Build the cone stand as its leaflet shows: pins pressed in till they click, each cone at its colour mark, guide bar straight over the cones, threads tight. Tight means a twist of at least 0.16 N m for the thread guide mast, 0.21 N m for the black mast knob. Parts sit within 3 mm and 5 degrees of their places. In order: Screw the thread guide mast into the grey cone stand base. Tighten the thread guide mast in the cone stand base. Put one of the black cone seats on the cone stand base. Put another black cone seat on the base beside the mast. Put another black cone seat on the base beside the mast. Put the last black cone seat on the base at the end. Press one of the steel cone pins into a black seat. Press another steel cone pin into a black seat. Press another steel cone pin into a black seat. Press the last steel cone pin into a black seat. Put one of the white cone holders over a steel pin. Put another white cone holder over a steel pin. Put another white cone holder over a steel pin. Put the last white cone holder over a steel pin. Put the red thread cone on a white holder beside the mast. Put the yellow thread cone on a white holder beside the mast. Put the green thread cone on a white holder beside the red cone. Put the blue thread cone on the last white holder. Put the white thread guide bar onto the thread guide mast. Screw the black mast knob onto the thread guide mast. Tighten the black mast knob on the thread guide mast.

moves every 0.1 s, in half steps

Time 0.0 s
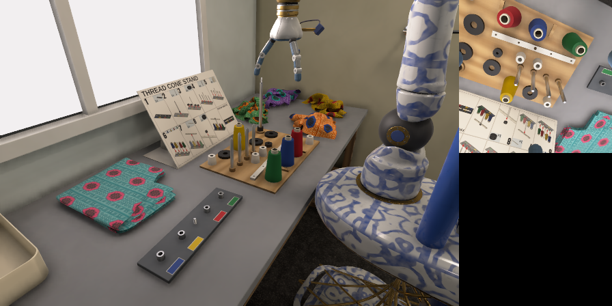C528 R539544458500600500434500425142t500418647i571541647m429541647e600485404

hold
R500496500
R500484500e500486500
R500470500e500468500
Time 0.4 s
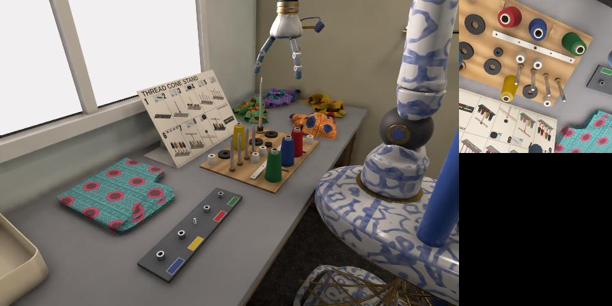C528 R539542458500600500434500425142t500418647i571541647m429541647e600484404

R500458500e500458500
R500450500e500458500
R500450500e500460500
R500456500e500460500
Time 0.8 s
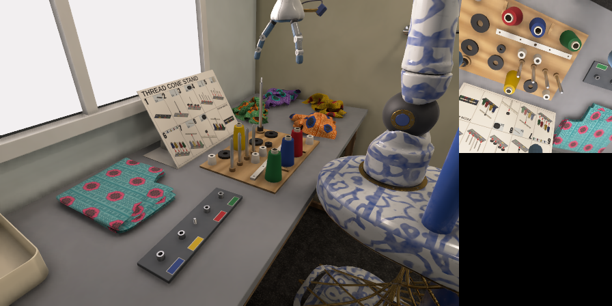C528 R539531458500600500434500425142t500418647i571541647m429541647e600475404

R500460500e500460500
R500462500e500460500
R500460500e500460500
R500460500e500460500
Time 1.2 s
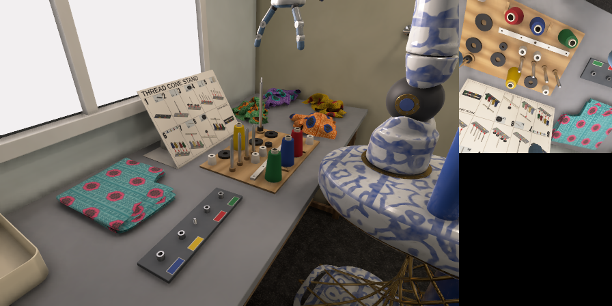C528 R539522458500600500434500425142t500418647i571541647m429541647e600466404

R500462500e500460500
R500462500e500460500
R500464500e500460500
R500474500e500462500
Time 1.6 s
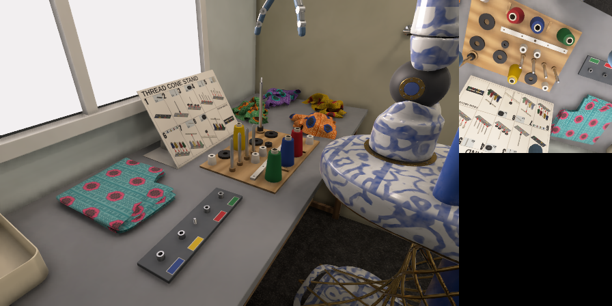C528 R539514458500600500434500425142t500418647i571541647m429541647e600457404

R500488500e500478500
hold
hold
hold
hold
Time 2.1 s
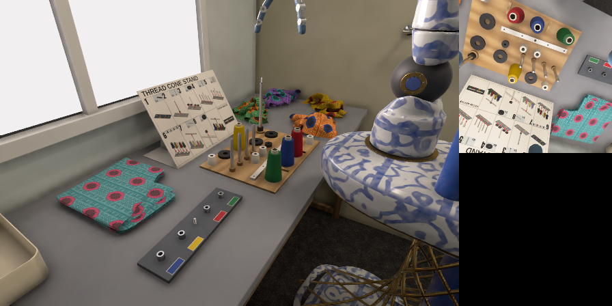C528 R539514458500600500434500425142t500418647i571541647m429541647e600454404

R498508518t500502500i498499500m502499500
R494520539t500508500i493496500m507496500
R491532561500504500500t500512500i490494500m510494500
R488542573500508500500t500511500i491495500m509495500
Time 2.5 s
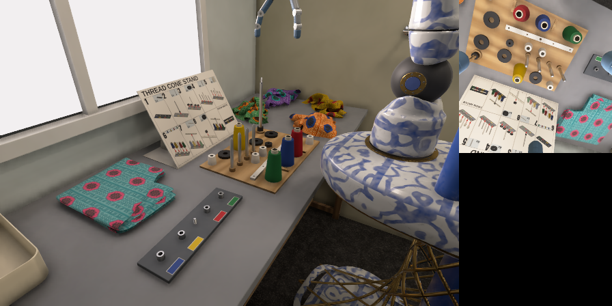C528 R538518466500600500433500426131t500426647i564537647m436537647e596455409

R487546582500512500500t500508500i491495500m509495500
R486548587502514501500t500506500i491495500m509495500
R487550589502514501500t500505500i492495500m508495500
R488550588502514501500t500505500i497498500m503498500
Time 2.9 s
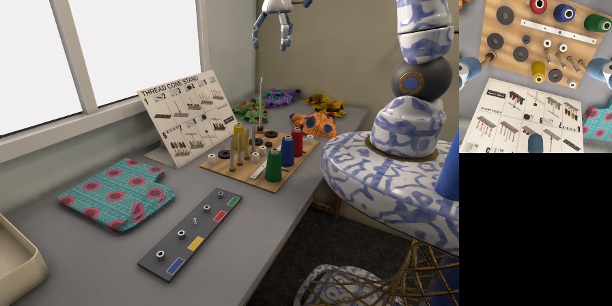C528 R535529484500600499426499433108t500436647i553531647m447531647e586459422

R487550589502516501500t500503500
R485548588502516501500t500505501i488493500m512493500
R485550588503514499500t500499500i499500500m501500500
R487550589503514499500t500502499i500500499m500500499
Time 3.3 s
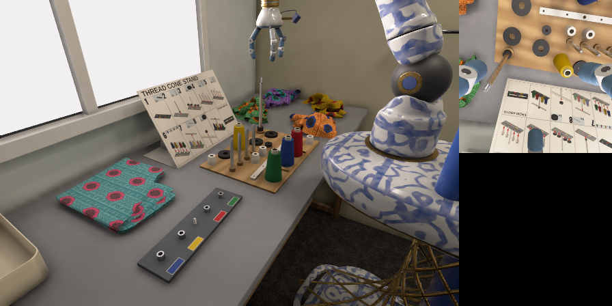C528 R532540504501600499419500441095t500440648i546527647m454527647e577468437

R488546585503514502500
R489544579503514502500
R490538567t500501500
R492530557502504501500
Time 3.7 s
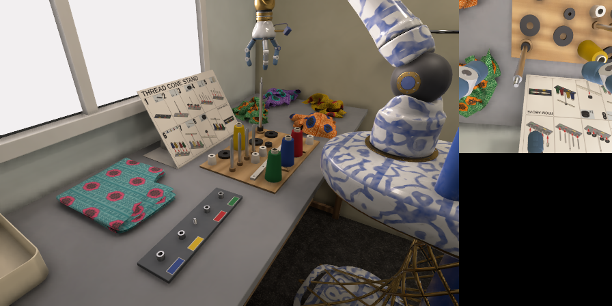C528 R530549521500600499414500448099t500442646i550529646m450529646e571480451

R494522542
R496516528
R497508515
hold
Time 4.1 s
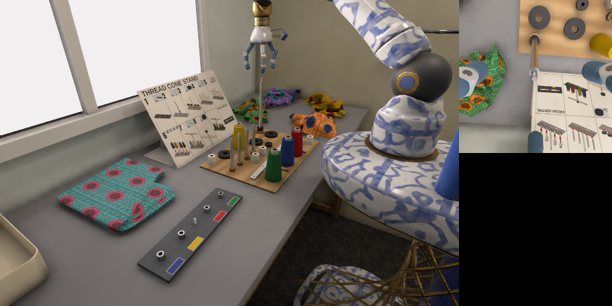C528 R529553527500600499414500449099t500442647i550529646m450529646e569486457

hold
hold
R500520500t500506500i495497500m505497500
R502542501t500511500i490494500m510494500
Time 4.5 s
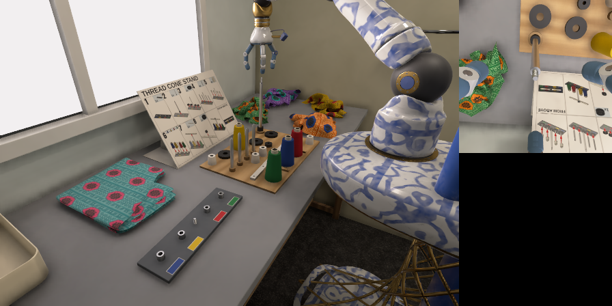C528 R529555528500600500414500449097t500443647i549528646m451528646e569486457

R504564501t500511500i489494500m511494500
R506576499t500508500i489494500m511494500
R503576499t500508500i490494500m510494500
R500568500t500511500i490494500m510494500
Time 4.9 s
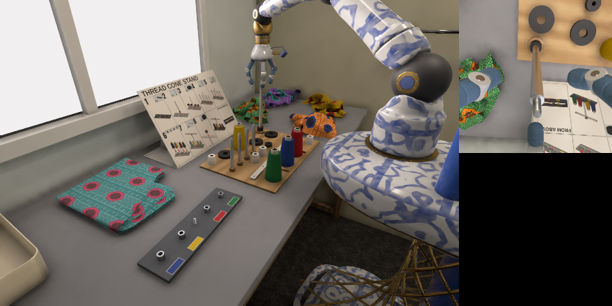C528 R530570528500600500414500449068t500456647i536521646m464521646e568489459

R498556499t500512500i490494500m510494500
R500542500t500512500i490494500m510494500
R501522498t500512500i491495500m509495500
Rt500508498i490495497m510495497
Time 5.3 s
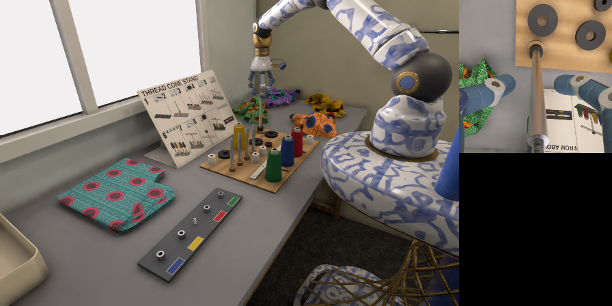C528 R530580528500600500414500449040t500471647i524514646m476514646e568491460

Rt500501500i499499500m501499500
Rt500503499i497498499m503498499
Rt500508498i492495497m508495497
Rt500503501i498499501m502499501
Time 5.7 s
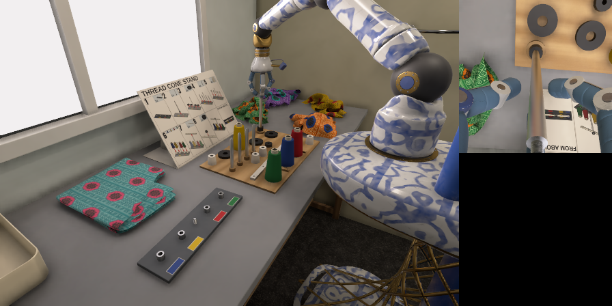C528 R530580527500600500414500449027t500477645i518510645m482510645e568491460

Rt500502501i499500502m501500502
Rt500501501i500500502m500500502
Rt500504501i497498501m503498501
Rt500504500i496498500m504498500
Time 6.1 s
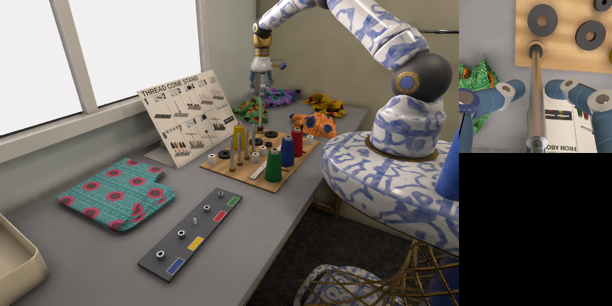C528 R530580527500600500414500449022t500480646i516509646m484509646e568491460

Rt500505500i496498500m504498500
Rt500505500i496497500m504497500
Rt500505500i496497500m504497500
Rt500505500i496497500m504497500
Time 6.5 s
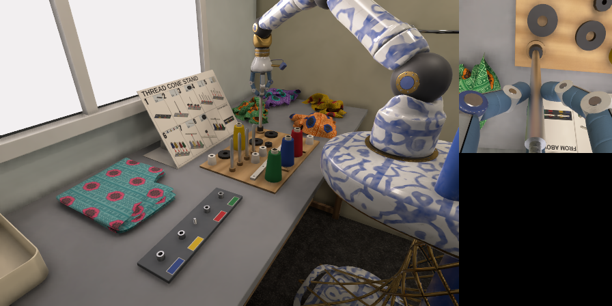C528 R530580527500600500414500449012t500486647i512507647m488507647e568491460

Rt500502499i498499499m502499499
Rt500506497i491495495m509495495
Rt500511493i485491490m515491490
Rt500514492i482489488m518490488
R500496500i483490489m517490489
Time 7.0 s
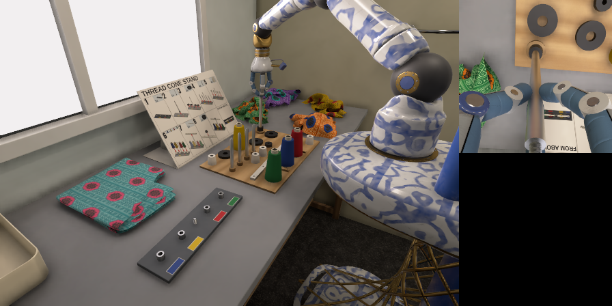C528 R530580527500600500414500449008t500488646i511506646m490506646e568491460

R501476496
R499456487500496500500
R500442464500484500500
R500440441500474500500
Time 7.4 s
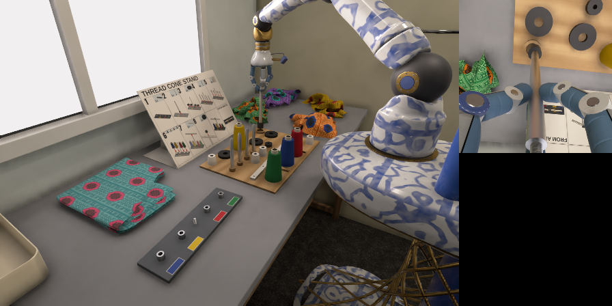C528 R529572524500600500417500445008t500488646i511506646m490506646e569486456

R503454423500470500500
R501472415498466499500
R499486413498464499500
R499494413498464499500
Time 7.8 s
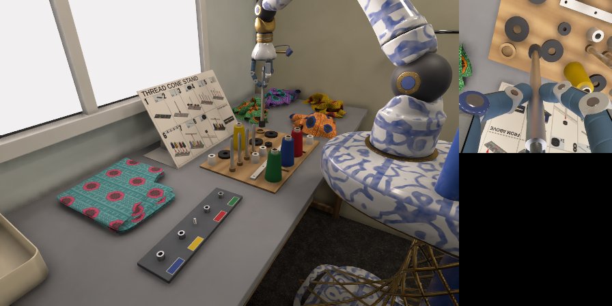C528 R529565506500600501433500426008t500488646i511506646m490506646e574473444

R502500413498464499500
R501502415498464499500
R496502414498464499500
R494502415498466499500
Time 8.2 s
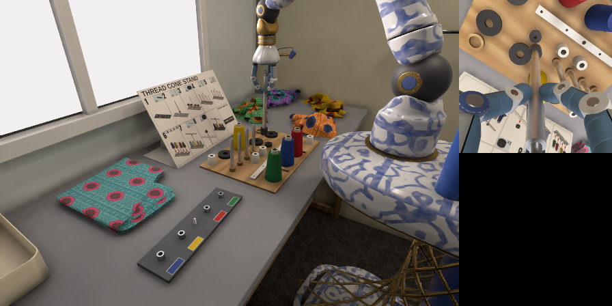C528 R529565487500600501456500410008t500488646i511506646m490506646e579465434

R488504416500466500500
R482504417500464500500
R475504417498464499500
R471504419498464499500
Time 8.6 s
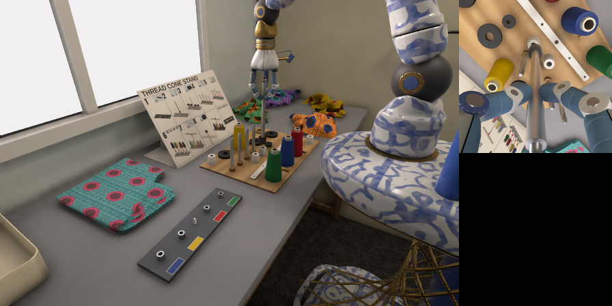C528 R525567469500600501481501402008t500488646i511506646m490506646e581462426

R468502422498464499500
R465502422498466499500
R461504424498466499500
R458504425499464502500
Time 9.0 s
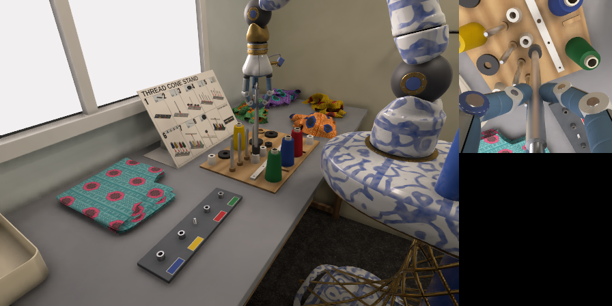C528 R517567452501600501508501400008t500488646i511506646m490506646e579461422

R457504427499464502500
R457502427500466500500
R457502427500464500500
R457504427497464501500
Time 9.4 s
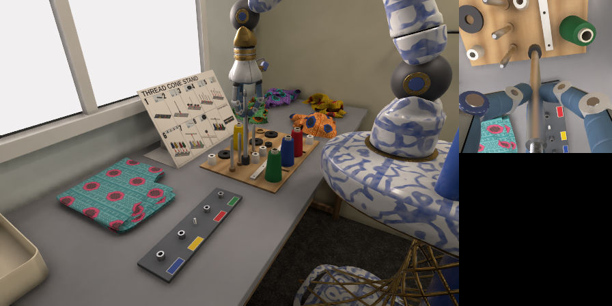C528 R507568435500600501535501406008t500488646i511506646m490506646e575462419

R457504427497466501500e468510486
R456504428500466500500e467510485
R455504426500464500500i484489489
R455502426499464502500
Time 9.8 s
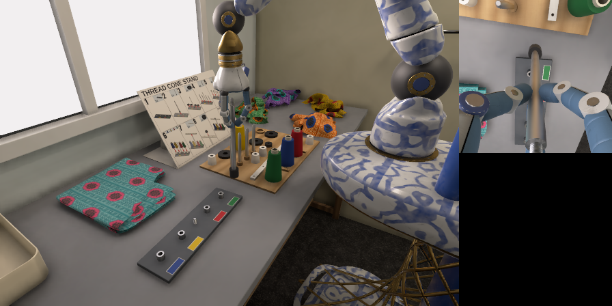C528 R498570419501600501559500419008t500488646i511506646m490506646e567465417

R457502427499464502500
R456504428499466502500
R454504427499466502500
R454504427500464500500
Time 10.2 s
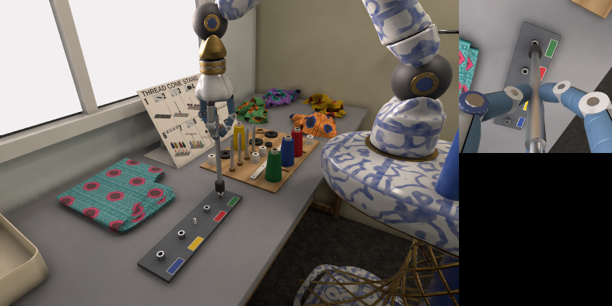C528 R488571403500600500578500438008t500488646i511506646m490506646e558469415

R456502428500464500500
R458502429499466502500
R462504434499470502500
R465504444499474502500
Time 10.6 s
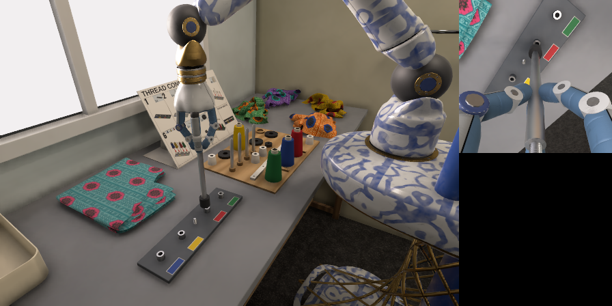C528 R478572387501600500592499460008t500488646i511506646m490506646e549476411

R472502455499478502500
R480500468499484502500
R490500482
hold
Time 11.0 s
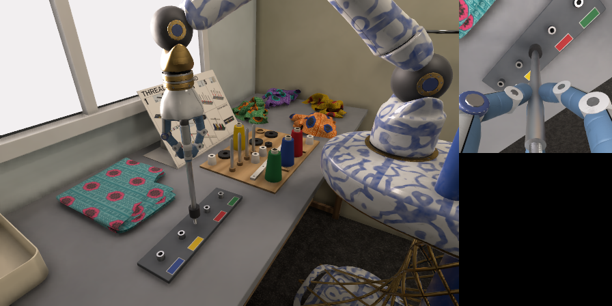C528 R473572380500600500596500471008t500488646i511506646m490506646e544480408

hold
R501498503500498500500
R500498500
R500498500
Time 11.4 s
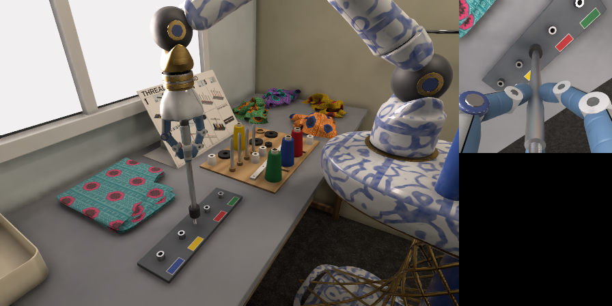C528 R473572380500600500596500472008t500488646i511506646m490506646e544480408

hold
R499502502
R497506501
R497506501
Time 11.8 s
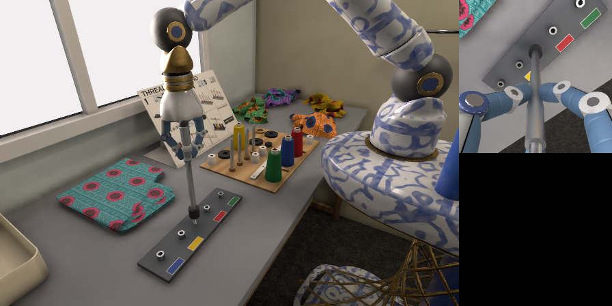C528 R473573380500600500596500472008t500488646i511506646m490506646e543481408

R498504499
R500502500
hold
hold
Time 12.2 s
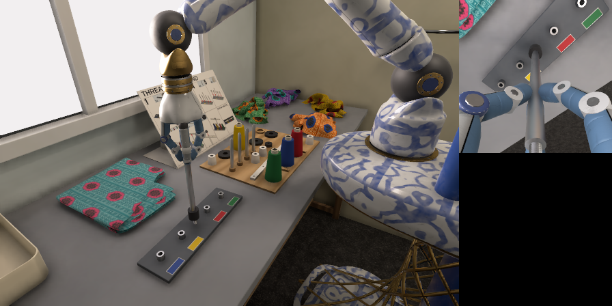C528 R473574380500600500596500472008t500488646i511506646m490506646e543481408

hold
hold
R503500499
R503504499
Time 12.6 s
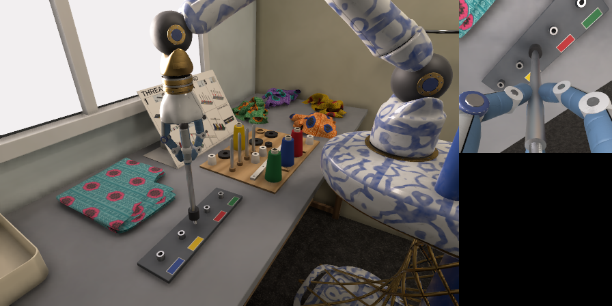C528 R473574380500600500596500472008t500488646i511506646m490506646e543481408

R502506501
R500508500
R500508500
R500506500
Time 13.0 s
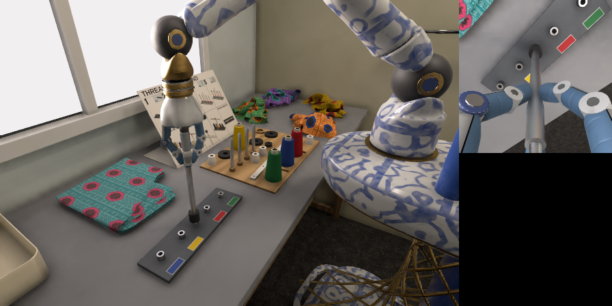C528 R473576380500600500596500472008t500488646i511506646m490506646e543481408

R502506501
R500506500
R500506500
R500506500
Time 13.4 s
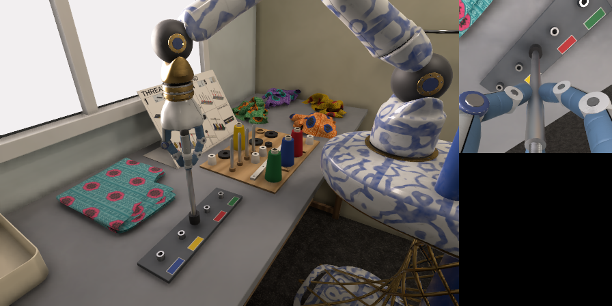C528 R473577380500600500596500472008t500488646i511506646m490506646e542482408

R500504500
R501502498
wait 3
R499504497
hold
hold
Rt500512494m515491491
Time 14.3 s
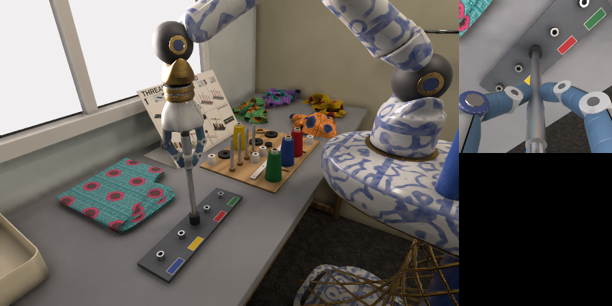C528 R473578380500600500596500472008t500488646i511506646m490506646e542482408

R501502498500508500500t500511494i485489490m514492491
R501502498500544500500t500511495i485490491m513492492
R499502497500584500500t500511495i486491491
R499502497499602502500m512492492
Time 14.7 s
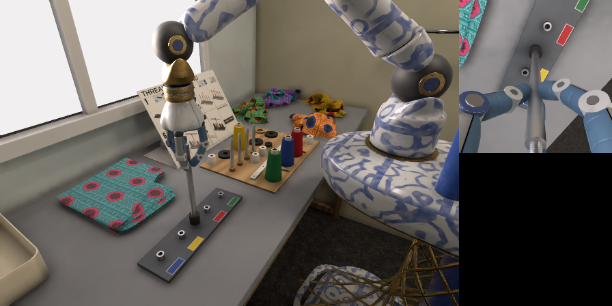C528 R473578380500600500576500435008t500487646i513504646m491506646e543481406

R501502498499604502500t500511495i485494492m511492493
R501502498500606500500m510491494
R501502498500606500500i484495492e505496467
R501502498500606500500m510491494
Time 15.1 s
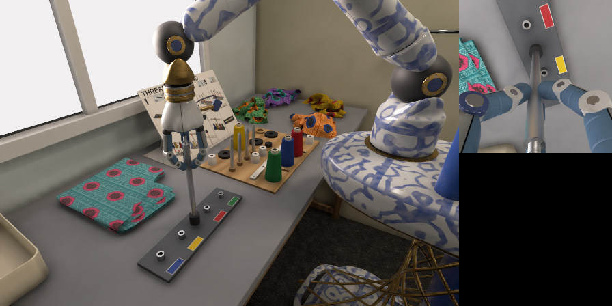C528 R473578380499600501507501400009t500487646i512504646m491506646e544480400

R501502498498606499500t501511495m510491493
R501504498498606499500
R502504497500604500500
R502504497500604500500
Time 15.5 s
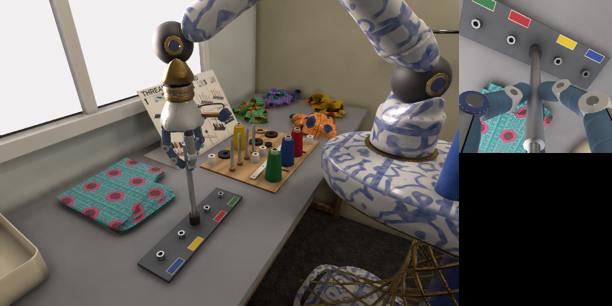C528 R473578380500600501434500425008t500487647i511504646m490506646e545479395

R502504497500606500500
R502504497500606500500t501511495i486496493
R502504497500606500500
R502504497500606500500e504502469
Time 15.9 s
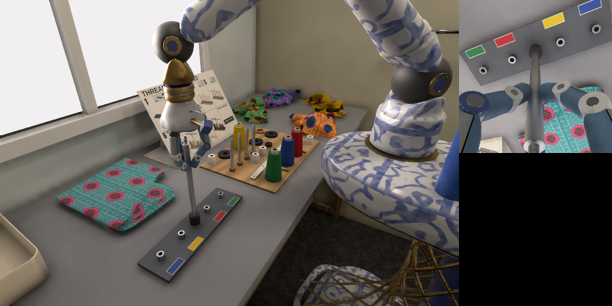C528 R473578380500600501400500494008t500488646i510506646m489506646e546479390

R502504497500606500500
R501504496500606500500
R501504496497604501500
R501504496499606502500
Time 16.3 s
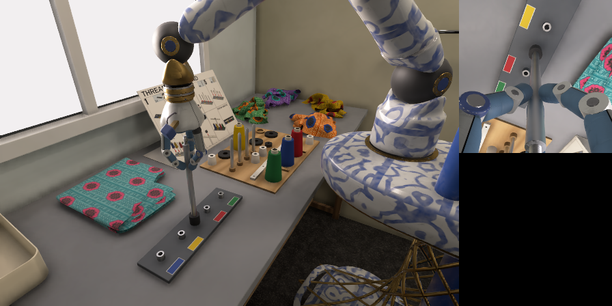C528 R473578380500600500426500567008t500488646i510506646m489506646e546480384

R502504497500606500500
R502504497500604500500
R501504496500606500500e503510466
R502504497500606500500
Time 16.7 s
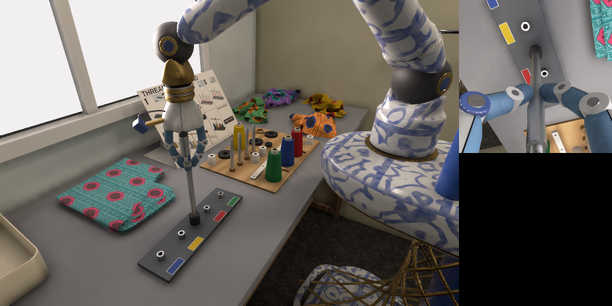C528 R473578380500600501496499600008t500489646i511507646m489507646e547481378

R502504497500606500500
R502504497500606500500t501509495i486493492m512489492
R502504497500604500500
R502504497498606499500
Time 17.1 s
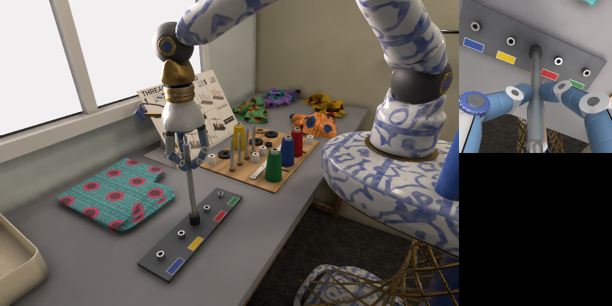C528 R473578380500600500568500573008t500488646i511506646m490506646e548483373

R501504496498598499500
R501504496500562500500
hold
hold
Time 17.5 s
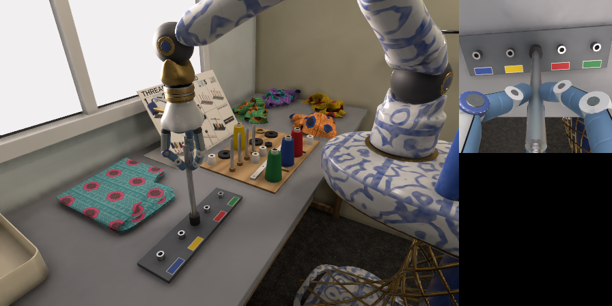C528 R473578381500600500590500544009t500488646i512506646m490507646e548484370

hold
Rt500505498i492497497m506495497
Rt500501500i499500500m501500500
Rt500499500i501500500m499500500
Rt500498500i501501500m498500500
R502504497t500498499i501501499m498501499
Rt500497500i501501499m497502500
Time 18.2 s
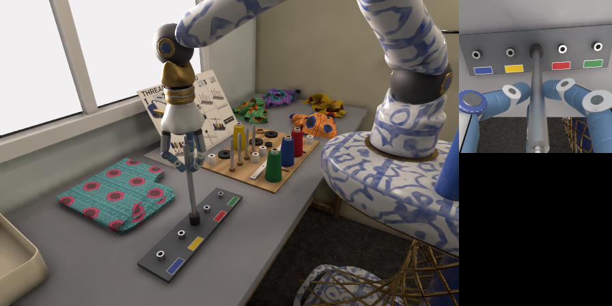C528 R473579380500600500590500544014t500485646i515508647m488507646e548484369

Rt500494500i504503499m494503500
Ri504503500
Rt500496500i503503500
Ri501501500
R499500502
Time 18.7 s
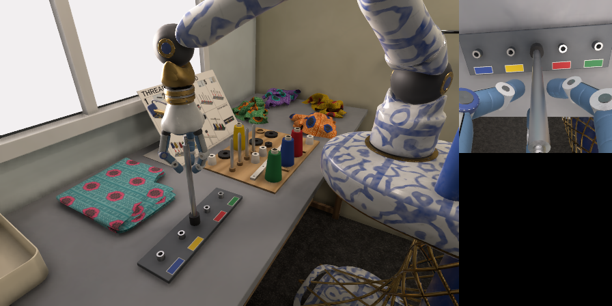C528 R473579380500600500590500544025t500479646i519511646m483510646e548484369

R499504502
R499504502500476500500
R499502502500434500500
R499498502500404500500
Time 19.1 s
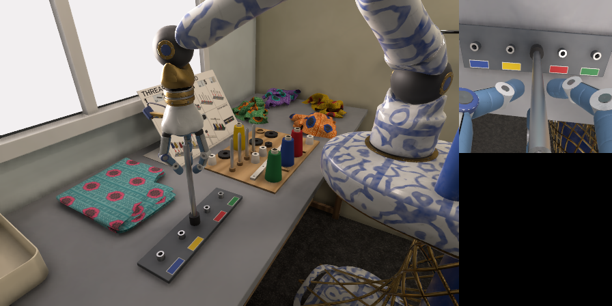C528 R473579380500600500578500563026t500479646i519511646m482510646e547484371

R502498501500394500500e499490521
R502500501500392500500
R500500500500394500500
R499498502500394500500
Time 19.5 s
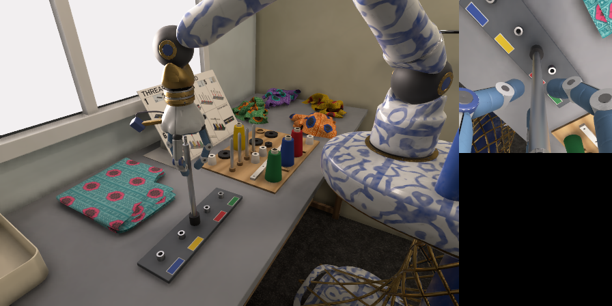C528 R473579380500600501508499600026t500479646i519511646m482510646e547482376

R499498502500392500500
R500500500498394499500
R500500500498394499500
R500500500500392500500
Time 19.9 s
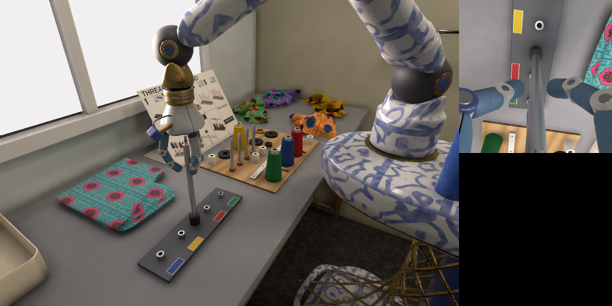C528 R473579380500600500432500574026t500479646i519511646m482510646e546480383

R502498501500394500500
R502498501500394500500
R499498502500394500500
R499500502498394499500
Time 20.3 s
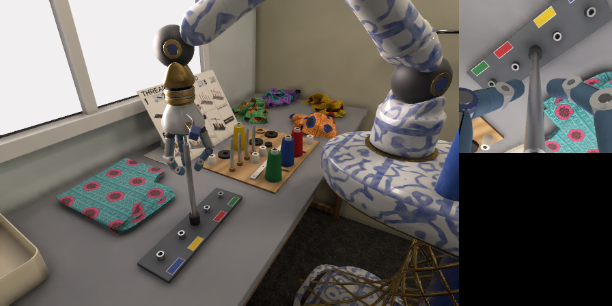C528 R473579380500600501400499502026t500479646i519511646m482510646e546479389

R500500500498394499500e496502521
R500500500500392500500
R500498500500394500500
R500498500500394500500
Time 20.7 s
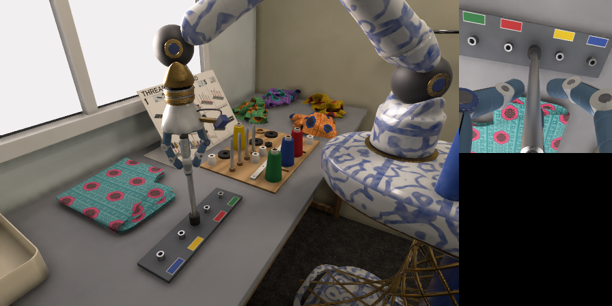C528 R473579380500600500430500429026t500479646i519511646m482510646e545480394

R500500500500394500500
R502500501501394498500
R502500501500394500500
R500500500500392500500
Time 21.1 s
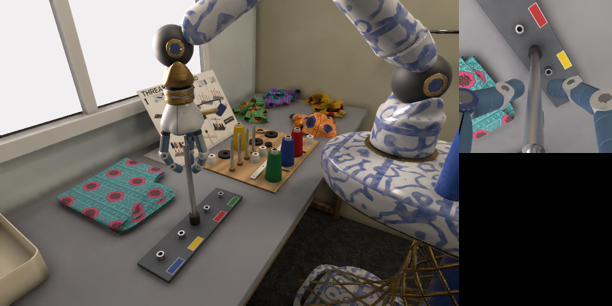C528 R473579380500600500504500400026t500479646i519511646m482510646e544480400

R500500500500392500500
R499500502500394500500
R499500502500394500500
R500498500500394500500
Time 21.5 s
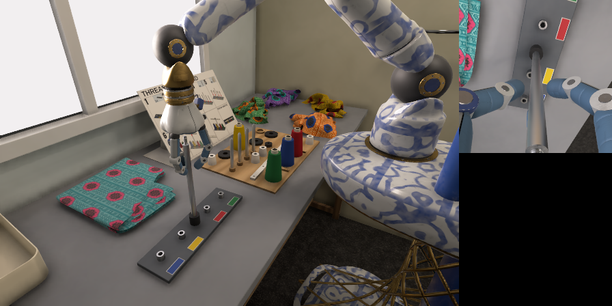C528 R473579380500600500576500435026t500479646i519511646m482510646e542482406

R500500500500394500500
R500500500500418500500
R500498500500460500500
hold
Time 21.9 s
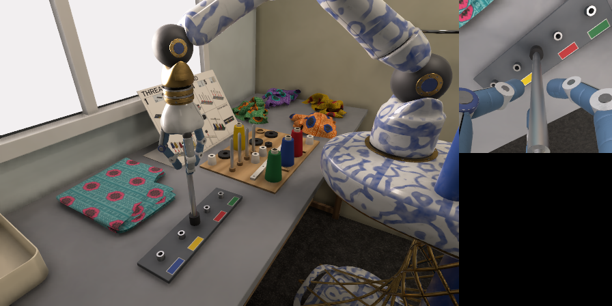C528 R473579380500600500599500487026t500479646i519511646m482510646e541483410

hold
hold
Rt500504500i496498500m503498500
hold
Rt500504500i496498500m503498500
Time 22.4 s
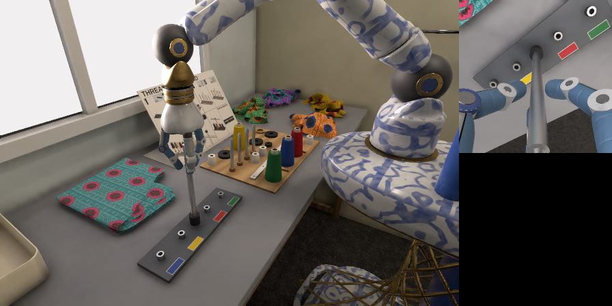C528 R473579380500600500599500487021t500482646i516509646m484509646e541483410

Rt500504500i496498500m503498500
Rt500504500i496498500m503498500
Rt500504500i496498500m503498500
Rt500504500i501500500m504498500
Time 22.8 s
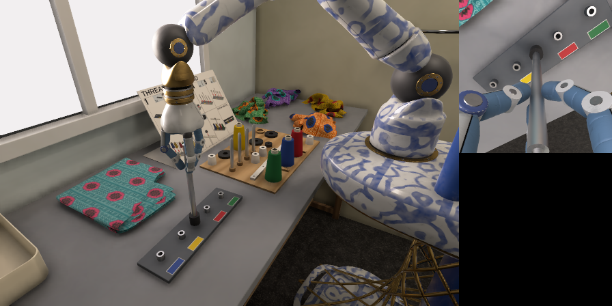C528 R473579380500600500599500487012t500487646i513508647m487507646e541483410

Rt500504500i501500499
Rt500502499i495497498m503499499
Rt500505497i489494495m506496496
Rt500506496i487493494m509495494
Ri489494495
R500500500500524500500e503494488
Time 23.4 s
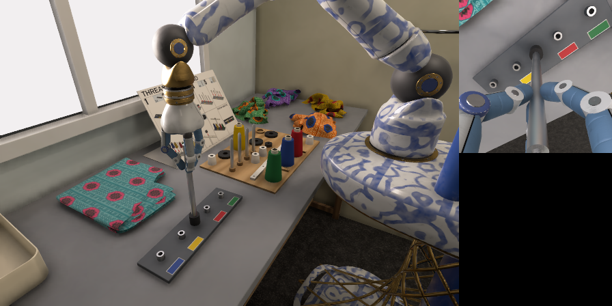C528 R473579380500600500599500484009t500488646i512507646m489506646e541483410

R500500500500568500500m508496496
R500500500500596500500
R500500500500606500500t500507496i488496494m508495495
R501500498500608500500t500508496i486496493m509493494
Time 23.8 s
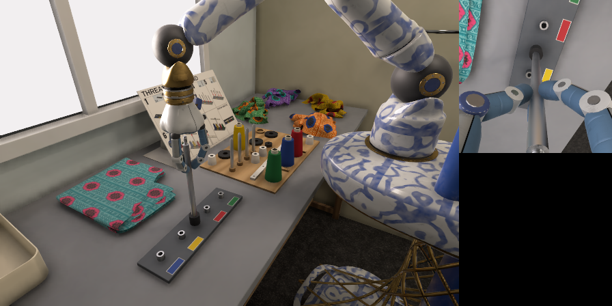C528 R473579380500600500564500423009t500488646i513505646m490507645e542482405

R501500498500608500500t500509495i484496492m510492493
R501500498500606500500
R501500498500606500500
R501500498500606500500
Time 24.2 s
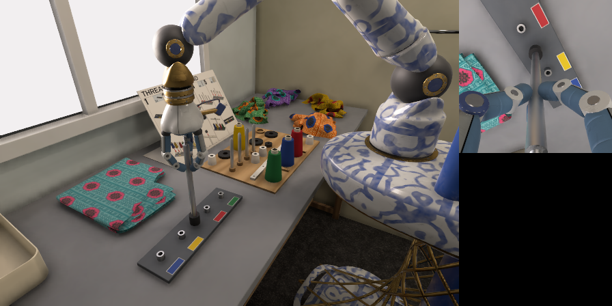C528 R473579381500600500488500401009t500488646i512505646m490506645e544480400

R501500498500608500500
R499500497502606501500
R499500497502606501500
R499500497500608500500t500510495i485498493m510493494e506498468
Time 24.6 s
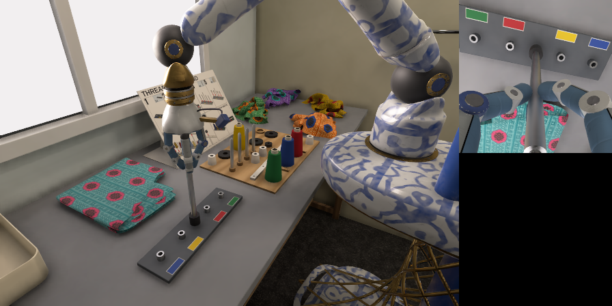C528 R473579381500600501419500441009t500488646i512505646m489505645e545480394

R499500497499606502500
R499500497500606500500
R499500497500606500500
R499500497500608500500
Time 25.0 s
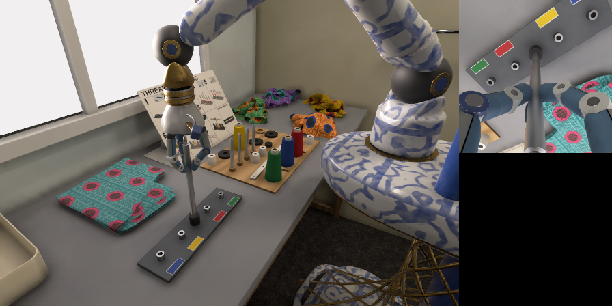C528 R473579380500600500402500518009t500488646i510506646m488505646e545480388

R499500497500608500500i487497494m512493493
R498500499500606500500
R500500500502606501500
R501502498502606501500
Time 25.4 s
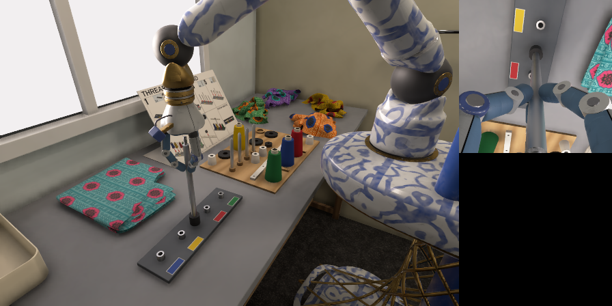C528 R473579380500600501445500584009t500489645i510506646m488506646e546480383

R501502498500606500500e505508467
R500502500500606500500
R501502498500608500500
R501502498500608500500
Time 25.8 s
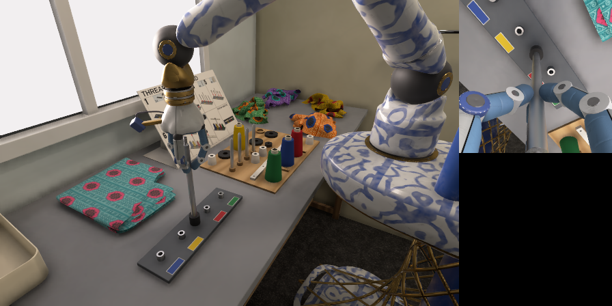C528 R473579380500600500524500597008t500489645i511507646m488506646e547482376

R501502498500606500500
R501502498501606498500
R503502499501608498500t500508496i486495493m512491492
R503502499500584500500
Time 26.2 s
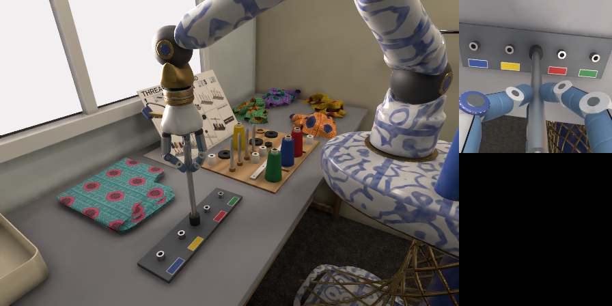C528 R473579380500600500586500551008t500489645i511506646m489506645e547484371

R502502497500538500500
hold
R502502497500500500500
hold
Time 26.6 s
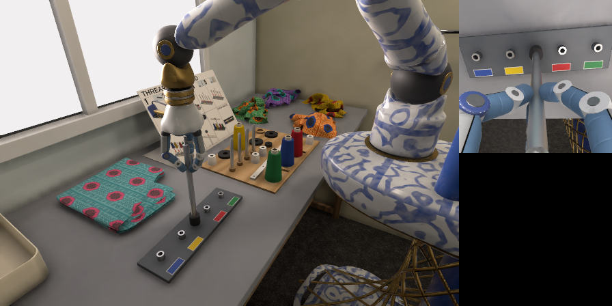C528 R473579381499600500590500543008t500489645i511506646m489506645e548485369

hold
Rt500504498i492498497m506495497
Rt500499500i499500500m501500500
Ri501501500m499500500
Rt500499500i501501500m498501500
Rt500498500i501501500
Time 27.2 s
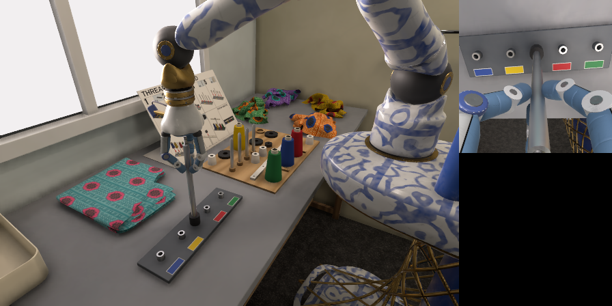C528 R473579380500600500590500543013t500487646i514507647m488507646e548485369

Rt500497500i501501499m497502500
Rt500494500i504503499m496503500
Ri504503499m496503501
Rt500496501m497502501
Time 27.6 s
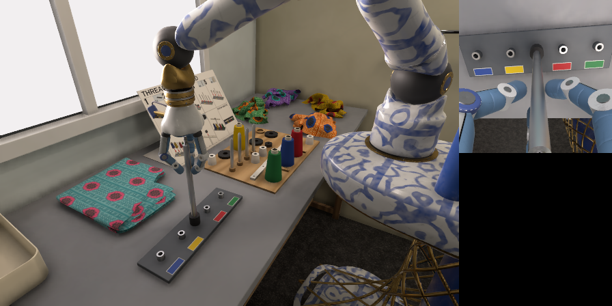C528 R473580380500600500590500543023t500481646i518510646m484510646e548485369

Rm498501501
R502498501i500500501
Rt500499500
R502498501500476500500i499500500
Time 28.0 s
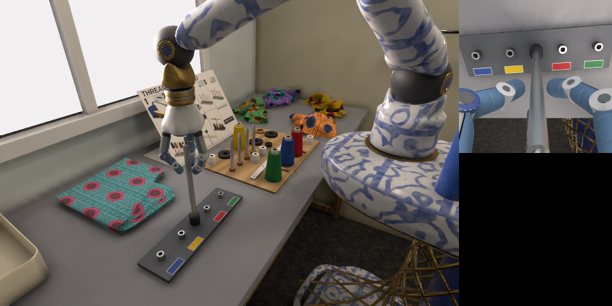C528 R473579380500600500589500546025t500479647i519510647m482510647e548485369

R500498500500432500500
R500498500500404500500
R502498501500394500500e497490522
R501498503500394500500
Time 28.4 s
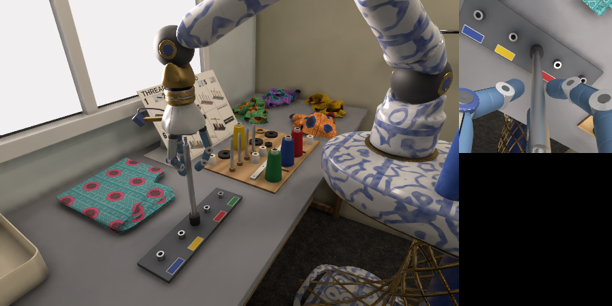C528 R473579380500600500537500593025t500479647i518510646m482510647e548483374

R500498500500394500500
R500500500500394500500
R500500500500394500500
R499498502498392499500
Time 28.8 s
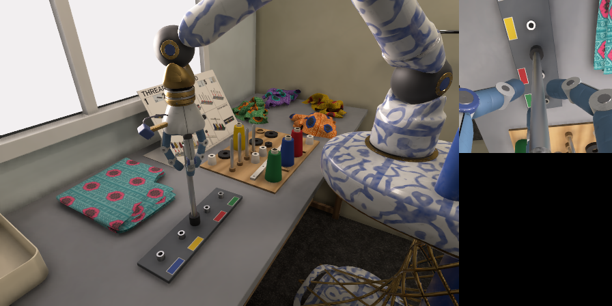C528 R473579380500600501458499591025t500479647i518511646m482510647e547481379

R499498502498392499500
R500500500500394500500
R502500501500394500500
R502498501500394500500
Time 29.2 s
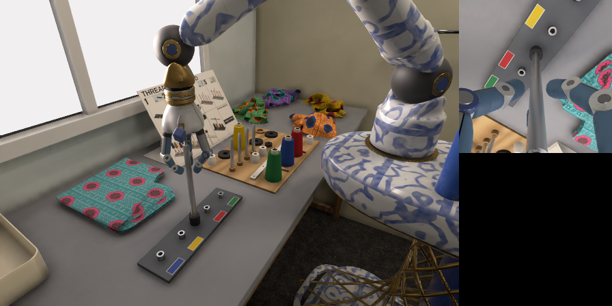C528 R473579380500600500405500532025t500479647i518511646m482510647e546480386

R499498502500394500500
R500500500500394500500e495500518
R500500500500392500500
R500500500500394500500
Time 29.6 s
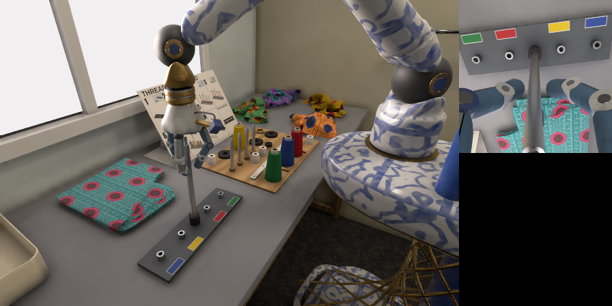C528 R473579380499600500412500453025t500479647i518511646m482510647e546479391

R500500500501394498500
R500500500501394498500
R500498500498394499500
R502498501498394499500
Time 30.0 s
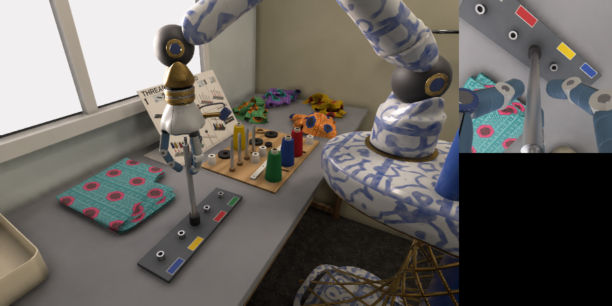C528 R473579380500600500473500404025t500479647i518511646m482510647e544480397

R502500501500394500500
R500500500502392501500
R499500502500392500500
R499500502500394500500
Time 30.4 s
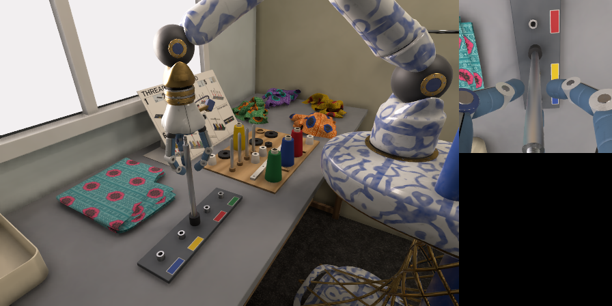C528 R473579380500600500552500415025t500479647i518511646m482510647e543481403

R500500500500394500500
R501498498500394500500
R500498500500394500500e495508518
R499500502500418500500
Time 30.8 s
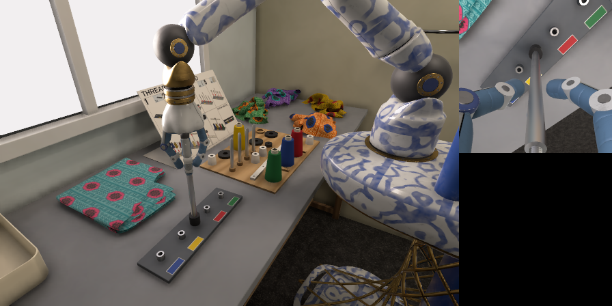C528 R473579380500600500597500477025t500479647i518511646m482510647e542482408

R500500500500460500500
hold
hold
Rt500503500i498499500m503499500
Rt500505500i496498500m504498500
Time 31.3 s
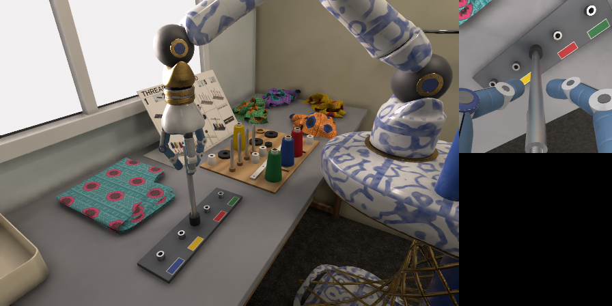C528 R473579380500600500599500486024t500480647i518510646m483510647e542483409

Rt500505500m505497500
Rt500505500i496497500m505497500
Rt500505500i496497500m505497500
Rt500505500i496497500m505497500
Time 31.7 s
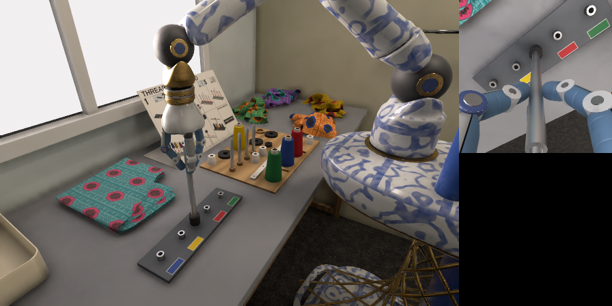C528 R473579380500600500599500486012t500486647i513508647m488507647e542483409

Rt500501500i498499500m505497500
Rt500504498i495497497m505497497
Rt500508495i490494494m510494493
hold
R500500500500508500500
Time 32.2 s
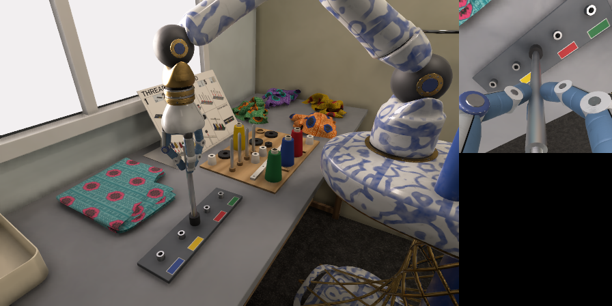C528 R473579380500600500599500486009t500487646i512507646m490506647e542483409

R500498500500544500500
R500498500500584500500t500507497
R502498501500604500500t500508496i490495494
R502498501500608500500t500509496i488494494m510493494
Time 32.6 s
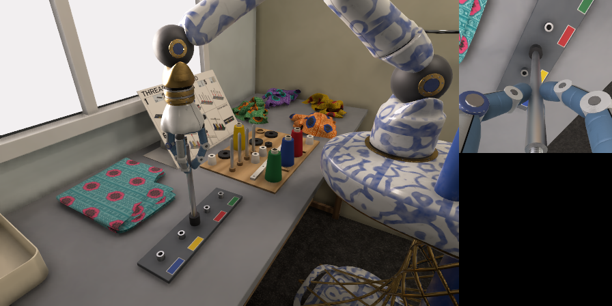C528 R473579380500600500578500437009t500487646i512506646m490506646e543482406

R502498501500606500500t500510495i487494493m512492493
R503498499500606500500t500511495m513492492
R503500499500608500500
R503500499500608500500
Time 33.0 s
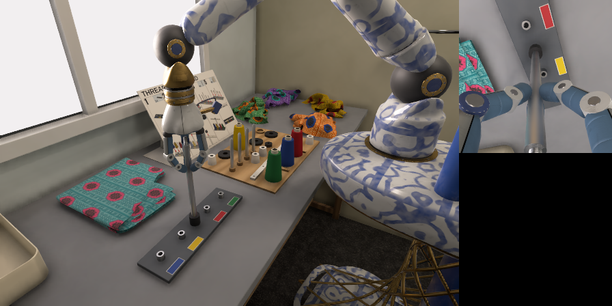C528 R473579380500600500508500400009t500487646i511506646m490506646e544480400

R503498499500606500500
R504498498500606500500
R504500498500608500500
R502500497500608500500
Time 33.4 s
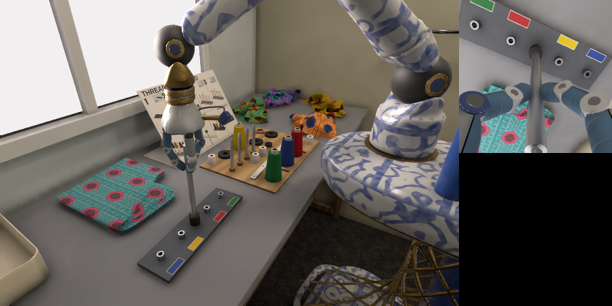C528 R473579381499600500433500426008t500488646i511506646m490506646e545479395

R502500497498606499500e505500467
R502500497498606499500
R502500497500606500500
R503500495500606500500
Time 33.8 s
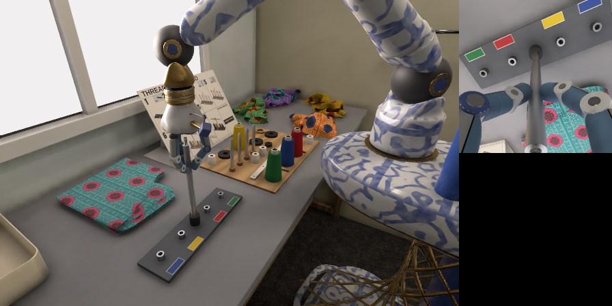C528 R473579381500600500400500498008t500488646i511507646m490506646e546479388

R503500495500606500500
R501500496500606500500
R501500496500608500500
R501500496500608500500
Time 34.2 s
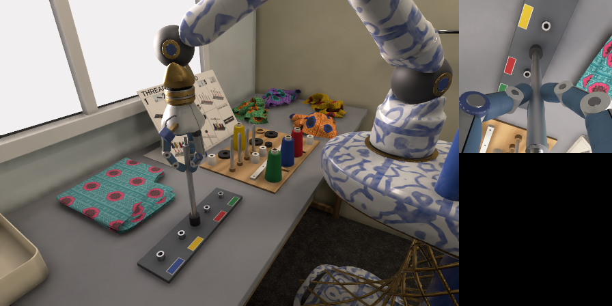C528 R473579381500600500430500571008t500488646i511507646m490506647e546480383

R501500496500606500500i488492493m513490492
R501500496500606500500
R499500497500606500500
R499502497500606500500
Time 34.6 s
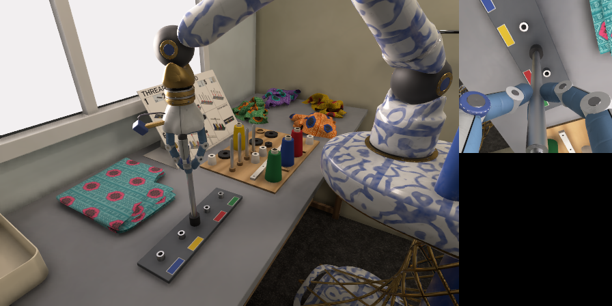C528 R473579380500600500503500600008t500488646i511507646m490506647e547481377

R501502498500606500500e504512464
R501502498500606500500
R501502498501608498500
R501502498501600498500
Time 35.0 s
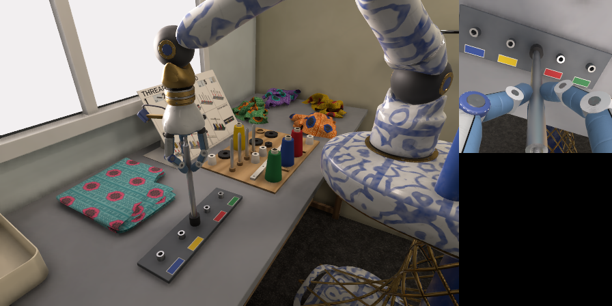C528 R473579380500600500575500566008t500488646i512506646m491506646e548484371

R501502498500562500500
hold
hold
hold
Rt500505497i493497496m506495496
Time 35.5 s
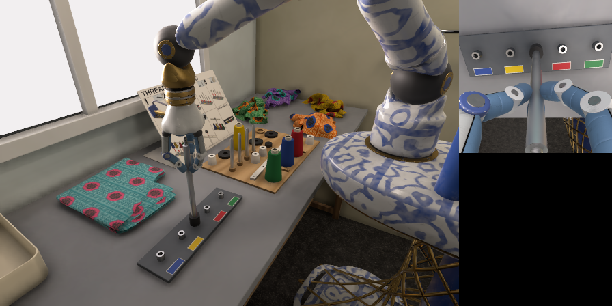C528 R473579380500600500590500543009t500487646i513506646m491506646e548485369

Rt500499500i499500500m501500500
Ri501500500m499500500
Rt500499500i501501500m498501500
Rt500498500i501501500m498501500
R500500500t500497500i502501500m497501500
Rt500494500i505504500m493504500
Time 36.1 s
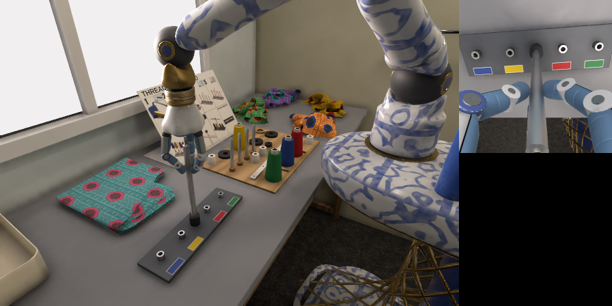C528 R473580380500600500590500543015t500484647i515508647m489507647e548485369

hold
Ri502502500
hold
Rm499500500
R502498501m499500500
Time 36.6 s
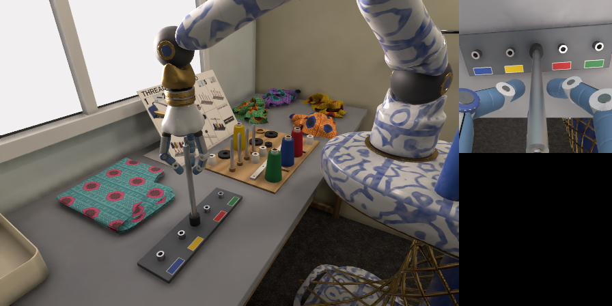C528 R473579380500600500590500543026t500480647i519511647m483511647e548485369

R502496501500476500500
R499498502500434500500
R499498502500404500500
R500498500500394500500
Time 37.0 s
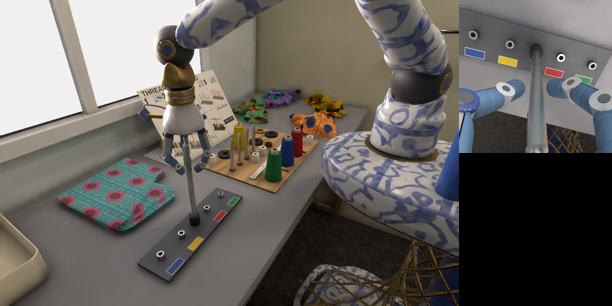C528 R473579380500600500564500577026t500479647i518511647m482511647e548483372

R501500498500392500500
R500500500500394500500
R500498500500394500500
R500498500499394502500
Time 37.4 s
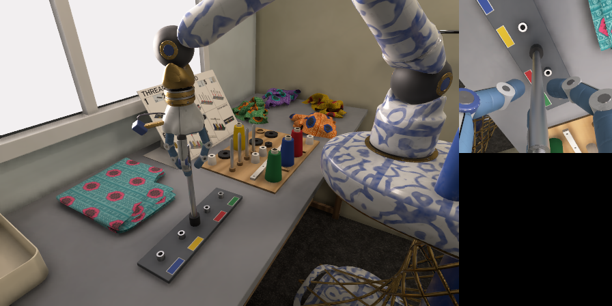C528 R473579380500600501488499599026t500479647i518511647m482511647e547481378

R500498500498392499500
R501500503498394499500
R499500502500394500500
R500498500500394500500e498496518
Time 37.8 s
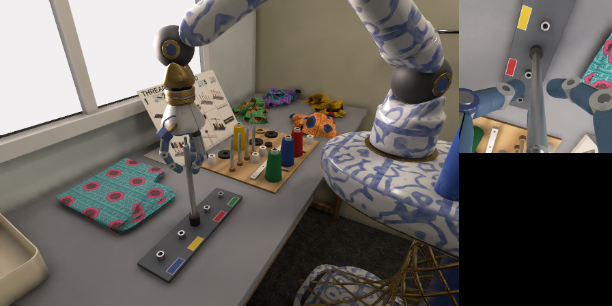C528 R473579380500600500419500559026t500479647i518511647m482511647e546480385

R500498500500394500500
R500500500500394500500
R502500501500392500500
R502500501500394500500
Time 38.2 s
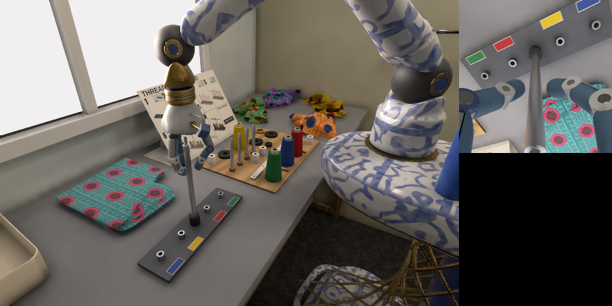C528 R473579380500600500402500482026t500479647i518511647m482511647e546479389

R500498500500394500500
R500500500501394498500
R500500500501394498500
R500500500498392499500
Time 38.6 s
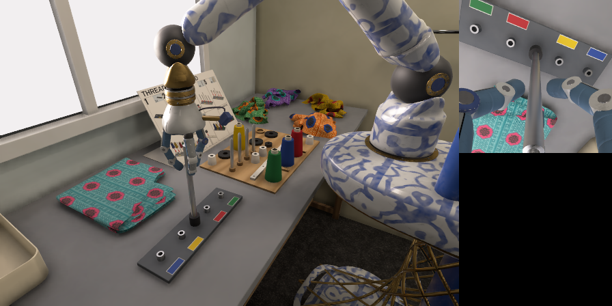C528 R473579380500600501446500416026t500479647i518511647m482511647e545479395

R499498502498392499500
R499498502500394500500
R500500500500394500500
R502500501500394500500
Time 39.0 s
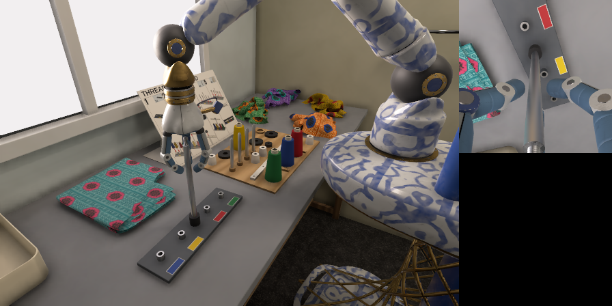C528 R473579380500600500524500403026t500479647i518511647m482511647e543480402

R500500500500394500500e497504519
R500500500500394500500
R500500500500394500500
R501498503500394500500
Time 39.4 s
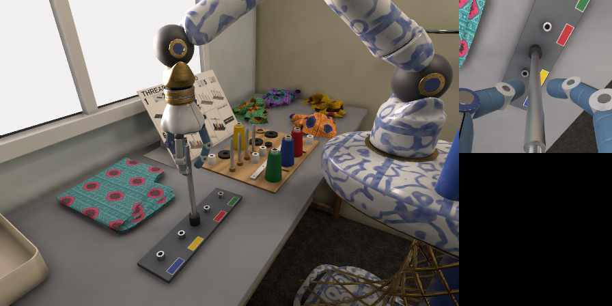C528 R473579380500600500587500451026t500479647i518511647m482511647e542482407

R502498501500418500500
R500500500500460500500
hold
hold
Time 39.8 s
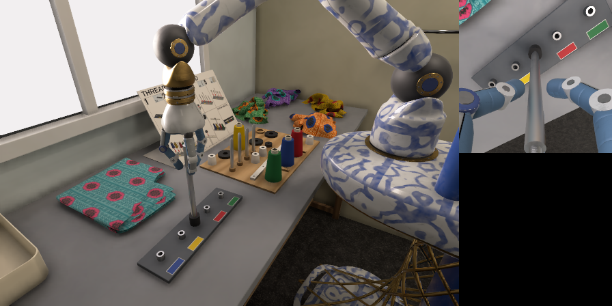C528 R473579380500600500599500487026t500479647i518511647m482511647e542483410

hold
Rt500505500i495497500m504497500
hold
Rt500505500i495497500m504497500
Rt500505500i495497500m505498500
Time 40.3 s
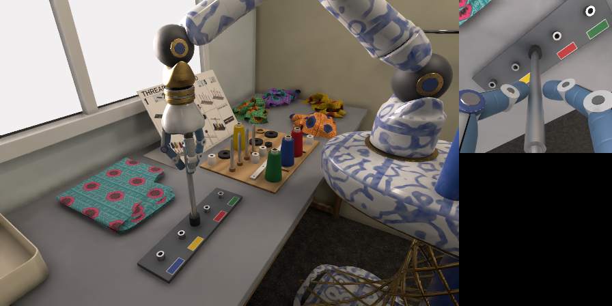C528 R473579380500600500599500486016t500484647i514508647m485508647e542483410

Rt500505500i495497500m505498500
Rt500501500i495497500m505498500
Rt500502499i498499499m501499499
Rt500506497i493496496m506496496
Rt500510495i488493492m511494493
Rt500512494i485492491m514492492
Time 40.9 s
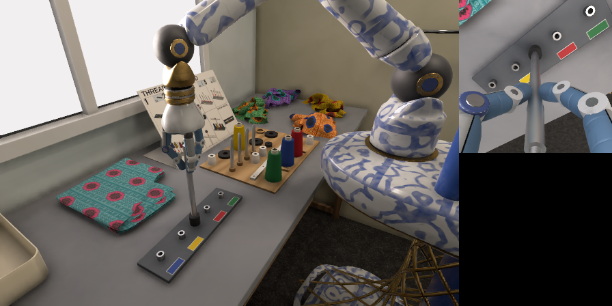C528 R473579380500600500599500486009t500487647i511506647m489506646e542483410

R501498498500524500500i486492491
R501498498500568500500
R500498500500598500500
R500498500500606500500m512492493
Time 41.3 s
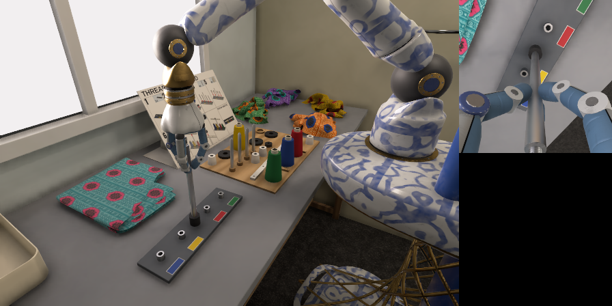C528 R473579380500600500578500437009t500487646i511505647m490507646e542482407

R501500498500606500500
R503498499500606500500
R503498499500606500500
R500500500500608500500
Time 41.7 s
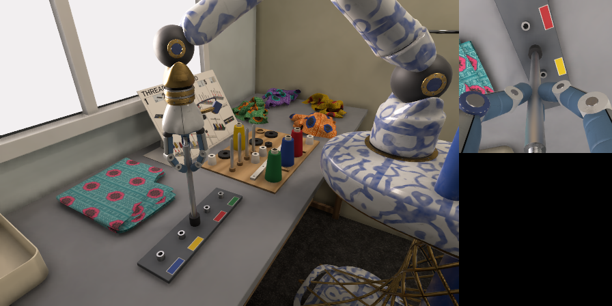C528 R473579380500600500508500400009t500487646i511505647m490506646e543480401

R501500498500606500500
R503498499500606500500e507494467
R503500499500608500500
R501500498500606500500
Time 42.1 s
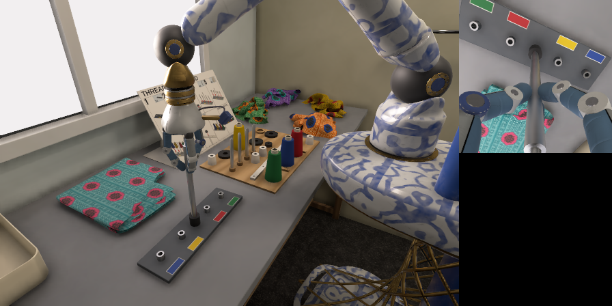C528 R473579380500600500433500426009t500487646i511505646m490507646e545479395

R503500499500606500500
R503500499500608500500
R501500498500608500500
R501500498500606500500m512490492
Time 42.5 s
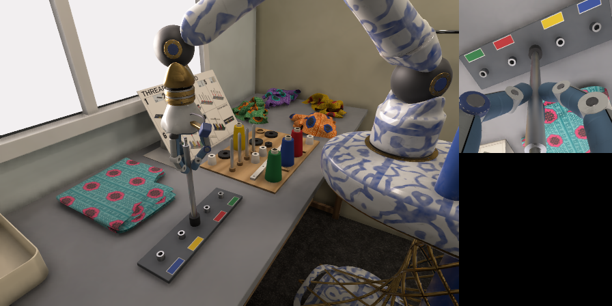C528 R473579381500600500400500498009t500488646i511506647m490507646e546479389

R503500499500606500500
R503500499500606500500
R501500498500606500500
R501500498500608500500
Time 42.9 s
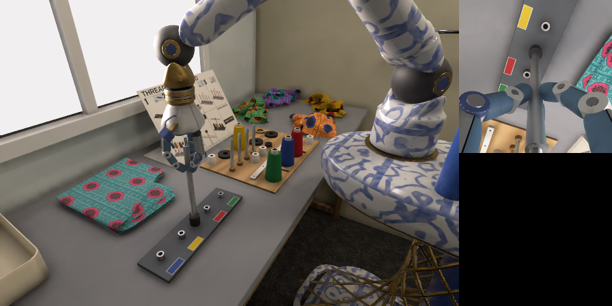C528 R473579381500600500430500571009t500488646i511506647m490507646e546480384

R504500498500606500500
R504500498500606500500e505508467
R501500498500608500500
R501500498500608500500
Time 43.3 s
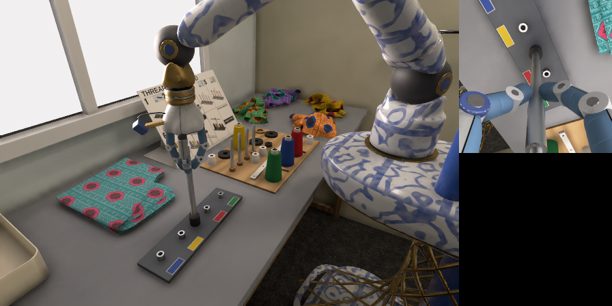C528 R473579381499600500504500600009t500488646i511506647m490507646e547481378

R503502499500606500500
R504502498501606498500
R502502497501606498500i485493492m511490493
R501502498500606500500
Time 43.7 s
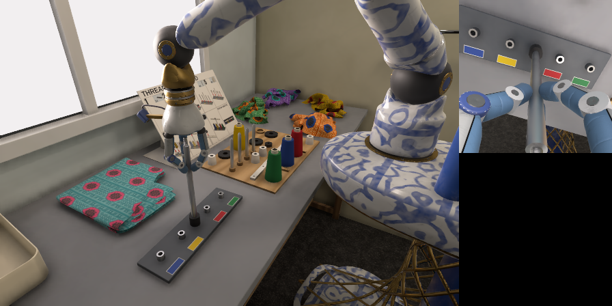C528 R473579380500600500575500566008t500488646i512506647m490507646e548483372

R503500499500582500500
R503502499500538500500
R501502498500510500500i484494491m510490493
hold
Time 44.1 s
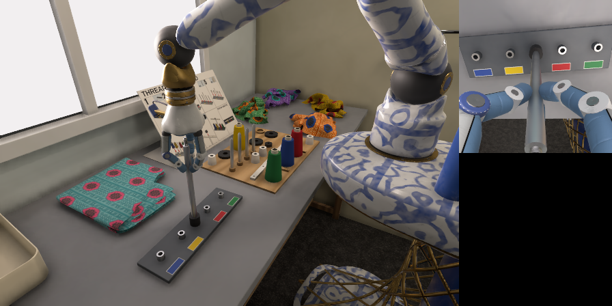C528 R473579381499600500591501542008t500488646i511506647m490507646e548484369

hold
Rt500505497i492497496m505495496
Rt500499500i500499500m501500500
Ri501500500m499500500
Rt500499500i501501500m499501500
Rt500498500i501501500m498501500
Rt500497500i501501500m497501500
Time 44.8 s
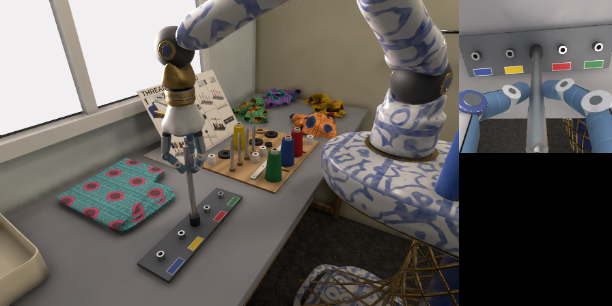C528 R473579380499600500590500543014t500485647i515507647m489508646e548485369

Rt500494500i505504499m494503500
Ri505504499m494503500
Ri503503499
R502498501i501501500
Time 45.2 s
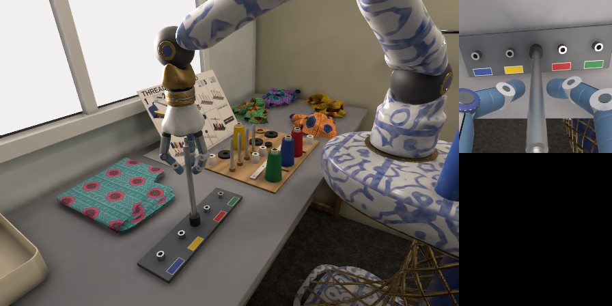C528 R473580380499600500590500543025t500480647i519511646m483511646e548485369

Rt500499500
R502498501
R502498501500480500500
R500498500500442500500
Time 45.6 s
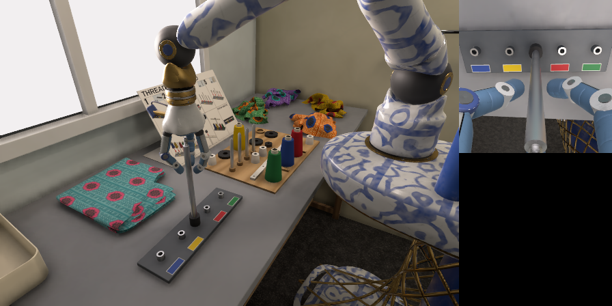C528 R473579380499600500584500554026t500479647i519511646m482511646e548484370

R500498500500416500500e497494515
R500500500500410500500
R500500500500408500500
R501498503500408500500
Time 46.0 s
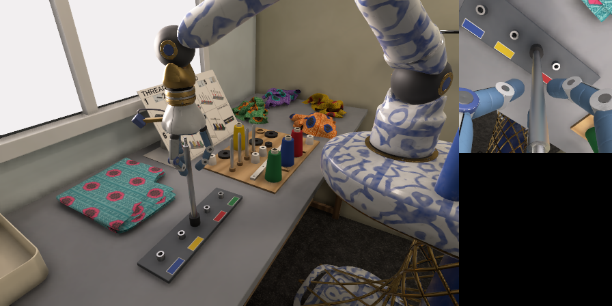C528 R473579380500600500531500595026t500479647i519511646m482511646e548482374

R502498501500408500500
R500500500500408500500
R499500502500408500500
R499498502500410500500
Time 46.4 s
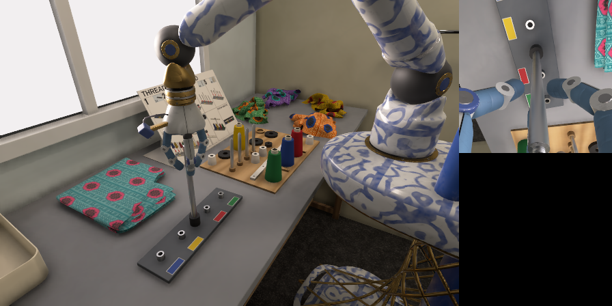C528 R473579380500600501462499593026t500479647i519511646m482511646e547481379

R500498500500410500500
R500500500500408500500
R500500500498430499500
R500498500498468499500
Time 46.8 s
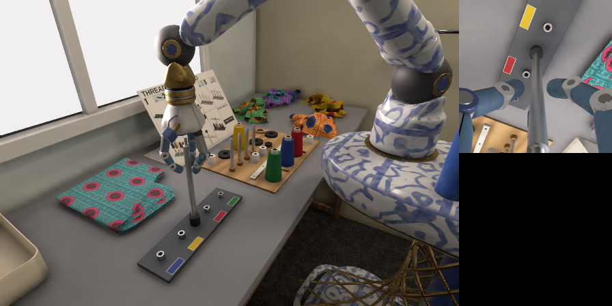C528 R473579380500600500418500557026t500479647i519511646m482511646e546480384

R502498501500492500500
hold
R500500500
Rt500505500i496498500m503497500
hold
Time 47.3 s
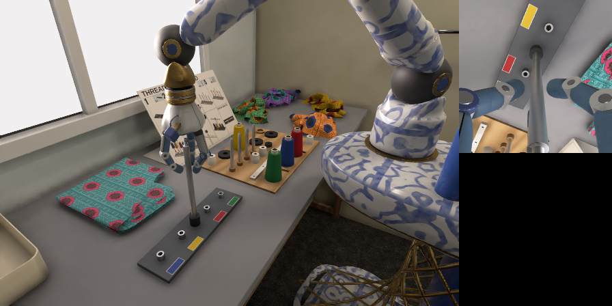C528 R473579380500600500417500556025t500480647i518510646m483510646e546480385

Rt500505500i496498500m504497500
Rt500505500i496498500m504498500
Rt500505500i496498500m504498500
Rt500505500i496497500m504498500
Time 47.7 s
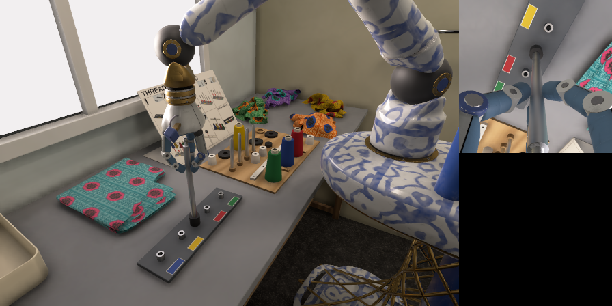C528 R473579380500600500417500556013t500487647i513508647m487507647e546480385

Rt500505500i496497500m504498500
Rt500502498i497498498m503498498
Rt500506496i492495495m508495495
Rt500510494i487492491m513493491
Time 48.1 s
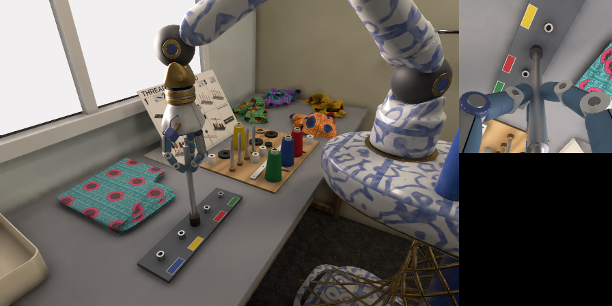C528 R473579380500600500417500556009t500489646i512507646m488506646e546480385

R500500500500524500500i486492492m514493492
R501498498500566500500i487493492
R501498498500594500500m512493493
R502498501500604500500i486494492m512492493e505506467
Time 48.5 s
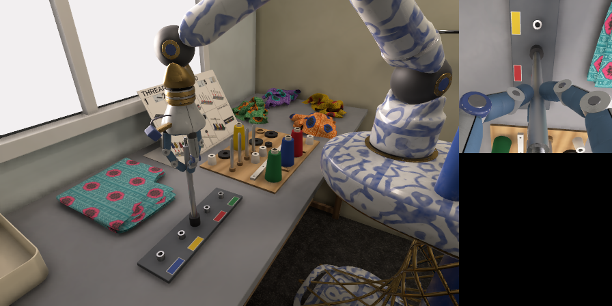C528 R473579380500600500457500590009t500489646i512506646m489507646e547480382

R502498501500606500500
R502500501500606500500
R502500501500604500500
R503500499501604498500
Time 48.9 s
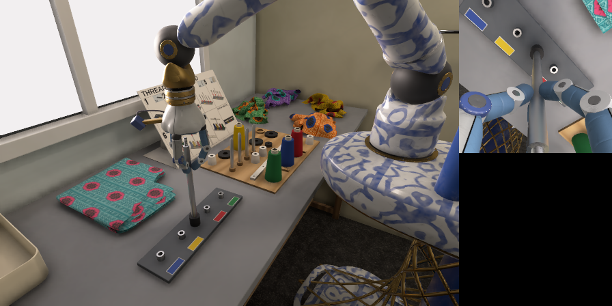C528 R473579380500600500535500594008t500489646i513505646m490507646e547482375

R503500499501606498500i485496492m510492493
R503500502501606498500
R504500501500582500500
R504500501500538500500
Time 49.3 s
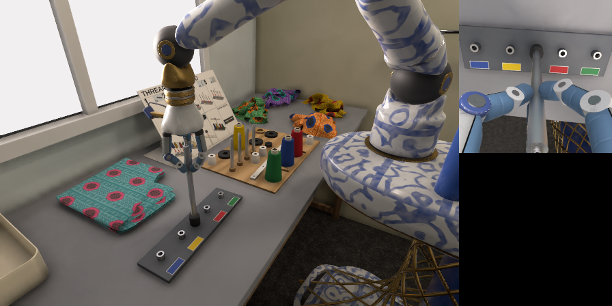C528 R473579380499600500585501552008t500489646i513505646m490506646e548484370

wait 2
Rt500508496i488497494m507494495
Rt500503499i496499499m503498499
Rt500499500i501500500m499500500
Rt500499500i501501500m499501500
Rt500499500i501502500m498501500
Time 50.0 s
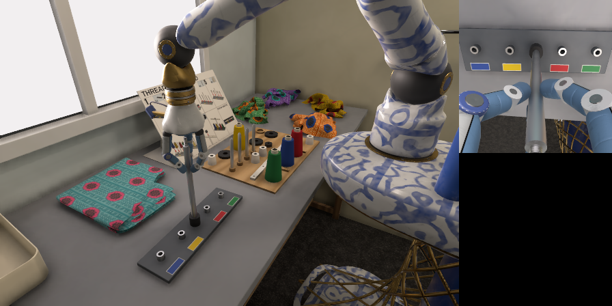C528 R473579380500600500586500551013t500486647i515505647m489506646e548484370

Rt500498500i501502500m498502500
Rt500494499i504504499m495503500
Rt500493499i504504500m495503500
Ri502503500
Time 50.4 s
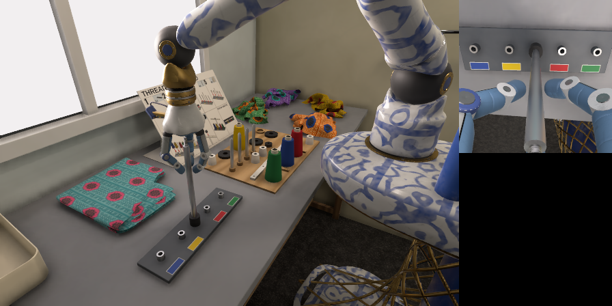C528 R474579380500600500586500552023t500480646i518509646m484509646e548484370

Rt500498501m497501501
Rm498501501
R498498499t500501500
R498498499500494500500
R497498501500458500500
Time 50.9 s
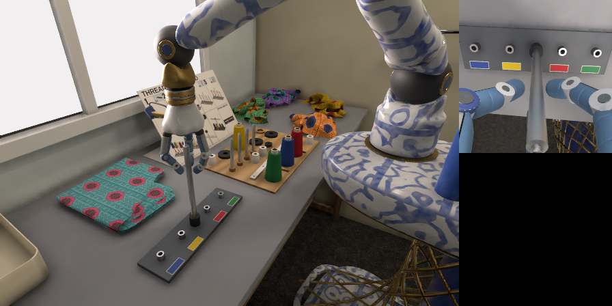C528 R473579380500600500582500557025t500479647i518510646m482510647e548484370

R499498502500422500500
R500500500500406500500
R500500500500402500500
R500498500499400502500e500490519
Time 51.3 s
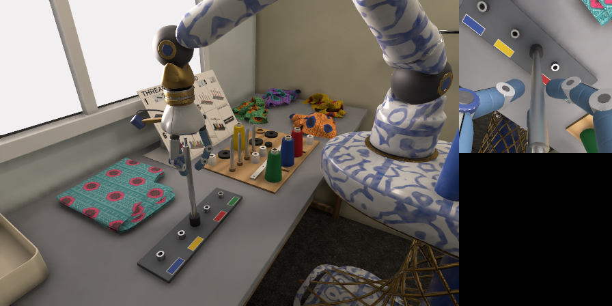C528 R473579380500600500525500597025t500479646i518510646m482510647e547482375

R500498500499402502500
R500500500500402500500
R500500500500402500500
R500498500500402500500
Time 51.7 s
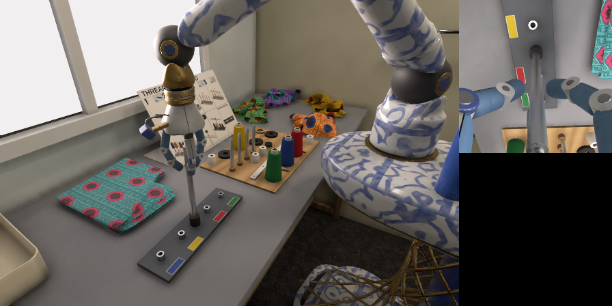C528 R473579380500600500452499588025t500479646i518510646m482510647e547481380

R502498501500402500500
R500500500500402500500
R500500500500402500500
R500498500498402499500
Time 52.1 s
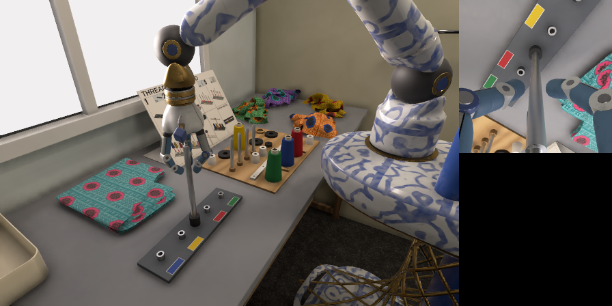C528 R473579380499600500405499531025t500479646i518510646m482510647e546479385

R501498503498402499500
R499500502500402500500
R500500500500402500500
R500500500500402500500
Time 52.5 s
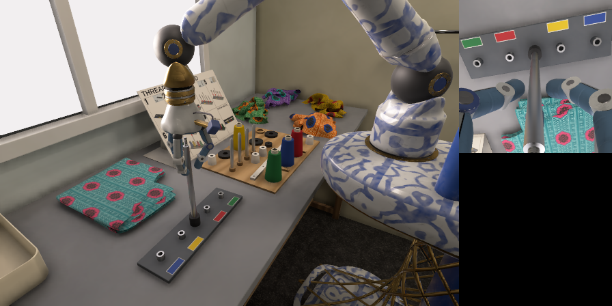C528 R473579380500600500409500458025t500479646i518510646m482510647e545479391

R501498503500402500500
R502498501500402500500
R500500500500410500500e497502512
R500500500500444500500
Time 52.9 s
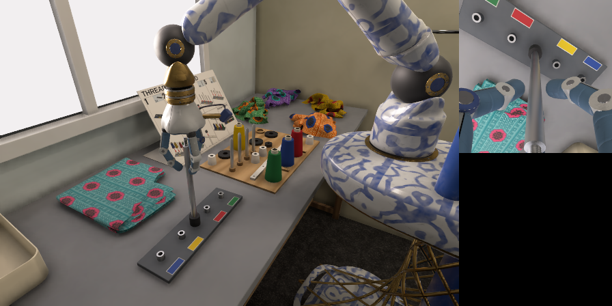C528 R473579380500600500456500410025t500479646i518510646m482510647e545479396

hold
R500500500500498500500
R500500500
Rt500502500i498499500m503499500
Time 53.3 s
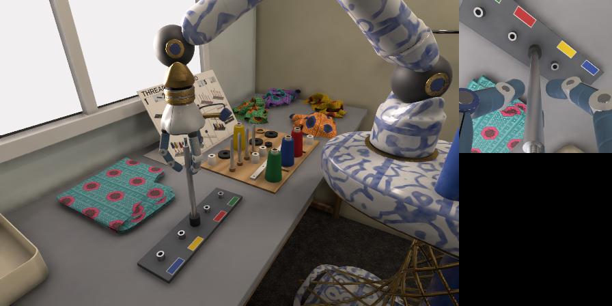C528 R473579380500600500459500409025t500479646i518510646m482510647e544479396

Rt500505500i496498500m504498500
Rm505497500
Rt500505500i496498500m505497500
Rt500505500i496498500m505497500
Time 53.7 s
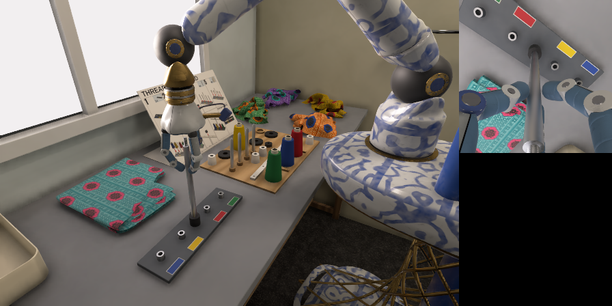C528 R473579380500600500459500409014t500485647i514508646m487508647e545479396

Rt500505500i496498500m505497500
Rt500499500i496498501m501499500
Ri496498500
Rt500508497i493496496m509494495
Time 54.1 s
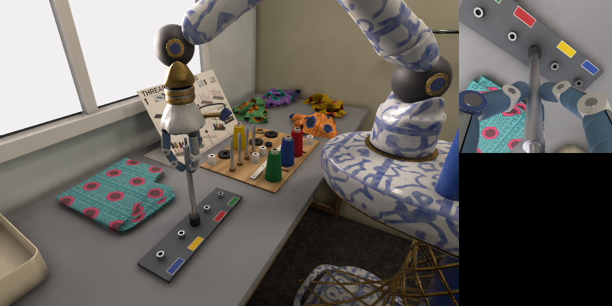C528 R473579380500600500459500409011t500485647i510506647m488507648e545479396

Rt500520490i481489486m523487485
Rt500523487i476486480m528484479
Ri476486481
R500498500500506500500
R500498500500534500500i477487482
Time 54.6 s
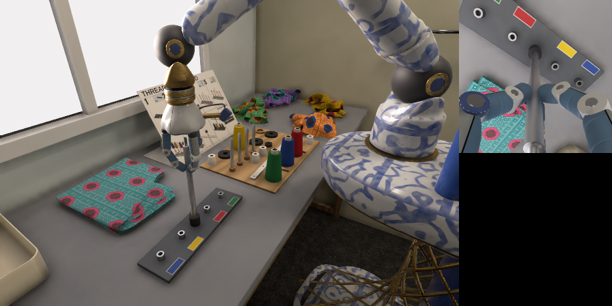C528 R473579380500600500457500410007t500488646i509506646m490507647e545479396

R500498500500566500500
R500498500500582500500
R500498500500584500500t500523486i474485479m529482477
R500498500500584500500t500526483i471484475m531480472
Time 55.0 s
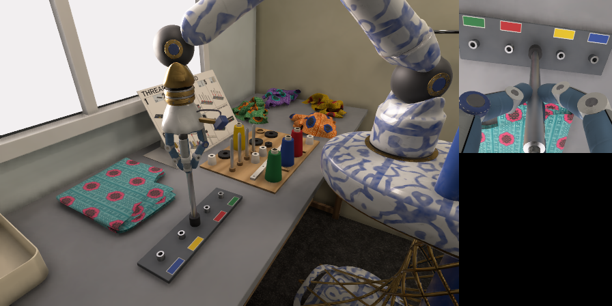C528 R473579380500600500416500446007t500488646i509505646m490507647e545479392

R501498498500578500500t500528481i468482472m534479469
R503498499500552500500
R503498499500526500500t500526483i470485475m530479473
R501498498500516500500t500528482i467485472m531476470
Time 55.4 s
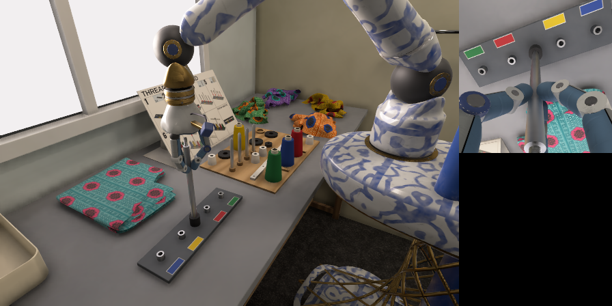C528 R473579381500600500401500485007t500488646i511504646m493509646e545479389

R501498498500512500500t500528481i466485471
R501498498500512500500m530475470
R501498498500512500500i466486471
R501498498500512500500
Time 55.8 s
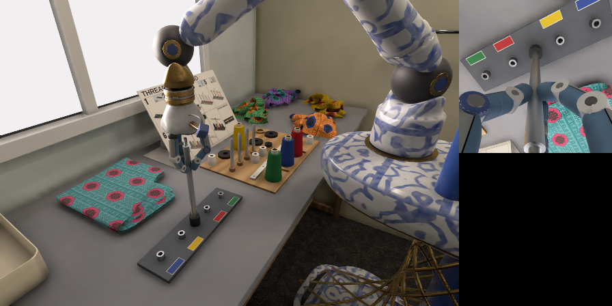C528 R473579380500600500400500494007t500488646i511504646m493509646e545479389

R501498498500512500500
R501498498500512500500t501528481i466487472m529473470
R503498499500512500500
R503498499500512500500
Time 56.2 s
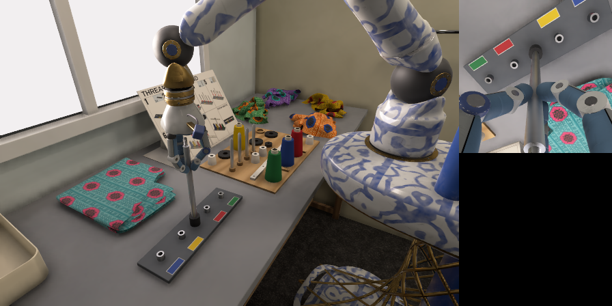C528 R473579380500600501400500504007t500488646i510504646m493509646e546479388

R501498498500512500500
R501498498500512500500t501528481i465489471m528472469
R501498498500514500500
R501498498500514500500
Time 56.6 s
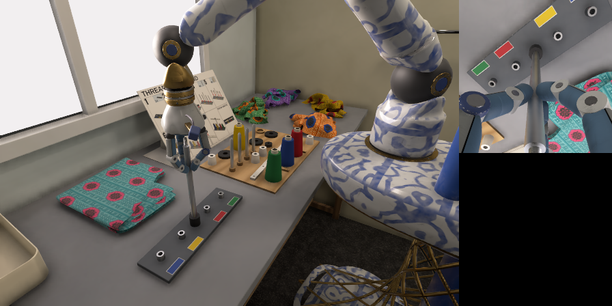C528 R473579380500600501401500513007t500489646i511503646m493509646e546480387

R501498498500512500500t501528481i464490472m528471469
R501498498499512502500t501528481m527470469
R501498498499512502500t501528481i464491472
R501498498498512499500t501528481
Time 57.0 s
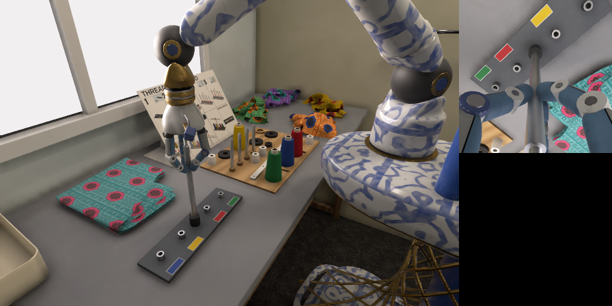C528 R473579380499600500403499522007t500489646i511503646m493509646e546479387

R501498498498514499500t502528481m527469469
R501498498500514500500t502528481i463492472
R501498498500512500500t502528481m526468469
R503498499500512500500t502528481i463493472
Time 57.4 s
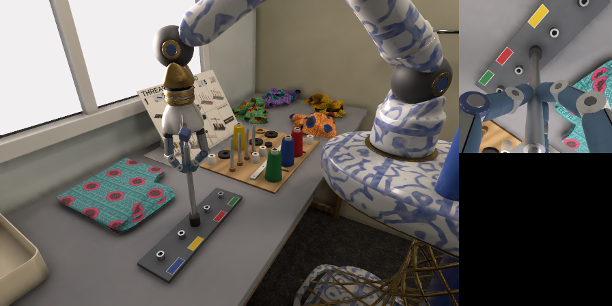C528 R473579380500600500405500531006t500489646i509503645m492510646e546480386

R502498501500514500500t502528481i464494473m527467468
R502498501500514500500t502528481
R502498501500512500500t502528481i464495473m526466468
R502498501500512500500t502528481
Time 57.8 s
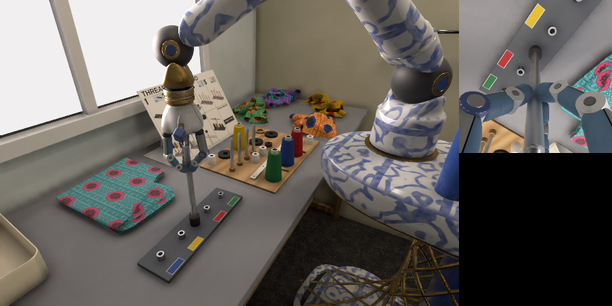C528 R473579380500600500408500540006t500489646i509502645m493510646e546480385

R502498501500514500500t502528481i464496473
R502498501500514500500t502528481m525465467
R502498501500514500500t502528481i464497473m525464467
R502498501500514500500t502528481i463498474
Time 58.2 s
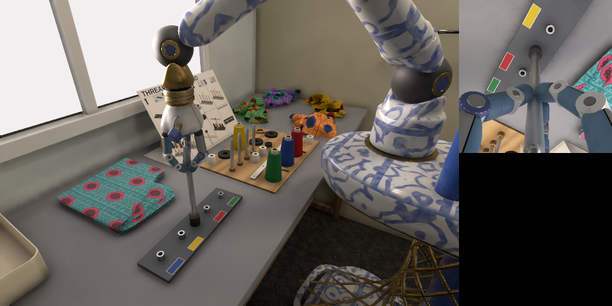C528 R473579380500600501413500549006t500489646i509502645m493510646e546480385

R502498501500514500500t502528481m525463467
R502498501500514500500t503528481i463499474
R503498502500514500500t503528481m524462467
R503498502500514500500t503528480i463500474m524462466
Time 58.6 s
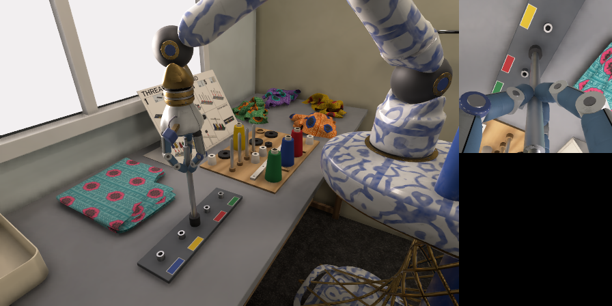C528 R473579380500600501418500557006t500489646i509502645m493511646e546480384

R502498501498512499500t503528481
R502498501498508499500t503528481i463501474m523461466
R503498502t503527481
Rt503528481i463502475
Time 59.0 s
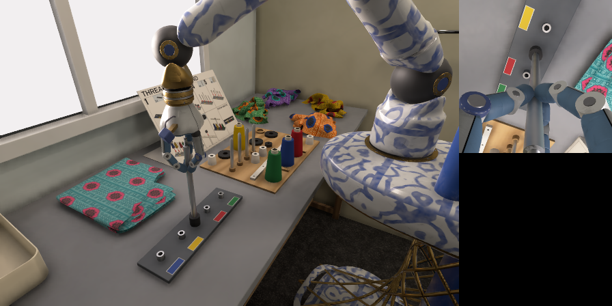C528 R473579380500600500421500561006t500490645i509503645m493511646e546480384

Rt503527481
Rt502521486i470500481m526468470
Rt501507496i491498495m509488493
Rt500499500i501500500m500500501
Rt500499500i501501500m499500500
Rt500498500i500502500m497500500
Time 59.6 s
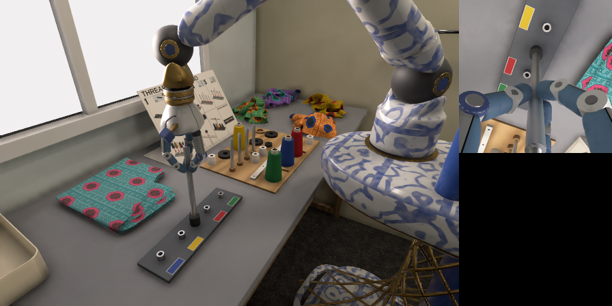C528 R473579380500600500421500562010t500488646i512502646m493513647e546480384

Ri500502499
Rt500494500i503505500m493501500
Rt500489500i509510500m487503499
Rt500484501i516514500m483504500
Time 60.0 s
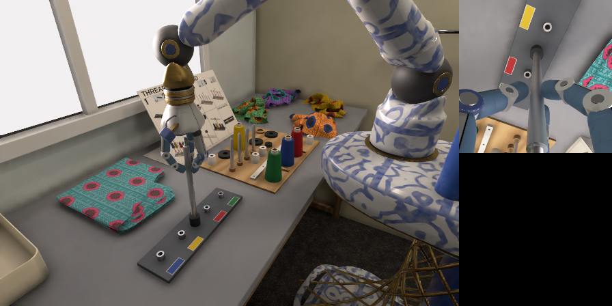C528 R473579380500600500421500562021t500481646i516507646m486514646e546480384

Rt500482500i517511500m483505500
Rt500482500i516509500m483506500
Rt500487500i511506501m488505500
hold
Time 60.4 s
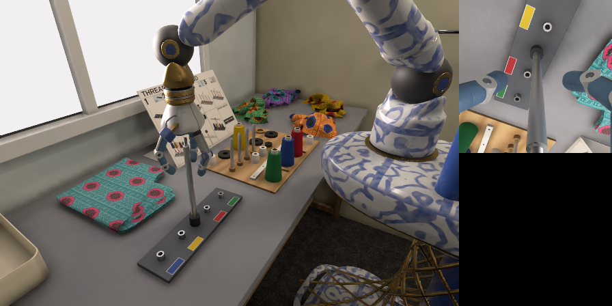C528 R473579380500600500421500562064t500460646i534520646m466520646e546480384

hold
hold
hold
R502500504
R509500523500502500500
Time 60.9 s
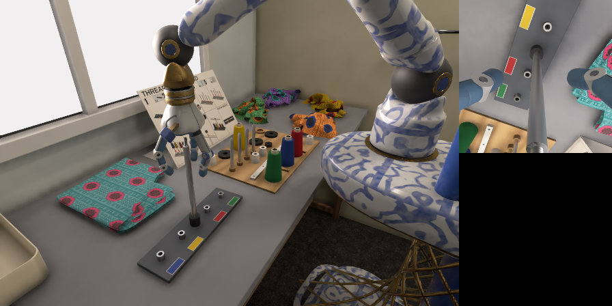C528 R473579381500600500421500562069t500457646i537521647m463522646e546480384

R518500545500506500500
R529502569500508500500
R537504586500510500500
R543504595500510500500
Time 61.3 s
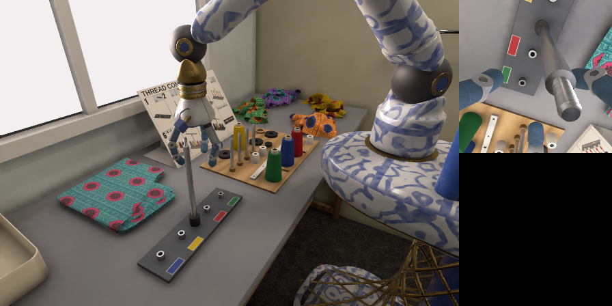C528 R479580395500600500425500566069t500457646i537521647m463522646e549475390

R545506599500510500500
R549506597500510500500e521480530
R553508594501510498500
R557508592501510498500
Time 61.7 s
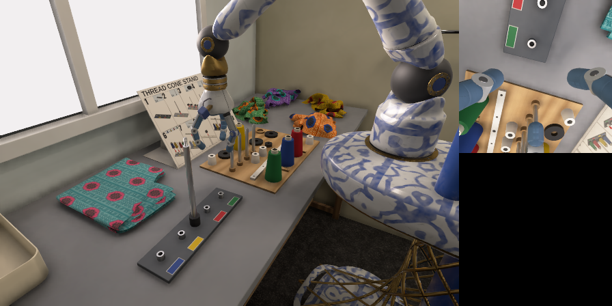C528 R490581416500600500430500572069t500457646i537521647m463522646e554471398

R560510591501512498500
R564510589500512500500
R564510585500510500500
R569512585501510498500
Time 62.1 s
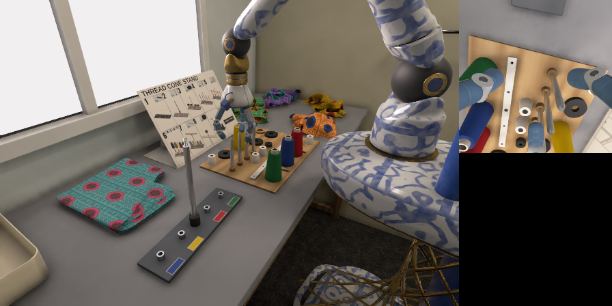C528 R504584435499600499437500577069t500457646i537521647m463522646e559468406

R569512585501510498500
R570512584501510498500
R569514581501512498500
R569514581502512501500
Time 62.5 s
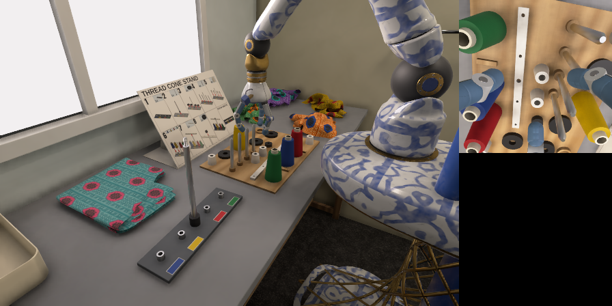C528 R520587454500600500443500582069t500457646i537521647m463522646e562467414

R571514582502510501500
R570512584501510498500
R570514584501510498500
R567514584500510500500
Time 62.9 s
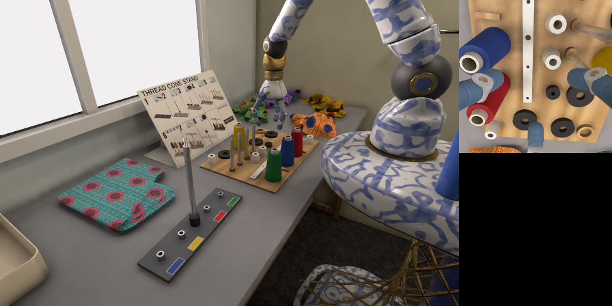C528 R535590472500600500450500586069t500457646i537521647m463522646e565468424

R567512584500510500500
R566516586
R564524582503504499500e501526553
R556540575
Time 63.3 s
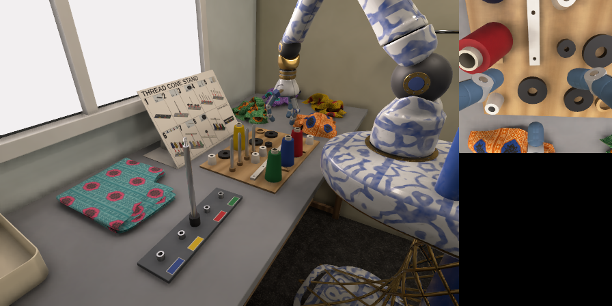C528 R550594490500600500454500589069t500457646i537521647m463522646e567472437

R545556563
R532562542
R520562525
R508552510
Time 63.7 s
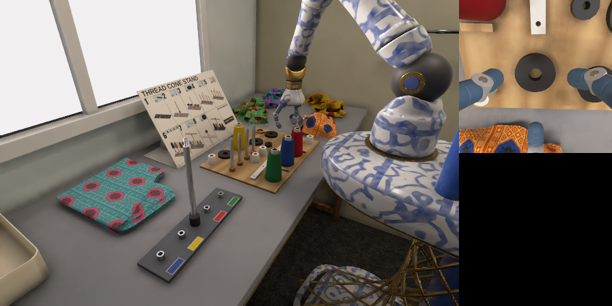C528 R558607500500600500454500589069t500457646i537521647m463522646e566481449

R502538504
R500520500
R500506500
hold
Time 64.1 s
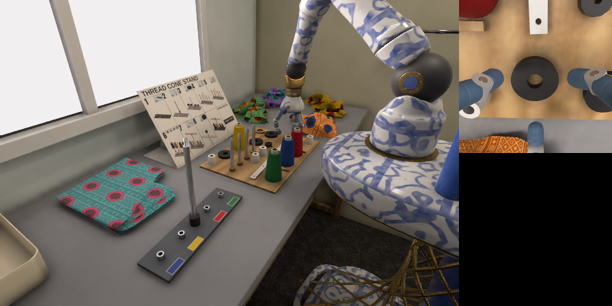C528 R558612501500600501454500589069t500457646i537521647m463522646e565484452

hold
R503518499
R503538499
R502544501
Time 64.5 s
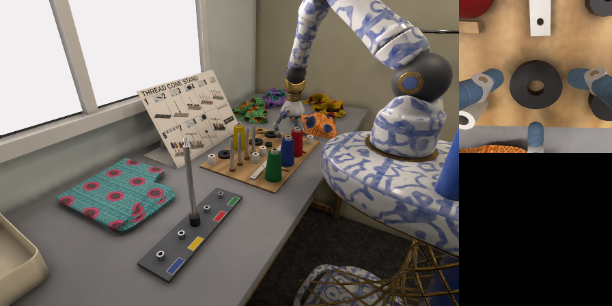C528 R558618501500600501454500589069t500457646i537521647m463522646e565487454

R500538500
R501520498499500502500
R501508498
hold
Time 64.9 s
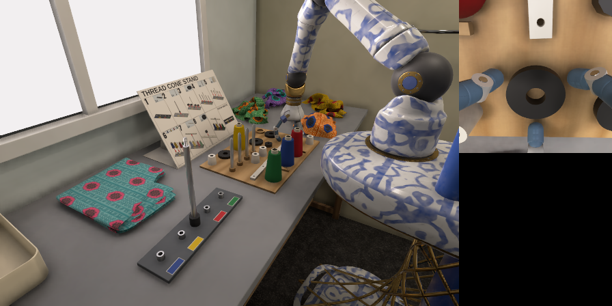C528 R559621501500600501454499589069t500457646i537521646m463521646e565489457

Rm499500501
Rt500502500i498499500m502499501
Rt500505500i496498500m504498501
hold
Rt500505500i496498500
Rt500505500i496498500m504497500
Rt500505500i496498500
Rt500505500i496498500
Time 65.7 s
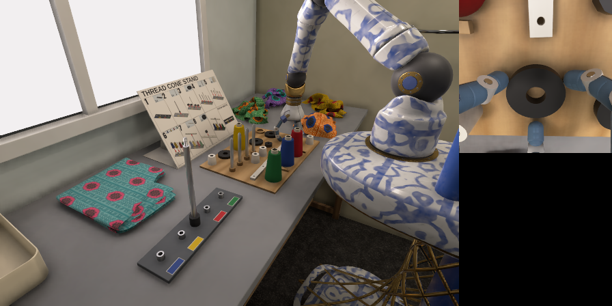C528 R559621501500600501454499589062t500463647i534519646m464521646e565489457

Rt500505500i496498500
Rt500505500i496498500
Rt500505500i496498500m504497500
Rt500505500i496498500m499500500
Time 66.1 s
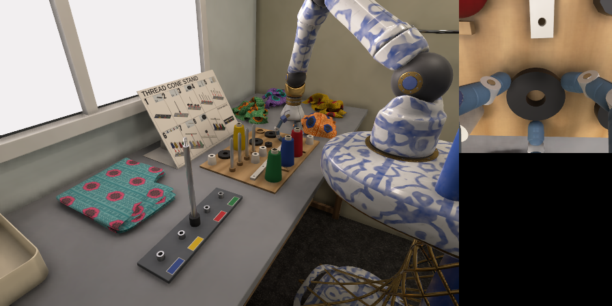C528 R559621501500600500454500589058t500465647i531518646m466520646e565490457

Rt500506499i496497500
Ri496497500
Rt500506500
Rt500502500i498498500m502499501
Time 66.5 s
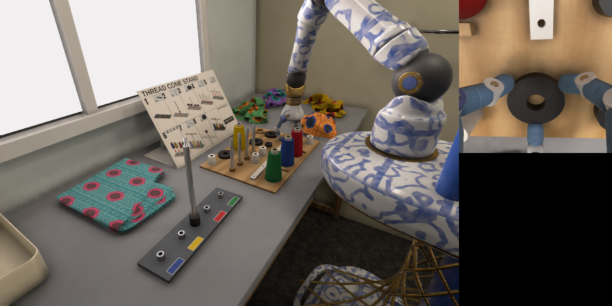C528 R559621501500600500454500589054t500468647i528517647m465520646e565489457

Rt500506498i493495498m508496499
Rt500509496i487492495m514492497
Rt500511496i486492495m515492496
R498504499t500510497m514493497
R499484497
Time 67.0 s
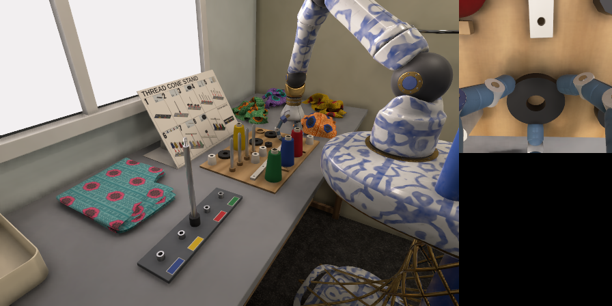C528 R559621501500600500454500589051t500470646i527516646m466519645e565490457

R499458497
R497430493500498500500
R492416487500494500500
R477416469498486499500
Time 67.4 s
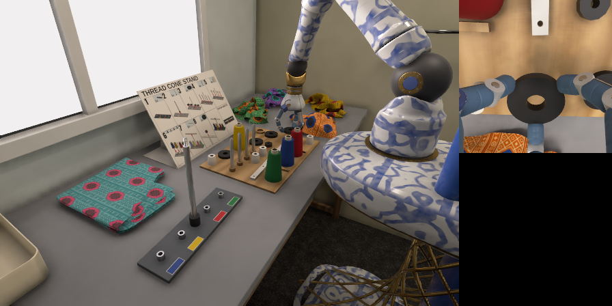C528 R558608500499600501452499588051t500470646i527516646m467520646e567481450

R465424451498478499500
R453440436499472497500
R447456427500468500500
R443472422500464500500
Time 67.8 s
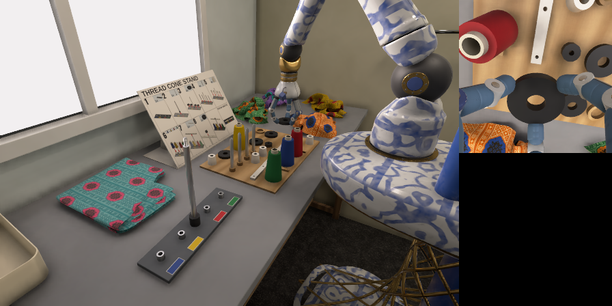C528 R548594487499600501436499577051t500470646i527516646m467520646e569470435

R443482422498464499500
R441486421498466499500
R441490421498466499500e490490457
R444492421500464500500e488492459
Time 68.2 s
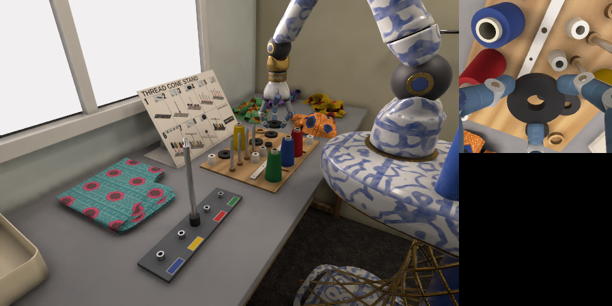C528 R535591469500600501418500557051t500470646i527516646m467520646e567467425

R443492422500464500500
R443490422498466499500
R443490422497466501500
R443492422499466502500
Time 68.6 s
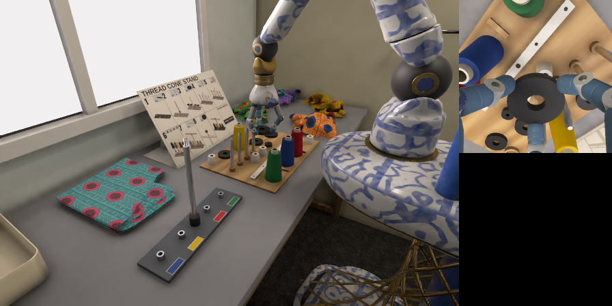C528 R522589452500600500406500533051t500470646i527516646m467520646e565466418

R445492423500466500500
R443492422500464500500
R443492422499464502500i487494495m513492496
R443490422497466501500
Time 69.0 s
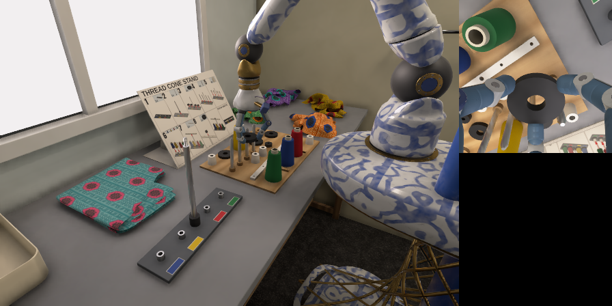C528 R510587435500600501400500506051t500470646i527516646m467519646e562466412

R445490423498466499500
R443494422500466500500
R445500423499466502500
R447516427499468502500
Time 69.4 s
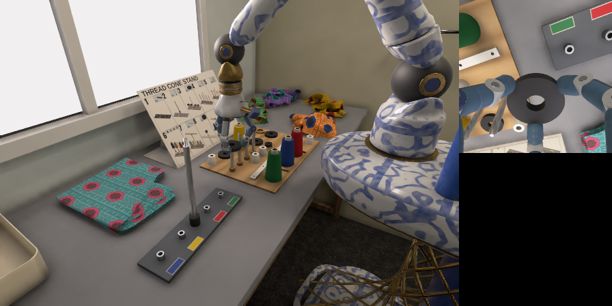C528 R497586418500600500402500480051t500470646i527516646m466519646e557469407

R453534436499472502500
R466546454499480502500
R481550474499488502500
R492546487499494502500i488493496m515493496e473524490
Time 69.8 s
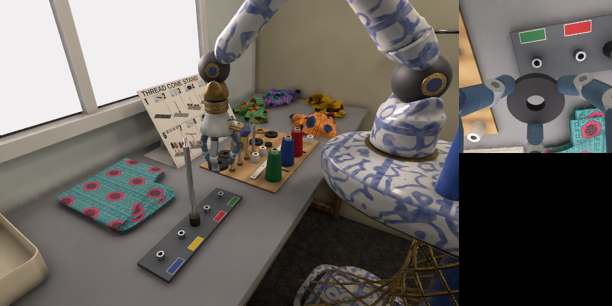C528 R489595408500600500406500465051t500470646i526516646m466519646e548476404

R496536495
R500518500500498500500
hold
R500500500
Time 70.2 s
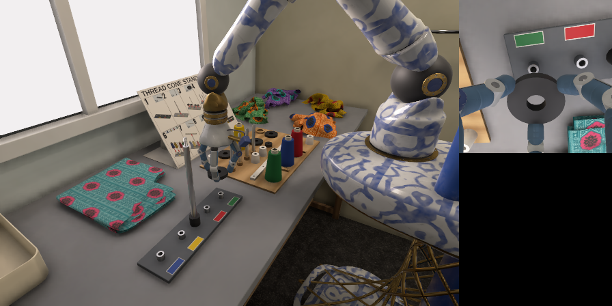C528 R489600407500600500407500463051t500470646i527516646m467520646e545478403

R500500500
R500502500
R504518501
R506540502
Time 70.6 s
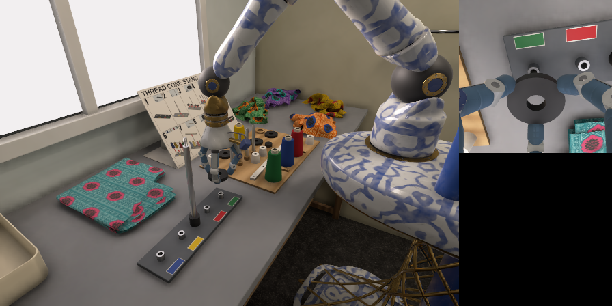C528 R489603407500600500407500463051t500470646i527516646m467520646e544479403

R506554502
R504556501
R502546501
R500536500
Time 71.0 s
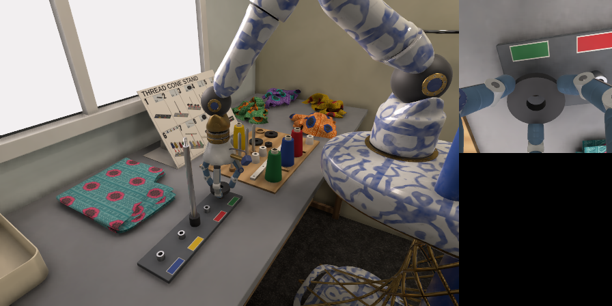C528 R490614407501600500407501463051t500470646i527516646m467520646e539485404

R500526500
R502520501
R502518501
R500516500t500509498i487494496
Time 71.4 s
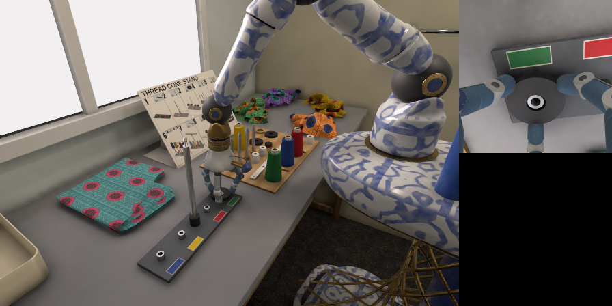C528 R490619407500600500407500463051t500470646i527516646m467520646e536489404

R500510500
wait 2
Rt500504498i493497498m507496498
Rt500499500i500499500m500499500
Ri501500500m499500500
Rt500499500i502501500m499501500
Rt500498500i502501500m499501500
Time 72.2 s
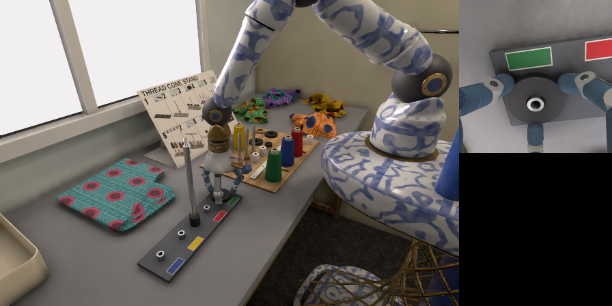C528 R490620407500600500407500463055t500467646i529517646m465520646e536490404

Rt500497500i502502500m498502500
Rt500489500i508505500m493505500
Rt500487500i510506501m491505501
Ri510505501m491505501
Rt500498500i508504500m496502500
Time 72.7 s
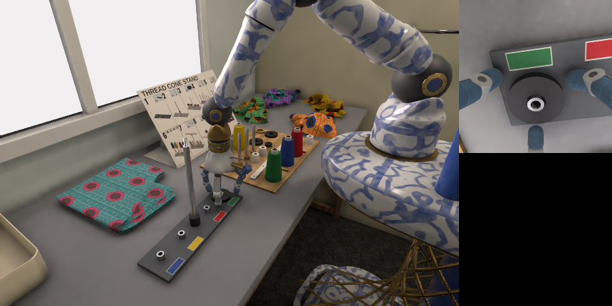C528 R490620407500600500407500463075t500455646i536521646m457525647e536489404

Rt500502500i506503500m502499500
Rm505497500
R500488500m506497500
R500464500i501500501m505497500
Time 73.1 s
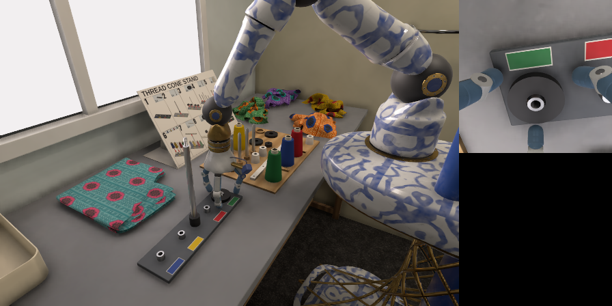C528 R490619407500600500407500463076t500457646i541524646m460524647e536489404

R502436501i497498500
R502412504i496498500
R508402517i496498500
R516404537
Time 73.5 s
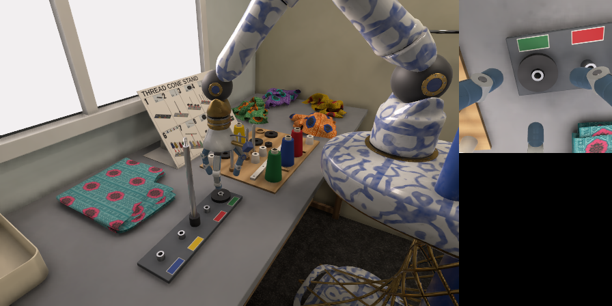C528 R491602409499600500407500463071t500457646i539522647m463522647e546478405

R527418558500504500500
R536440576501512498500
R542460589499520497500
R544474598498526499500
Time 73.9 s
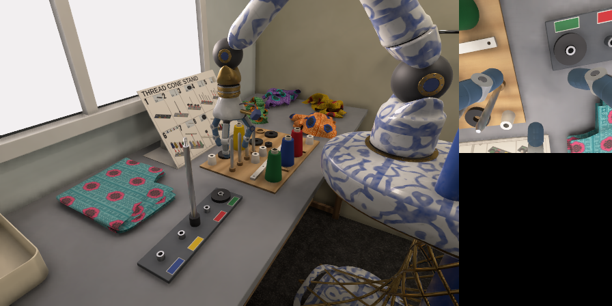C528 R498588424499600500404499471070t500457646i537522647m463522647e557469411

R546486602501530498500
R546494602501532498500
R544498600500534500500
R546500602500534500500
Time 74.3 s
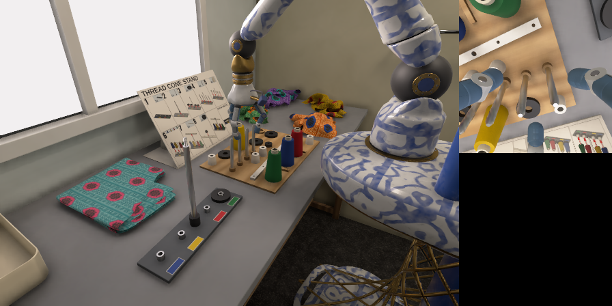C528 R508586447499600500400499495070t500457646i537522647m463522647e562468418

R547500600501532498500
R547500600501532498500e502506530
R545500599500532500500
R545500599502532501500
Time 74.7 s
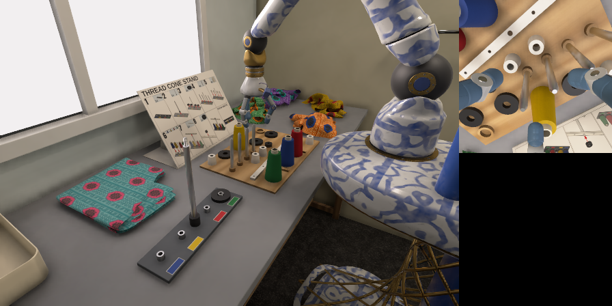C528 R519586468500600499402500520070t500457646i537522647m463522647e563469426

R546500602503532499500
R544500600501532498500
R546500602500534500500
R547500600502534501500
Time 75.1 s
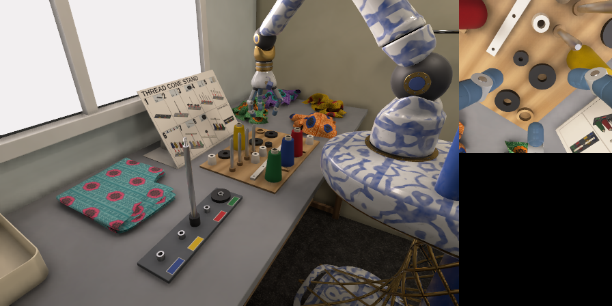C528 R529586491500600499410500544070t500457646i537522647m463522647e564473436

R545510596502532501500
R541528594500530500500
R536550583501526498500
R530572565503518499500
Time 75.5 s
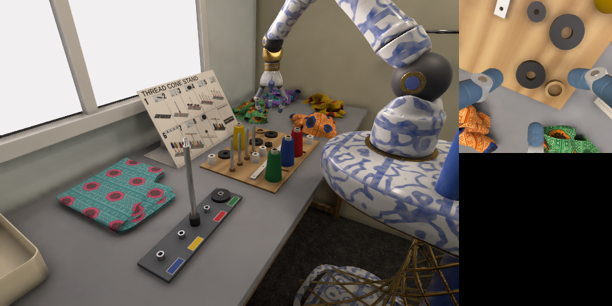C528 R538592511500600499422501563070t500457646i537522647m463522647e563483449

R520580542503510502500
R511576524502504501500
R503564509
R499550502502500501500
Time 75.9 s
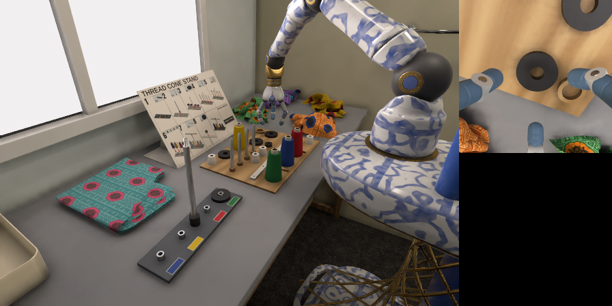C528 R541608517500600499425501567070t500457646i537522647m463522647e562493458

R500530500
R500512500
R500502500
hold
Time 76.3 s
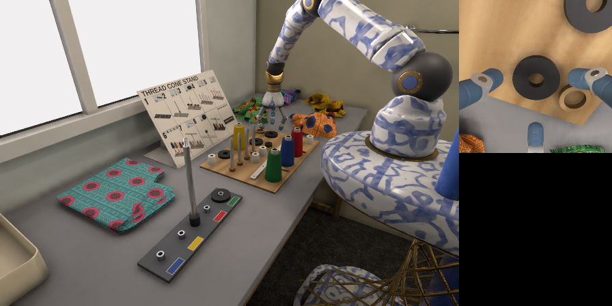C528 R541612518500600500425500567070t500457646i537522647m463522647e561496459

hold
R500520500
R500538500
R500544500
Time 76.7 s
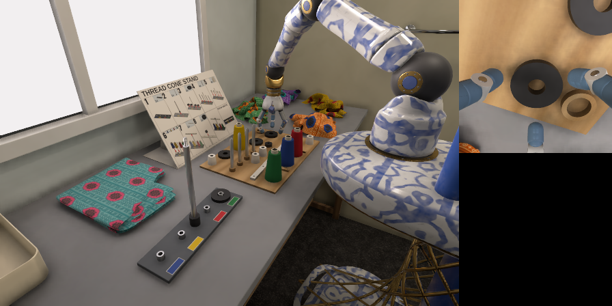C528 R542618518500600500425500567070t500457646i537522647m463522647e561498461

R498538499
R498522499
hold
hold
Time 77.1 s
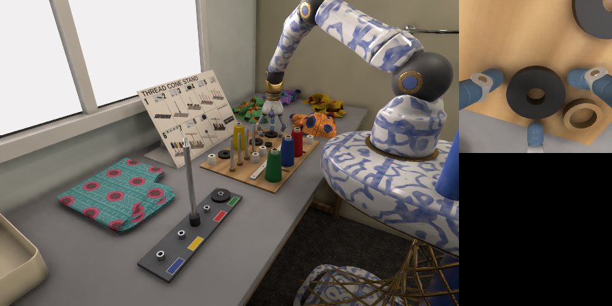C528 R541621518500600501425499567070t500457646i537521646m463521646e560501462

Rt500505500i496498500m504498500
hold
Rt500505500
Rt500505500i496498500m504498500
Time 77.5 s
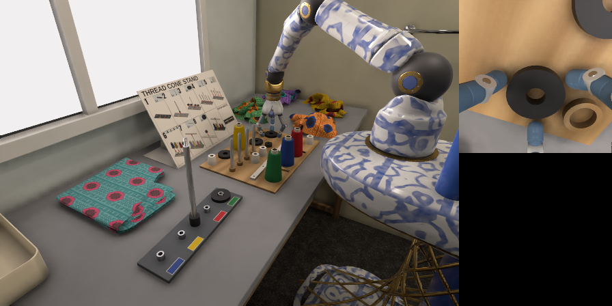C528 R541621518500600500425499567065t500461647i536520646m464520646e560501462

Rt500505500i496498500
Rt500505500i496498500m504498500
Rt500505500i496498500
Rt500505500i496498500m504498500
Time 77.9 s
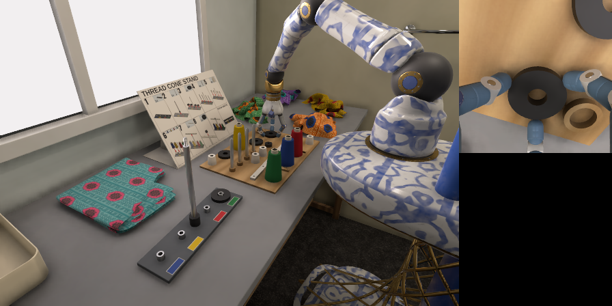C528 R541621518500600500425500567058t500466647i533519647m467519646e560501462

Rt500505500i496497500
Rt500505500i496497500m504498500
Rt500502500i500499500m504498500
Rt500503499i497498499m502499500
Rt500507498i492495498m507496498
Rt500511496i486492495m512493496
R499492497t500512496i485492495m514492495
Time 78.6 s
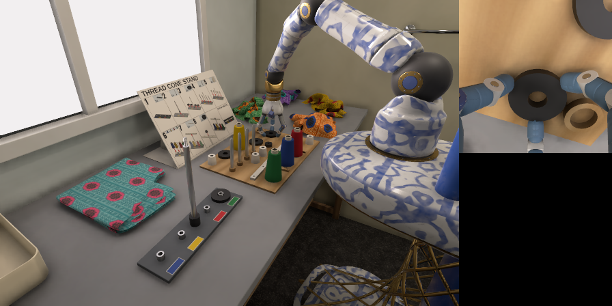C528 R541621518500600500425500567052t500469646i530518646m469518646e560501462

R500470493i486492496m513492496
R499442480e499456468
R496426459
R494426436
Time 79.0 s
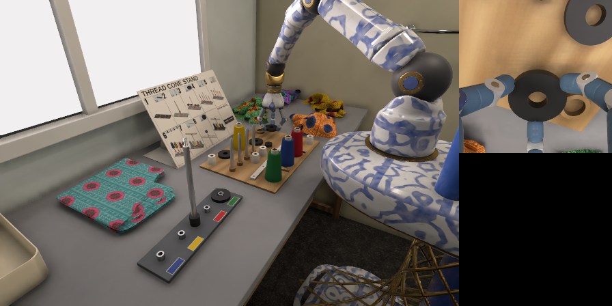C528 R541610513499600501425499567051t500469646i529518646m469517646e560492456

R492436416
R490446405498494499500
R489458400498482499500
R488466397498474499500
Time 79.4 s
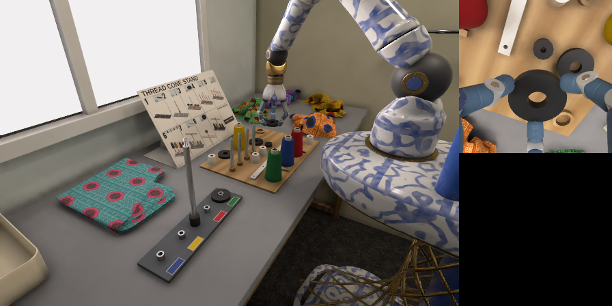C528 R538598493499600501422499562051t500469646i529518646m469517646e563477441

R485470395499470497500
R476476394499468497500
R468480395498466499500
R460484400498466499500
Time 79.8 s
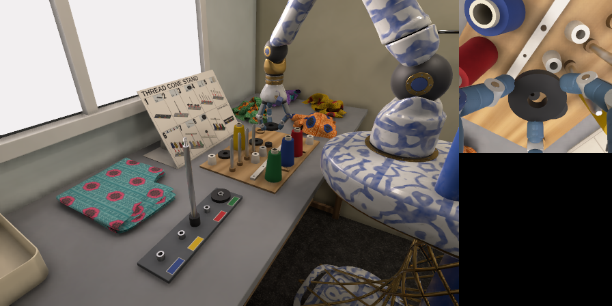C528 R533593471499600501409499542051t500469646i529518646m469517646e566468427

R453488400498466499500
R448494404498468499500
R444496406498468499500i487491496m514494496
R441496407498466499500
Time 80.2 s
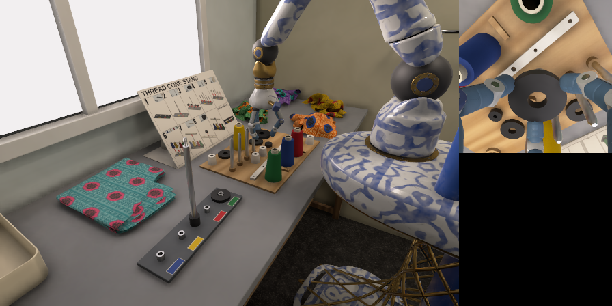C528 R522591449500600501402500518051t500469646i529518646m470518646e565466418

R440496409497466501500
R441498411499468502500
R439498410500468500500
R439498407500466500500e472512463
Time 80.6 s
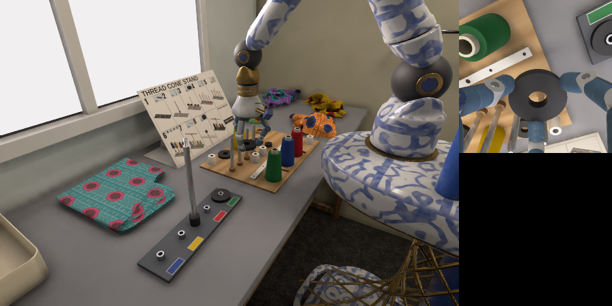C528 R508591429500600501400500492051t500469646i530517646m470518646e560467411

R439498410497466501500e471516464
R435496412499468502500m512492496e472518470
R434496414499468502500e470522473
R433498416499468502500
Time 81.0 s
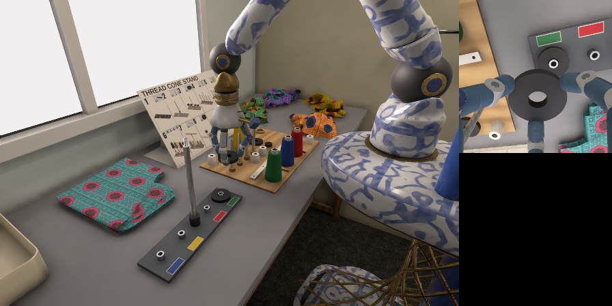C528 R494590410500600500405500467051t500469646i530517646m470518646e553472403

R435504420499468502500
R444516432500474500500
R456532450499486502500
R471540467499494502500
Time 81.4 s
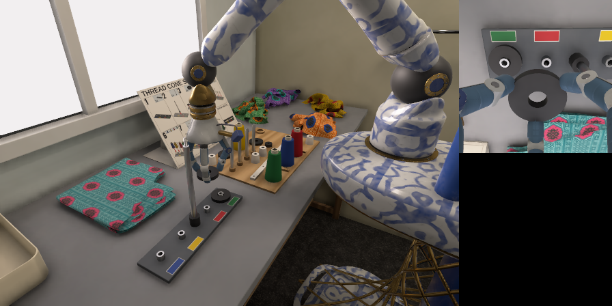C528 R482594395501600500413501451051t500469646i530517646m470518646e545479398

R487540484
R496528495
R498512499
hold
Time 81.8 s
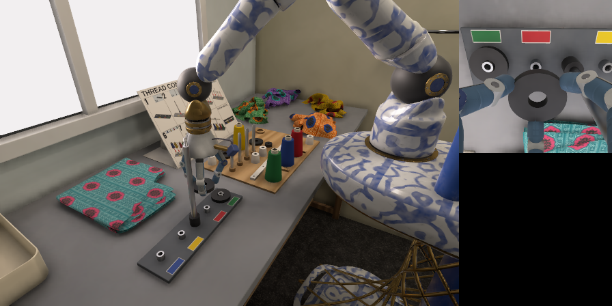C528 R480600393500600500413500450051t500469646i530517646m470518646e541483397

hold
hold
R502520501
R504540501
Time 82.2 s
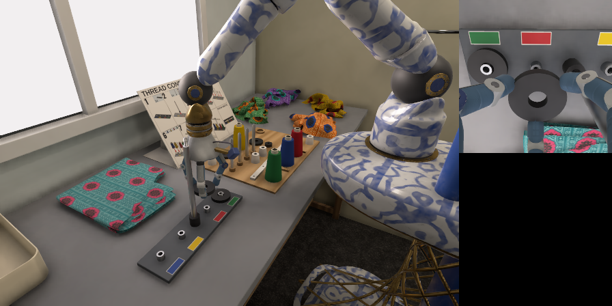C528 R480603393500600500413500450051t500469646i530517646m470518646e540484397

R503554499
R503558499
R502550501
R502536501
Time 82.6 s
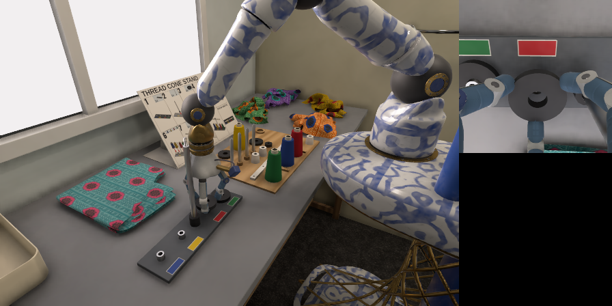C528 R480615393500600500413500450051t500469646i530517646m470518646e535491397

R500526500
R500520500t500510497i486492495
R500516500
R500516500
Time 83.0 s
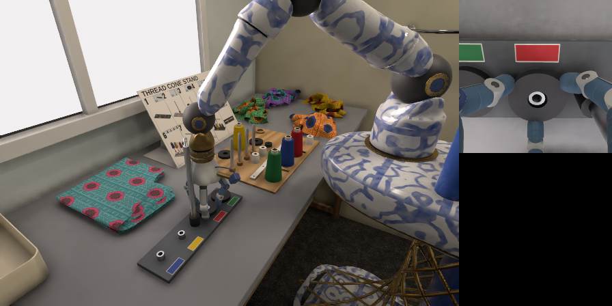C528 R480619393500600500413500450051t500469646i530517646m470517646e533494397

R500510500
hold
hold
Rt500505499i493496498m507496499
Rt500499500i500499500m501500500
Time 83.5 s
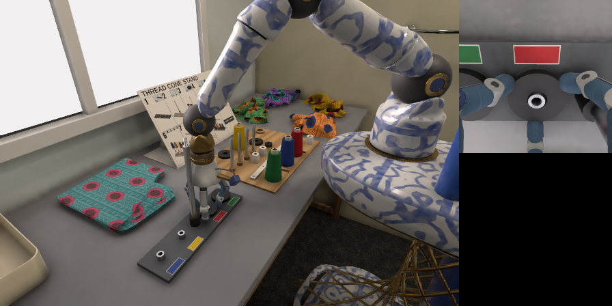C528 R480620393500600500413500450051t500469646i530517646m469517646e533494397

Ri501500500m499500500
R500500500500498500500t500499500i501501500m499501500
Rt500499500i502501500m498501500
R500502500500500500500t500498500i502502500m498502500
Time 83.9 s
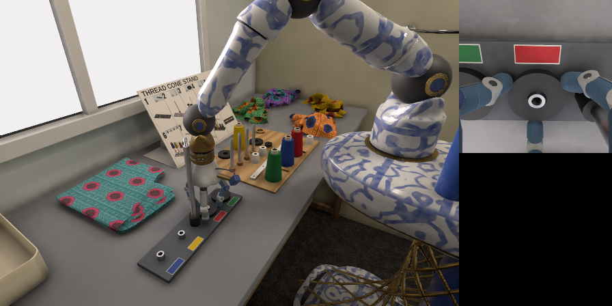C528 R480620393500600500414500449055t500466647i531518646m468518646e533494397

Rt500490500i507504500m493505500
Rt500488500i508505500m491505500
Rt500489499i509505500m491505500
Rt500493499m497502500
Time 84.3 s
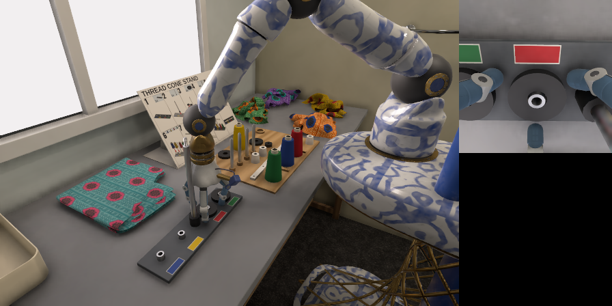C528 R480620393500600500414500449073t500455646i537522646m460523646e533495397

Rt500501500i505503501m502499500
Rm504498501
R502486501
R503464499t500502500i502501501m502499500
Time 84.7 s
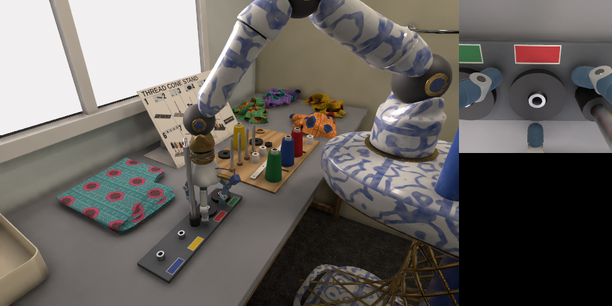C528 R480619393500600500414500449075t500456646i541524647m462522647e533494397

R500442500i497498500
R500430500i496497500
R503424507i496497500
R506418516
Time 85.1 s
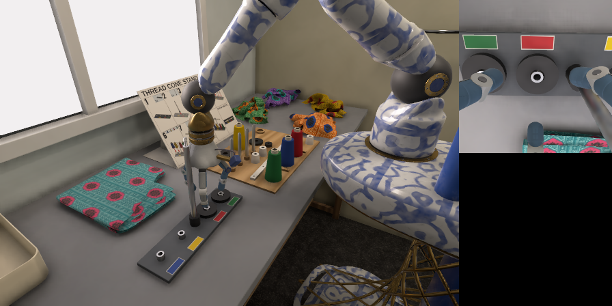C528 R481605393500600500414500449071t500457646i539522647m463521646e540485398

R515420536
R525430561
R534448584501502498500
R538466596501506498500
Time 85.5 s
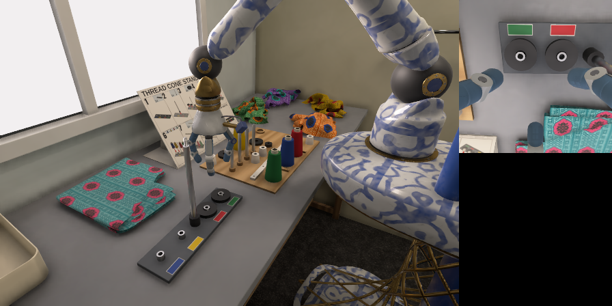C528 R486589406499600500413500450070t500457646i538521647m463521646e549475404

R540480600500510500500
R540490603500510500500e523484534
R539496604501510498500
R539498604501510498500
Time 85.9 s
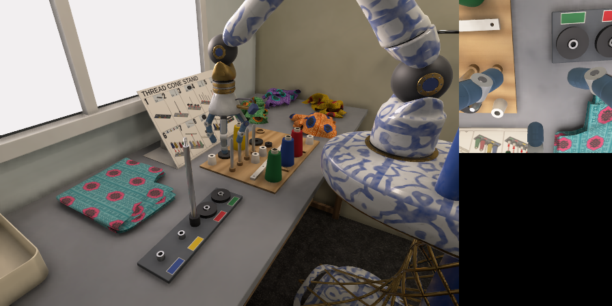C528 R495587428499600500410499456070t500457646i538521647m463521646e555471412

R540496603500510500500
R540496603500510500500
R540498603501510498500
R540498603501510498500
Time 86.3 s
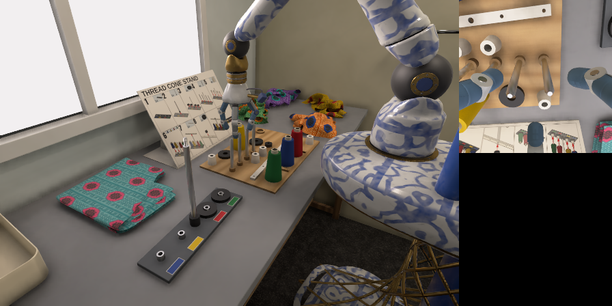C528 R504586451499600500407500463070t500457646i538521647m463521646e559470422

R542496604500510500500
R540496603500510500500
R540498603501510498500
R539498602503510499500
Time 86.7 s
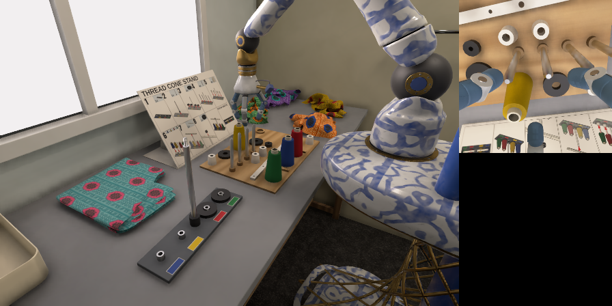C528 R513585473500600499404500471070t500457646i538521647m463521646e562472432

R539508602502510501500
R539526597500510500500
R532550583500508500500
R521574559
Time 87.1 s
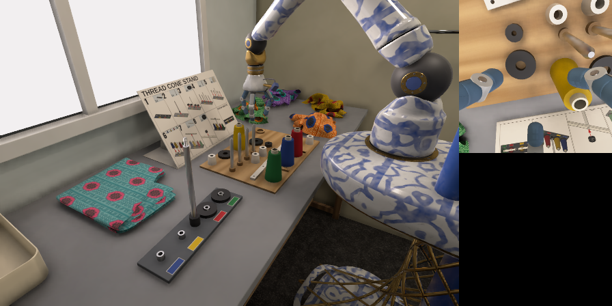C528 R521591494500600499403500477070t500457646i538521647m463521646e563479444

R512584536502502501500
R507578519
R505566508
R502550501e480528509
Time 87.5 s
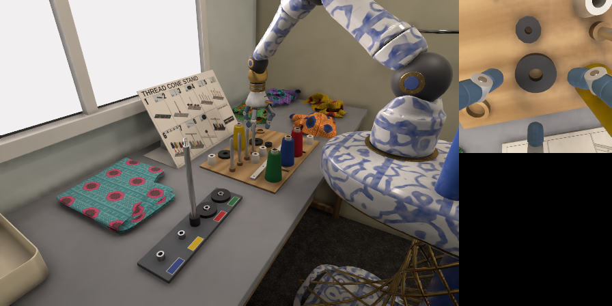C528 R523608500500600499402500478070t500457646i538521647m463521646e559489452

R500530500e484516502
R498512499e496506499
hold
hold
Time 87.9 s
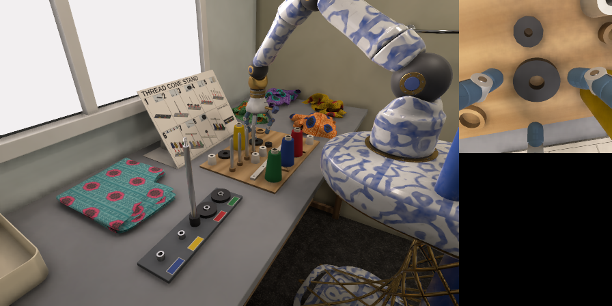C528 R523612500500600500402500478070t500457646i538521647m463521646e557492453

hold
hold
R497518501
R497538501500502500500
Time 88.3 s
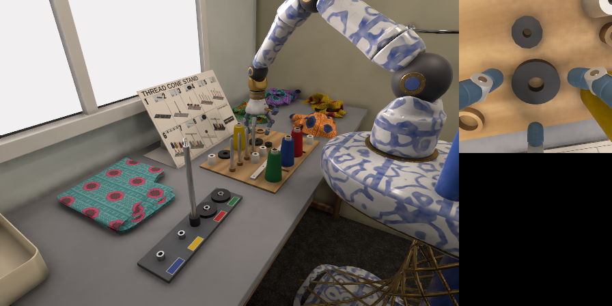C528 R523615499500600500402500478070t500457646i538521647m463521646e557493453

R496544502
R500538500
R501522498
R500506500
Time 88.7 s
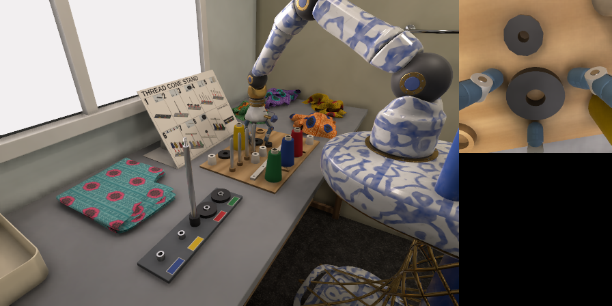C528 R523621500500600500402500479070t500457646i538521647m463521646e555497455

hold
Ri499501500
Rt500502500i497499500m502499500
Rt500504500i495498500m504498500
Rt500504500
Rt500504500
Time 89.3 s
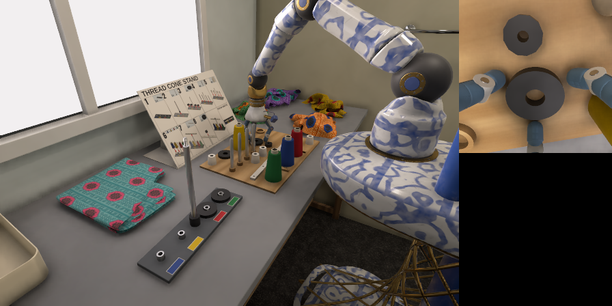C528 R523621500499600500402499479065t500460646i537520647m465520646e555497455

Rt500504500i495498500m504498500
Rt500504500
Rt500504500m504498500
Rt500504500i495498500m504498500
Rt500504500
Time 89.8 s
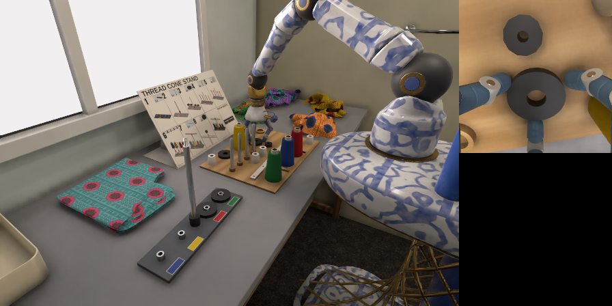C528 R523621500499600500402499479057t500465646i534519647m469518646e555497455

Rt500504500m504498500
Rt500504500i496498500
Rt500502500i496497500m500500501
Rt500501500i499499500m501499500
Rt500505498i493496498m506496498
Rt500509497i488493496m512493496
Rt500511496i485492495m514492495
R500500500i486492496
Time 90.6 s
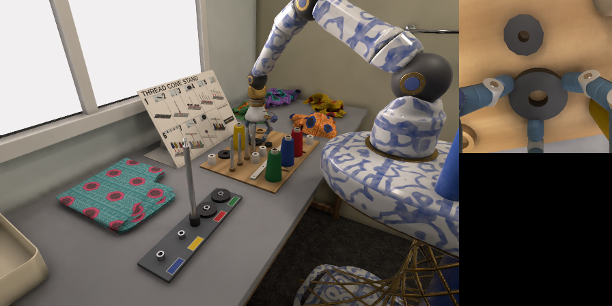C528 R523621500500600500402500479051t500469646i531518646m471517646e555498455

R500478500t500510497
R500450500
R501424498
R501406498
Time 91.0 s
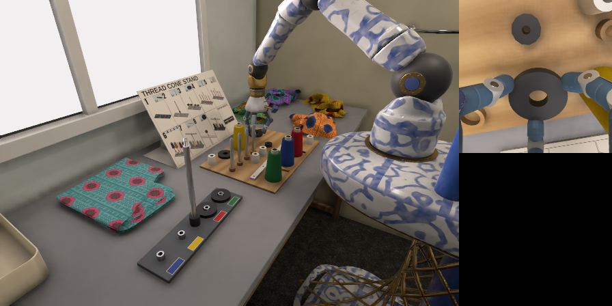C528 R523609500499600500402499479051t500469646i531518646m471517646e557491452

R502396501
R502394501
R500392500
R499392497
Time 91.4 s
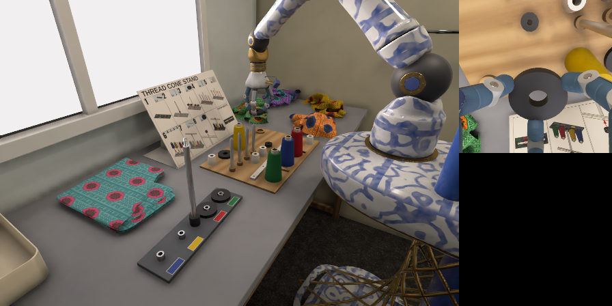C528 R523585500499600500402499479051t500469646i531518646m471517646e564480445

R496394488
R492400476
R481418452501498498500
R469436430499496497500
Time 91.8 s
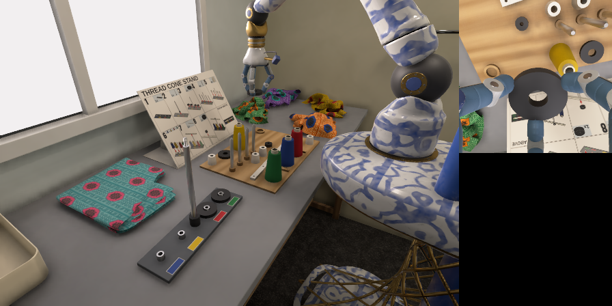C528 R520566492499600501402500478051t500469646i531518646m471517646e569471436

R461456413498494499500
R459472406498494499500
R459482402498494499500
R459488402500492500500
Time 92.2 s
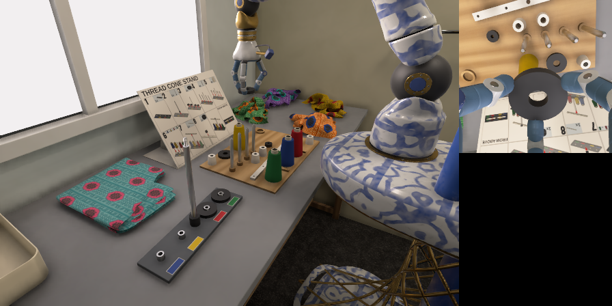C528 R510560471500600501404500473051t500469646i531518646m471517646e570466426

R459492402500492500500
R459492402498494499500
R456492402498494499500
R458492403497494501500
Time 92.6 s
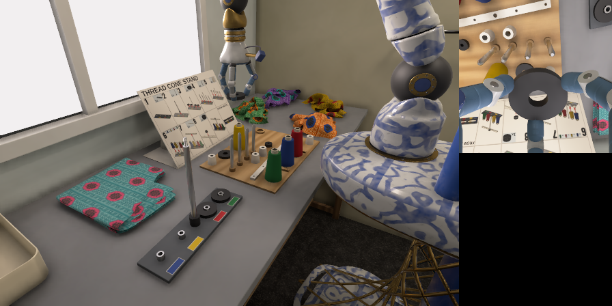C528 R501558449500600501405501469051t500469646i531518646m471517646e570464418

R459492402499494502500
R459492402500494500500
R457492401500492500500e481502466
R458492403497492501500
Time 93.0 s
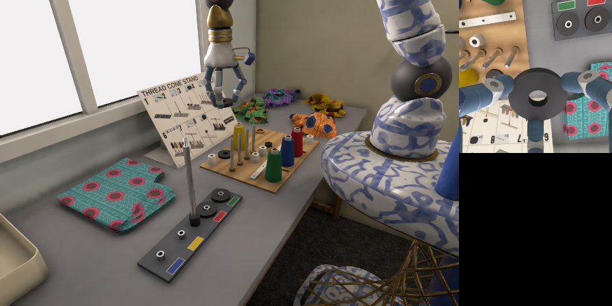C528 R492556428500600501407500464051t500469646i531518646m471517646e567464411

R459490402497494501500
R459490402500494500500
R458492403500494500500
R457492401499494502500
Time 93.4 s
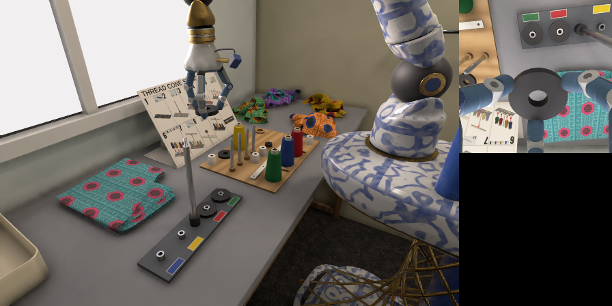C528 R482554406501600501409501460051t500469646i531518646m471517646e561466405

R458492403499492502500
R458492403499492502500
R459494402499494502500
R460502404499496502500
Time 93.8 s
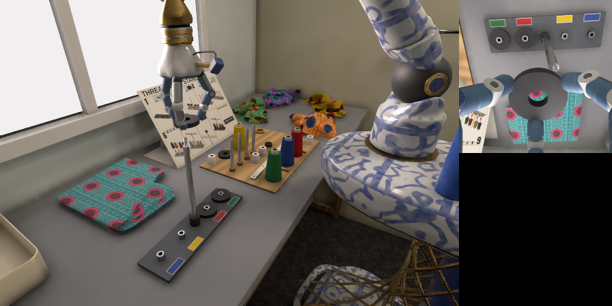C528 R473553384500600501411500455051t500469646i531518646m471517646e553472398

R464524417
R469548430500498500500
R480566451
R486578470
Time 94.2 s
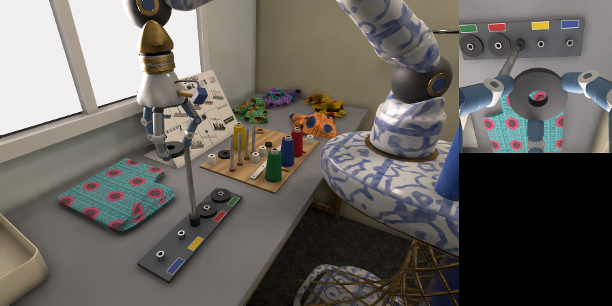C528 R467565370501600501411501454051t500469646i531518646m471517646e544481391

R493586486
R497590493
R499590497
R500586500m513491496
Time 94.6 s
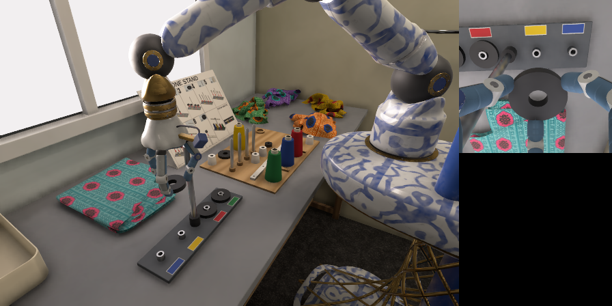C528 R466584369501600501411501454051t500469646i531518646m471517646e538488389

R502578501
R500568500499500502500
R500554500
R500540500
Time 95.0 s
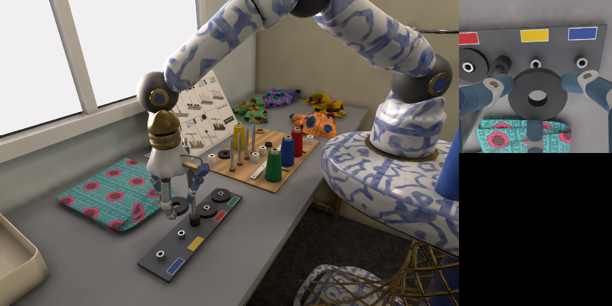C528 R466598369500600501411501454051t500468646i531518646m471516646e534494389

R502522501
hold
hold
hold
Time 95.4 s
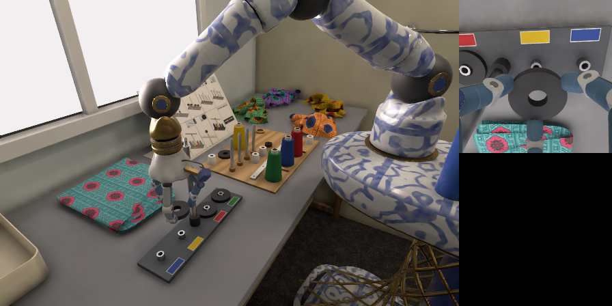C528 R466600369500600501411500454051t500468646i531518646m471516646e533495389

R500520500
R502542501
R501556503
R499556502
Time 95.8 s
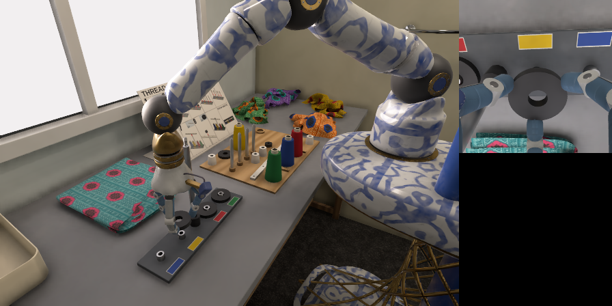C528 R466610369500600501411501454051t500468646i531518646m471516646e531499388

R500548500
R500538500499500502500
R502528501
R502520501
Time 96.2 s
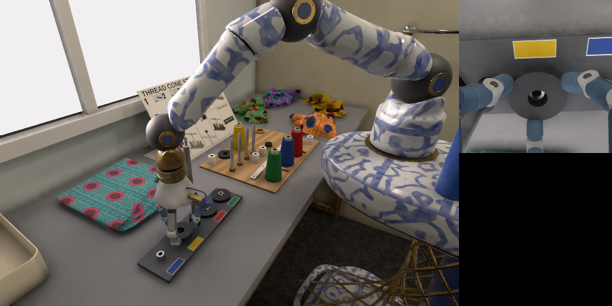C528 R466618369500600500411500454051t500468646i531518646m471516646e528504388

R500516500
R500516500
R500510500i488493496m514493495
hold
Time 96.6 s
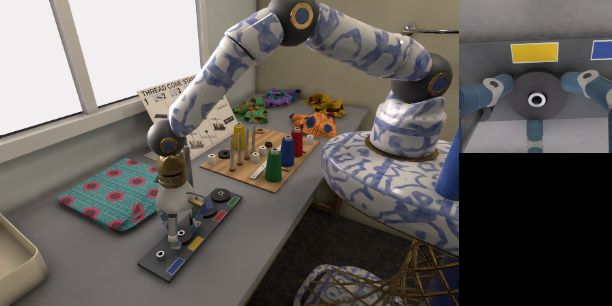C528 R466620369500600500411500454051t500468646i531518646m471516646e528506388

hold
Rt500505499i494496499m507496498
Rt500499500i499500500m500499500
Ri501501500m499500500
Rt500499500i501501500m499501500
Rt500499500i502501500m498501500
Rt500497500i502501500m498502500
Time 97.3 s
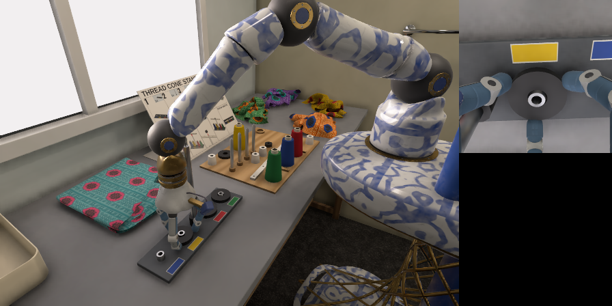C528 R466620369500600500411500454056t500466646i533519646m469517646e528506388

Rt500491500i507504500m493505500
Rt500490500i508505500m492505500
Ri508505500m492505500
Rt500498500i506504500m497502500
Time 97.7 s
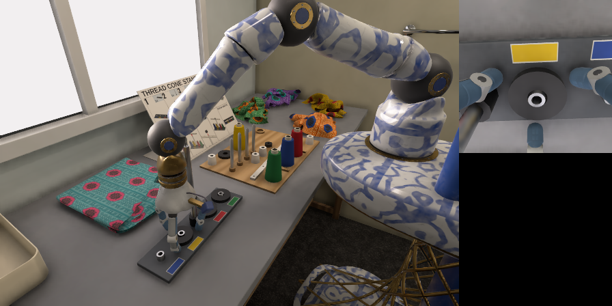C528 R466620369500600500411500454074t500456646i540523646m461522646e528506388

Rt500501500i504503501m500500501
Rm502499500
R500488500m502499500
R500468500i501500501
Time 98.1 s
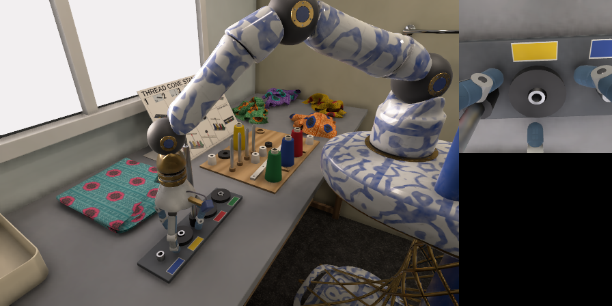C528 R466618369500600500411500454074t500457646i543525647m462521646e528505388

R502450501i497498500
R502442501i495497500
R500440500
R500440500i497498500
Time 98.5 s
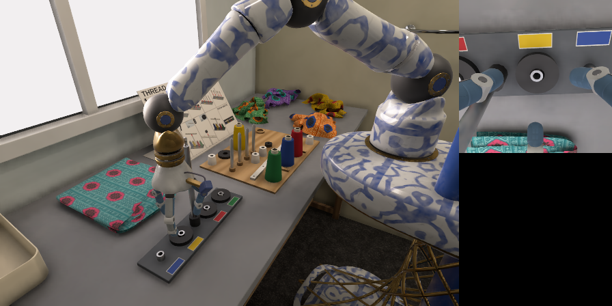C528 R466606369499600500411499454071t500457646i539522647m463521646e531498389

R500438500e518470498
R501438498
R501440498
R502438501
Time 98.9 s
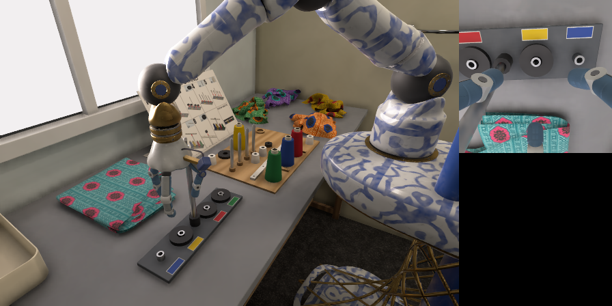C528 R466592369499600500411499454070t500457646i538522647m463521646e536491389

R501432503
R500422500
R500414500
R501408503
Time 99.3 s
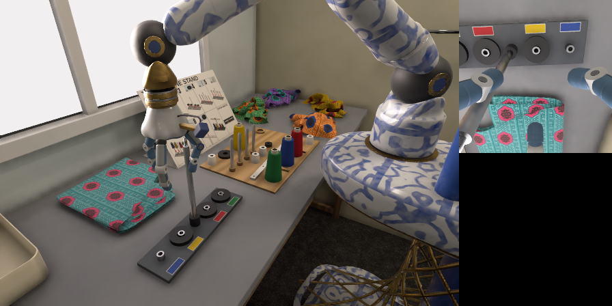C528 R466574369499600500411499454070t500457646i538522647m463521646e540485390

R502410511
R506414523501502498500
R511428545501510498500
R519450574499522497500
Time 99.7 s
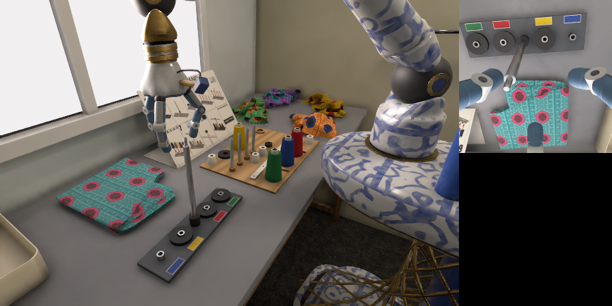C528 R468557377499600500409500459070t500457646i538522647m463521646e546478393

R524476592498530499500
R524498602500534500500
R524514602501536498500
R524524602501534498500
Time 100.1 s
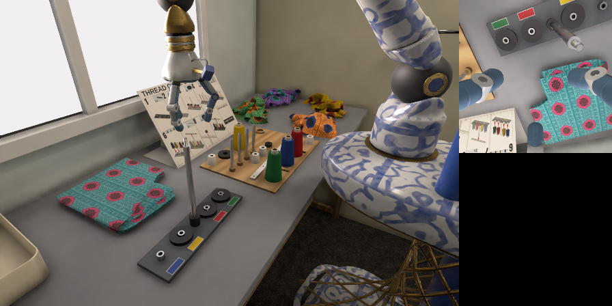C528 R474558399500600500401500484070t500457646i538522647m463521646e552473401

R523530601500534500500
R524534602500534500500
R524534599501534498500
R524534599501534498500
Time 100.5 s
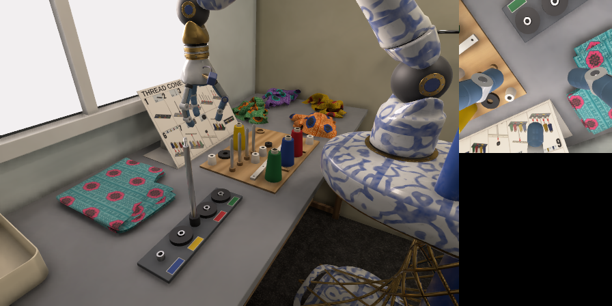C528 R479565421500600500400500510070t500457646i538522647m463521646e554472408

R524534599500532500500
R523534601502532501500
R524534599502534501500
R525534597500534500500
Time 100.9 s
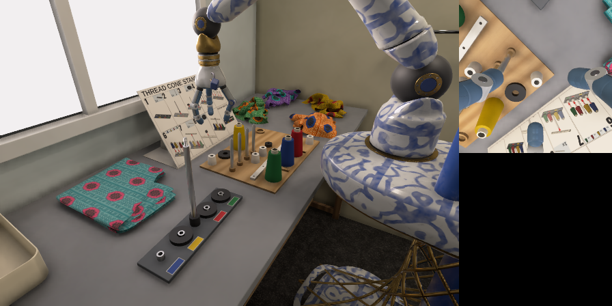C528 R485573443500600500406500535070t500457646i538522647m463521646e553473415

R524538599500532500500
R522544595500532500500
R520556587502528501500
R517568576502522501500e474536533
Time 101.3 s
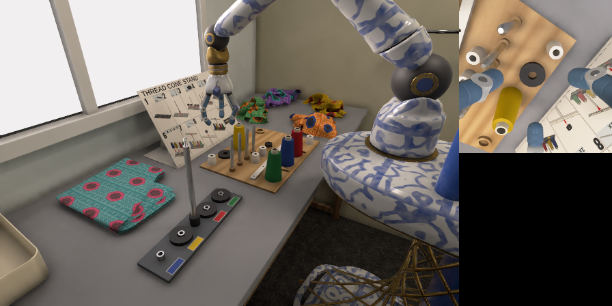C528 R489584463500600499416500555070t500457646i538522647m463521646e550479425

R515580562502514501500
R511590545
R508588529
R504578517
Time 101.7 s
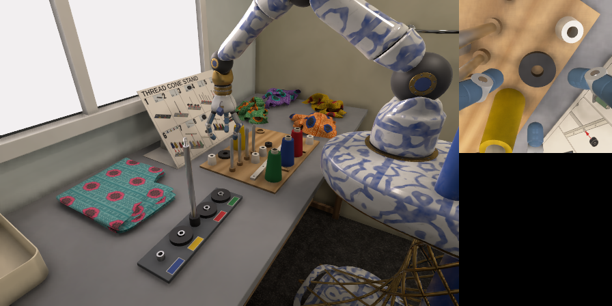C528 R492603472500600500419500559070t500457646i538522647m463521646e544489432

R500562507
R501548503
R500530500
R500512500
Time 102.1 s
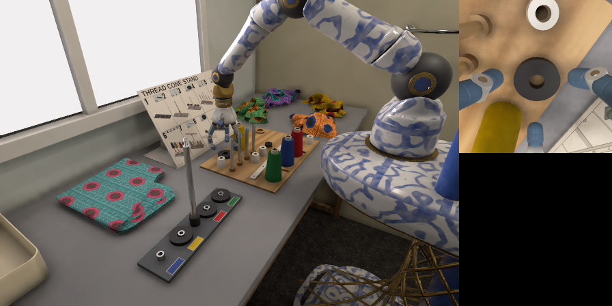C528 R492612473500600500419500558070t500457646i538522647m463521646e540495435

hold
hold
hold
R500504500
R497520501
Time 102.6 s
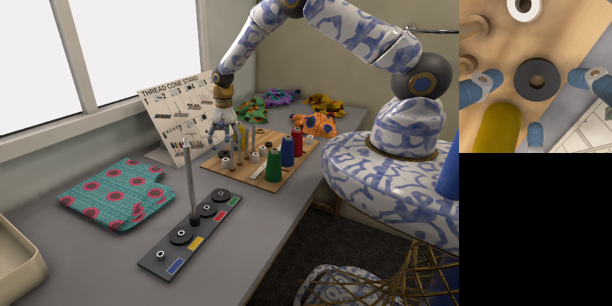C528 R492612473500600500419500558070t500457646i538522647m463521646e540496435

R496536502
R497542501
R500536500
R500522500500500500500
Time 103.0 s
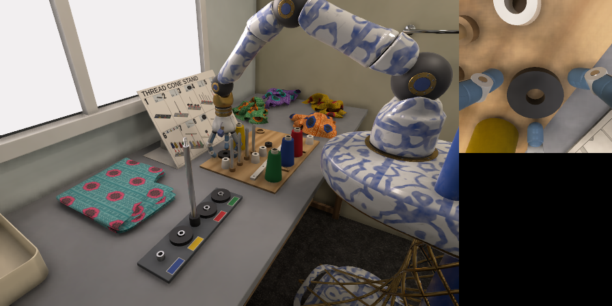C528 R491621473500600500419500558070t500457646i538522647m463521646e538501437

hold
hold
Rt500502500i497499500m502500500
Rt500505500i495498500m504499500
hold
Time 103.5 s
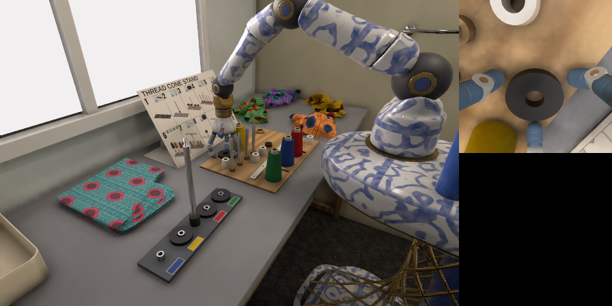C528 R491621473499600500419499558068t500459646i537521646m463520646e538501437

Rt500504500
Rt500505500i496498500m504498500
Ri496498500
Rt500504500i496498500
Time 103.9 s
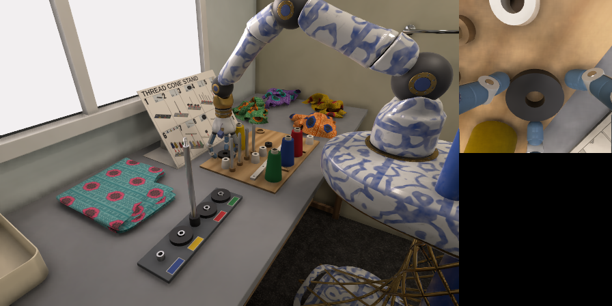C528 R491621473499600500419499558061t500464646i535520646m466519646e538501437

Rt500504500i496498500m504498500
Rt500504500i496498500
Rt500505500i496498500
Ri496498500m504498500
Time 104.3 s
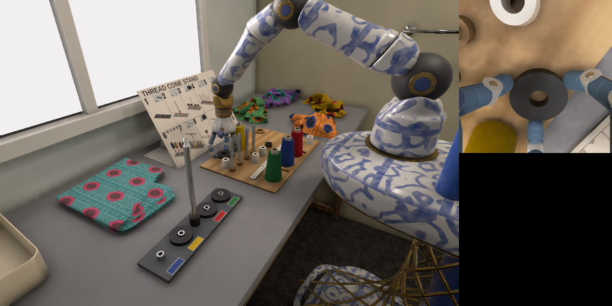C528 R491621473499600500419499558055t500468646i533519646m468518646e538501437

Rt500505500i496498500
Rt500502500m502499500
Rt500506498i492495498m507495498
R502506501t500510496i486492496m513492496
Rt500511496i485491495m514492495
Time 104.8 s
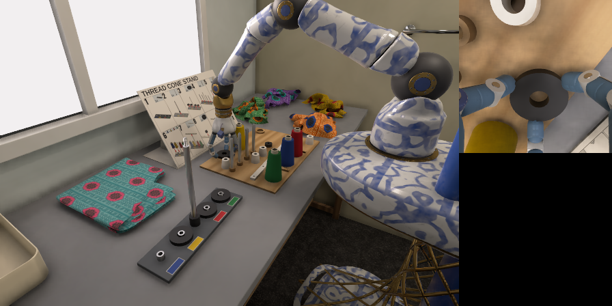C528 R491621473500600500419500558052t500470646i531518646m470518646e538502437

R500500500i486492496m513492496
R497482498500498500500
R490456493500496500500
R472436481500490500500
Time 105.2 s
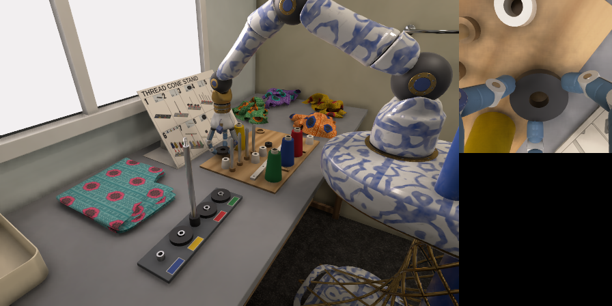C528 R489615472499600500417500556051t500470646i531518646m469517646e539499436

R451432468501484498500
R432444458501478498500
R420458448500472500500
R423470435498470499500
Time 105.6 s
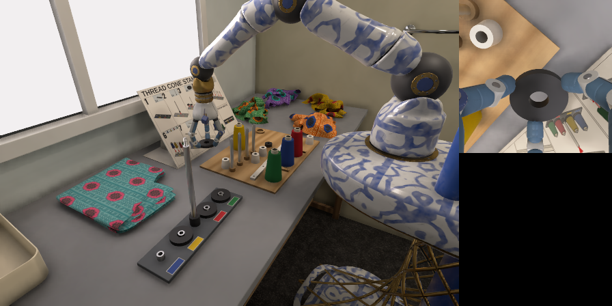C528 R474604462500600500408500540051t500470646i531518646m469517646e536498430

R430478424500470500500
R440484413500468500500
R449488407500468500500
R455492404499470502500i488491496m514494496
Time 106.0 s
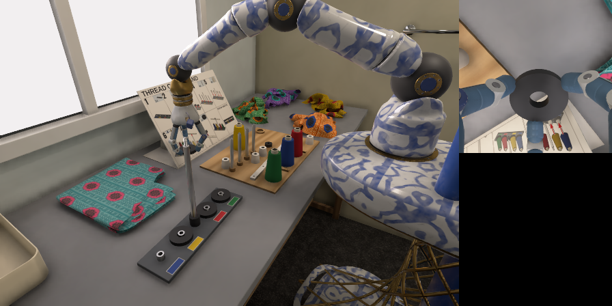C528 R461600443501600500401500517051t500470646i531518646m469517646e531502422

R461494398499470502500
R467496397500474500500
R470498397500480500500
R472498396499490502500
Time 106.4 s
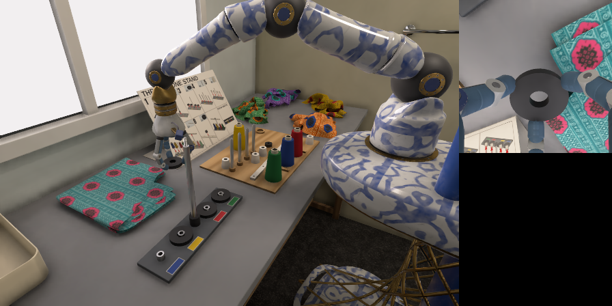C528 R453600420500600500400500500051t500470646i531518646m470518646e528504411

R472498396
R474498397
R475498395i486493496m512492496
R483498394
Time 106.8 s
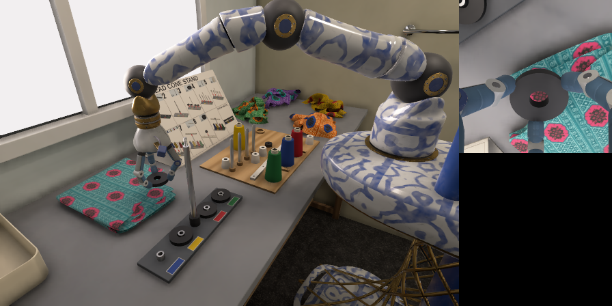C528 R448599397500600500400500500051t500470646i531518646m470517646e525509400

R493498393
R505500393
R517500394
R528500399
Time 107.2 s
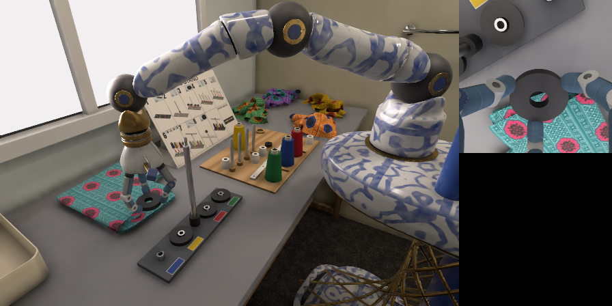C528 R450599373500600500400500500051t500470646i531518646m470517646e526511388

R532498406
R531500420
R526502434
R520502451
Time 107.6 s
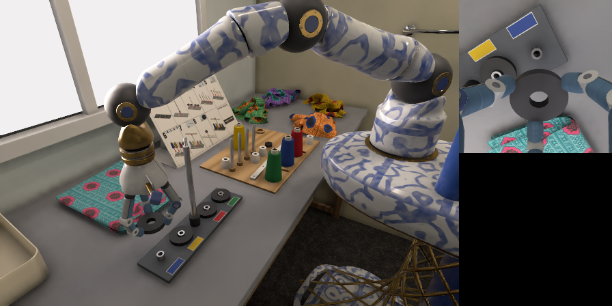C528 R456600357499600500400499500051t500470646i531518646m470517646e529508379

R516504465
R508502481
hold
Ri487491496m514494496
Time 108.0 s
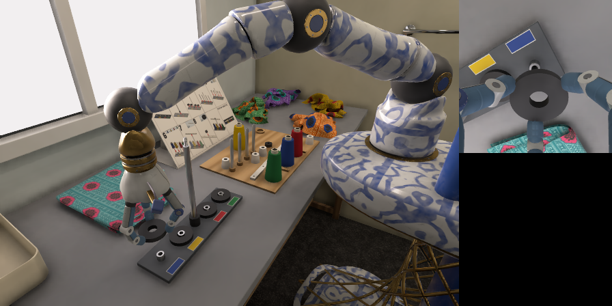C528 R457600353500600500400500500051t500470646i531518646m470517646e530507376

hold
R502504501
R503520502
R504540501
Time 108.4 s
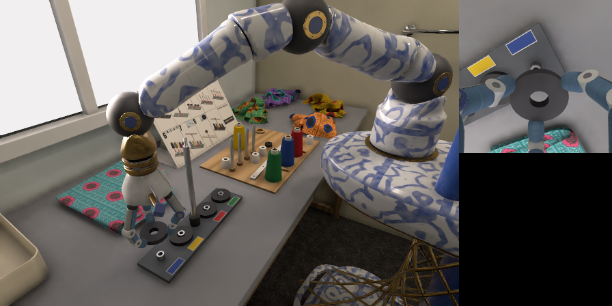C528 R458603353500600500400500500051t500470646i531518646m470518646e529508376

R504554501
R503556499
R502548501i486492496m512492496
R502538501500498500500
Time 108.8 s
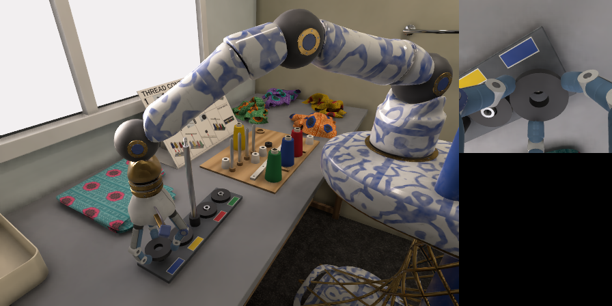C528 R458615353500600500400500500051t500470646i531518646m470518646e528514376

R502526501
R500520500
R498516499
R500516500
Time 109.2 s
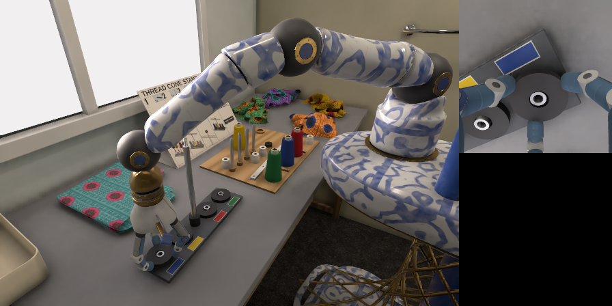C528 R458619353500600500400500499051t500470646i531518646m470517646e527518376

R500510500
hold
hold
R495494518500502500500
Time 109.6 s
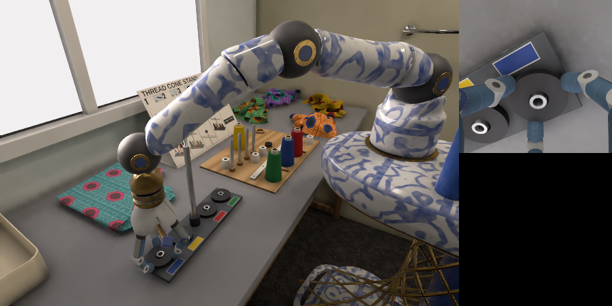C528 R458620354500600500400500499051t500470646i531518646m470517646e526518375

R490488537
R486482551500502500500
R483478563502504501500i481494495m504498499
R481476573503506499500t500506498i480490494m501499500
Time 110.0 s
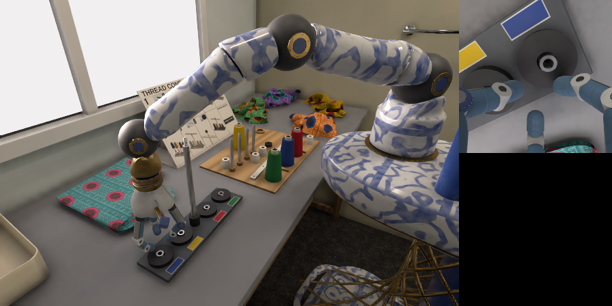C528 R455616365500600500400500502030t500479643i521513643m480511643e526516380

R479472572500506500500t500506499i490494497m505497499
R480470575500504500500t500495504i505502504m495503504
R483468582500504500500t500497504i504502505m497502504
R489466583500506500500t500498503i502501504m498501504
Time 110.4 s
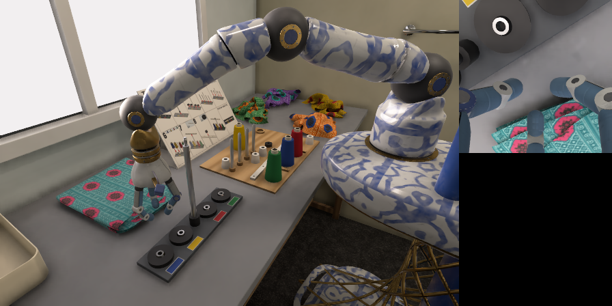C528 R451610382500600500400500505033t500477647i522513646m478513646e525513390

R496466583500506500500i497499501m502499501
R502478556t500503499i497498499m503499499
R501492520501502498500t500507497i492495496m508495496
Rt500499500i499499500m502499500
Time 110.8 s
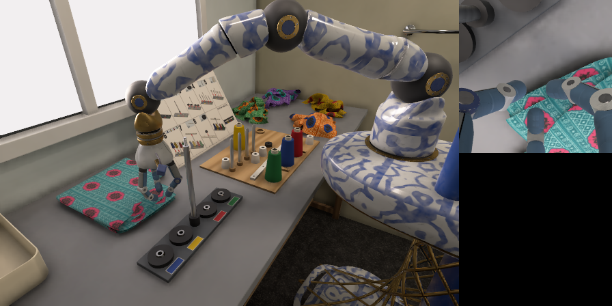C528 R451606391500600500400500508021t500482645i516509645m483510645e525510396

Rt500498501
hold
R502498504
R506492520m499500500
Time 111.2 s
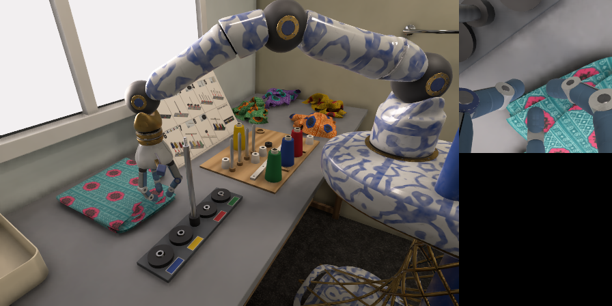C528 R451606392500600500400500508026t500479647i518510647m482511646e525510396

R512486541500502500500
R518478560500506500500
R527474572500508500500
R534468580500506500500
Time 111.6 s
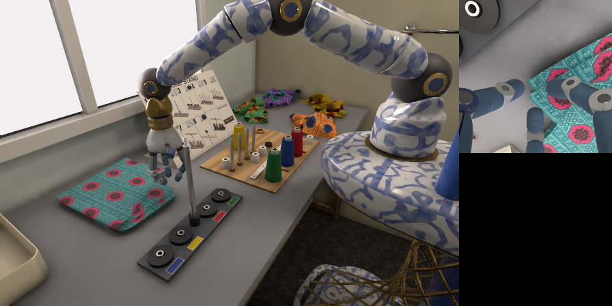C528 R456601406500600500401500512026t500479647i518510647m481510646e528502402

R544468583500506500500
R554468578500508500500
R561468571501510498500
R567470565501508498500
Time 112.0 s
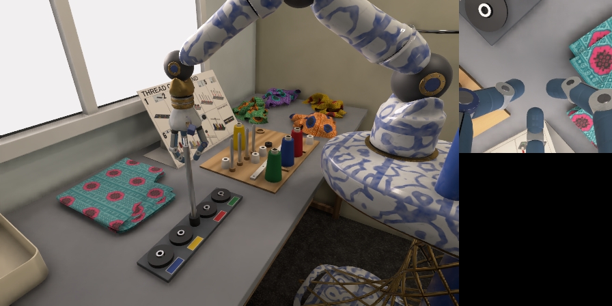C528 R468594422499600500402499518026t500479647i518510647m481510646e536490410

R571472563501508498500
R573472560499508497500
R574472558499508497500
R569474555501506498500
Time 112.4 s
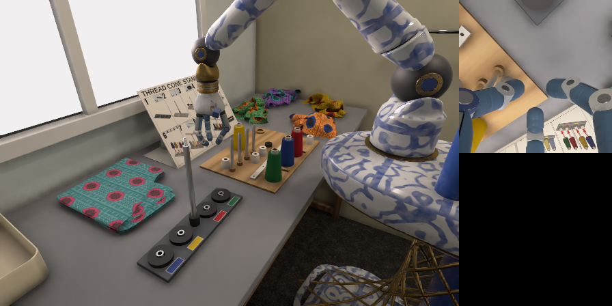C528 R484588435499600500403499524026t500479647i518510647m481510646e547478415

R565478550
R555482543
R544486536
R533488526
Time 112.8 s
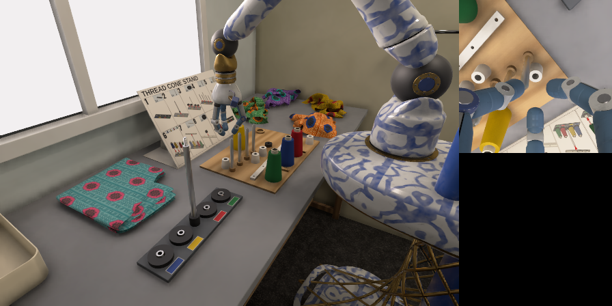C528 R496584444499600500403499525026t500479647i518510647m481510646e555472418

R522492517
R511496509
hold
hold
R500502500
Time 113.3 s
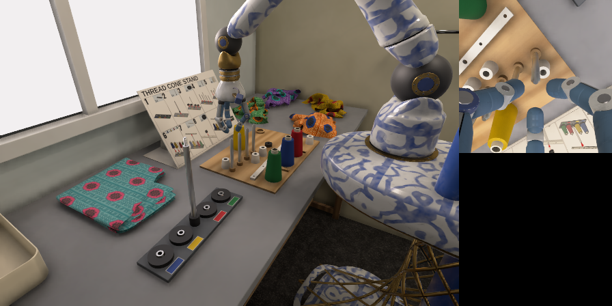C528 R498583446500600500403500525026t500479647i518510647m481510646e557471419

R500518500
R500538500500502500500
R500558500
R500568500
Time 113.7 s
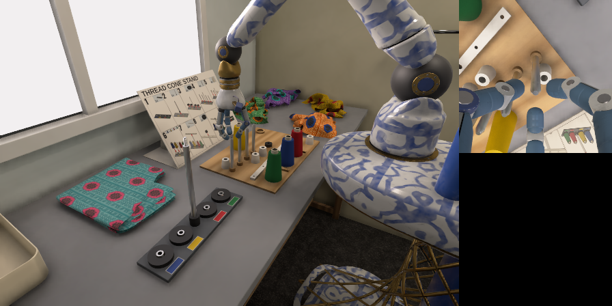C528 R498591446500600500403500525026t500479647i518510647m481510646e553474421

R500568500
R500562500
R500550500499500502500
R500538500
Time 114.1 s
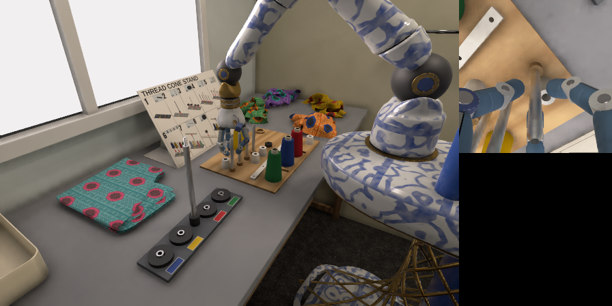C528 R498605446500600500403500525026t500479647i518510647m481510646e547481423

R501520498
hold
hold
hold
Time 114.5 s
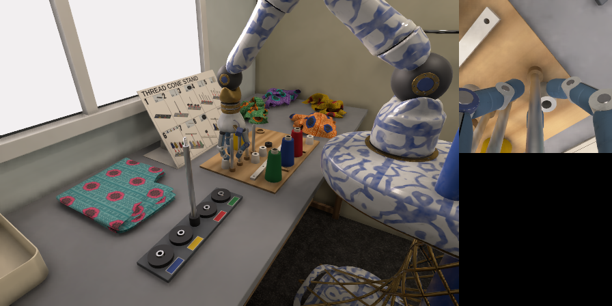C528 R498607446500600500403500525026t500479647i518510647m481510646e546482424

Rt500503500i498499500m502499500
R500500500t500505500i496498500m504498500
Rt500505500i496498500
Rt500505500i496498500m504498500
Rt500505500i496497500m504498500
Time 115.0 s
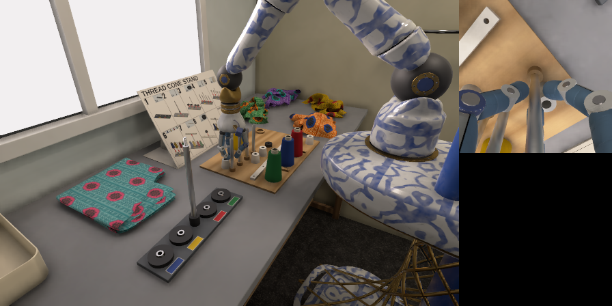C528 R498608446500600500403500525017t500485647i514508647m485509646e546482424

Rt500505500i496497500m504498500
Rt500505500i495497500m504498500
Rt500501500i495498500m501500500
Rt500499500i497499500
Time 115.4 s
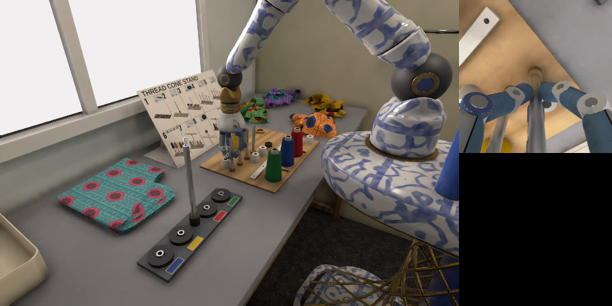C528 R498607446500600500403500525009t500489647i510506647m488508647e546482424

Rt500506497i493496496m508495496
Rt500512494i488493492m514491492
Rt500512494i487493491m515491491
R502496501
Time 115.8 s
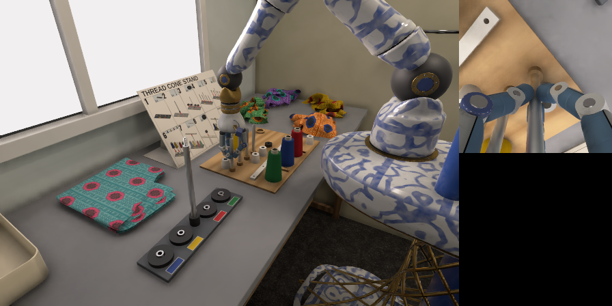C528 R498608446500600500403500525006t500490646i509505646m488507647e546482424

R502476501
R500450500
R500424500
R500406500t500512494m514491491
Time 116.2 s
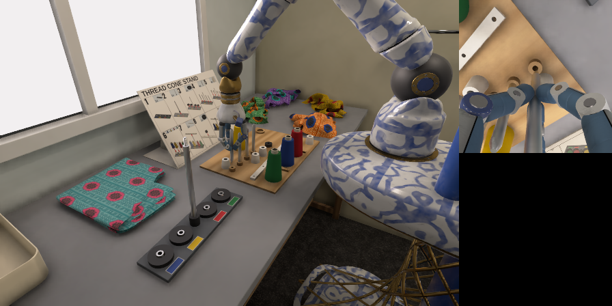C528 R498598446500600500403500525006t500490646i509505646m489507647e551477422

R500398500t500513493i486492491m516489490
R500394500t500514492i484491489m518488488
R500392500t500515492i483490489m519488488
R502392501
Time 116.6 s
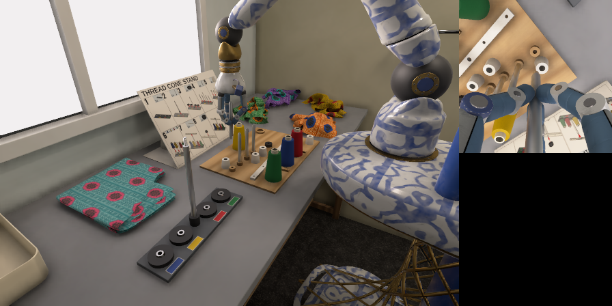C528 R498575446499600500403499526006t500490646i509504646m489507646e561468418

R501392503
R498394499
R495396490501496498500
R490400475501492498500
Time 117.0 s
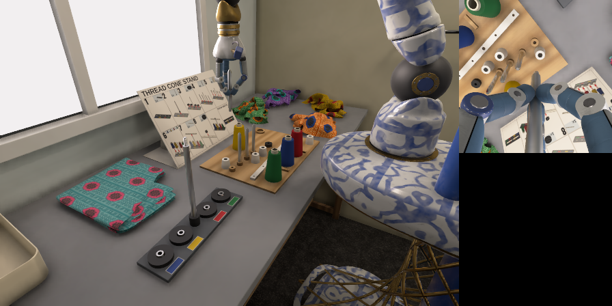C528 R497551445499600500403499524006t500490646i509504646m489507646e569463415

R479422448499484497500
R468446424498478499500
R462470408500474500500
R461486403500472500500
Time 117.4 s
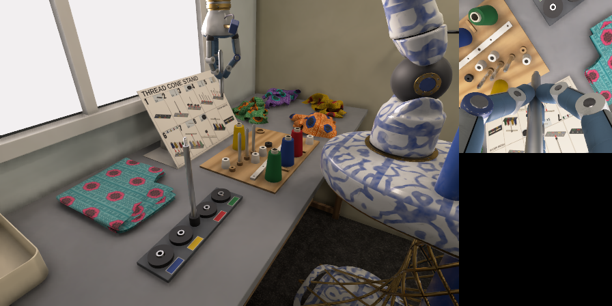C528 R491538430500600500400500509006t500490646i509504646m489507646e570462410

R459498402500470500500i483491489m519487487
R459504402498470499500
R462506401498470499500e466516471
R462506401499470502500
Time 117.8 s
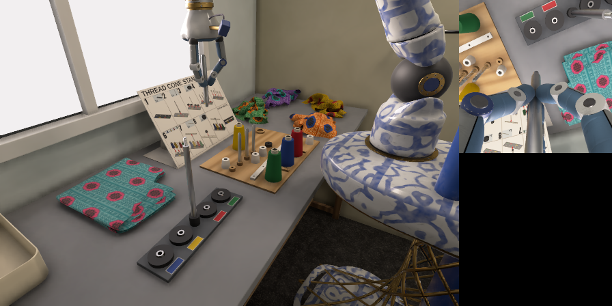C528 R482539408501600500401501487006t500490646i508505646m489507646e563465405

R460506400499470502500
R461506403500472500500
R461510403499472502500
R462518404499472502500
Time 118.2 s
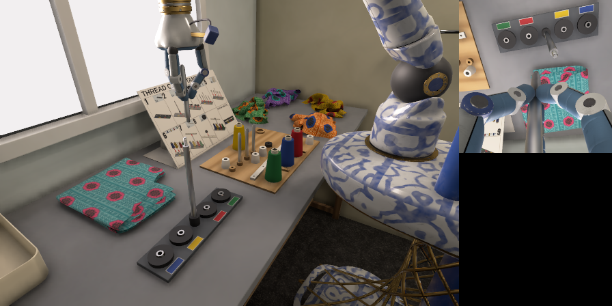C528 R473541386501600500406501465006t500490646i508505646m489507646e553471398

R465538418499474502500
R471564431499480502500
R481586452499486502500
R488596471499492502500
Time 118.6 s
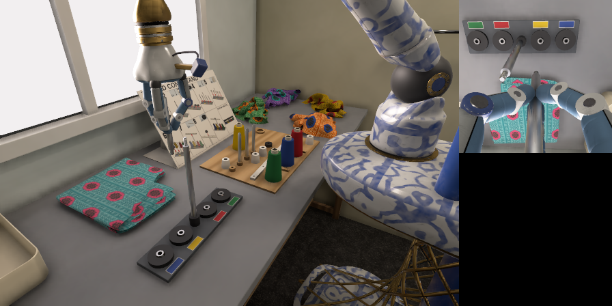C528 R467554371500600500413501451006t500490646i508505646m489507646e545480392

R494602487
R498602496
R500596500
R502586501
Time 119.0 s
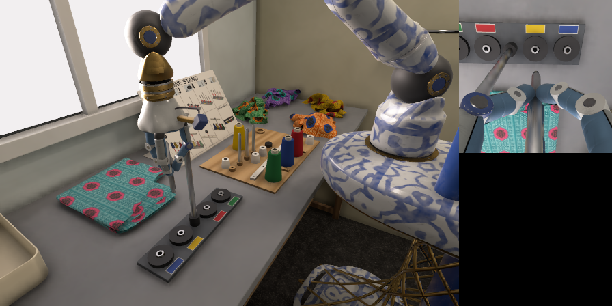C528 R466576369500600500414500450006t500490646i508505646m489507646e539486391

R502578501
R501568503
R499552502
R502538501
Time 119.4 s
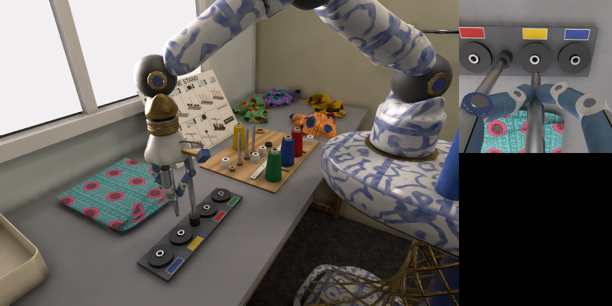C528 R466591369500600500414500450006t500490646i508505646m489507646e535491391

R502520501
hold
hold
hold
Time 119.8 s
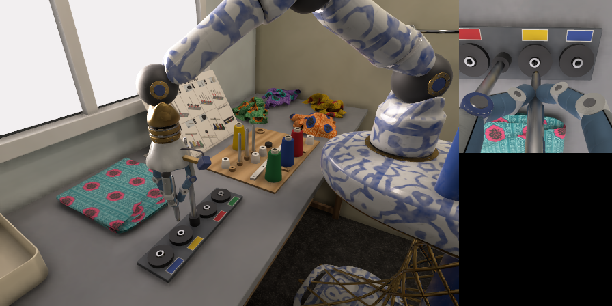C528 R466594369500600500413500450006t500490646i508505646m489507646e535492390

Rt499514492i483491489m518486487
R502502501
R502516501
R501530503
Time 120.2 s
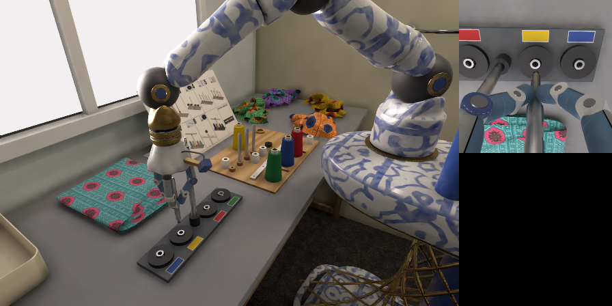C528 R466596369500600500413500450006t500490646i508505646m488506646e534493390

R501534503500498500500
R502530501
R500522500t499515492i484491490m519487487
R500518500t499515492
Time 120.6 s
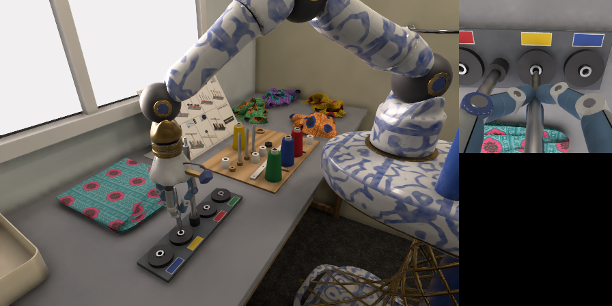C528 R466603369500600500414500449006t500490646i508505646m488506646e532496390

R500514500t499514492
R502510501t499515492
Rt499514492
R500502500t499514492
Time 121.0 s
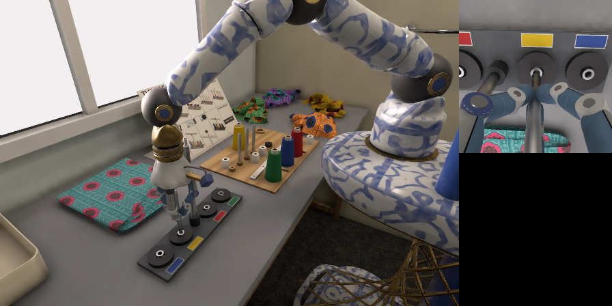C528 R466604369500600500414500449006t500490646i508505646m488506646e532497390

Rt499514492
Rt498514492
R500502500t498517490i482490487m522486484
R501508498t498518489i480489486m524485482
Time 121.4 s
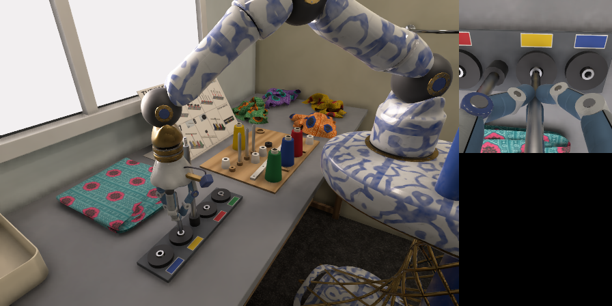C528 R466605369500600500414500449005t500490646i508505646m488506646e532497390

R502512497t498518489
R502516497t498518489
R503518499t498518489
R503520499t498518490i480488486
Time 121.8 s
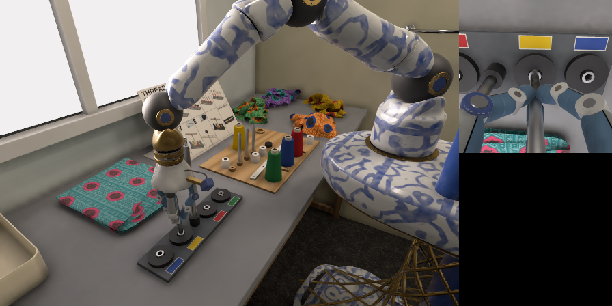C528 R467607369499600500414500449005t500491646i508505646m488506646e531498390

R502522501t498517490
Rt498518490
R500516500i478488484m524487484
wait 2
R500504500
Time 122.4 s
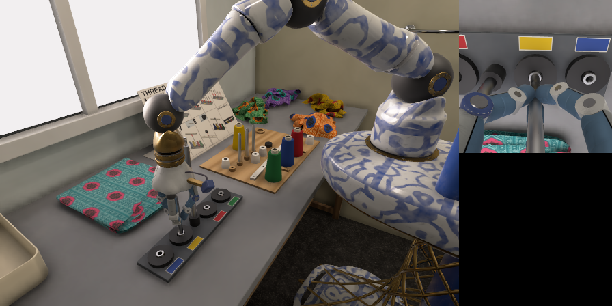C528 R467607369499600500414500449005t500491646i508504645m488507646e531498389

R500496500
R500494500
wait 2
Rt500514492i483490488m519489488
Rt500505498i494497497m507496497
Rt500499500i501500500m499500500
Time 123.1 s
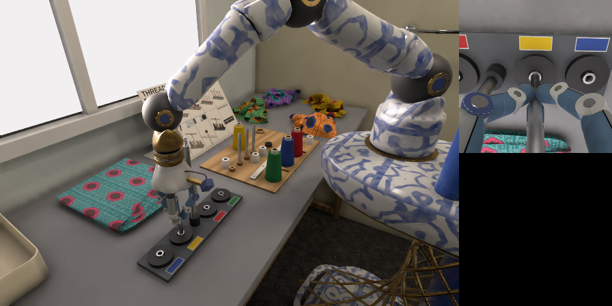C528 R467607369500600500414500449006t500490646i508505646m488507647e531498390

Rt500499500i501501500m499501500
Rt500499499i501501499m499501499
Rt500498499i501501499m499501499
Rt500494500i505503500m496503500
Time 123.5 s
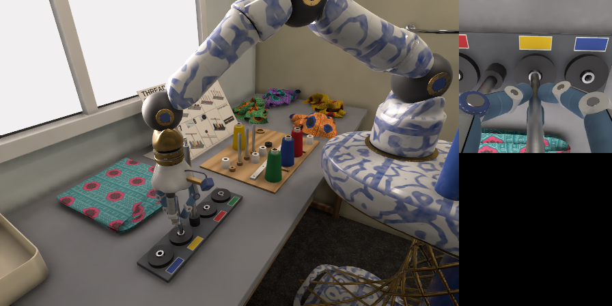C528 R467606369500600500414500449012t500487646i510506646m485508646e531498390

Rt500491500i508505501m493504500
Rm495503500
Rt500496500m499501500
Ri502501500
Rm501499500
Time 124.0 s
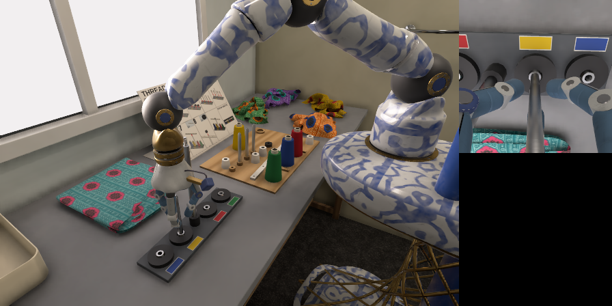C528 R467606369500600500414500449027t500479646i518510647m481511647e531498390

R502496501
R502478501
R500456500
R500442500
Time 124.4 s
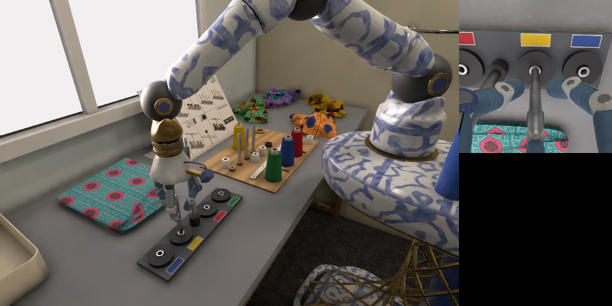C528 R467600369500600500414500449027t500479646i518511647m481511647e533495390

R500438500
R500432500
R500428500
R500420500
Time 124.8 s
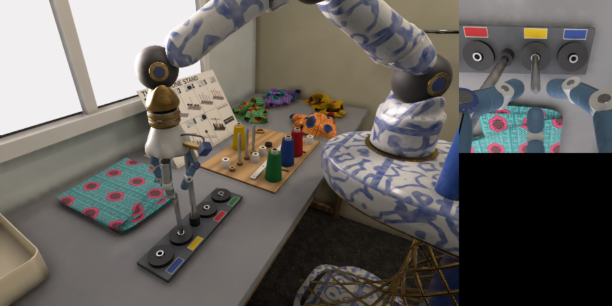C528 R467584369500600500414500449027t500479646i518511647m481511647e537488391

R500412500
R502404501
R503400507
R511408527
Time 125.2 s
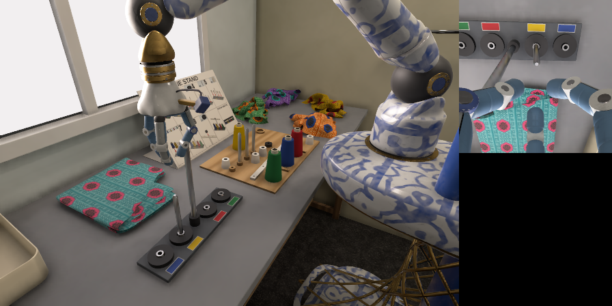C528 R467563370499600500414499449027t500479646i518511647m481511647e543482392

R520422549501502498500
R531452573501506498500
R539484590499512497500
R542508597499518497500
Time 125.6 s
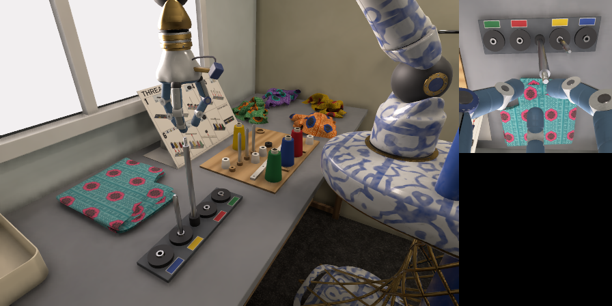C528 R475555387500600500411500455027t500479646i518511647m481511647e551473399

R540524596501522498500
R540532593500524500500
R538536592500524500500
R540538593501524498500
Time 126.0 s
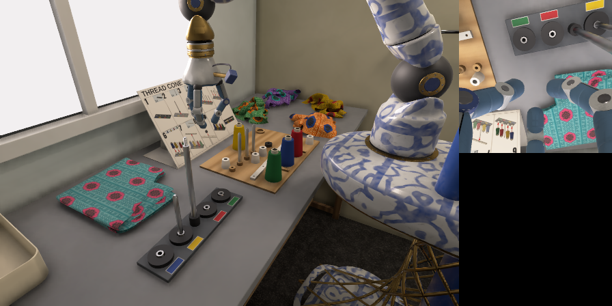C528 R483563407500600499404500472027t500479646i518511647m481511647e558468406

R538538592501524498500
R538538592500524500500
R540538593500524500500
R538538592501522498500
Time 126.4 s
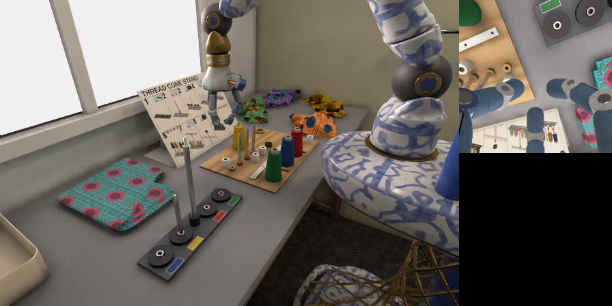C528 R492571428500600499401500490027t500479646i518511647m481511647e561467412

R539538590503522499500
R539538587502524501500
R536534583500522500500
R531530573500516500500e495510523
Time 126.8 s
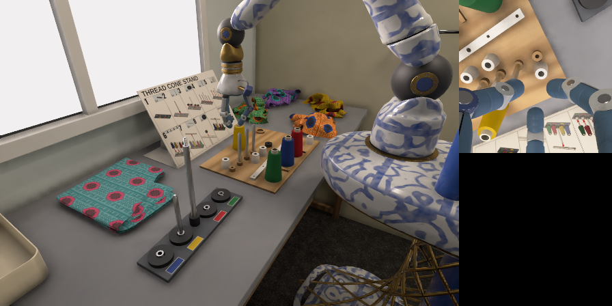C528 R500579446500600499400500506027t500479646i518511647m481511647e561468419

R525526561500510500500
R520520546
R514512533503502499500
R508506517
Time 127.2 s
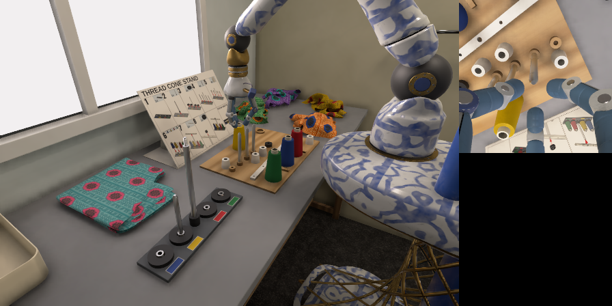C528 R504583456500600500400500510027t500479646i518511647m481511647e561470423

hold
R500500500500500500500
hold
R500502500
R500518500
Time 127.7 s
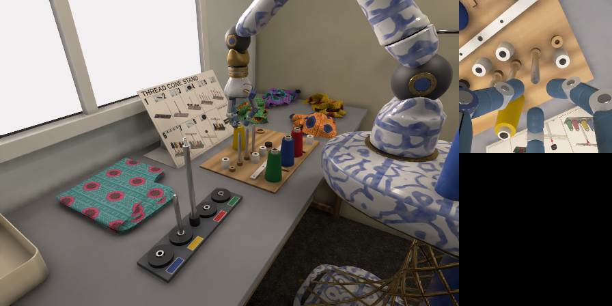C528 R504584456500600500400500510027t500479646i518511647m481511647e560470424

R500538500
R500556500
R501570498
R501570498
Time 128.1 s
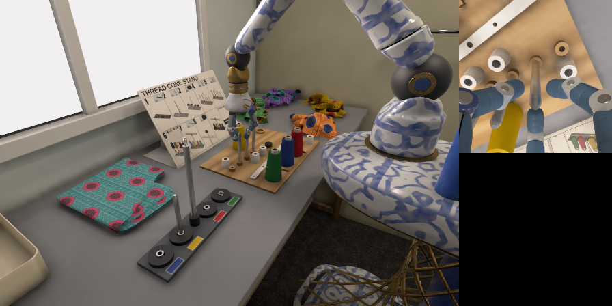C528 R505597456501600500400501510027t500479646i518511647m481511647e555475427

R500564500
R500550500
R500538500
R500520500
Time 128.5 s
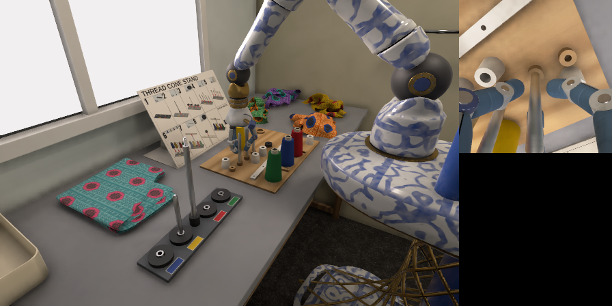C528 R505608456501600500400501510027t500479646i518511647m481511647e550481430

hold
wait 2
Rt500502500i498499500m502499500
Rt500505500i496498500m504498500
Rm504498500
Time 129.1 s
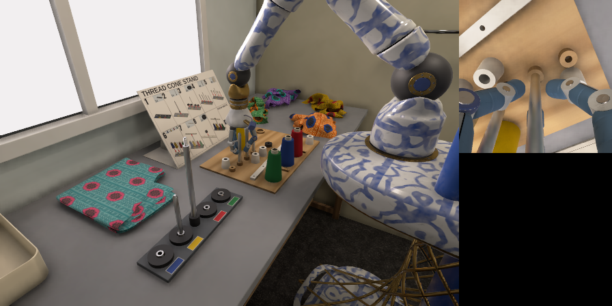C528 R505608456500600500400500510023t500481646i517510647m483510647e549482430

Rt500505500i496497500m504498500
Rt500505500i496497500m504497500
Rt500505500i496497500m504497500
Rt500505500i495498500m504497500
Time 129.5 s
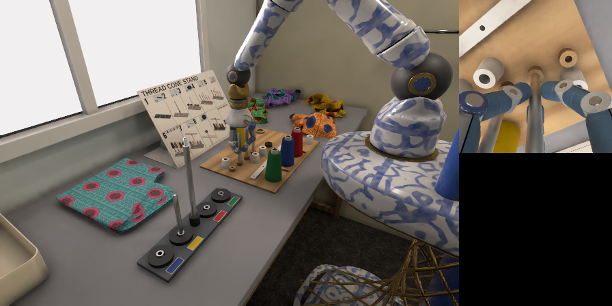C528 R505608456500600500400500510011t500487647i512507647m487507647e549482430

Rt500505500i495498500m505497500
Rt500501499i498499499m502499499
Rt500506497i492495495m509495495
Rt500512493i485491490m516491489
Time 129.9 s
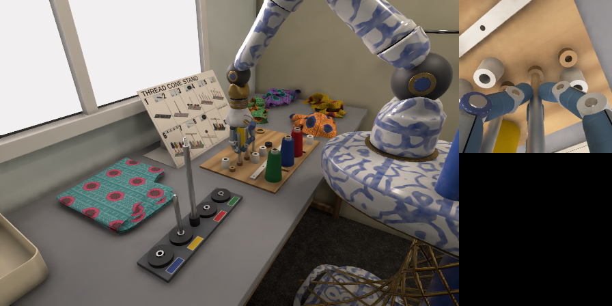C528 R505608456500600500400500510008t500488647i510506647m489506647e549482430

Rt500515491i481489487m520489486
R500496500m519489487
R500478500t500514492
R498458496m518489488
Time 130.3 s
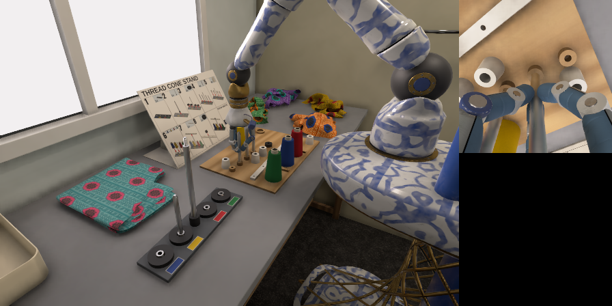C528 R504606456500600500400500510006t500490646i510505646m490506646e550480429

R494440480
R486432462500498500500
R477444440500490500500
R470462421500480500500
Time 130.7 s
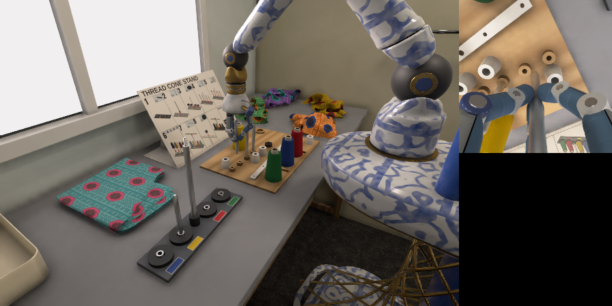C528 R501593448500600500400500506006t500490646i510505646m490506646e555474423

R465480411498474499500
R465494408498472499500
R466502406500470500500
R464506405500470500500
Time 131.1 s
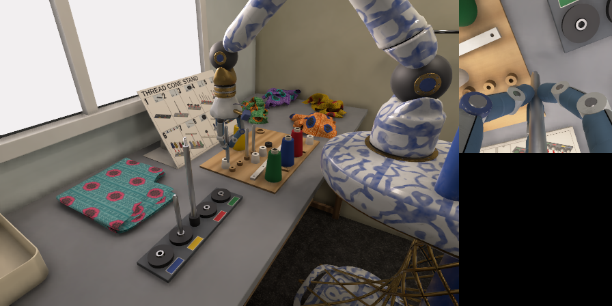C528 R494591428500600500401500485006t500490646i510505646m490506646e553473415

R463508407500470500500
R465508408499470502500
R467506412499472502500
R470506418500474500500
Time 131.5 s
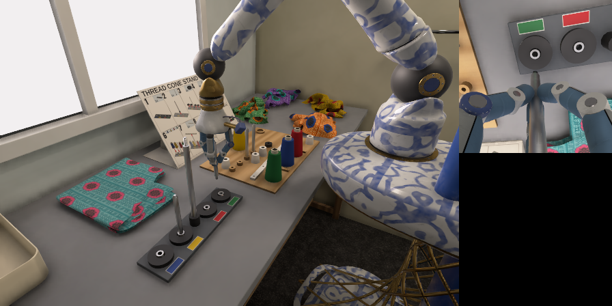C528 R486593407500600500407500464006t500490646i510505646m490506646e548477408

R474506430500478500500
R479504444499482502500
R484502459497488501500
R488500471499492502500
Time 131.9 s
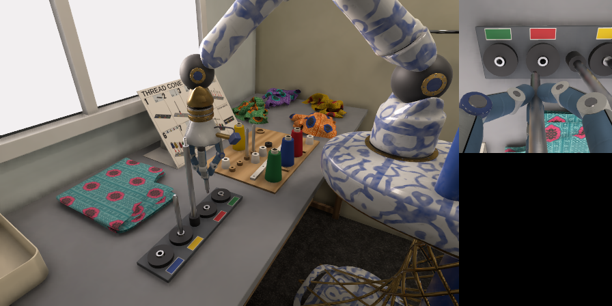C528 R481594394500600500413500451006t500490646i510505646m490506646e544480403

R494500484
R499500494500498500500
hold
hold
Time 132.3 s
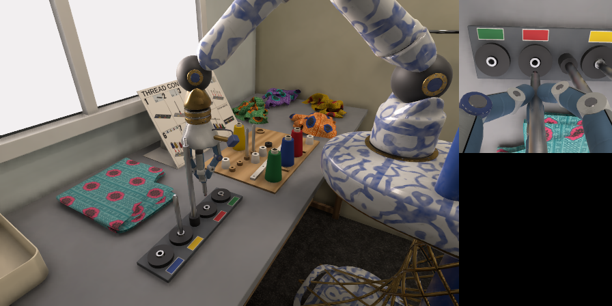C528 R480594392500600500414500449006t500490646i510505646m490506646e543481402

R500514500
R500530500
R500536500
R501532498
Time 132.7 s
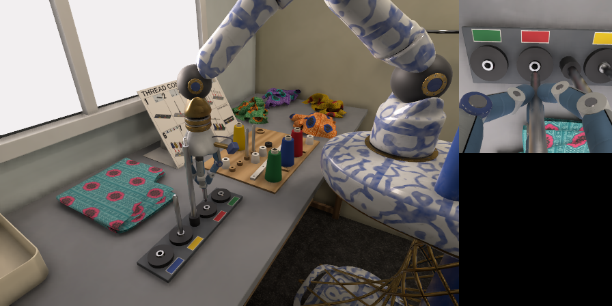C528 R480600392500600500414500449006t500490646i510505646m490506646e541483402

R502522501
R502516501
R500512500
R500510500
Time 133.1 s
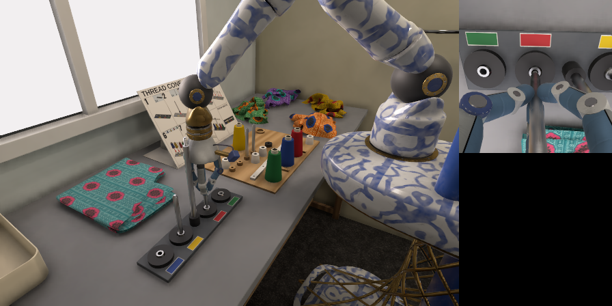C528 R480604392500600500414500449006t500490646i510505646m490506646e539485402

R500506500
hold
hold
R502506501t500515491i479489485m521488485
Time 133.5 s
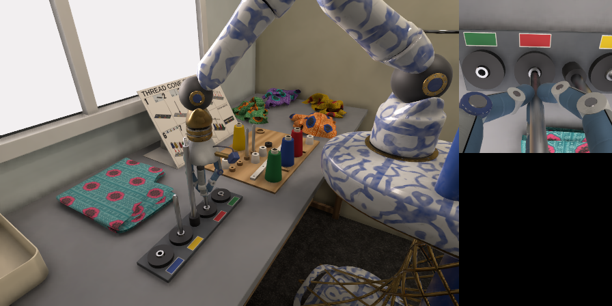C528 R480605392500600500414500449006t500490646i510505646m490506646e539486402

R503512502t500516491i477488484m523487484
R503516502t500517490i477488483m523487483
R502518501
R502520501
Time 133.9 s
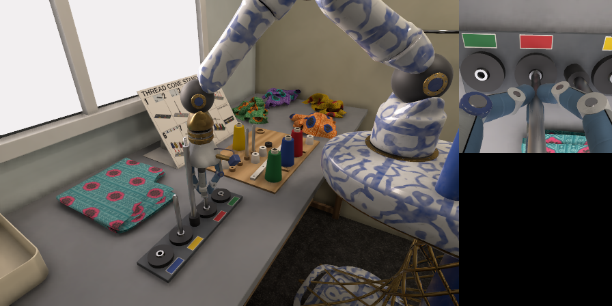C528 R480607392500600500414500449005t500490646i509505646m490506646e538487402

R502520501i477488484
R503514499
hold
R500514500
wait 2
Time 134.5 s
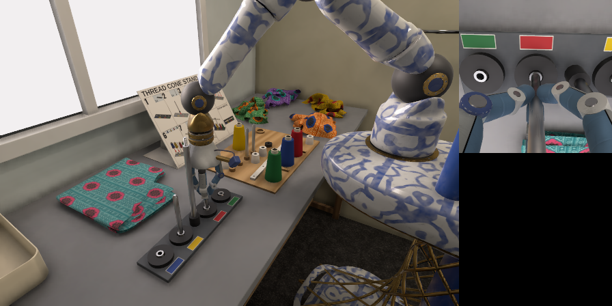C528 R480607392500600500414500449005t500490645i509505645m490506646e538487402

R500504500
R502494501
R502494501
hold
hold
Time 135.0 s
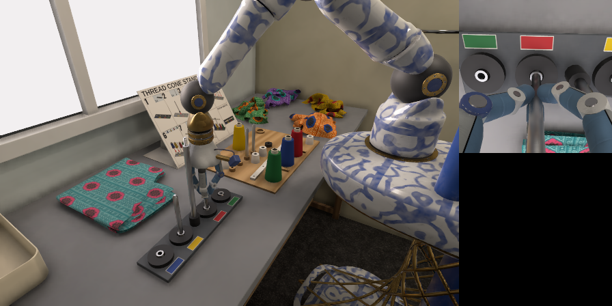C528 R480607392500600500414500449006t500490646i509505646m490506646e538487402

Rt500509495i488493493m512493493
Rt500501500i499500500m501500500
Rt500499500i501500500m499500500
Rt500499499i501501499m499501499
Rt500498499i501501499m499501499
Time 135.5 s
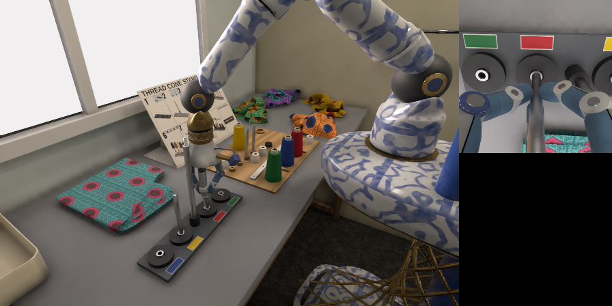C528 R480606393500600500414500449010t500488646i511506646m487507646e538486402

Rt500498499i502501499m498501499
Rt500492500i507504500m494504500
Rt500492501
Ri505503501m496502501
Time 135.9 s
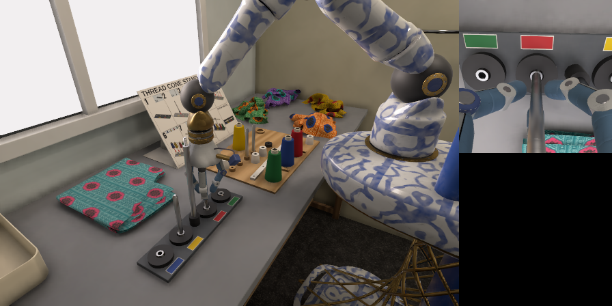C528 R480606393500600500414500449024t500480646i517510646m482510646e538486402

hold
hold
hold
R500488500
R500466500
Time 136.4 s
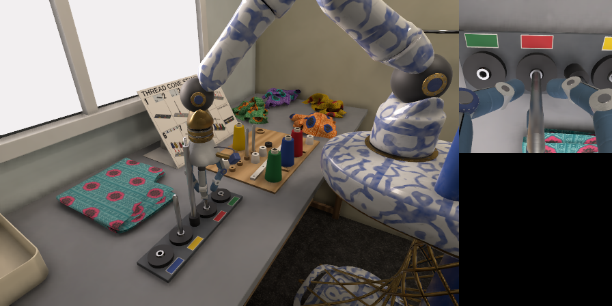C528 R480604392500600500414500449026t500479646i518511647m481510647e539486402

R500446500
R502436501
R504430505500504500500
R507430514500508500500
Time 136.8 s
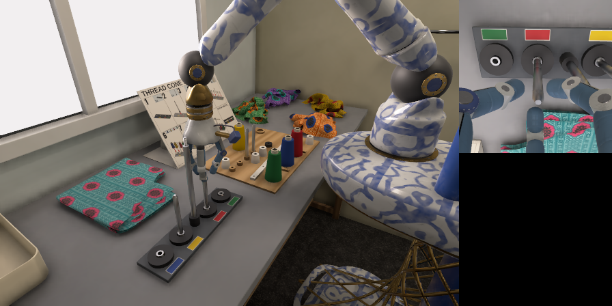C528 R481590393499600500413500451026t500479646i518511647m481510647e545479402

R514436533500516500500
R522446555500526500500
R530460567499534497500
R532476571499536497500e530478512
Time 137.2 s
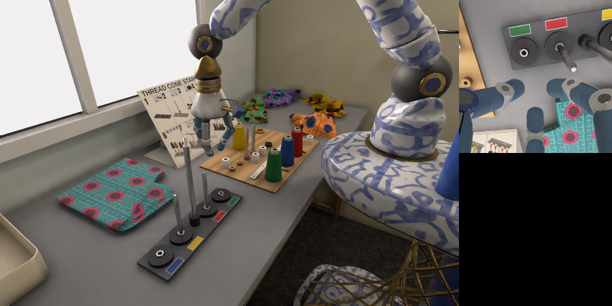C528 R486579405500600500405500470026t500479646i518511647m481510647e553472406

R532490571500536500500
R531498570500536500500
R531502573501536498500
R531504573501536498500
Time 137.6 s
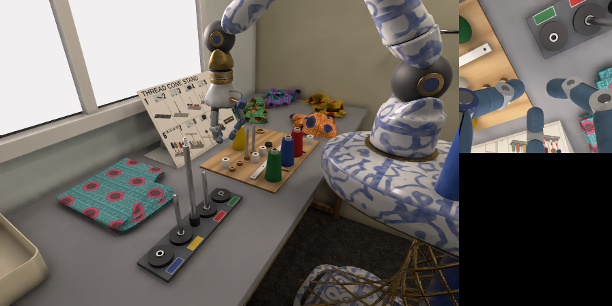C528 R493579421500600500400500497026t500479646i518511647m481510647e558468409

R532504571501536498500
R532504571500536500500
R531506570500536500500
R532506571501536498500
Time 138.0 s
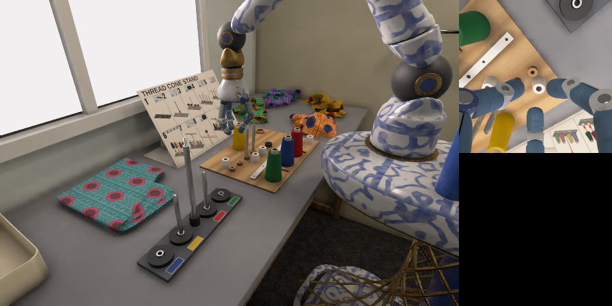C528 R501580437500600500403500525026t500479646i518511647m481510647e561467414

R532504571501536498500
R532504571500536500500
R531506573500536500500
R531506573500536500500
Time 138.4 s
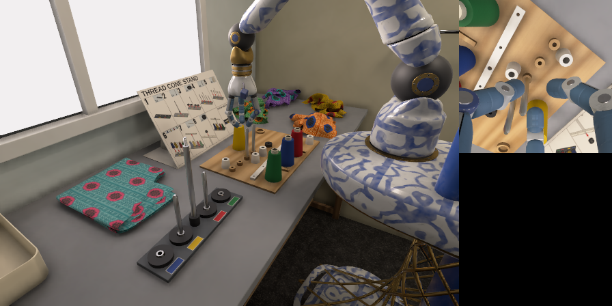C528 R508582453500600499414500551026t500479646i518511647m481510647e562468419

R531504570500536500500
R531504570502536501500
R530506567503534499500
R528504563501532498500
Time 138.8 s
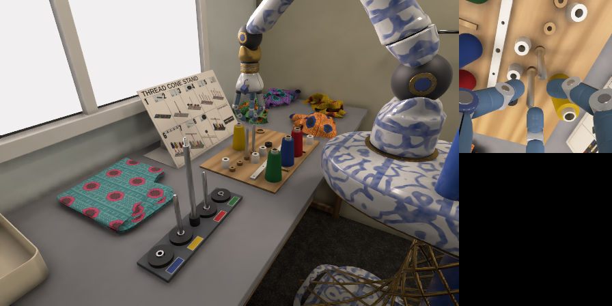C528 R515583468500600500430500572026t500479646i518511647m481510647e562469424

R523502556500526500500
R519502541500520500500
R512502525500514500500
R505500510
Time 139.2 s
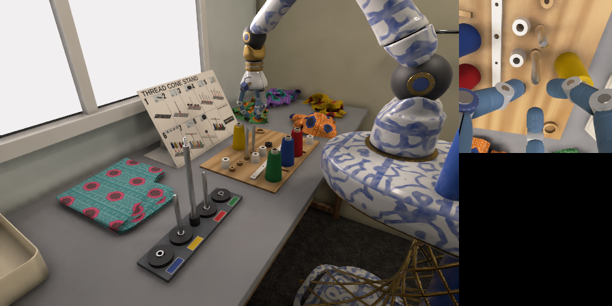C528 R518583476500600499441501581026t500479646i518511647m481510647e562471428

hold
R500500500
hold
R500510500
R500526500
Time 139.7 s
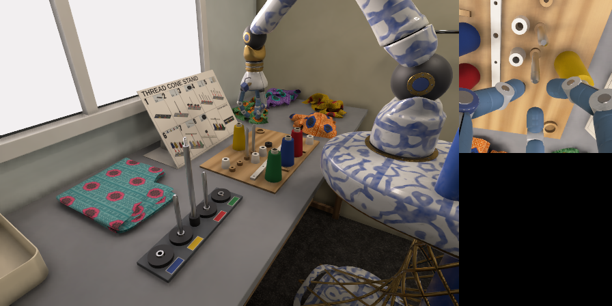C528 R518584476500600500441500581026t500479646i518511647m481510647e562471428

R500548500
R499566497
R499570497
R500568500
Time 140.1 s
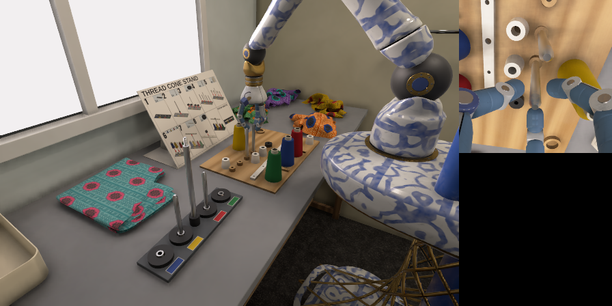C528 R518597476500600499441501581026t500479646i518511647m481510647e556477432

R500558500502500501500
R500544500
R500528500
hold
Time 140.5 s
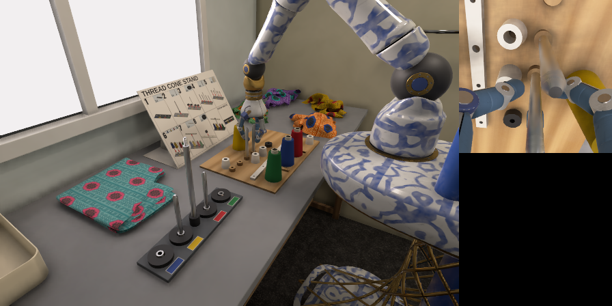C528 R518607476500600500441500581026t500479646i518511647m481510647e552482436

R500502500
hold
hold
Rt500505500i496498500m505498500
hold
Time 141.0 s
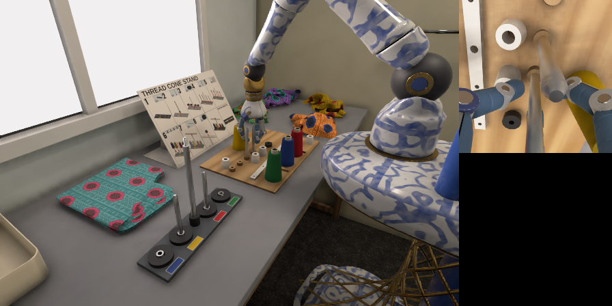C528 R518608476500600500441500581025t500480646i518510647m482510647e552482436

Rt500505500i496497500m505498500
Rt500505500i495497500m505497500
Rt500504500m505497500
Rt500505500i495497500m505497500
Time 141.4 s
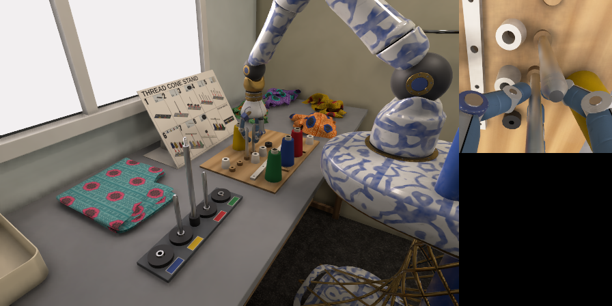C528 R518608476500600500441500581011t500487647i512507647m488507647e552482436

Rt500503500i495497500m501499500
Rt500501500i499499500m502498499
Rt500506497i492496495m509494495
Rt500511494i487493491m515491491
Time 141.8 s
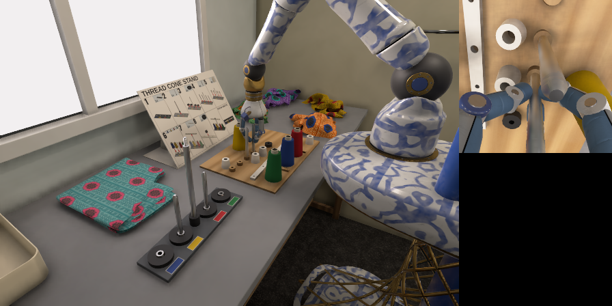C528 R518608476500600500441500581008t500488647i510506647m489506647e552482436

R500488500t500511494i487493491m515491491
R501466498
R503442492500496500500
R505422484500490500500
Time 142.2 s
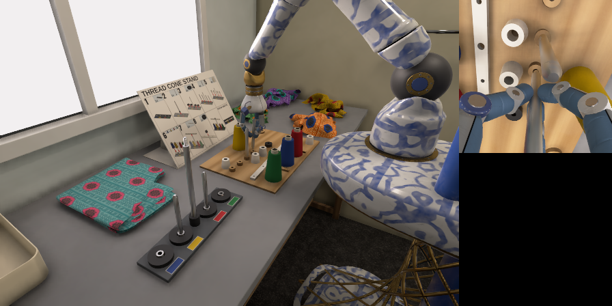C528 R518601475500600500440500580007t500489646i510506646m490506647e555478433

R511420472500480500500t500511494i486492492m516490490
R514434457500472500500t500513493i484491490m518489488
R511452447499466497500t500514492i482490489m519488487
R502470442499464497500
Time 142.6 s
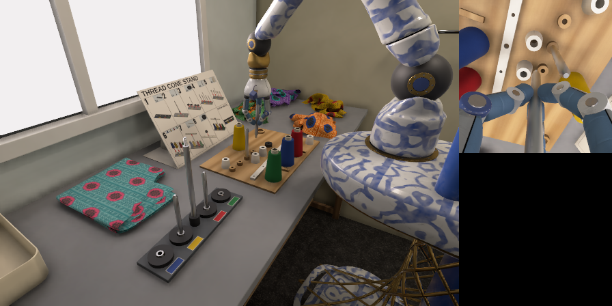C528 R520586466499600501425499567006t500489646i510505646m490506647e565468425

R493484441498464499500
R487492444498464499500
R480498446500464500500
R476504449500464500500
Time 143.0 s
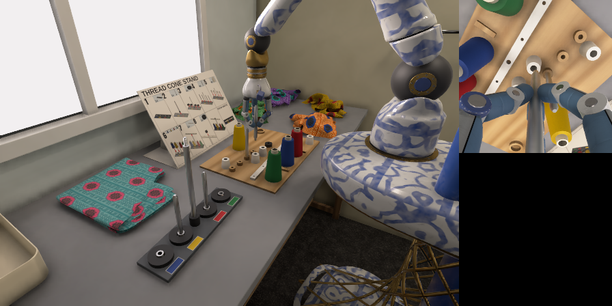C528 R517584454500600500410500544006t500489646i510505646m490506647e567465420

R473506449498466499500
R471506450498466499500
R470508452500466500500
R469510449500464500500
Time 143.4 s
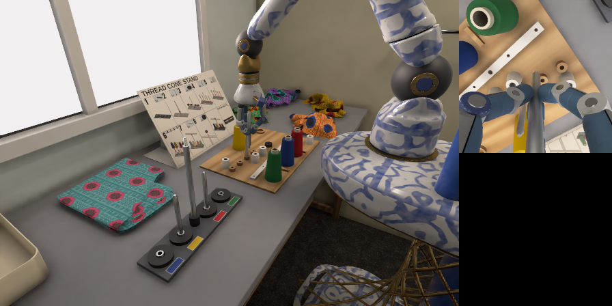C528 R511586443500600500402500519006t500489646i509505646m490506647e564466418

R471510450499464502500
R470508452499466502500
R470508452500466500500e479510484
R471510450500464500500e478510483
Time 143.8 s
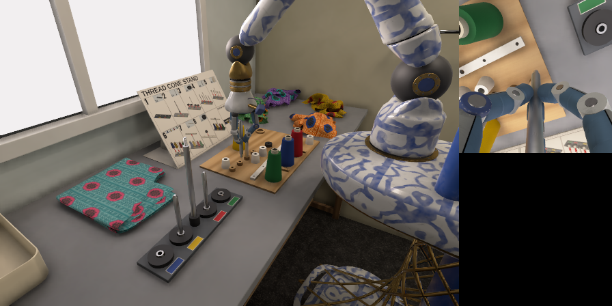C528 R504588432500600500400500492006t500489646i509505646m490506647e560468415

R471510450499464502500
R470510452499466502500
R470510452500466500500
R468510450500464500500
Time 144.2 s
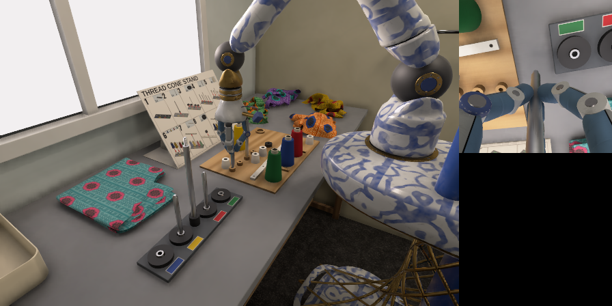C528 R497591421500600500406500465006t500489646i509505646m490506647e555471413

R470510452500464500500
R471512453499466502500
R473510456499470502500
R480506465500476500500
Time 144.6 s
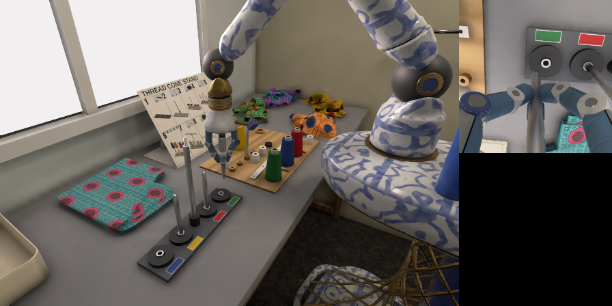C528 R491593411500600500418500442006t500489646i509505646m490506647e550475411

R485502479500484500500
hold
hold
hold
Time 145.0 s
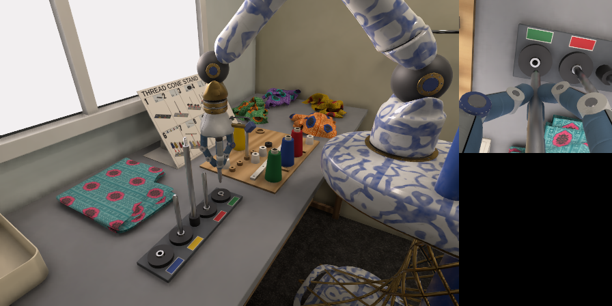C528 R489594408500600500423500437006t500489646i509505646m490506647e549476410

hold
R503516499
R503532499
R503536499
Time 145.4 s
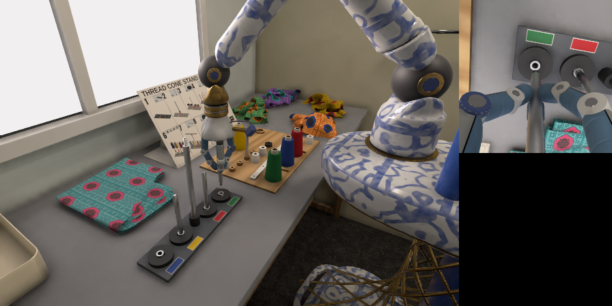C528 R489597408500600500423500437006t500489646i509505646m490506647e547477410

R503532499
R500522500
R500516500
R500512500
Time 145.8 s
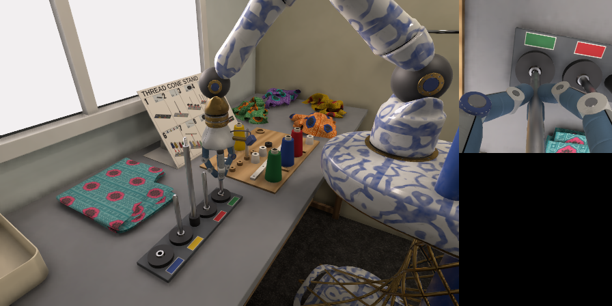C528 R489603408500600500423500437006t500489646i509505646m490506647e544480410

R500510500
R502506501
R502506501
hold
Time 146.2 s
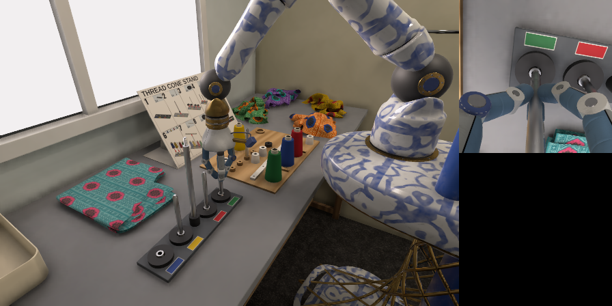C528 R489604408500600500423500437006t500489646i509505646m490506647e544480410

hold
R500496500
R502488501
R502488501
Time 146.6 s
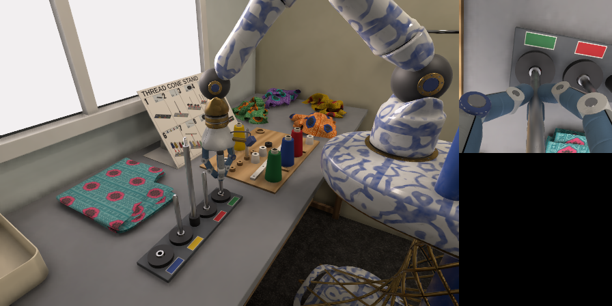C528 R489603408500600500423500437006t500489646i510505646m490506647e545480410

hold
R499500502
R499506502
R500508500
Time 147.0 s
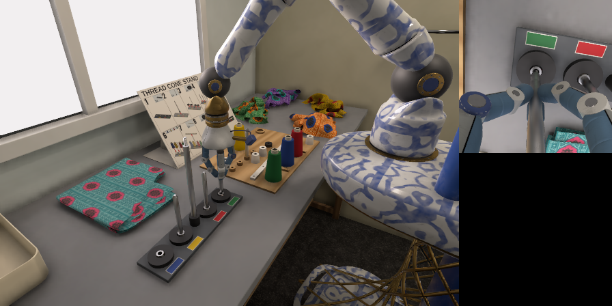C528 R489603408500600500423500437006t500489646i510505646m490506647e545480411

R500508500
R500508500i483490489m519488487
R502506501
R502504501
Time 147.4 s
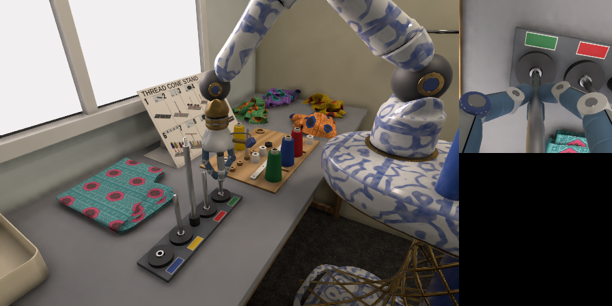C528 R489605408500600500423500437006t500489646i510505646m491506647e544481411

hold
hold
R501508498t499516491i481488487m521486485
R501514498t499518490i479487485m523485483
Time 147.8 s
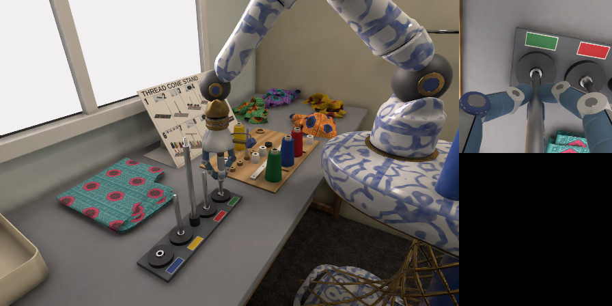C528 R489605408500600500423500437006t500489646i510505646m491506647e543481411

R500516500t499518489m523485482
R502518501t499518489
R502520501
R500520500
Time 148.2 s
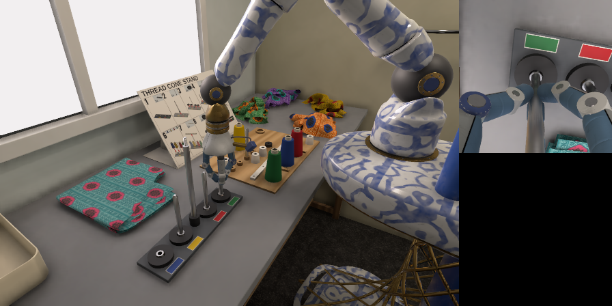C528 R489607408500600500423500437005t500489646i510505646m491506646e542482411

hold
Ri477488484m523486483
hold
hold
R502504501
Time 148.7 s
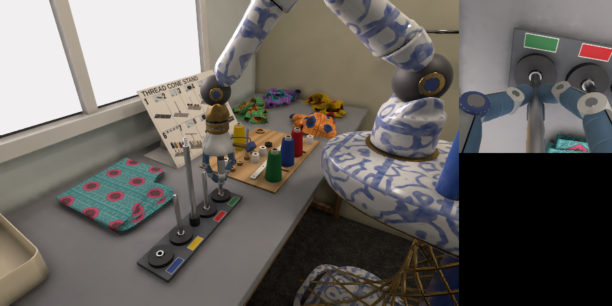C528 R489607408500600500423500437005t500489645i509505646m491506646e542482411

R502496501
R502494501
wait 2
Rt500514493i483490489m518489488
Rt500505498i494496497m507496497
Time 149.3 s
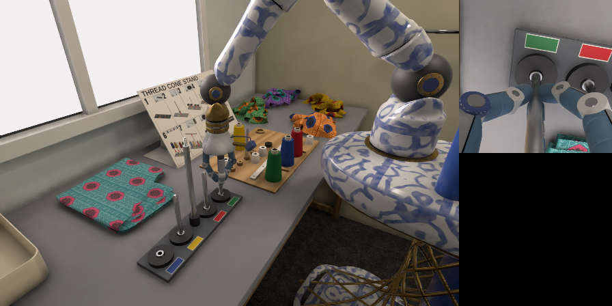C528 R490607408500600500423500437006t500489646i509505646m491506646e543482411

Rt500499500i500501500m499500500
R500498500i501501500m499501500
Rt500499499i501501499m499501499
Rt500498499i501501499m499501499
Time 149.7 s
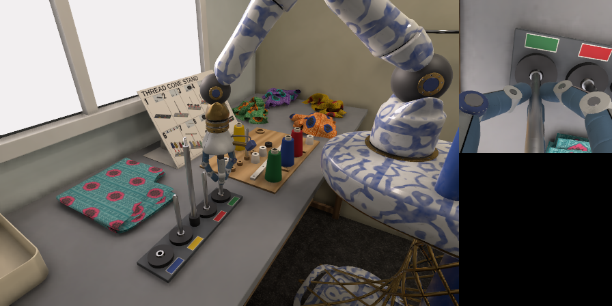C528 R490606408500600500423500437011t500487646i512507646m488507647e543482411

Rt500494500i505503500m495503500
Rt500492500i507504500m493503500
Rt500494500m494503500
Rt500497500
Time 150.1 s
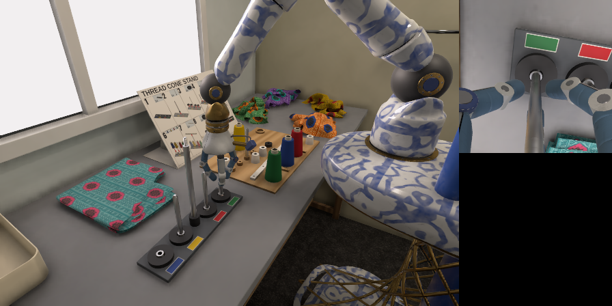C528 R489606408500600500423500437025t500479646i518510646m482510646e543482411

Rt500499501
hold
R500496500
R500480500
R502460501
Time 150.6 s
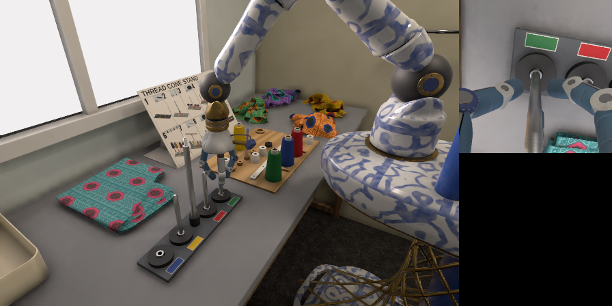C528 R489605408500600500423500437027t500478647i519511646m481511646e544481411

R503444499
R500436500
R501436506
R505438515
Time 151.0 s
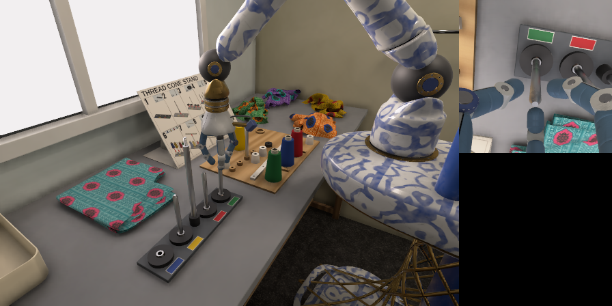C528 R490591408500600500423500437027t500478647i519511646m481511646e551474411

R515438536500502500500
R524442559500504500500
R530460579501510498500
R532480590501518498500
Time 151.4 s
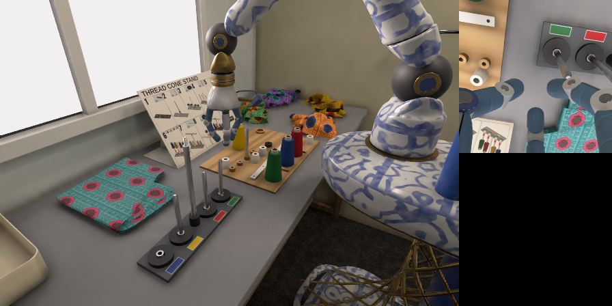C528 R494580420499600500420500440027t500478647i519511646m481511646e560468414

R534496594500520500500
R534504594500520500500
R534510594501518498500
R535512592501518498500
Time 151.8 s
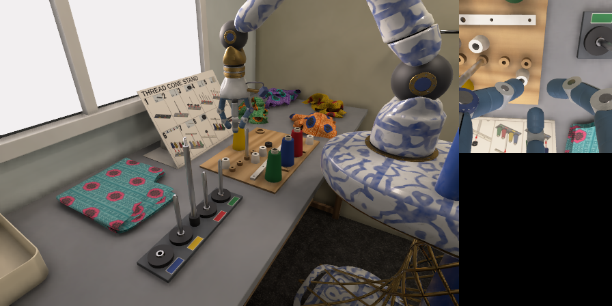C528 R502580441500600500412500452027t500478647i519511646m481511646e564467421

R533512588500518500500
R530510582500518500500
R525508571500516500500
R521506556500512500500
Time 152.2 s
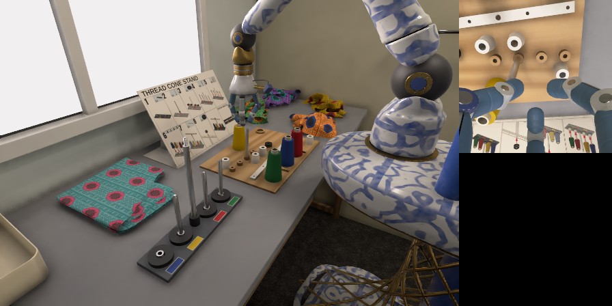C528 R509582459500600499407500464027t500478647i519511646m481511646e565469428

R516506541503508499500
R511504531503504499500
R506502516
hold
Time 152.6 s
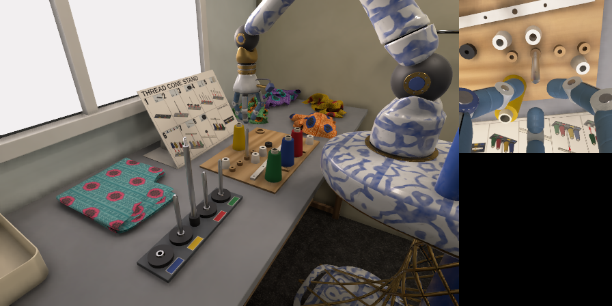C528 R511583466500600500405500468027t500478647i519511646m481511646e565470431

hold
R500498500
R500502500
R500518500
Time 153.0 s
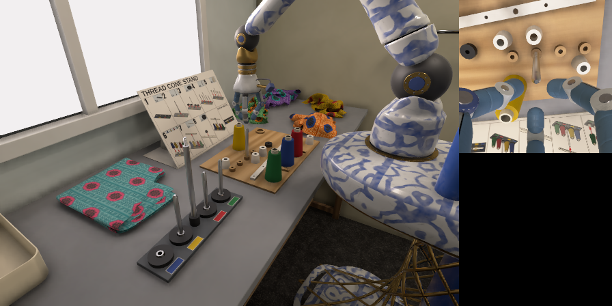C528 R512584466500600500405500468027t500478647i519511646m481511646e565470431

R498538499
R500556500
R500568500
R500568500e467532514
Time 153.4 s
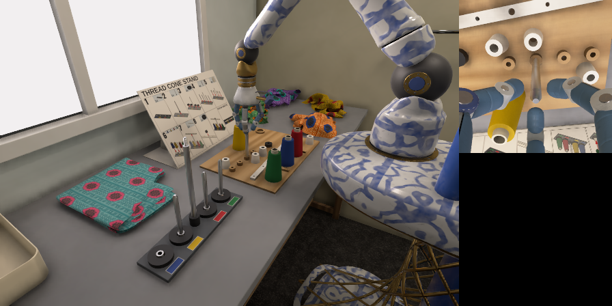C528 R511595466500600500405501468027t500478647i519511646m481511646e560475434

R500562500
R501550498
R501538498
R500520500
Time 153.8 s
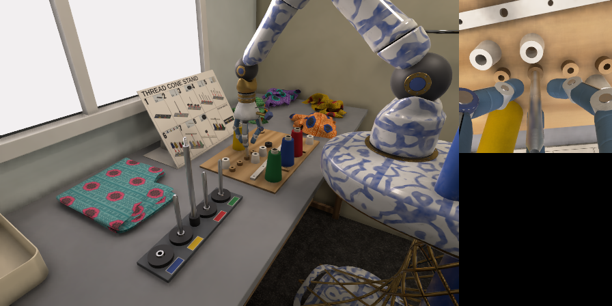C528 R511607466500600500405501468027t500478647i519511646m481511646e555481437

R500506500
hold
hold
Rt500505500i497498501m504498501
hold
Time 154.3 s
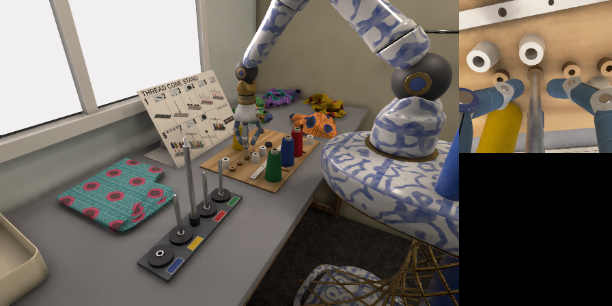C528 R511607466500600501405500468026t500479647i518511646m482511647e554481437

Rt500506500i496498500m504497500
Rt500505500i495497500m506497500
Rt500505500i495497500m505497500
Rt500505500i495497500m505497500
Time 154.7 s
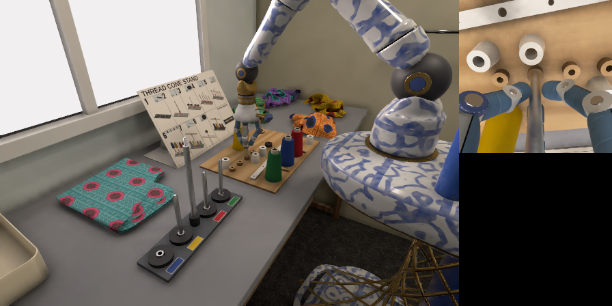C528 R511607466500600501405500468012t500487647i513507647m488507647e554481437

Rt500506499i495497499m506496499
Rt500500499m501499499
Rt500506497i492495496m509495495
Rt500512494i485492491m516491490
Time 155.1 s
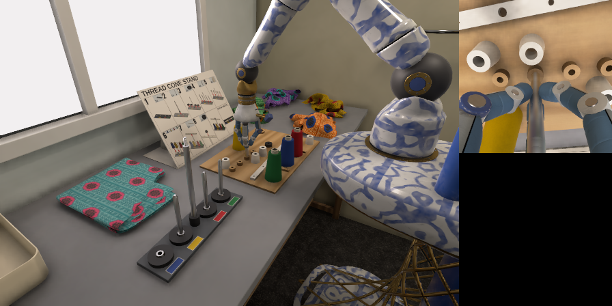C528 R511607466500600501405500468008t500488647i511506647m489506647e554481437

Rt500514492i483491489m518490488
Rt500511494i486493491m515492491
R498486499t500510495
R497462498
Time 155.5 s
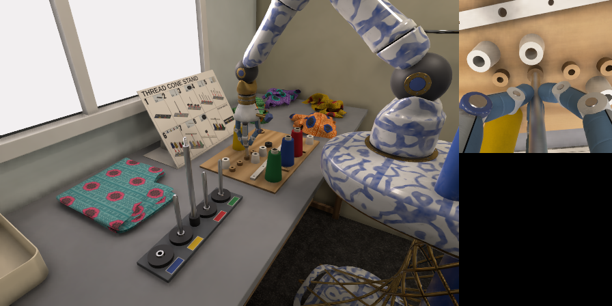C528 R511606466500600501405500468006t500490646i510506646m490506647e555481437

R494438491
R484418480t500511494i486492491m515491490
R469414463t500512493i484491490m517490489
R453426448t500514492i482490488m519489487
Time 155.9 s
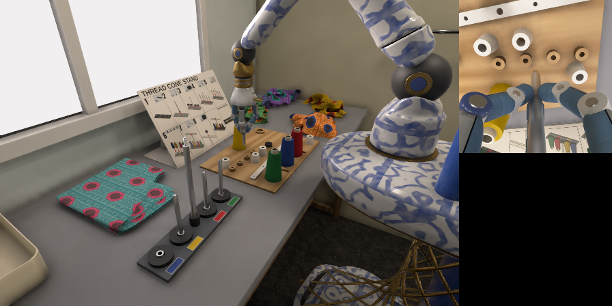C528 R507590461500600501405500468006t500489646i510506646m490506647e560473430

R438448434
R430470424
R427484421
R425490420
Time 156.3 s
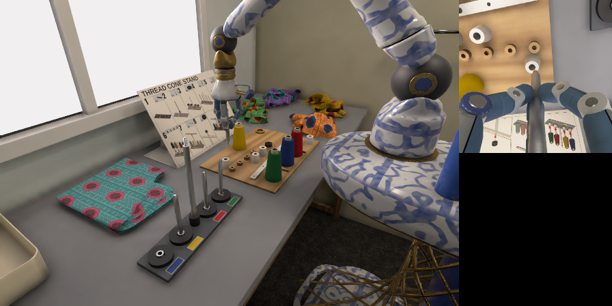C528 R493583445501600501405501468006t500490646i510505646m490506647e556473422

R425492418
R426492419
R425492420499500502500
R426492423
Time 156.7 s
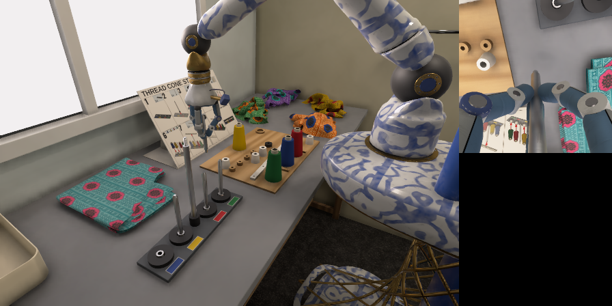C528 R476581427501600500405501468006t500490646i510506646m490506647e546479415

R425492420
R426492419
R430490416
R439488410
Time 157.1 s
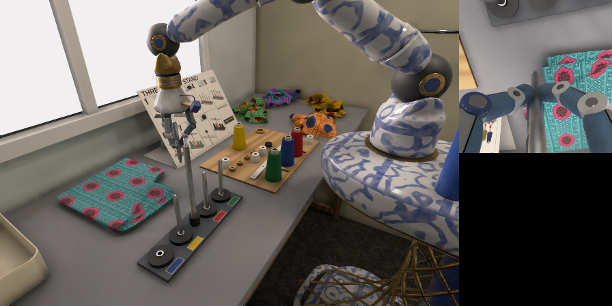C528 R460579410501600500405501468006t500490646i510506646m490506647e536489408

R453488403
R467488397
R482486395
R498486394
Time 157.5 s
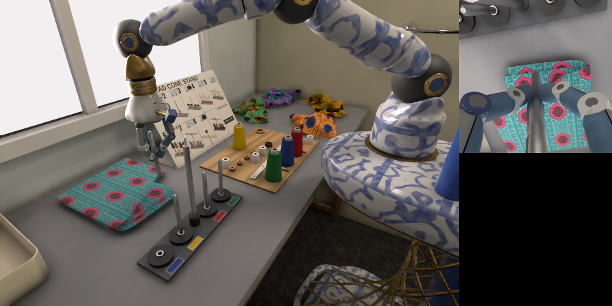C528 R452576387501600500405501468006t500490646i510506646m490506647e531497397

R511490392
R519498393
R522514400
R522538412
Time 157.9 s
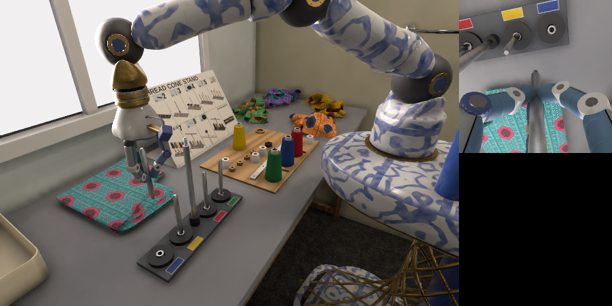C528 R455577364500600500405500468006t500490646i510506646m490506647e532498385

R517556434
R509564461
R505560482
R503546492
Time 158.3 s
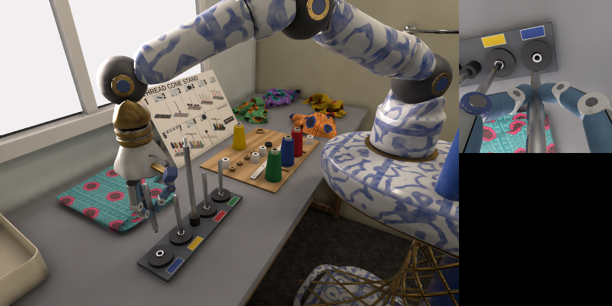C528 R457590354500600500405500468006t500490646i510506646m490506647e531503380

R501528498
R500510500
hold
hold
hold
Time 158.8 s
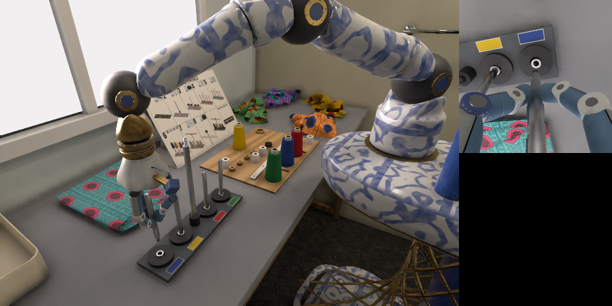C528 R458594353500600500405500468006t500490646i510506646m490506647e530504380

hold
R497514501500502500500
R494530501
R497536501
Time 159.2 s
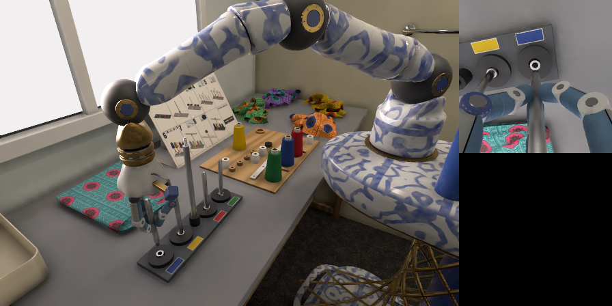C528 R457598353500600500405500469006t500490646i510506646m490506647e529507379

R499530502
R500522500
R500516500
R502514501
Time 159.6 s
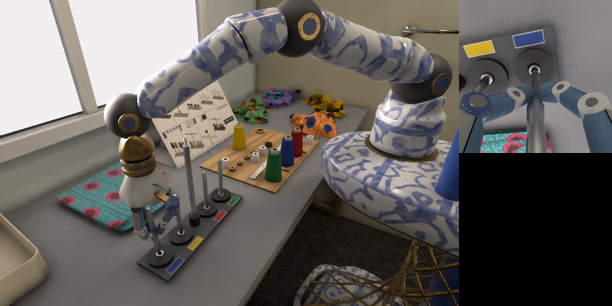C528 R457603354500600500405500469006t500490646i510506646m490506647e528510379

R502510501
R500506500
hold
hold
hold
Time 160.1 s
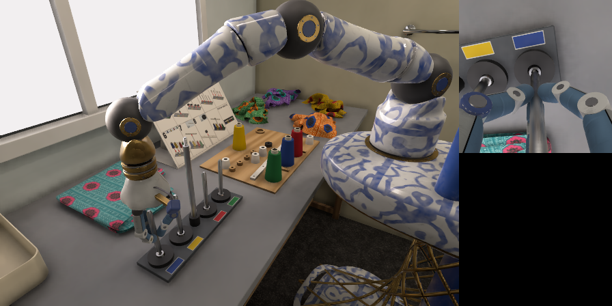C528 R457604354500600500405500469006t500490646i510506646m490506647e528510379

R503506499t500517491i477488484m523487483
R506510499t500517490i477488483m524486482
R506514499
R503516499t500517490
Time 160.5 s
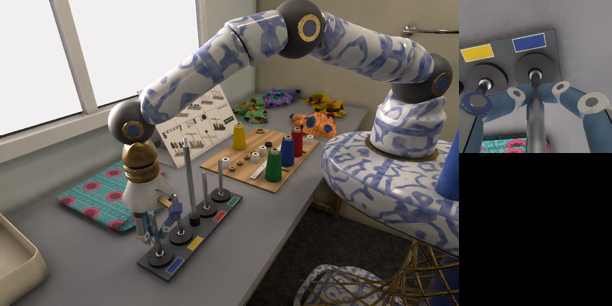C528 R457606353500600500405500469005t500490646i510505646m490505646e528510379

R500518500
R500520500
hold
hold
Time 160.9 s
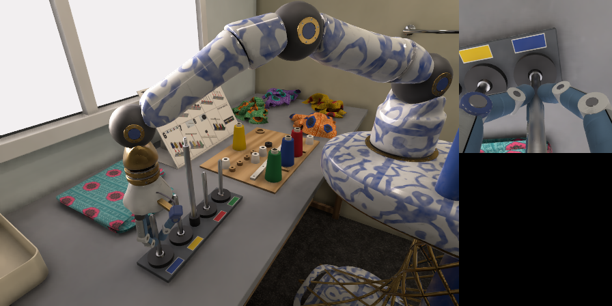C528 R457607354500600500405500469005t500490646i510505646m490505646e528511379

hold
R500502500
R500494500
R501494498
R501494498
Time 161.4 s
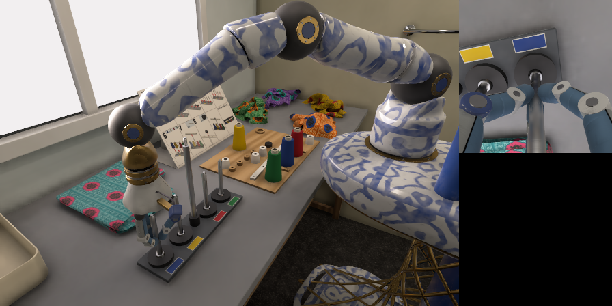C528 R457607353500600500405500469005t500490646i510505646m490505646e528511379

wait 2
Rt500509495i488493493m513493492
Rt500501500i499500500m501500500
Rt500499500i501500500m499500500
Rt500499500i501501500m499500500
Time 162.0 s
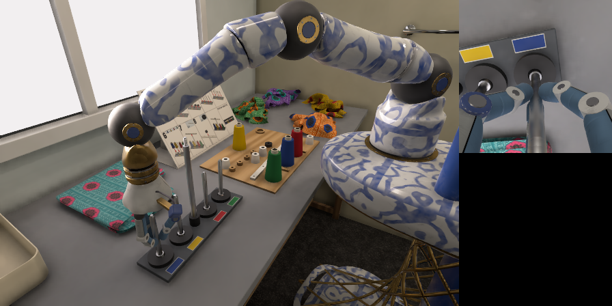C528 R457606353500600500405500469009t500488647i511506647m488506647e528511379

Rt500498499i501501499m499501499
Rt500498499i502501499m499501499
Rt500491500i507504500m493505499
Rt500486501i512507501m488507500
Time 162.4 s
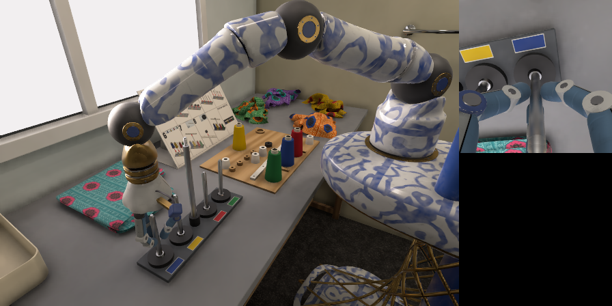C528 R457606353500600500405500469016t500484646i514508646m486508646e528511379

hold
hold
hold
Rt500499500
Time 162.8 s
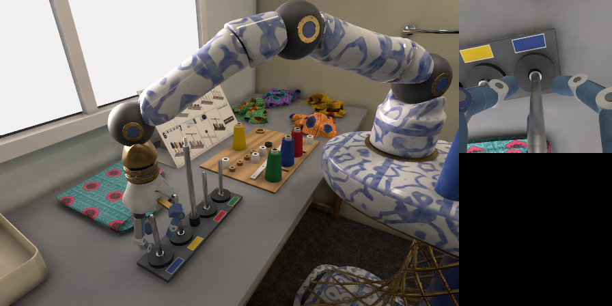C528 R457606353500600500405500469040t500472647i524514647m476514647e528511379

hold
hold
R502486501
R502464501
R502440501
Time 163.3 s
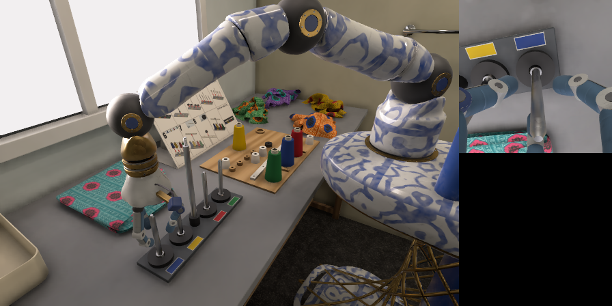C528 R458601353500600500405500469040t500472647i524514647m475514647e529509379

R500418500
R500404500
R502396501
R501392506
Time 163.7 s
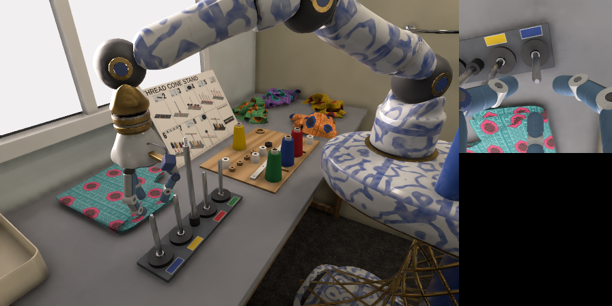C528 R458579353500600500405500469040t500472647i524514647m475514647e532500380

R503394509
R510402525
R519414551500504500500
R527434575501510498500
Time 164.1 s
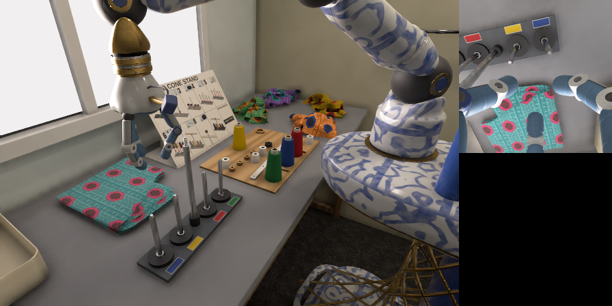C528 R460559362499600500404499471040t500472647i524514647m475514647e538490384

R532456590501512498500e540440538
R534478598499514497500
R536492602499516497500
R535502604501516498500
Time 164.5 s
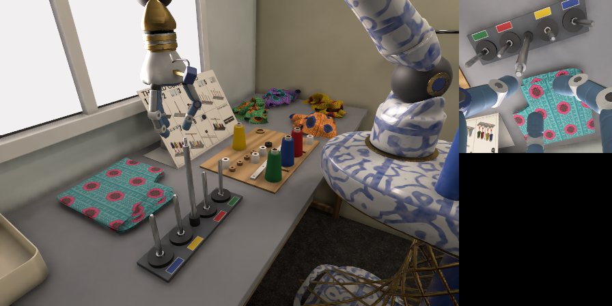C528 R468555383500600499402500482040t500472647i524514647m475514647e546478394

R537506601501514498500
R537508601500514500500
R536508602500514500500
R534508601501514498500
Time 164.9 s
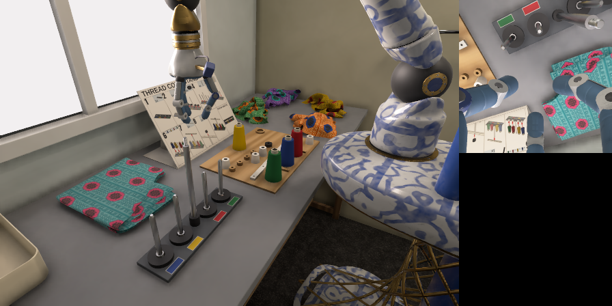C528 R476557406499600499400499492040t500472647i524514647m475514647e554471402

R534508601501516498500
R536508602501512498500
R536508602
R534514601
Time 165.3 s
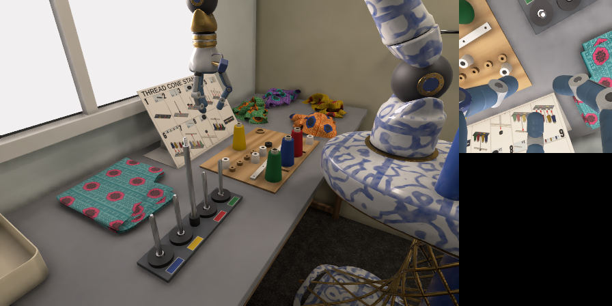C528 R484559428500600499400500499040t500472647i524514647m475514647e559468410

R534522598
R531540592
R526562577
R519582558
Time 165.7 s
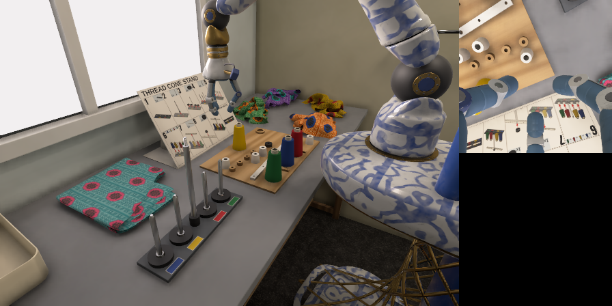C528 R490570447500600499400500499040t500472647i524514647m475514647e558470418

R514594540
R509600527
R505602515
R501594506
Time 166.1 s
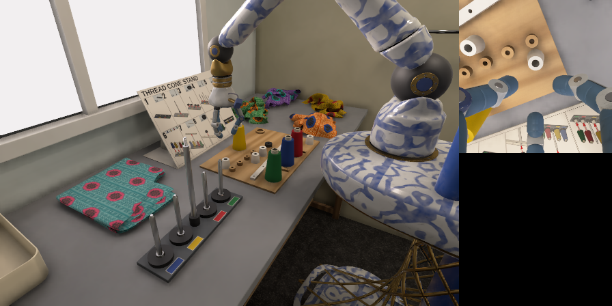C528 R492592452501600500400501499040t500472647i524514647m475514647e551478424

R502580501
R501562498e473528504
R499548497e478522500
R498530499
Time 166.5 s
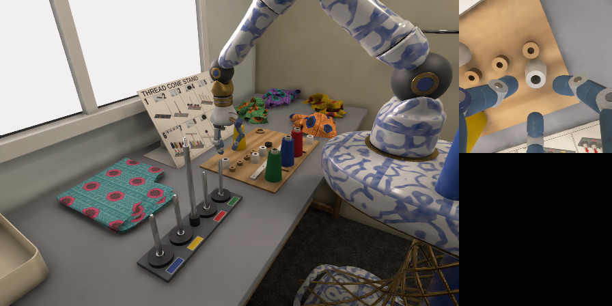C528 R492605452501600500400501499040t500472647i524514647m475514647e545484426

R500512500
hold
hold
hold
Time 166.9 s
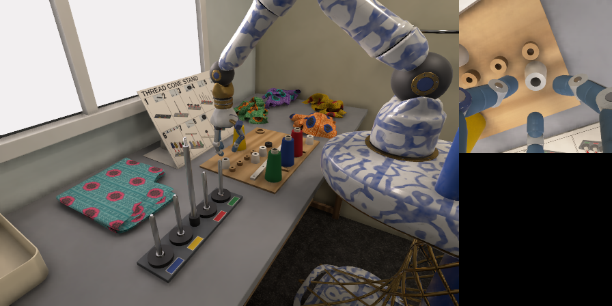C528 R492606452500600500400500499040t500472647i524514647m475514647e544485426

R499512502
R499526502
R499536502
R499538502
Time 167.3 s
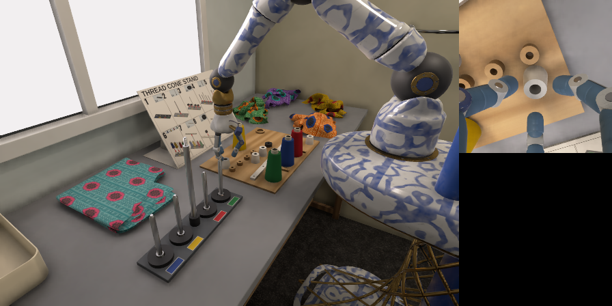C528 R492612452501600500400501499040t500472647i524514647m475514647e542488427

R500534500
R502528501
R502514501
R500504500
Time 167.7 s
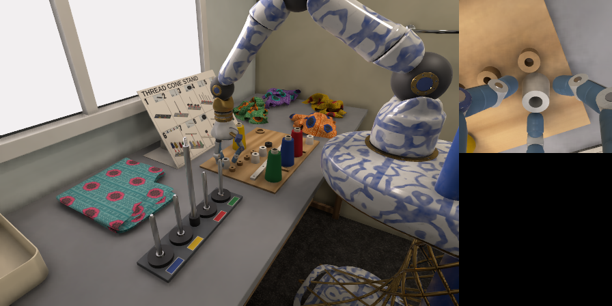C528 R492617452500600500400500499040t500472647i524514647m475514647e540492428

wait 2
Rt500504500i497498500m503499500
Rt500506500i495497500m505498500
Rt500506500i495497500m505498500
Rt500506500i495497500m505497500
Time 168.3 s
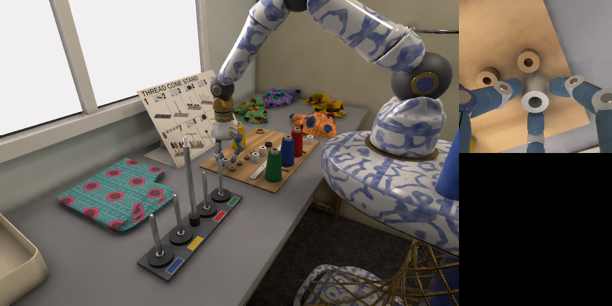C528 R492617452500600500400500499031t500478647i520512647m479512647e540492428

Rt500506500i495497500m504497500
Rt500506500i495497500m504497500
Rt500501500m500499500
Rt500504497i495497497m505497497
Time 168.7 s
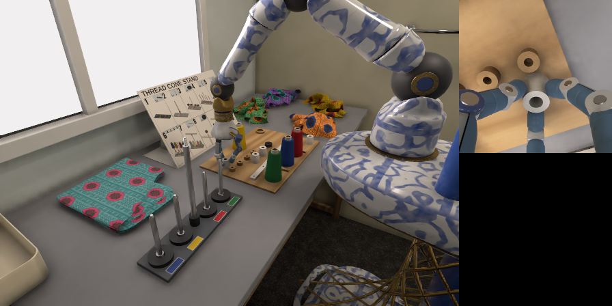C528 R492617452500600500400500499024t500481648i517510648m481511647e540492428

Rt500508496i491495495m509494495
hold
R500496500t500507497
R499476497
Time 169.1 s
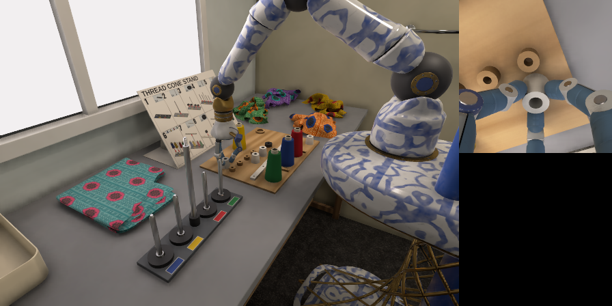C528 R492616452500600500400500499022t500482647i516509647m482510646e540492428

R497454491
R488434478500496500500
R480420465500492500500
R471416453500490500500t500507497i491495496m510495496
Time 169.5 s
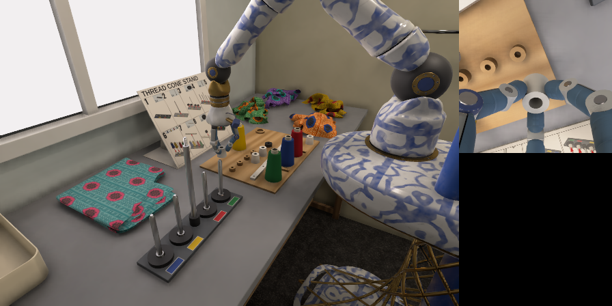C528 R489601446500600500400500495022t500482647i516509647m482510646e544484424

R467420445500490500500t500508496i490494495m511494495
R464422438498488499500t500509496i489493494m512493494
R463424433498486499500
R467428430500486500500
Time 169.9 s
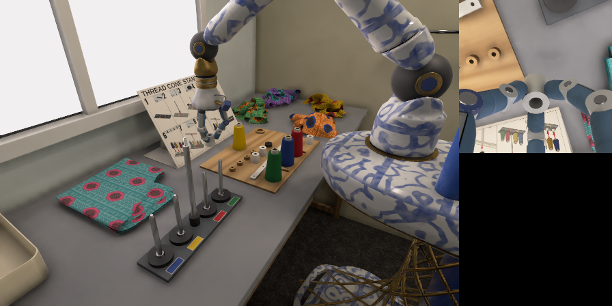C528 R481584432500600500401500486021t500482646i516509647m483511646e548478416

R470430428500486500500
R474430426500488500500
R475430424500488500500
R478432421498486499500
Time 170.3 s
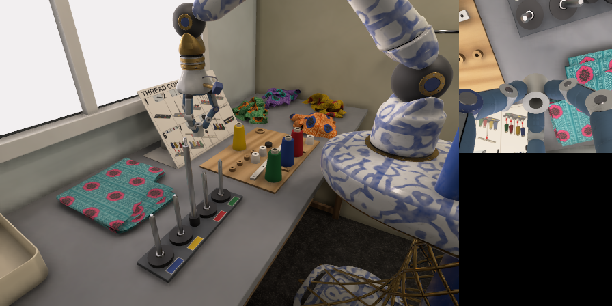C528 R475568416499600500403499476021t500482646i516509647m483511646e550474409

R480436418498484499500
R482442414500484500500
R482448410500484500500
R485454406500484500500
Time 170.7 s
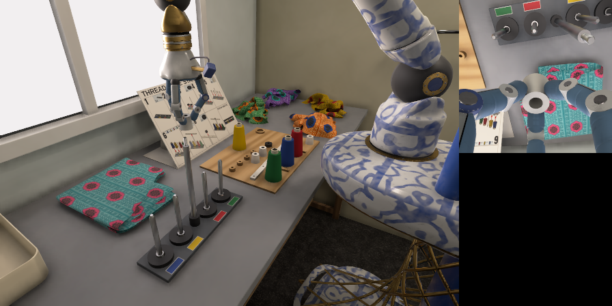C528 R471556396499600500407500464021t500482646i516509647m483511646e550473402

R484462404500484500500
R483478401498484499500
R484498404498484499500
R486534422500486500500
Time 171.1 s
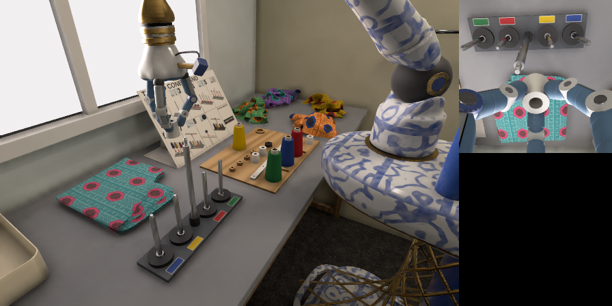C528 R467553375500600500412500453021t500482646i516509647m483511646e546477394

R491564444500490500500
R495572468499494502500
R498566484
R502552494m511492494
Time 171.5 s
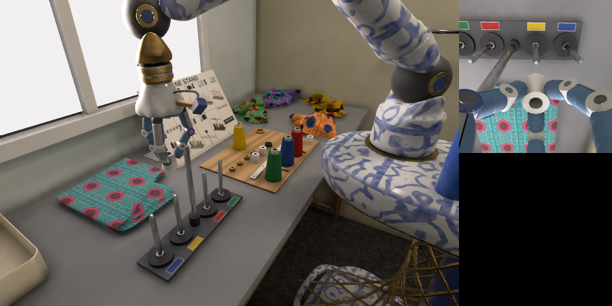C528 R466568369500600500413500450021t500482646i516509647m483511646e542482390

R501538498
R500518500
hold
hold
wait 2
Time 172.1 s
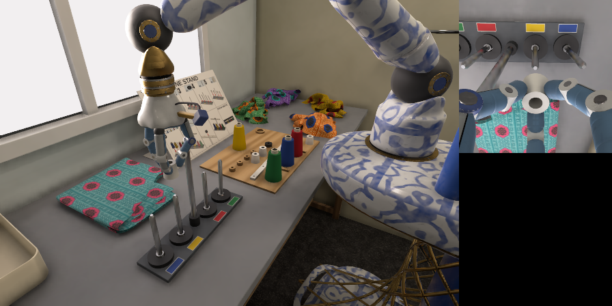C528 R466571369500600500413500450021t500482646i516509647m482510646e541483390

R502522501e495508492
R502544501500498500500e491514492
R500548500e489514495
R500544500
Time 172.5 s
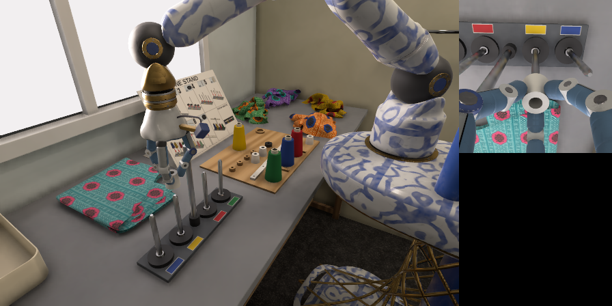C528 R466579369500600500414500449021t500482646i516509647m482510646e540486389

R500534500
R500524500
R500518500
R500518500
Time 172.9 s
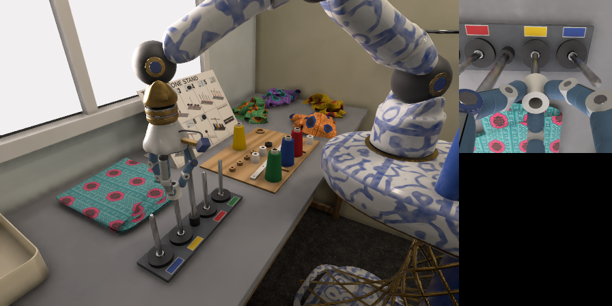C528 R466585369500600500414500449021t500482646i516509647m482510646e538488388

R502528501
R502542501
R500562500
R498576499
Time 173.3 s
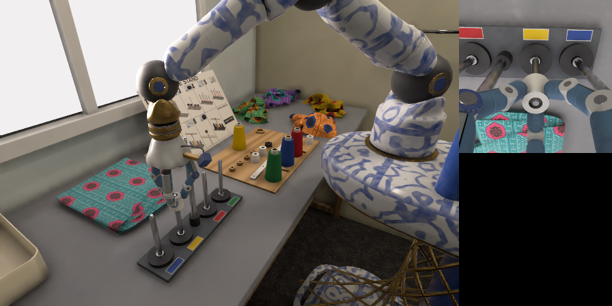C528 R466595369500600500414500449021t500482646i516509647m482510646e535492388

R501578498
R501570498
R500556500
R500540500
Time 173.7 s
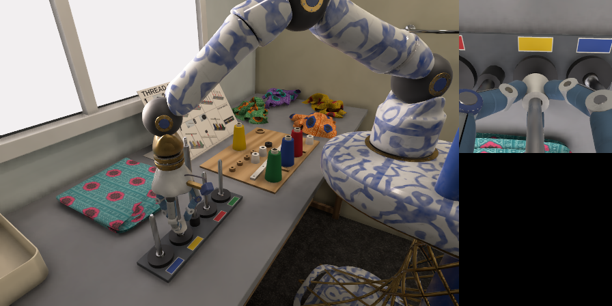C528 R466610369500600500414500449021t500482646i516509646m482510646e531500387

R500520500
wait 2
Rt500505499i495497498m505496498
Rt500499500i499500500m501500500
Ri501500500m499500500
Rt500499500i501501500m499501500
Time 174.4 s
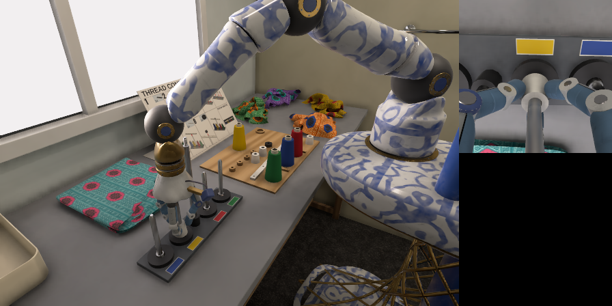C528 R466613369499600500414500449024t500480647i516509647m481511647e530501387

Rt500498500i502501500m498501500
Rt500497500i503502500m498501500
Rt500492500i507504500m494504500
Rm495503500
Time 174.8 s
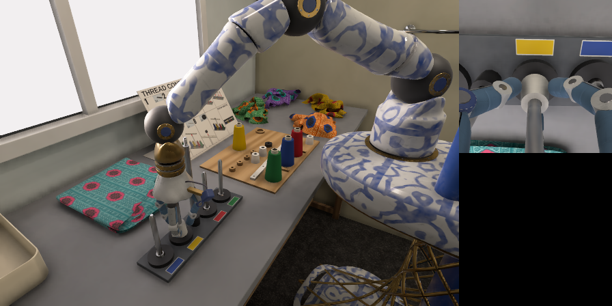C528 R466613369500600500414500449035t500474647i521512647m477513647e530501387

Rt500496500m498502500
hold
hold
hold
R502486501
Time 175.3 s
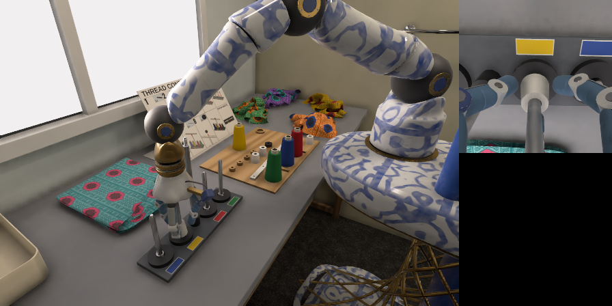C528 R466612369500600500414500449040t500472647i524514647m476514647e530501387

R502462501
R502442501
R502432501
R500426500
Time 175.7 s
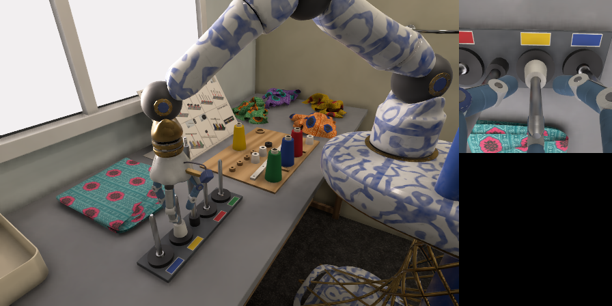C528 R466600369499600500414499449040t500472647i524514647m476514647e533495388

R500424500
R500422500
R500418500
R500412500
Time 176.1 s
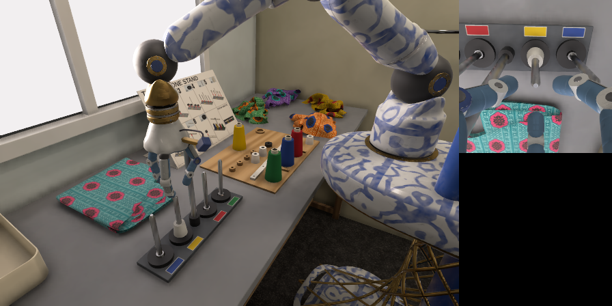C528 R466582369499600500414499449040t500472647i524514647m476514647e538487389

R502410501
R506408506
R510406514
R526416529499504497500
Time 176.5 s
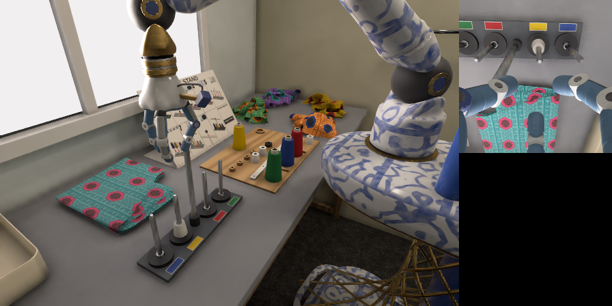C528 R468561371499600500414499449040t500472647i524514647m476514647e544480391

R545436551499512497500
R560460570501522498500
R569484581501528498500
R572506583501530498500
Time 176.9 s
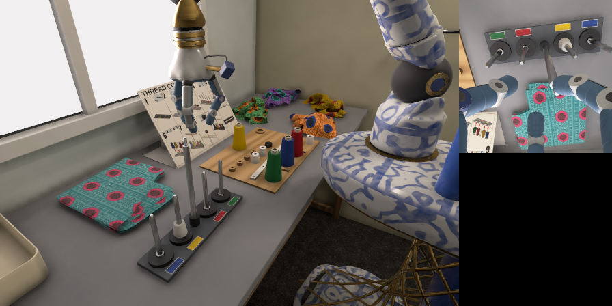C528 R481554386499600500406499465040t500472647i524514647m476514647e557469397

R572518583501532498500
R571524582501532498500
R569528581499532497500
R569530581499532497500
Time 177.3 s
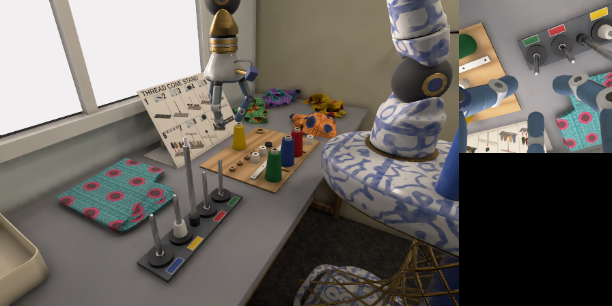C528 R497560404500600499401500489040t500472647i524514647m476514647e570462402

R569530581501532498500
R569528581501532498500
R569528581500530500500
R569528581500530500500
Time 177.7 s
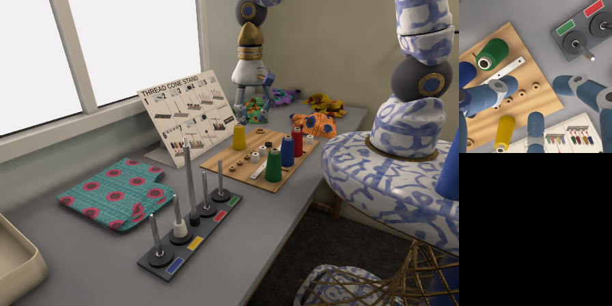C528 R512566422499600499401499512040t500472647i524514647m476514647e578459405

R569528581501532498500
R569528578501532498500
R569528578501530498500
R567528580501530498500
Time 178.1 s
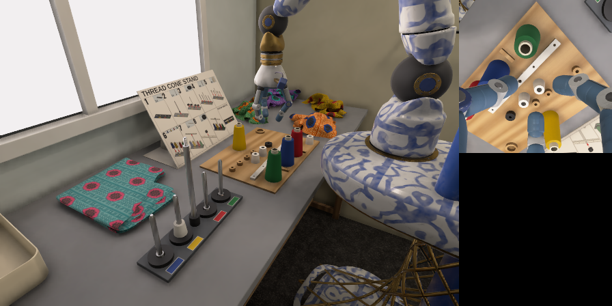C528 R528573439499600499407500536040t500472647i524514647m476514647e583457409

R567530580501532498500
R567530580501532498500
R569528581501530498500
R569528581503530499500e488508526
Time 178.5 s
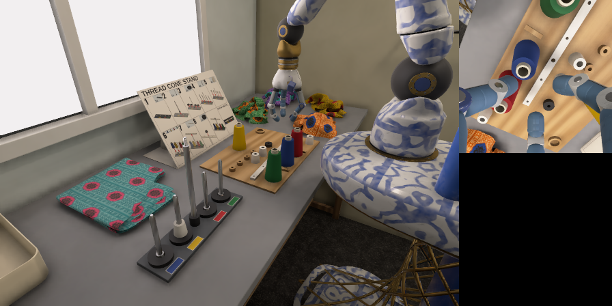C528 R543579457500600499418500557040t500472647i524514647m476514647e583458415

R569528578503532499500
R567528580501532498500
R569528581500530500500
R569530581502530501500
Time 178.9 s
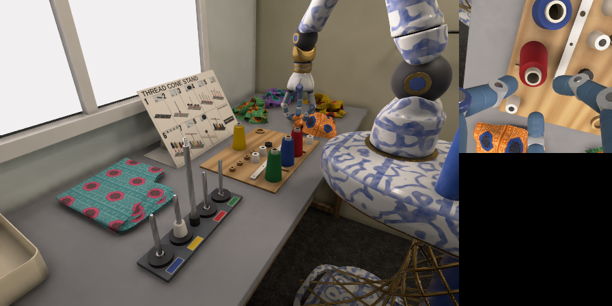C528 R559586474499600499433500575040t500472647i524514647m476514647e580461423

R567530580503532499500
R564536578501528498500
R560544573501520498500
R552550560503512499500
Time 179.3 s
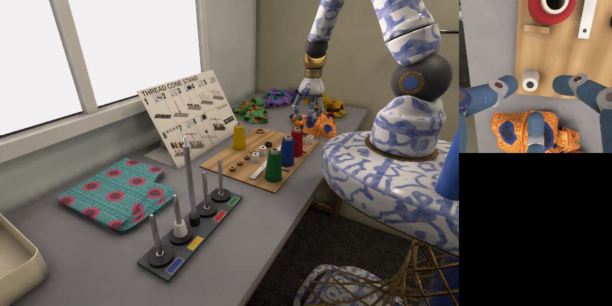C528 R573595491500600499448501586040t500472647i524514647m476514647e578467438

R538554544
R522552529
R510544514
R504530505
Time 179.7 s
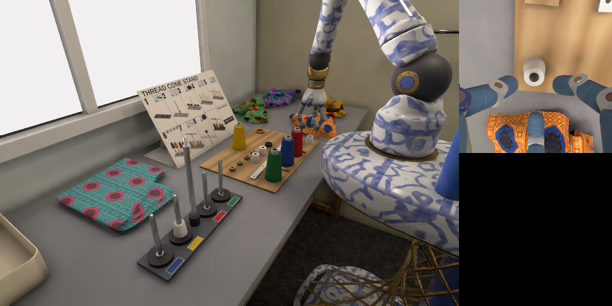C528 R577605496500600500449500586040t500472647i524514647m476514647e577475449

R502512501
R500502500
hold
hold
R501520496
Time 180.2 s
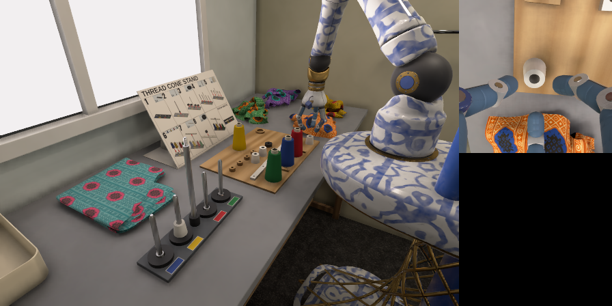C528 R577606496500600500449500586040t500472647i524514647m476514647e577476450

R500542493
R499548497
R498542499
R498524499499502502500
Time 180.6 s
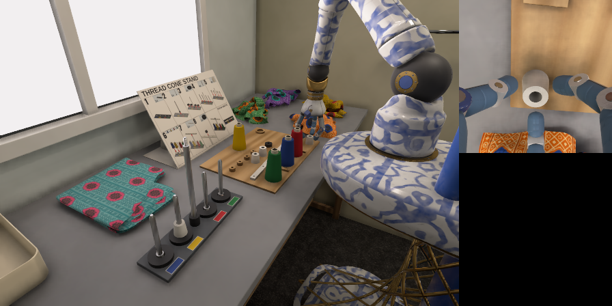C528 R577615495500600500449500586040t500472647i524514647m476514647e576481456

R501508498
hold
hold
Rt500504500i497499500m502498500
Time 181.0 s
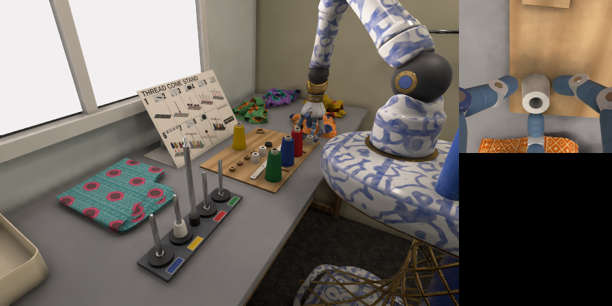C528 R577617495500600500450500586039t500472647i524514647m476514647e577482457

Rt500506500i495497500m504497500
Rt500506500m504497500
Rt500506500i495497500m504497500
Rt500506500i495497500m504497500
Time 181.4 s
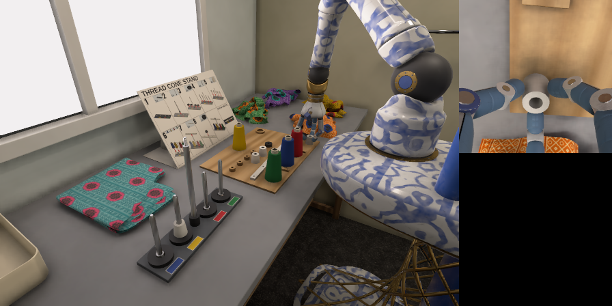C528 R577617495500600500450500586026t500480647i518511647m481511647e577482457

Rt500506500i495497500m505498500
Rt500501500i497499500m501500500
Rt500504497i495497497m505497497
Rt500508496i491495495m509494495
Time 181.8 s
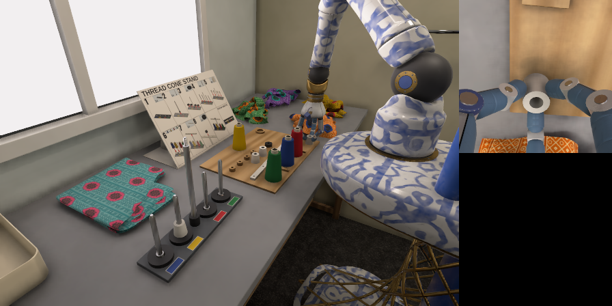C528 R577617495500600500450500586023t500482647i517510647m482511647e577482457

hold
R500496500t500507497
R497476498500498500500i493496496
R489454495500496500500
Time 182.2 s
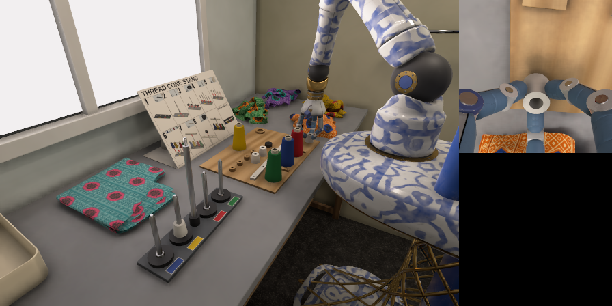C528 R577613495500600500449500586022t500482647i516510646m482510646e577480455

R472438484501490498500
R450430474500482500500t500507497i491495496m509494496
R432434465500476500500t500508496m510494495
R421446460498472499500t500509496i489494495m511493494
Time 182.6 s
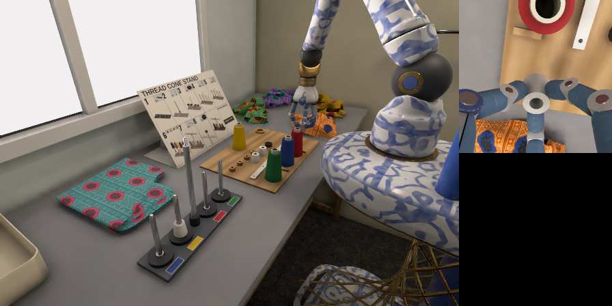C528 R565599489500600500437499577022t500483646i516510646m482510646e575471442

R413456458498470499500e474482445
R410464455500470500500
R410468448500468500500m511493495
R415472444500468500500
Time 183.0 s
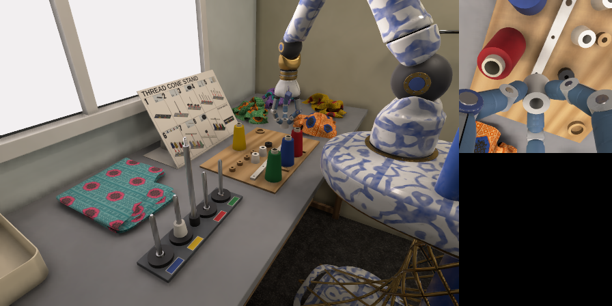C528 R545591478500600500420500560022t500483646i516510646m482510646e570468431

R418474439500466500500
R423476431498468499500
R427476426499468502500
R430478421499468502500
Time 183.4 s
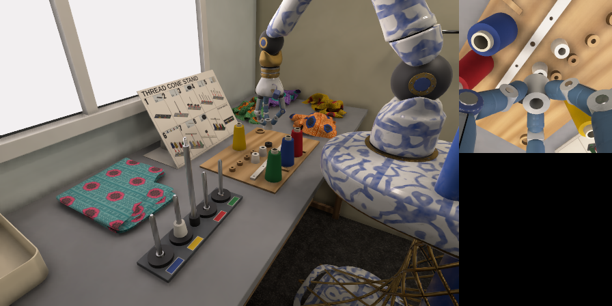C528 R528586463500600501408500539022t500483646i516510646m482510646e568465422

R434480419500466500500
R436480415500466500500
R440482413497468501500
R442484412497468501500
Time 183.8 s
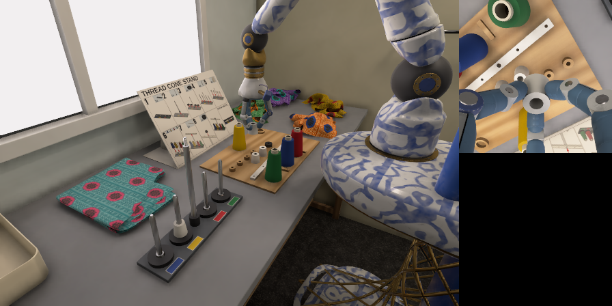C528 R514582444500600500401500514022t500483646i516510646m482510646e567464415

R442484412499466502500
R444484411500466500500
R444482411500468500500
R444482411499468502500
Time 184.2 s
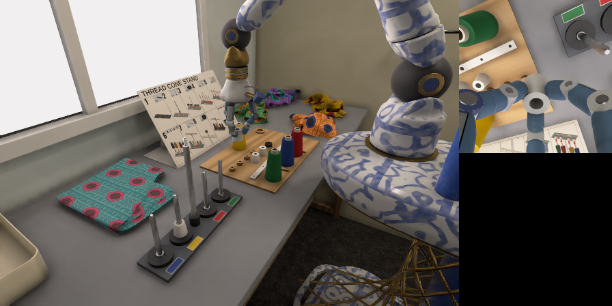C528 R501578425500600501401500489022t500483646i516510646m482510646e564465409

R444484411497468501500
R442484412498468499500e472514470
R443484415500468500500
R446482417499468502500
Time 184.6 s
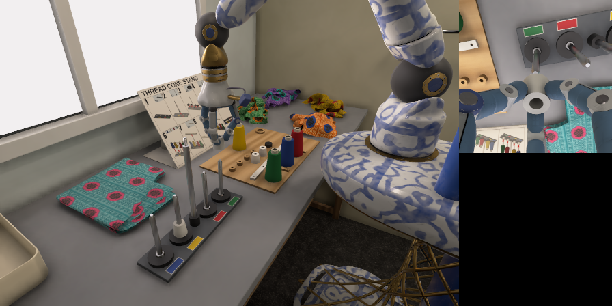C528 R488574405501600500406501465022t500483646i516510646m482510646e558468403

R455484430499472502500
R463488443499478502500
R470490454499484502500
R479494467499488502500
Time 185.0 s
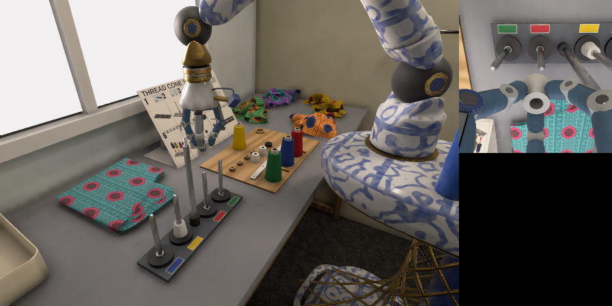C528 R480572393500600500413500451022t500483646i516510646m482510646e553471399

R489496483
R498498496
hold
hold
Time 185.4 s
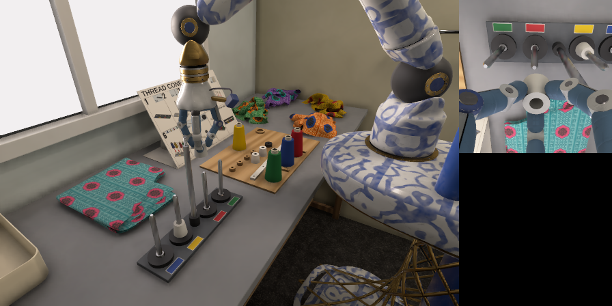C528 R480572392500600500414500449022t500483646i516510646m482510646e553472398

R502522501
R503542502i490494495m511492494
R503548502
R502544501
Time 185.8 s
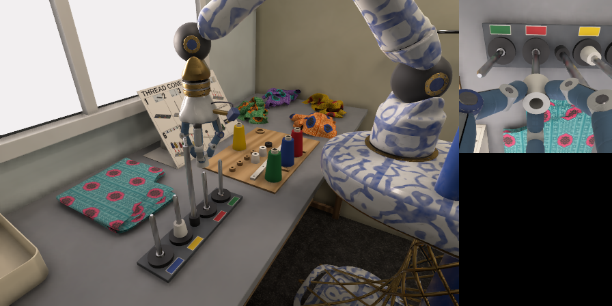C528 R480580393500600500414500450022t500483646i516510646m482510646e550474398

R500534500
R501524498
R503520499
R502518501
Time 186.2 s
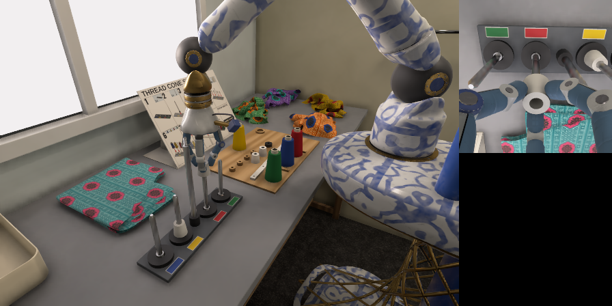C528 R480586392500600500414500450022t500483646i516510646m482510646e548476398

R499526502
R500542500
R498564499
R498578499
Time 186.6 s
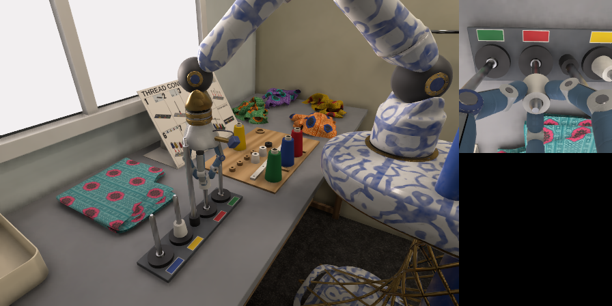C528 R480597392500600500414500450022t500483646i516510646m482510646e543480398

R500578500
R500570500
R500554500
R500538500
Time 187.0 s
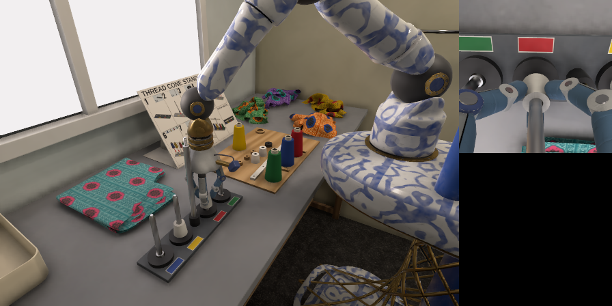C528 R480611392500600500414500450022t500482646i516509646m482510646e537488398

R500518500
hold
R500500500
hold
Rt500506498i492496497m508494496
Rt500502499i497498499m503498499
Rt500499500i501500500m499500500
R500502500t500499500i501501500m499501500
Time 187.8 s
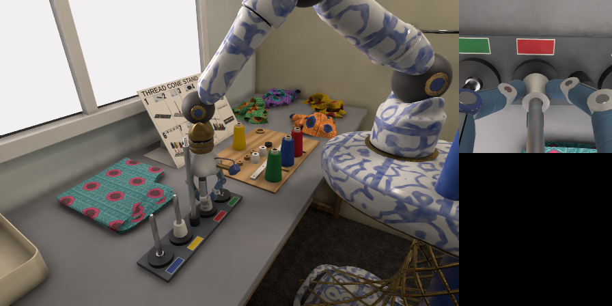C528 R480612392500600500414500450024t500481647i517510646m481510646e536490398

Rt500499500i502501500m499501500
Rt500498500i502501500m498501500
Rt500493500i505503500m495503500
Rt500492500i505503500m494503500
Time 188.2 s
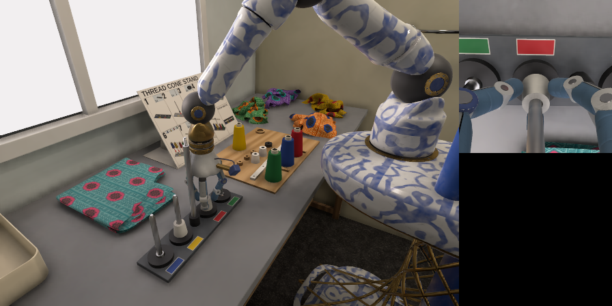C528 R480613392500600500414500450033t500476647i521512646m478513646e536490398

Rm497502500
hold
Ri501501500
Ri501501500
R500496500
R500476500
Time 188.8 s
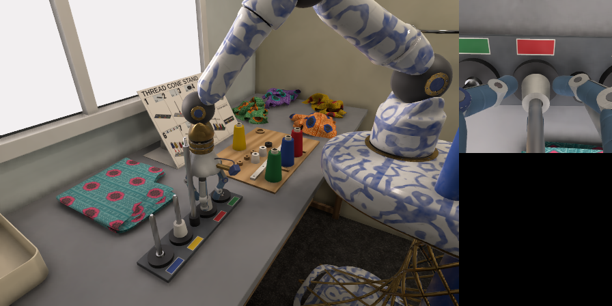C528 R480613392500600500414500450040t500472647i524514646m476514646e536490398

R500456500
R502440501
R502432501
R505428508501502498500
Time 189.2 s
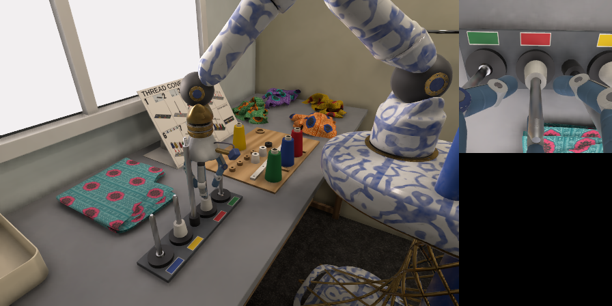C528 R480600392499600500414499450040t500472647i524514647m476514646e541483398

R506428516501506498500
R509436530501510498500
R512446544498514499500
R518464567498522499500
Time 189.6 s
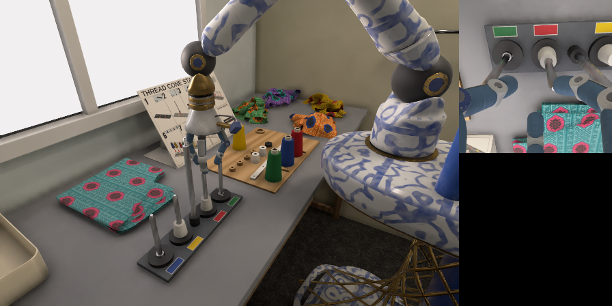C528 R482586399500600500410500456040t500472647i524514647m476514646e548475401

R524482587500528500500e522482521
R530500596501532498500
R535512597501534498500
R538518596500534500500
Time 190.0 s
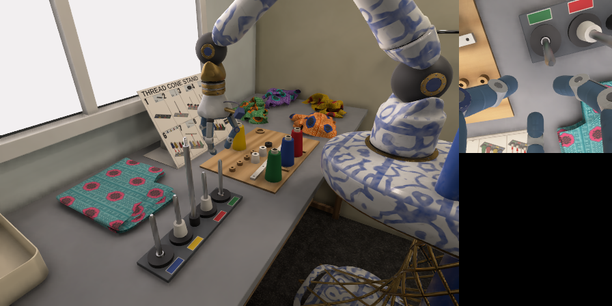C528 R489585419500600500402500478040t500472647i524514647m476514646e552472407

R543522592500532500500
R550526588501532498500
R555528584501532498500
R559530581500532500500
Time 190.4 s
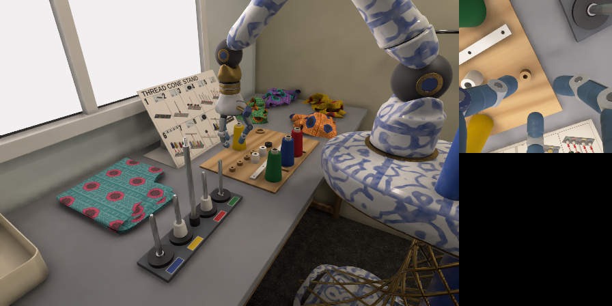C528 R499591438500600500400500503040t500472647i524514647m476514646e554472415

R561532578500532500500
R562532576500532500500
R561532575500532500500
R559532574503530499500
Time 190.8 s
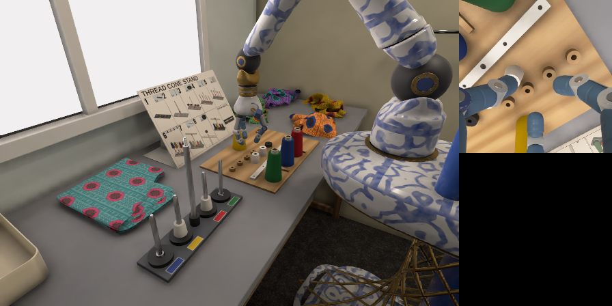C528 R513598455500600499404500527040t500472647i524514647m476514646e556473424

R555530569503528499500
R547524559500524500500
R539520550500520500500
R530516539500516500500
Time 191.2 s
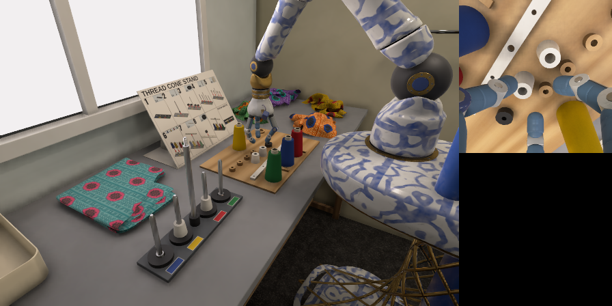C528 R524604469500600500411500545040t500472647i524514647m476514646e557476432

R521512526500510500500
R513506513500506500500
hold
R500500500
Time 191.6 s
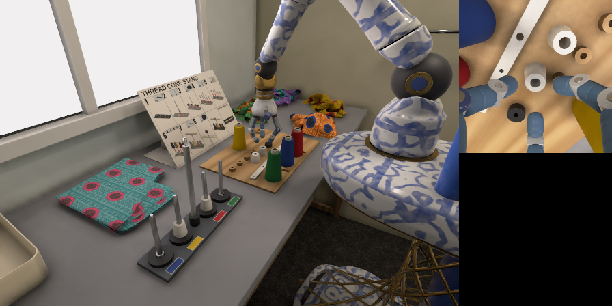C528 R527606472500600500413500550040t500472647i524514647m476514646e557477435

hold
R500502500
R501512503
R499524504
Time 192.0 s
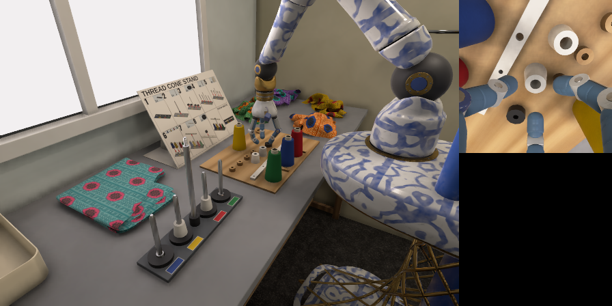C528 R527608473500600500413500550040t500472647i524514647m476514646e557478435

R499534504
R501540503
R499536502
R500526500
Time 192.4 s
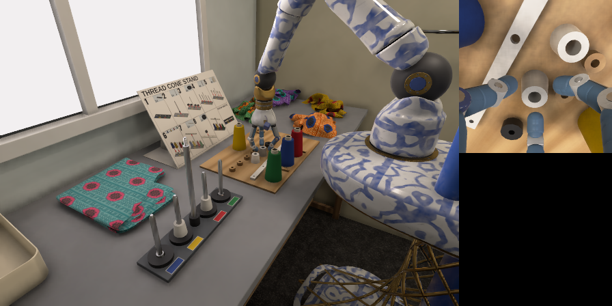C528 R527616473500600499413500550040t500472647i524514647m476514646e554483439

R501514498
R500504500
hold
hold
Rt500504500i498499500m502499500
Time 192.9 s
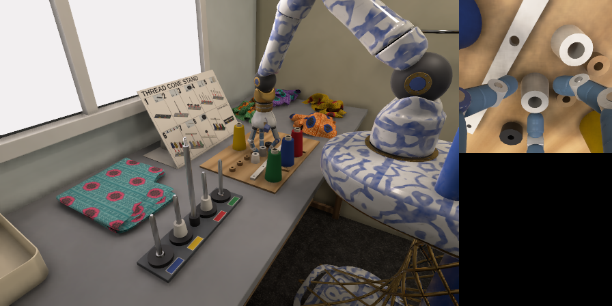C528 R527617473500600500413500550040t500472647i524514647m476514646e553484440

Rt500506500i496497500m504498500
Rt500506500m504498500
Rt500506500i496497500m504498500
Rt500506500i496498500m504498500
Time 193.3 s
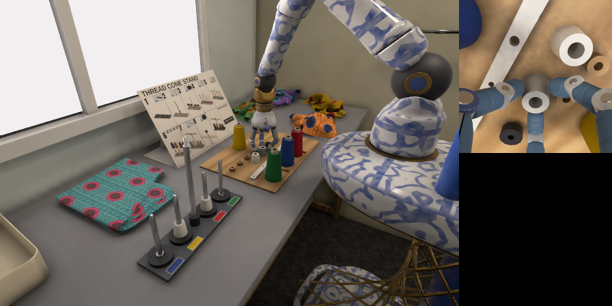C528 R527617473500600500413500550028t500480647i520511647m480512646e553484440

Rt500506500i496498500m504498500
Rt500506500i496498500m504498500
Rt500503499i497498499m502498499
Rt500505497i493496497m507495497
Rt500508495i489493494m511493494
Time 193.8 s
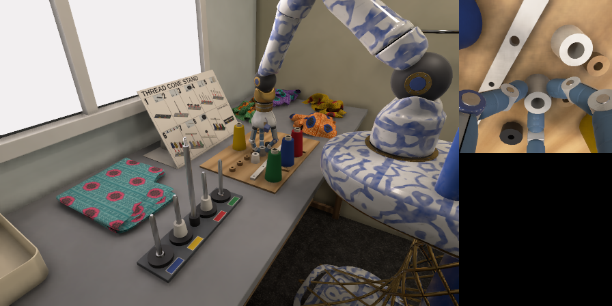C528 R527617473500600500413500550024t500483647i518510647m482511647e553484440

R500496500t500509495i489493494
R499476497500498500500
R497454491500494500500i490494495
R488434475501488498500
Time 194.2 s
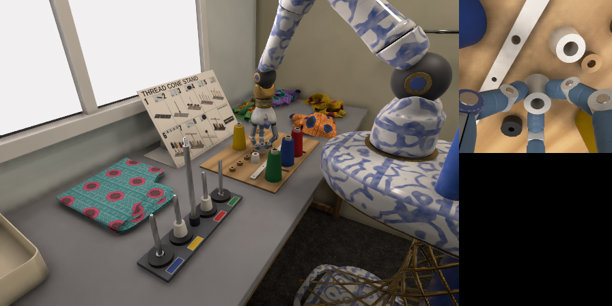C528 R527612472500600500412500548022t500483646i517510646m482511646e555481437

R477422459501480498500
R467424440500472500500e520456437
R459434431500466500500e517464442
R456448424500464500500e514474449
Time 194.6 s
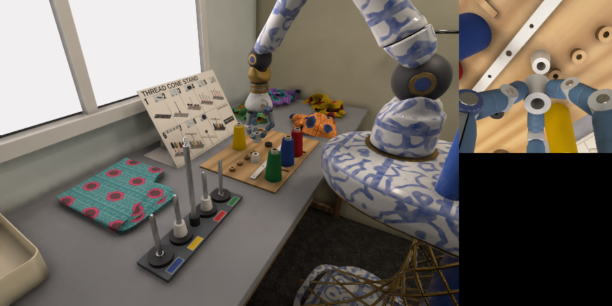C528 R519596460499600501404499529022t500483646i517510646m483511646e560471424

R456458424498464499500e511480457
R456462424498464499500e509486465
R456466424500462500500
R456468424500462500500
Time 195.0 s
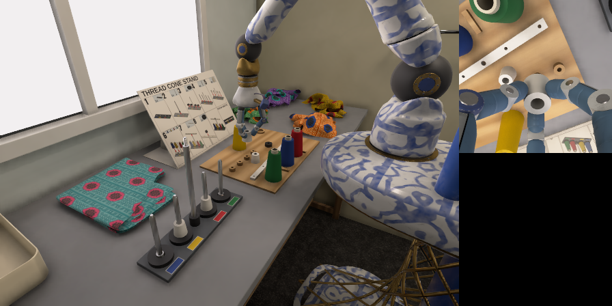C528 R510587443500600501400500501022t500483646i517510646m483511646e562467416

R456466424498464499500
R456466424498464499500
R456468424500464500500
R456468424500464500500
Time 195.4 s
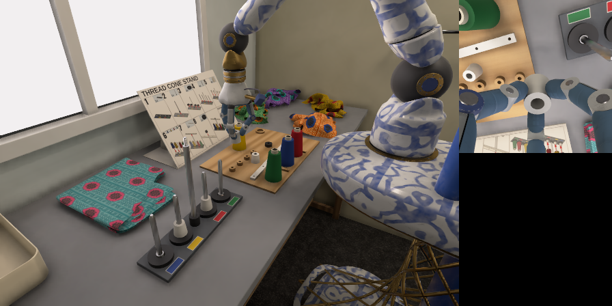C528 R500580427500600501403500474022t500483646i517510646m483511646e562466410

R458468425500464500500
R463472433500468500500
R468476443498472499500
R473480456497478501500
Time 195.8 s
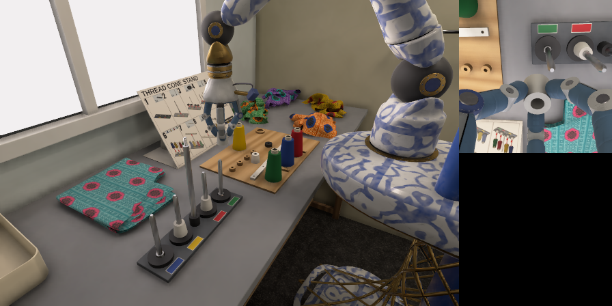C528 R491573412501600501413501451022t500483646i517510646m483511646e560467406

R482486469499486502500
R491494485500492500500
hold
hold
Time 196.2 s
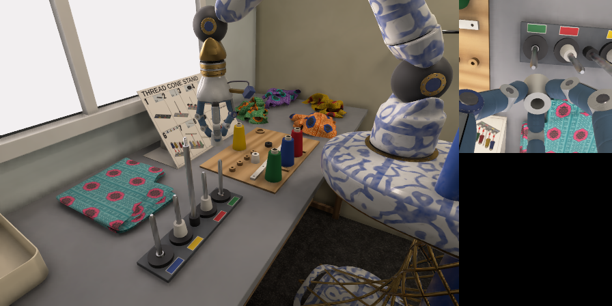C528 R489572408501600500417501445022t500483646i517510646m483511646e559468405

Rt500508497i489495495m510492495
R502502501
R505520503
R508540505
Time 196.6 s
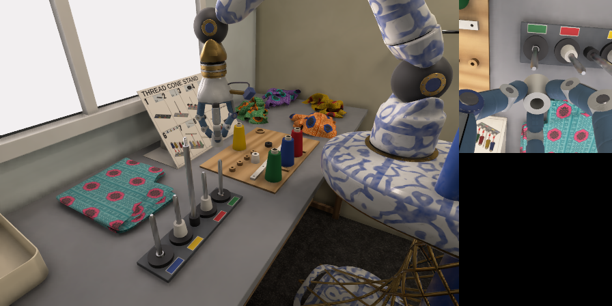C528 R489574408500600500417501445022t500483647i517510646m482510646e559468405

R505546503
R502544501
R502534501499500502500
R502524501
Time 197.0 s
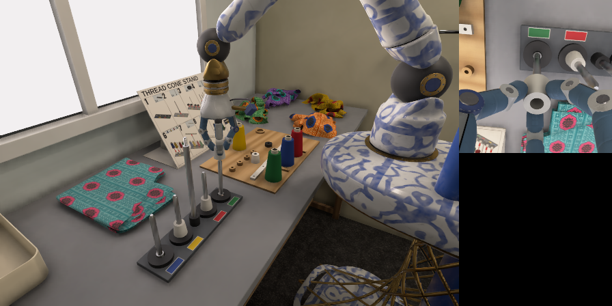C528 R490583408500600500417500445022t500483647i517510646m482510646e555470406

R500518500i491494495m511494495
R498520499
R500528500
R500542500
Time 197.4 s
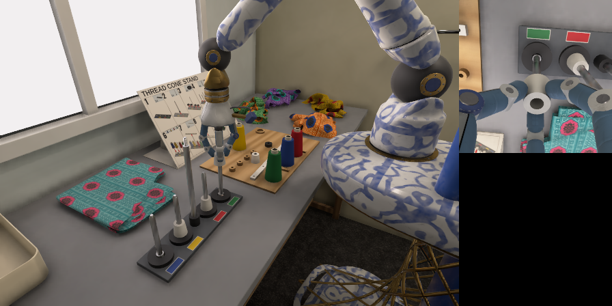C528 R490588408500600500417500445022t500483647i517510646m482510646e552472406

R498562499
R498578499
R498578499
R500570500
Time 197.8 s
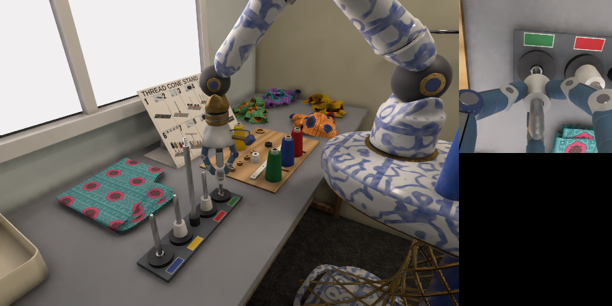C528 R490604408500600500417500445022t500483647i517510646m482510646e544480407

R501554498
R501538498
R500520500
hold
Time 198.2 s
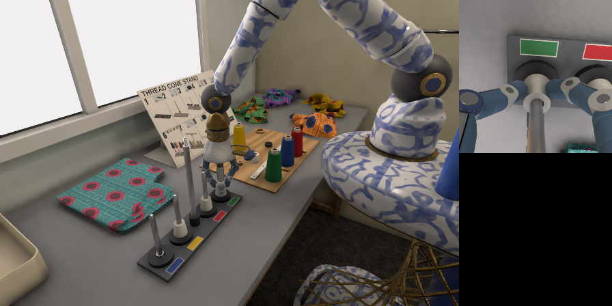C528 R490613408500600500417500445022t500483647i517510646m482510646e540485407

hold
Rt500504498i495497498m505497497
Rt500499500i499500500m500499500
Ri501500500m499500500
Rt500499500i501501500m499501500
Rt500498500i502501500m498501500
R500500500t500497500i502501500m498501500
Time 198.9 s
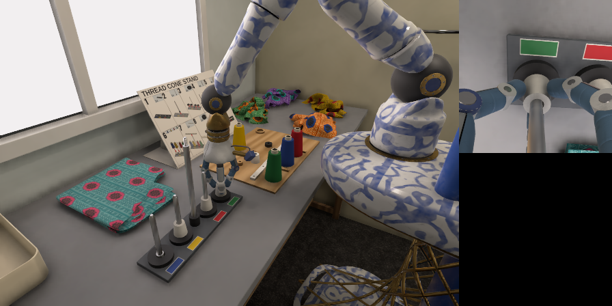C528 R490613408500600500417500445027t500480647i519511646m480511646e539485407

Rt500491500i507504500m494504500
Ri505503500m495503500
Rt500495500i503502500m497502500
hold
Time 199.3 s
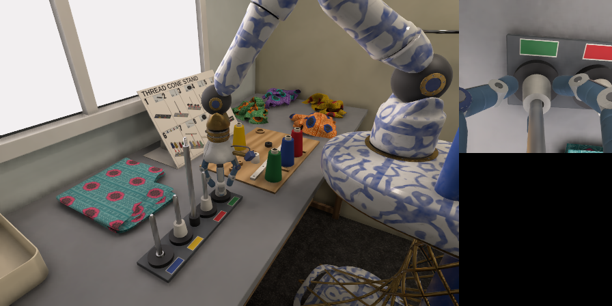C528 R490613408500600500417500445040t500472647i524514646m475514646e539485407

hold
hold
R500488500
R500468500
R502444501
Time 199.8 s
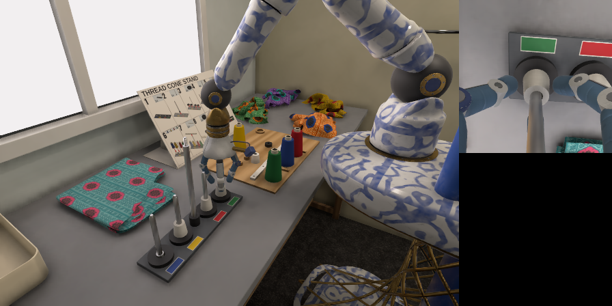C528 R490608408500600500417500445040t500472647i524514646m475514646e541483407

R502424501e538458489
R504416505501504498500e544456491
R508418513501508498500e545460501
R516436530500516500500e541466507
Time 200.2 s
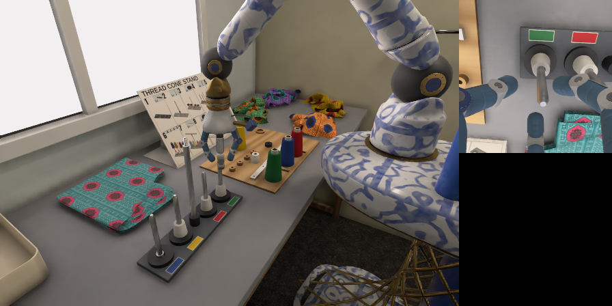C528 R491590410499600500414500449040t500472647i524514646m475514646e551474406

R524460547500524500500e534474510
R531484558498530499500
R533502562498534499500
R535516563501536498500
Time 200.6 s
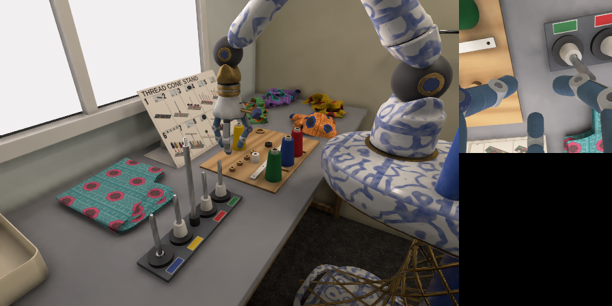C528 R498588423499600500405499470040t500472647i524514646m475514646e556470409

R535522563501536498500
R537528565500534500500
R536530566500534500500
R536530566500536500500
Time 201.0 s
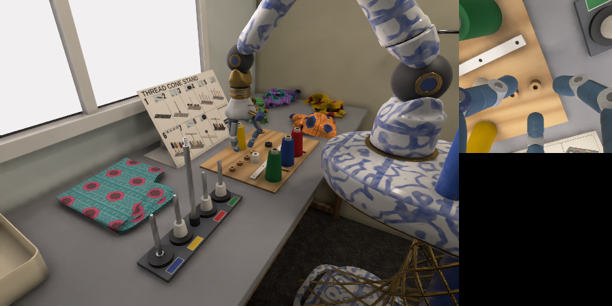C528 R506594437500600500400500497040t500472647i524514646m475514646e556470415

R535530563500534500500
R535530563500534500500
R535530563501534498500
R534530561501534498500
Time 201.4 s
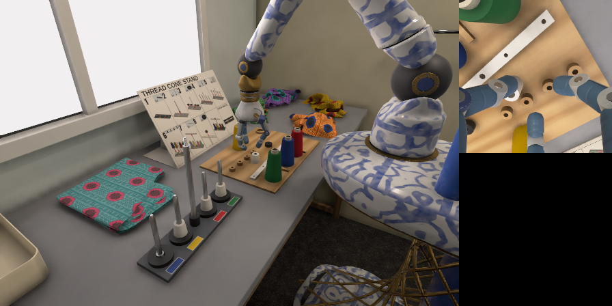C528 R514601451500600500403500523040t500472647i524514646m475514646e555473422

R531526556502530501500
R525520545502524501500
R519516534500518500500
R510510521500512500500
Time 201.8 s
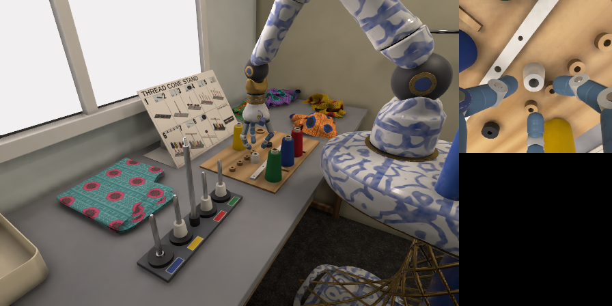C528 R519606460500600500408500539040t500472647i524514646m475514646e554476428

hold
R502500501
hold
hold
R500522500
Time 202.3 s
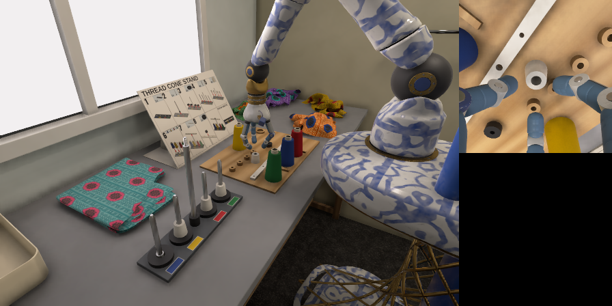C528 R519606461500600500408500540040t500472647i524514646m475514646e554477428

R498544499
R498550499
R500542500
R500524500
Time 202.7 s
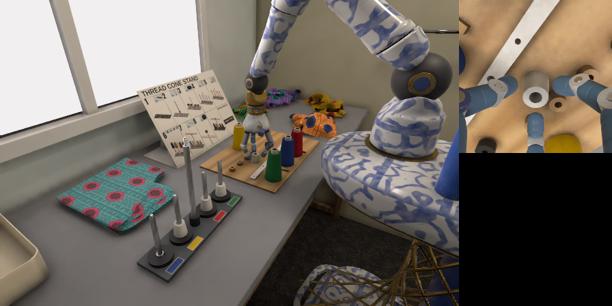C528 R519615461500600500408500540040t500472647i524514646m475514646e549482432

hold
R501500498
hold
Rt500504499i498499500m502499500
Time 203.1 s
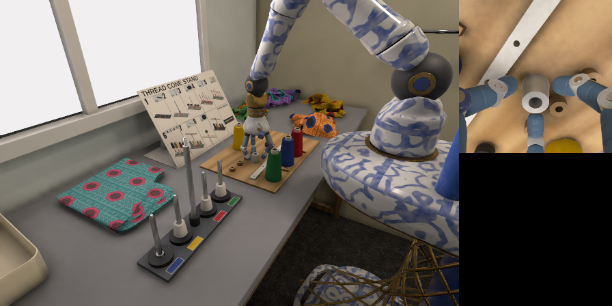C528 R519617460500600500408500540040t500472647i524514646m475514646e549483432

Rt500506499i496498500m504498500
Rt500505500m504498500
Rt500504500i496498500m504498500
Rt500504500i496498500m504498500
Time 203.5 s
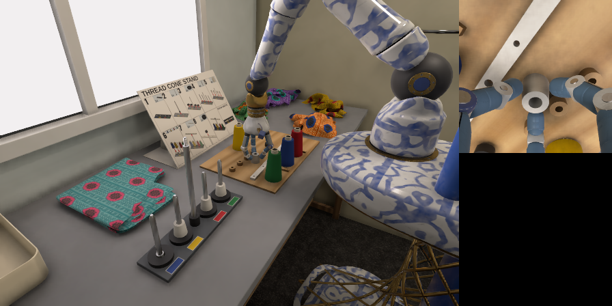C528 R519616460500600500408500540030t500478646i520512646m479512646e549483432

Rt500505500i496498500m504498500
Rt500504500i496498500m504497500
Rt500499500i496498500m501499500
Rt500502498i497498498m504498498
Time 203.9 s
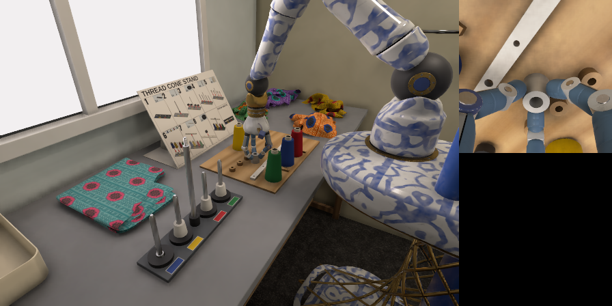C528 R519616460500600500408500540024t500481647i517510647m482511647e549483432

Rt500506497i493496496m508495496
R500496500t500508497i492495496m509495496
R497478498t500506498i494496497m507496497
R491456492
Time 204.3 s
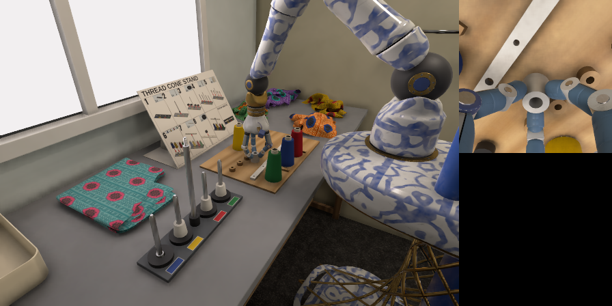C528 R519615460500600500408500540022t500482646i517510646m483510646e550482431

R479440477i493496497
R463432462t500506498m508496497
R447436449t500507497i492495496m509495496
R439446439t500508497i491494495m510494495
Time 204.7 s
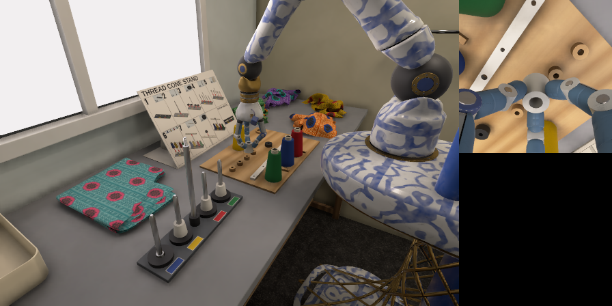C528 R511601453500600500408500540022t500482646i517510646m483510646e553475422

R434454433i490494495e492494447
R432460432500498500500e487500451
R432462432500490500500
R432462432500482500500
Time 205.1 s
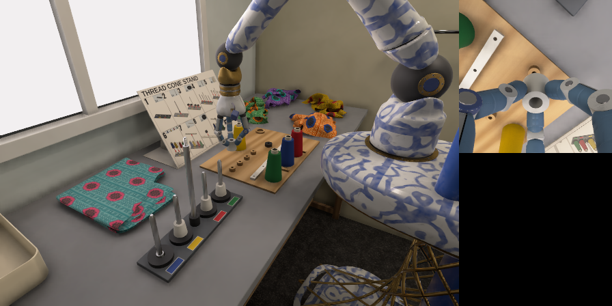C528 R496591438500600501407500537022t500482646i516510646m483510646e551474411

R432460432500480500500
R430460431500480500500
R432460432500478500500
R434458433499478502500
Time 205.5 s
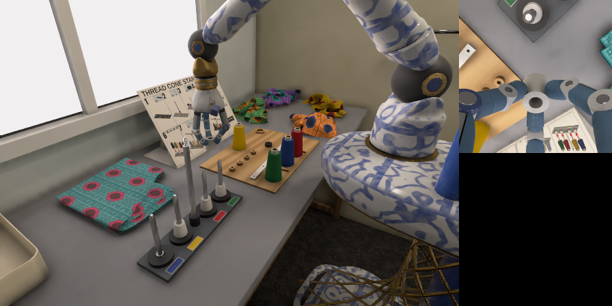C528 R481583423500600501402500522022t500482646i516510646m483510646e548476405

R435456431499478502500
R438458431500480500500
R441458426500480500500
R447460420499478502500
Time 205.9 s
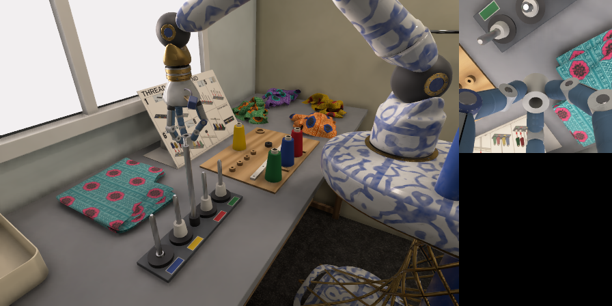C528 R467573407500600501400500506022t500482646i516510646m483510646e543481400

R456464414499478502500
R465466411499478502500
R476468405500478500500
R483472401500478500500
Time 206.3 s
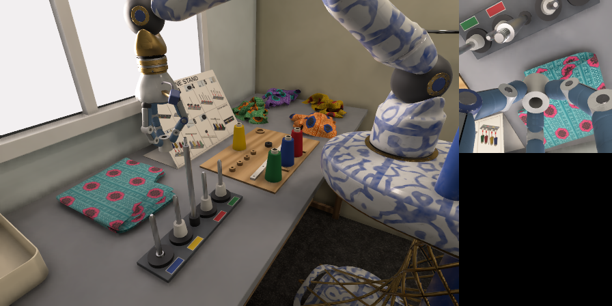C528 R459565387500600501401500489022t500482646i516510646m483510646e539486393

R492476399499478502500
R497482398497478501500
R500494402498478499500
R500510409500480500500
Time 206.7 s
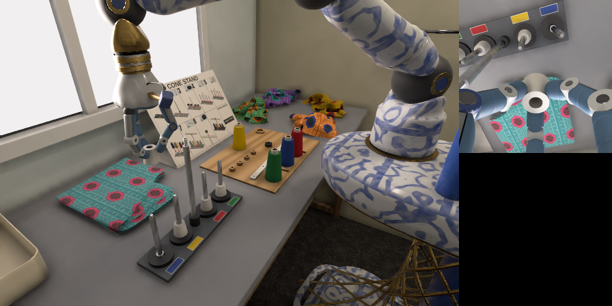C528 R457562365500600500404500472022t500482646i516510646m483510646e536492384

R500528431500484500500
R502540453499490502500
R499540476499494502500i491494496m511495495
R500532488
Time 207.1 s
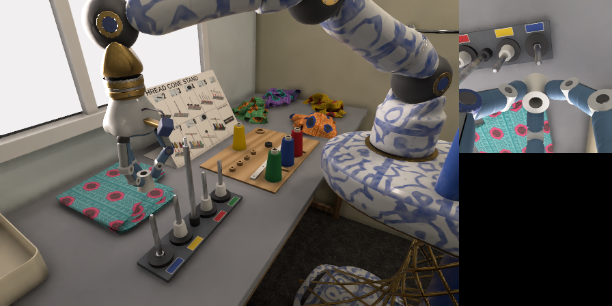C528 R457569354500600501407500464022t500482646i516510646m483510646e535497378

R501518496
hold
hold
hold
hold
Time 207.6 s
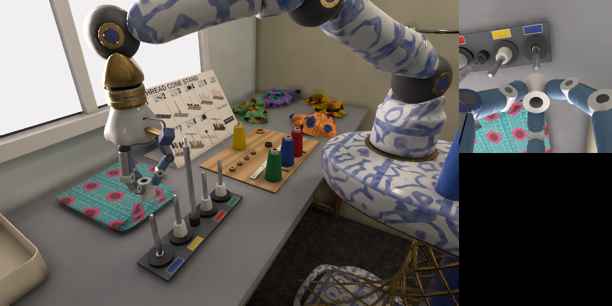C528 R457572353500600500407500464022t500482646i517509646m483510646e534497378

R500520500
R501542498
R501550498
R501544498
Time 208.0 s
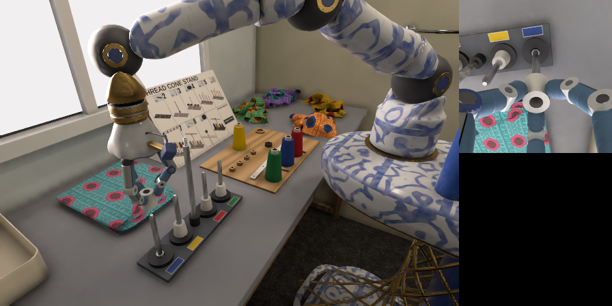C528 R457579353500600500407500464022t500482646i517509646m483510646e533499378

R500532500
R500524500
R500518500
R500518500e498508492
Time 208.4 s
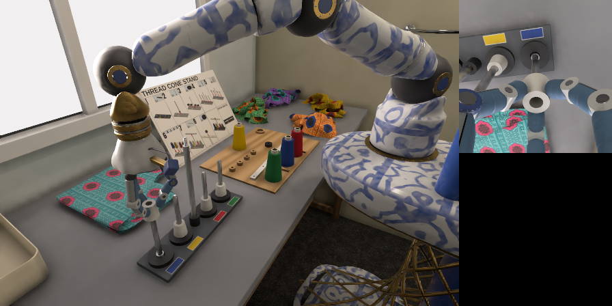C528 R457585353500600500407500464022t500482646i517509646m483510646e532501377

R499528502
R499540502
R499562502
R499578502
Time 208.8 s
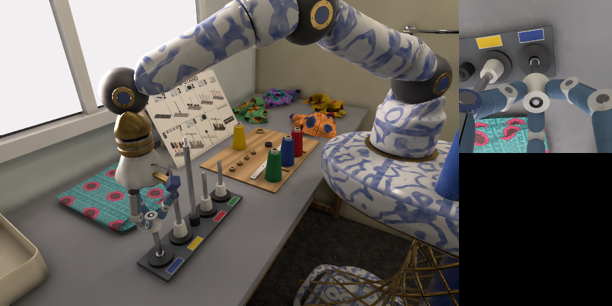C528 R457595353500600500407500464022t500482646i517509646m483510646e531505376

R499580502i490495495m509494495
R499570502
R499554502
R500538500
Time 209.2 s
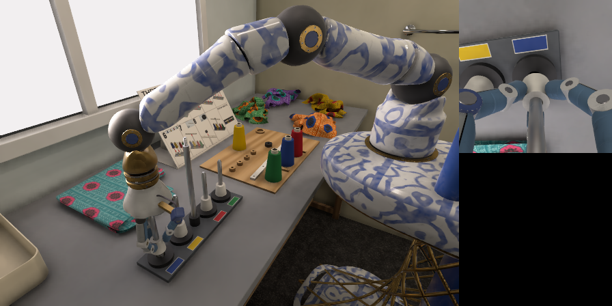C528 R457610353500600501407500464022t500482646i516510646m483510646e528513375

R500520500
hold
hold
Rt500504498i495497498m505497498
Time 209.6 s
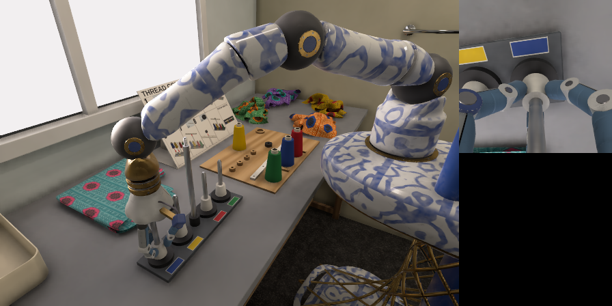C528 R457612353500600500407500464022t500482646i516510646m483510646e528515375

Rt500499500i500500501m501500500
Ri501500500m499500500
Rt500499500i501501500m499501500
R500502500t500498500i502501500m498501500
Rt500497500i502502500m498502500
Rt500490500i508504500m493505500
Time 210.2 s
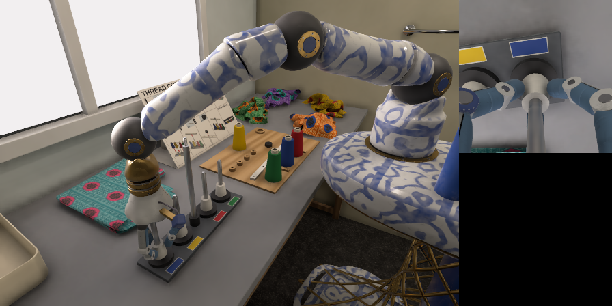C528 R457613353500600500407500464028t500479646i519511646m480511646e528515375

Rt500486500i512507500m488507500
Rm491505500
hold
Rm498501500
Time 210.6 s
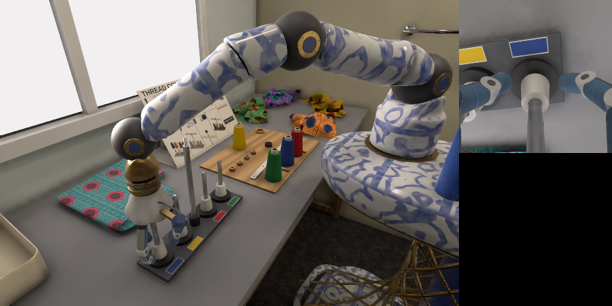C528 R457613353500600500407500464053t500465646i530517647m470517646e528515375

hold
hold
hold
R502486501
R502464501
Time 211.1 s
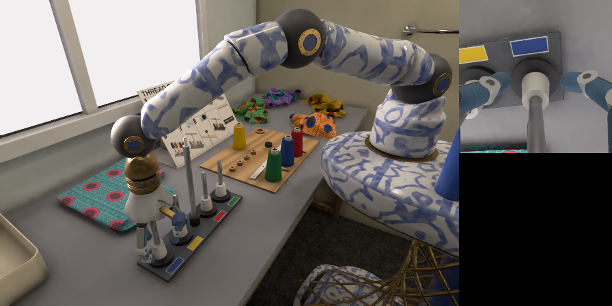C528 R457611353500600500407500464055t500465646i531518647m470518646e528514375

R511440502
R521420504
R538412508
R558420514
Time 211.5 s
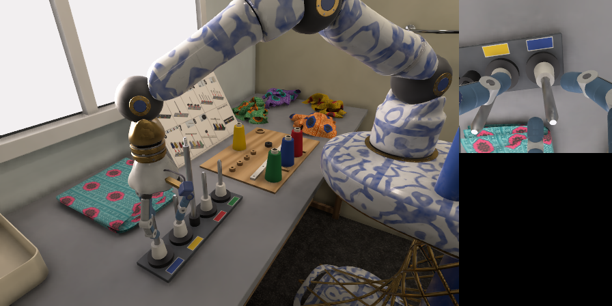C528 R463594355499600500407499464055t500465646i531518647m469518646e533500377

R577434517
R591454521
R598470528
R599480538
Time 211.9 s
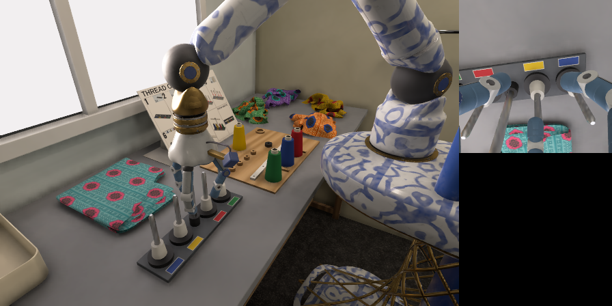C528 R483585360498600500407499464055t500465646i531518647m469518646e547480381

R593488551501510496500
R587494561501522496500
R580498571499530497500e555456522
R573498579501534498500
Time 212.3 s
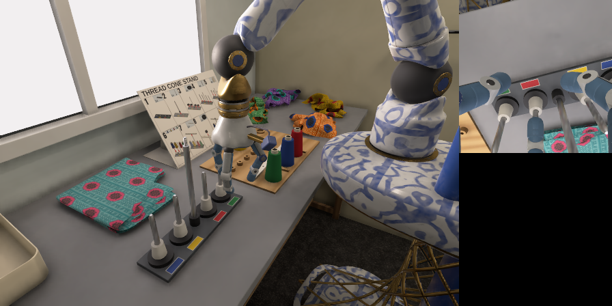C528 R502583374499600499402499480055t500465646i531518647m469518646e561468387

R567500584501536498500
R564502589501536498500
R560504591501534498500
R554504593501534498500
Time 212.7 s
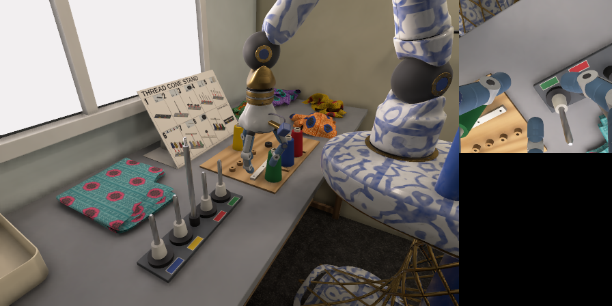C528 R515584393499600500400499507055t500465646i531518647m469518646e571462394

R551506593501534498500
R551506593501534498500
R550506595501534498500
R550506595501532498500
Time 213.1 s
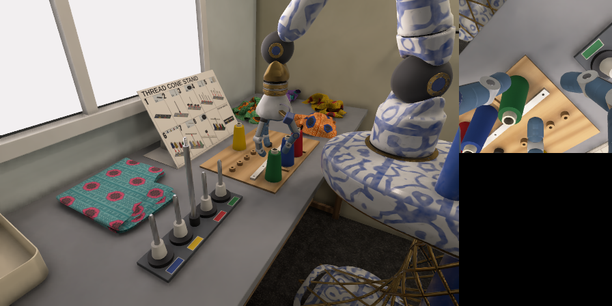C528 R527585414499600500405499532055t500465646i531518647m469518646e576459400

R550506595501532498500
R550504595501534498500
R549504597501534498500
R549504597501534498500
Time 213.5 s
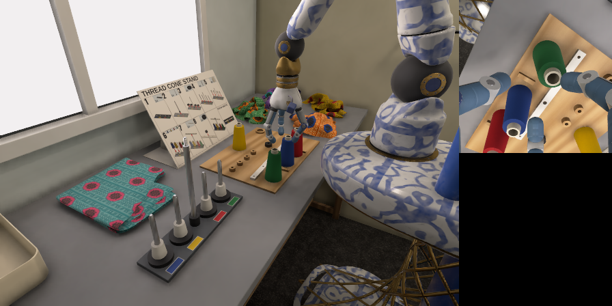C528 R538586435499600499416500555055t500465646i531518647m469518646e579458407

R548502595501534498500
R548502595503534499500
R548502595503534499500
R547502593501532498500
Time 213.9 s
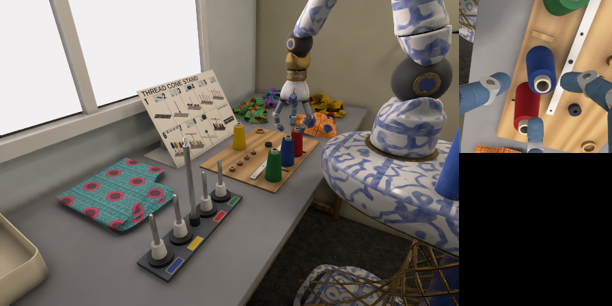C528 R549587455499600499433500574055t500465646i531518647m469518646e579459414

R541502584501524498500
R535502571503514499500
R529500557503506499500
R522500543e489508517
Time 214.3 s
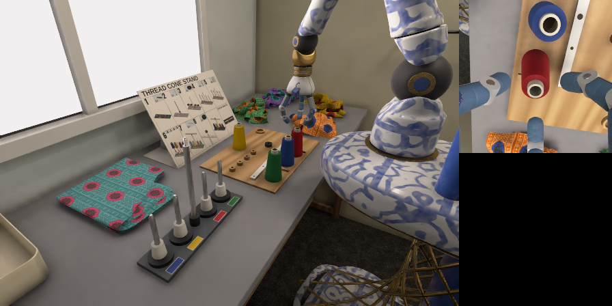C528 R557587470500600500441500580055t500465646i531518647m469518646e577461421

R514500526
R505500510
hold
hold
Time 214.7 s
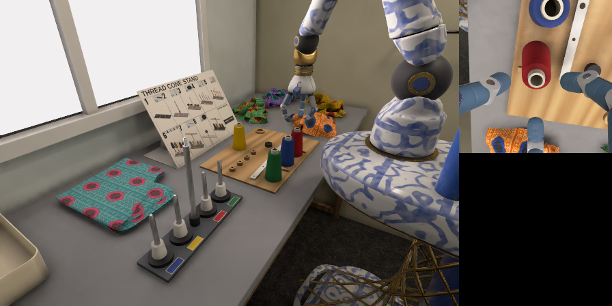C528 R558587472500600500440500580055t500465646i531518647m469518646e576462422

R498518499
R498536499
R498550499
R498554499
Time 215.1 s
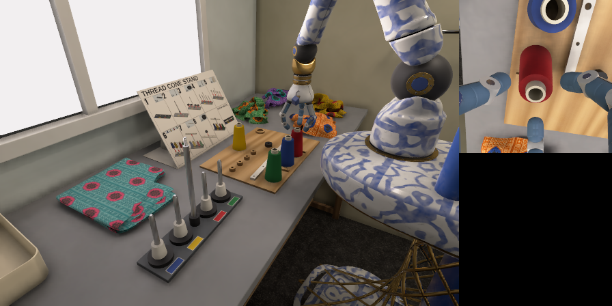C528 R557595472501600500440500580055t500465646i531518647m469518646e572465426

R500548500
R500536500
R500518500
R500504500
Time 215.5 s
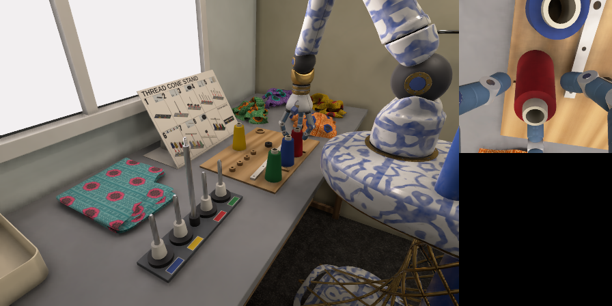C528 R557602472500600500440500580055t500465646i531518647m469518646e568469432

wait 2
R500500500t500502500i498499500m502499500
Rt500504500i496497500m504498500
Rt500504500
Rt500504500i496498500m504498500
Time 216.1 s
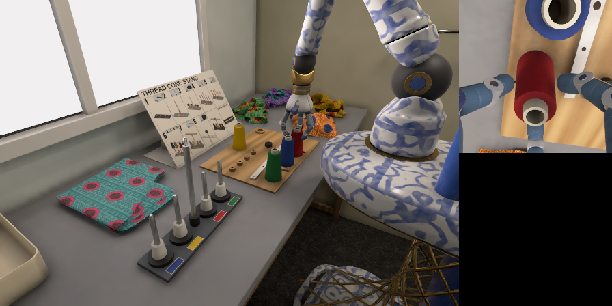C528 R557602472500600500440500580047t500469646i527516646m473516646e568469432

Rt500504500i496498500m504498500
Rt500504500i496498500m504498500
Rt500504500i496498500m504498500
Rt500504500i496498500m504497500
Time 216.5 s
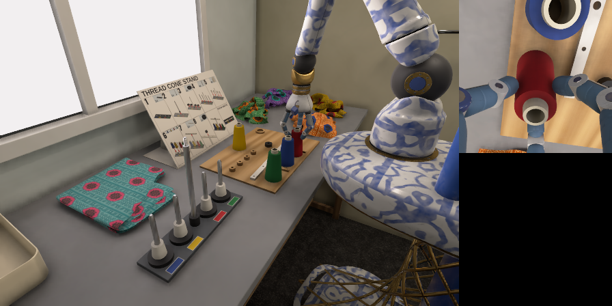C528 R557602472500600500440500580038t500473646i523514647m476514647e568469432

Rt500502500i496498500m499500500
Rt500502499i496498498m504497498
Rt500507497i491494496m511494495
Rt500509497i489493495m513493495
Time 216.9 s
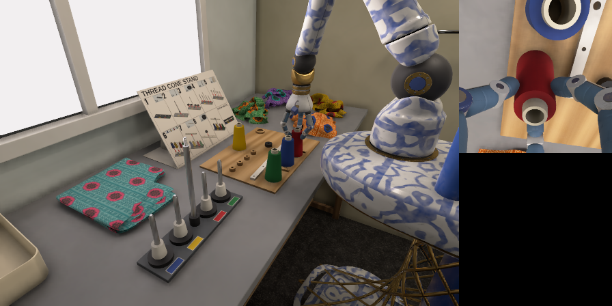C528 R557602472500600500440500580036t500474646i522513646m477513646e568469432

R500496500t500509497
R500476500
R500450500
R501424498
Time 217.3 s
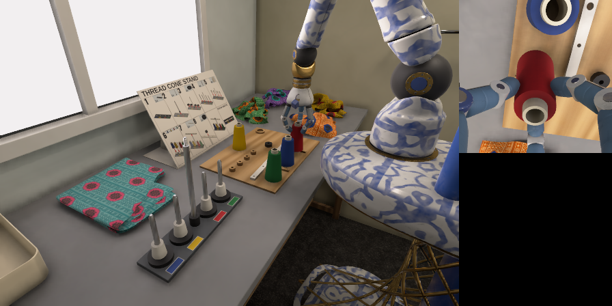C528 R557595472500600500440500580035t500474646i522512646m477513646e571466428

R498406496i489494495m512493495
R487400487498494499500t500510496i487493494m514492494
R474404474498486499500t500512495i486492493m515491493
R459418457501476498500i485491493m516491493
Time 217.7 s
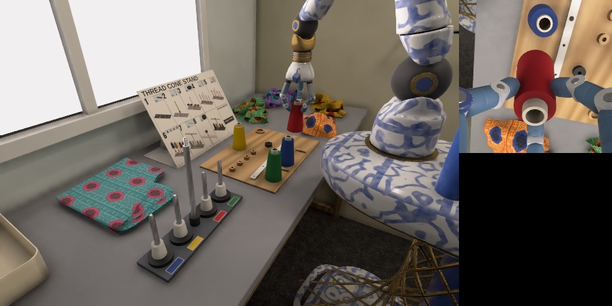C528 R553574467499600500435499576035t500475646i521512646m477513646e583458415

R444436442501468498500
R436456434498464499500
R432472432498464499500
R433484430498464499500
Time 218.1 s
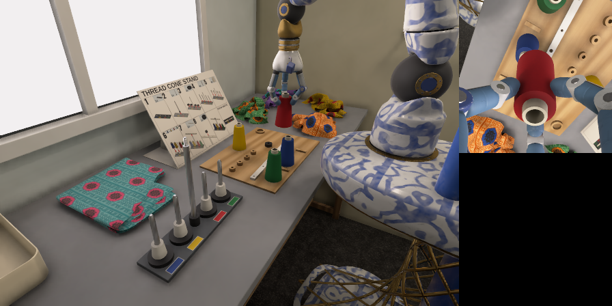C528 R539565453500600501417500556034t500475646i521512646m478513646e590456409

R433490427497464501500
R432496429499464502500
R433500430499462502500
R433502430499462502500
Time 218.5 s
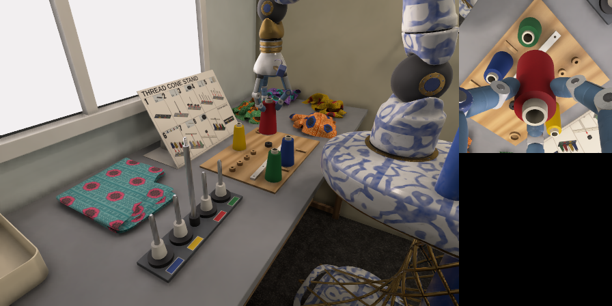C528 R524564438500600501405500530034t500475646i521512646m478513646e586456406

R433502430499464502500
R432502432499464502500
R432502432499464502500
R433502430499464502500e455516481
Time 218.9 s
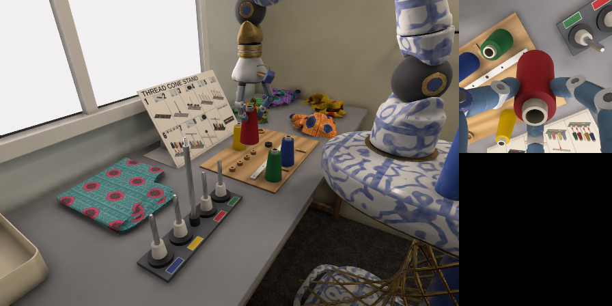C528 R509565422500600501400500503034t500475646i521512646m478513646e577459404

R433502430500462500500
R433502430500462500500
R433502430499464502500
R435502431499464502500
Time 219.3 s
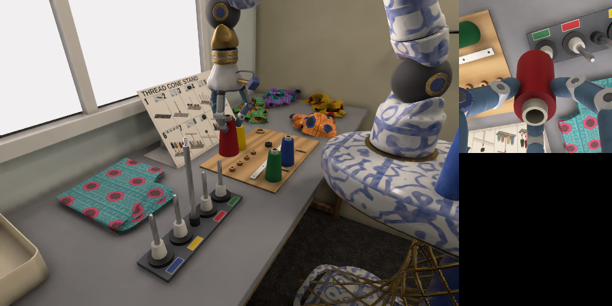C528 R494566407501600501403501475034t500475646i521512646m478513646e567463400

R436502434499466502500
R443502441499468502500
R452502449499472502500
R463500462499480502500
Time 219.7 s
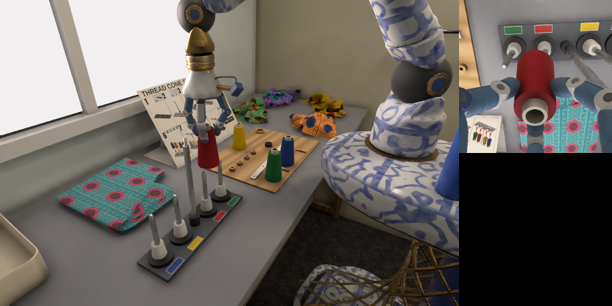C528 R482566395501600501412501453034t500475646i521512646m478513646e557469397

R473500473499486502500
R485500486
hold
hold
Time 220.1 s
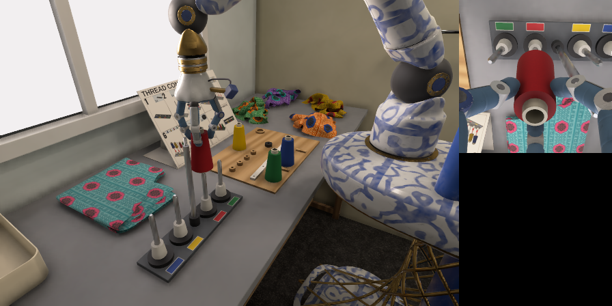C528 R479567392500600500414500450034t500475646i521512646m478513646e554471396

hold
R500518500
R502540501
R503562502
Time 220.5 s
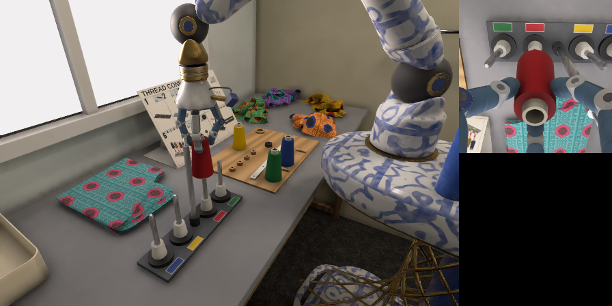C528 R480573392500600500414500450034t500475646i521512646m478513646e553472396

R503578502
R502582501
R500580500
R500570500
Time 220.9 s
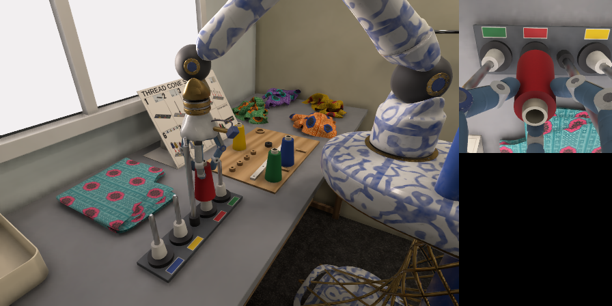C528 R480591392500600500414500450034t500475646i521512646m478513646e546478395

R502556501e476524494
R502540501e483518494
R500528500e488514497
R500514500e494508498
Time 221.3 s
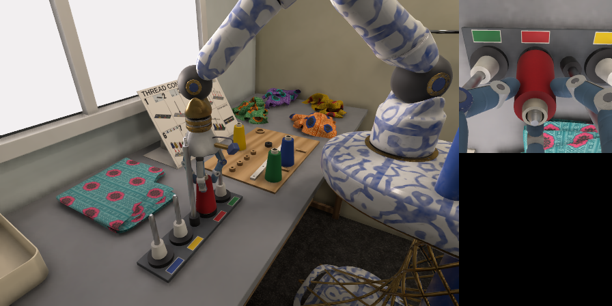C528 R480599392500600500414500450034t500475646i521512646m478513646e542482394

hold
hold
R501502498498498499500t500509496i489493495m512494495
Rt500503499i496497499m504498499
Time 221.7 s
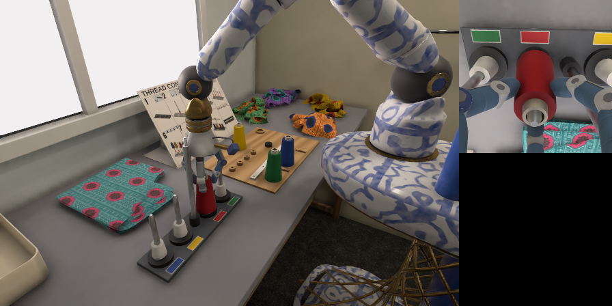C528 R480599392500600500414500449035t500474646i521512646m477513646e542483394

R502502501500500500500t500499500i501500500m499500500
Rt500499500i501501500m499501500
Rt500498500i502501500m499501500
Rt500498500i502501500m498501500
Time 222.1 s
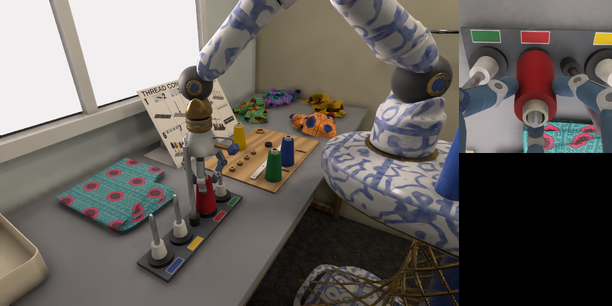C528 R480599392500600500414500449040t500472646i523514646m475514646e542483394

Rt500494500i506503500m495503500
Rt500493500i507504500m494503500
hold
hold
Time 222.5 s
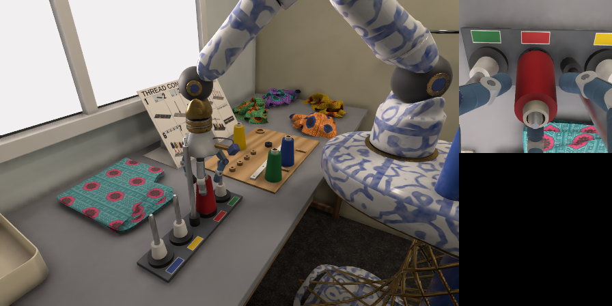C528 R480599392500600500414500449054t500465646i530518646m470517646e542483395

hold
hold
R500496500
R501478503
R503456507
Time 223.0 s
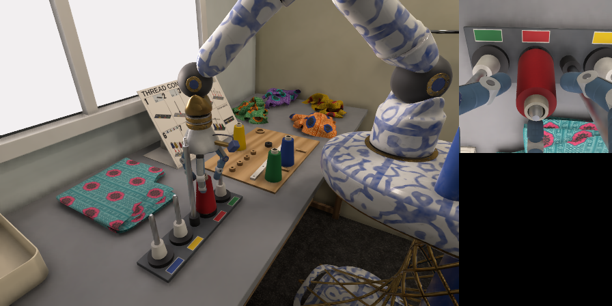C528 R480596393500600500414500449054t500465646i531518646m469518646e542482395

R506440523
R512436544
R519448570501506498500
R523464589501514498500
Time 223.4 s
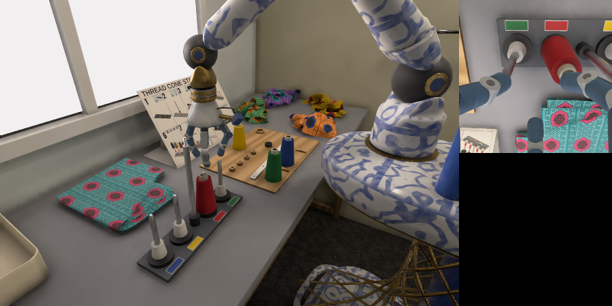C528 R483584404500600500412500452055t500465646i531518646m469518646e549475399

R524482599500522500500
R525494605500526500500
R527502606501526498500
R528504604501526498500
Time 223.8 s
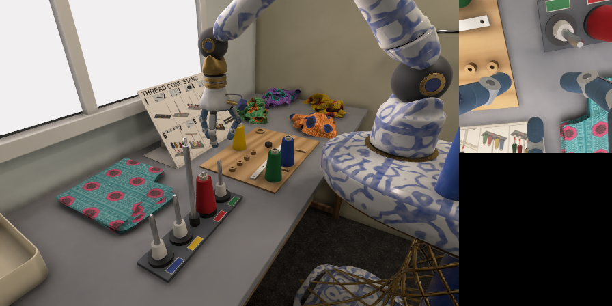C528 R489583427500600500405500470055t500465646i531518646m469518646e553472408

R526506603500526500500
R526506603500526500500
R526506603500526500500e497508534
R526506603500526500500
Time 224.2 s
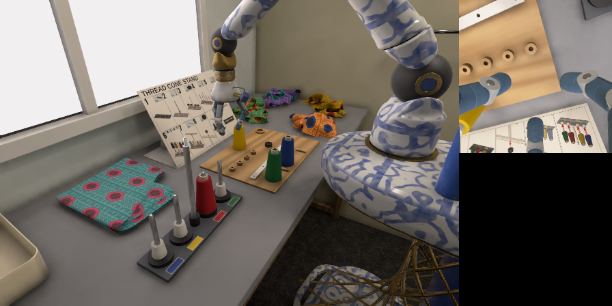C528 R495584450500600500401500489055t500465646i531518646m469518646e553473416

R528506604500526500500
R528506604500526500500
R525506600502524501500
R524504595503524499500
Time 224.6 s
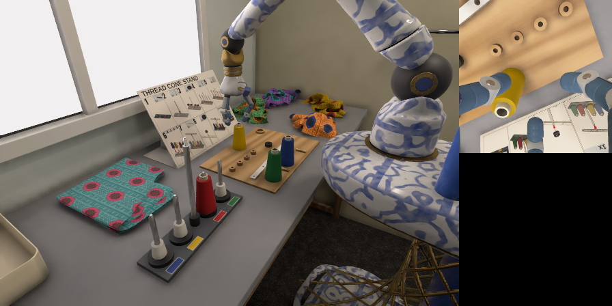C528 R501586472500600500400500508055t500465646i531518646m469518646e552477426

R521504581501522498500
R516504568500516500500
R512504551502510501500
R510502535502506501500
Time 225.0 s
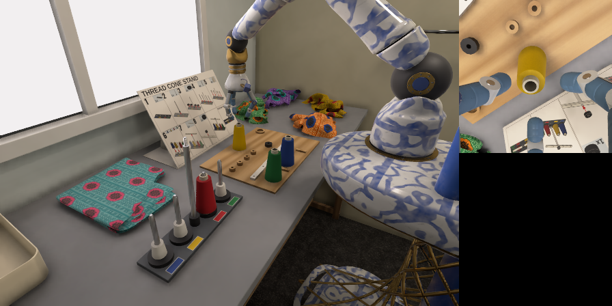C528 R504587486500600500402500519055t500465646i531518646m469518646e552481434

R505500518
hold
R500500500
hold
R500502500
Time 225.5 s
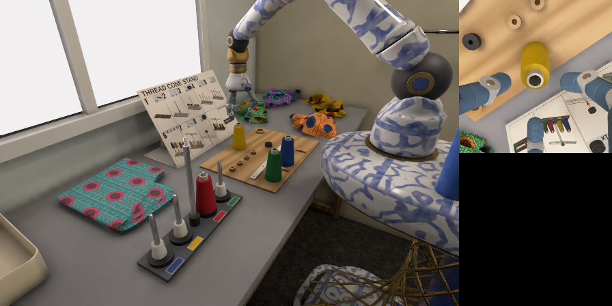C528 R505587487500600500402500520055t500465646i531518646m469518646e552482435

R500518500
R501536498
R500550500
R500556500
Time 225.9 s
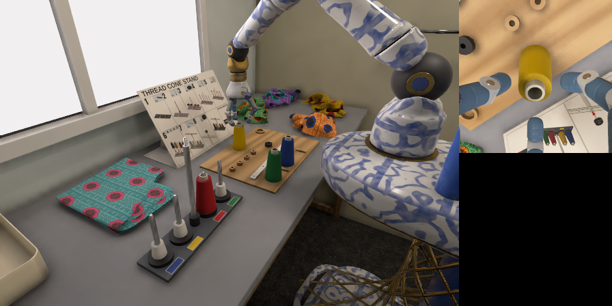C528 R505595487500600500402500520055t500465646i531518646m469518646e550485437

R500550500
R500538500
R502520501
hold
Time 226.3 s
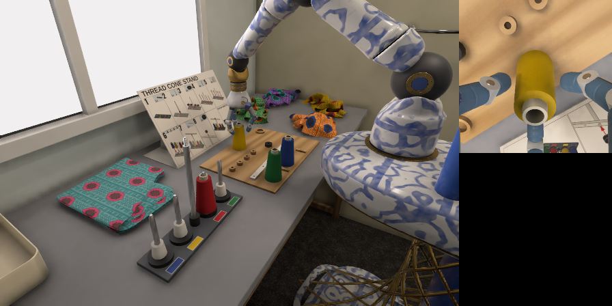C528 R505602487500600500402500520055t500465646i531518646m469518646e548489439

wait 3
Rt500501500i498499500m502499500
Rt500504500i496498500m504498500
hold
Rt500503500i496498500m504498500
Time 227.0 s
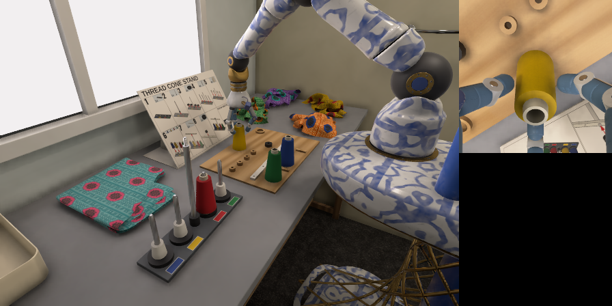C528 R505602487500600500402500520047t500469646i527516646m473516646e548489439

Rt500503500i496498500m504498500
Rt500503500i497498500m504498500
Rt500503500i496498500m504498500
Rt500503500i497498500m504498500
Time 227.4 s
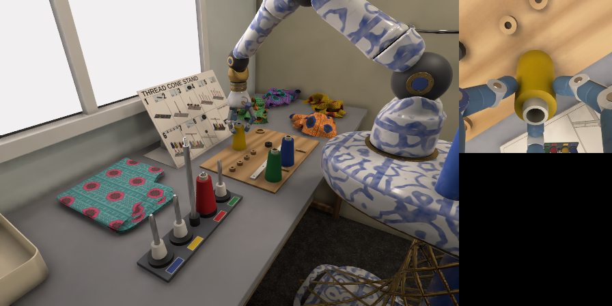C528 R505602488500600500402500520039t500472646i523514646m477514646e548489439

Rt500503500i497498500m501499500
Rt500503501i501500500m499500500
Rt500501500i497498499m503498499
Rt500505498i491495496m511494496
Rt500510495i485491493m517490492
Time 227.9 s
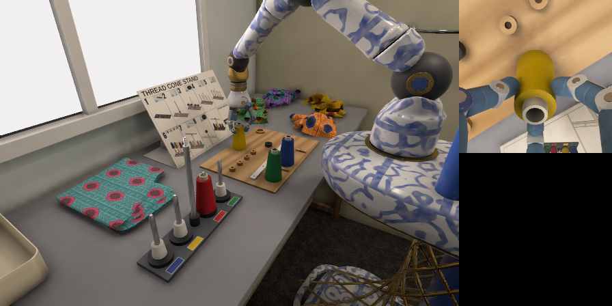C528 R505602487500600500402500520035t500474646i522513646m478513646e548489439

Rt500512495i484491493m517490492
R501496498
R500474500t500507498i489495496m511494496
R500448500
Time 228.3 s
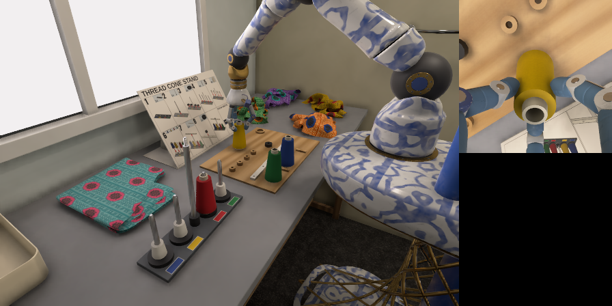C528 R505599487500600500402500520034t500474646i522512646m478512646e548488439

R501422498
R501404496t500508497m512494495e521460471
R495398482t500509496i487493494m514493494
R488402464t500511496i485492494m516492493
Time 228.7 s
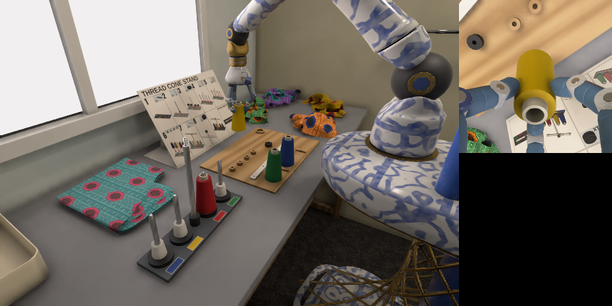C528 R504578485499600500402499520034t500475646i522512646m478513646e553479432

R482414443t500511495i484492493m516491492
R477426425
R473440413498494499500
R469452408498486499500
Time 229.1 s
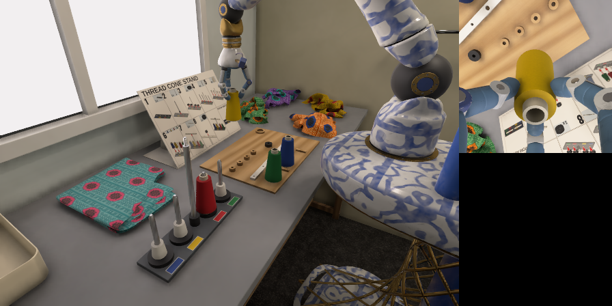C528 R499563468500600500401499517034t500475645i521512646m478512646e558471422

R470460404501476498500
R469464401500468500500
R469464401498464499500
R468464403498464499500
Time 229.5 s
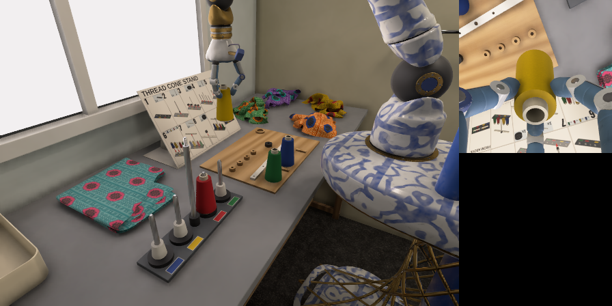C528 R492555446500600500400500493034t500475645i521512646m478512646e562467414

R469466401498464499500
R469466401500464500500
R468466403500464500500
R468466403498464499500
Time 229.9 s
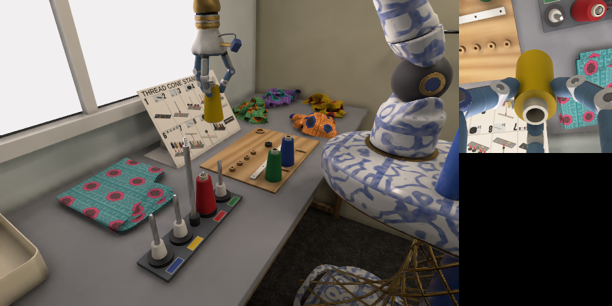C528 R484548425500600501406500466034t500475645i521512646m478512646e562466407

R469466401498466499500
R469466401499470502500
R469466401499482502500
R468466403
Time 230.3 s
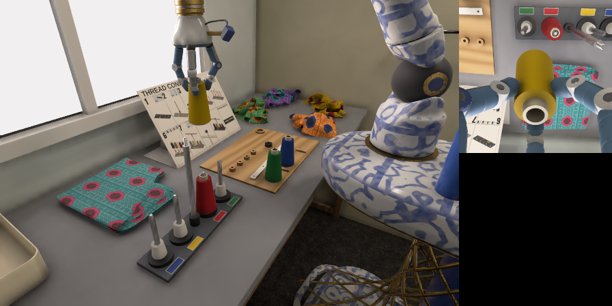C528 R477540403500600501414500450034t500475645i521512646m478512646e559467402

R468466403e471522460
R469468401e468526458
R469476401
R470492404
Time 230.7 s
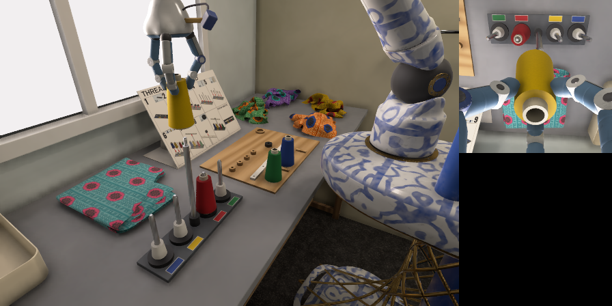C528 R470534381500600500414500450034t500475645i521512646m478512646e552473393

R474532419
R479568436
R486590462
R495596482
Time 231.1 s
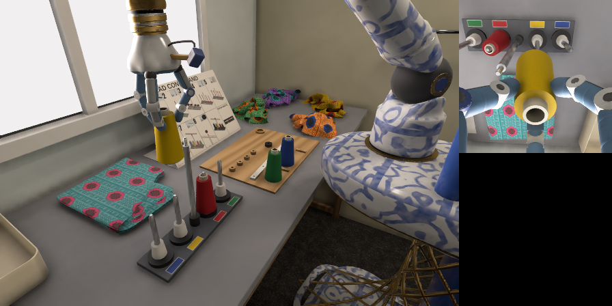C528 R466550369500600501414501450034t500475645i521512646m478512646e546480387

R499588494
R500572500
R499556502
R501540503
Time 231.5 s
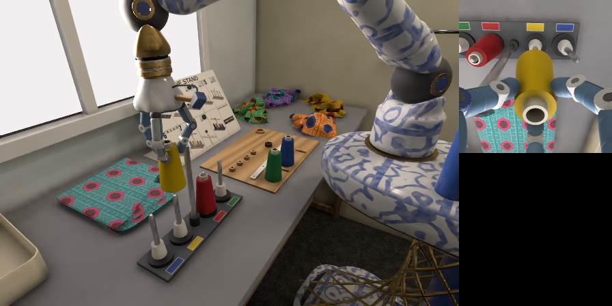C528 R466565369500600500414500450034t500475645i521512646m478512646e543482386

R502520501
hold
hold
hold
R499518502
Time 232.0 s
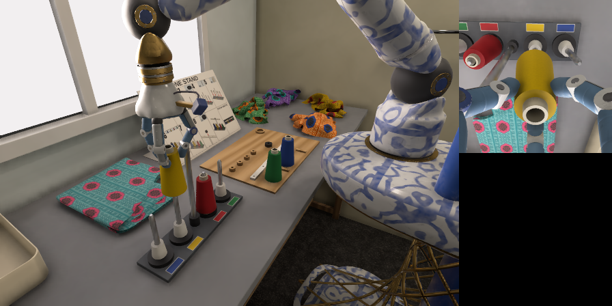C528 R466566369500600500414500450034t500475645i521512646m478512646e543482386

R499540502
R500562500500498500500
R500576500
R500584500
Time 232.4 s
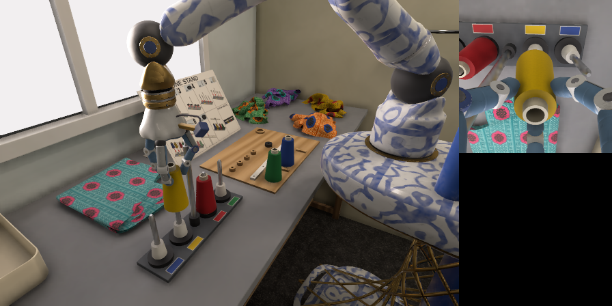C528 R466579369500600500414500449034t500475645i521512646m478512646e540486386

R500580500
R500568500
R500556500
R500542500
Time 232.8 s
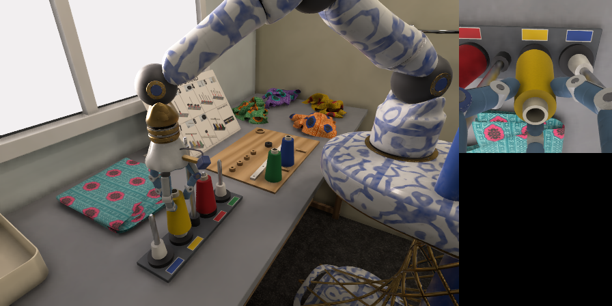C528 R466595369500600500414500449034t500475645i521512646m478512646e535493385

R500528500
R502514501
hold
hold
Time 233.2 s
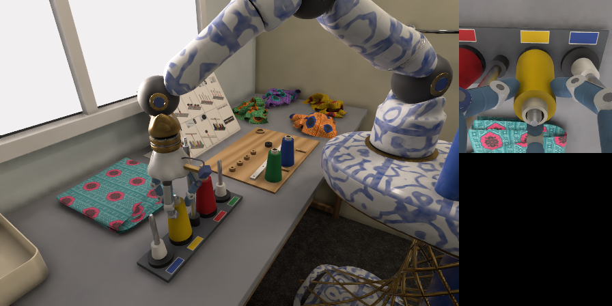C528 R466599369500600500414500449034t500475645i521512646m478512646e534494385

hold
R500502500t500506498i492496497m508496497
Rt500501500i499500500m501500500
Rt500499500i501500500m499500500
Rt500498500i501501500m499501500
Rt500498500i502501500m499501500
Rt500497500i502501500m498501500
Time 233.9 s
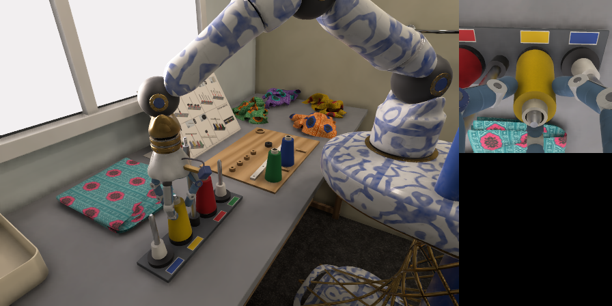C528 R466599369500600500414500449039t500472646i523514646m476514646e534495385

Rt500493500i507504500m493504500
hold
hold
Rt500498501
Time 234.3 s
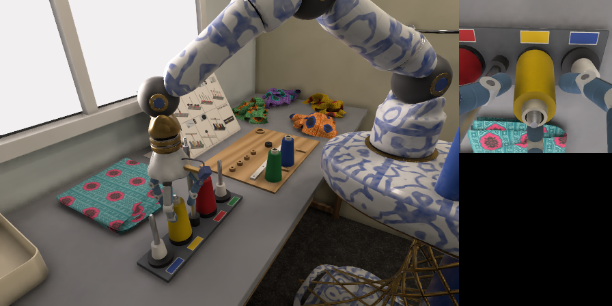C528 R466599369500600500414500449054t500465646i530517646m469517646e534495385

hold
hold
R500486500i501500500
R500466500
R502444501
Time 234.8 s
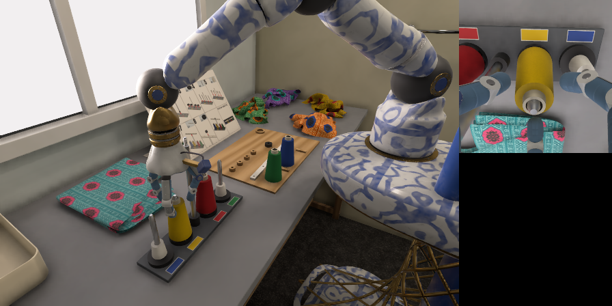C528 R466594369500600500414500449055t500464647i531517646m469517646e535493385

R502430501
R500424500e521472497
R500420500
R503418499
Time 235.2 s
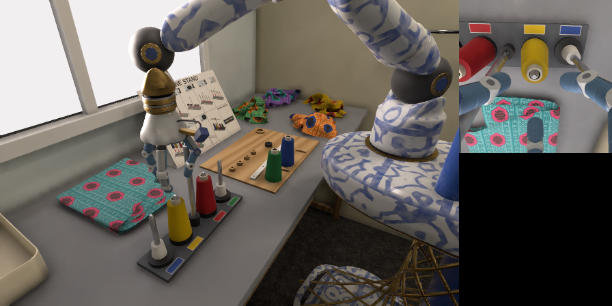C528 R466577369499600500414499449055t500464647i531517646m469517646e540486385

R502416501
R509418508
R522420521
R540434541501504498500
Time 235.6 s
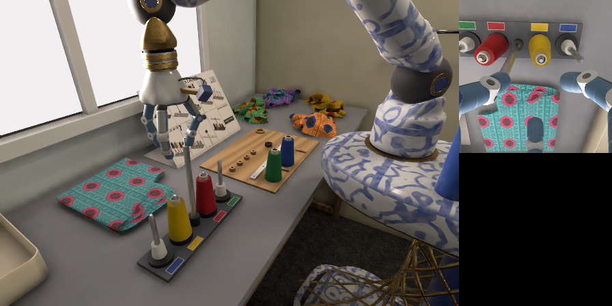C528 R469559372499600500414499449055t500464647i531517646m469517646e546479387

R560462558501510498500
R571492567499516497500
R573514571498520499500
R573530571501522498500
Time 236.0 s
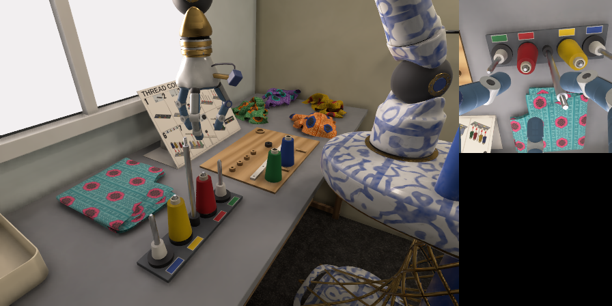C528 R484559387499600499408499461055t500464647i531517646m469517646e559468394

R571538570501522498500
R570540569501522498500
R570542569501522498500
R571542567501522498500
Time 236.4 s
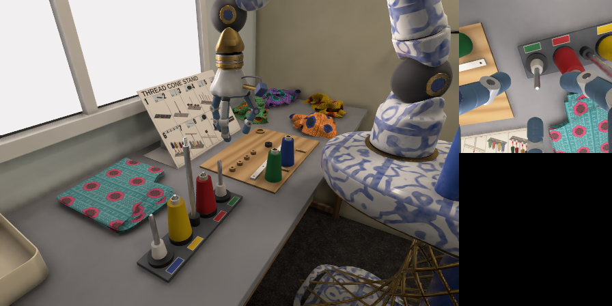C528 R500568402499600500403499477055t500464647i531517646m469517646e569462399

R571540567501522498500
R570540569501522498500
R571542567500522500500
R567542565500520500500
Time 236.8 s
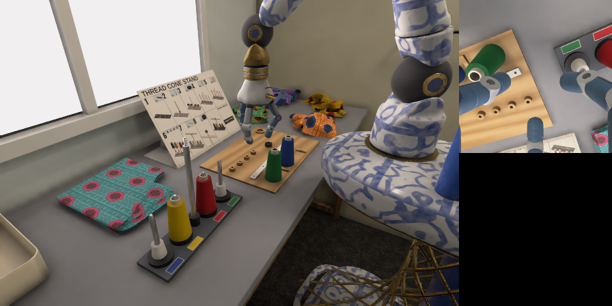C528 R516577417499600500400499493055t500464647i531517646m469517646e575460403

R566540564501520498500
R560534558501520498500
R551528550501516498500
R540524538500512500500
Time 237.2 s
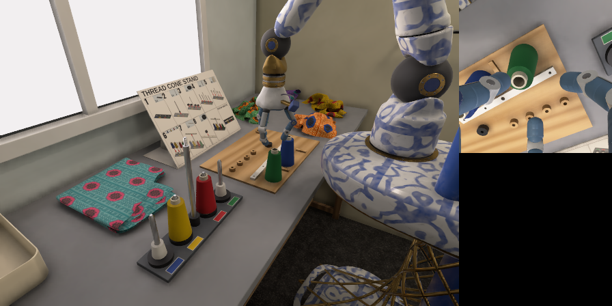C528 R528585428500600500400500506055t500464647i531517646m469517646e576459407

R529518529500508500500
R519510519501504498500
hold
hold
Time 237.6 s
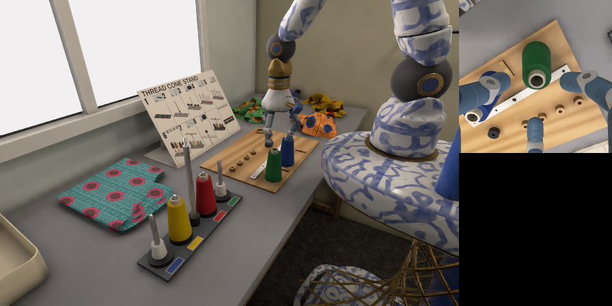C528 R531587432500600500400500509055t500464647i531517646m469517646e576460409

hold
R500500500
R500504500
R498518499e481506497
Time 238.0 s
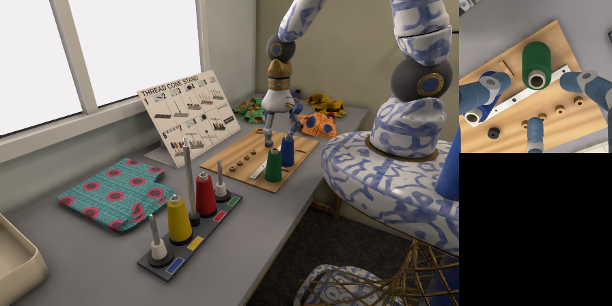C528 R531588432500600500400500509055t500464647i531517646m469517646e576460409

R498536499
R497550501
R499556502
R500550500
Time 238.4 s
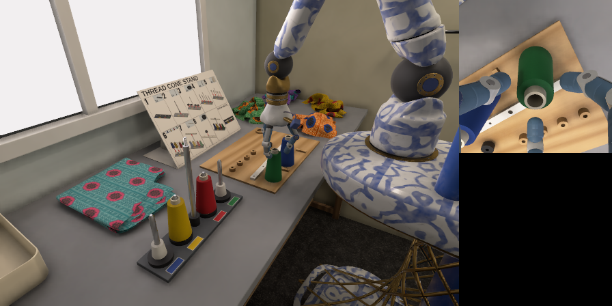C528 R531599432501600500400501509055t500464647i531517646m469517646e566464410

R501538498
R501520498
hold
hold
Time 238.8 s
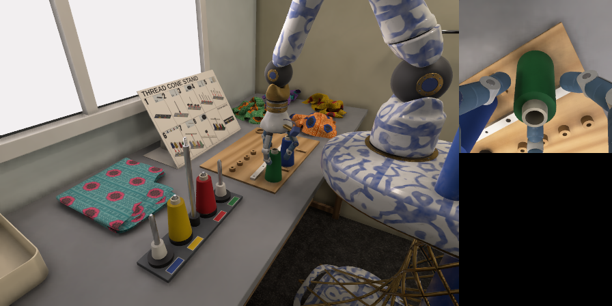C528 R531602432500600500400500509055t500464647i531517646m469517646e562467412

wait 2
Rt500505500i496498500m504498500
hold
Rt500505500m504498500
Rt500505500i496498500m504498500
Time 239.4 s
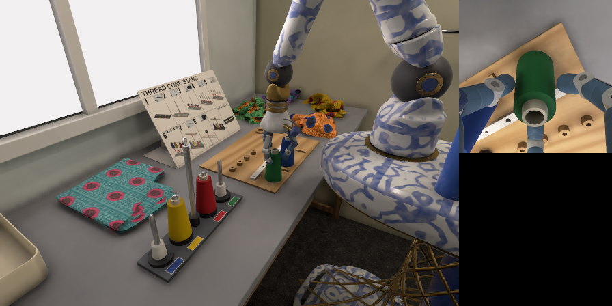C528 R531602432500600500400500509046t500469647i527516646m473516646e562467412

Rt500505500m504498500
Rt500505500i496498500m504498500
Rt500501500i496498500m504498500
Rm499500500
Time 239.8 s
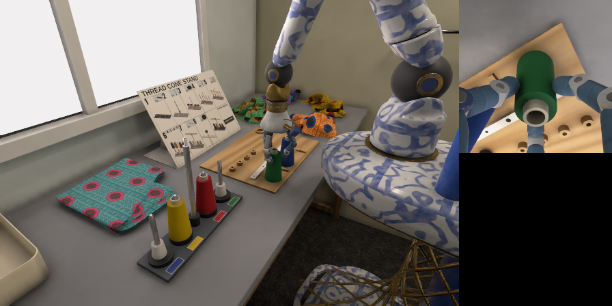C528 R531602432500600500400500509039t500473647i524514646m476514647e562467412

Ri499500501m499500500
Rt500507497i495497498m507496497
Rt500511496i490495496m513493495
Ri491495496m512493496
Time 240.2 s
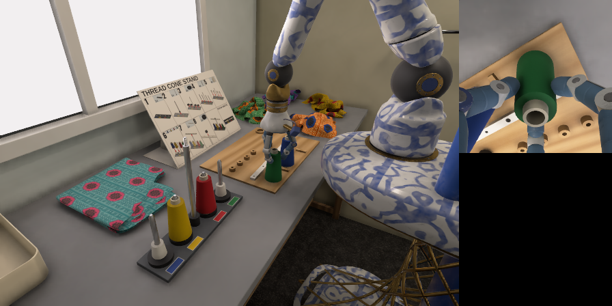C528 R531602432500600500400500509036t500474646i522513646m476514646e562467412

R500488500t500510497i490494495m512492495
R498466499500498500500
R490444493500492500500
R477426487500484500500
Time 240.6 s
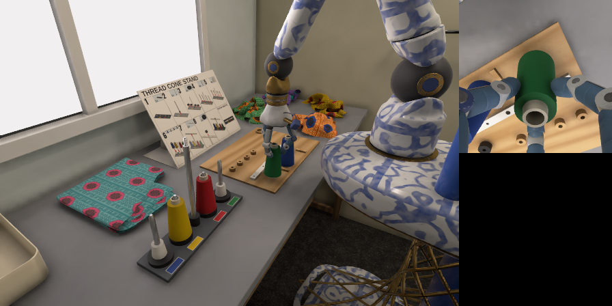C528 R530596431500600500400500507036t500475646i522513646m477514646e567463410

R464420482500476500500t500511496i489493495m514492494
R456426476500468500500t500512495i487492494m516491493
R453438474500466500500t500513494i486491493m517490492
R449448472500466500500t500513495
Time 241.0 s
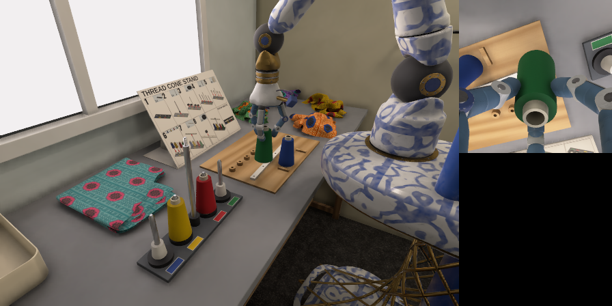C528 R521580426500600500401500485035t500475646i522513646m477514646e576459406

R449456472500464500500
R452462471500464500500
R452464471500466500500
R451464473498466499500
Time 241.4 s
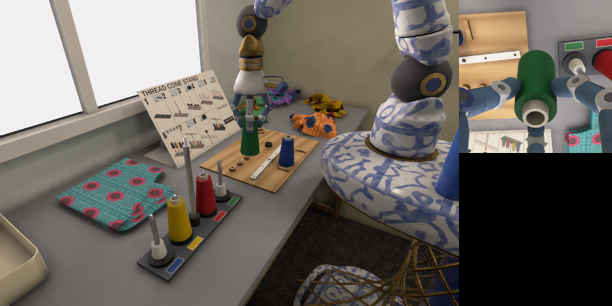C528 R510571420500600501409500459035t500475646i522513646m477514646e574460405

R451466473498464499500
R451468473500464500500
R449470472499466502500
R452474471499466502500
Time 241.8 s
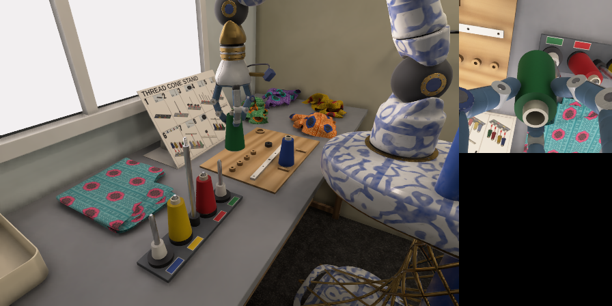C528 R499564413500600500423500436035t500475646i522513646m477514646e570462404

R453484474500466500500
R455502473500468500500
R465516480499476502500
R480524490499486502500
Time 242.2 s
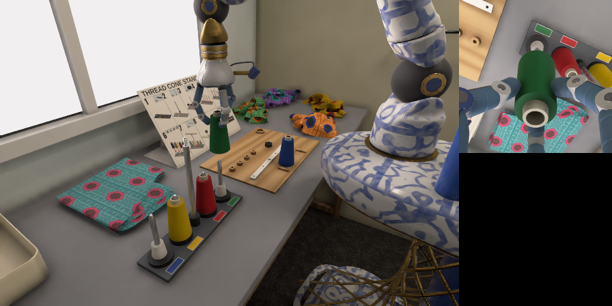C528 R489564408501600500440500420035t500475646i522513646m477514646e563465404

R492520497
hold
hold
R502498501
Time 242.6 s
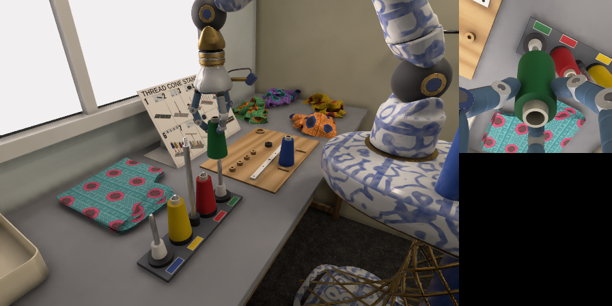C528 R488566408500600500442500419035t500475646i522513646m477514646e561466404

hold
R502510501e497502491
R502528501e490506493
R502550501
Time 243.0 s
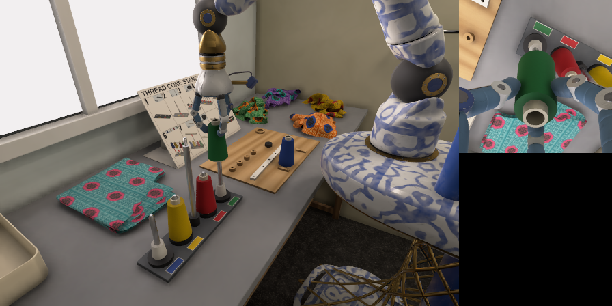C528 R489569408500600500442500419035t500475646i522513646m477514646e560467403

R503572502
R503582502
R502586501
R502576501i485492493m516489492
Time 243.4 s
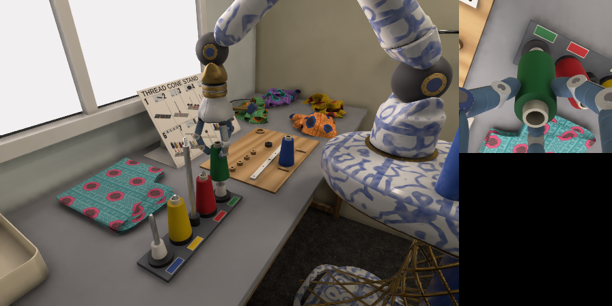C528 R489587408500600500442500419035t500475646i522513646m477514646e552472404

R500564500
R501550498
R501536498
R500520500
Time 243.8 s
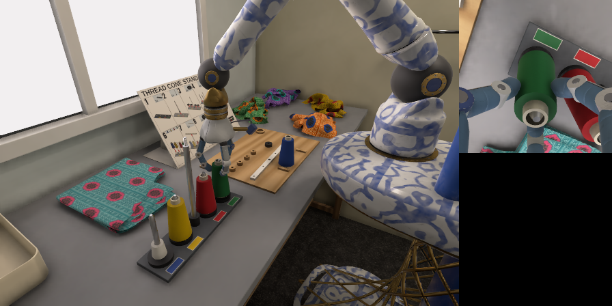C528 R489599408500600500442500419035t500475646i521513646m477513646e546478405

R500508500
hold
hold
Rt500506498i493495497m508495497
Rt500501500i499500500m500500501
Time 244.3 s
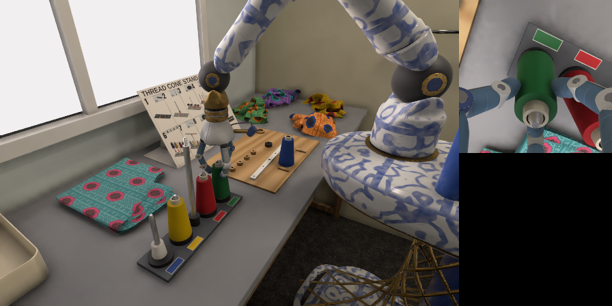C528 R489599408500600500442500419036t500475646i522513646m477514646e546478405

Rt500499500i501500500m499500500
Rt500498500i501501500m499500500
Rt500498500i501501500m498501500
Rt500497500i502501500m498501500
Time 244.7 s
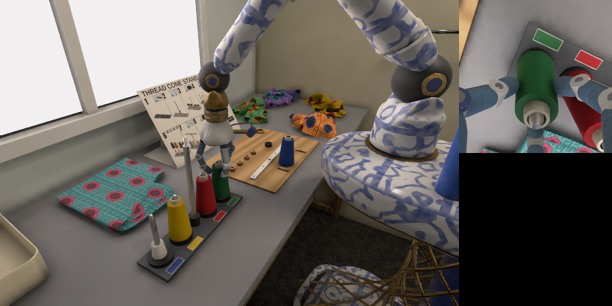C528 R489600408500600500442500419041t500473647i524515646m475515646e546478405

Rt500492500i507504500m493504500
Ri507504500m495503500
Ri505502500
hold
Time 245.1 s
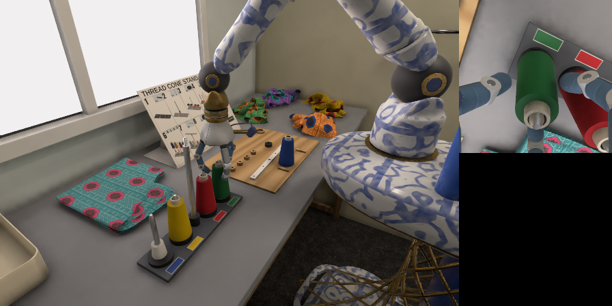C528 R489600408500600500442500419055t500465647i531518646m470518646e546478405

hold
hold
R503490502
R508470505
R517456514
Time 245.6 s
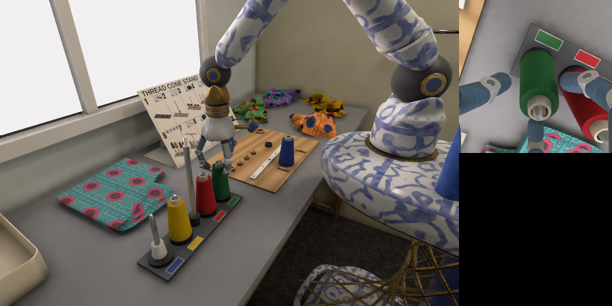C528 R490595409500600500442500419055t500465646i531518646m469518646e548476405

R532454528
R548458543500508500500
R565468554500520500500
R576480564501528498500
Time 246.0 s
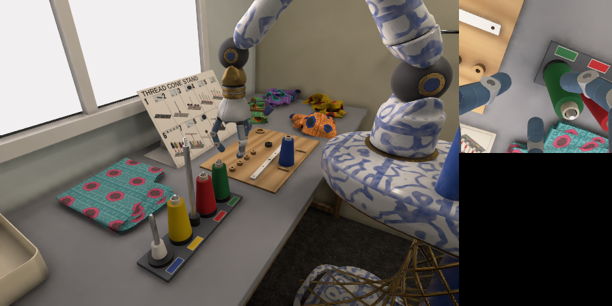C528 R502587419499600500434499425055t500465646i531518646m469518646e558468408

R579490566501530498500
R579496566501530498500
R579500568499532497500
R578502567498532499500e533486512
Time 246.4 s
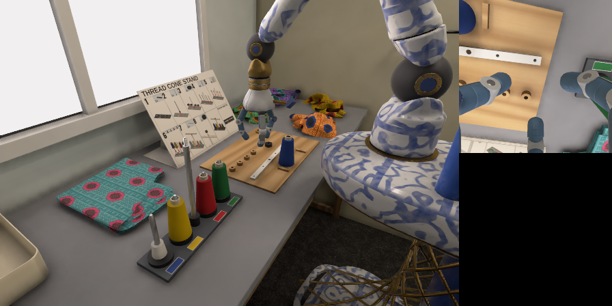C528 R520587434499600500418499443055t500465646i531518646m469518646e569463412

R578500567500532500500
R577500565501530498500
R574500562501528498500
R567500555501526498500
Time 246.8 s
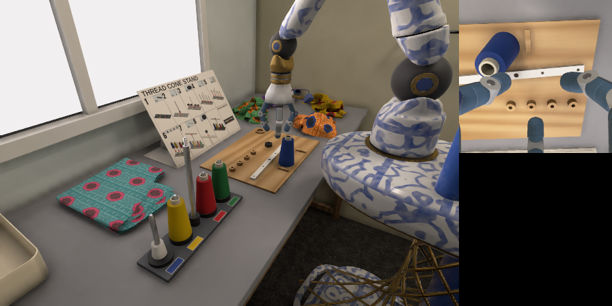C528 R536587448499600500407499463055t500465646i531518646m469518646e576460415

R556500546501522498500
R543500537501516498500
R532500528501510498500
R521500516501506498500
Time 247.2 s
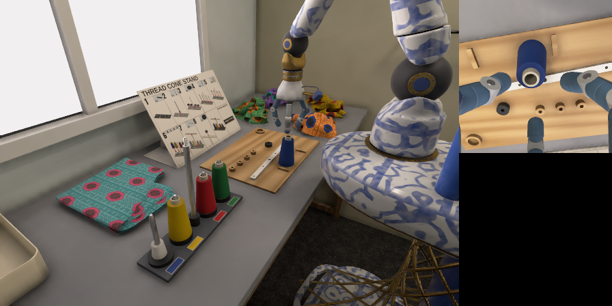C528 R545587455499600500404499473055t500465646i531518646m469518646e579460417

hold
hold
hold
R500518500
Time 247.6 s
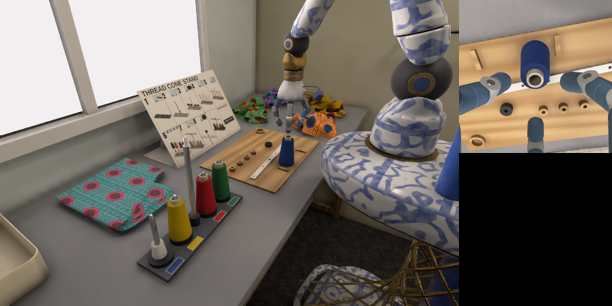C528 R546587455500600501404500473055t500465646i531518646m469518646e580460417

R500538500
R500552500
R502556501
R502550501
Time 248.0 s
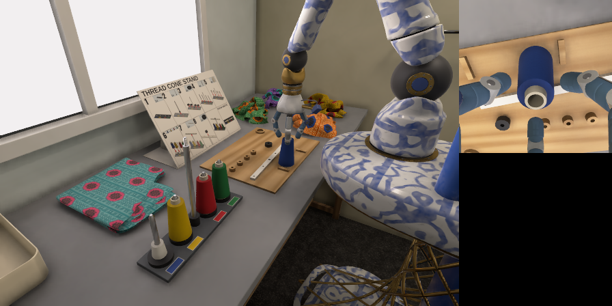C528 R546599455500600500404500473055t500465646i531518646m469518646e572464423

R500538500499500502500
R501520498
hold
hold
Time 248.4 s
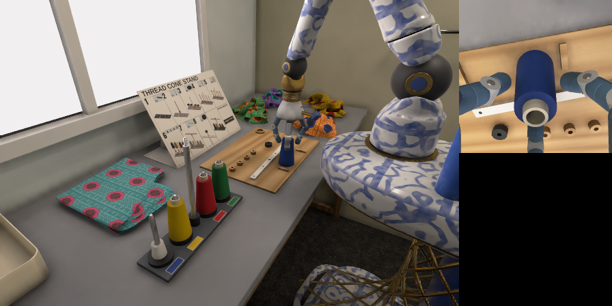C528 R546602455500600500404500473055t500465646i531518646m469518646e569467427

hold
Rt500503500i498499500m502499500
Rt500505500i497498500m504497500
Ri497498500
Rt500505500i497498500m504498500
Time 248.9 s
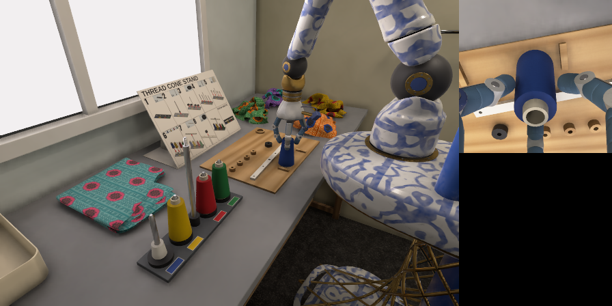C528 R546602455500600500404500473047t500470646i528516646m473515646e569466427

Rt500505500i497498500m504498500
Rt500505500i497498500m504498500
Rt500505500i497498500m504498500
Rt500499500i497498501m504498500
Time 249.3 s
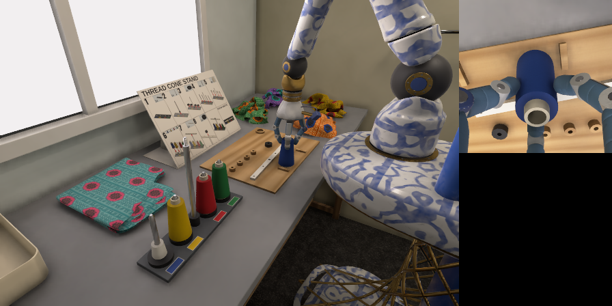C528 R546602455500600500404500474038t500475647i525514646m476514647e569466427

Rt500499500i497498501m499500500
Ri496498501m499500500
Rt500501499i499500499m502499499
Rt500506498i493497497m508495497
Rt500510497i489494495m513493495
Rt500510497i488493495m513493495
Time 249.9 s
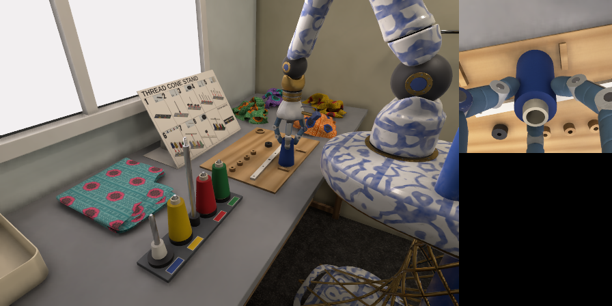C528 R546602455500600500404500473035t500474646i522512646m477513646e569466427

R498496499
R496476495
R493452488
R484438466501502498500
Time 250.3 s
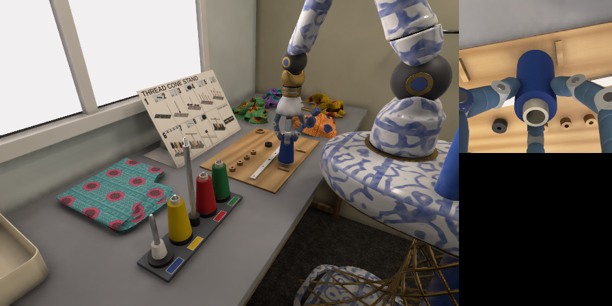C528 R545597454499600500404499473035t500475646i522512646m478513646e572464423

R471436443t500510496i487493494m513492494
R458448422498504499500t500511495i485492493m515491493
R451464413498506499500t500513495i484491493m516490493
R449474407500504500500
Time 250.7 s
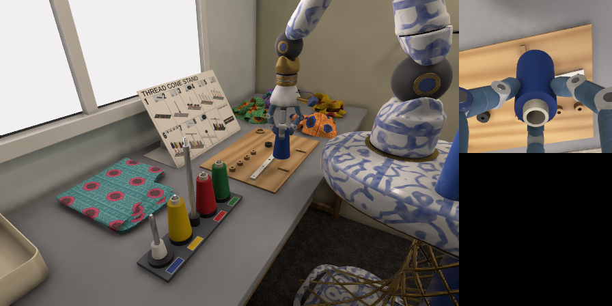C528 R537586438500600501403500477034t500475646i522512646m478513646e579459411

R448478404500504500500t500512495
R448478404497504501500
R447478406497504501500
R448476404499506502500
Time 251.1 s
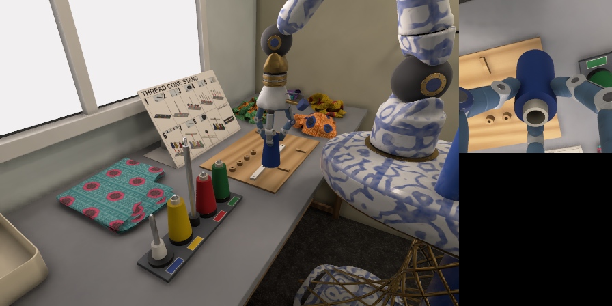C528 R525581418500600501402500480034t500475646i522512646m478513646e579458404

R448476404499506502500
R448476404497504501500e480506468
R447476406498504499500
R447476406498504499500
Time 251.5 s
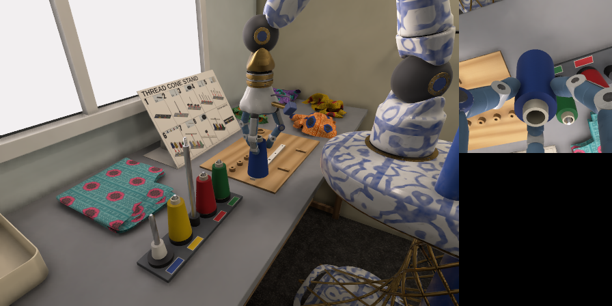C528 R513576397501600501401501484034t500475646i522512646m478513646e575459397

R446474407499504502500
R442476410499504502500
R436478415499506502500
R427480421497506501500
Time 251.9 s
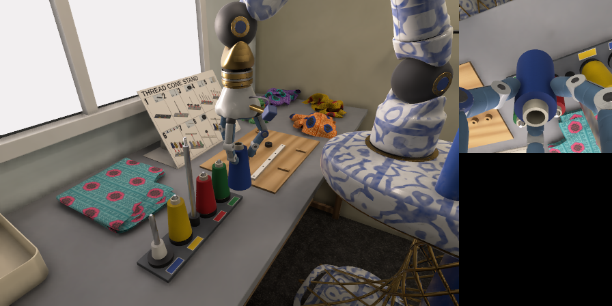C528 R500571377500600501401501488034t500475646i522512646m478513646e567464390

R420480429497504501500
R412484438499504502500
R405488445499506502500
R404490454
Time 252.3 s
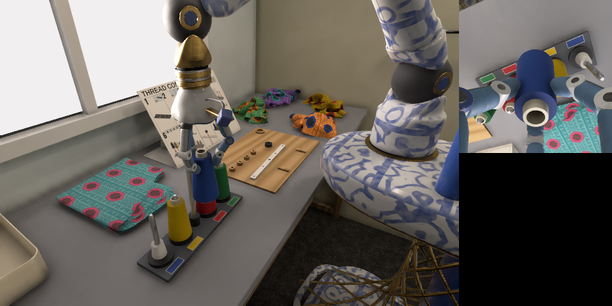C528 R481567362501600501400501492034t500475646i522512646m478513646e553474383

R405492462499504502500
R415494469i485490493m517491492
R428498475499502504500
R444502483
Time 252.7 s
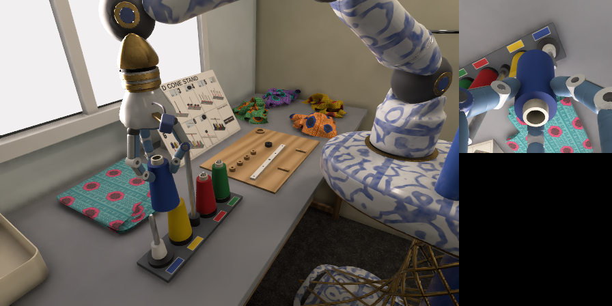C528 R462566355501600501400501494034t500475646i522512646m478513646e539490378

R462504489
R480502494
hold
hold
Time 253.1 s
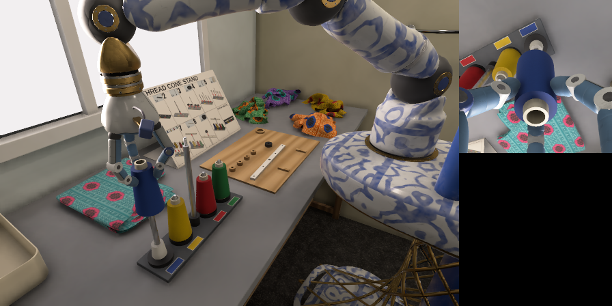C528 R457567353500600500400500494034t500475646i522512646m478513646e535497377

hold
R499518502
R497540501
R496564502
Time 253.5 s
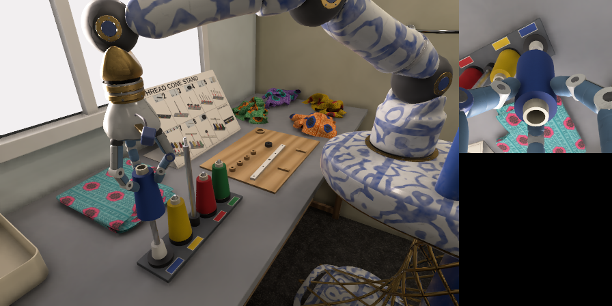C528 R457571353500600500400500494034t500475646i522512646m478513646e535498377

R498580503
R499584502
R500580500
R500570500i484491493m516489492
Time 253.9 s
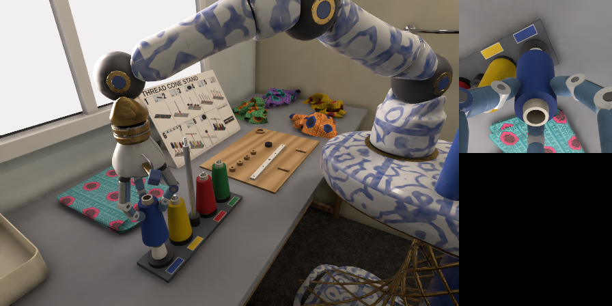C528 R457589354500600500400500494034t500475646i522512646m478513646e532503376

R500558500e492524490
R500542500
R500528500
R502514501
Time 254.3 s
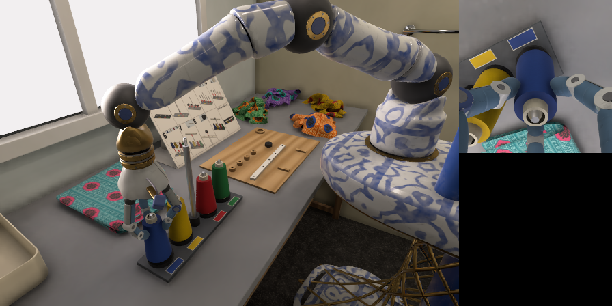C528 R457599354500600500400500494034t500475646i522512646m478513646e530508375

hold
hold
R500498500
R500494500
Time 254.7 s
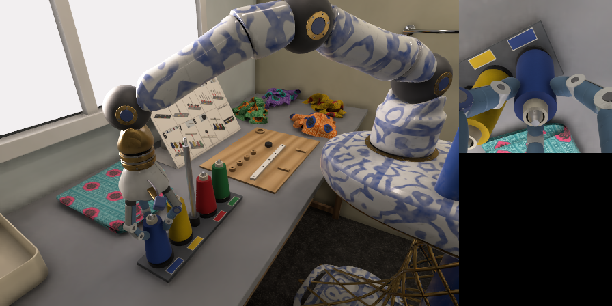C528 R457599354500600500400500494034t500475646i522512646m478512646e530508375

R502494501
R502496504
R501502503
R499506502
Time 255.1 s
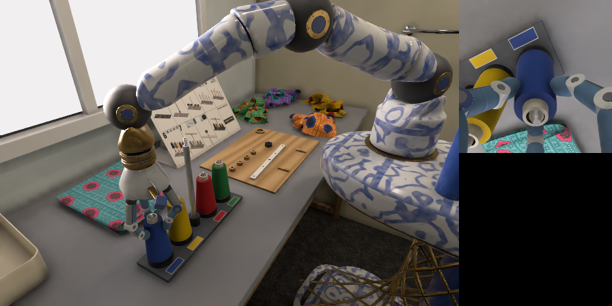C528 R457599354500600500400500494034t500475646i522512646m478512646e530507375

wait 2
Rt500510497i488494495m512493495
Rt500503499i496498499m504497499
Rt500499500i501500500m499500500
Rt500499500i501501500m499501500
Rt500498500i501501500m499501500
Rt500498500i502501500m498501500
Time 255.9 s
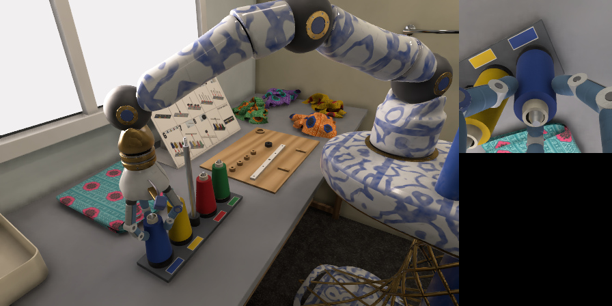C528 R457600354500600500400500494039t500472646i524513646m476514647e530507375

R500502500t500497500i502501500m497501500
Rt500499500i502501500m498501500
Rt500499500i502502500
Rt500499500m499501500
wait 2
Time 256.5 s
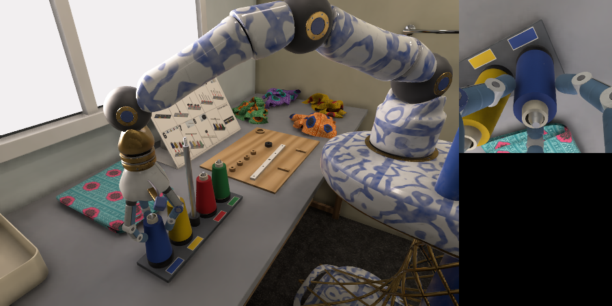C528 R457600354500600500400500494045t500469646i527515647m473515647e530508375

R500496500
R502476501
R502452501
R500428500
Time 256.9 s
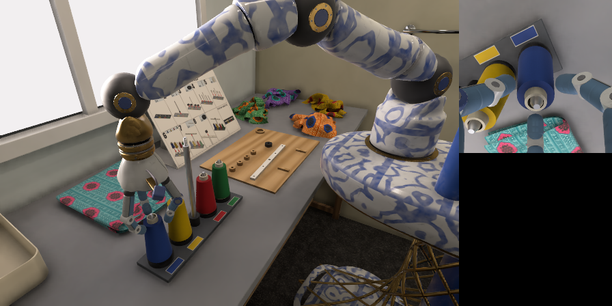C528 R457593354499600500400499494045t500469647i527515647m473515647e531505375

R500412500
R502400501
R503392502
R506392509
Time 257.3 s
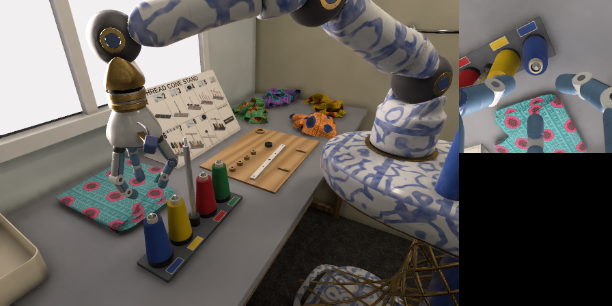C528 R457570354499600500400499494046t500469647i527515647m473515647e535497377

R515398521
R531418544
R546442568499502497500
R558468583499508497500
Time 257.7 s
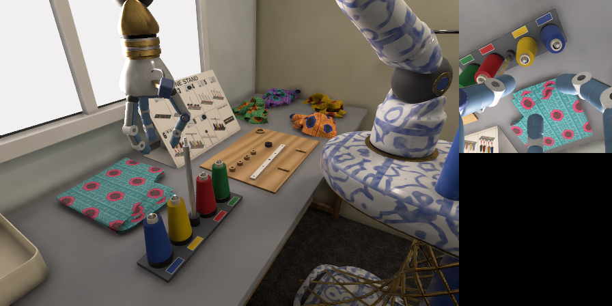C528 R465554366499600499400499495046t500469646i527515647m473515647e542484383

R561488590501514498500
R563502591501520498500
R564508592501524498500
R563510591501524498500
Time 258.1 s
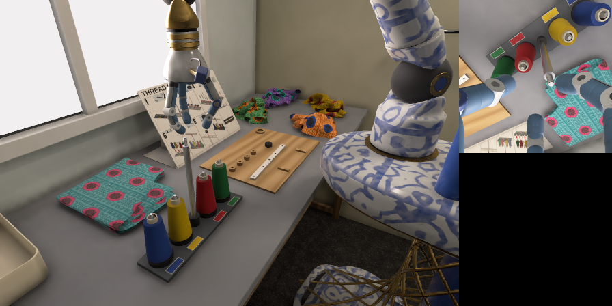C528 R479555385499600500401499511046t500469646i527515647m473515647e556470391

R563510591501526498500
R563510591501526498500e546472521
R563510591501526498500
R563510591501526498500
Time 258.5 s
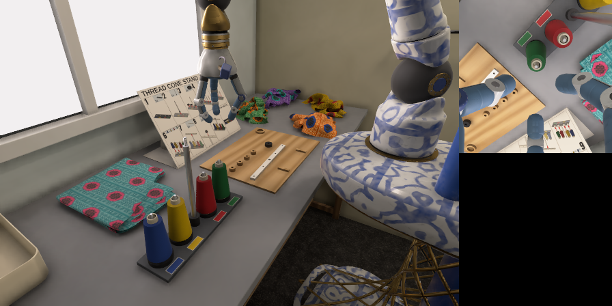C528 R492557405499600500405499530046t500469646i527515647m473515647e567463397

R561510593501526498500
R560510591501524498500
R561510590501524498500
R563510591501520498500
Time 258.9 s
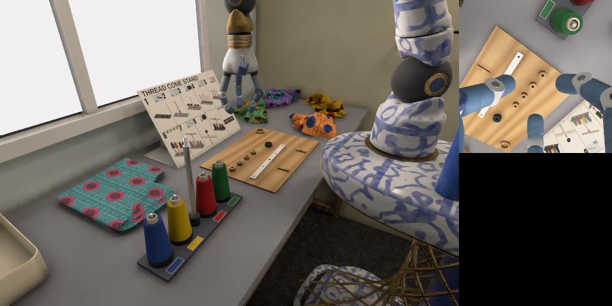C528 R506560425500600500412500547046t500469646i527515647m473515647e575460402

R563512591501514498500
R561510590
R561512590
R560520587
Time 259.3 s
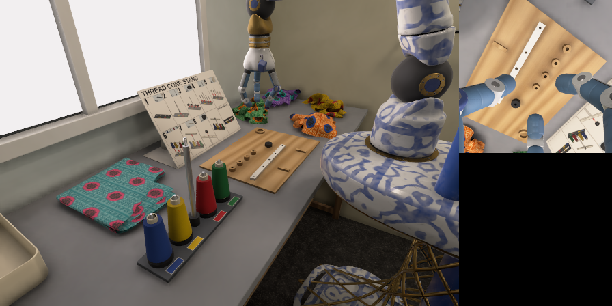C528 R520562445500600500414500551046t500469646i527515647m473515647e580458407

R556534582
R545558567
R534582553
R521598533500500500500
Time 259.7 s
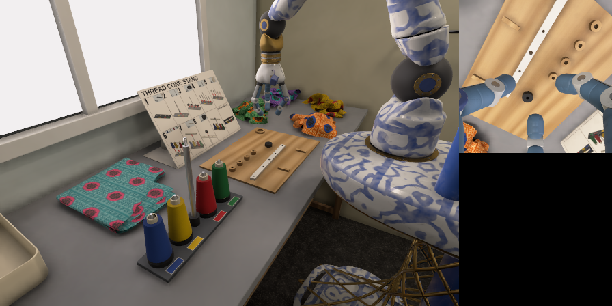C528 R529577459500600500414500551046t500469646i527515647m473515647e575461414

R512604518
R505606508e433540533
R500602500
R498590499
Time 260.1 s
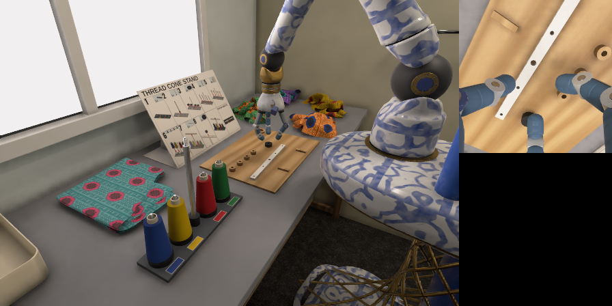C528 R531600461501600500414501551046t500469646i527515647m473515647e561469422

R498576499
R498558499
R498542499
R499522497
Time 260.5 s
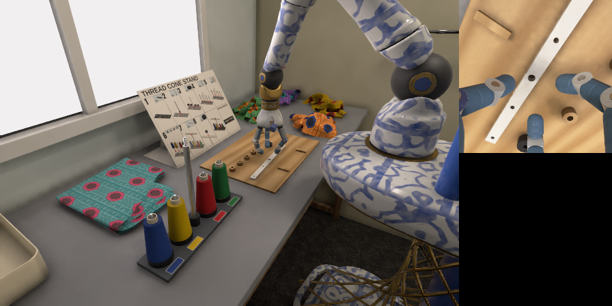C528 R531612461501600500414501551046t500469646i527515647m473515647e554477428

hold
hold
hold
R500518500
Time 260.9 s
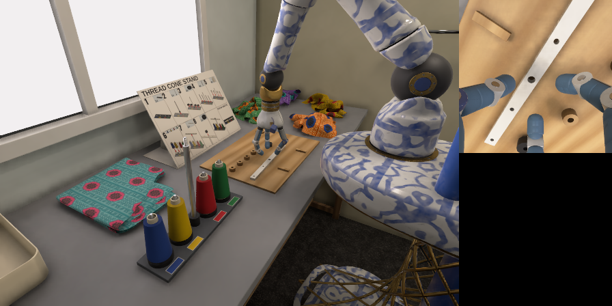C528 R531612461500600500414500551046t500469646i527515647m473515647e554477429

R500538500
R499542502
R499536502
R500522500
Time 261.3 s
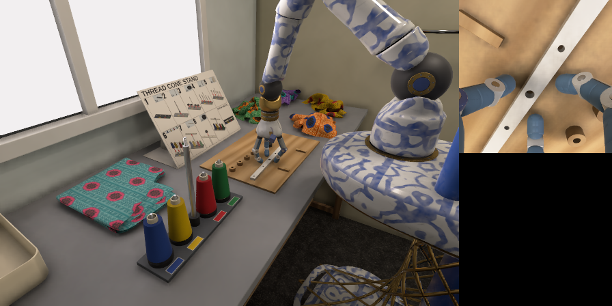C528 R531621461501600500414500551045t500469647i527515646m473515646e550483433

hold
hold
Rt500505500i496498500m504498500
hold
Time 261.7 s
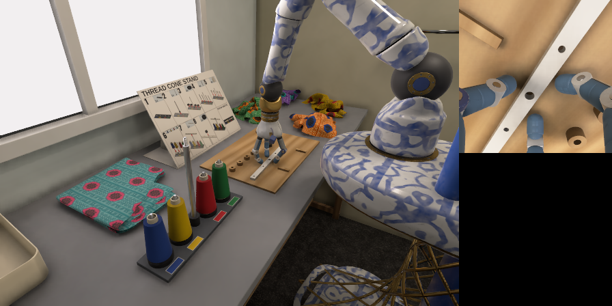C528 R531621461500600500414500551042t500472647i526514646m474515646e550483434

Rt500505500i496498500
Rt500505500i496498500m504498500
Rt500505500i496498500m504498500
Rt500505500i496498500
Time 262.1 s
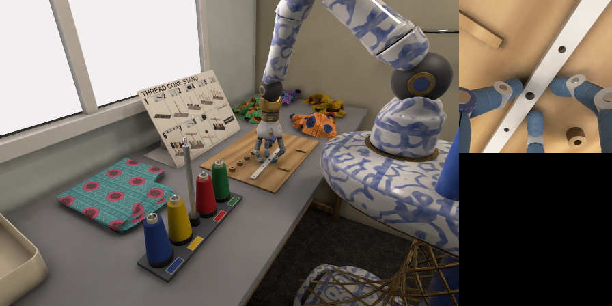C528 R531621461500600500414500551032t500478647i521512646m479512646e550483434

Rt500505500i496498500m504498500
Rt500505500i496498500m504498500
Rt500501500i496498500m504498500
Rt500499500i496497500m499500500
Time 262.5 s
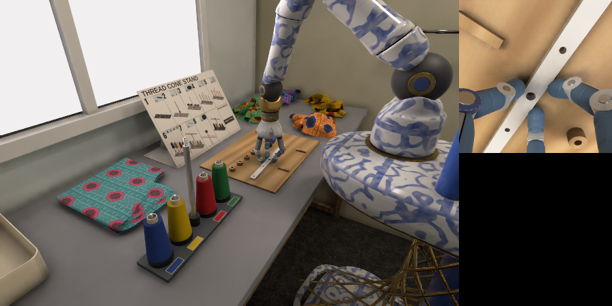C528 R531621461500600500414500551026t500479647i518511647m482511647e550483434

Ri495497500m499500500
R500502500i495497500
Ri495497499
R502502501500502500500i494496499
hold
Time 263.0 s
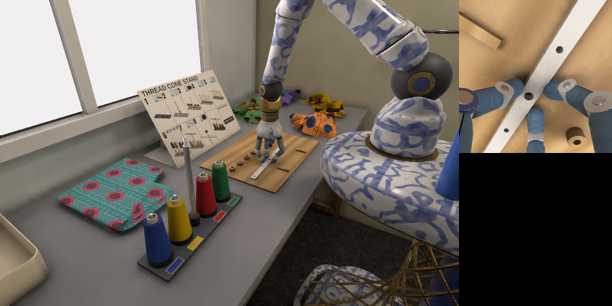C528 R530621461500600500414500551025t500478647i514509647m481511647e550483434

Rt500503499i499498499m501499500
Rt500506498i495496497m505497498
Rt500508497i493495496m507496497
hold
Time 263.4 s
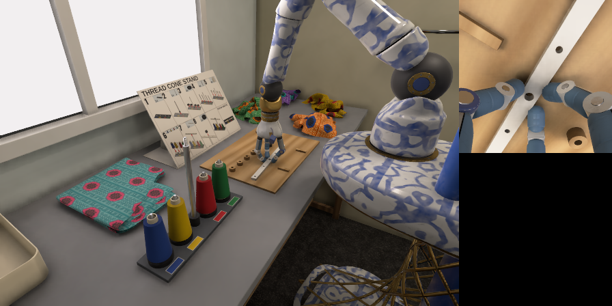C528 R531621461500600500414500551020t500479647i512509646m485510645e550483434

Rm503497499
Ri497494498
hold
hold
Rm500497499
hold
hold
Ri498493498
hold
hold
hold
Ri499493498m499497500
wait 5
R499480497
R495456492
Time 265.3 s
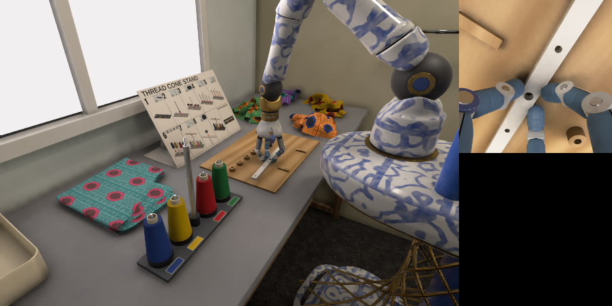C528 R530619461500600500414500551019t500479647i512508646m485509645e550482433

R488434478
R479424467500498500500
R470422454500494500500
R464424445500492500500
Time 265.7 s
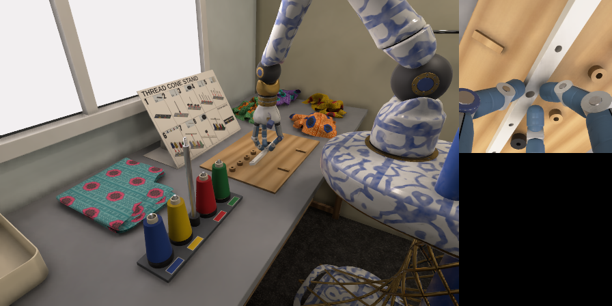C528 R526603454499600500413499550017t500481646i512506646m484508645e556472421

R461428439501488498500i493497497m505499498
R459430435499486497500
R458434432498486499500t500502500i490498496
R459436431498484499500
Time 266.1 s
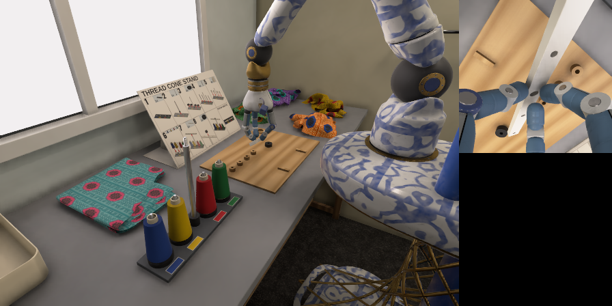C528 R517588440500600500409500541012t500483645i510508646m489507644e563465409

R462436430500484500500i495494496m501499500
R462436430500486500500t500504499i496494497
R462438427498490499500
R462440427498494499500
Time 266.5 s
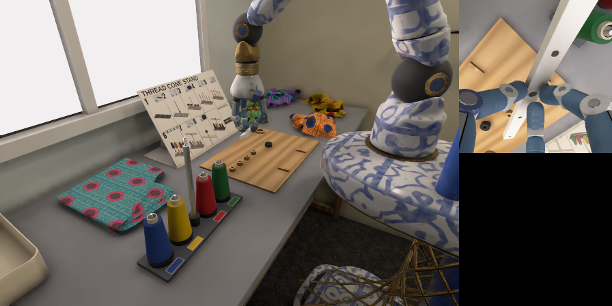C528 R508574424500600500405500531011t500483646i509508646m490506644e570462402

R462442427i496493497
R458442425e504500472
R452446428
R446452429500500500500
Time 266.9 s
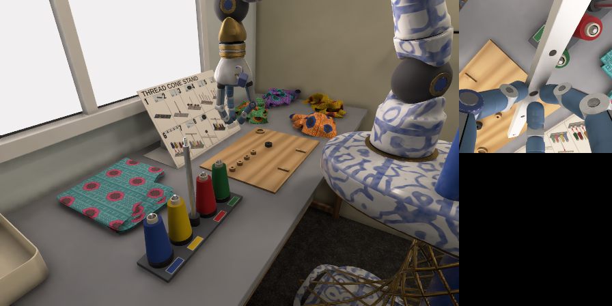C528 R499561407500600500405500530011t500483646i510508646m490506643e571462396

R437458432
R430464435
R425474444
R423484453
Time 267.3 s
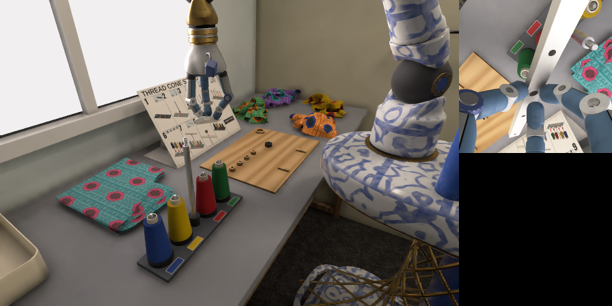C528 R483553393501600501405500530011t500483646i510508646m490506643e561467391

R432492461
R445498467
R459502475i495492496
R472506484
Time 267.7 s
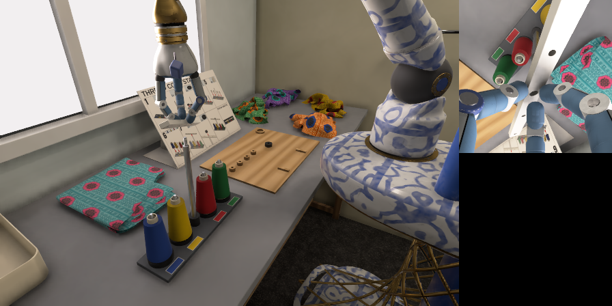C528 R471552386501600500405500530011t500483646i510507646m490506643e551475388

R486506493
hold
hold
hold
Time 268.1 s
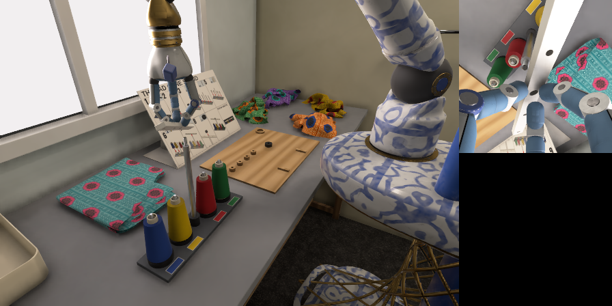C528 R469553385500600500405500530012t500483646i511507646m490506643e549476388

R501498498502502504500
R502498497506506506500
R505498496511508509500
R505500496514510512500
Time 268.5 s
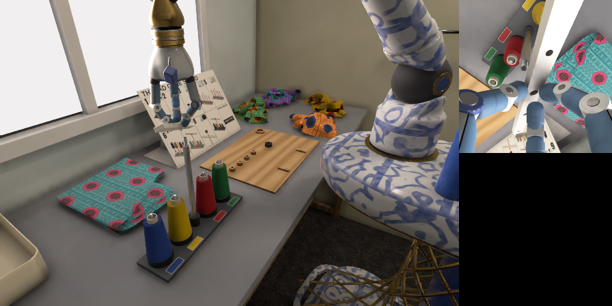C528 R469553385496600505406495534012t500483646i511507646m490506643e552474386

R507498493517514514500
R505498492518516516500
R507498490520516518500
R505498492520516518500
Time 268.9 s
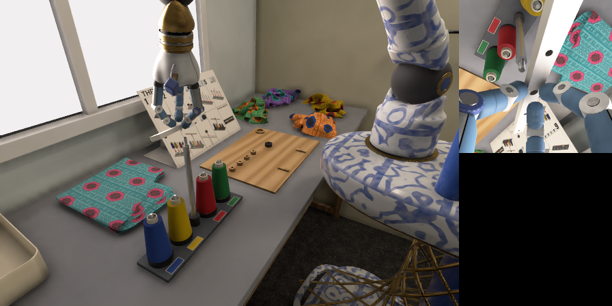C528 R470553383486597519412479542012t500483646i511507646m490506643e558471380

R505500492521516516500
R505502492521516516500
R507502490521516516500e519504455
R507502490518514516500
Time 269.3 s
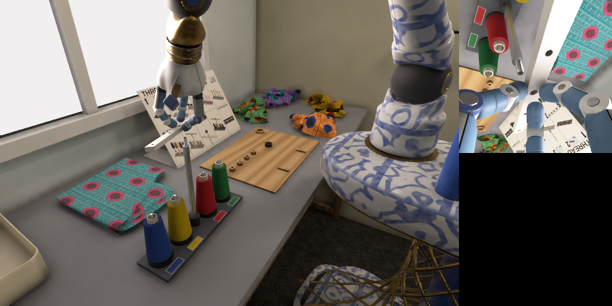C528 R471553382478591535421462548012t500483646i511507646m490506643e562471372

R505500492518512516500
R504500493516512513500
R502500494512510510500
R502502497510506507500
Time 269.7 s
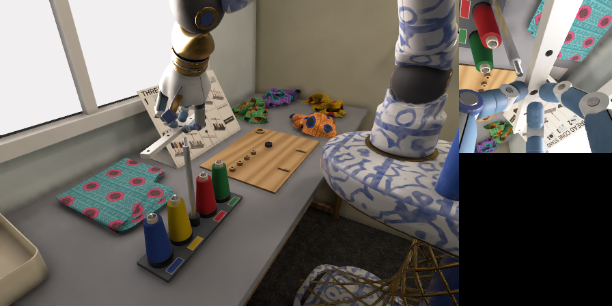C528 R472553381472584547430449550012t500483646i511507646m490506643e565473366

R501500498505504503500
hold
R500500500
hold
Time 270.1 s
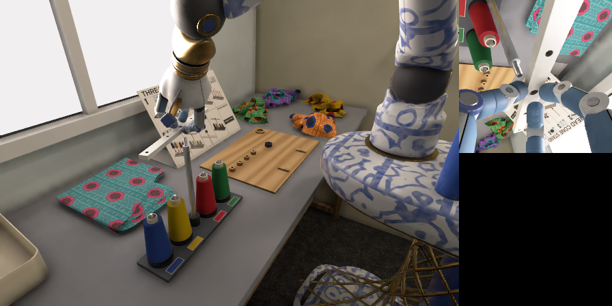C528 R472553380472582549431447550012t500483646i511507646m490506643e565474364

R503500499
R507502497501500498500
R510504495503502499500i493494495
R508508495503502499500
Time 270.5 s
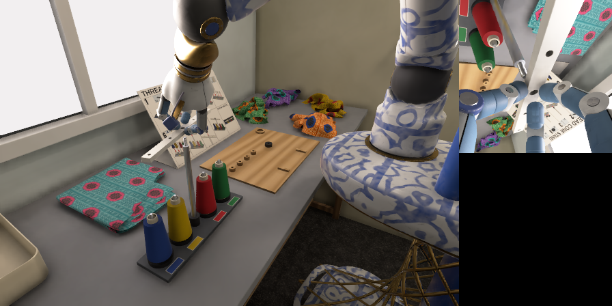C528 R473554380473582551432446550012t500483646i511507646m490506643e565474364

R507510497
R503510499
R502508501
R500508500
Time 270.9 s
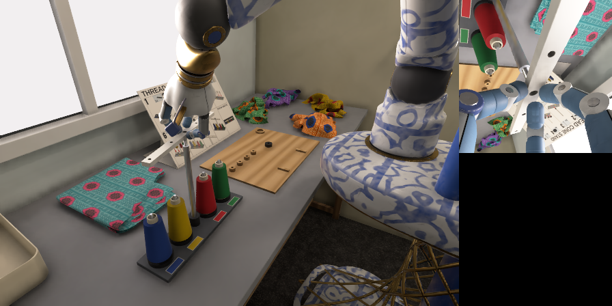C528 R474556379473582551432446550011t500483646i510507646m490506643e565474363

R500508500
R500508500
R500508500
Rt500505498i495495497
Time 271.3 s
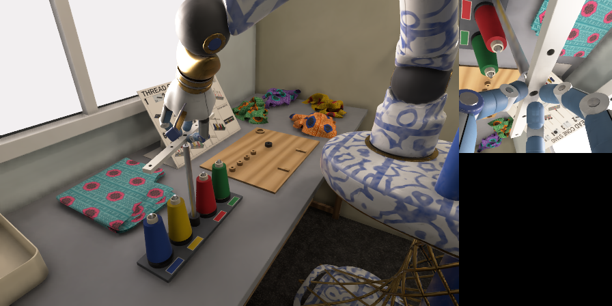C528 R474558379473582551432447549011t500483646i510507646m490506643e564475362

hold
hold
R502504501497494498500
R501508503495490497500
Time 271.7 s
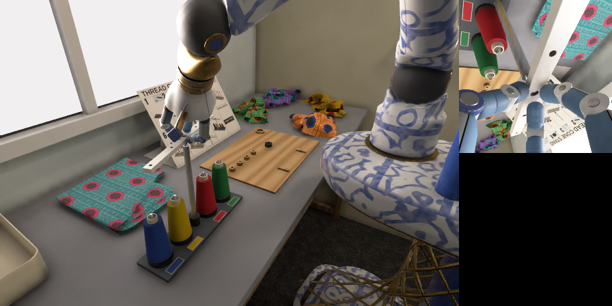C528 R474559379472583549430448548011t500484646i510508647m490506643e564475363

R501510503
R500512500
R501512498
R500508500
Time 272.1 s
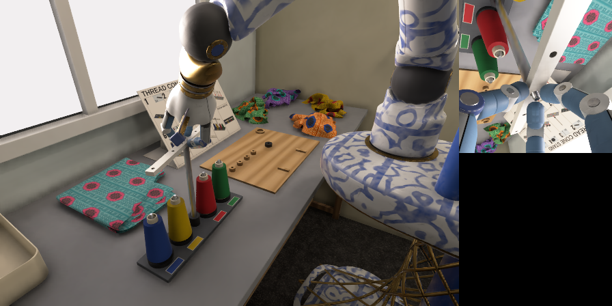C528 R474561380472583548429449548011t500484646i510508647m490506643e564475363

R500504500
R500502500
Rt500503499i494494496
hold
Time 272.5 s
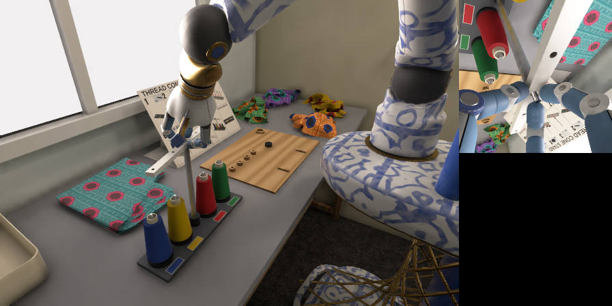C528 R474562380472583548429449548011t500484646i510508646m489506644e564475363

hold
Rt500502499i497497498
Rt500501500i501500500
Rt500499500m499501500
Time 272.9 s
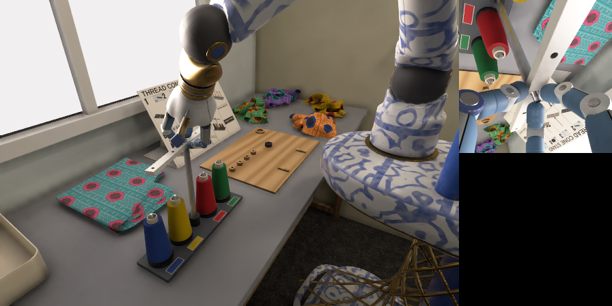C528 R474562380472583548429449548012t500484646i511508647m489506644e564475363

Rt500498500i502501500m498501500
R500502500t500497500i502501500m497501500
Rt500497500i503502500m497502500
Rt500492500i510505500m491505502
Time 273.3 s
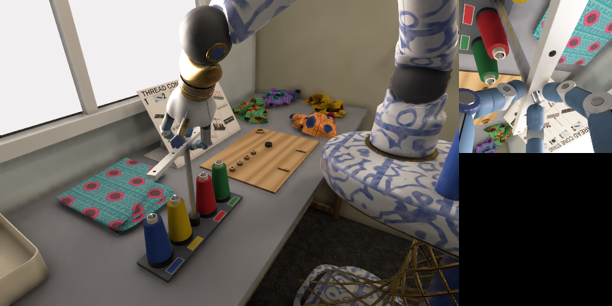C528 R474562380472583548429449548019t500480646i513510647m486508644e564475363

R502498501t500490500i512506500m488507502
Rm491506502
Ri506502500m494503501
R500500500m497502501
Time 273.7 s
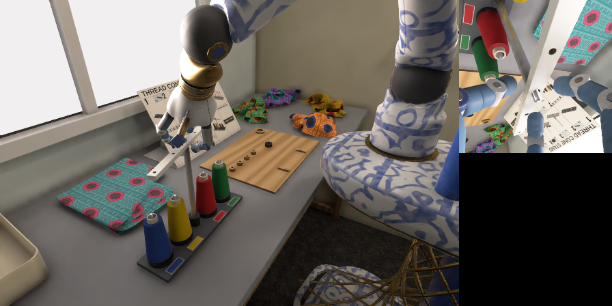C528 R474562380472583548429449548041t500471646i525515647m476514646e564475363

hold
hold
hold
hold
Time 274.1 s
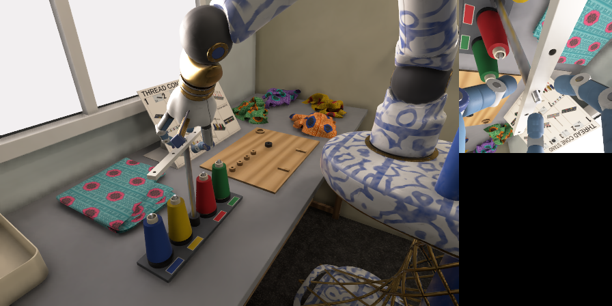C528 R474562380472583548429449548042t500471646i525515647m475515646e564475363

hold
R500486500498498499500
R502464501497498498500
R508442510495500497500
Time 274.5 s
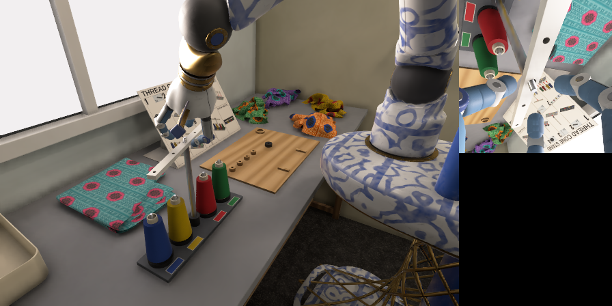C528 R474557380473584546428450548042t500471646i525515647m475515646e565473365

R516422523492502495500
R533430541490500493500
R552458563492500495500
R564490578492500495500
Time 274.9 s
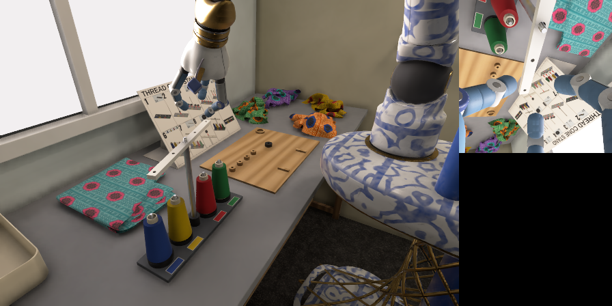C528 R483545390475588540426456551042t500471646i525515647m475515646e573464376

R566516579490500493500
R564534578491500492500
R560540580491500492500
R556544582491500492500
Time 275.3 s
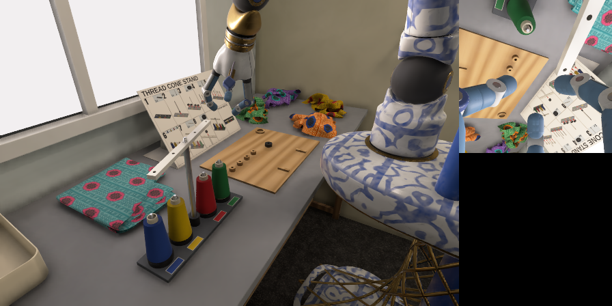C528 R497553407480592533424464553043t500471646i525515647m475515646e582458388

R552546582490500493500
R547550581490500493500
R545552582490500493500
R542552582490500493500
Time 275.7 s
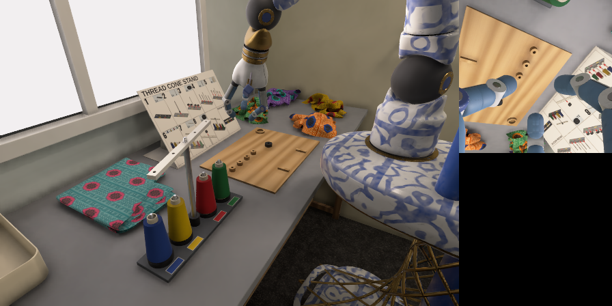C528 R507564425484595526422472556043t500471646i525515647m475515646e583457395

R540554581490500493500
R537556582490500493500
R536556583490498493500
R536556583492498495500
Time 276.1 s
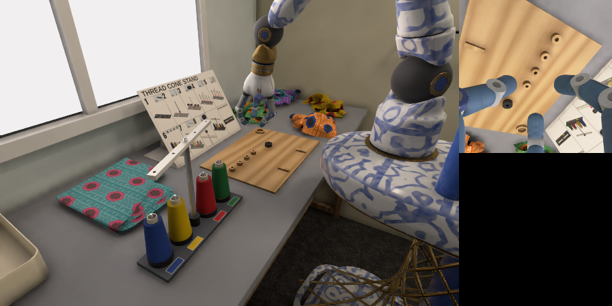C528 R516577443489598518420480557043t500471646i525515647m475515646e575459400

R535554582492500495500
R535554582492500495500
R534556584490498493500
R533558586490498493500
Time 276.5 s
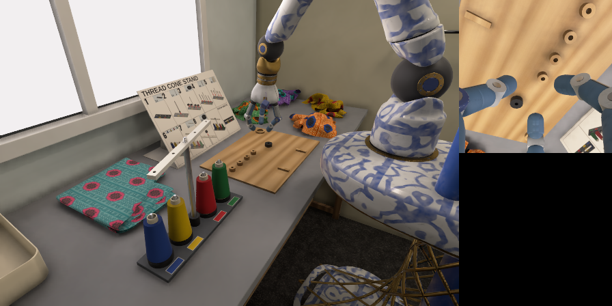C528 R524590462494599511419488558043t500471646i525515647m475515646e565465413

R531558585491500496500e461540575
R529556583491500496500e468544575
R530554582492498495500e476546580
R526548574493498496500
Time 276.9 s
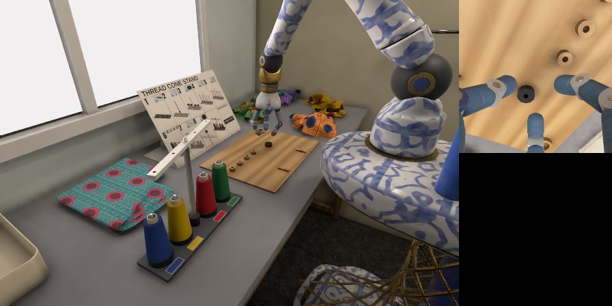C528 R531602479498600504419496558043t500471646i525515647m475515646e558475430

R522542562495500497500
R518534550497500498500
R514524538497500498500
R508514524
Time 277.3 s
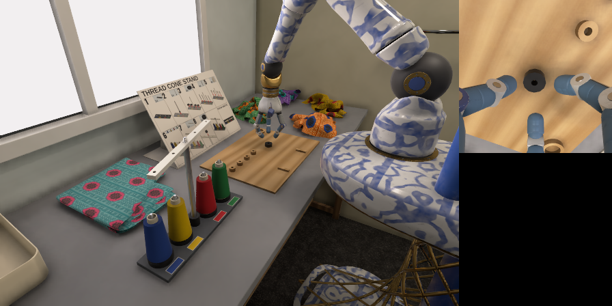C528 R534609489500600500419500558043t500471646i525515647m475515646e556483441

R503506509
hold
hold
hold
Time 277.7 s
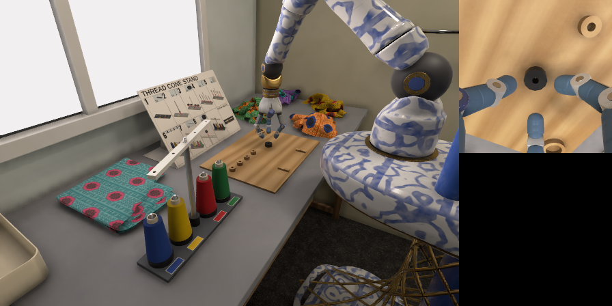C528 R535609490500600500419500558043t500471646i525515647m475515646e556483443

R500500500500486500500
R500500500500470500500
R499498502500464500500
R500498500500464500500
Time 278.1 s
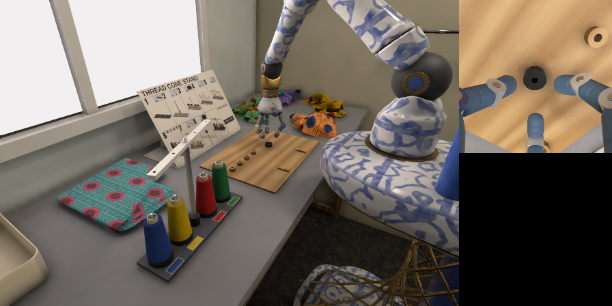C528 R534609490500600500408500539043t500471646i525515647m475515646e557483444

R500500500500464500500
R500500500500464500500
R502500501500464500500
R502500501500464500500
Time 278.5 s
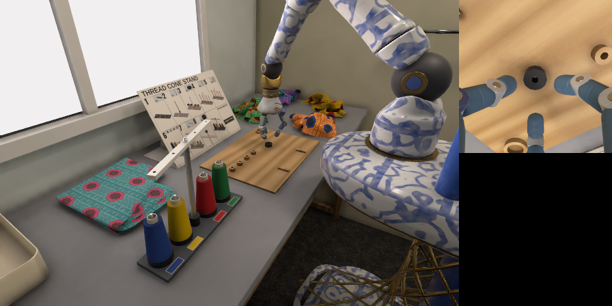C528 R535609490500600500401500513043t500471646i525515647m475515646e560483446

R500500500500466500500
R500498500500466500500
R500498500500464500500
R500500500500464500500
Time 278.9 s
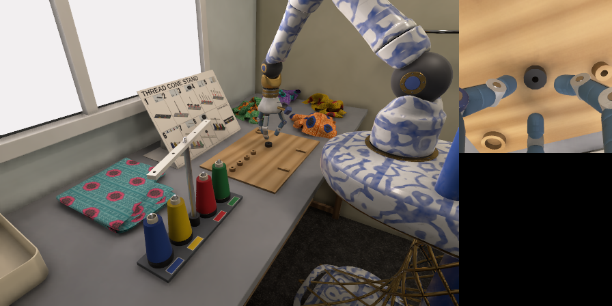C528 R535609490500600500401500485043t500471646i525515647m475515646e562482447

R500500500500464500500
R500500500500466500500
R500500500500466500500
R500500500500464500500
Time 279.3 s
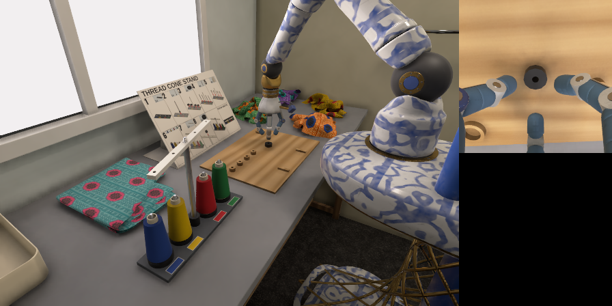C528 R534609490500600500409500459043t500471646i525515647m475515646e564482449

R500500500500464500500
R502498501500466500500
R500498500500466500500
R501500498500464500500e505500503
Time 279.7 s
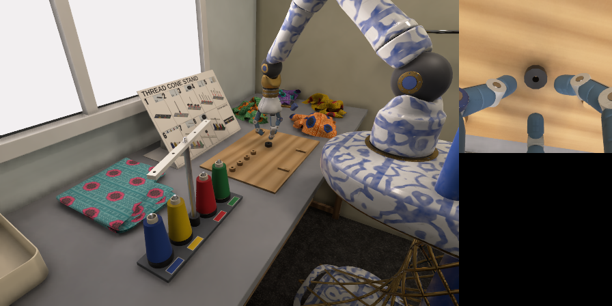C528 R535609490500600500423500436043t500471646i525515647m475515646e566482451

R500500500500464500500
R500500500500464500500
R500500500500464500500
R500500500500466500500
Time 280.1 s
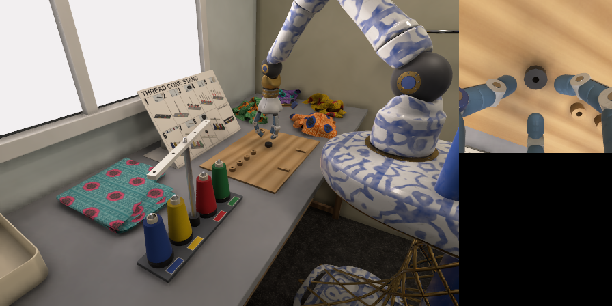C528 R534609490500600500443500418043t500471646i525515647m475515646e568482452

R500498500500466500500
R502498501500468500500
R500500500500480500500
hold
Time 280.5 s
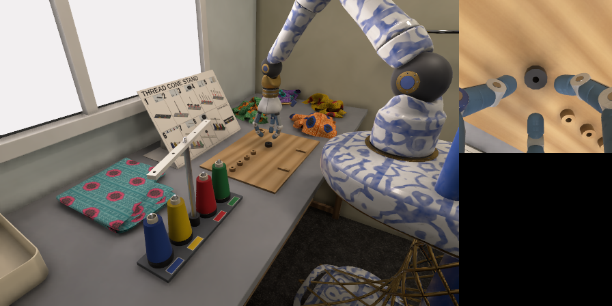C528 R535609490500600500460500408043t500471646i525515647m475515646e569482453

hold
hold
R501522498
R501544498
R500548500
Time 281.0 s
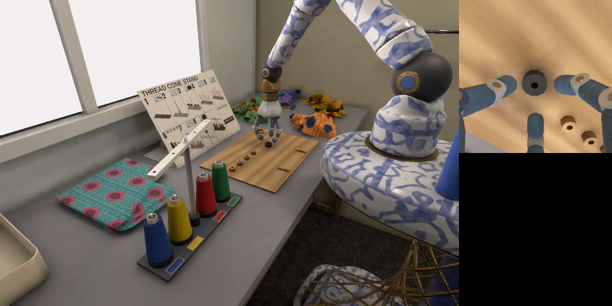C528 R535614490500600500460500409043t500471646i525515647m475515646e568485455

R502542501
R502524501
R500508500
hold
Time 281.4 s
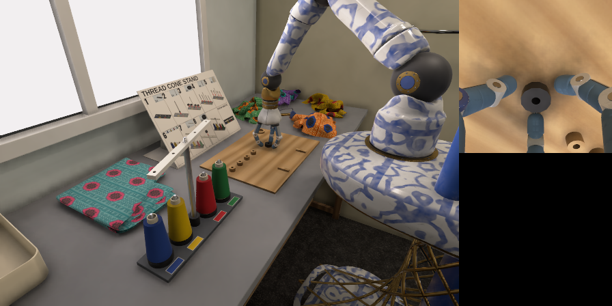C528 R535620490501600500460500409043t500471646i525515647m475515646e566489458

hold
R500498500499498502500t500502500i498499500m502499500
Rt500504500i496497500m504498500
R500500500500500500500t500504500
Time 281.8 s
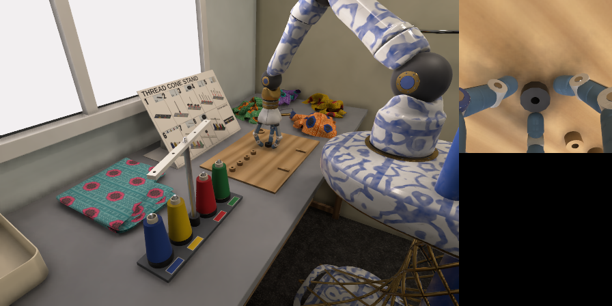C528 R535620490500600500460500408039t500473646i524514647m476514646e567489458

R500500500t500504500i496497500m504498500
Rt500504500i495498500m504498500
Rt500504500i495498500m504497500
Rt500504500i495498500m504497500
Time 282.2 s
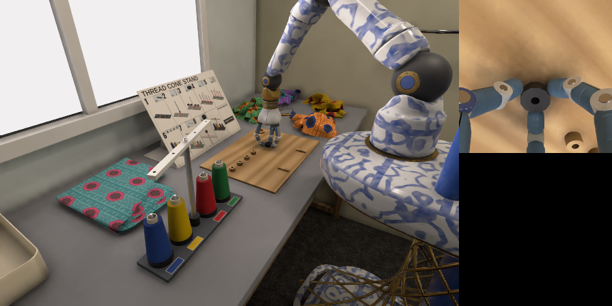C528 R535620490500600500460500408028t500478646i519511647m481512647e566489458

Rt500504500i495497500m504497500
Rt500502499i496498498m503498498
Rt500506497i491495495m508495496
Rt500510495i487492492m513493493
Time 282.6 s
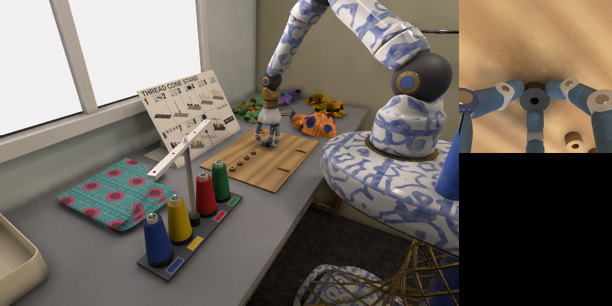C528 R535620490500600500460500408025t500479646i517510646m482510646e566489458

Ri487492493m514493493
R500496500
R499478494500498500500
R496456488500496500500
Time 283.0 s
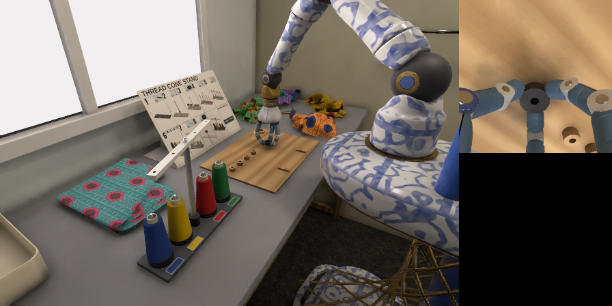C528 R534617489500600500461500408024t500480646i516509646m482510646e567488457

R491436470500488500500m513493494
R487428451500480500500
R482432433500476500500
R478440421498470499500
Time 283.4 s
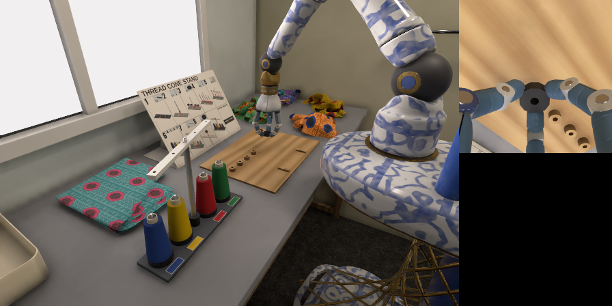C528 R531602477499600501476500403024t500480646i516509646m482510646e571477447

R475446414498466499500e506458439
R474452412498466499500e505462441
R474456409500464500500
R474456409498464499500
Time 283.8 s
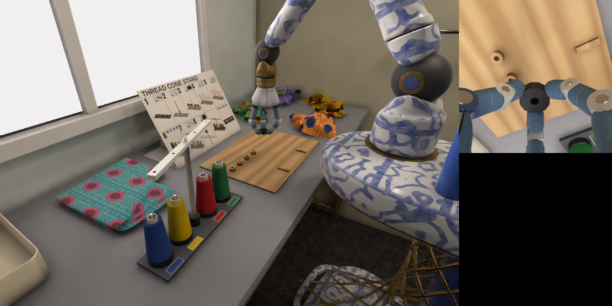C528 R525592458499600501502501400024t500480646i516509646m482510646e573468434

R474456409498464499500
R472458408498464499500
R472458408498466499500
R474458409498466499500
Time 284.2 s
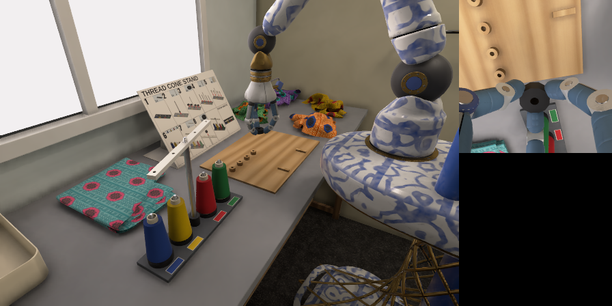C528 R519582438500600501529501404024t500480646i516509646m482510646e575463424

R472458410498464499500
R472458410498464499500
R471458409497466501500
R467458412499466502500
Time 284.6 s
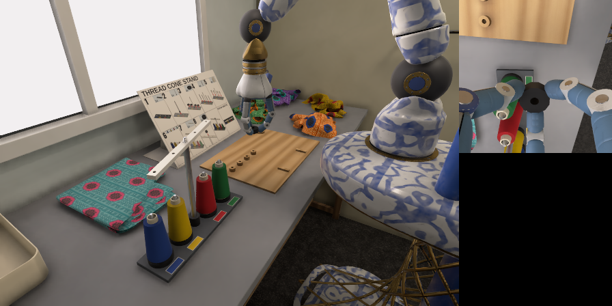C528 R512573418500600500553500415024t500480646i516509646m482510646e577460416

R459456416500464500500
R453456419498464499500
R444458425498466499500
R435460431498466499500
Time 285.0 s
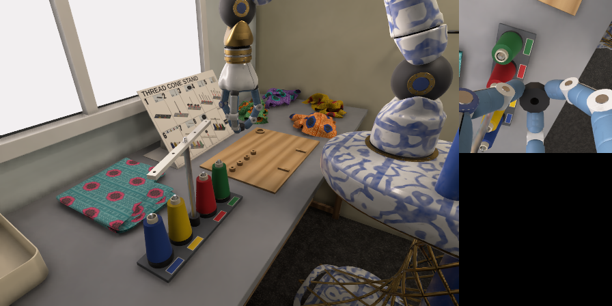C528 R501563400500600501574500433024t500480646i516509646m482510646e573461413

R429460437499464502500
R426460442499464502500
R425462446499466502500
R426466452500468500500
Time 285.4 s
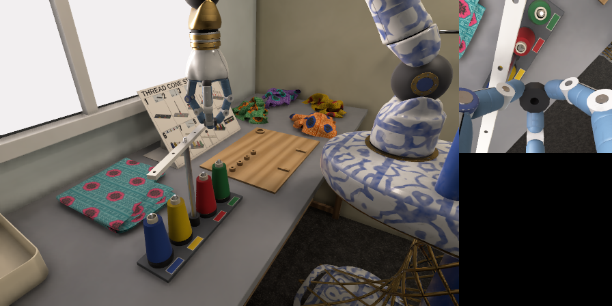C528 R485555388500600500589500455024t500480646i516509646m482510646e561467413

R435470460500472500500
R447476468499478502500
R459482475499484502500
R470486483499488502500
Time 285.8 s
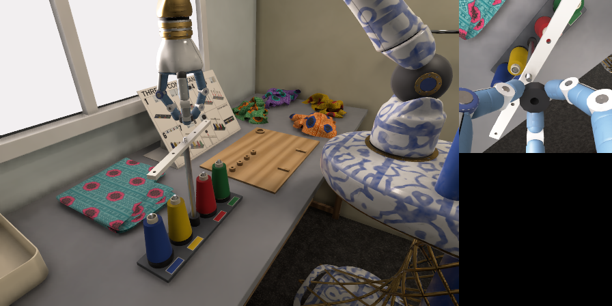C528 R474550381501600500595500469024t500480646i516509646m482510646e550475410

R485492490499492502500
R497498498
hold
hold
R502518501
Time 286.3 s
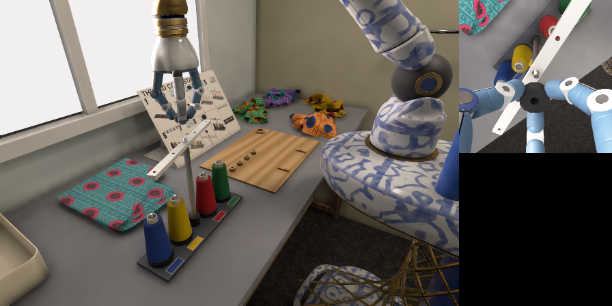C528 R473549380500600500596500472024t500480646i516509646m482510646e548476410

R502536504
R502536504
R501528503
R502522501
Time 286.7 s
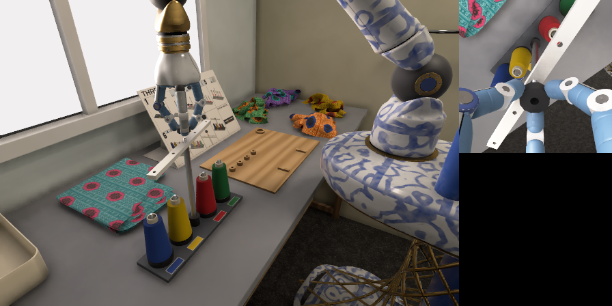C528 R473556381500600500596500472024t500480646i516509646m482510646e547477411

R500516500
R500508500
hold
hold
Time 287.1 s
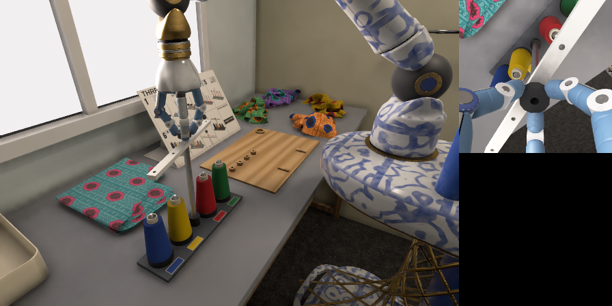C528 R473559381500600500596500472024t500480646i516509646m482510646e547478411

R500504500
R499506502500508500500
R499504502500544500500
R500502500500584500500
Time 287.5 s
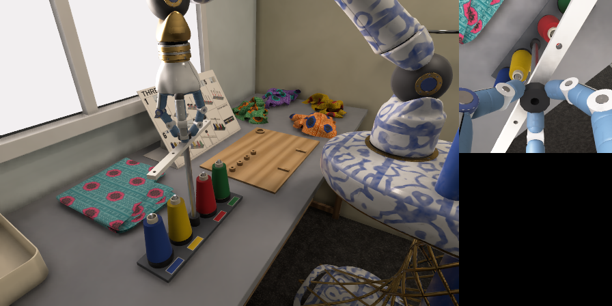C528 R473560381500600500591500458024t500480646i516509646m482511646e547478410

R500500500500600500500
R499498502500604500500
R499498502502604501500
R499500502502604501500i487493494m512491494
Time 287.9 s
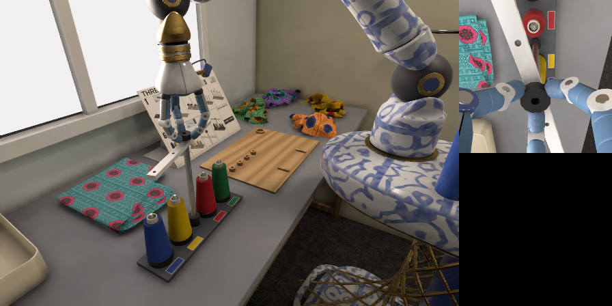C528 R473560381500600500536500407024t500480646i517509646m483511646e548476406

R499500502499604502500
R499498502499604502500
R501500503500606500500
R501500503500604500500
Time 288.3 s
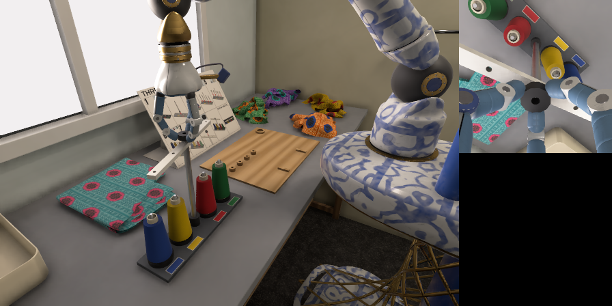C528 R473560381500600500458500409024t500480646i517509647m483511646e549475401

R501500503500604500500
R501500503500604500500
R499500502500604500500i486494493
R501500503500604500500
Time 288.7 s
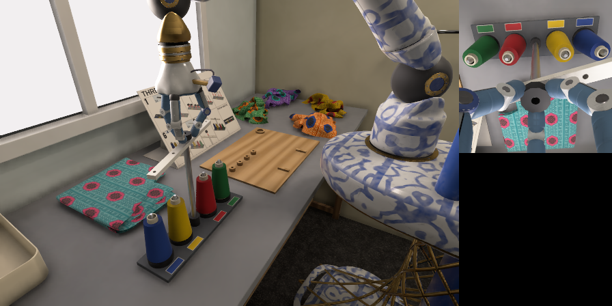C528 R473560381500600500406500466024t500480646i517509647m483511646e550474397

R501500503500606500500
R501500503500604500500
R502500501500604500500e505500474
R502500501500604500500
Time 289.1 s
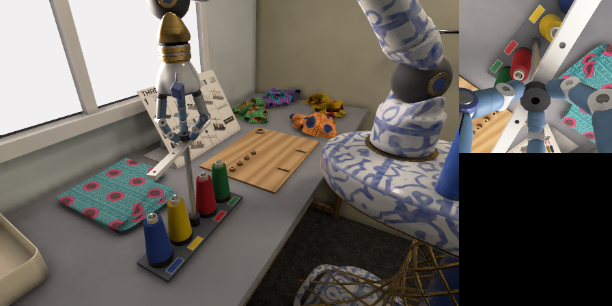C528 R473560381500600500410500544024t500480646i517509646m483511646e551474392

R502500501500604500500i485494493m510491494
R502500501500604500500
R502500501500604500500
R502500501500604500500
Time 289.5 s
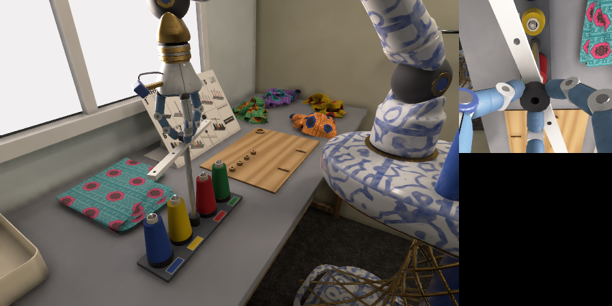C528 R473560381500600500468500595024t500480646i517510646m483510646e551474388

R502500501500604500500
R502500501500604500500
R502500501500604500500
R502500501500604500500
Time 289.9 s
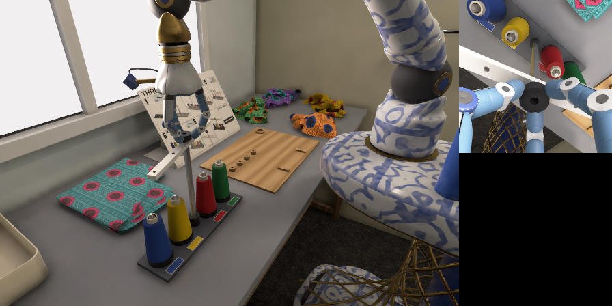C528 R473560381499600500545501589024t500479646i516509646m482509646e552475384

R503500499501604498500
R501500498501596498500t500510496i487494494m512493494
R500500500500560500500
hold
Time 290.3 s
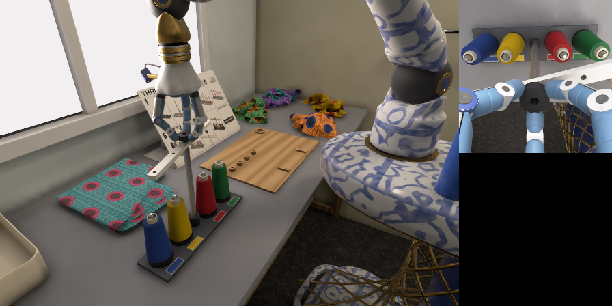C528 R473560381500600500590500544024t500479646i516509646m482510646e552476380

R500500500500504500500
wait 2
Rt500508497i490495496m509494496
Rt500503499i497498499m503498499
Rt500499500i501500500m499500500
Rt500499500i501501500m499501500
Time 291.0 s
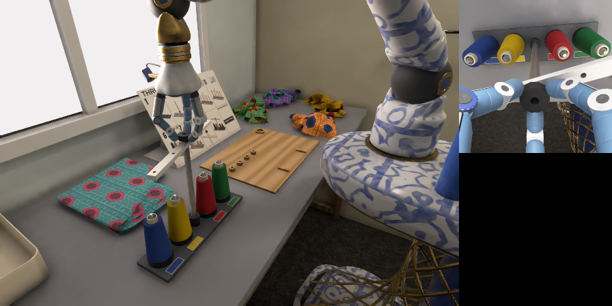C528 R473560381500600500591500542027t500478646i518510647m481511646e552476380

Rt500498500i501501500m499501500
Rt500498500i502501500m498501500
Rt500495500i505503500m496502500
Rt500496500m496502500
Rm497502500
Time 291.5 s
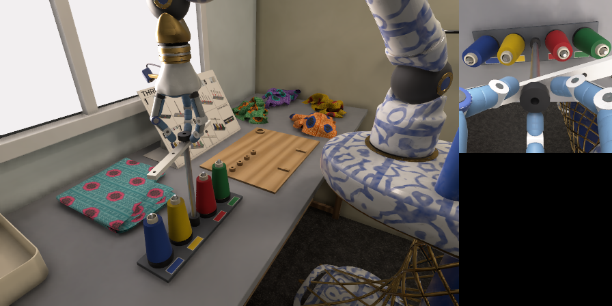C528 R473560381500600500591500542037t500473646i523513647m477513646e552476380

hold
hold
R500498500
R500496500500492500500
R500496500500454500500
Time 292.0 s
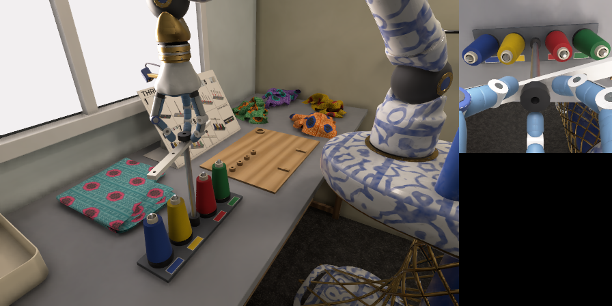C528 R473559381500600500587500549038t500473646i523513647m476513646e552476380

R500498500500414500500
R500498500500396500500
R500498500500394500500
R500500500500394500500
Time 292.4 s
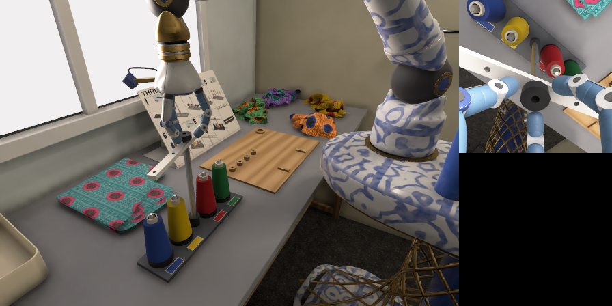C528 R473559381500600500528500596038t500473646i523513647m476514646e552475384

R500500500500394500500e500496514
R500498500500392500500
R502498501500392500500
R502500501498394499500
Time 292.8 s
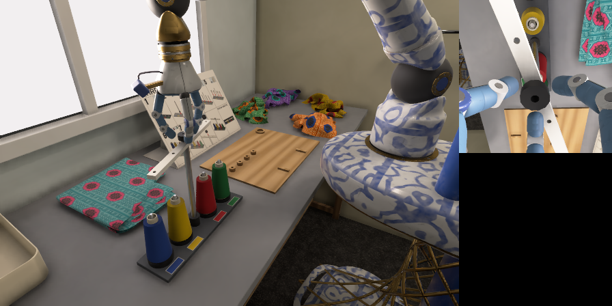C528 R473559381500600501449499586038t500473646i523513647m476514646e551474388

R500500500498394499500
R500498500500394500500
R500498500500394500500
R500500500500392500500
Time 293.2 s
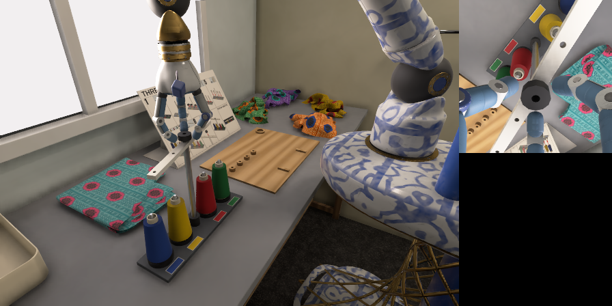C528 R473559381500600500403500523038t500473646i523513647m476514646e551474393

R500500500500392500500
R500500500500394500500
R500498500500394500500
R499500502501394498500
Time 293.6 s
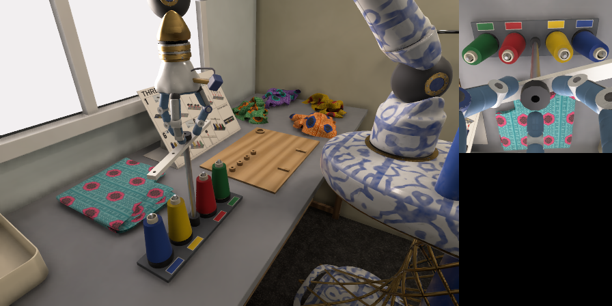C528 R473559381499600500417500445038t500473646i523513647m476514646e550474397

R499500502501394498500
R500500500500394500500
R502500501500392500500
R502500501500392500500
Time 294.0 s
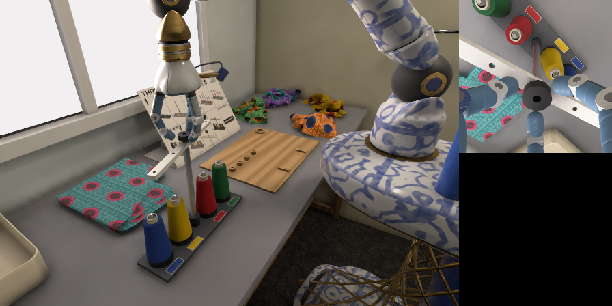C528 R473559381500600500483500401038t500473646i523513647m476514646e549475402

R500500500500394500500
R500498500500394500500
R500498500500394500500
R500500500500394500500
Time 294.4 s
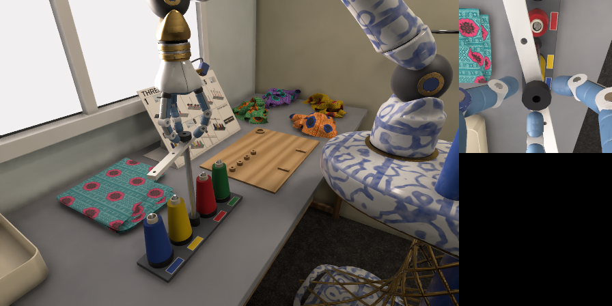C528 R473559381500600500560500420038t500473646i523513647m476514646e548476407

R500500500501394498500
R500500500501394498500
R500500500500400500500e498506513
R502500501500438500500
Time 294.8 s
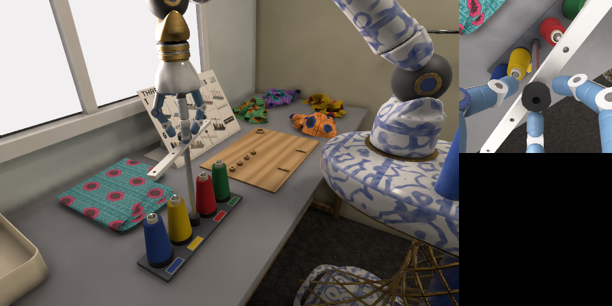C528 R473559381500600500598500482038t500473646i523513647m476514646e546478411

hold
hold
hold
Rt500504500i495497500m504498500
hold
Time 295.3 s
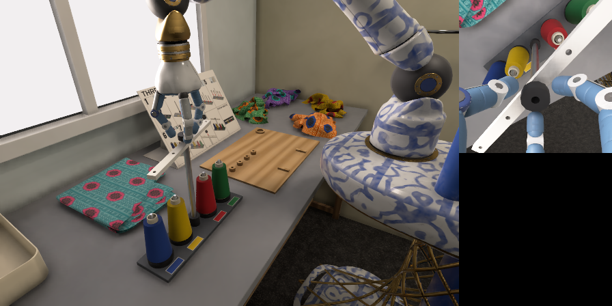C528 R473559381500600500599500486037t500474646i523513647m477513646e546478411

Rt500504500i495497500m504498500
Rt500504500i495497499m504498500
Rt500504500i495497500m504498500
Rt500504501i499500500m501500500
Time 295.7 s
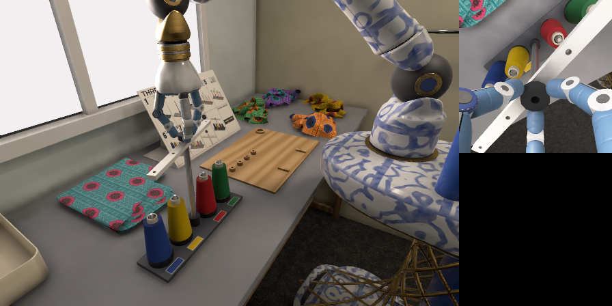C528 R473559381500600500599500485026t500479647i518510647m481511647e546478411

Rt500501499i496498498m503498498
Rt500505497i491495495m509495496
R500500500t500509495i486492492m514492493
Rt500510496i486492493m514492493
R500498500499524502500
R500498500499566502500
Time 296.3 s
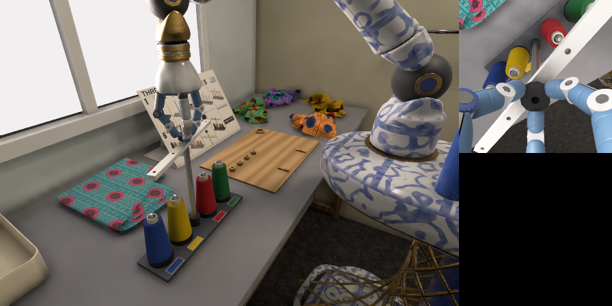C528 R473559381500600500598500478024t500480646i517509646m482511646e547478411

R500498500500596500500
R500498500500606500500i486493493
R500498500500608500500
R500498500500608500500
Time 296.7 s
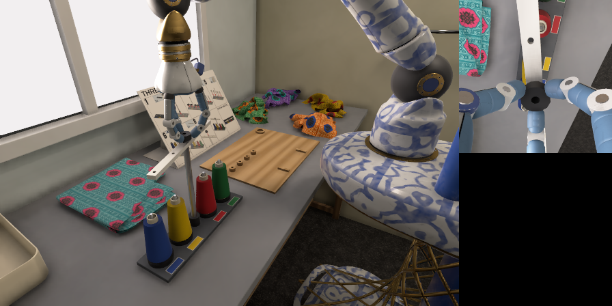C528 R473559381500600500555500417024t500480646i517509646m482511646e548476406

R500500500500606500500
R500498500500606500500
R497498501500606500500
R497500501500608500500
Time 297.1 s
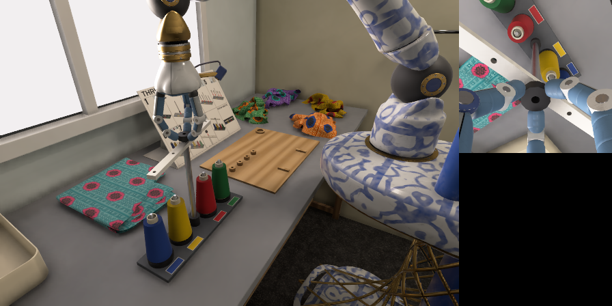C528 R473559381500600500478500403024t500480646i517509646m483511646e549475402

R500500500500608500500
R499500502500606500500
R499500502500606500500
R499500502502608501500i485494493m511491494
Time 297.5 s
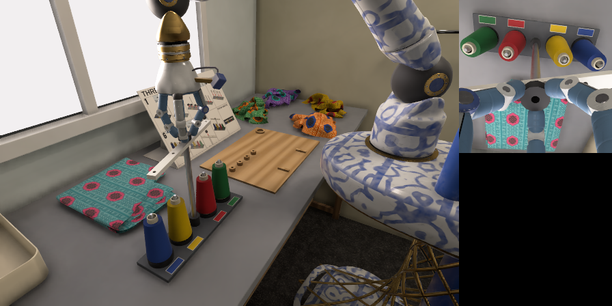C528 R473559381500600500413500450024t500480646i517509646m483511646e550475397

R499500502502606501500
R500500500500606500500
R501500503500606500500
R501500503500608500500
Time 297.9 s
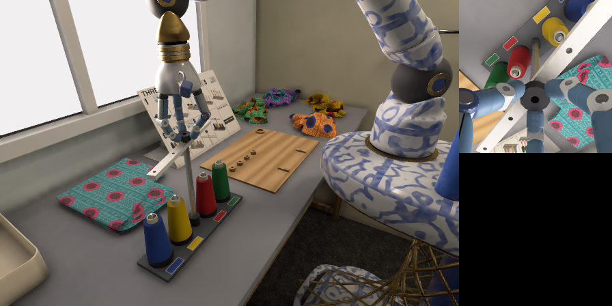C528 R473559381500600500404500528024t500480646i517509646m482510646e550474393

R502500501500608500500
R502500501500606500500
R502500501500606500500
R502500501502606501500
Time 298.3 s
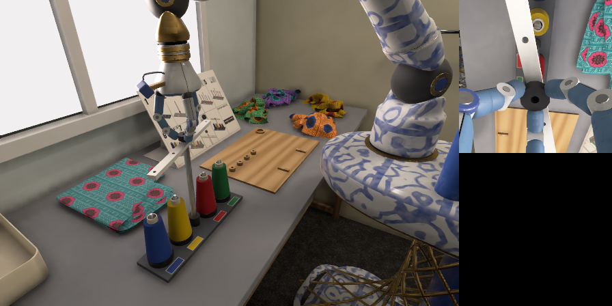C528 R473559381500600500455500589024t500480646i517509646m482510646e551474389

R502500501502606501500
R502500501500606500500
R502500501500608500500
R500500500500608500500e502506471
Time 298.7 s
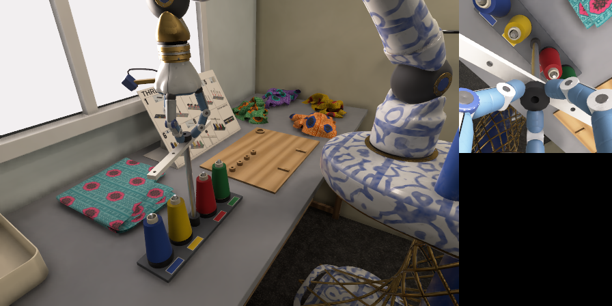C528 R473559381500600500534500594024t500480646i517509646m482510646e552475384

R501500498500606500500
R501500498500606500500
R502500501500582500500
R500500500500538500500
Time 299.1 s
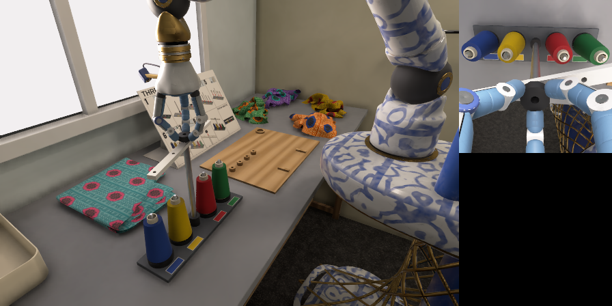C528 R473559381499600500588501547024t500480646i517509646m482510646e552476379

R501500498501510498500t500510495m512493494
hold
hold
Rt500505498i492497497m506496497
Rt500500501i499500500m500499500
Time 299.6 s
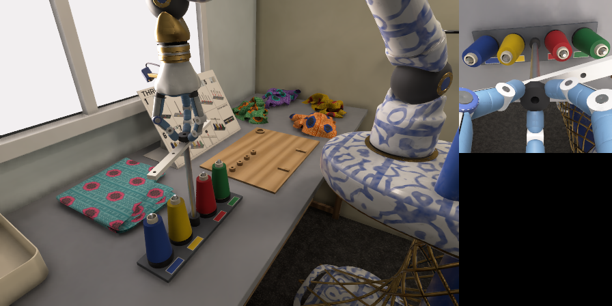C528 R473559381500600500590500543026t500479647i518510647m481510646e552476379

Rt500499500i501500500m499500500
Rt500499500i501501500m499501500
Rt500498500i501501500m498501500
Rt500497500i502502500m498501500
Rt500495500i505504499m496502500
Rm497502500
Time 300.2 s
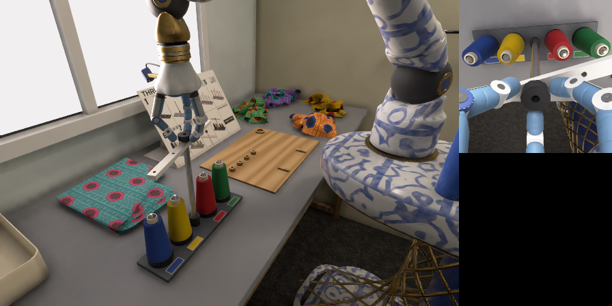C528 R473560381500600500590500543035t500474646i522513646m478512646e552476379

Ri503502500
hold
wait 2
R500500500499476502500
R500500500499432502500
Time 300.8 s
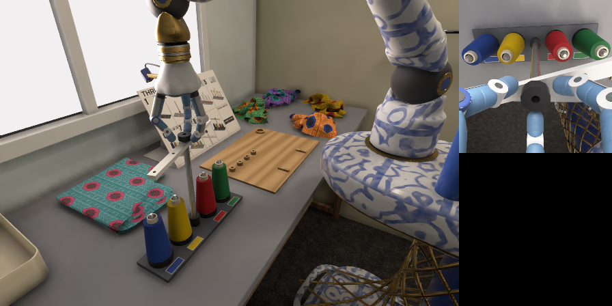C528 R473560381500600500587500549039t500473646i524514647m477513646e552476379

R499498502500404500500
R499498502500394500500
R500498500500394500500
R502498501500394500500
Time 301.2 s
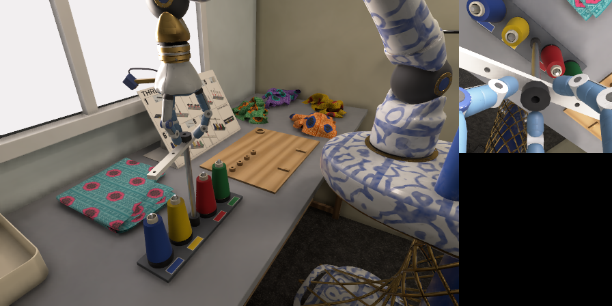C528 R473560381500600500528500596039t500473646i524514647m477513646e552475384

R500500500500394500500
R500500500500394500500
R500498500500392500500
R501498503500392500500
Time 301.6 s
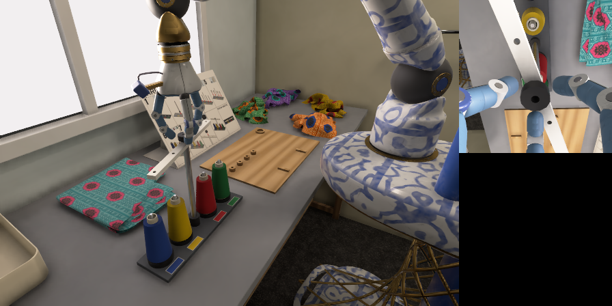C528 R473560381500600501449499586039t500473646i524514647m477513646e551474389

R499500502500394500500
R500500500498394499500
R500500500498394499500
R500498500500394500500
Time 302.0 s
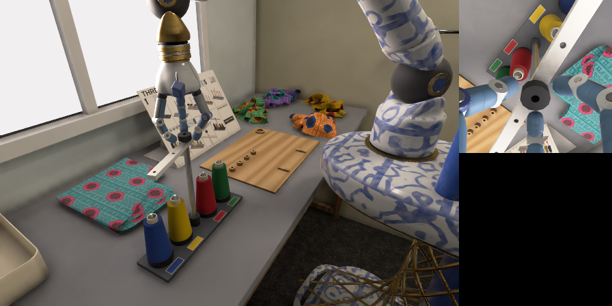C528 R473560381500600500403500523039t500473646i524514647m477513646e550474394

R500498500500392500500
R500500500500392500500
R501500503500394500500
R502500501500394500500
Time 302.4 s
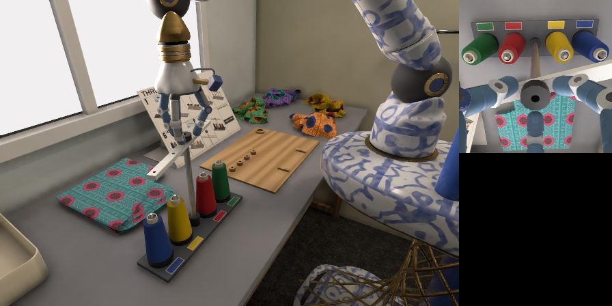C528 R473560381500600500417500445039t500473646i524514647m477513646e550474398

R500500500500394500500
R500500500501394498500
R500500500501392498500
R500500500500392500500
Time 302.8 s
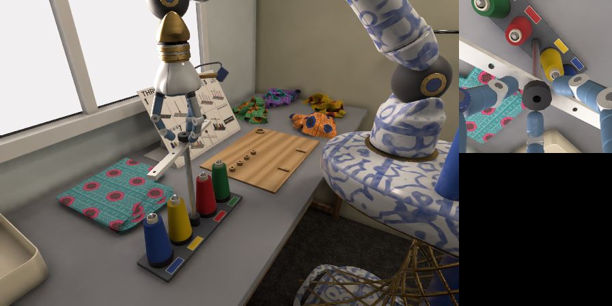C528 R473560381500600500484500401039t500473646i524514647m477513646e548476403

R500498500500394500500
R500498500500394500500e498502513
R500500500500394500500
R502500501500394500500
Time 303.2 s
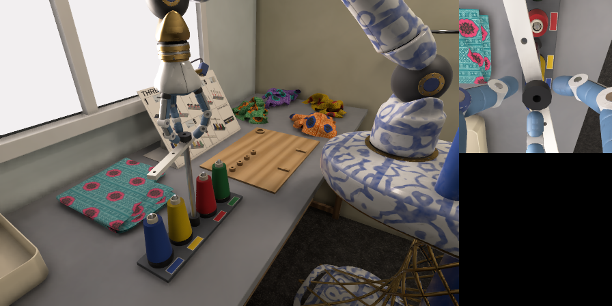C528 R473559381500600500560500420039t500473646i524514647m477513646e548476406

R502500501500394500500
R500500500500392500500
R500500500500416500500
R499500502500462500500
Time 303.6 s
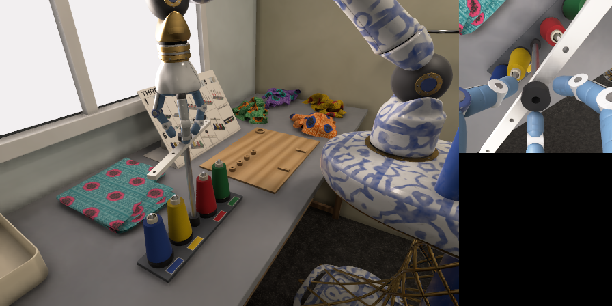C528 R473560381500600500598500482039t500473646i524514647m477513646e546478411

hold
hold
Rt500502500i498499500m502499500
Rt500505500i496497500m504498500
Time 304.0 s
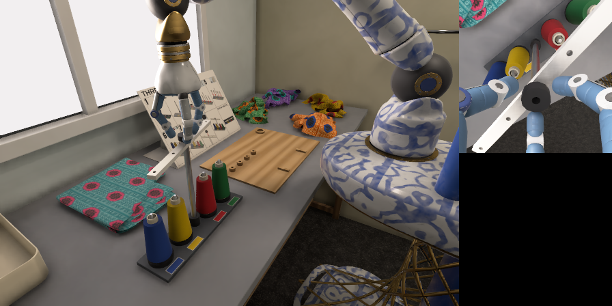C528 R473560381500600500599500486037t500474646i523513647m477513646e546478411

hold
Rt500505500i496497500m504498500
Rt500505500i496498500m504498500
Rt500504500i495498500m500501500
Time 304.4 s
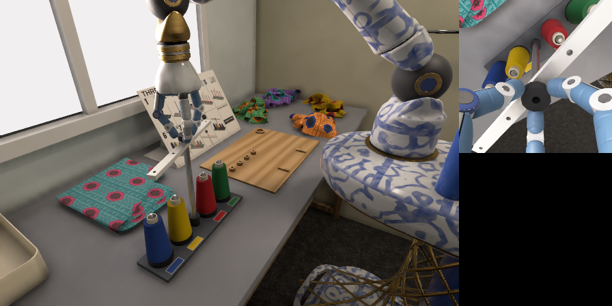C528 R473560381500600500599500485027t500480647i518510647m480512647e546478411

Rt500499500i498499500m499500500
Rt500503498i495497497m506496497
Rt500507497i491495495m512493495
Rt500505498i495497497m508495497
R500498500500506500500t500506498i493497497m508495497
R500498500500544500500i492496496m510494496
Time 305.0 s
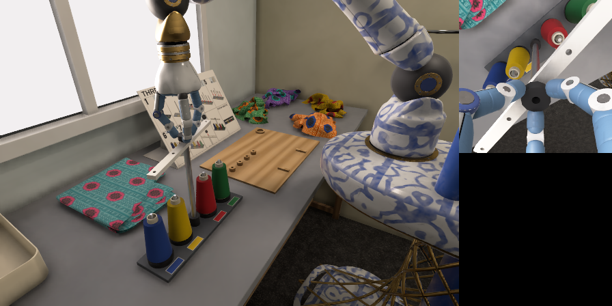C528 R473560381500600500598500479025t500480646i518510646m481511647e546478411

R500500500500586500500t500507497i491495496
R501500498499604502500t500507497i490495495m511493495
R500498500499606502500t500508496i488494494m512492494
R500498500500606500500t500509496i487494494m513491494
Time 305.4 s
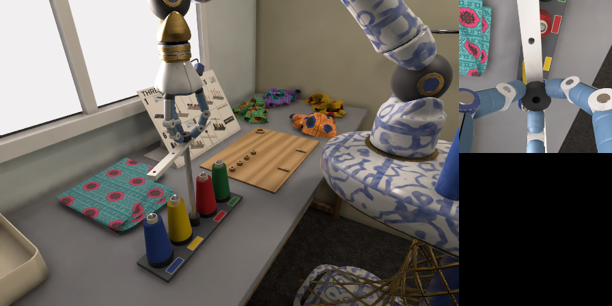C528 R473560381500600500555500417024t500481646i518509646m482511646e548476407

R500500500500606500500t500510496i486494493m513491493
R500498500500608500500
R500498500500608500500
R500500500500606500500
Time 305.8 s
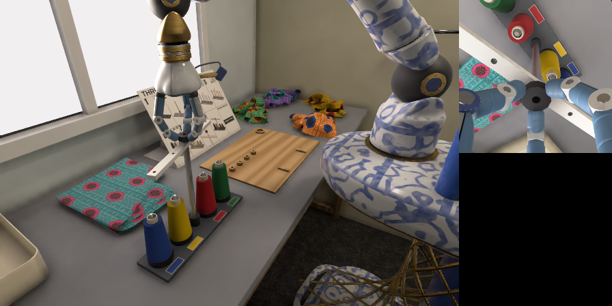C528 R473560381500600500477500403024t500481646i518509646m482511646e549475402

R500500500500606500500
R500500500500608500500
R498500499500606500500
R499498502500606500500
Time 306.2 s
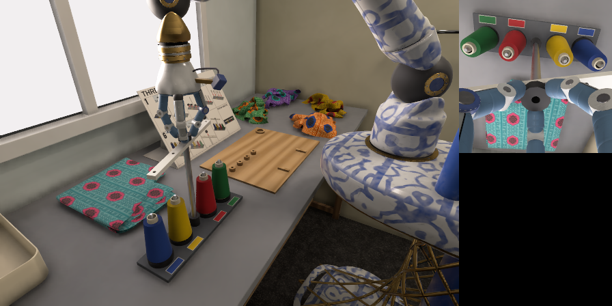C528 R473560381500600500414500449024t500481646i518509646m482510646e550474398

R499500502500606500500
R499500502500608500500
R499500502500608500500
R499500502499606502500
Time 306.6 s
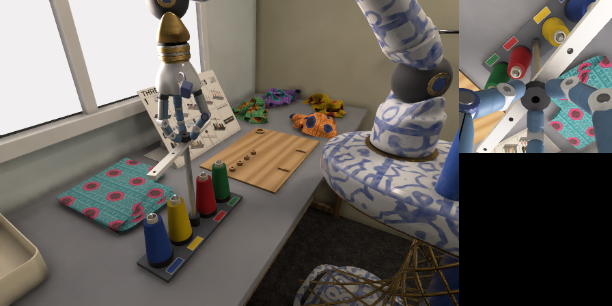C528 R473560381500600500404500528024t500480646i518509646m482510646e550474393

R499500502499606502500
R500500500500606500500
R500500500500608500500
R501500503500608500500
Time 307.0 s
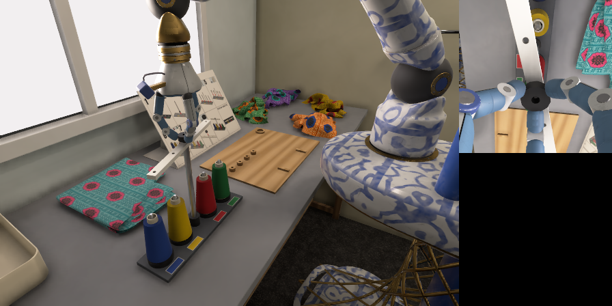C528 R473560381500600499455500589024t500480646i517509646m482510646e551474389

R501500503500606500500
R502500501501606498500
R502500501501608498500e502504471
R502500501502608501500i486495494m512491494
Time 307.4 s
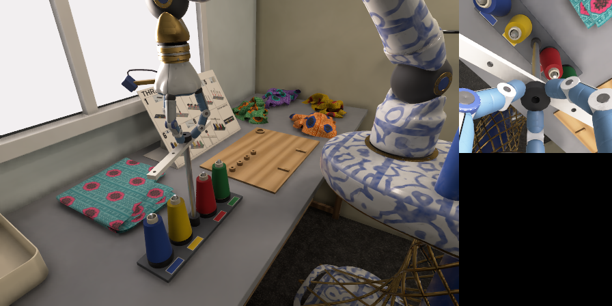C528 R473560381500600500534500594024t500480646i517509646m482510646e551475384

R502500501502606501500
R502500501500606500500
R500500500500600500500
R501500498500562500500
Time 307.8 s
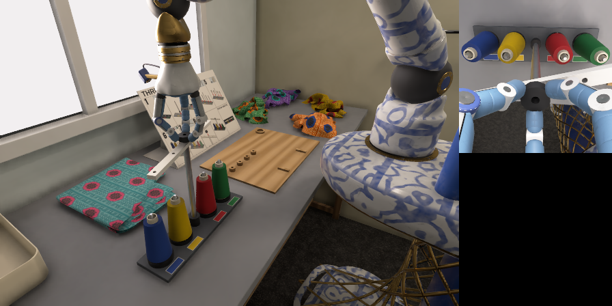C528 R473560381499600500589501546024t500480646i517510646m481510646e552476380

hold
R503500499501502498500t500509496i490495496m511493495
Rt500507497i492496497m509495496
R500500500500500500500t500508496i491496496m510494495
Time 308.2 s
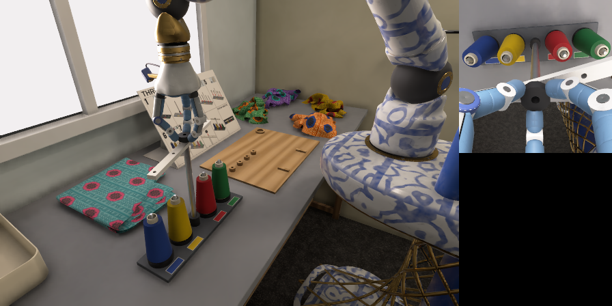C528 R473560381500600500591500542024t500480646i517510646m481510646e552476379

Rt500507497i492497496m508495496
Rt500502499i497499499m503498499
Rt500499500i501500500m499500500
Rt500499500i501500500m499500500
Rt500498500i502501500m499501500
Rt500498500m498501500
Rt500495500i505503500m496503500
Ri504503500
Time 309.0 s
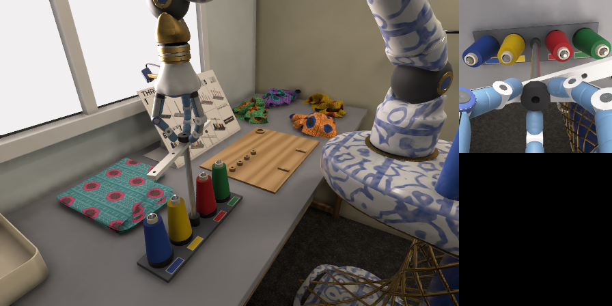C528 R473560381500600500590500543032t500476646i521511646m478512647e552476379

Rm498502500
hold
Rt500499500
hold
R502500501500492500500
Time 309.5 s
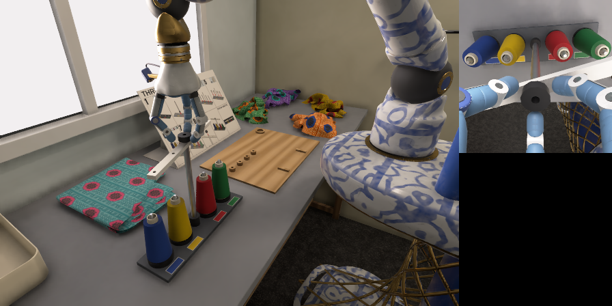C528 R473560381500600500590500543038t500473646i524513646m476513647e552476379

R502500501500454500500
R500498500500416500500
R499498502500398500500
R500498500500394500500
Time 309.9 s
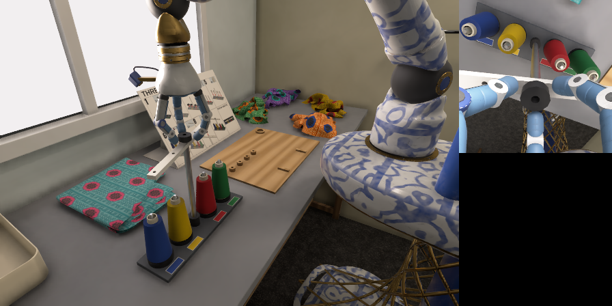C528 R473560381500600500556500583039t500473646i524513646m476513647e552475382

R500500500500392500500
R500500500500392500500
R500500500500394500500
R502498501500394500500
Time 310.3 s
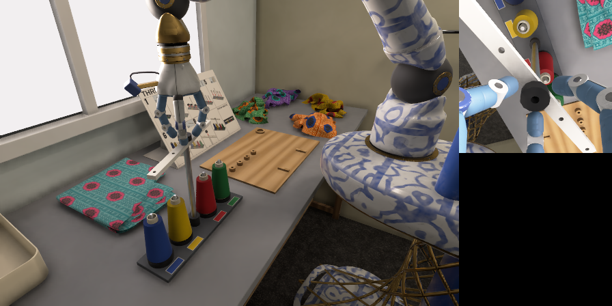C528 R473560381500600501478499598039t500473646i524513646m476513647e551474387

R502498501498394499500
R500498500498394499500
R499500502500394500500
R500500500500392500500
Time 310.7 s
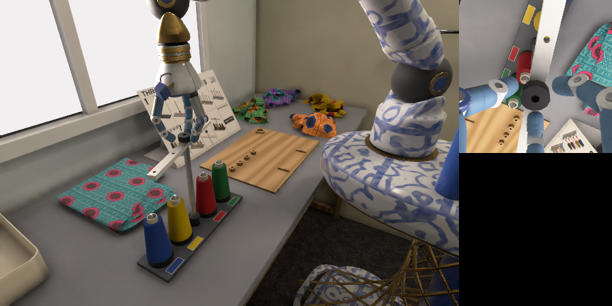C528 R473560381500600500414500551039t500473646i524513646m476513647e551474392

R500498500500394500500
R500498500500394500500
R500500500500392500500
R500500500500392500500
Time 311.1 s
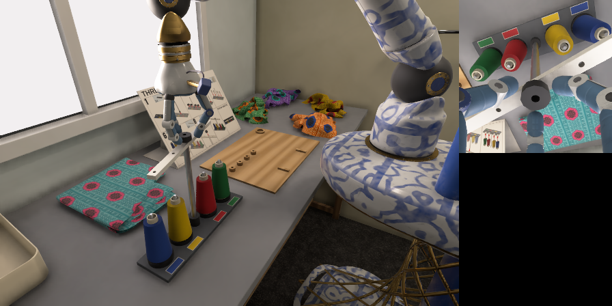C528 R473560381500600500404500472039t500473646i524513646m476513647e550474396

R500500500500394500500
R502500501501394498500
R500500500501394498500
R499500502500394500500
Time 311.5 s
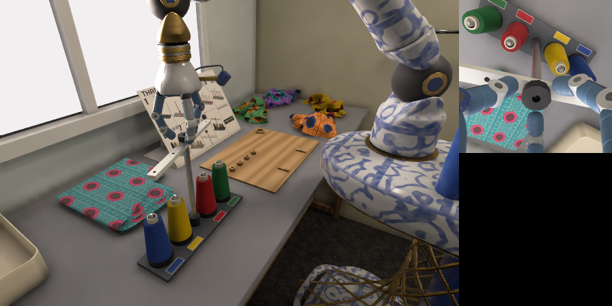C528 R473560381500600500454500411039t500473646i524513646m476513647e549475401

R499500502500394500500e497504515
R502498501500394500500
R501498498500394500500
R500500500500394500500
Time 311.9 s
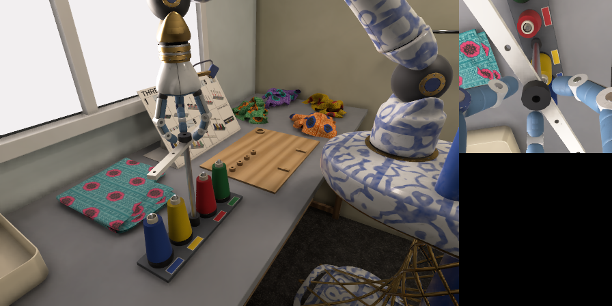C528 R473560381500600500533500406039t500473646i524513646m476513647e548476405

R499500502500394500500
R500500500500392500500
R500500500500392500500
R502500501500402500500
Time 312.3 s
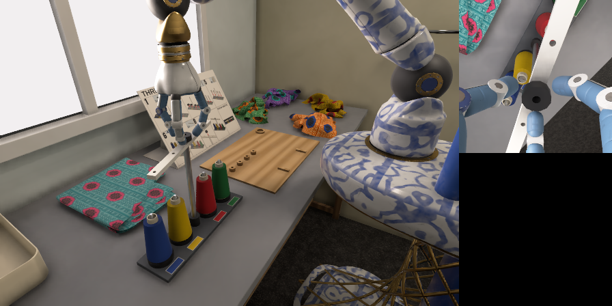C528 R473560381500600500592500460039t500473646i524513646m476513647e547478410

R502500501500440500500
hold
R500498500500496500500
hold
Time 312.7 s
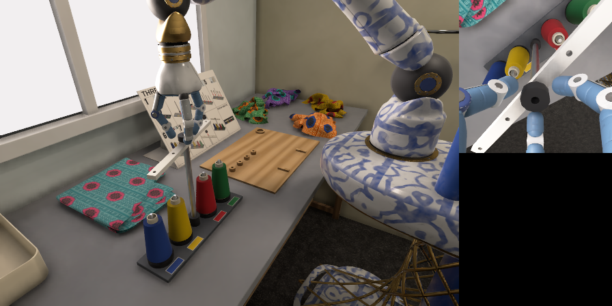C528 R473560381500600500599500486039t500473646i524513646m476513647e546478412

R500500500
Rt500502500i498499500m503499500
Rt500504500i496498500m505498500
Rt500504500m505497500
Rt500504500i496498500m505497500
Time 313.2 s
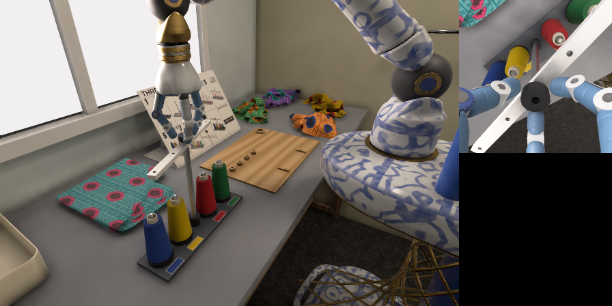C528 R473560381500600500599500486032t500476646i521512646m480512647e546478412

Rt500504500i496498500m501499500
Rt500504500i496498500
Rt500505500i496498500
Rt500502499i497498498m506496497
Rt500506497i492495496m512493495
Rt500510495i487492493m516490492
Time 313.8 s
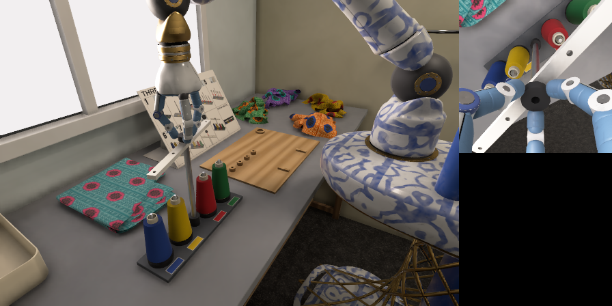C528 R473560381500600500599500486025t500480646i517510646m481511647e546478412

R500498500500508500500
R500498500500546500500i487493493
R500498500500586500500
R500498500500604500500
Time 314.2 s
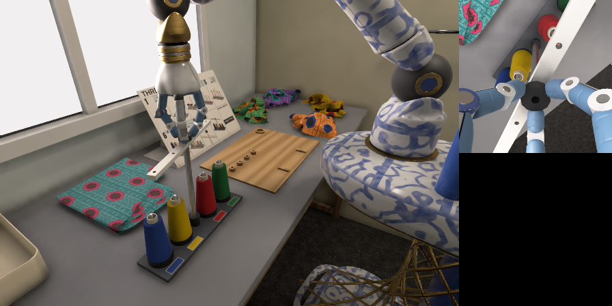C528 R473560381500600500589500454024t500480646i517510646m482511646e547477410

R500500500500606500500
R500498500500606500500
R500498500500608500500
R500500500500608500500
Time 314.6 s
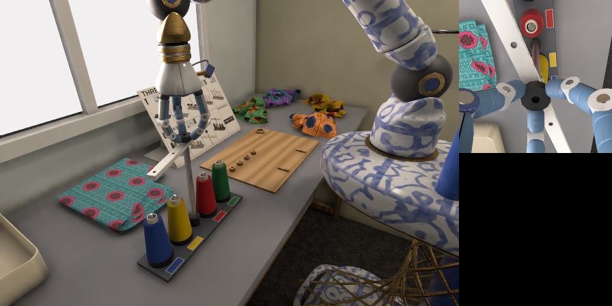C528 R473560381500600500527500404024t500480646i517509646m482511646e548476405

R500498500500606500500
R499498502500606500500
R499500502500608500500
R500500500500608500500
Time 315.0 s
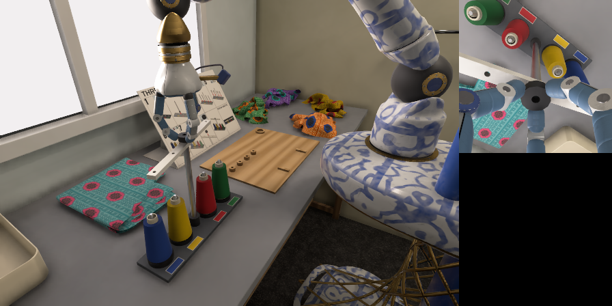C528 R473560381500600500449500414024t500480646i518509646m483511646e549475400

R500500500500606500500i486495493m513491493
R500500500500606500500
R499498502500606500500
R499498502500606500500
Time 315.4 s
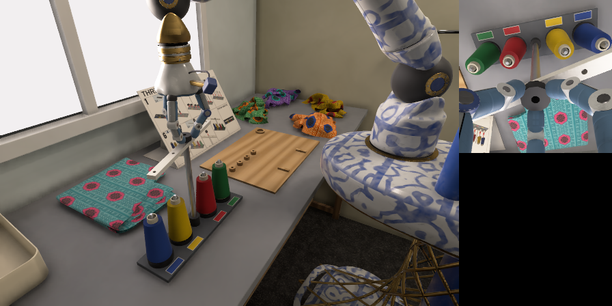C528 R473560381500600500402500478024t500480646i517510646m483510646e550474396

R500500500500608500500
R500500500500608500500
R499500502500606500500
R501500503500606500500
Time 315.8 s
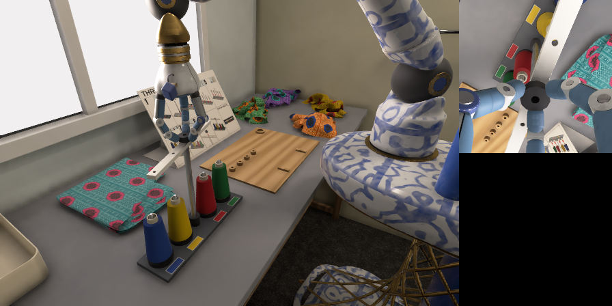C528 R473560381500600500417500556024t500480646i517510646m482510646e550474392

R502500501500606500500
R502500501502606501500e506500473
R502500501502606501500
R500500500500608500500
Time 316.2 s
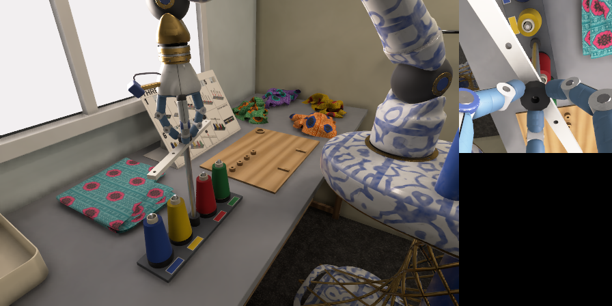C528 R473560381500600500483500599024t500480646i517510646m482510646e551474386

R500500500500608500500
R502500501500608500500
R502500501500608500500
R500500500500606500500
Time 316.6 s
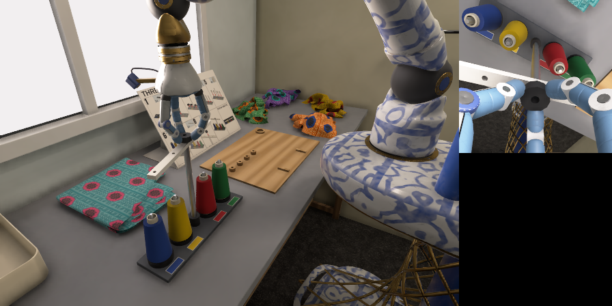C528 R473560381500600500561500579024t500480646i517510646m482510646e552475382

R500500500500598500500
R500500500500562500500
hold
hold
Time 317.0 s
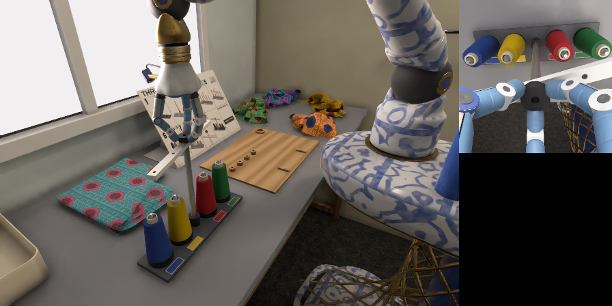C528 R473560381500600499591501543024t500480646i517510646m482510646e552476380

hold
Rt500505497i493497497m507496497
Rt500499500i500499500m501500500
Ri501500500m499500500
Rt500499500i501501500m499501500
Rt500498500i501501500m498501500
Rt500497500i502501500m498501500
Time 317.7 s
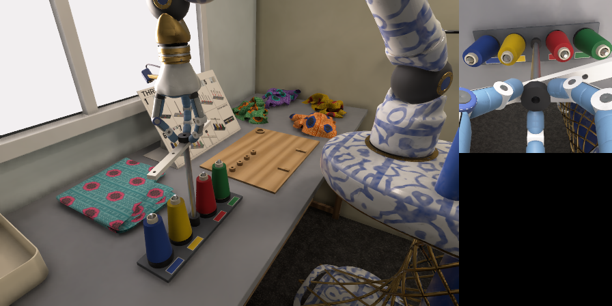C528 R473560381500600500590500543029t500477646i519511646m480512647e552476380

Rt500495500i505503500m496502500
hold
Ri503502500
hold
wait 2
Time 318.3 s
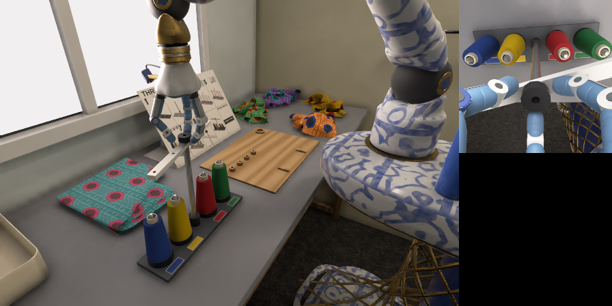C528 R473560381500600500590500543038t500473646i524514646m476513647e552476380

R502498501500476500500
R502498501500432500500
R500500500502402501500
R500500500502392501500
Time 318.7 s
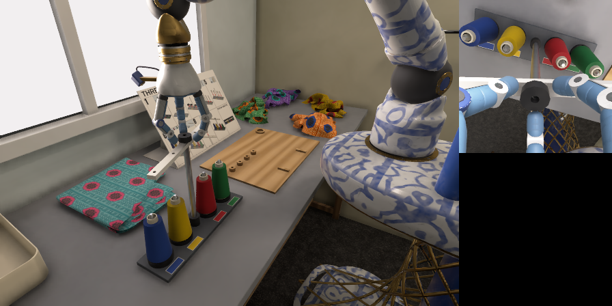C528 R473560381500600500563500577038t500473646i524514646m476513647e552475382

R500498500500392500500
R500498500498392499500
R500500500500392500500
R502500501500392500500
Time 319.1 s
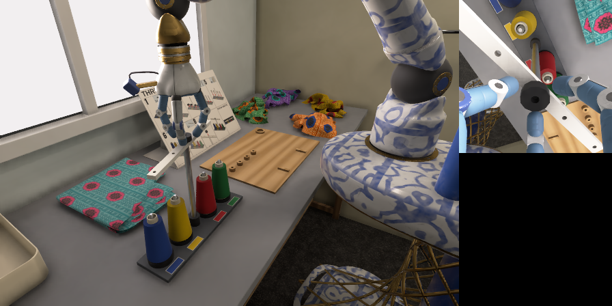C528 R473560381500600500486500599039t500473646i524514646m476513647e551474387

R502498501500392500500
R499498502500392500500
R500500500500392500500
R500500500500392500500e497502512
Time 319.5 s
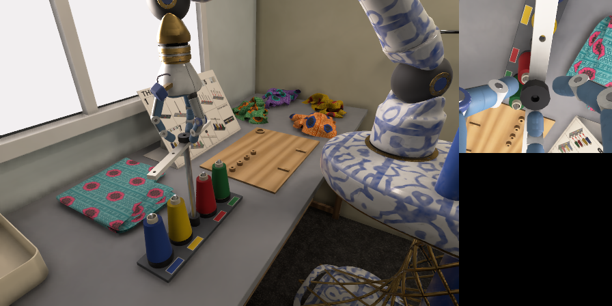C528 R473560381500600500418499557039t500473646i524514646m476513647e551474392

R500498500500392500500
R500498500500392500500
R500500500501390498500
R500500500501390498500
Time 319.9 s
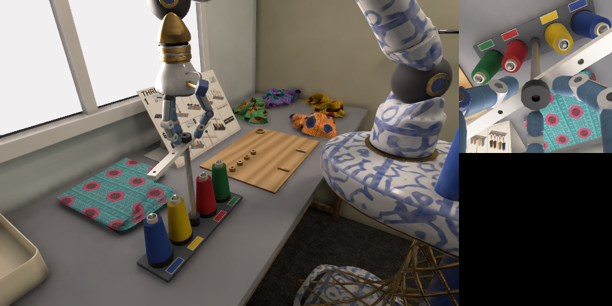C528 R473560381500600500403500477039t500473646i524514646m476513647e550474395

R500500500500392500500
R502500501500392500500
R500498500500392500500
R500500500501392498500
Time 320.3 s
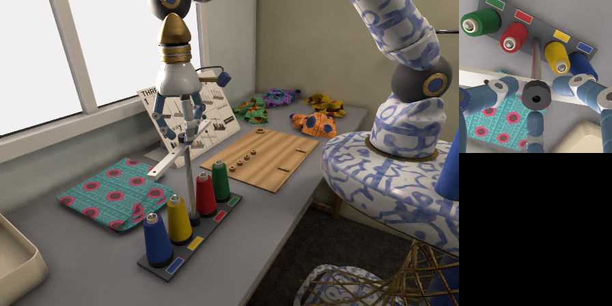C528 R473560381499600500451500413039t500473646i524514646m476513647e549475400

R499500502501418498500
R500500500500460500500
hold
hold
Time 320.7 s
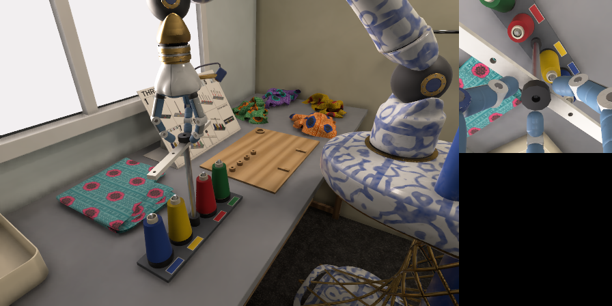C528 R473560381500600500487500401039t500473646i524514646m476513647e549475402

hold
Rt500505501i496498501m505497500
Rt500510501i491495501m510494500
Rt500511500i490494500
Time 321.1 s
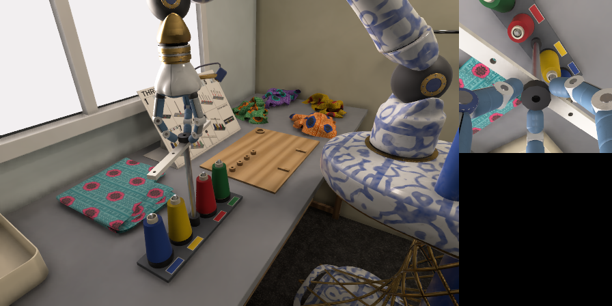C528 R473560381500600500487500401027t500479647i519511648m481510647e549475402

Rt500505498i494496497m507496497
Rt500509495i488493493m513493493
Rt500514492i481489488m519489488
R502498501500526500500
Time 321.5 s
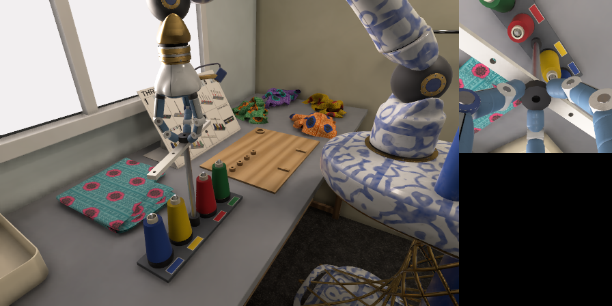C528 R473560381500600500484500401024t500480646i518510646m483510646e549475402

R502498501500570500500t500514493
R500498500500598500500
R500498500500608500500i482490490
R500498500500608500500
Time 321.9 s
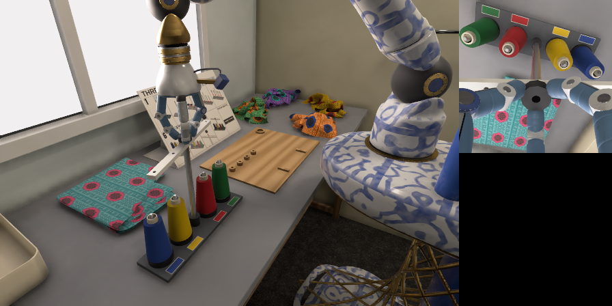C528 R473560381500600500422500437024t500480646i518510646m483510646e549475399

R500498500499608502500
R500498500499608502500
R500498500500608500500
R500498500500610500500
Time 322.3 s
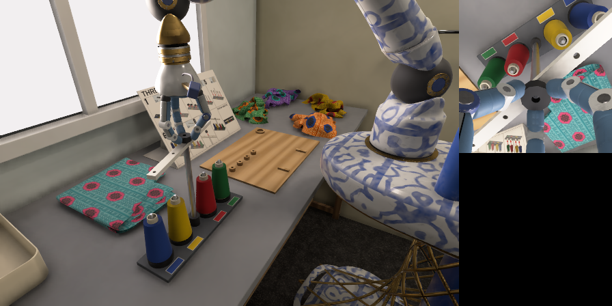C528 R473560381500600500401500515024t500480646i518510646m483509646e550475394

R500498500500610500500
R500498500500608500500
R500498500500608500500
R500498500499608502500
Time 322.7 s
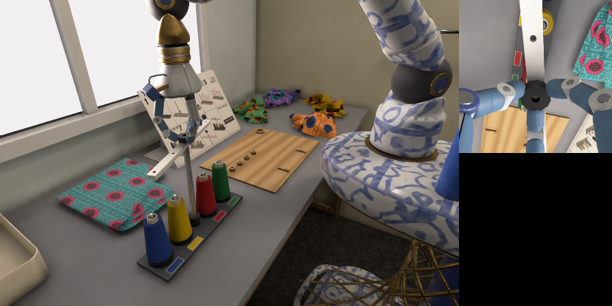C528 R473560381500600500444500583024t500480646i518510646m483509646e551475390

R500498500502610501500
R500498500500610500500
R500498500500608500500
R500498500500588500500i481492490m517488489e502502475
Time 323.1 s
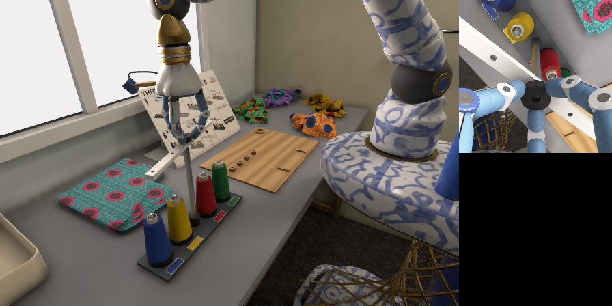C528 R473560381500600500521500598024t500480646i519509646m484511646e551475386

R500498500502550501500
R499498502502524501500
R499498502500516500500i479495490m516486489
R500498500500516500500
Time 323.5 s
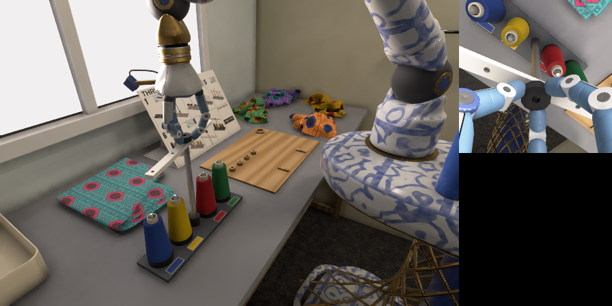C528 R473560381500600500540500591024t500480646i519508646m484512646e551475383

R500498500500516500500m515484489
R499498502500516500500
R499498502500516500500i479496490m514483490
R500498500500516500500
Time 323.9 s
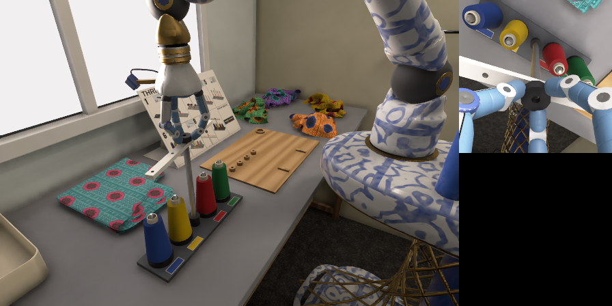C528 R473560381500600500551500586023t500480646i519508646m485512646e551475382

R500498500500516500500i479497490m514482489
R500498500500518500500
R500498500500518500500i479498490m513481489
R500498500500516500500
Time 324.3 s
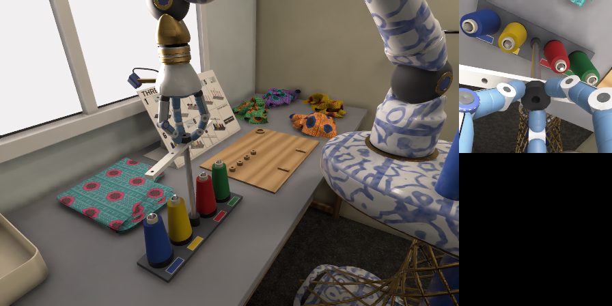C528 R473560381500600500561500579023t500480646i518508646m484511646e552476382

R500498500500516500500
R500498500500518500500
R499498502500518500500
R501498503500516500500
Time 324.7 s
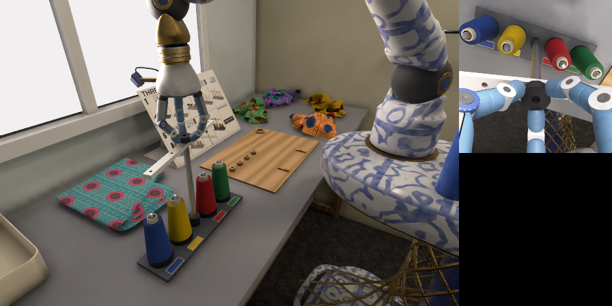C528 R473560381500600500570500572023t500480646i518509646m484510646e551476381

R502500501502516501500i479498491m514482489
R500500500502518501500
R500498500500518500500
R500498500500518500500
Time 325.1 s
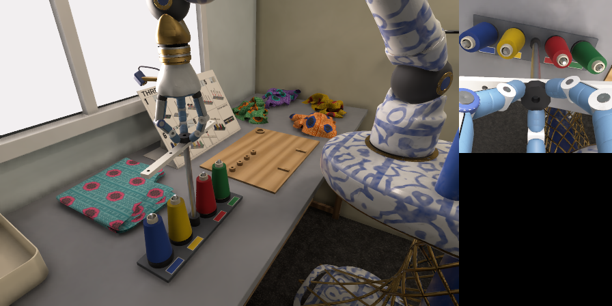C528 R473560381500600500578500563023t500480646i518509646m484510646e552476380

R500500500500518500500i478499490m513481489
R500500500500518500500
R499498502500516500500
R500498500500514500500
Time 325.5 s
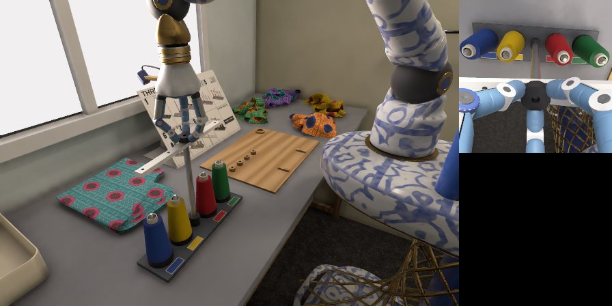C528 R473560381500600500584500554023t500480646i517510646m483509646e552476380

hold
hold
Ri480497491
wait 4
Rt500507497i490498496m508492495
Rt500499500i499500500m501500500
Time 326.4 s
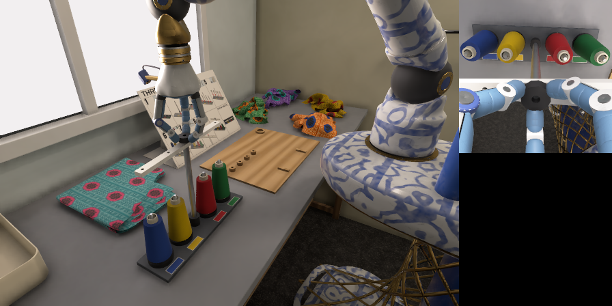C528 R473560381500600500585500552024t500480646i518510646m483510646e552476379

Ri501501500m499500500
Rt500499500m498500500
Rt500498500i501502500m498500500
Rt500497500i502502500m498500500
Rt500495500i504503500m495502500
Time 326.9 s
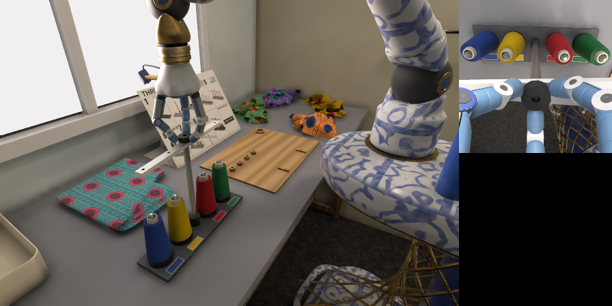C528 R473560381500600500586500551030t500477646i520512646m480511647e552476379

Ri504502500
Rm497502500
Rt500499500i501500500
hold
hold
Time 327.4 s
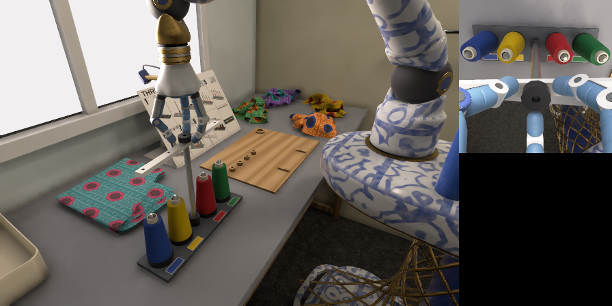C528 R473560381500600500586500551038t500473646i524514646m476513647e552476379

R502498501500486500500
R502498501500464500500
R499500502500450500500
R500500500500444500500
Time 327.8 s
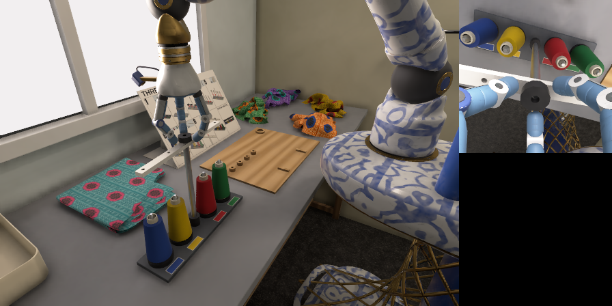C528 R473560381500600500568500573038t500473646i524514646m476513647e552476381

R500498500500456500500
R500498500500480500500
hold
hold
hold
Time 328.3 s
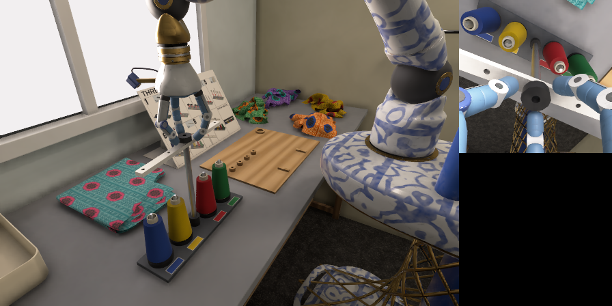C528 R473560381500600500556500583038t500473646i524514646m476513647e552475382

Rt500505500i496497500m505497500
Rt500510500i491494500m510495500
Rt500502500i498499499m502499499
Rt500505498i492496497m508496496
Rt500510495i486492493m514492492
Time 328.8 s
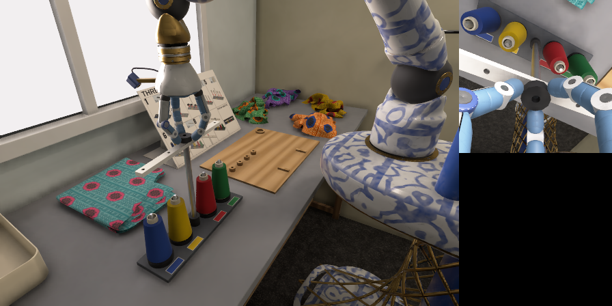C528 R473560381500600500557500582026t500479646i518510646m482510646e552475382

Rt500510496i487493494m513492494
R502498501500502500500
R502498501500508500500
R500498500500512500500t500510496i486493493m514492493
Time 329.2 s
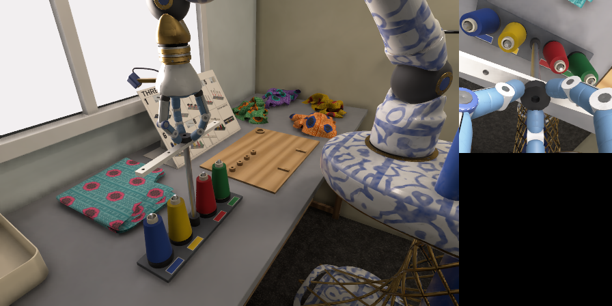C528 R473560381500600500560500580025t500479646i518509646m482510646e552475382

R500498500500514500500t500512495i484493492m516491492
R500498500500516500500t500513494i482492491m517490491
R500498500500516500500m517489491
R500498500500514500500i481493491m516488491
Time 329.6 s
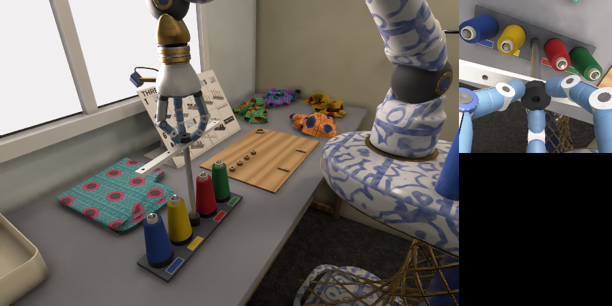C528 R473560381500600500568500573024t500480646i519508646m483511646e552476381

R502498501500514500500
R502498501500514500500
R500498500500514500500
R500498500500514500500
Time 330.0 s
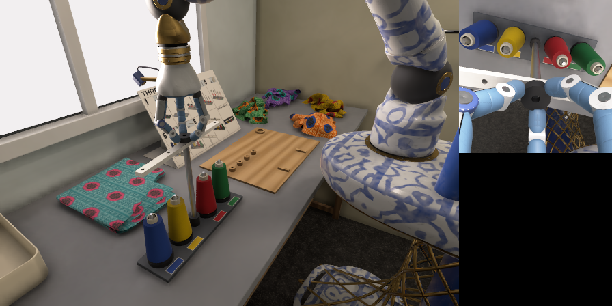C528 R473560381500600500575500566024t500480645i519508646m484511646e552476381

R500498500500516500500i480495491m514487491
R500498500500516500500
R500498500500514500500i479496491m513485491
R500498500500514500500
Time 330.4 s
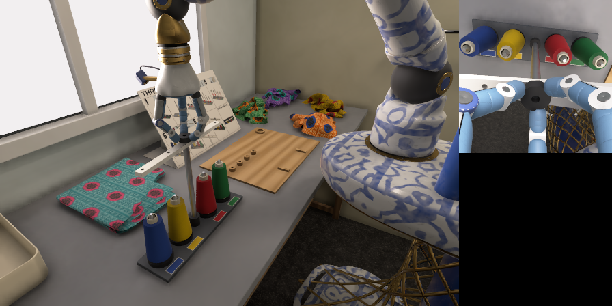C528 R473560381500600500582500557024t500480645i519507646m485512646e552476380

R500498500500516500500
R500498500500512500500i479498491m513484491
hold
Rm512483490
hold
Ri479499490m512482490
Rt500506498i490498496m507492496
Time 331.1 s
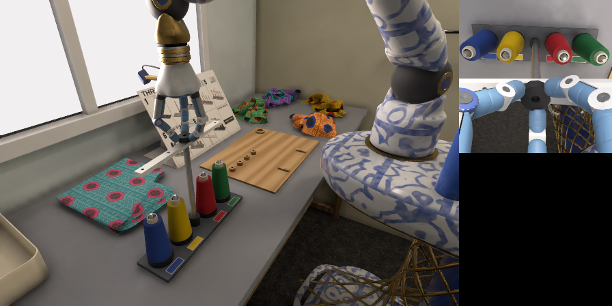C528 R473560381500600500585500552023t500480645i518508646m484512646e552476380

Rt500501500i500499500m500501500
Rt500499500i501500500m499501500
Rt500498500i501501500
R502500501500502500500i501501500m498500500
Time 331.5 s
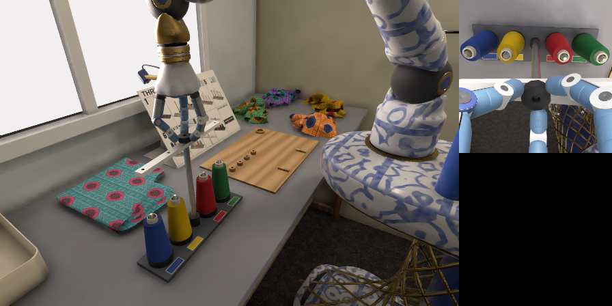C528 R473560381500600500585500552028t500478646i521508646m483514646e552476380

Rt500497500i501502500m498500500
Rt500497500i502502500m497501500
Ri502502500m497501500
Rt500498500i502503500m496500500
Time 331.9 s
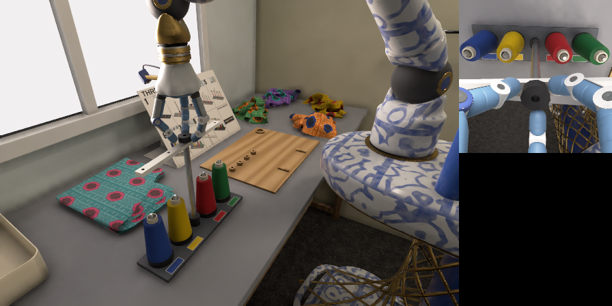C528 R473560381500600500586500551034t500475646i523510646m480514646e552476380

Rt500498500i501503500
hold
Rm498500501
R500500500500488500500t500499501i501501501
R500500500500464500500
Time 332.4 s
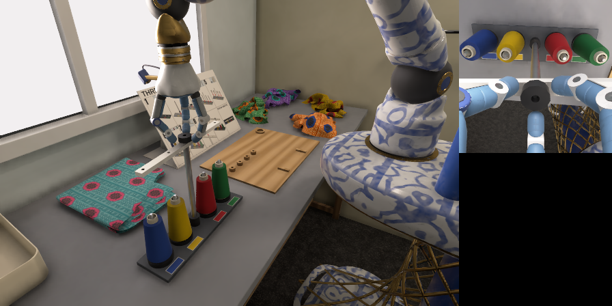C528 R473560381500600500584500555038t500473646i523513646m476514647e552476380

R500500500499448502500
R500498500499444502500
R500498500500456500500
hold
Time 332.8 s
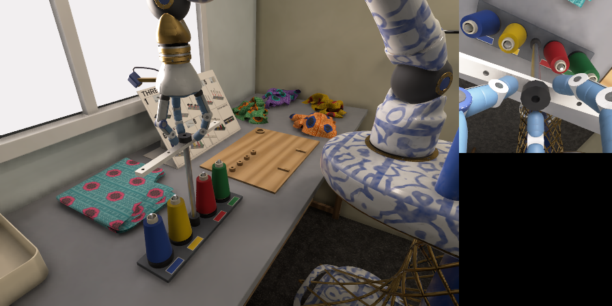C528 R473560381500600500558500581039t500472647i524513647m476514647e552475382

R500500500500496500500
hold
hold
Rt500506500i494497500m505497500
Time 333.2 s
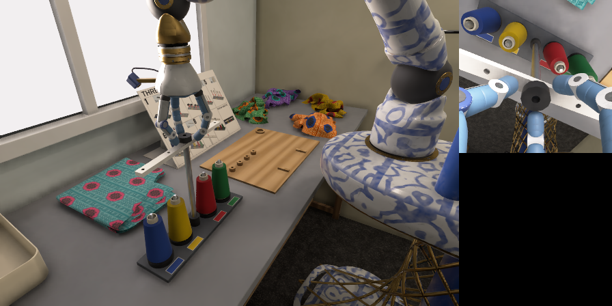C528 R473560381500600500556500583039t500473647i524513647m476514647e552475382

Rt500512500i489494500m510494500
Rt500504498i495498498m505497498
Rt500508497i489494495m511494495
Rt500513494i483491491m516490491
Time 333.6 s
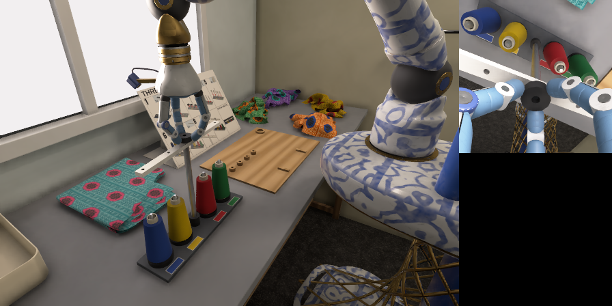C528 R473560381500600500557500583025t500480646i518510646m482511646e552475382

Rt500515494i481489490m519489490
R502498501500502500500
R502498501500508500500t500514493
R500498500500514500500m517489490
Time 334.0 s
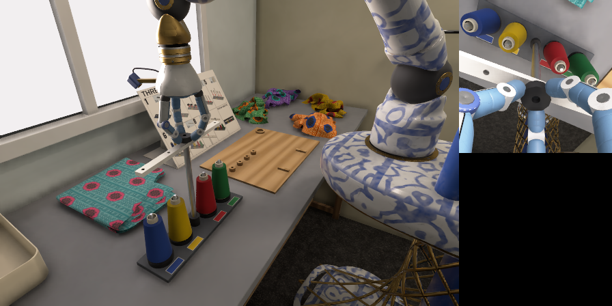C528 R473560381500600500560500580024t500480646i518509646m483511646e552475382

R500498500500514500500
R500498500500514500500i480491490
R502498501500514500500
R502498501500516500500i479493489m516487490
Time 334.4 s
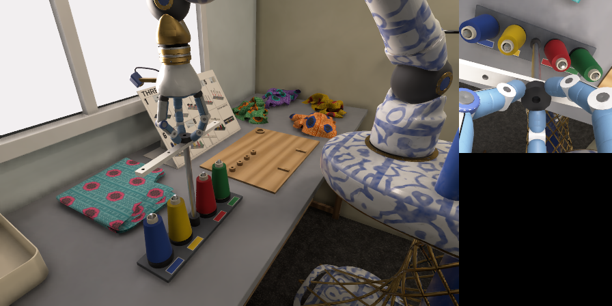C528 R473560381500600500568500574024t500480646i519508646m484512646e552475381

R500498500500516500500
R499498502500514500500
R501498503500514500500m515486491
R502498501500514500500
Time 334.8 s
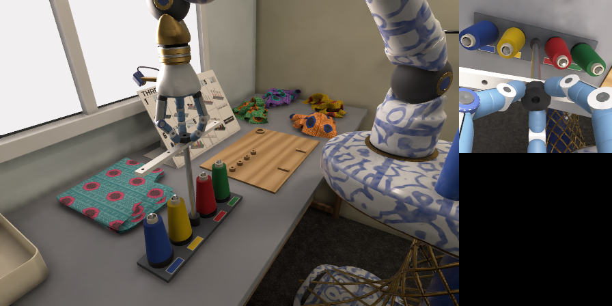C528 R473560381500600500575500566024t500481646i519507646m484512646e552476381

R500498500500516500500i478495490m515485490
R500498500500516500500
R502498501500514500500
R502498501500514500500i478496490m514483490
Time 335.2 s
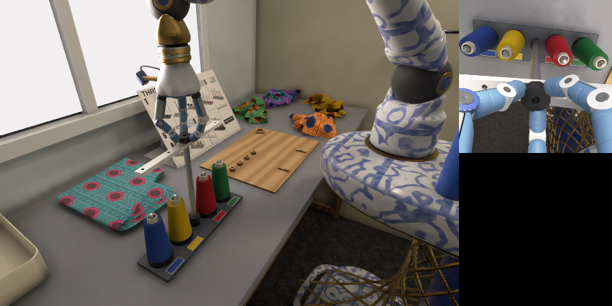C528 R473560381500600500582500557023t500481646i518507646m484512646e552476380

R500498500500516500500
R500498500500512500500
R502498501500506500500i478498490m514482490
hold
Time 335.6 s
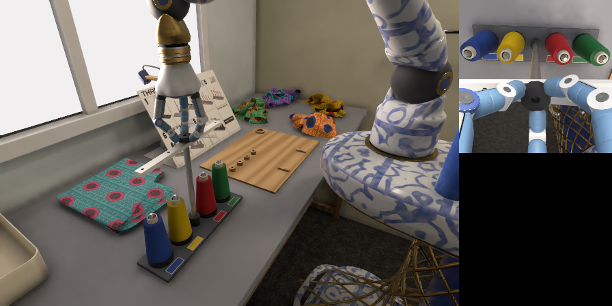C528 R473560381500600500585500552023t500481646i518508646m484512646e552476380

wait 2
Rt500510495i485495493m512489493
Rt500504499i494499498m503495498
Rt500499500i501500500m499500500
R500498500t500499500i501501500m499500500
Rt500499500i501502500m498501500
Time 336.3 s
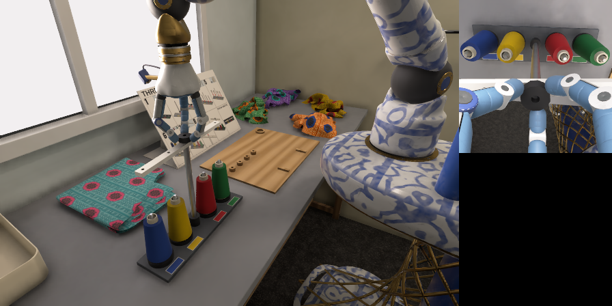C528 R473560381500600500586500552028t500478646i521508646m482513646e552476380

Rt500498500i501502500m498501500
Rt500495500i504504500m495502500
Rt500488500i509507500m490504500
Rt500484500i513509500m486506500
Rt500485500i513509500m485507500
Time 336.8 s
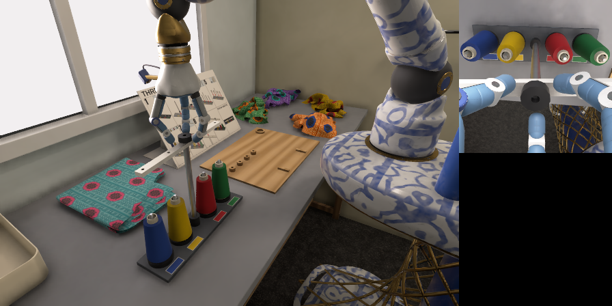C528 R473560381500600500586500552049t500466647i528515646m473517646e552476380

Ri509507500
hold
hold
Rm499500500
hold
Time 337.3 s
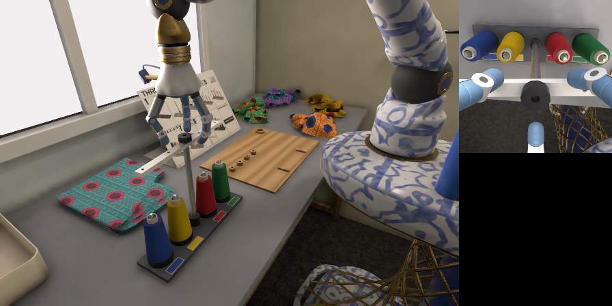C528 R473560381500600500586500552069t500457647i537521646m463522646e552476380

hold
R500496500
R500480500500496500500
R502458501500492500500
R509436501500488500500
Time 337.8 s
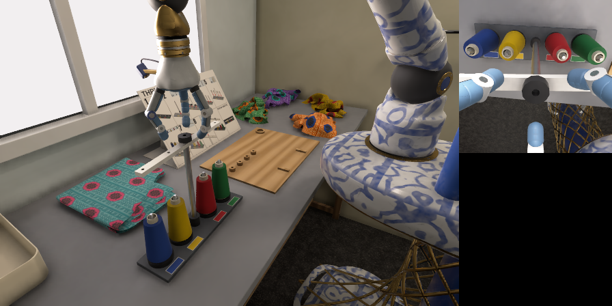C528 R473556381500600500584500554069t500457647i537521646m463522646e553475381

R517420504500484500500
R536418507500482500500
R554424509501482498500
R567436510501482498500
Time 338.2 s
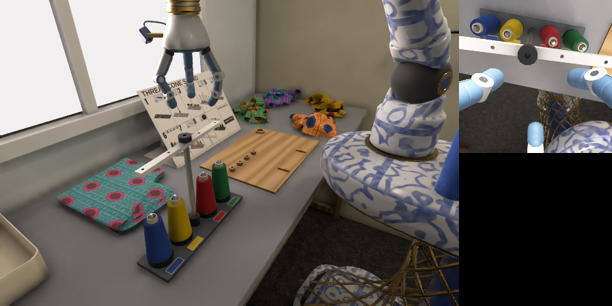C528 R480538382499600500576501564069t500457647i537521646m463521646e562467384

R570450510501484498500
R564462511499486497500
R554472509499488497500
R540480505501490498500
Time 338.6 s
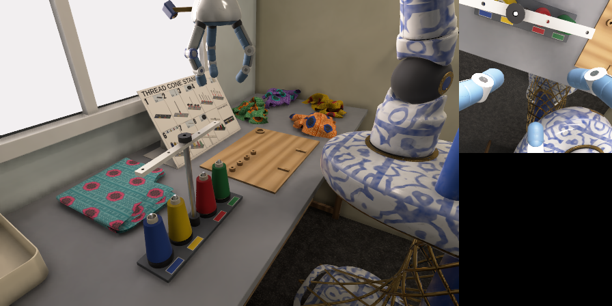C528 R494529384499600500569501573069t500457647i537521646m463521646e576460389

R528486504501494498500
R515494503
hold
hold
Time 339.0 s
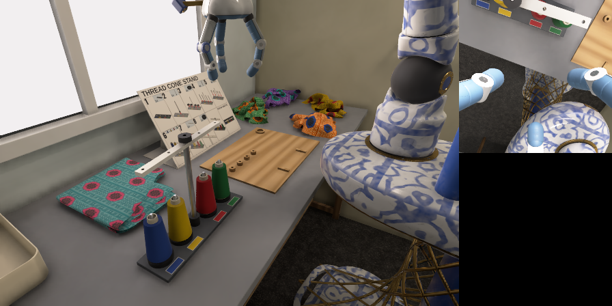C528 R498528385500600500567500574069t500457647i537521646m463521646e579459391

hold
hold
hold
hold
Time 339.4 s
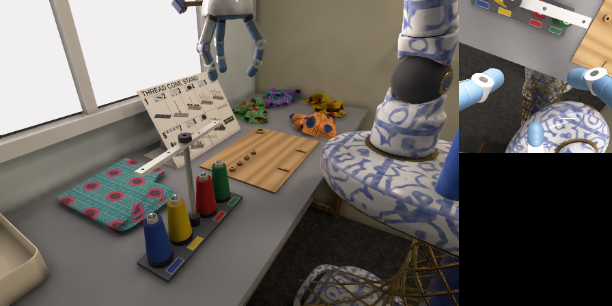C528 R498528385500600500567500574069t500457647i537521646m463521646e579459390

hold
hold
hold
hold
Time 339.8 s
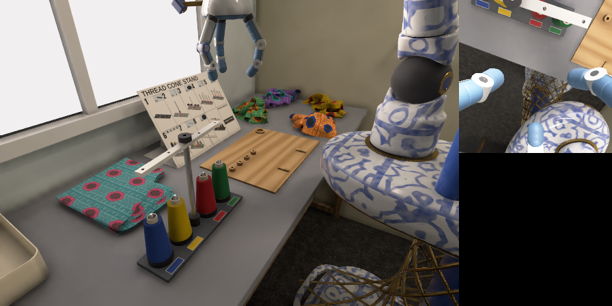C528 R498528385500600500567500574069t500457647i537521646m463521646e579459390

done
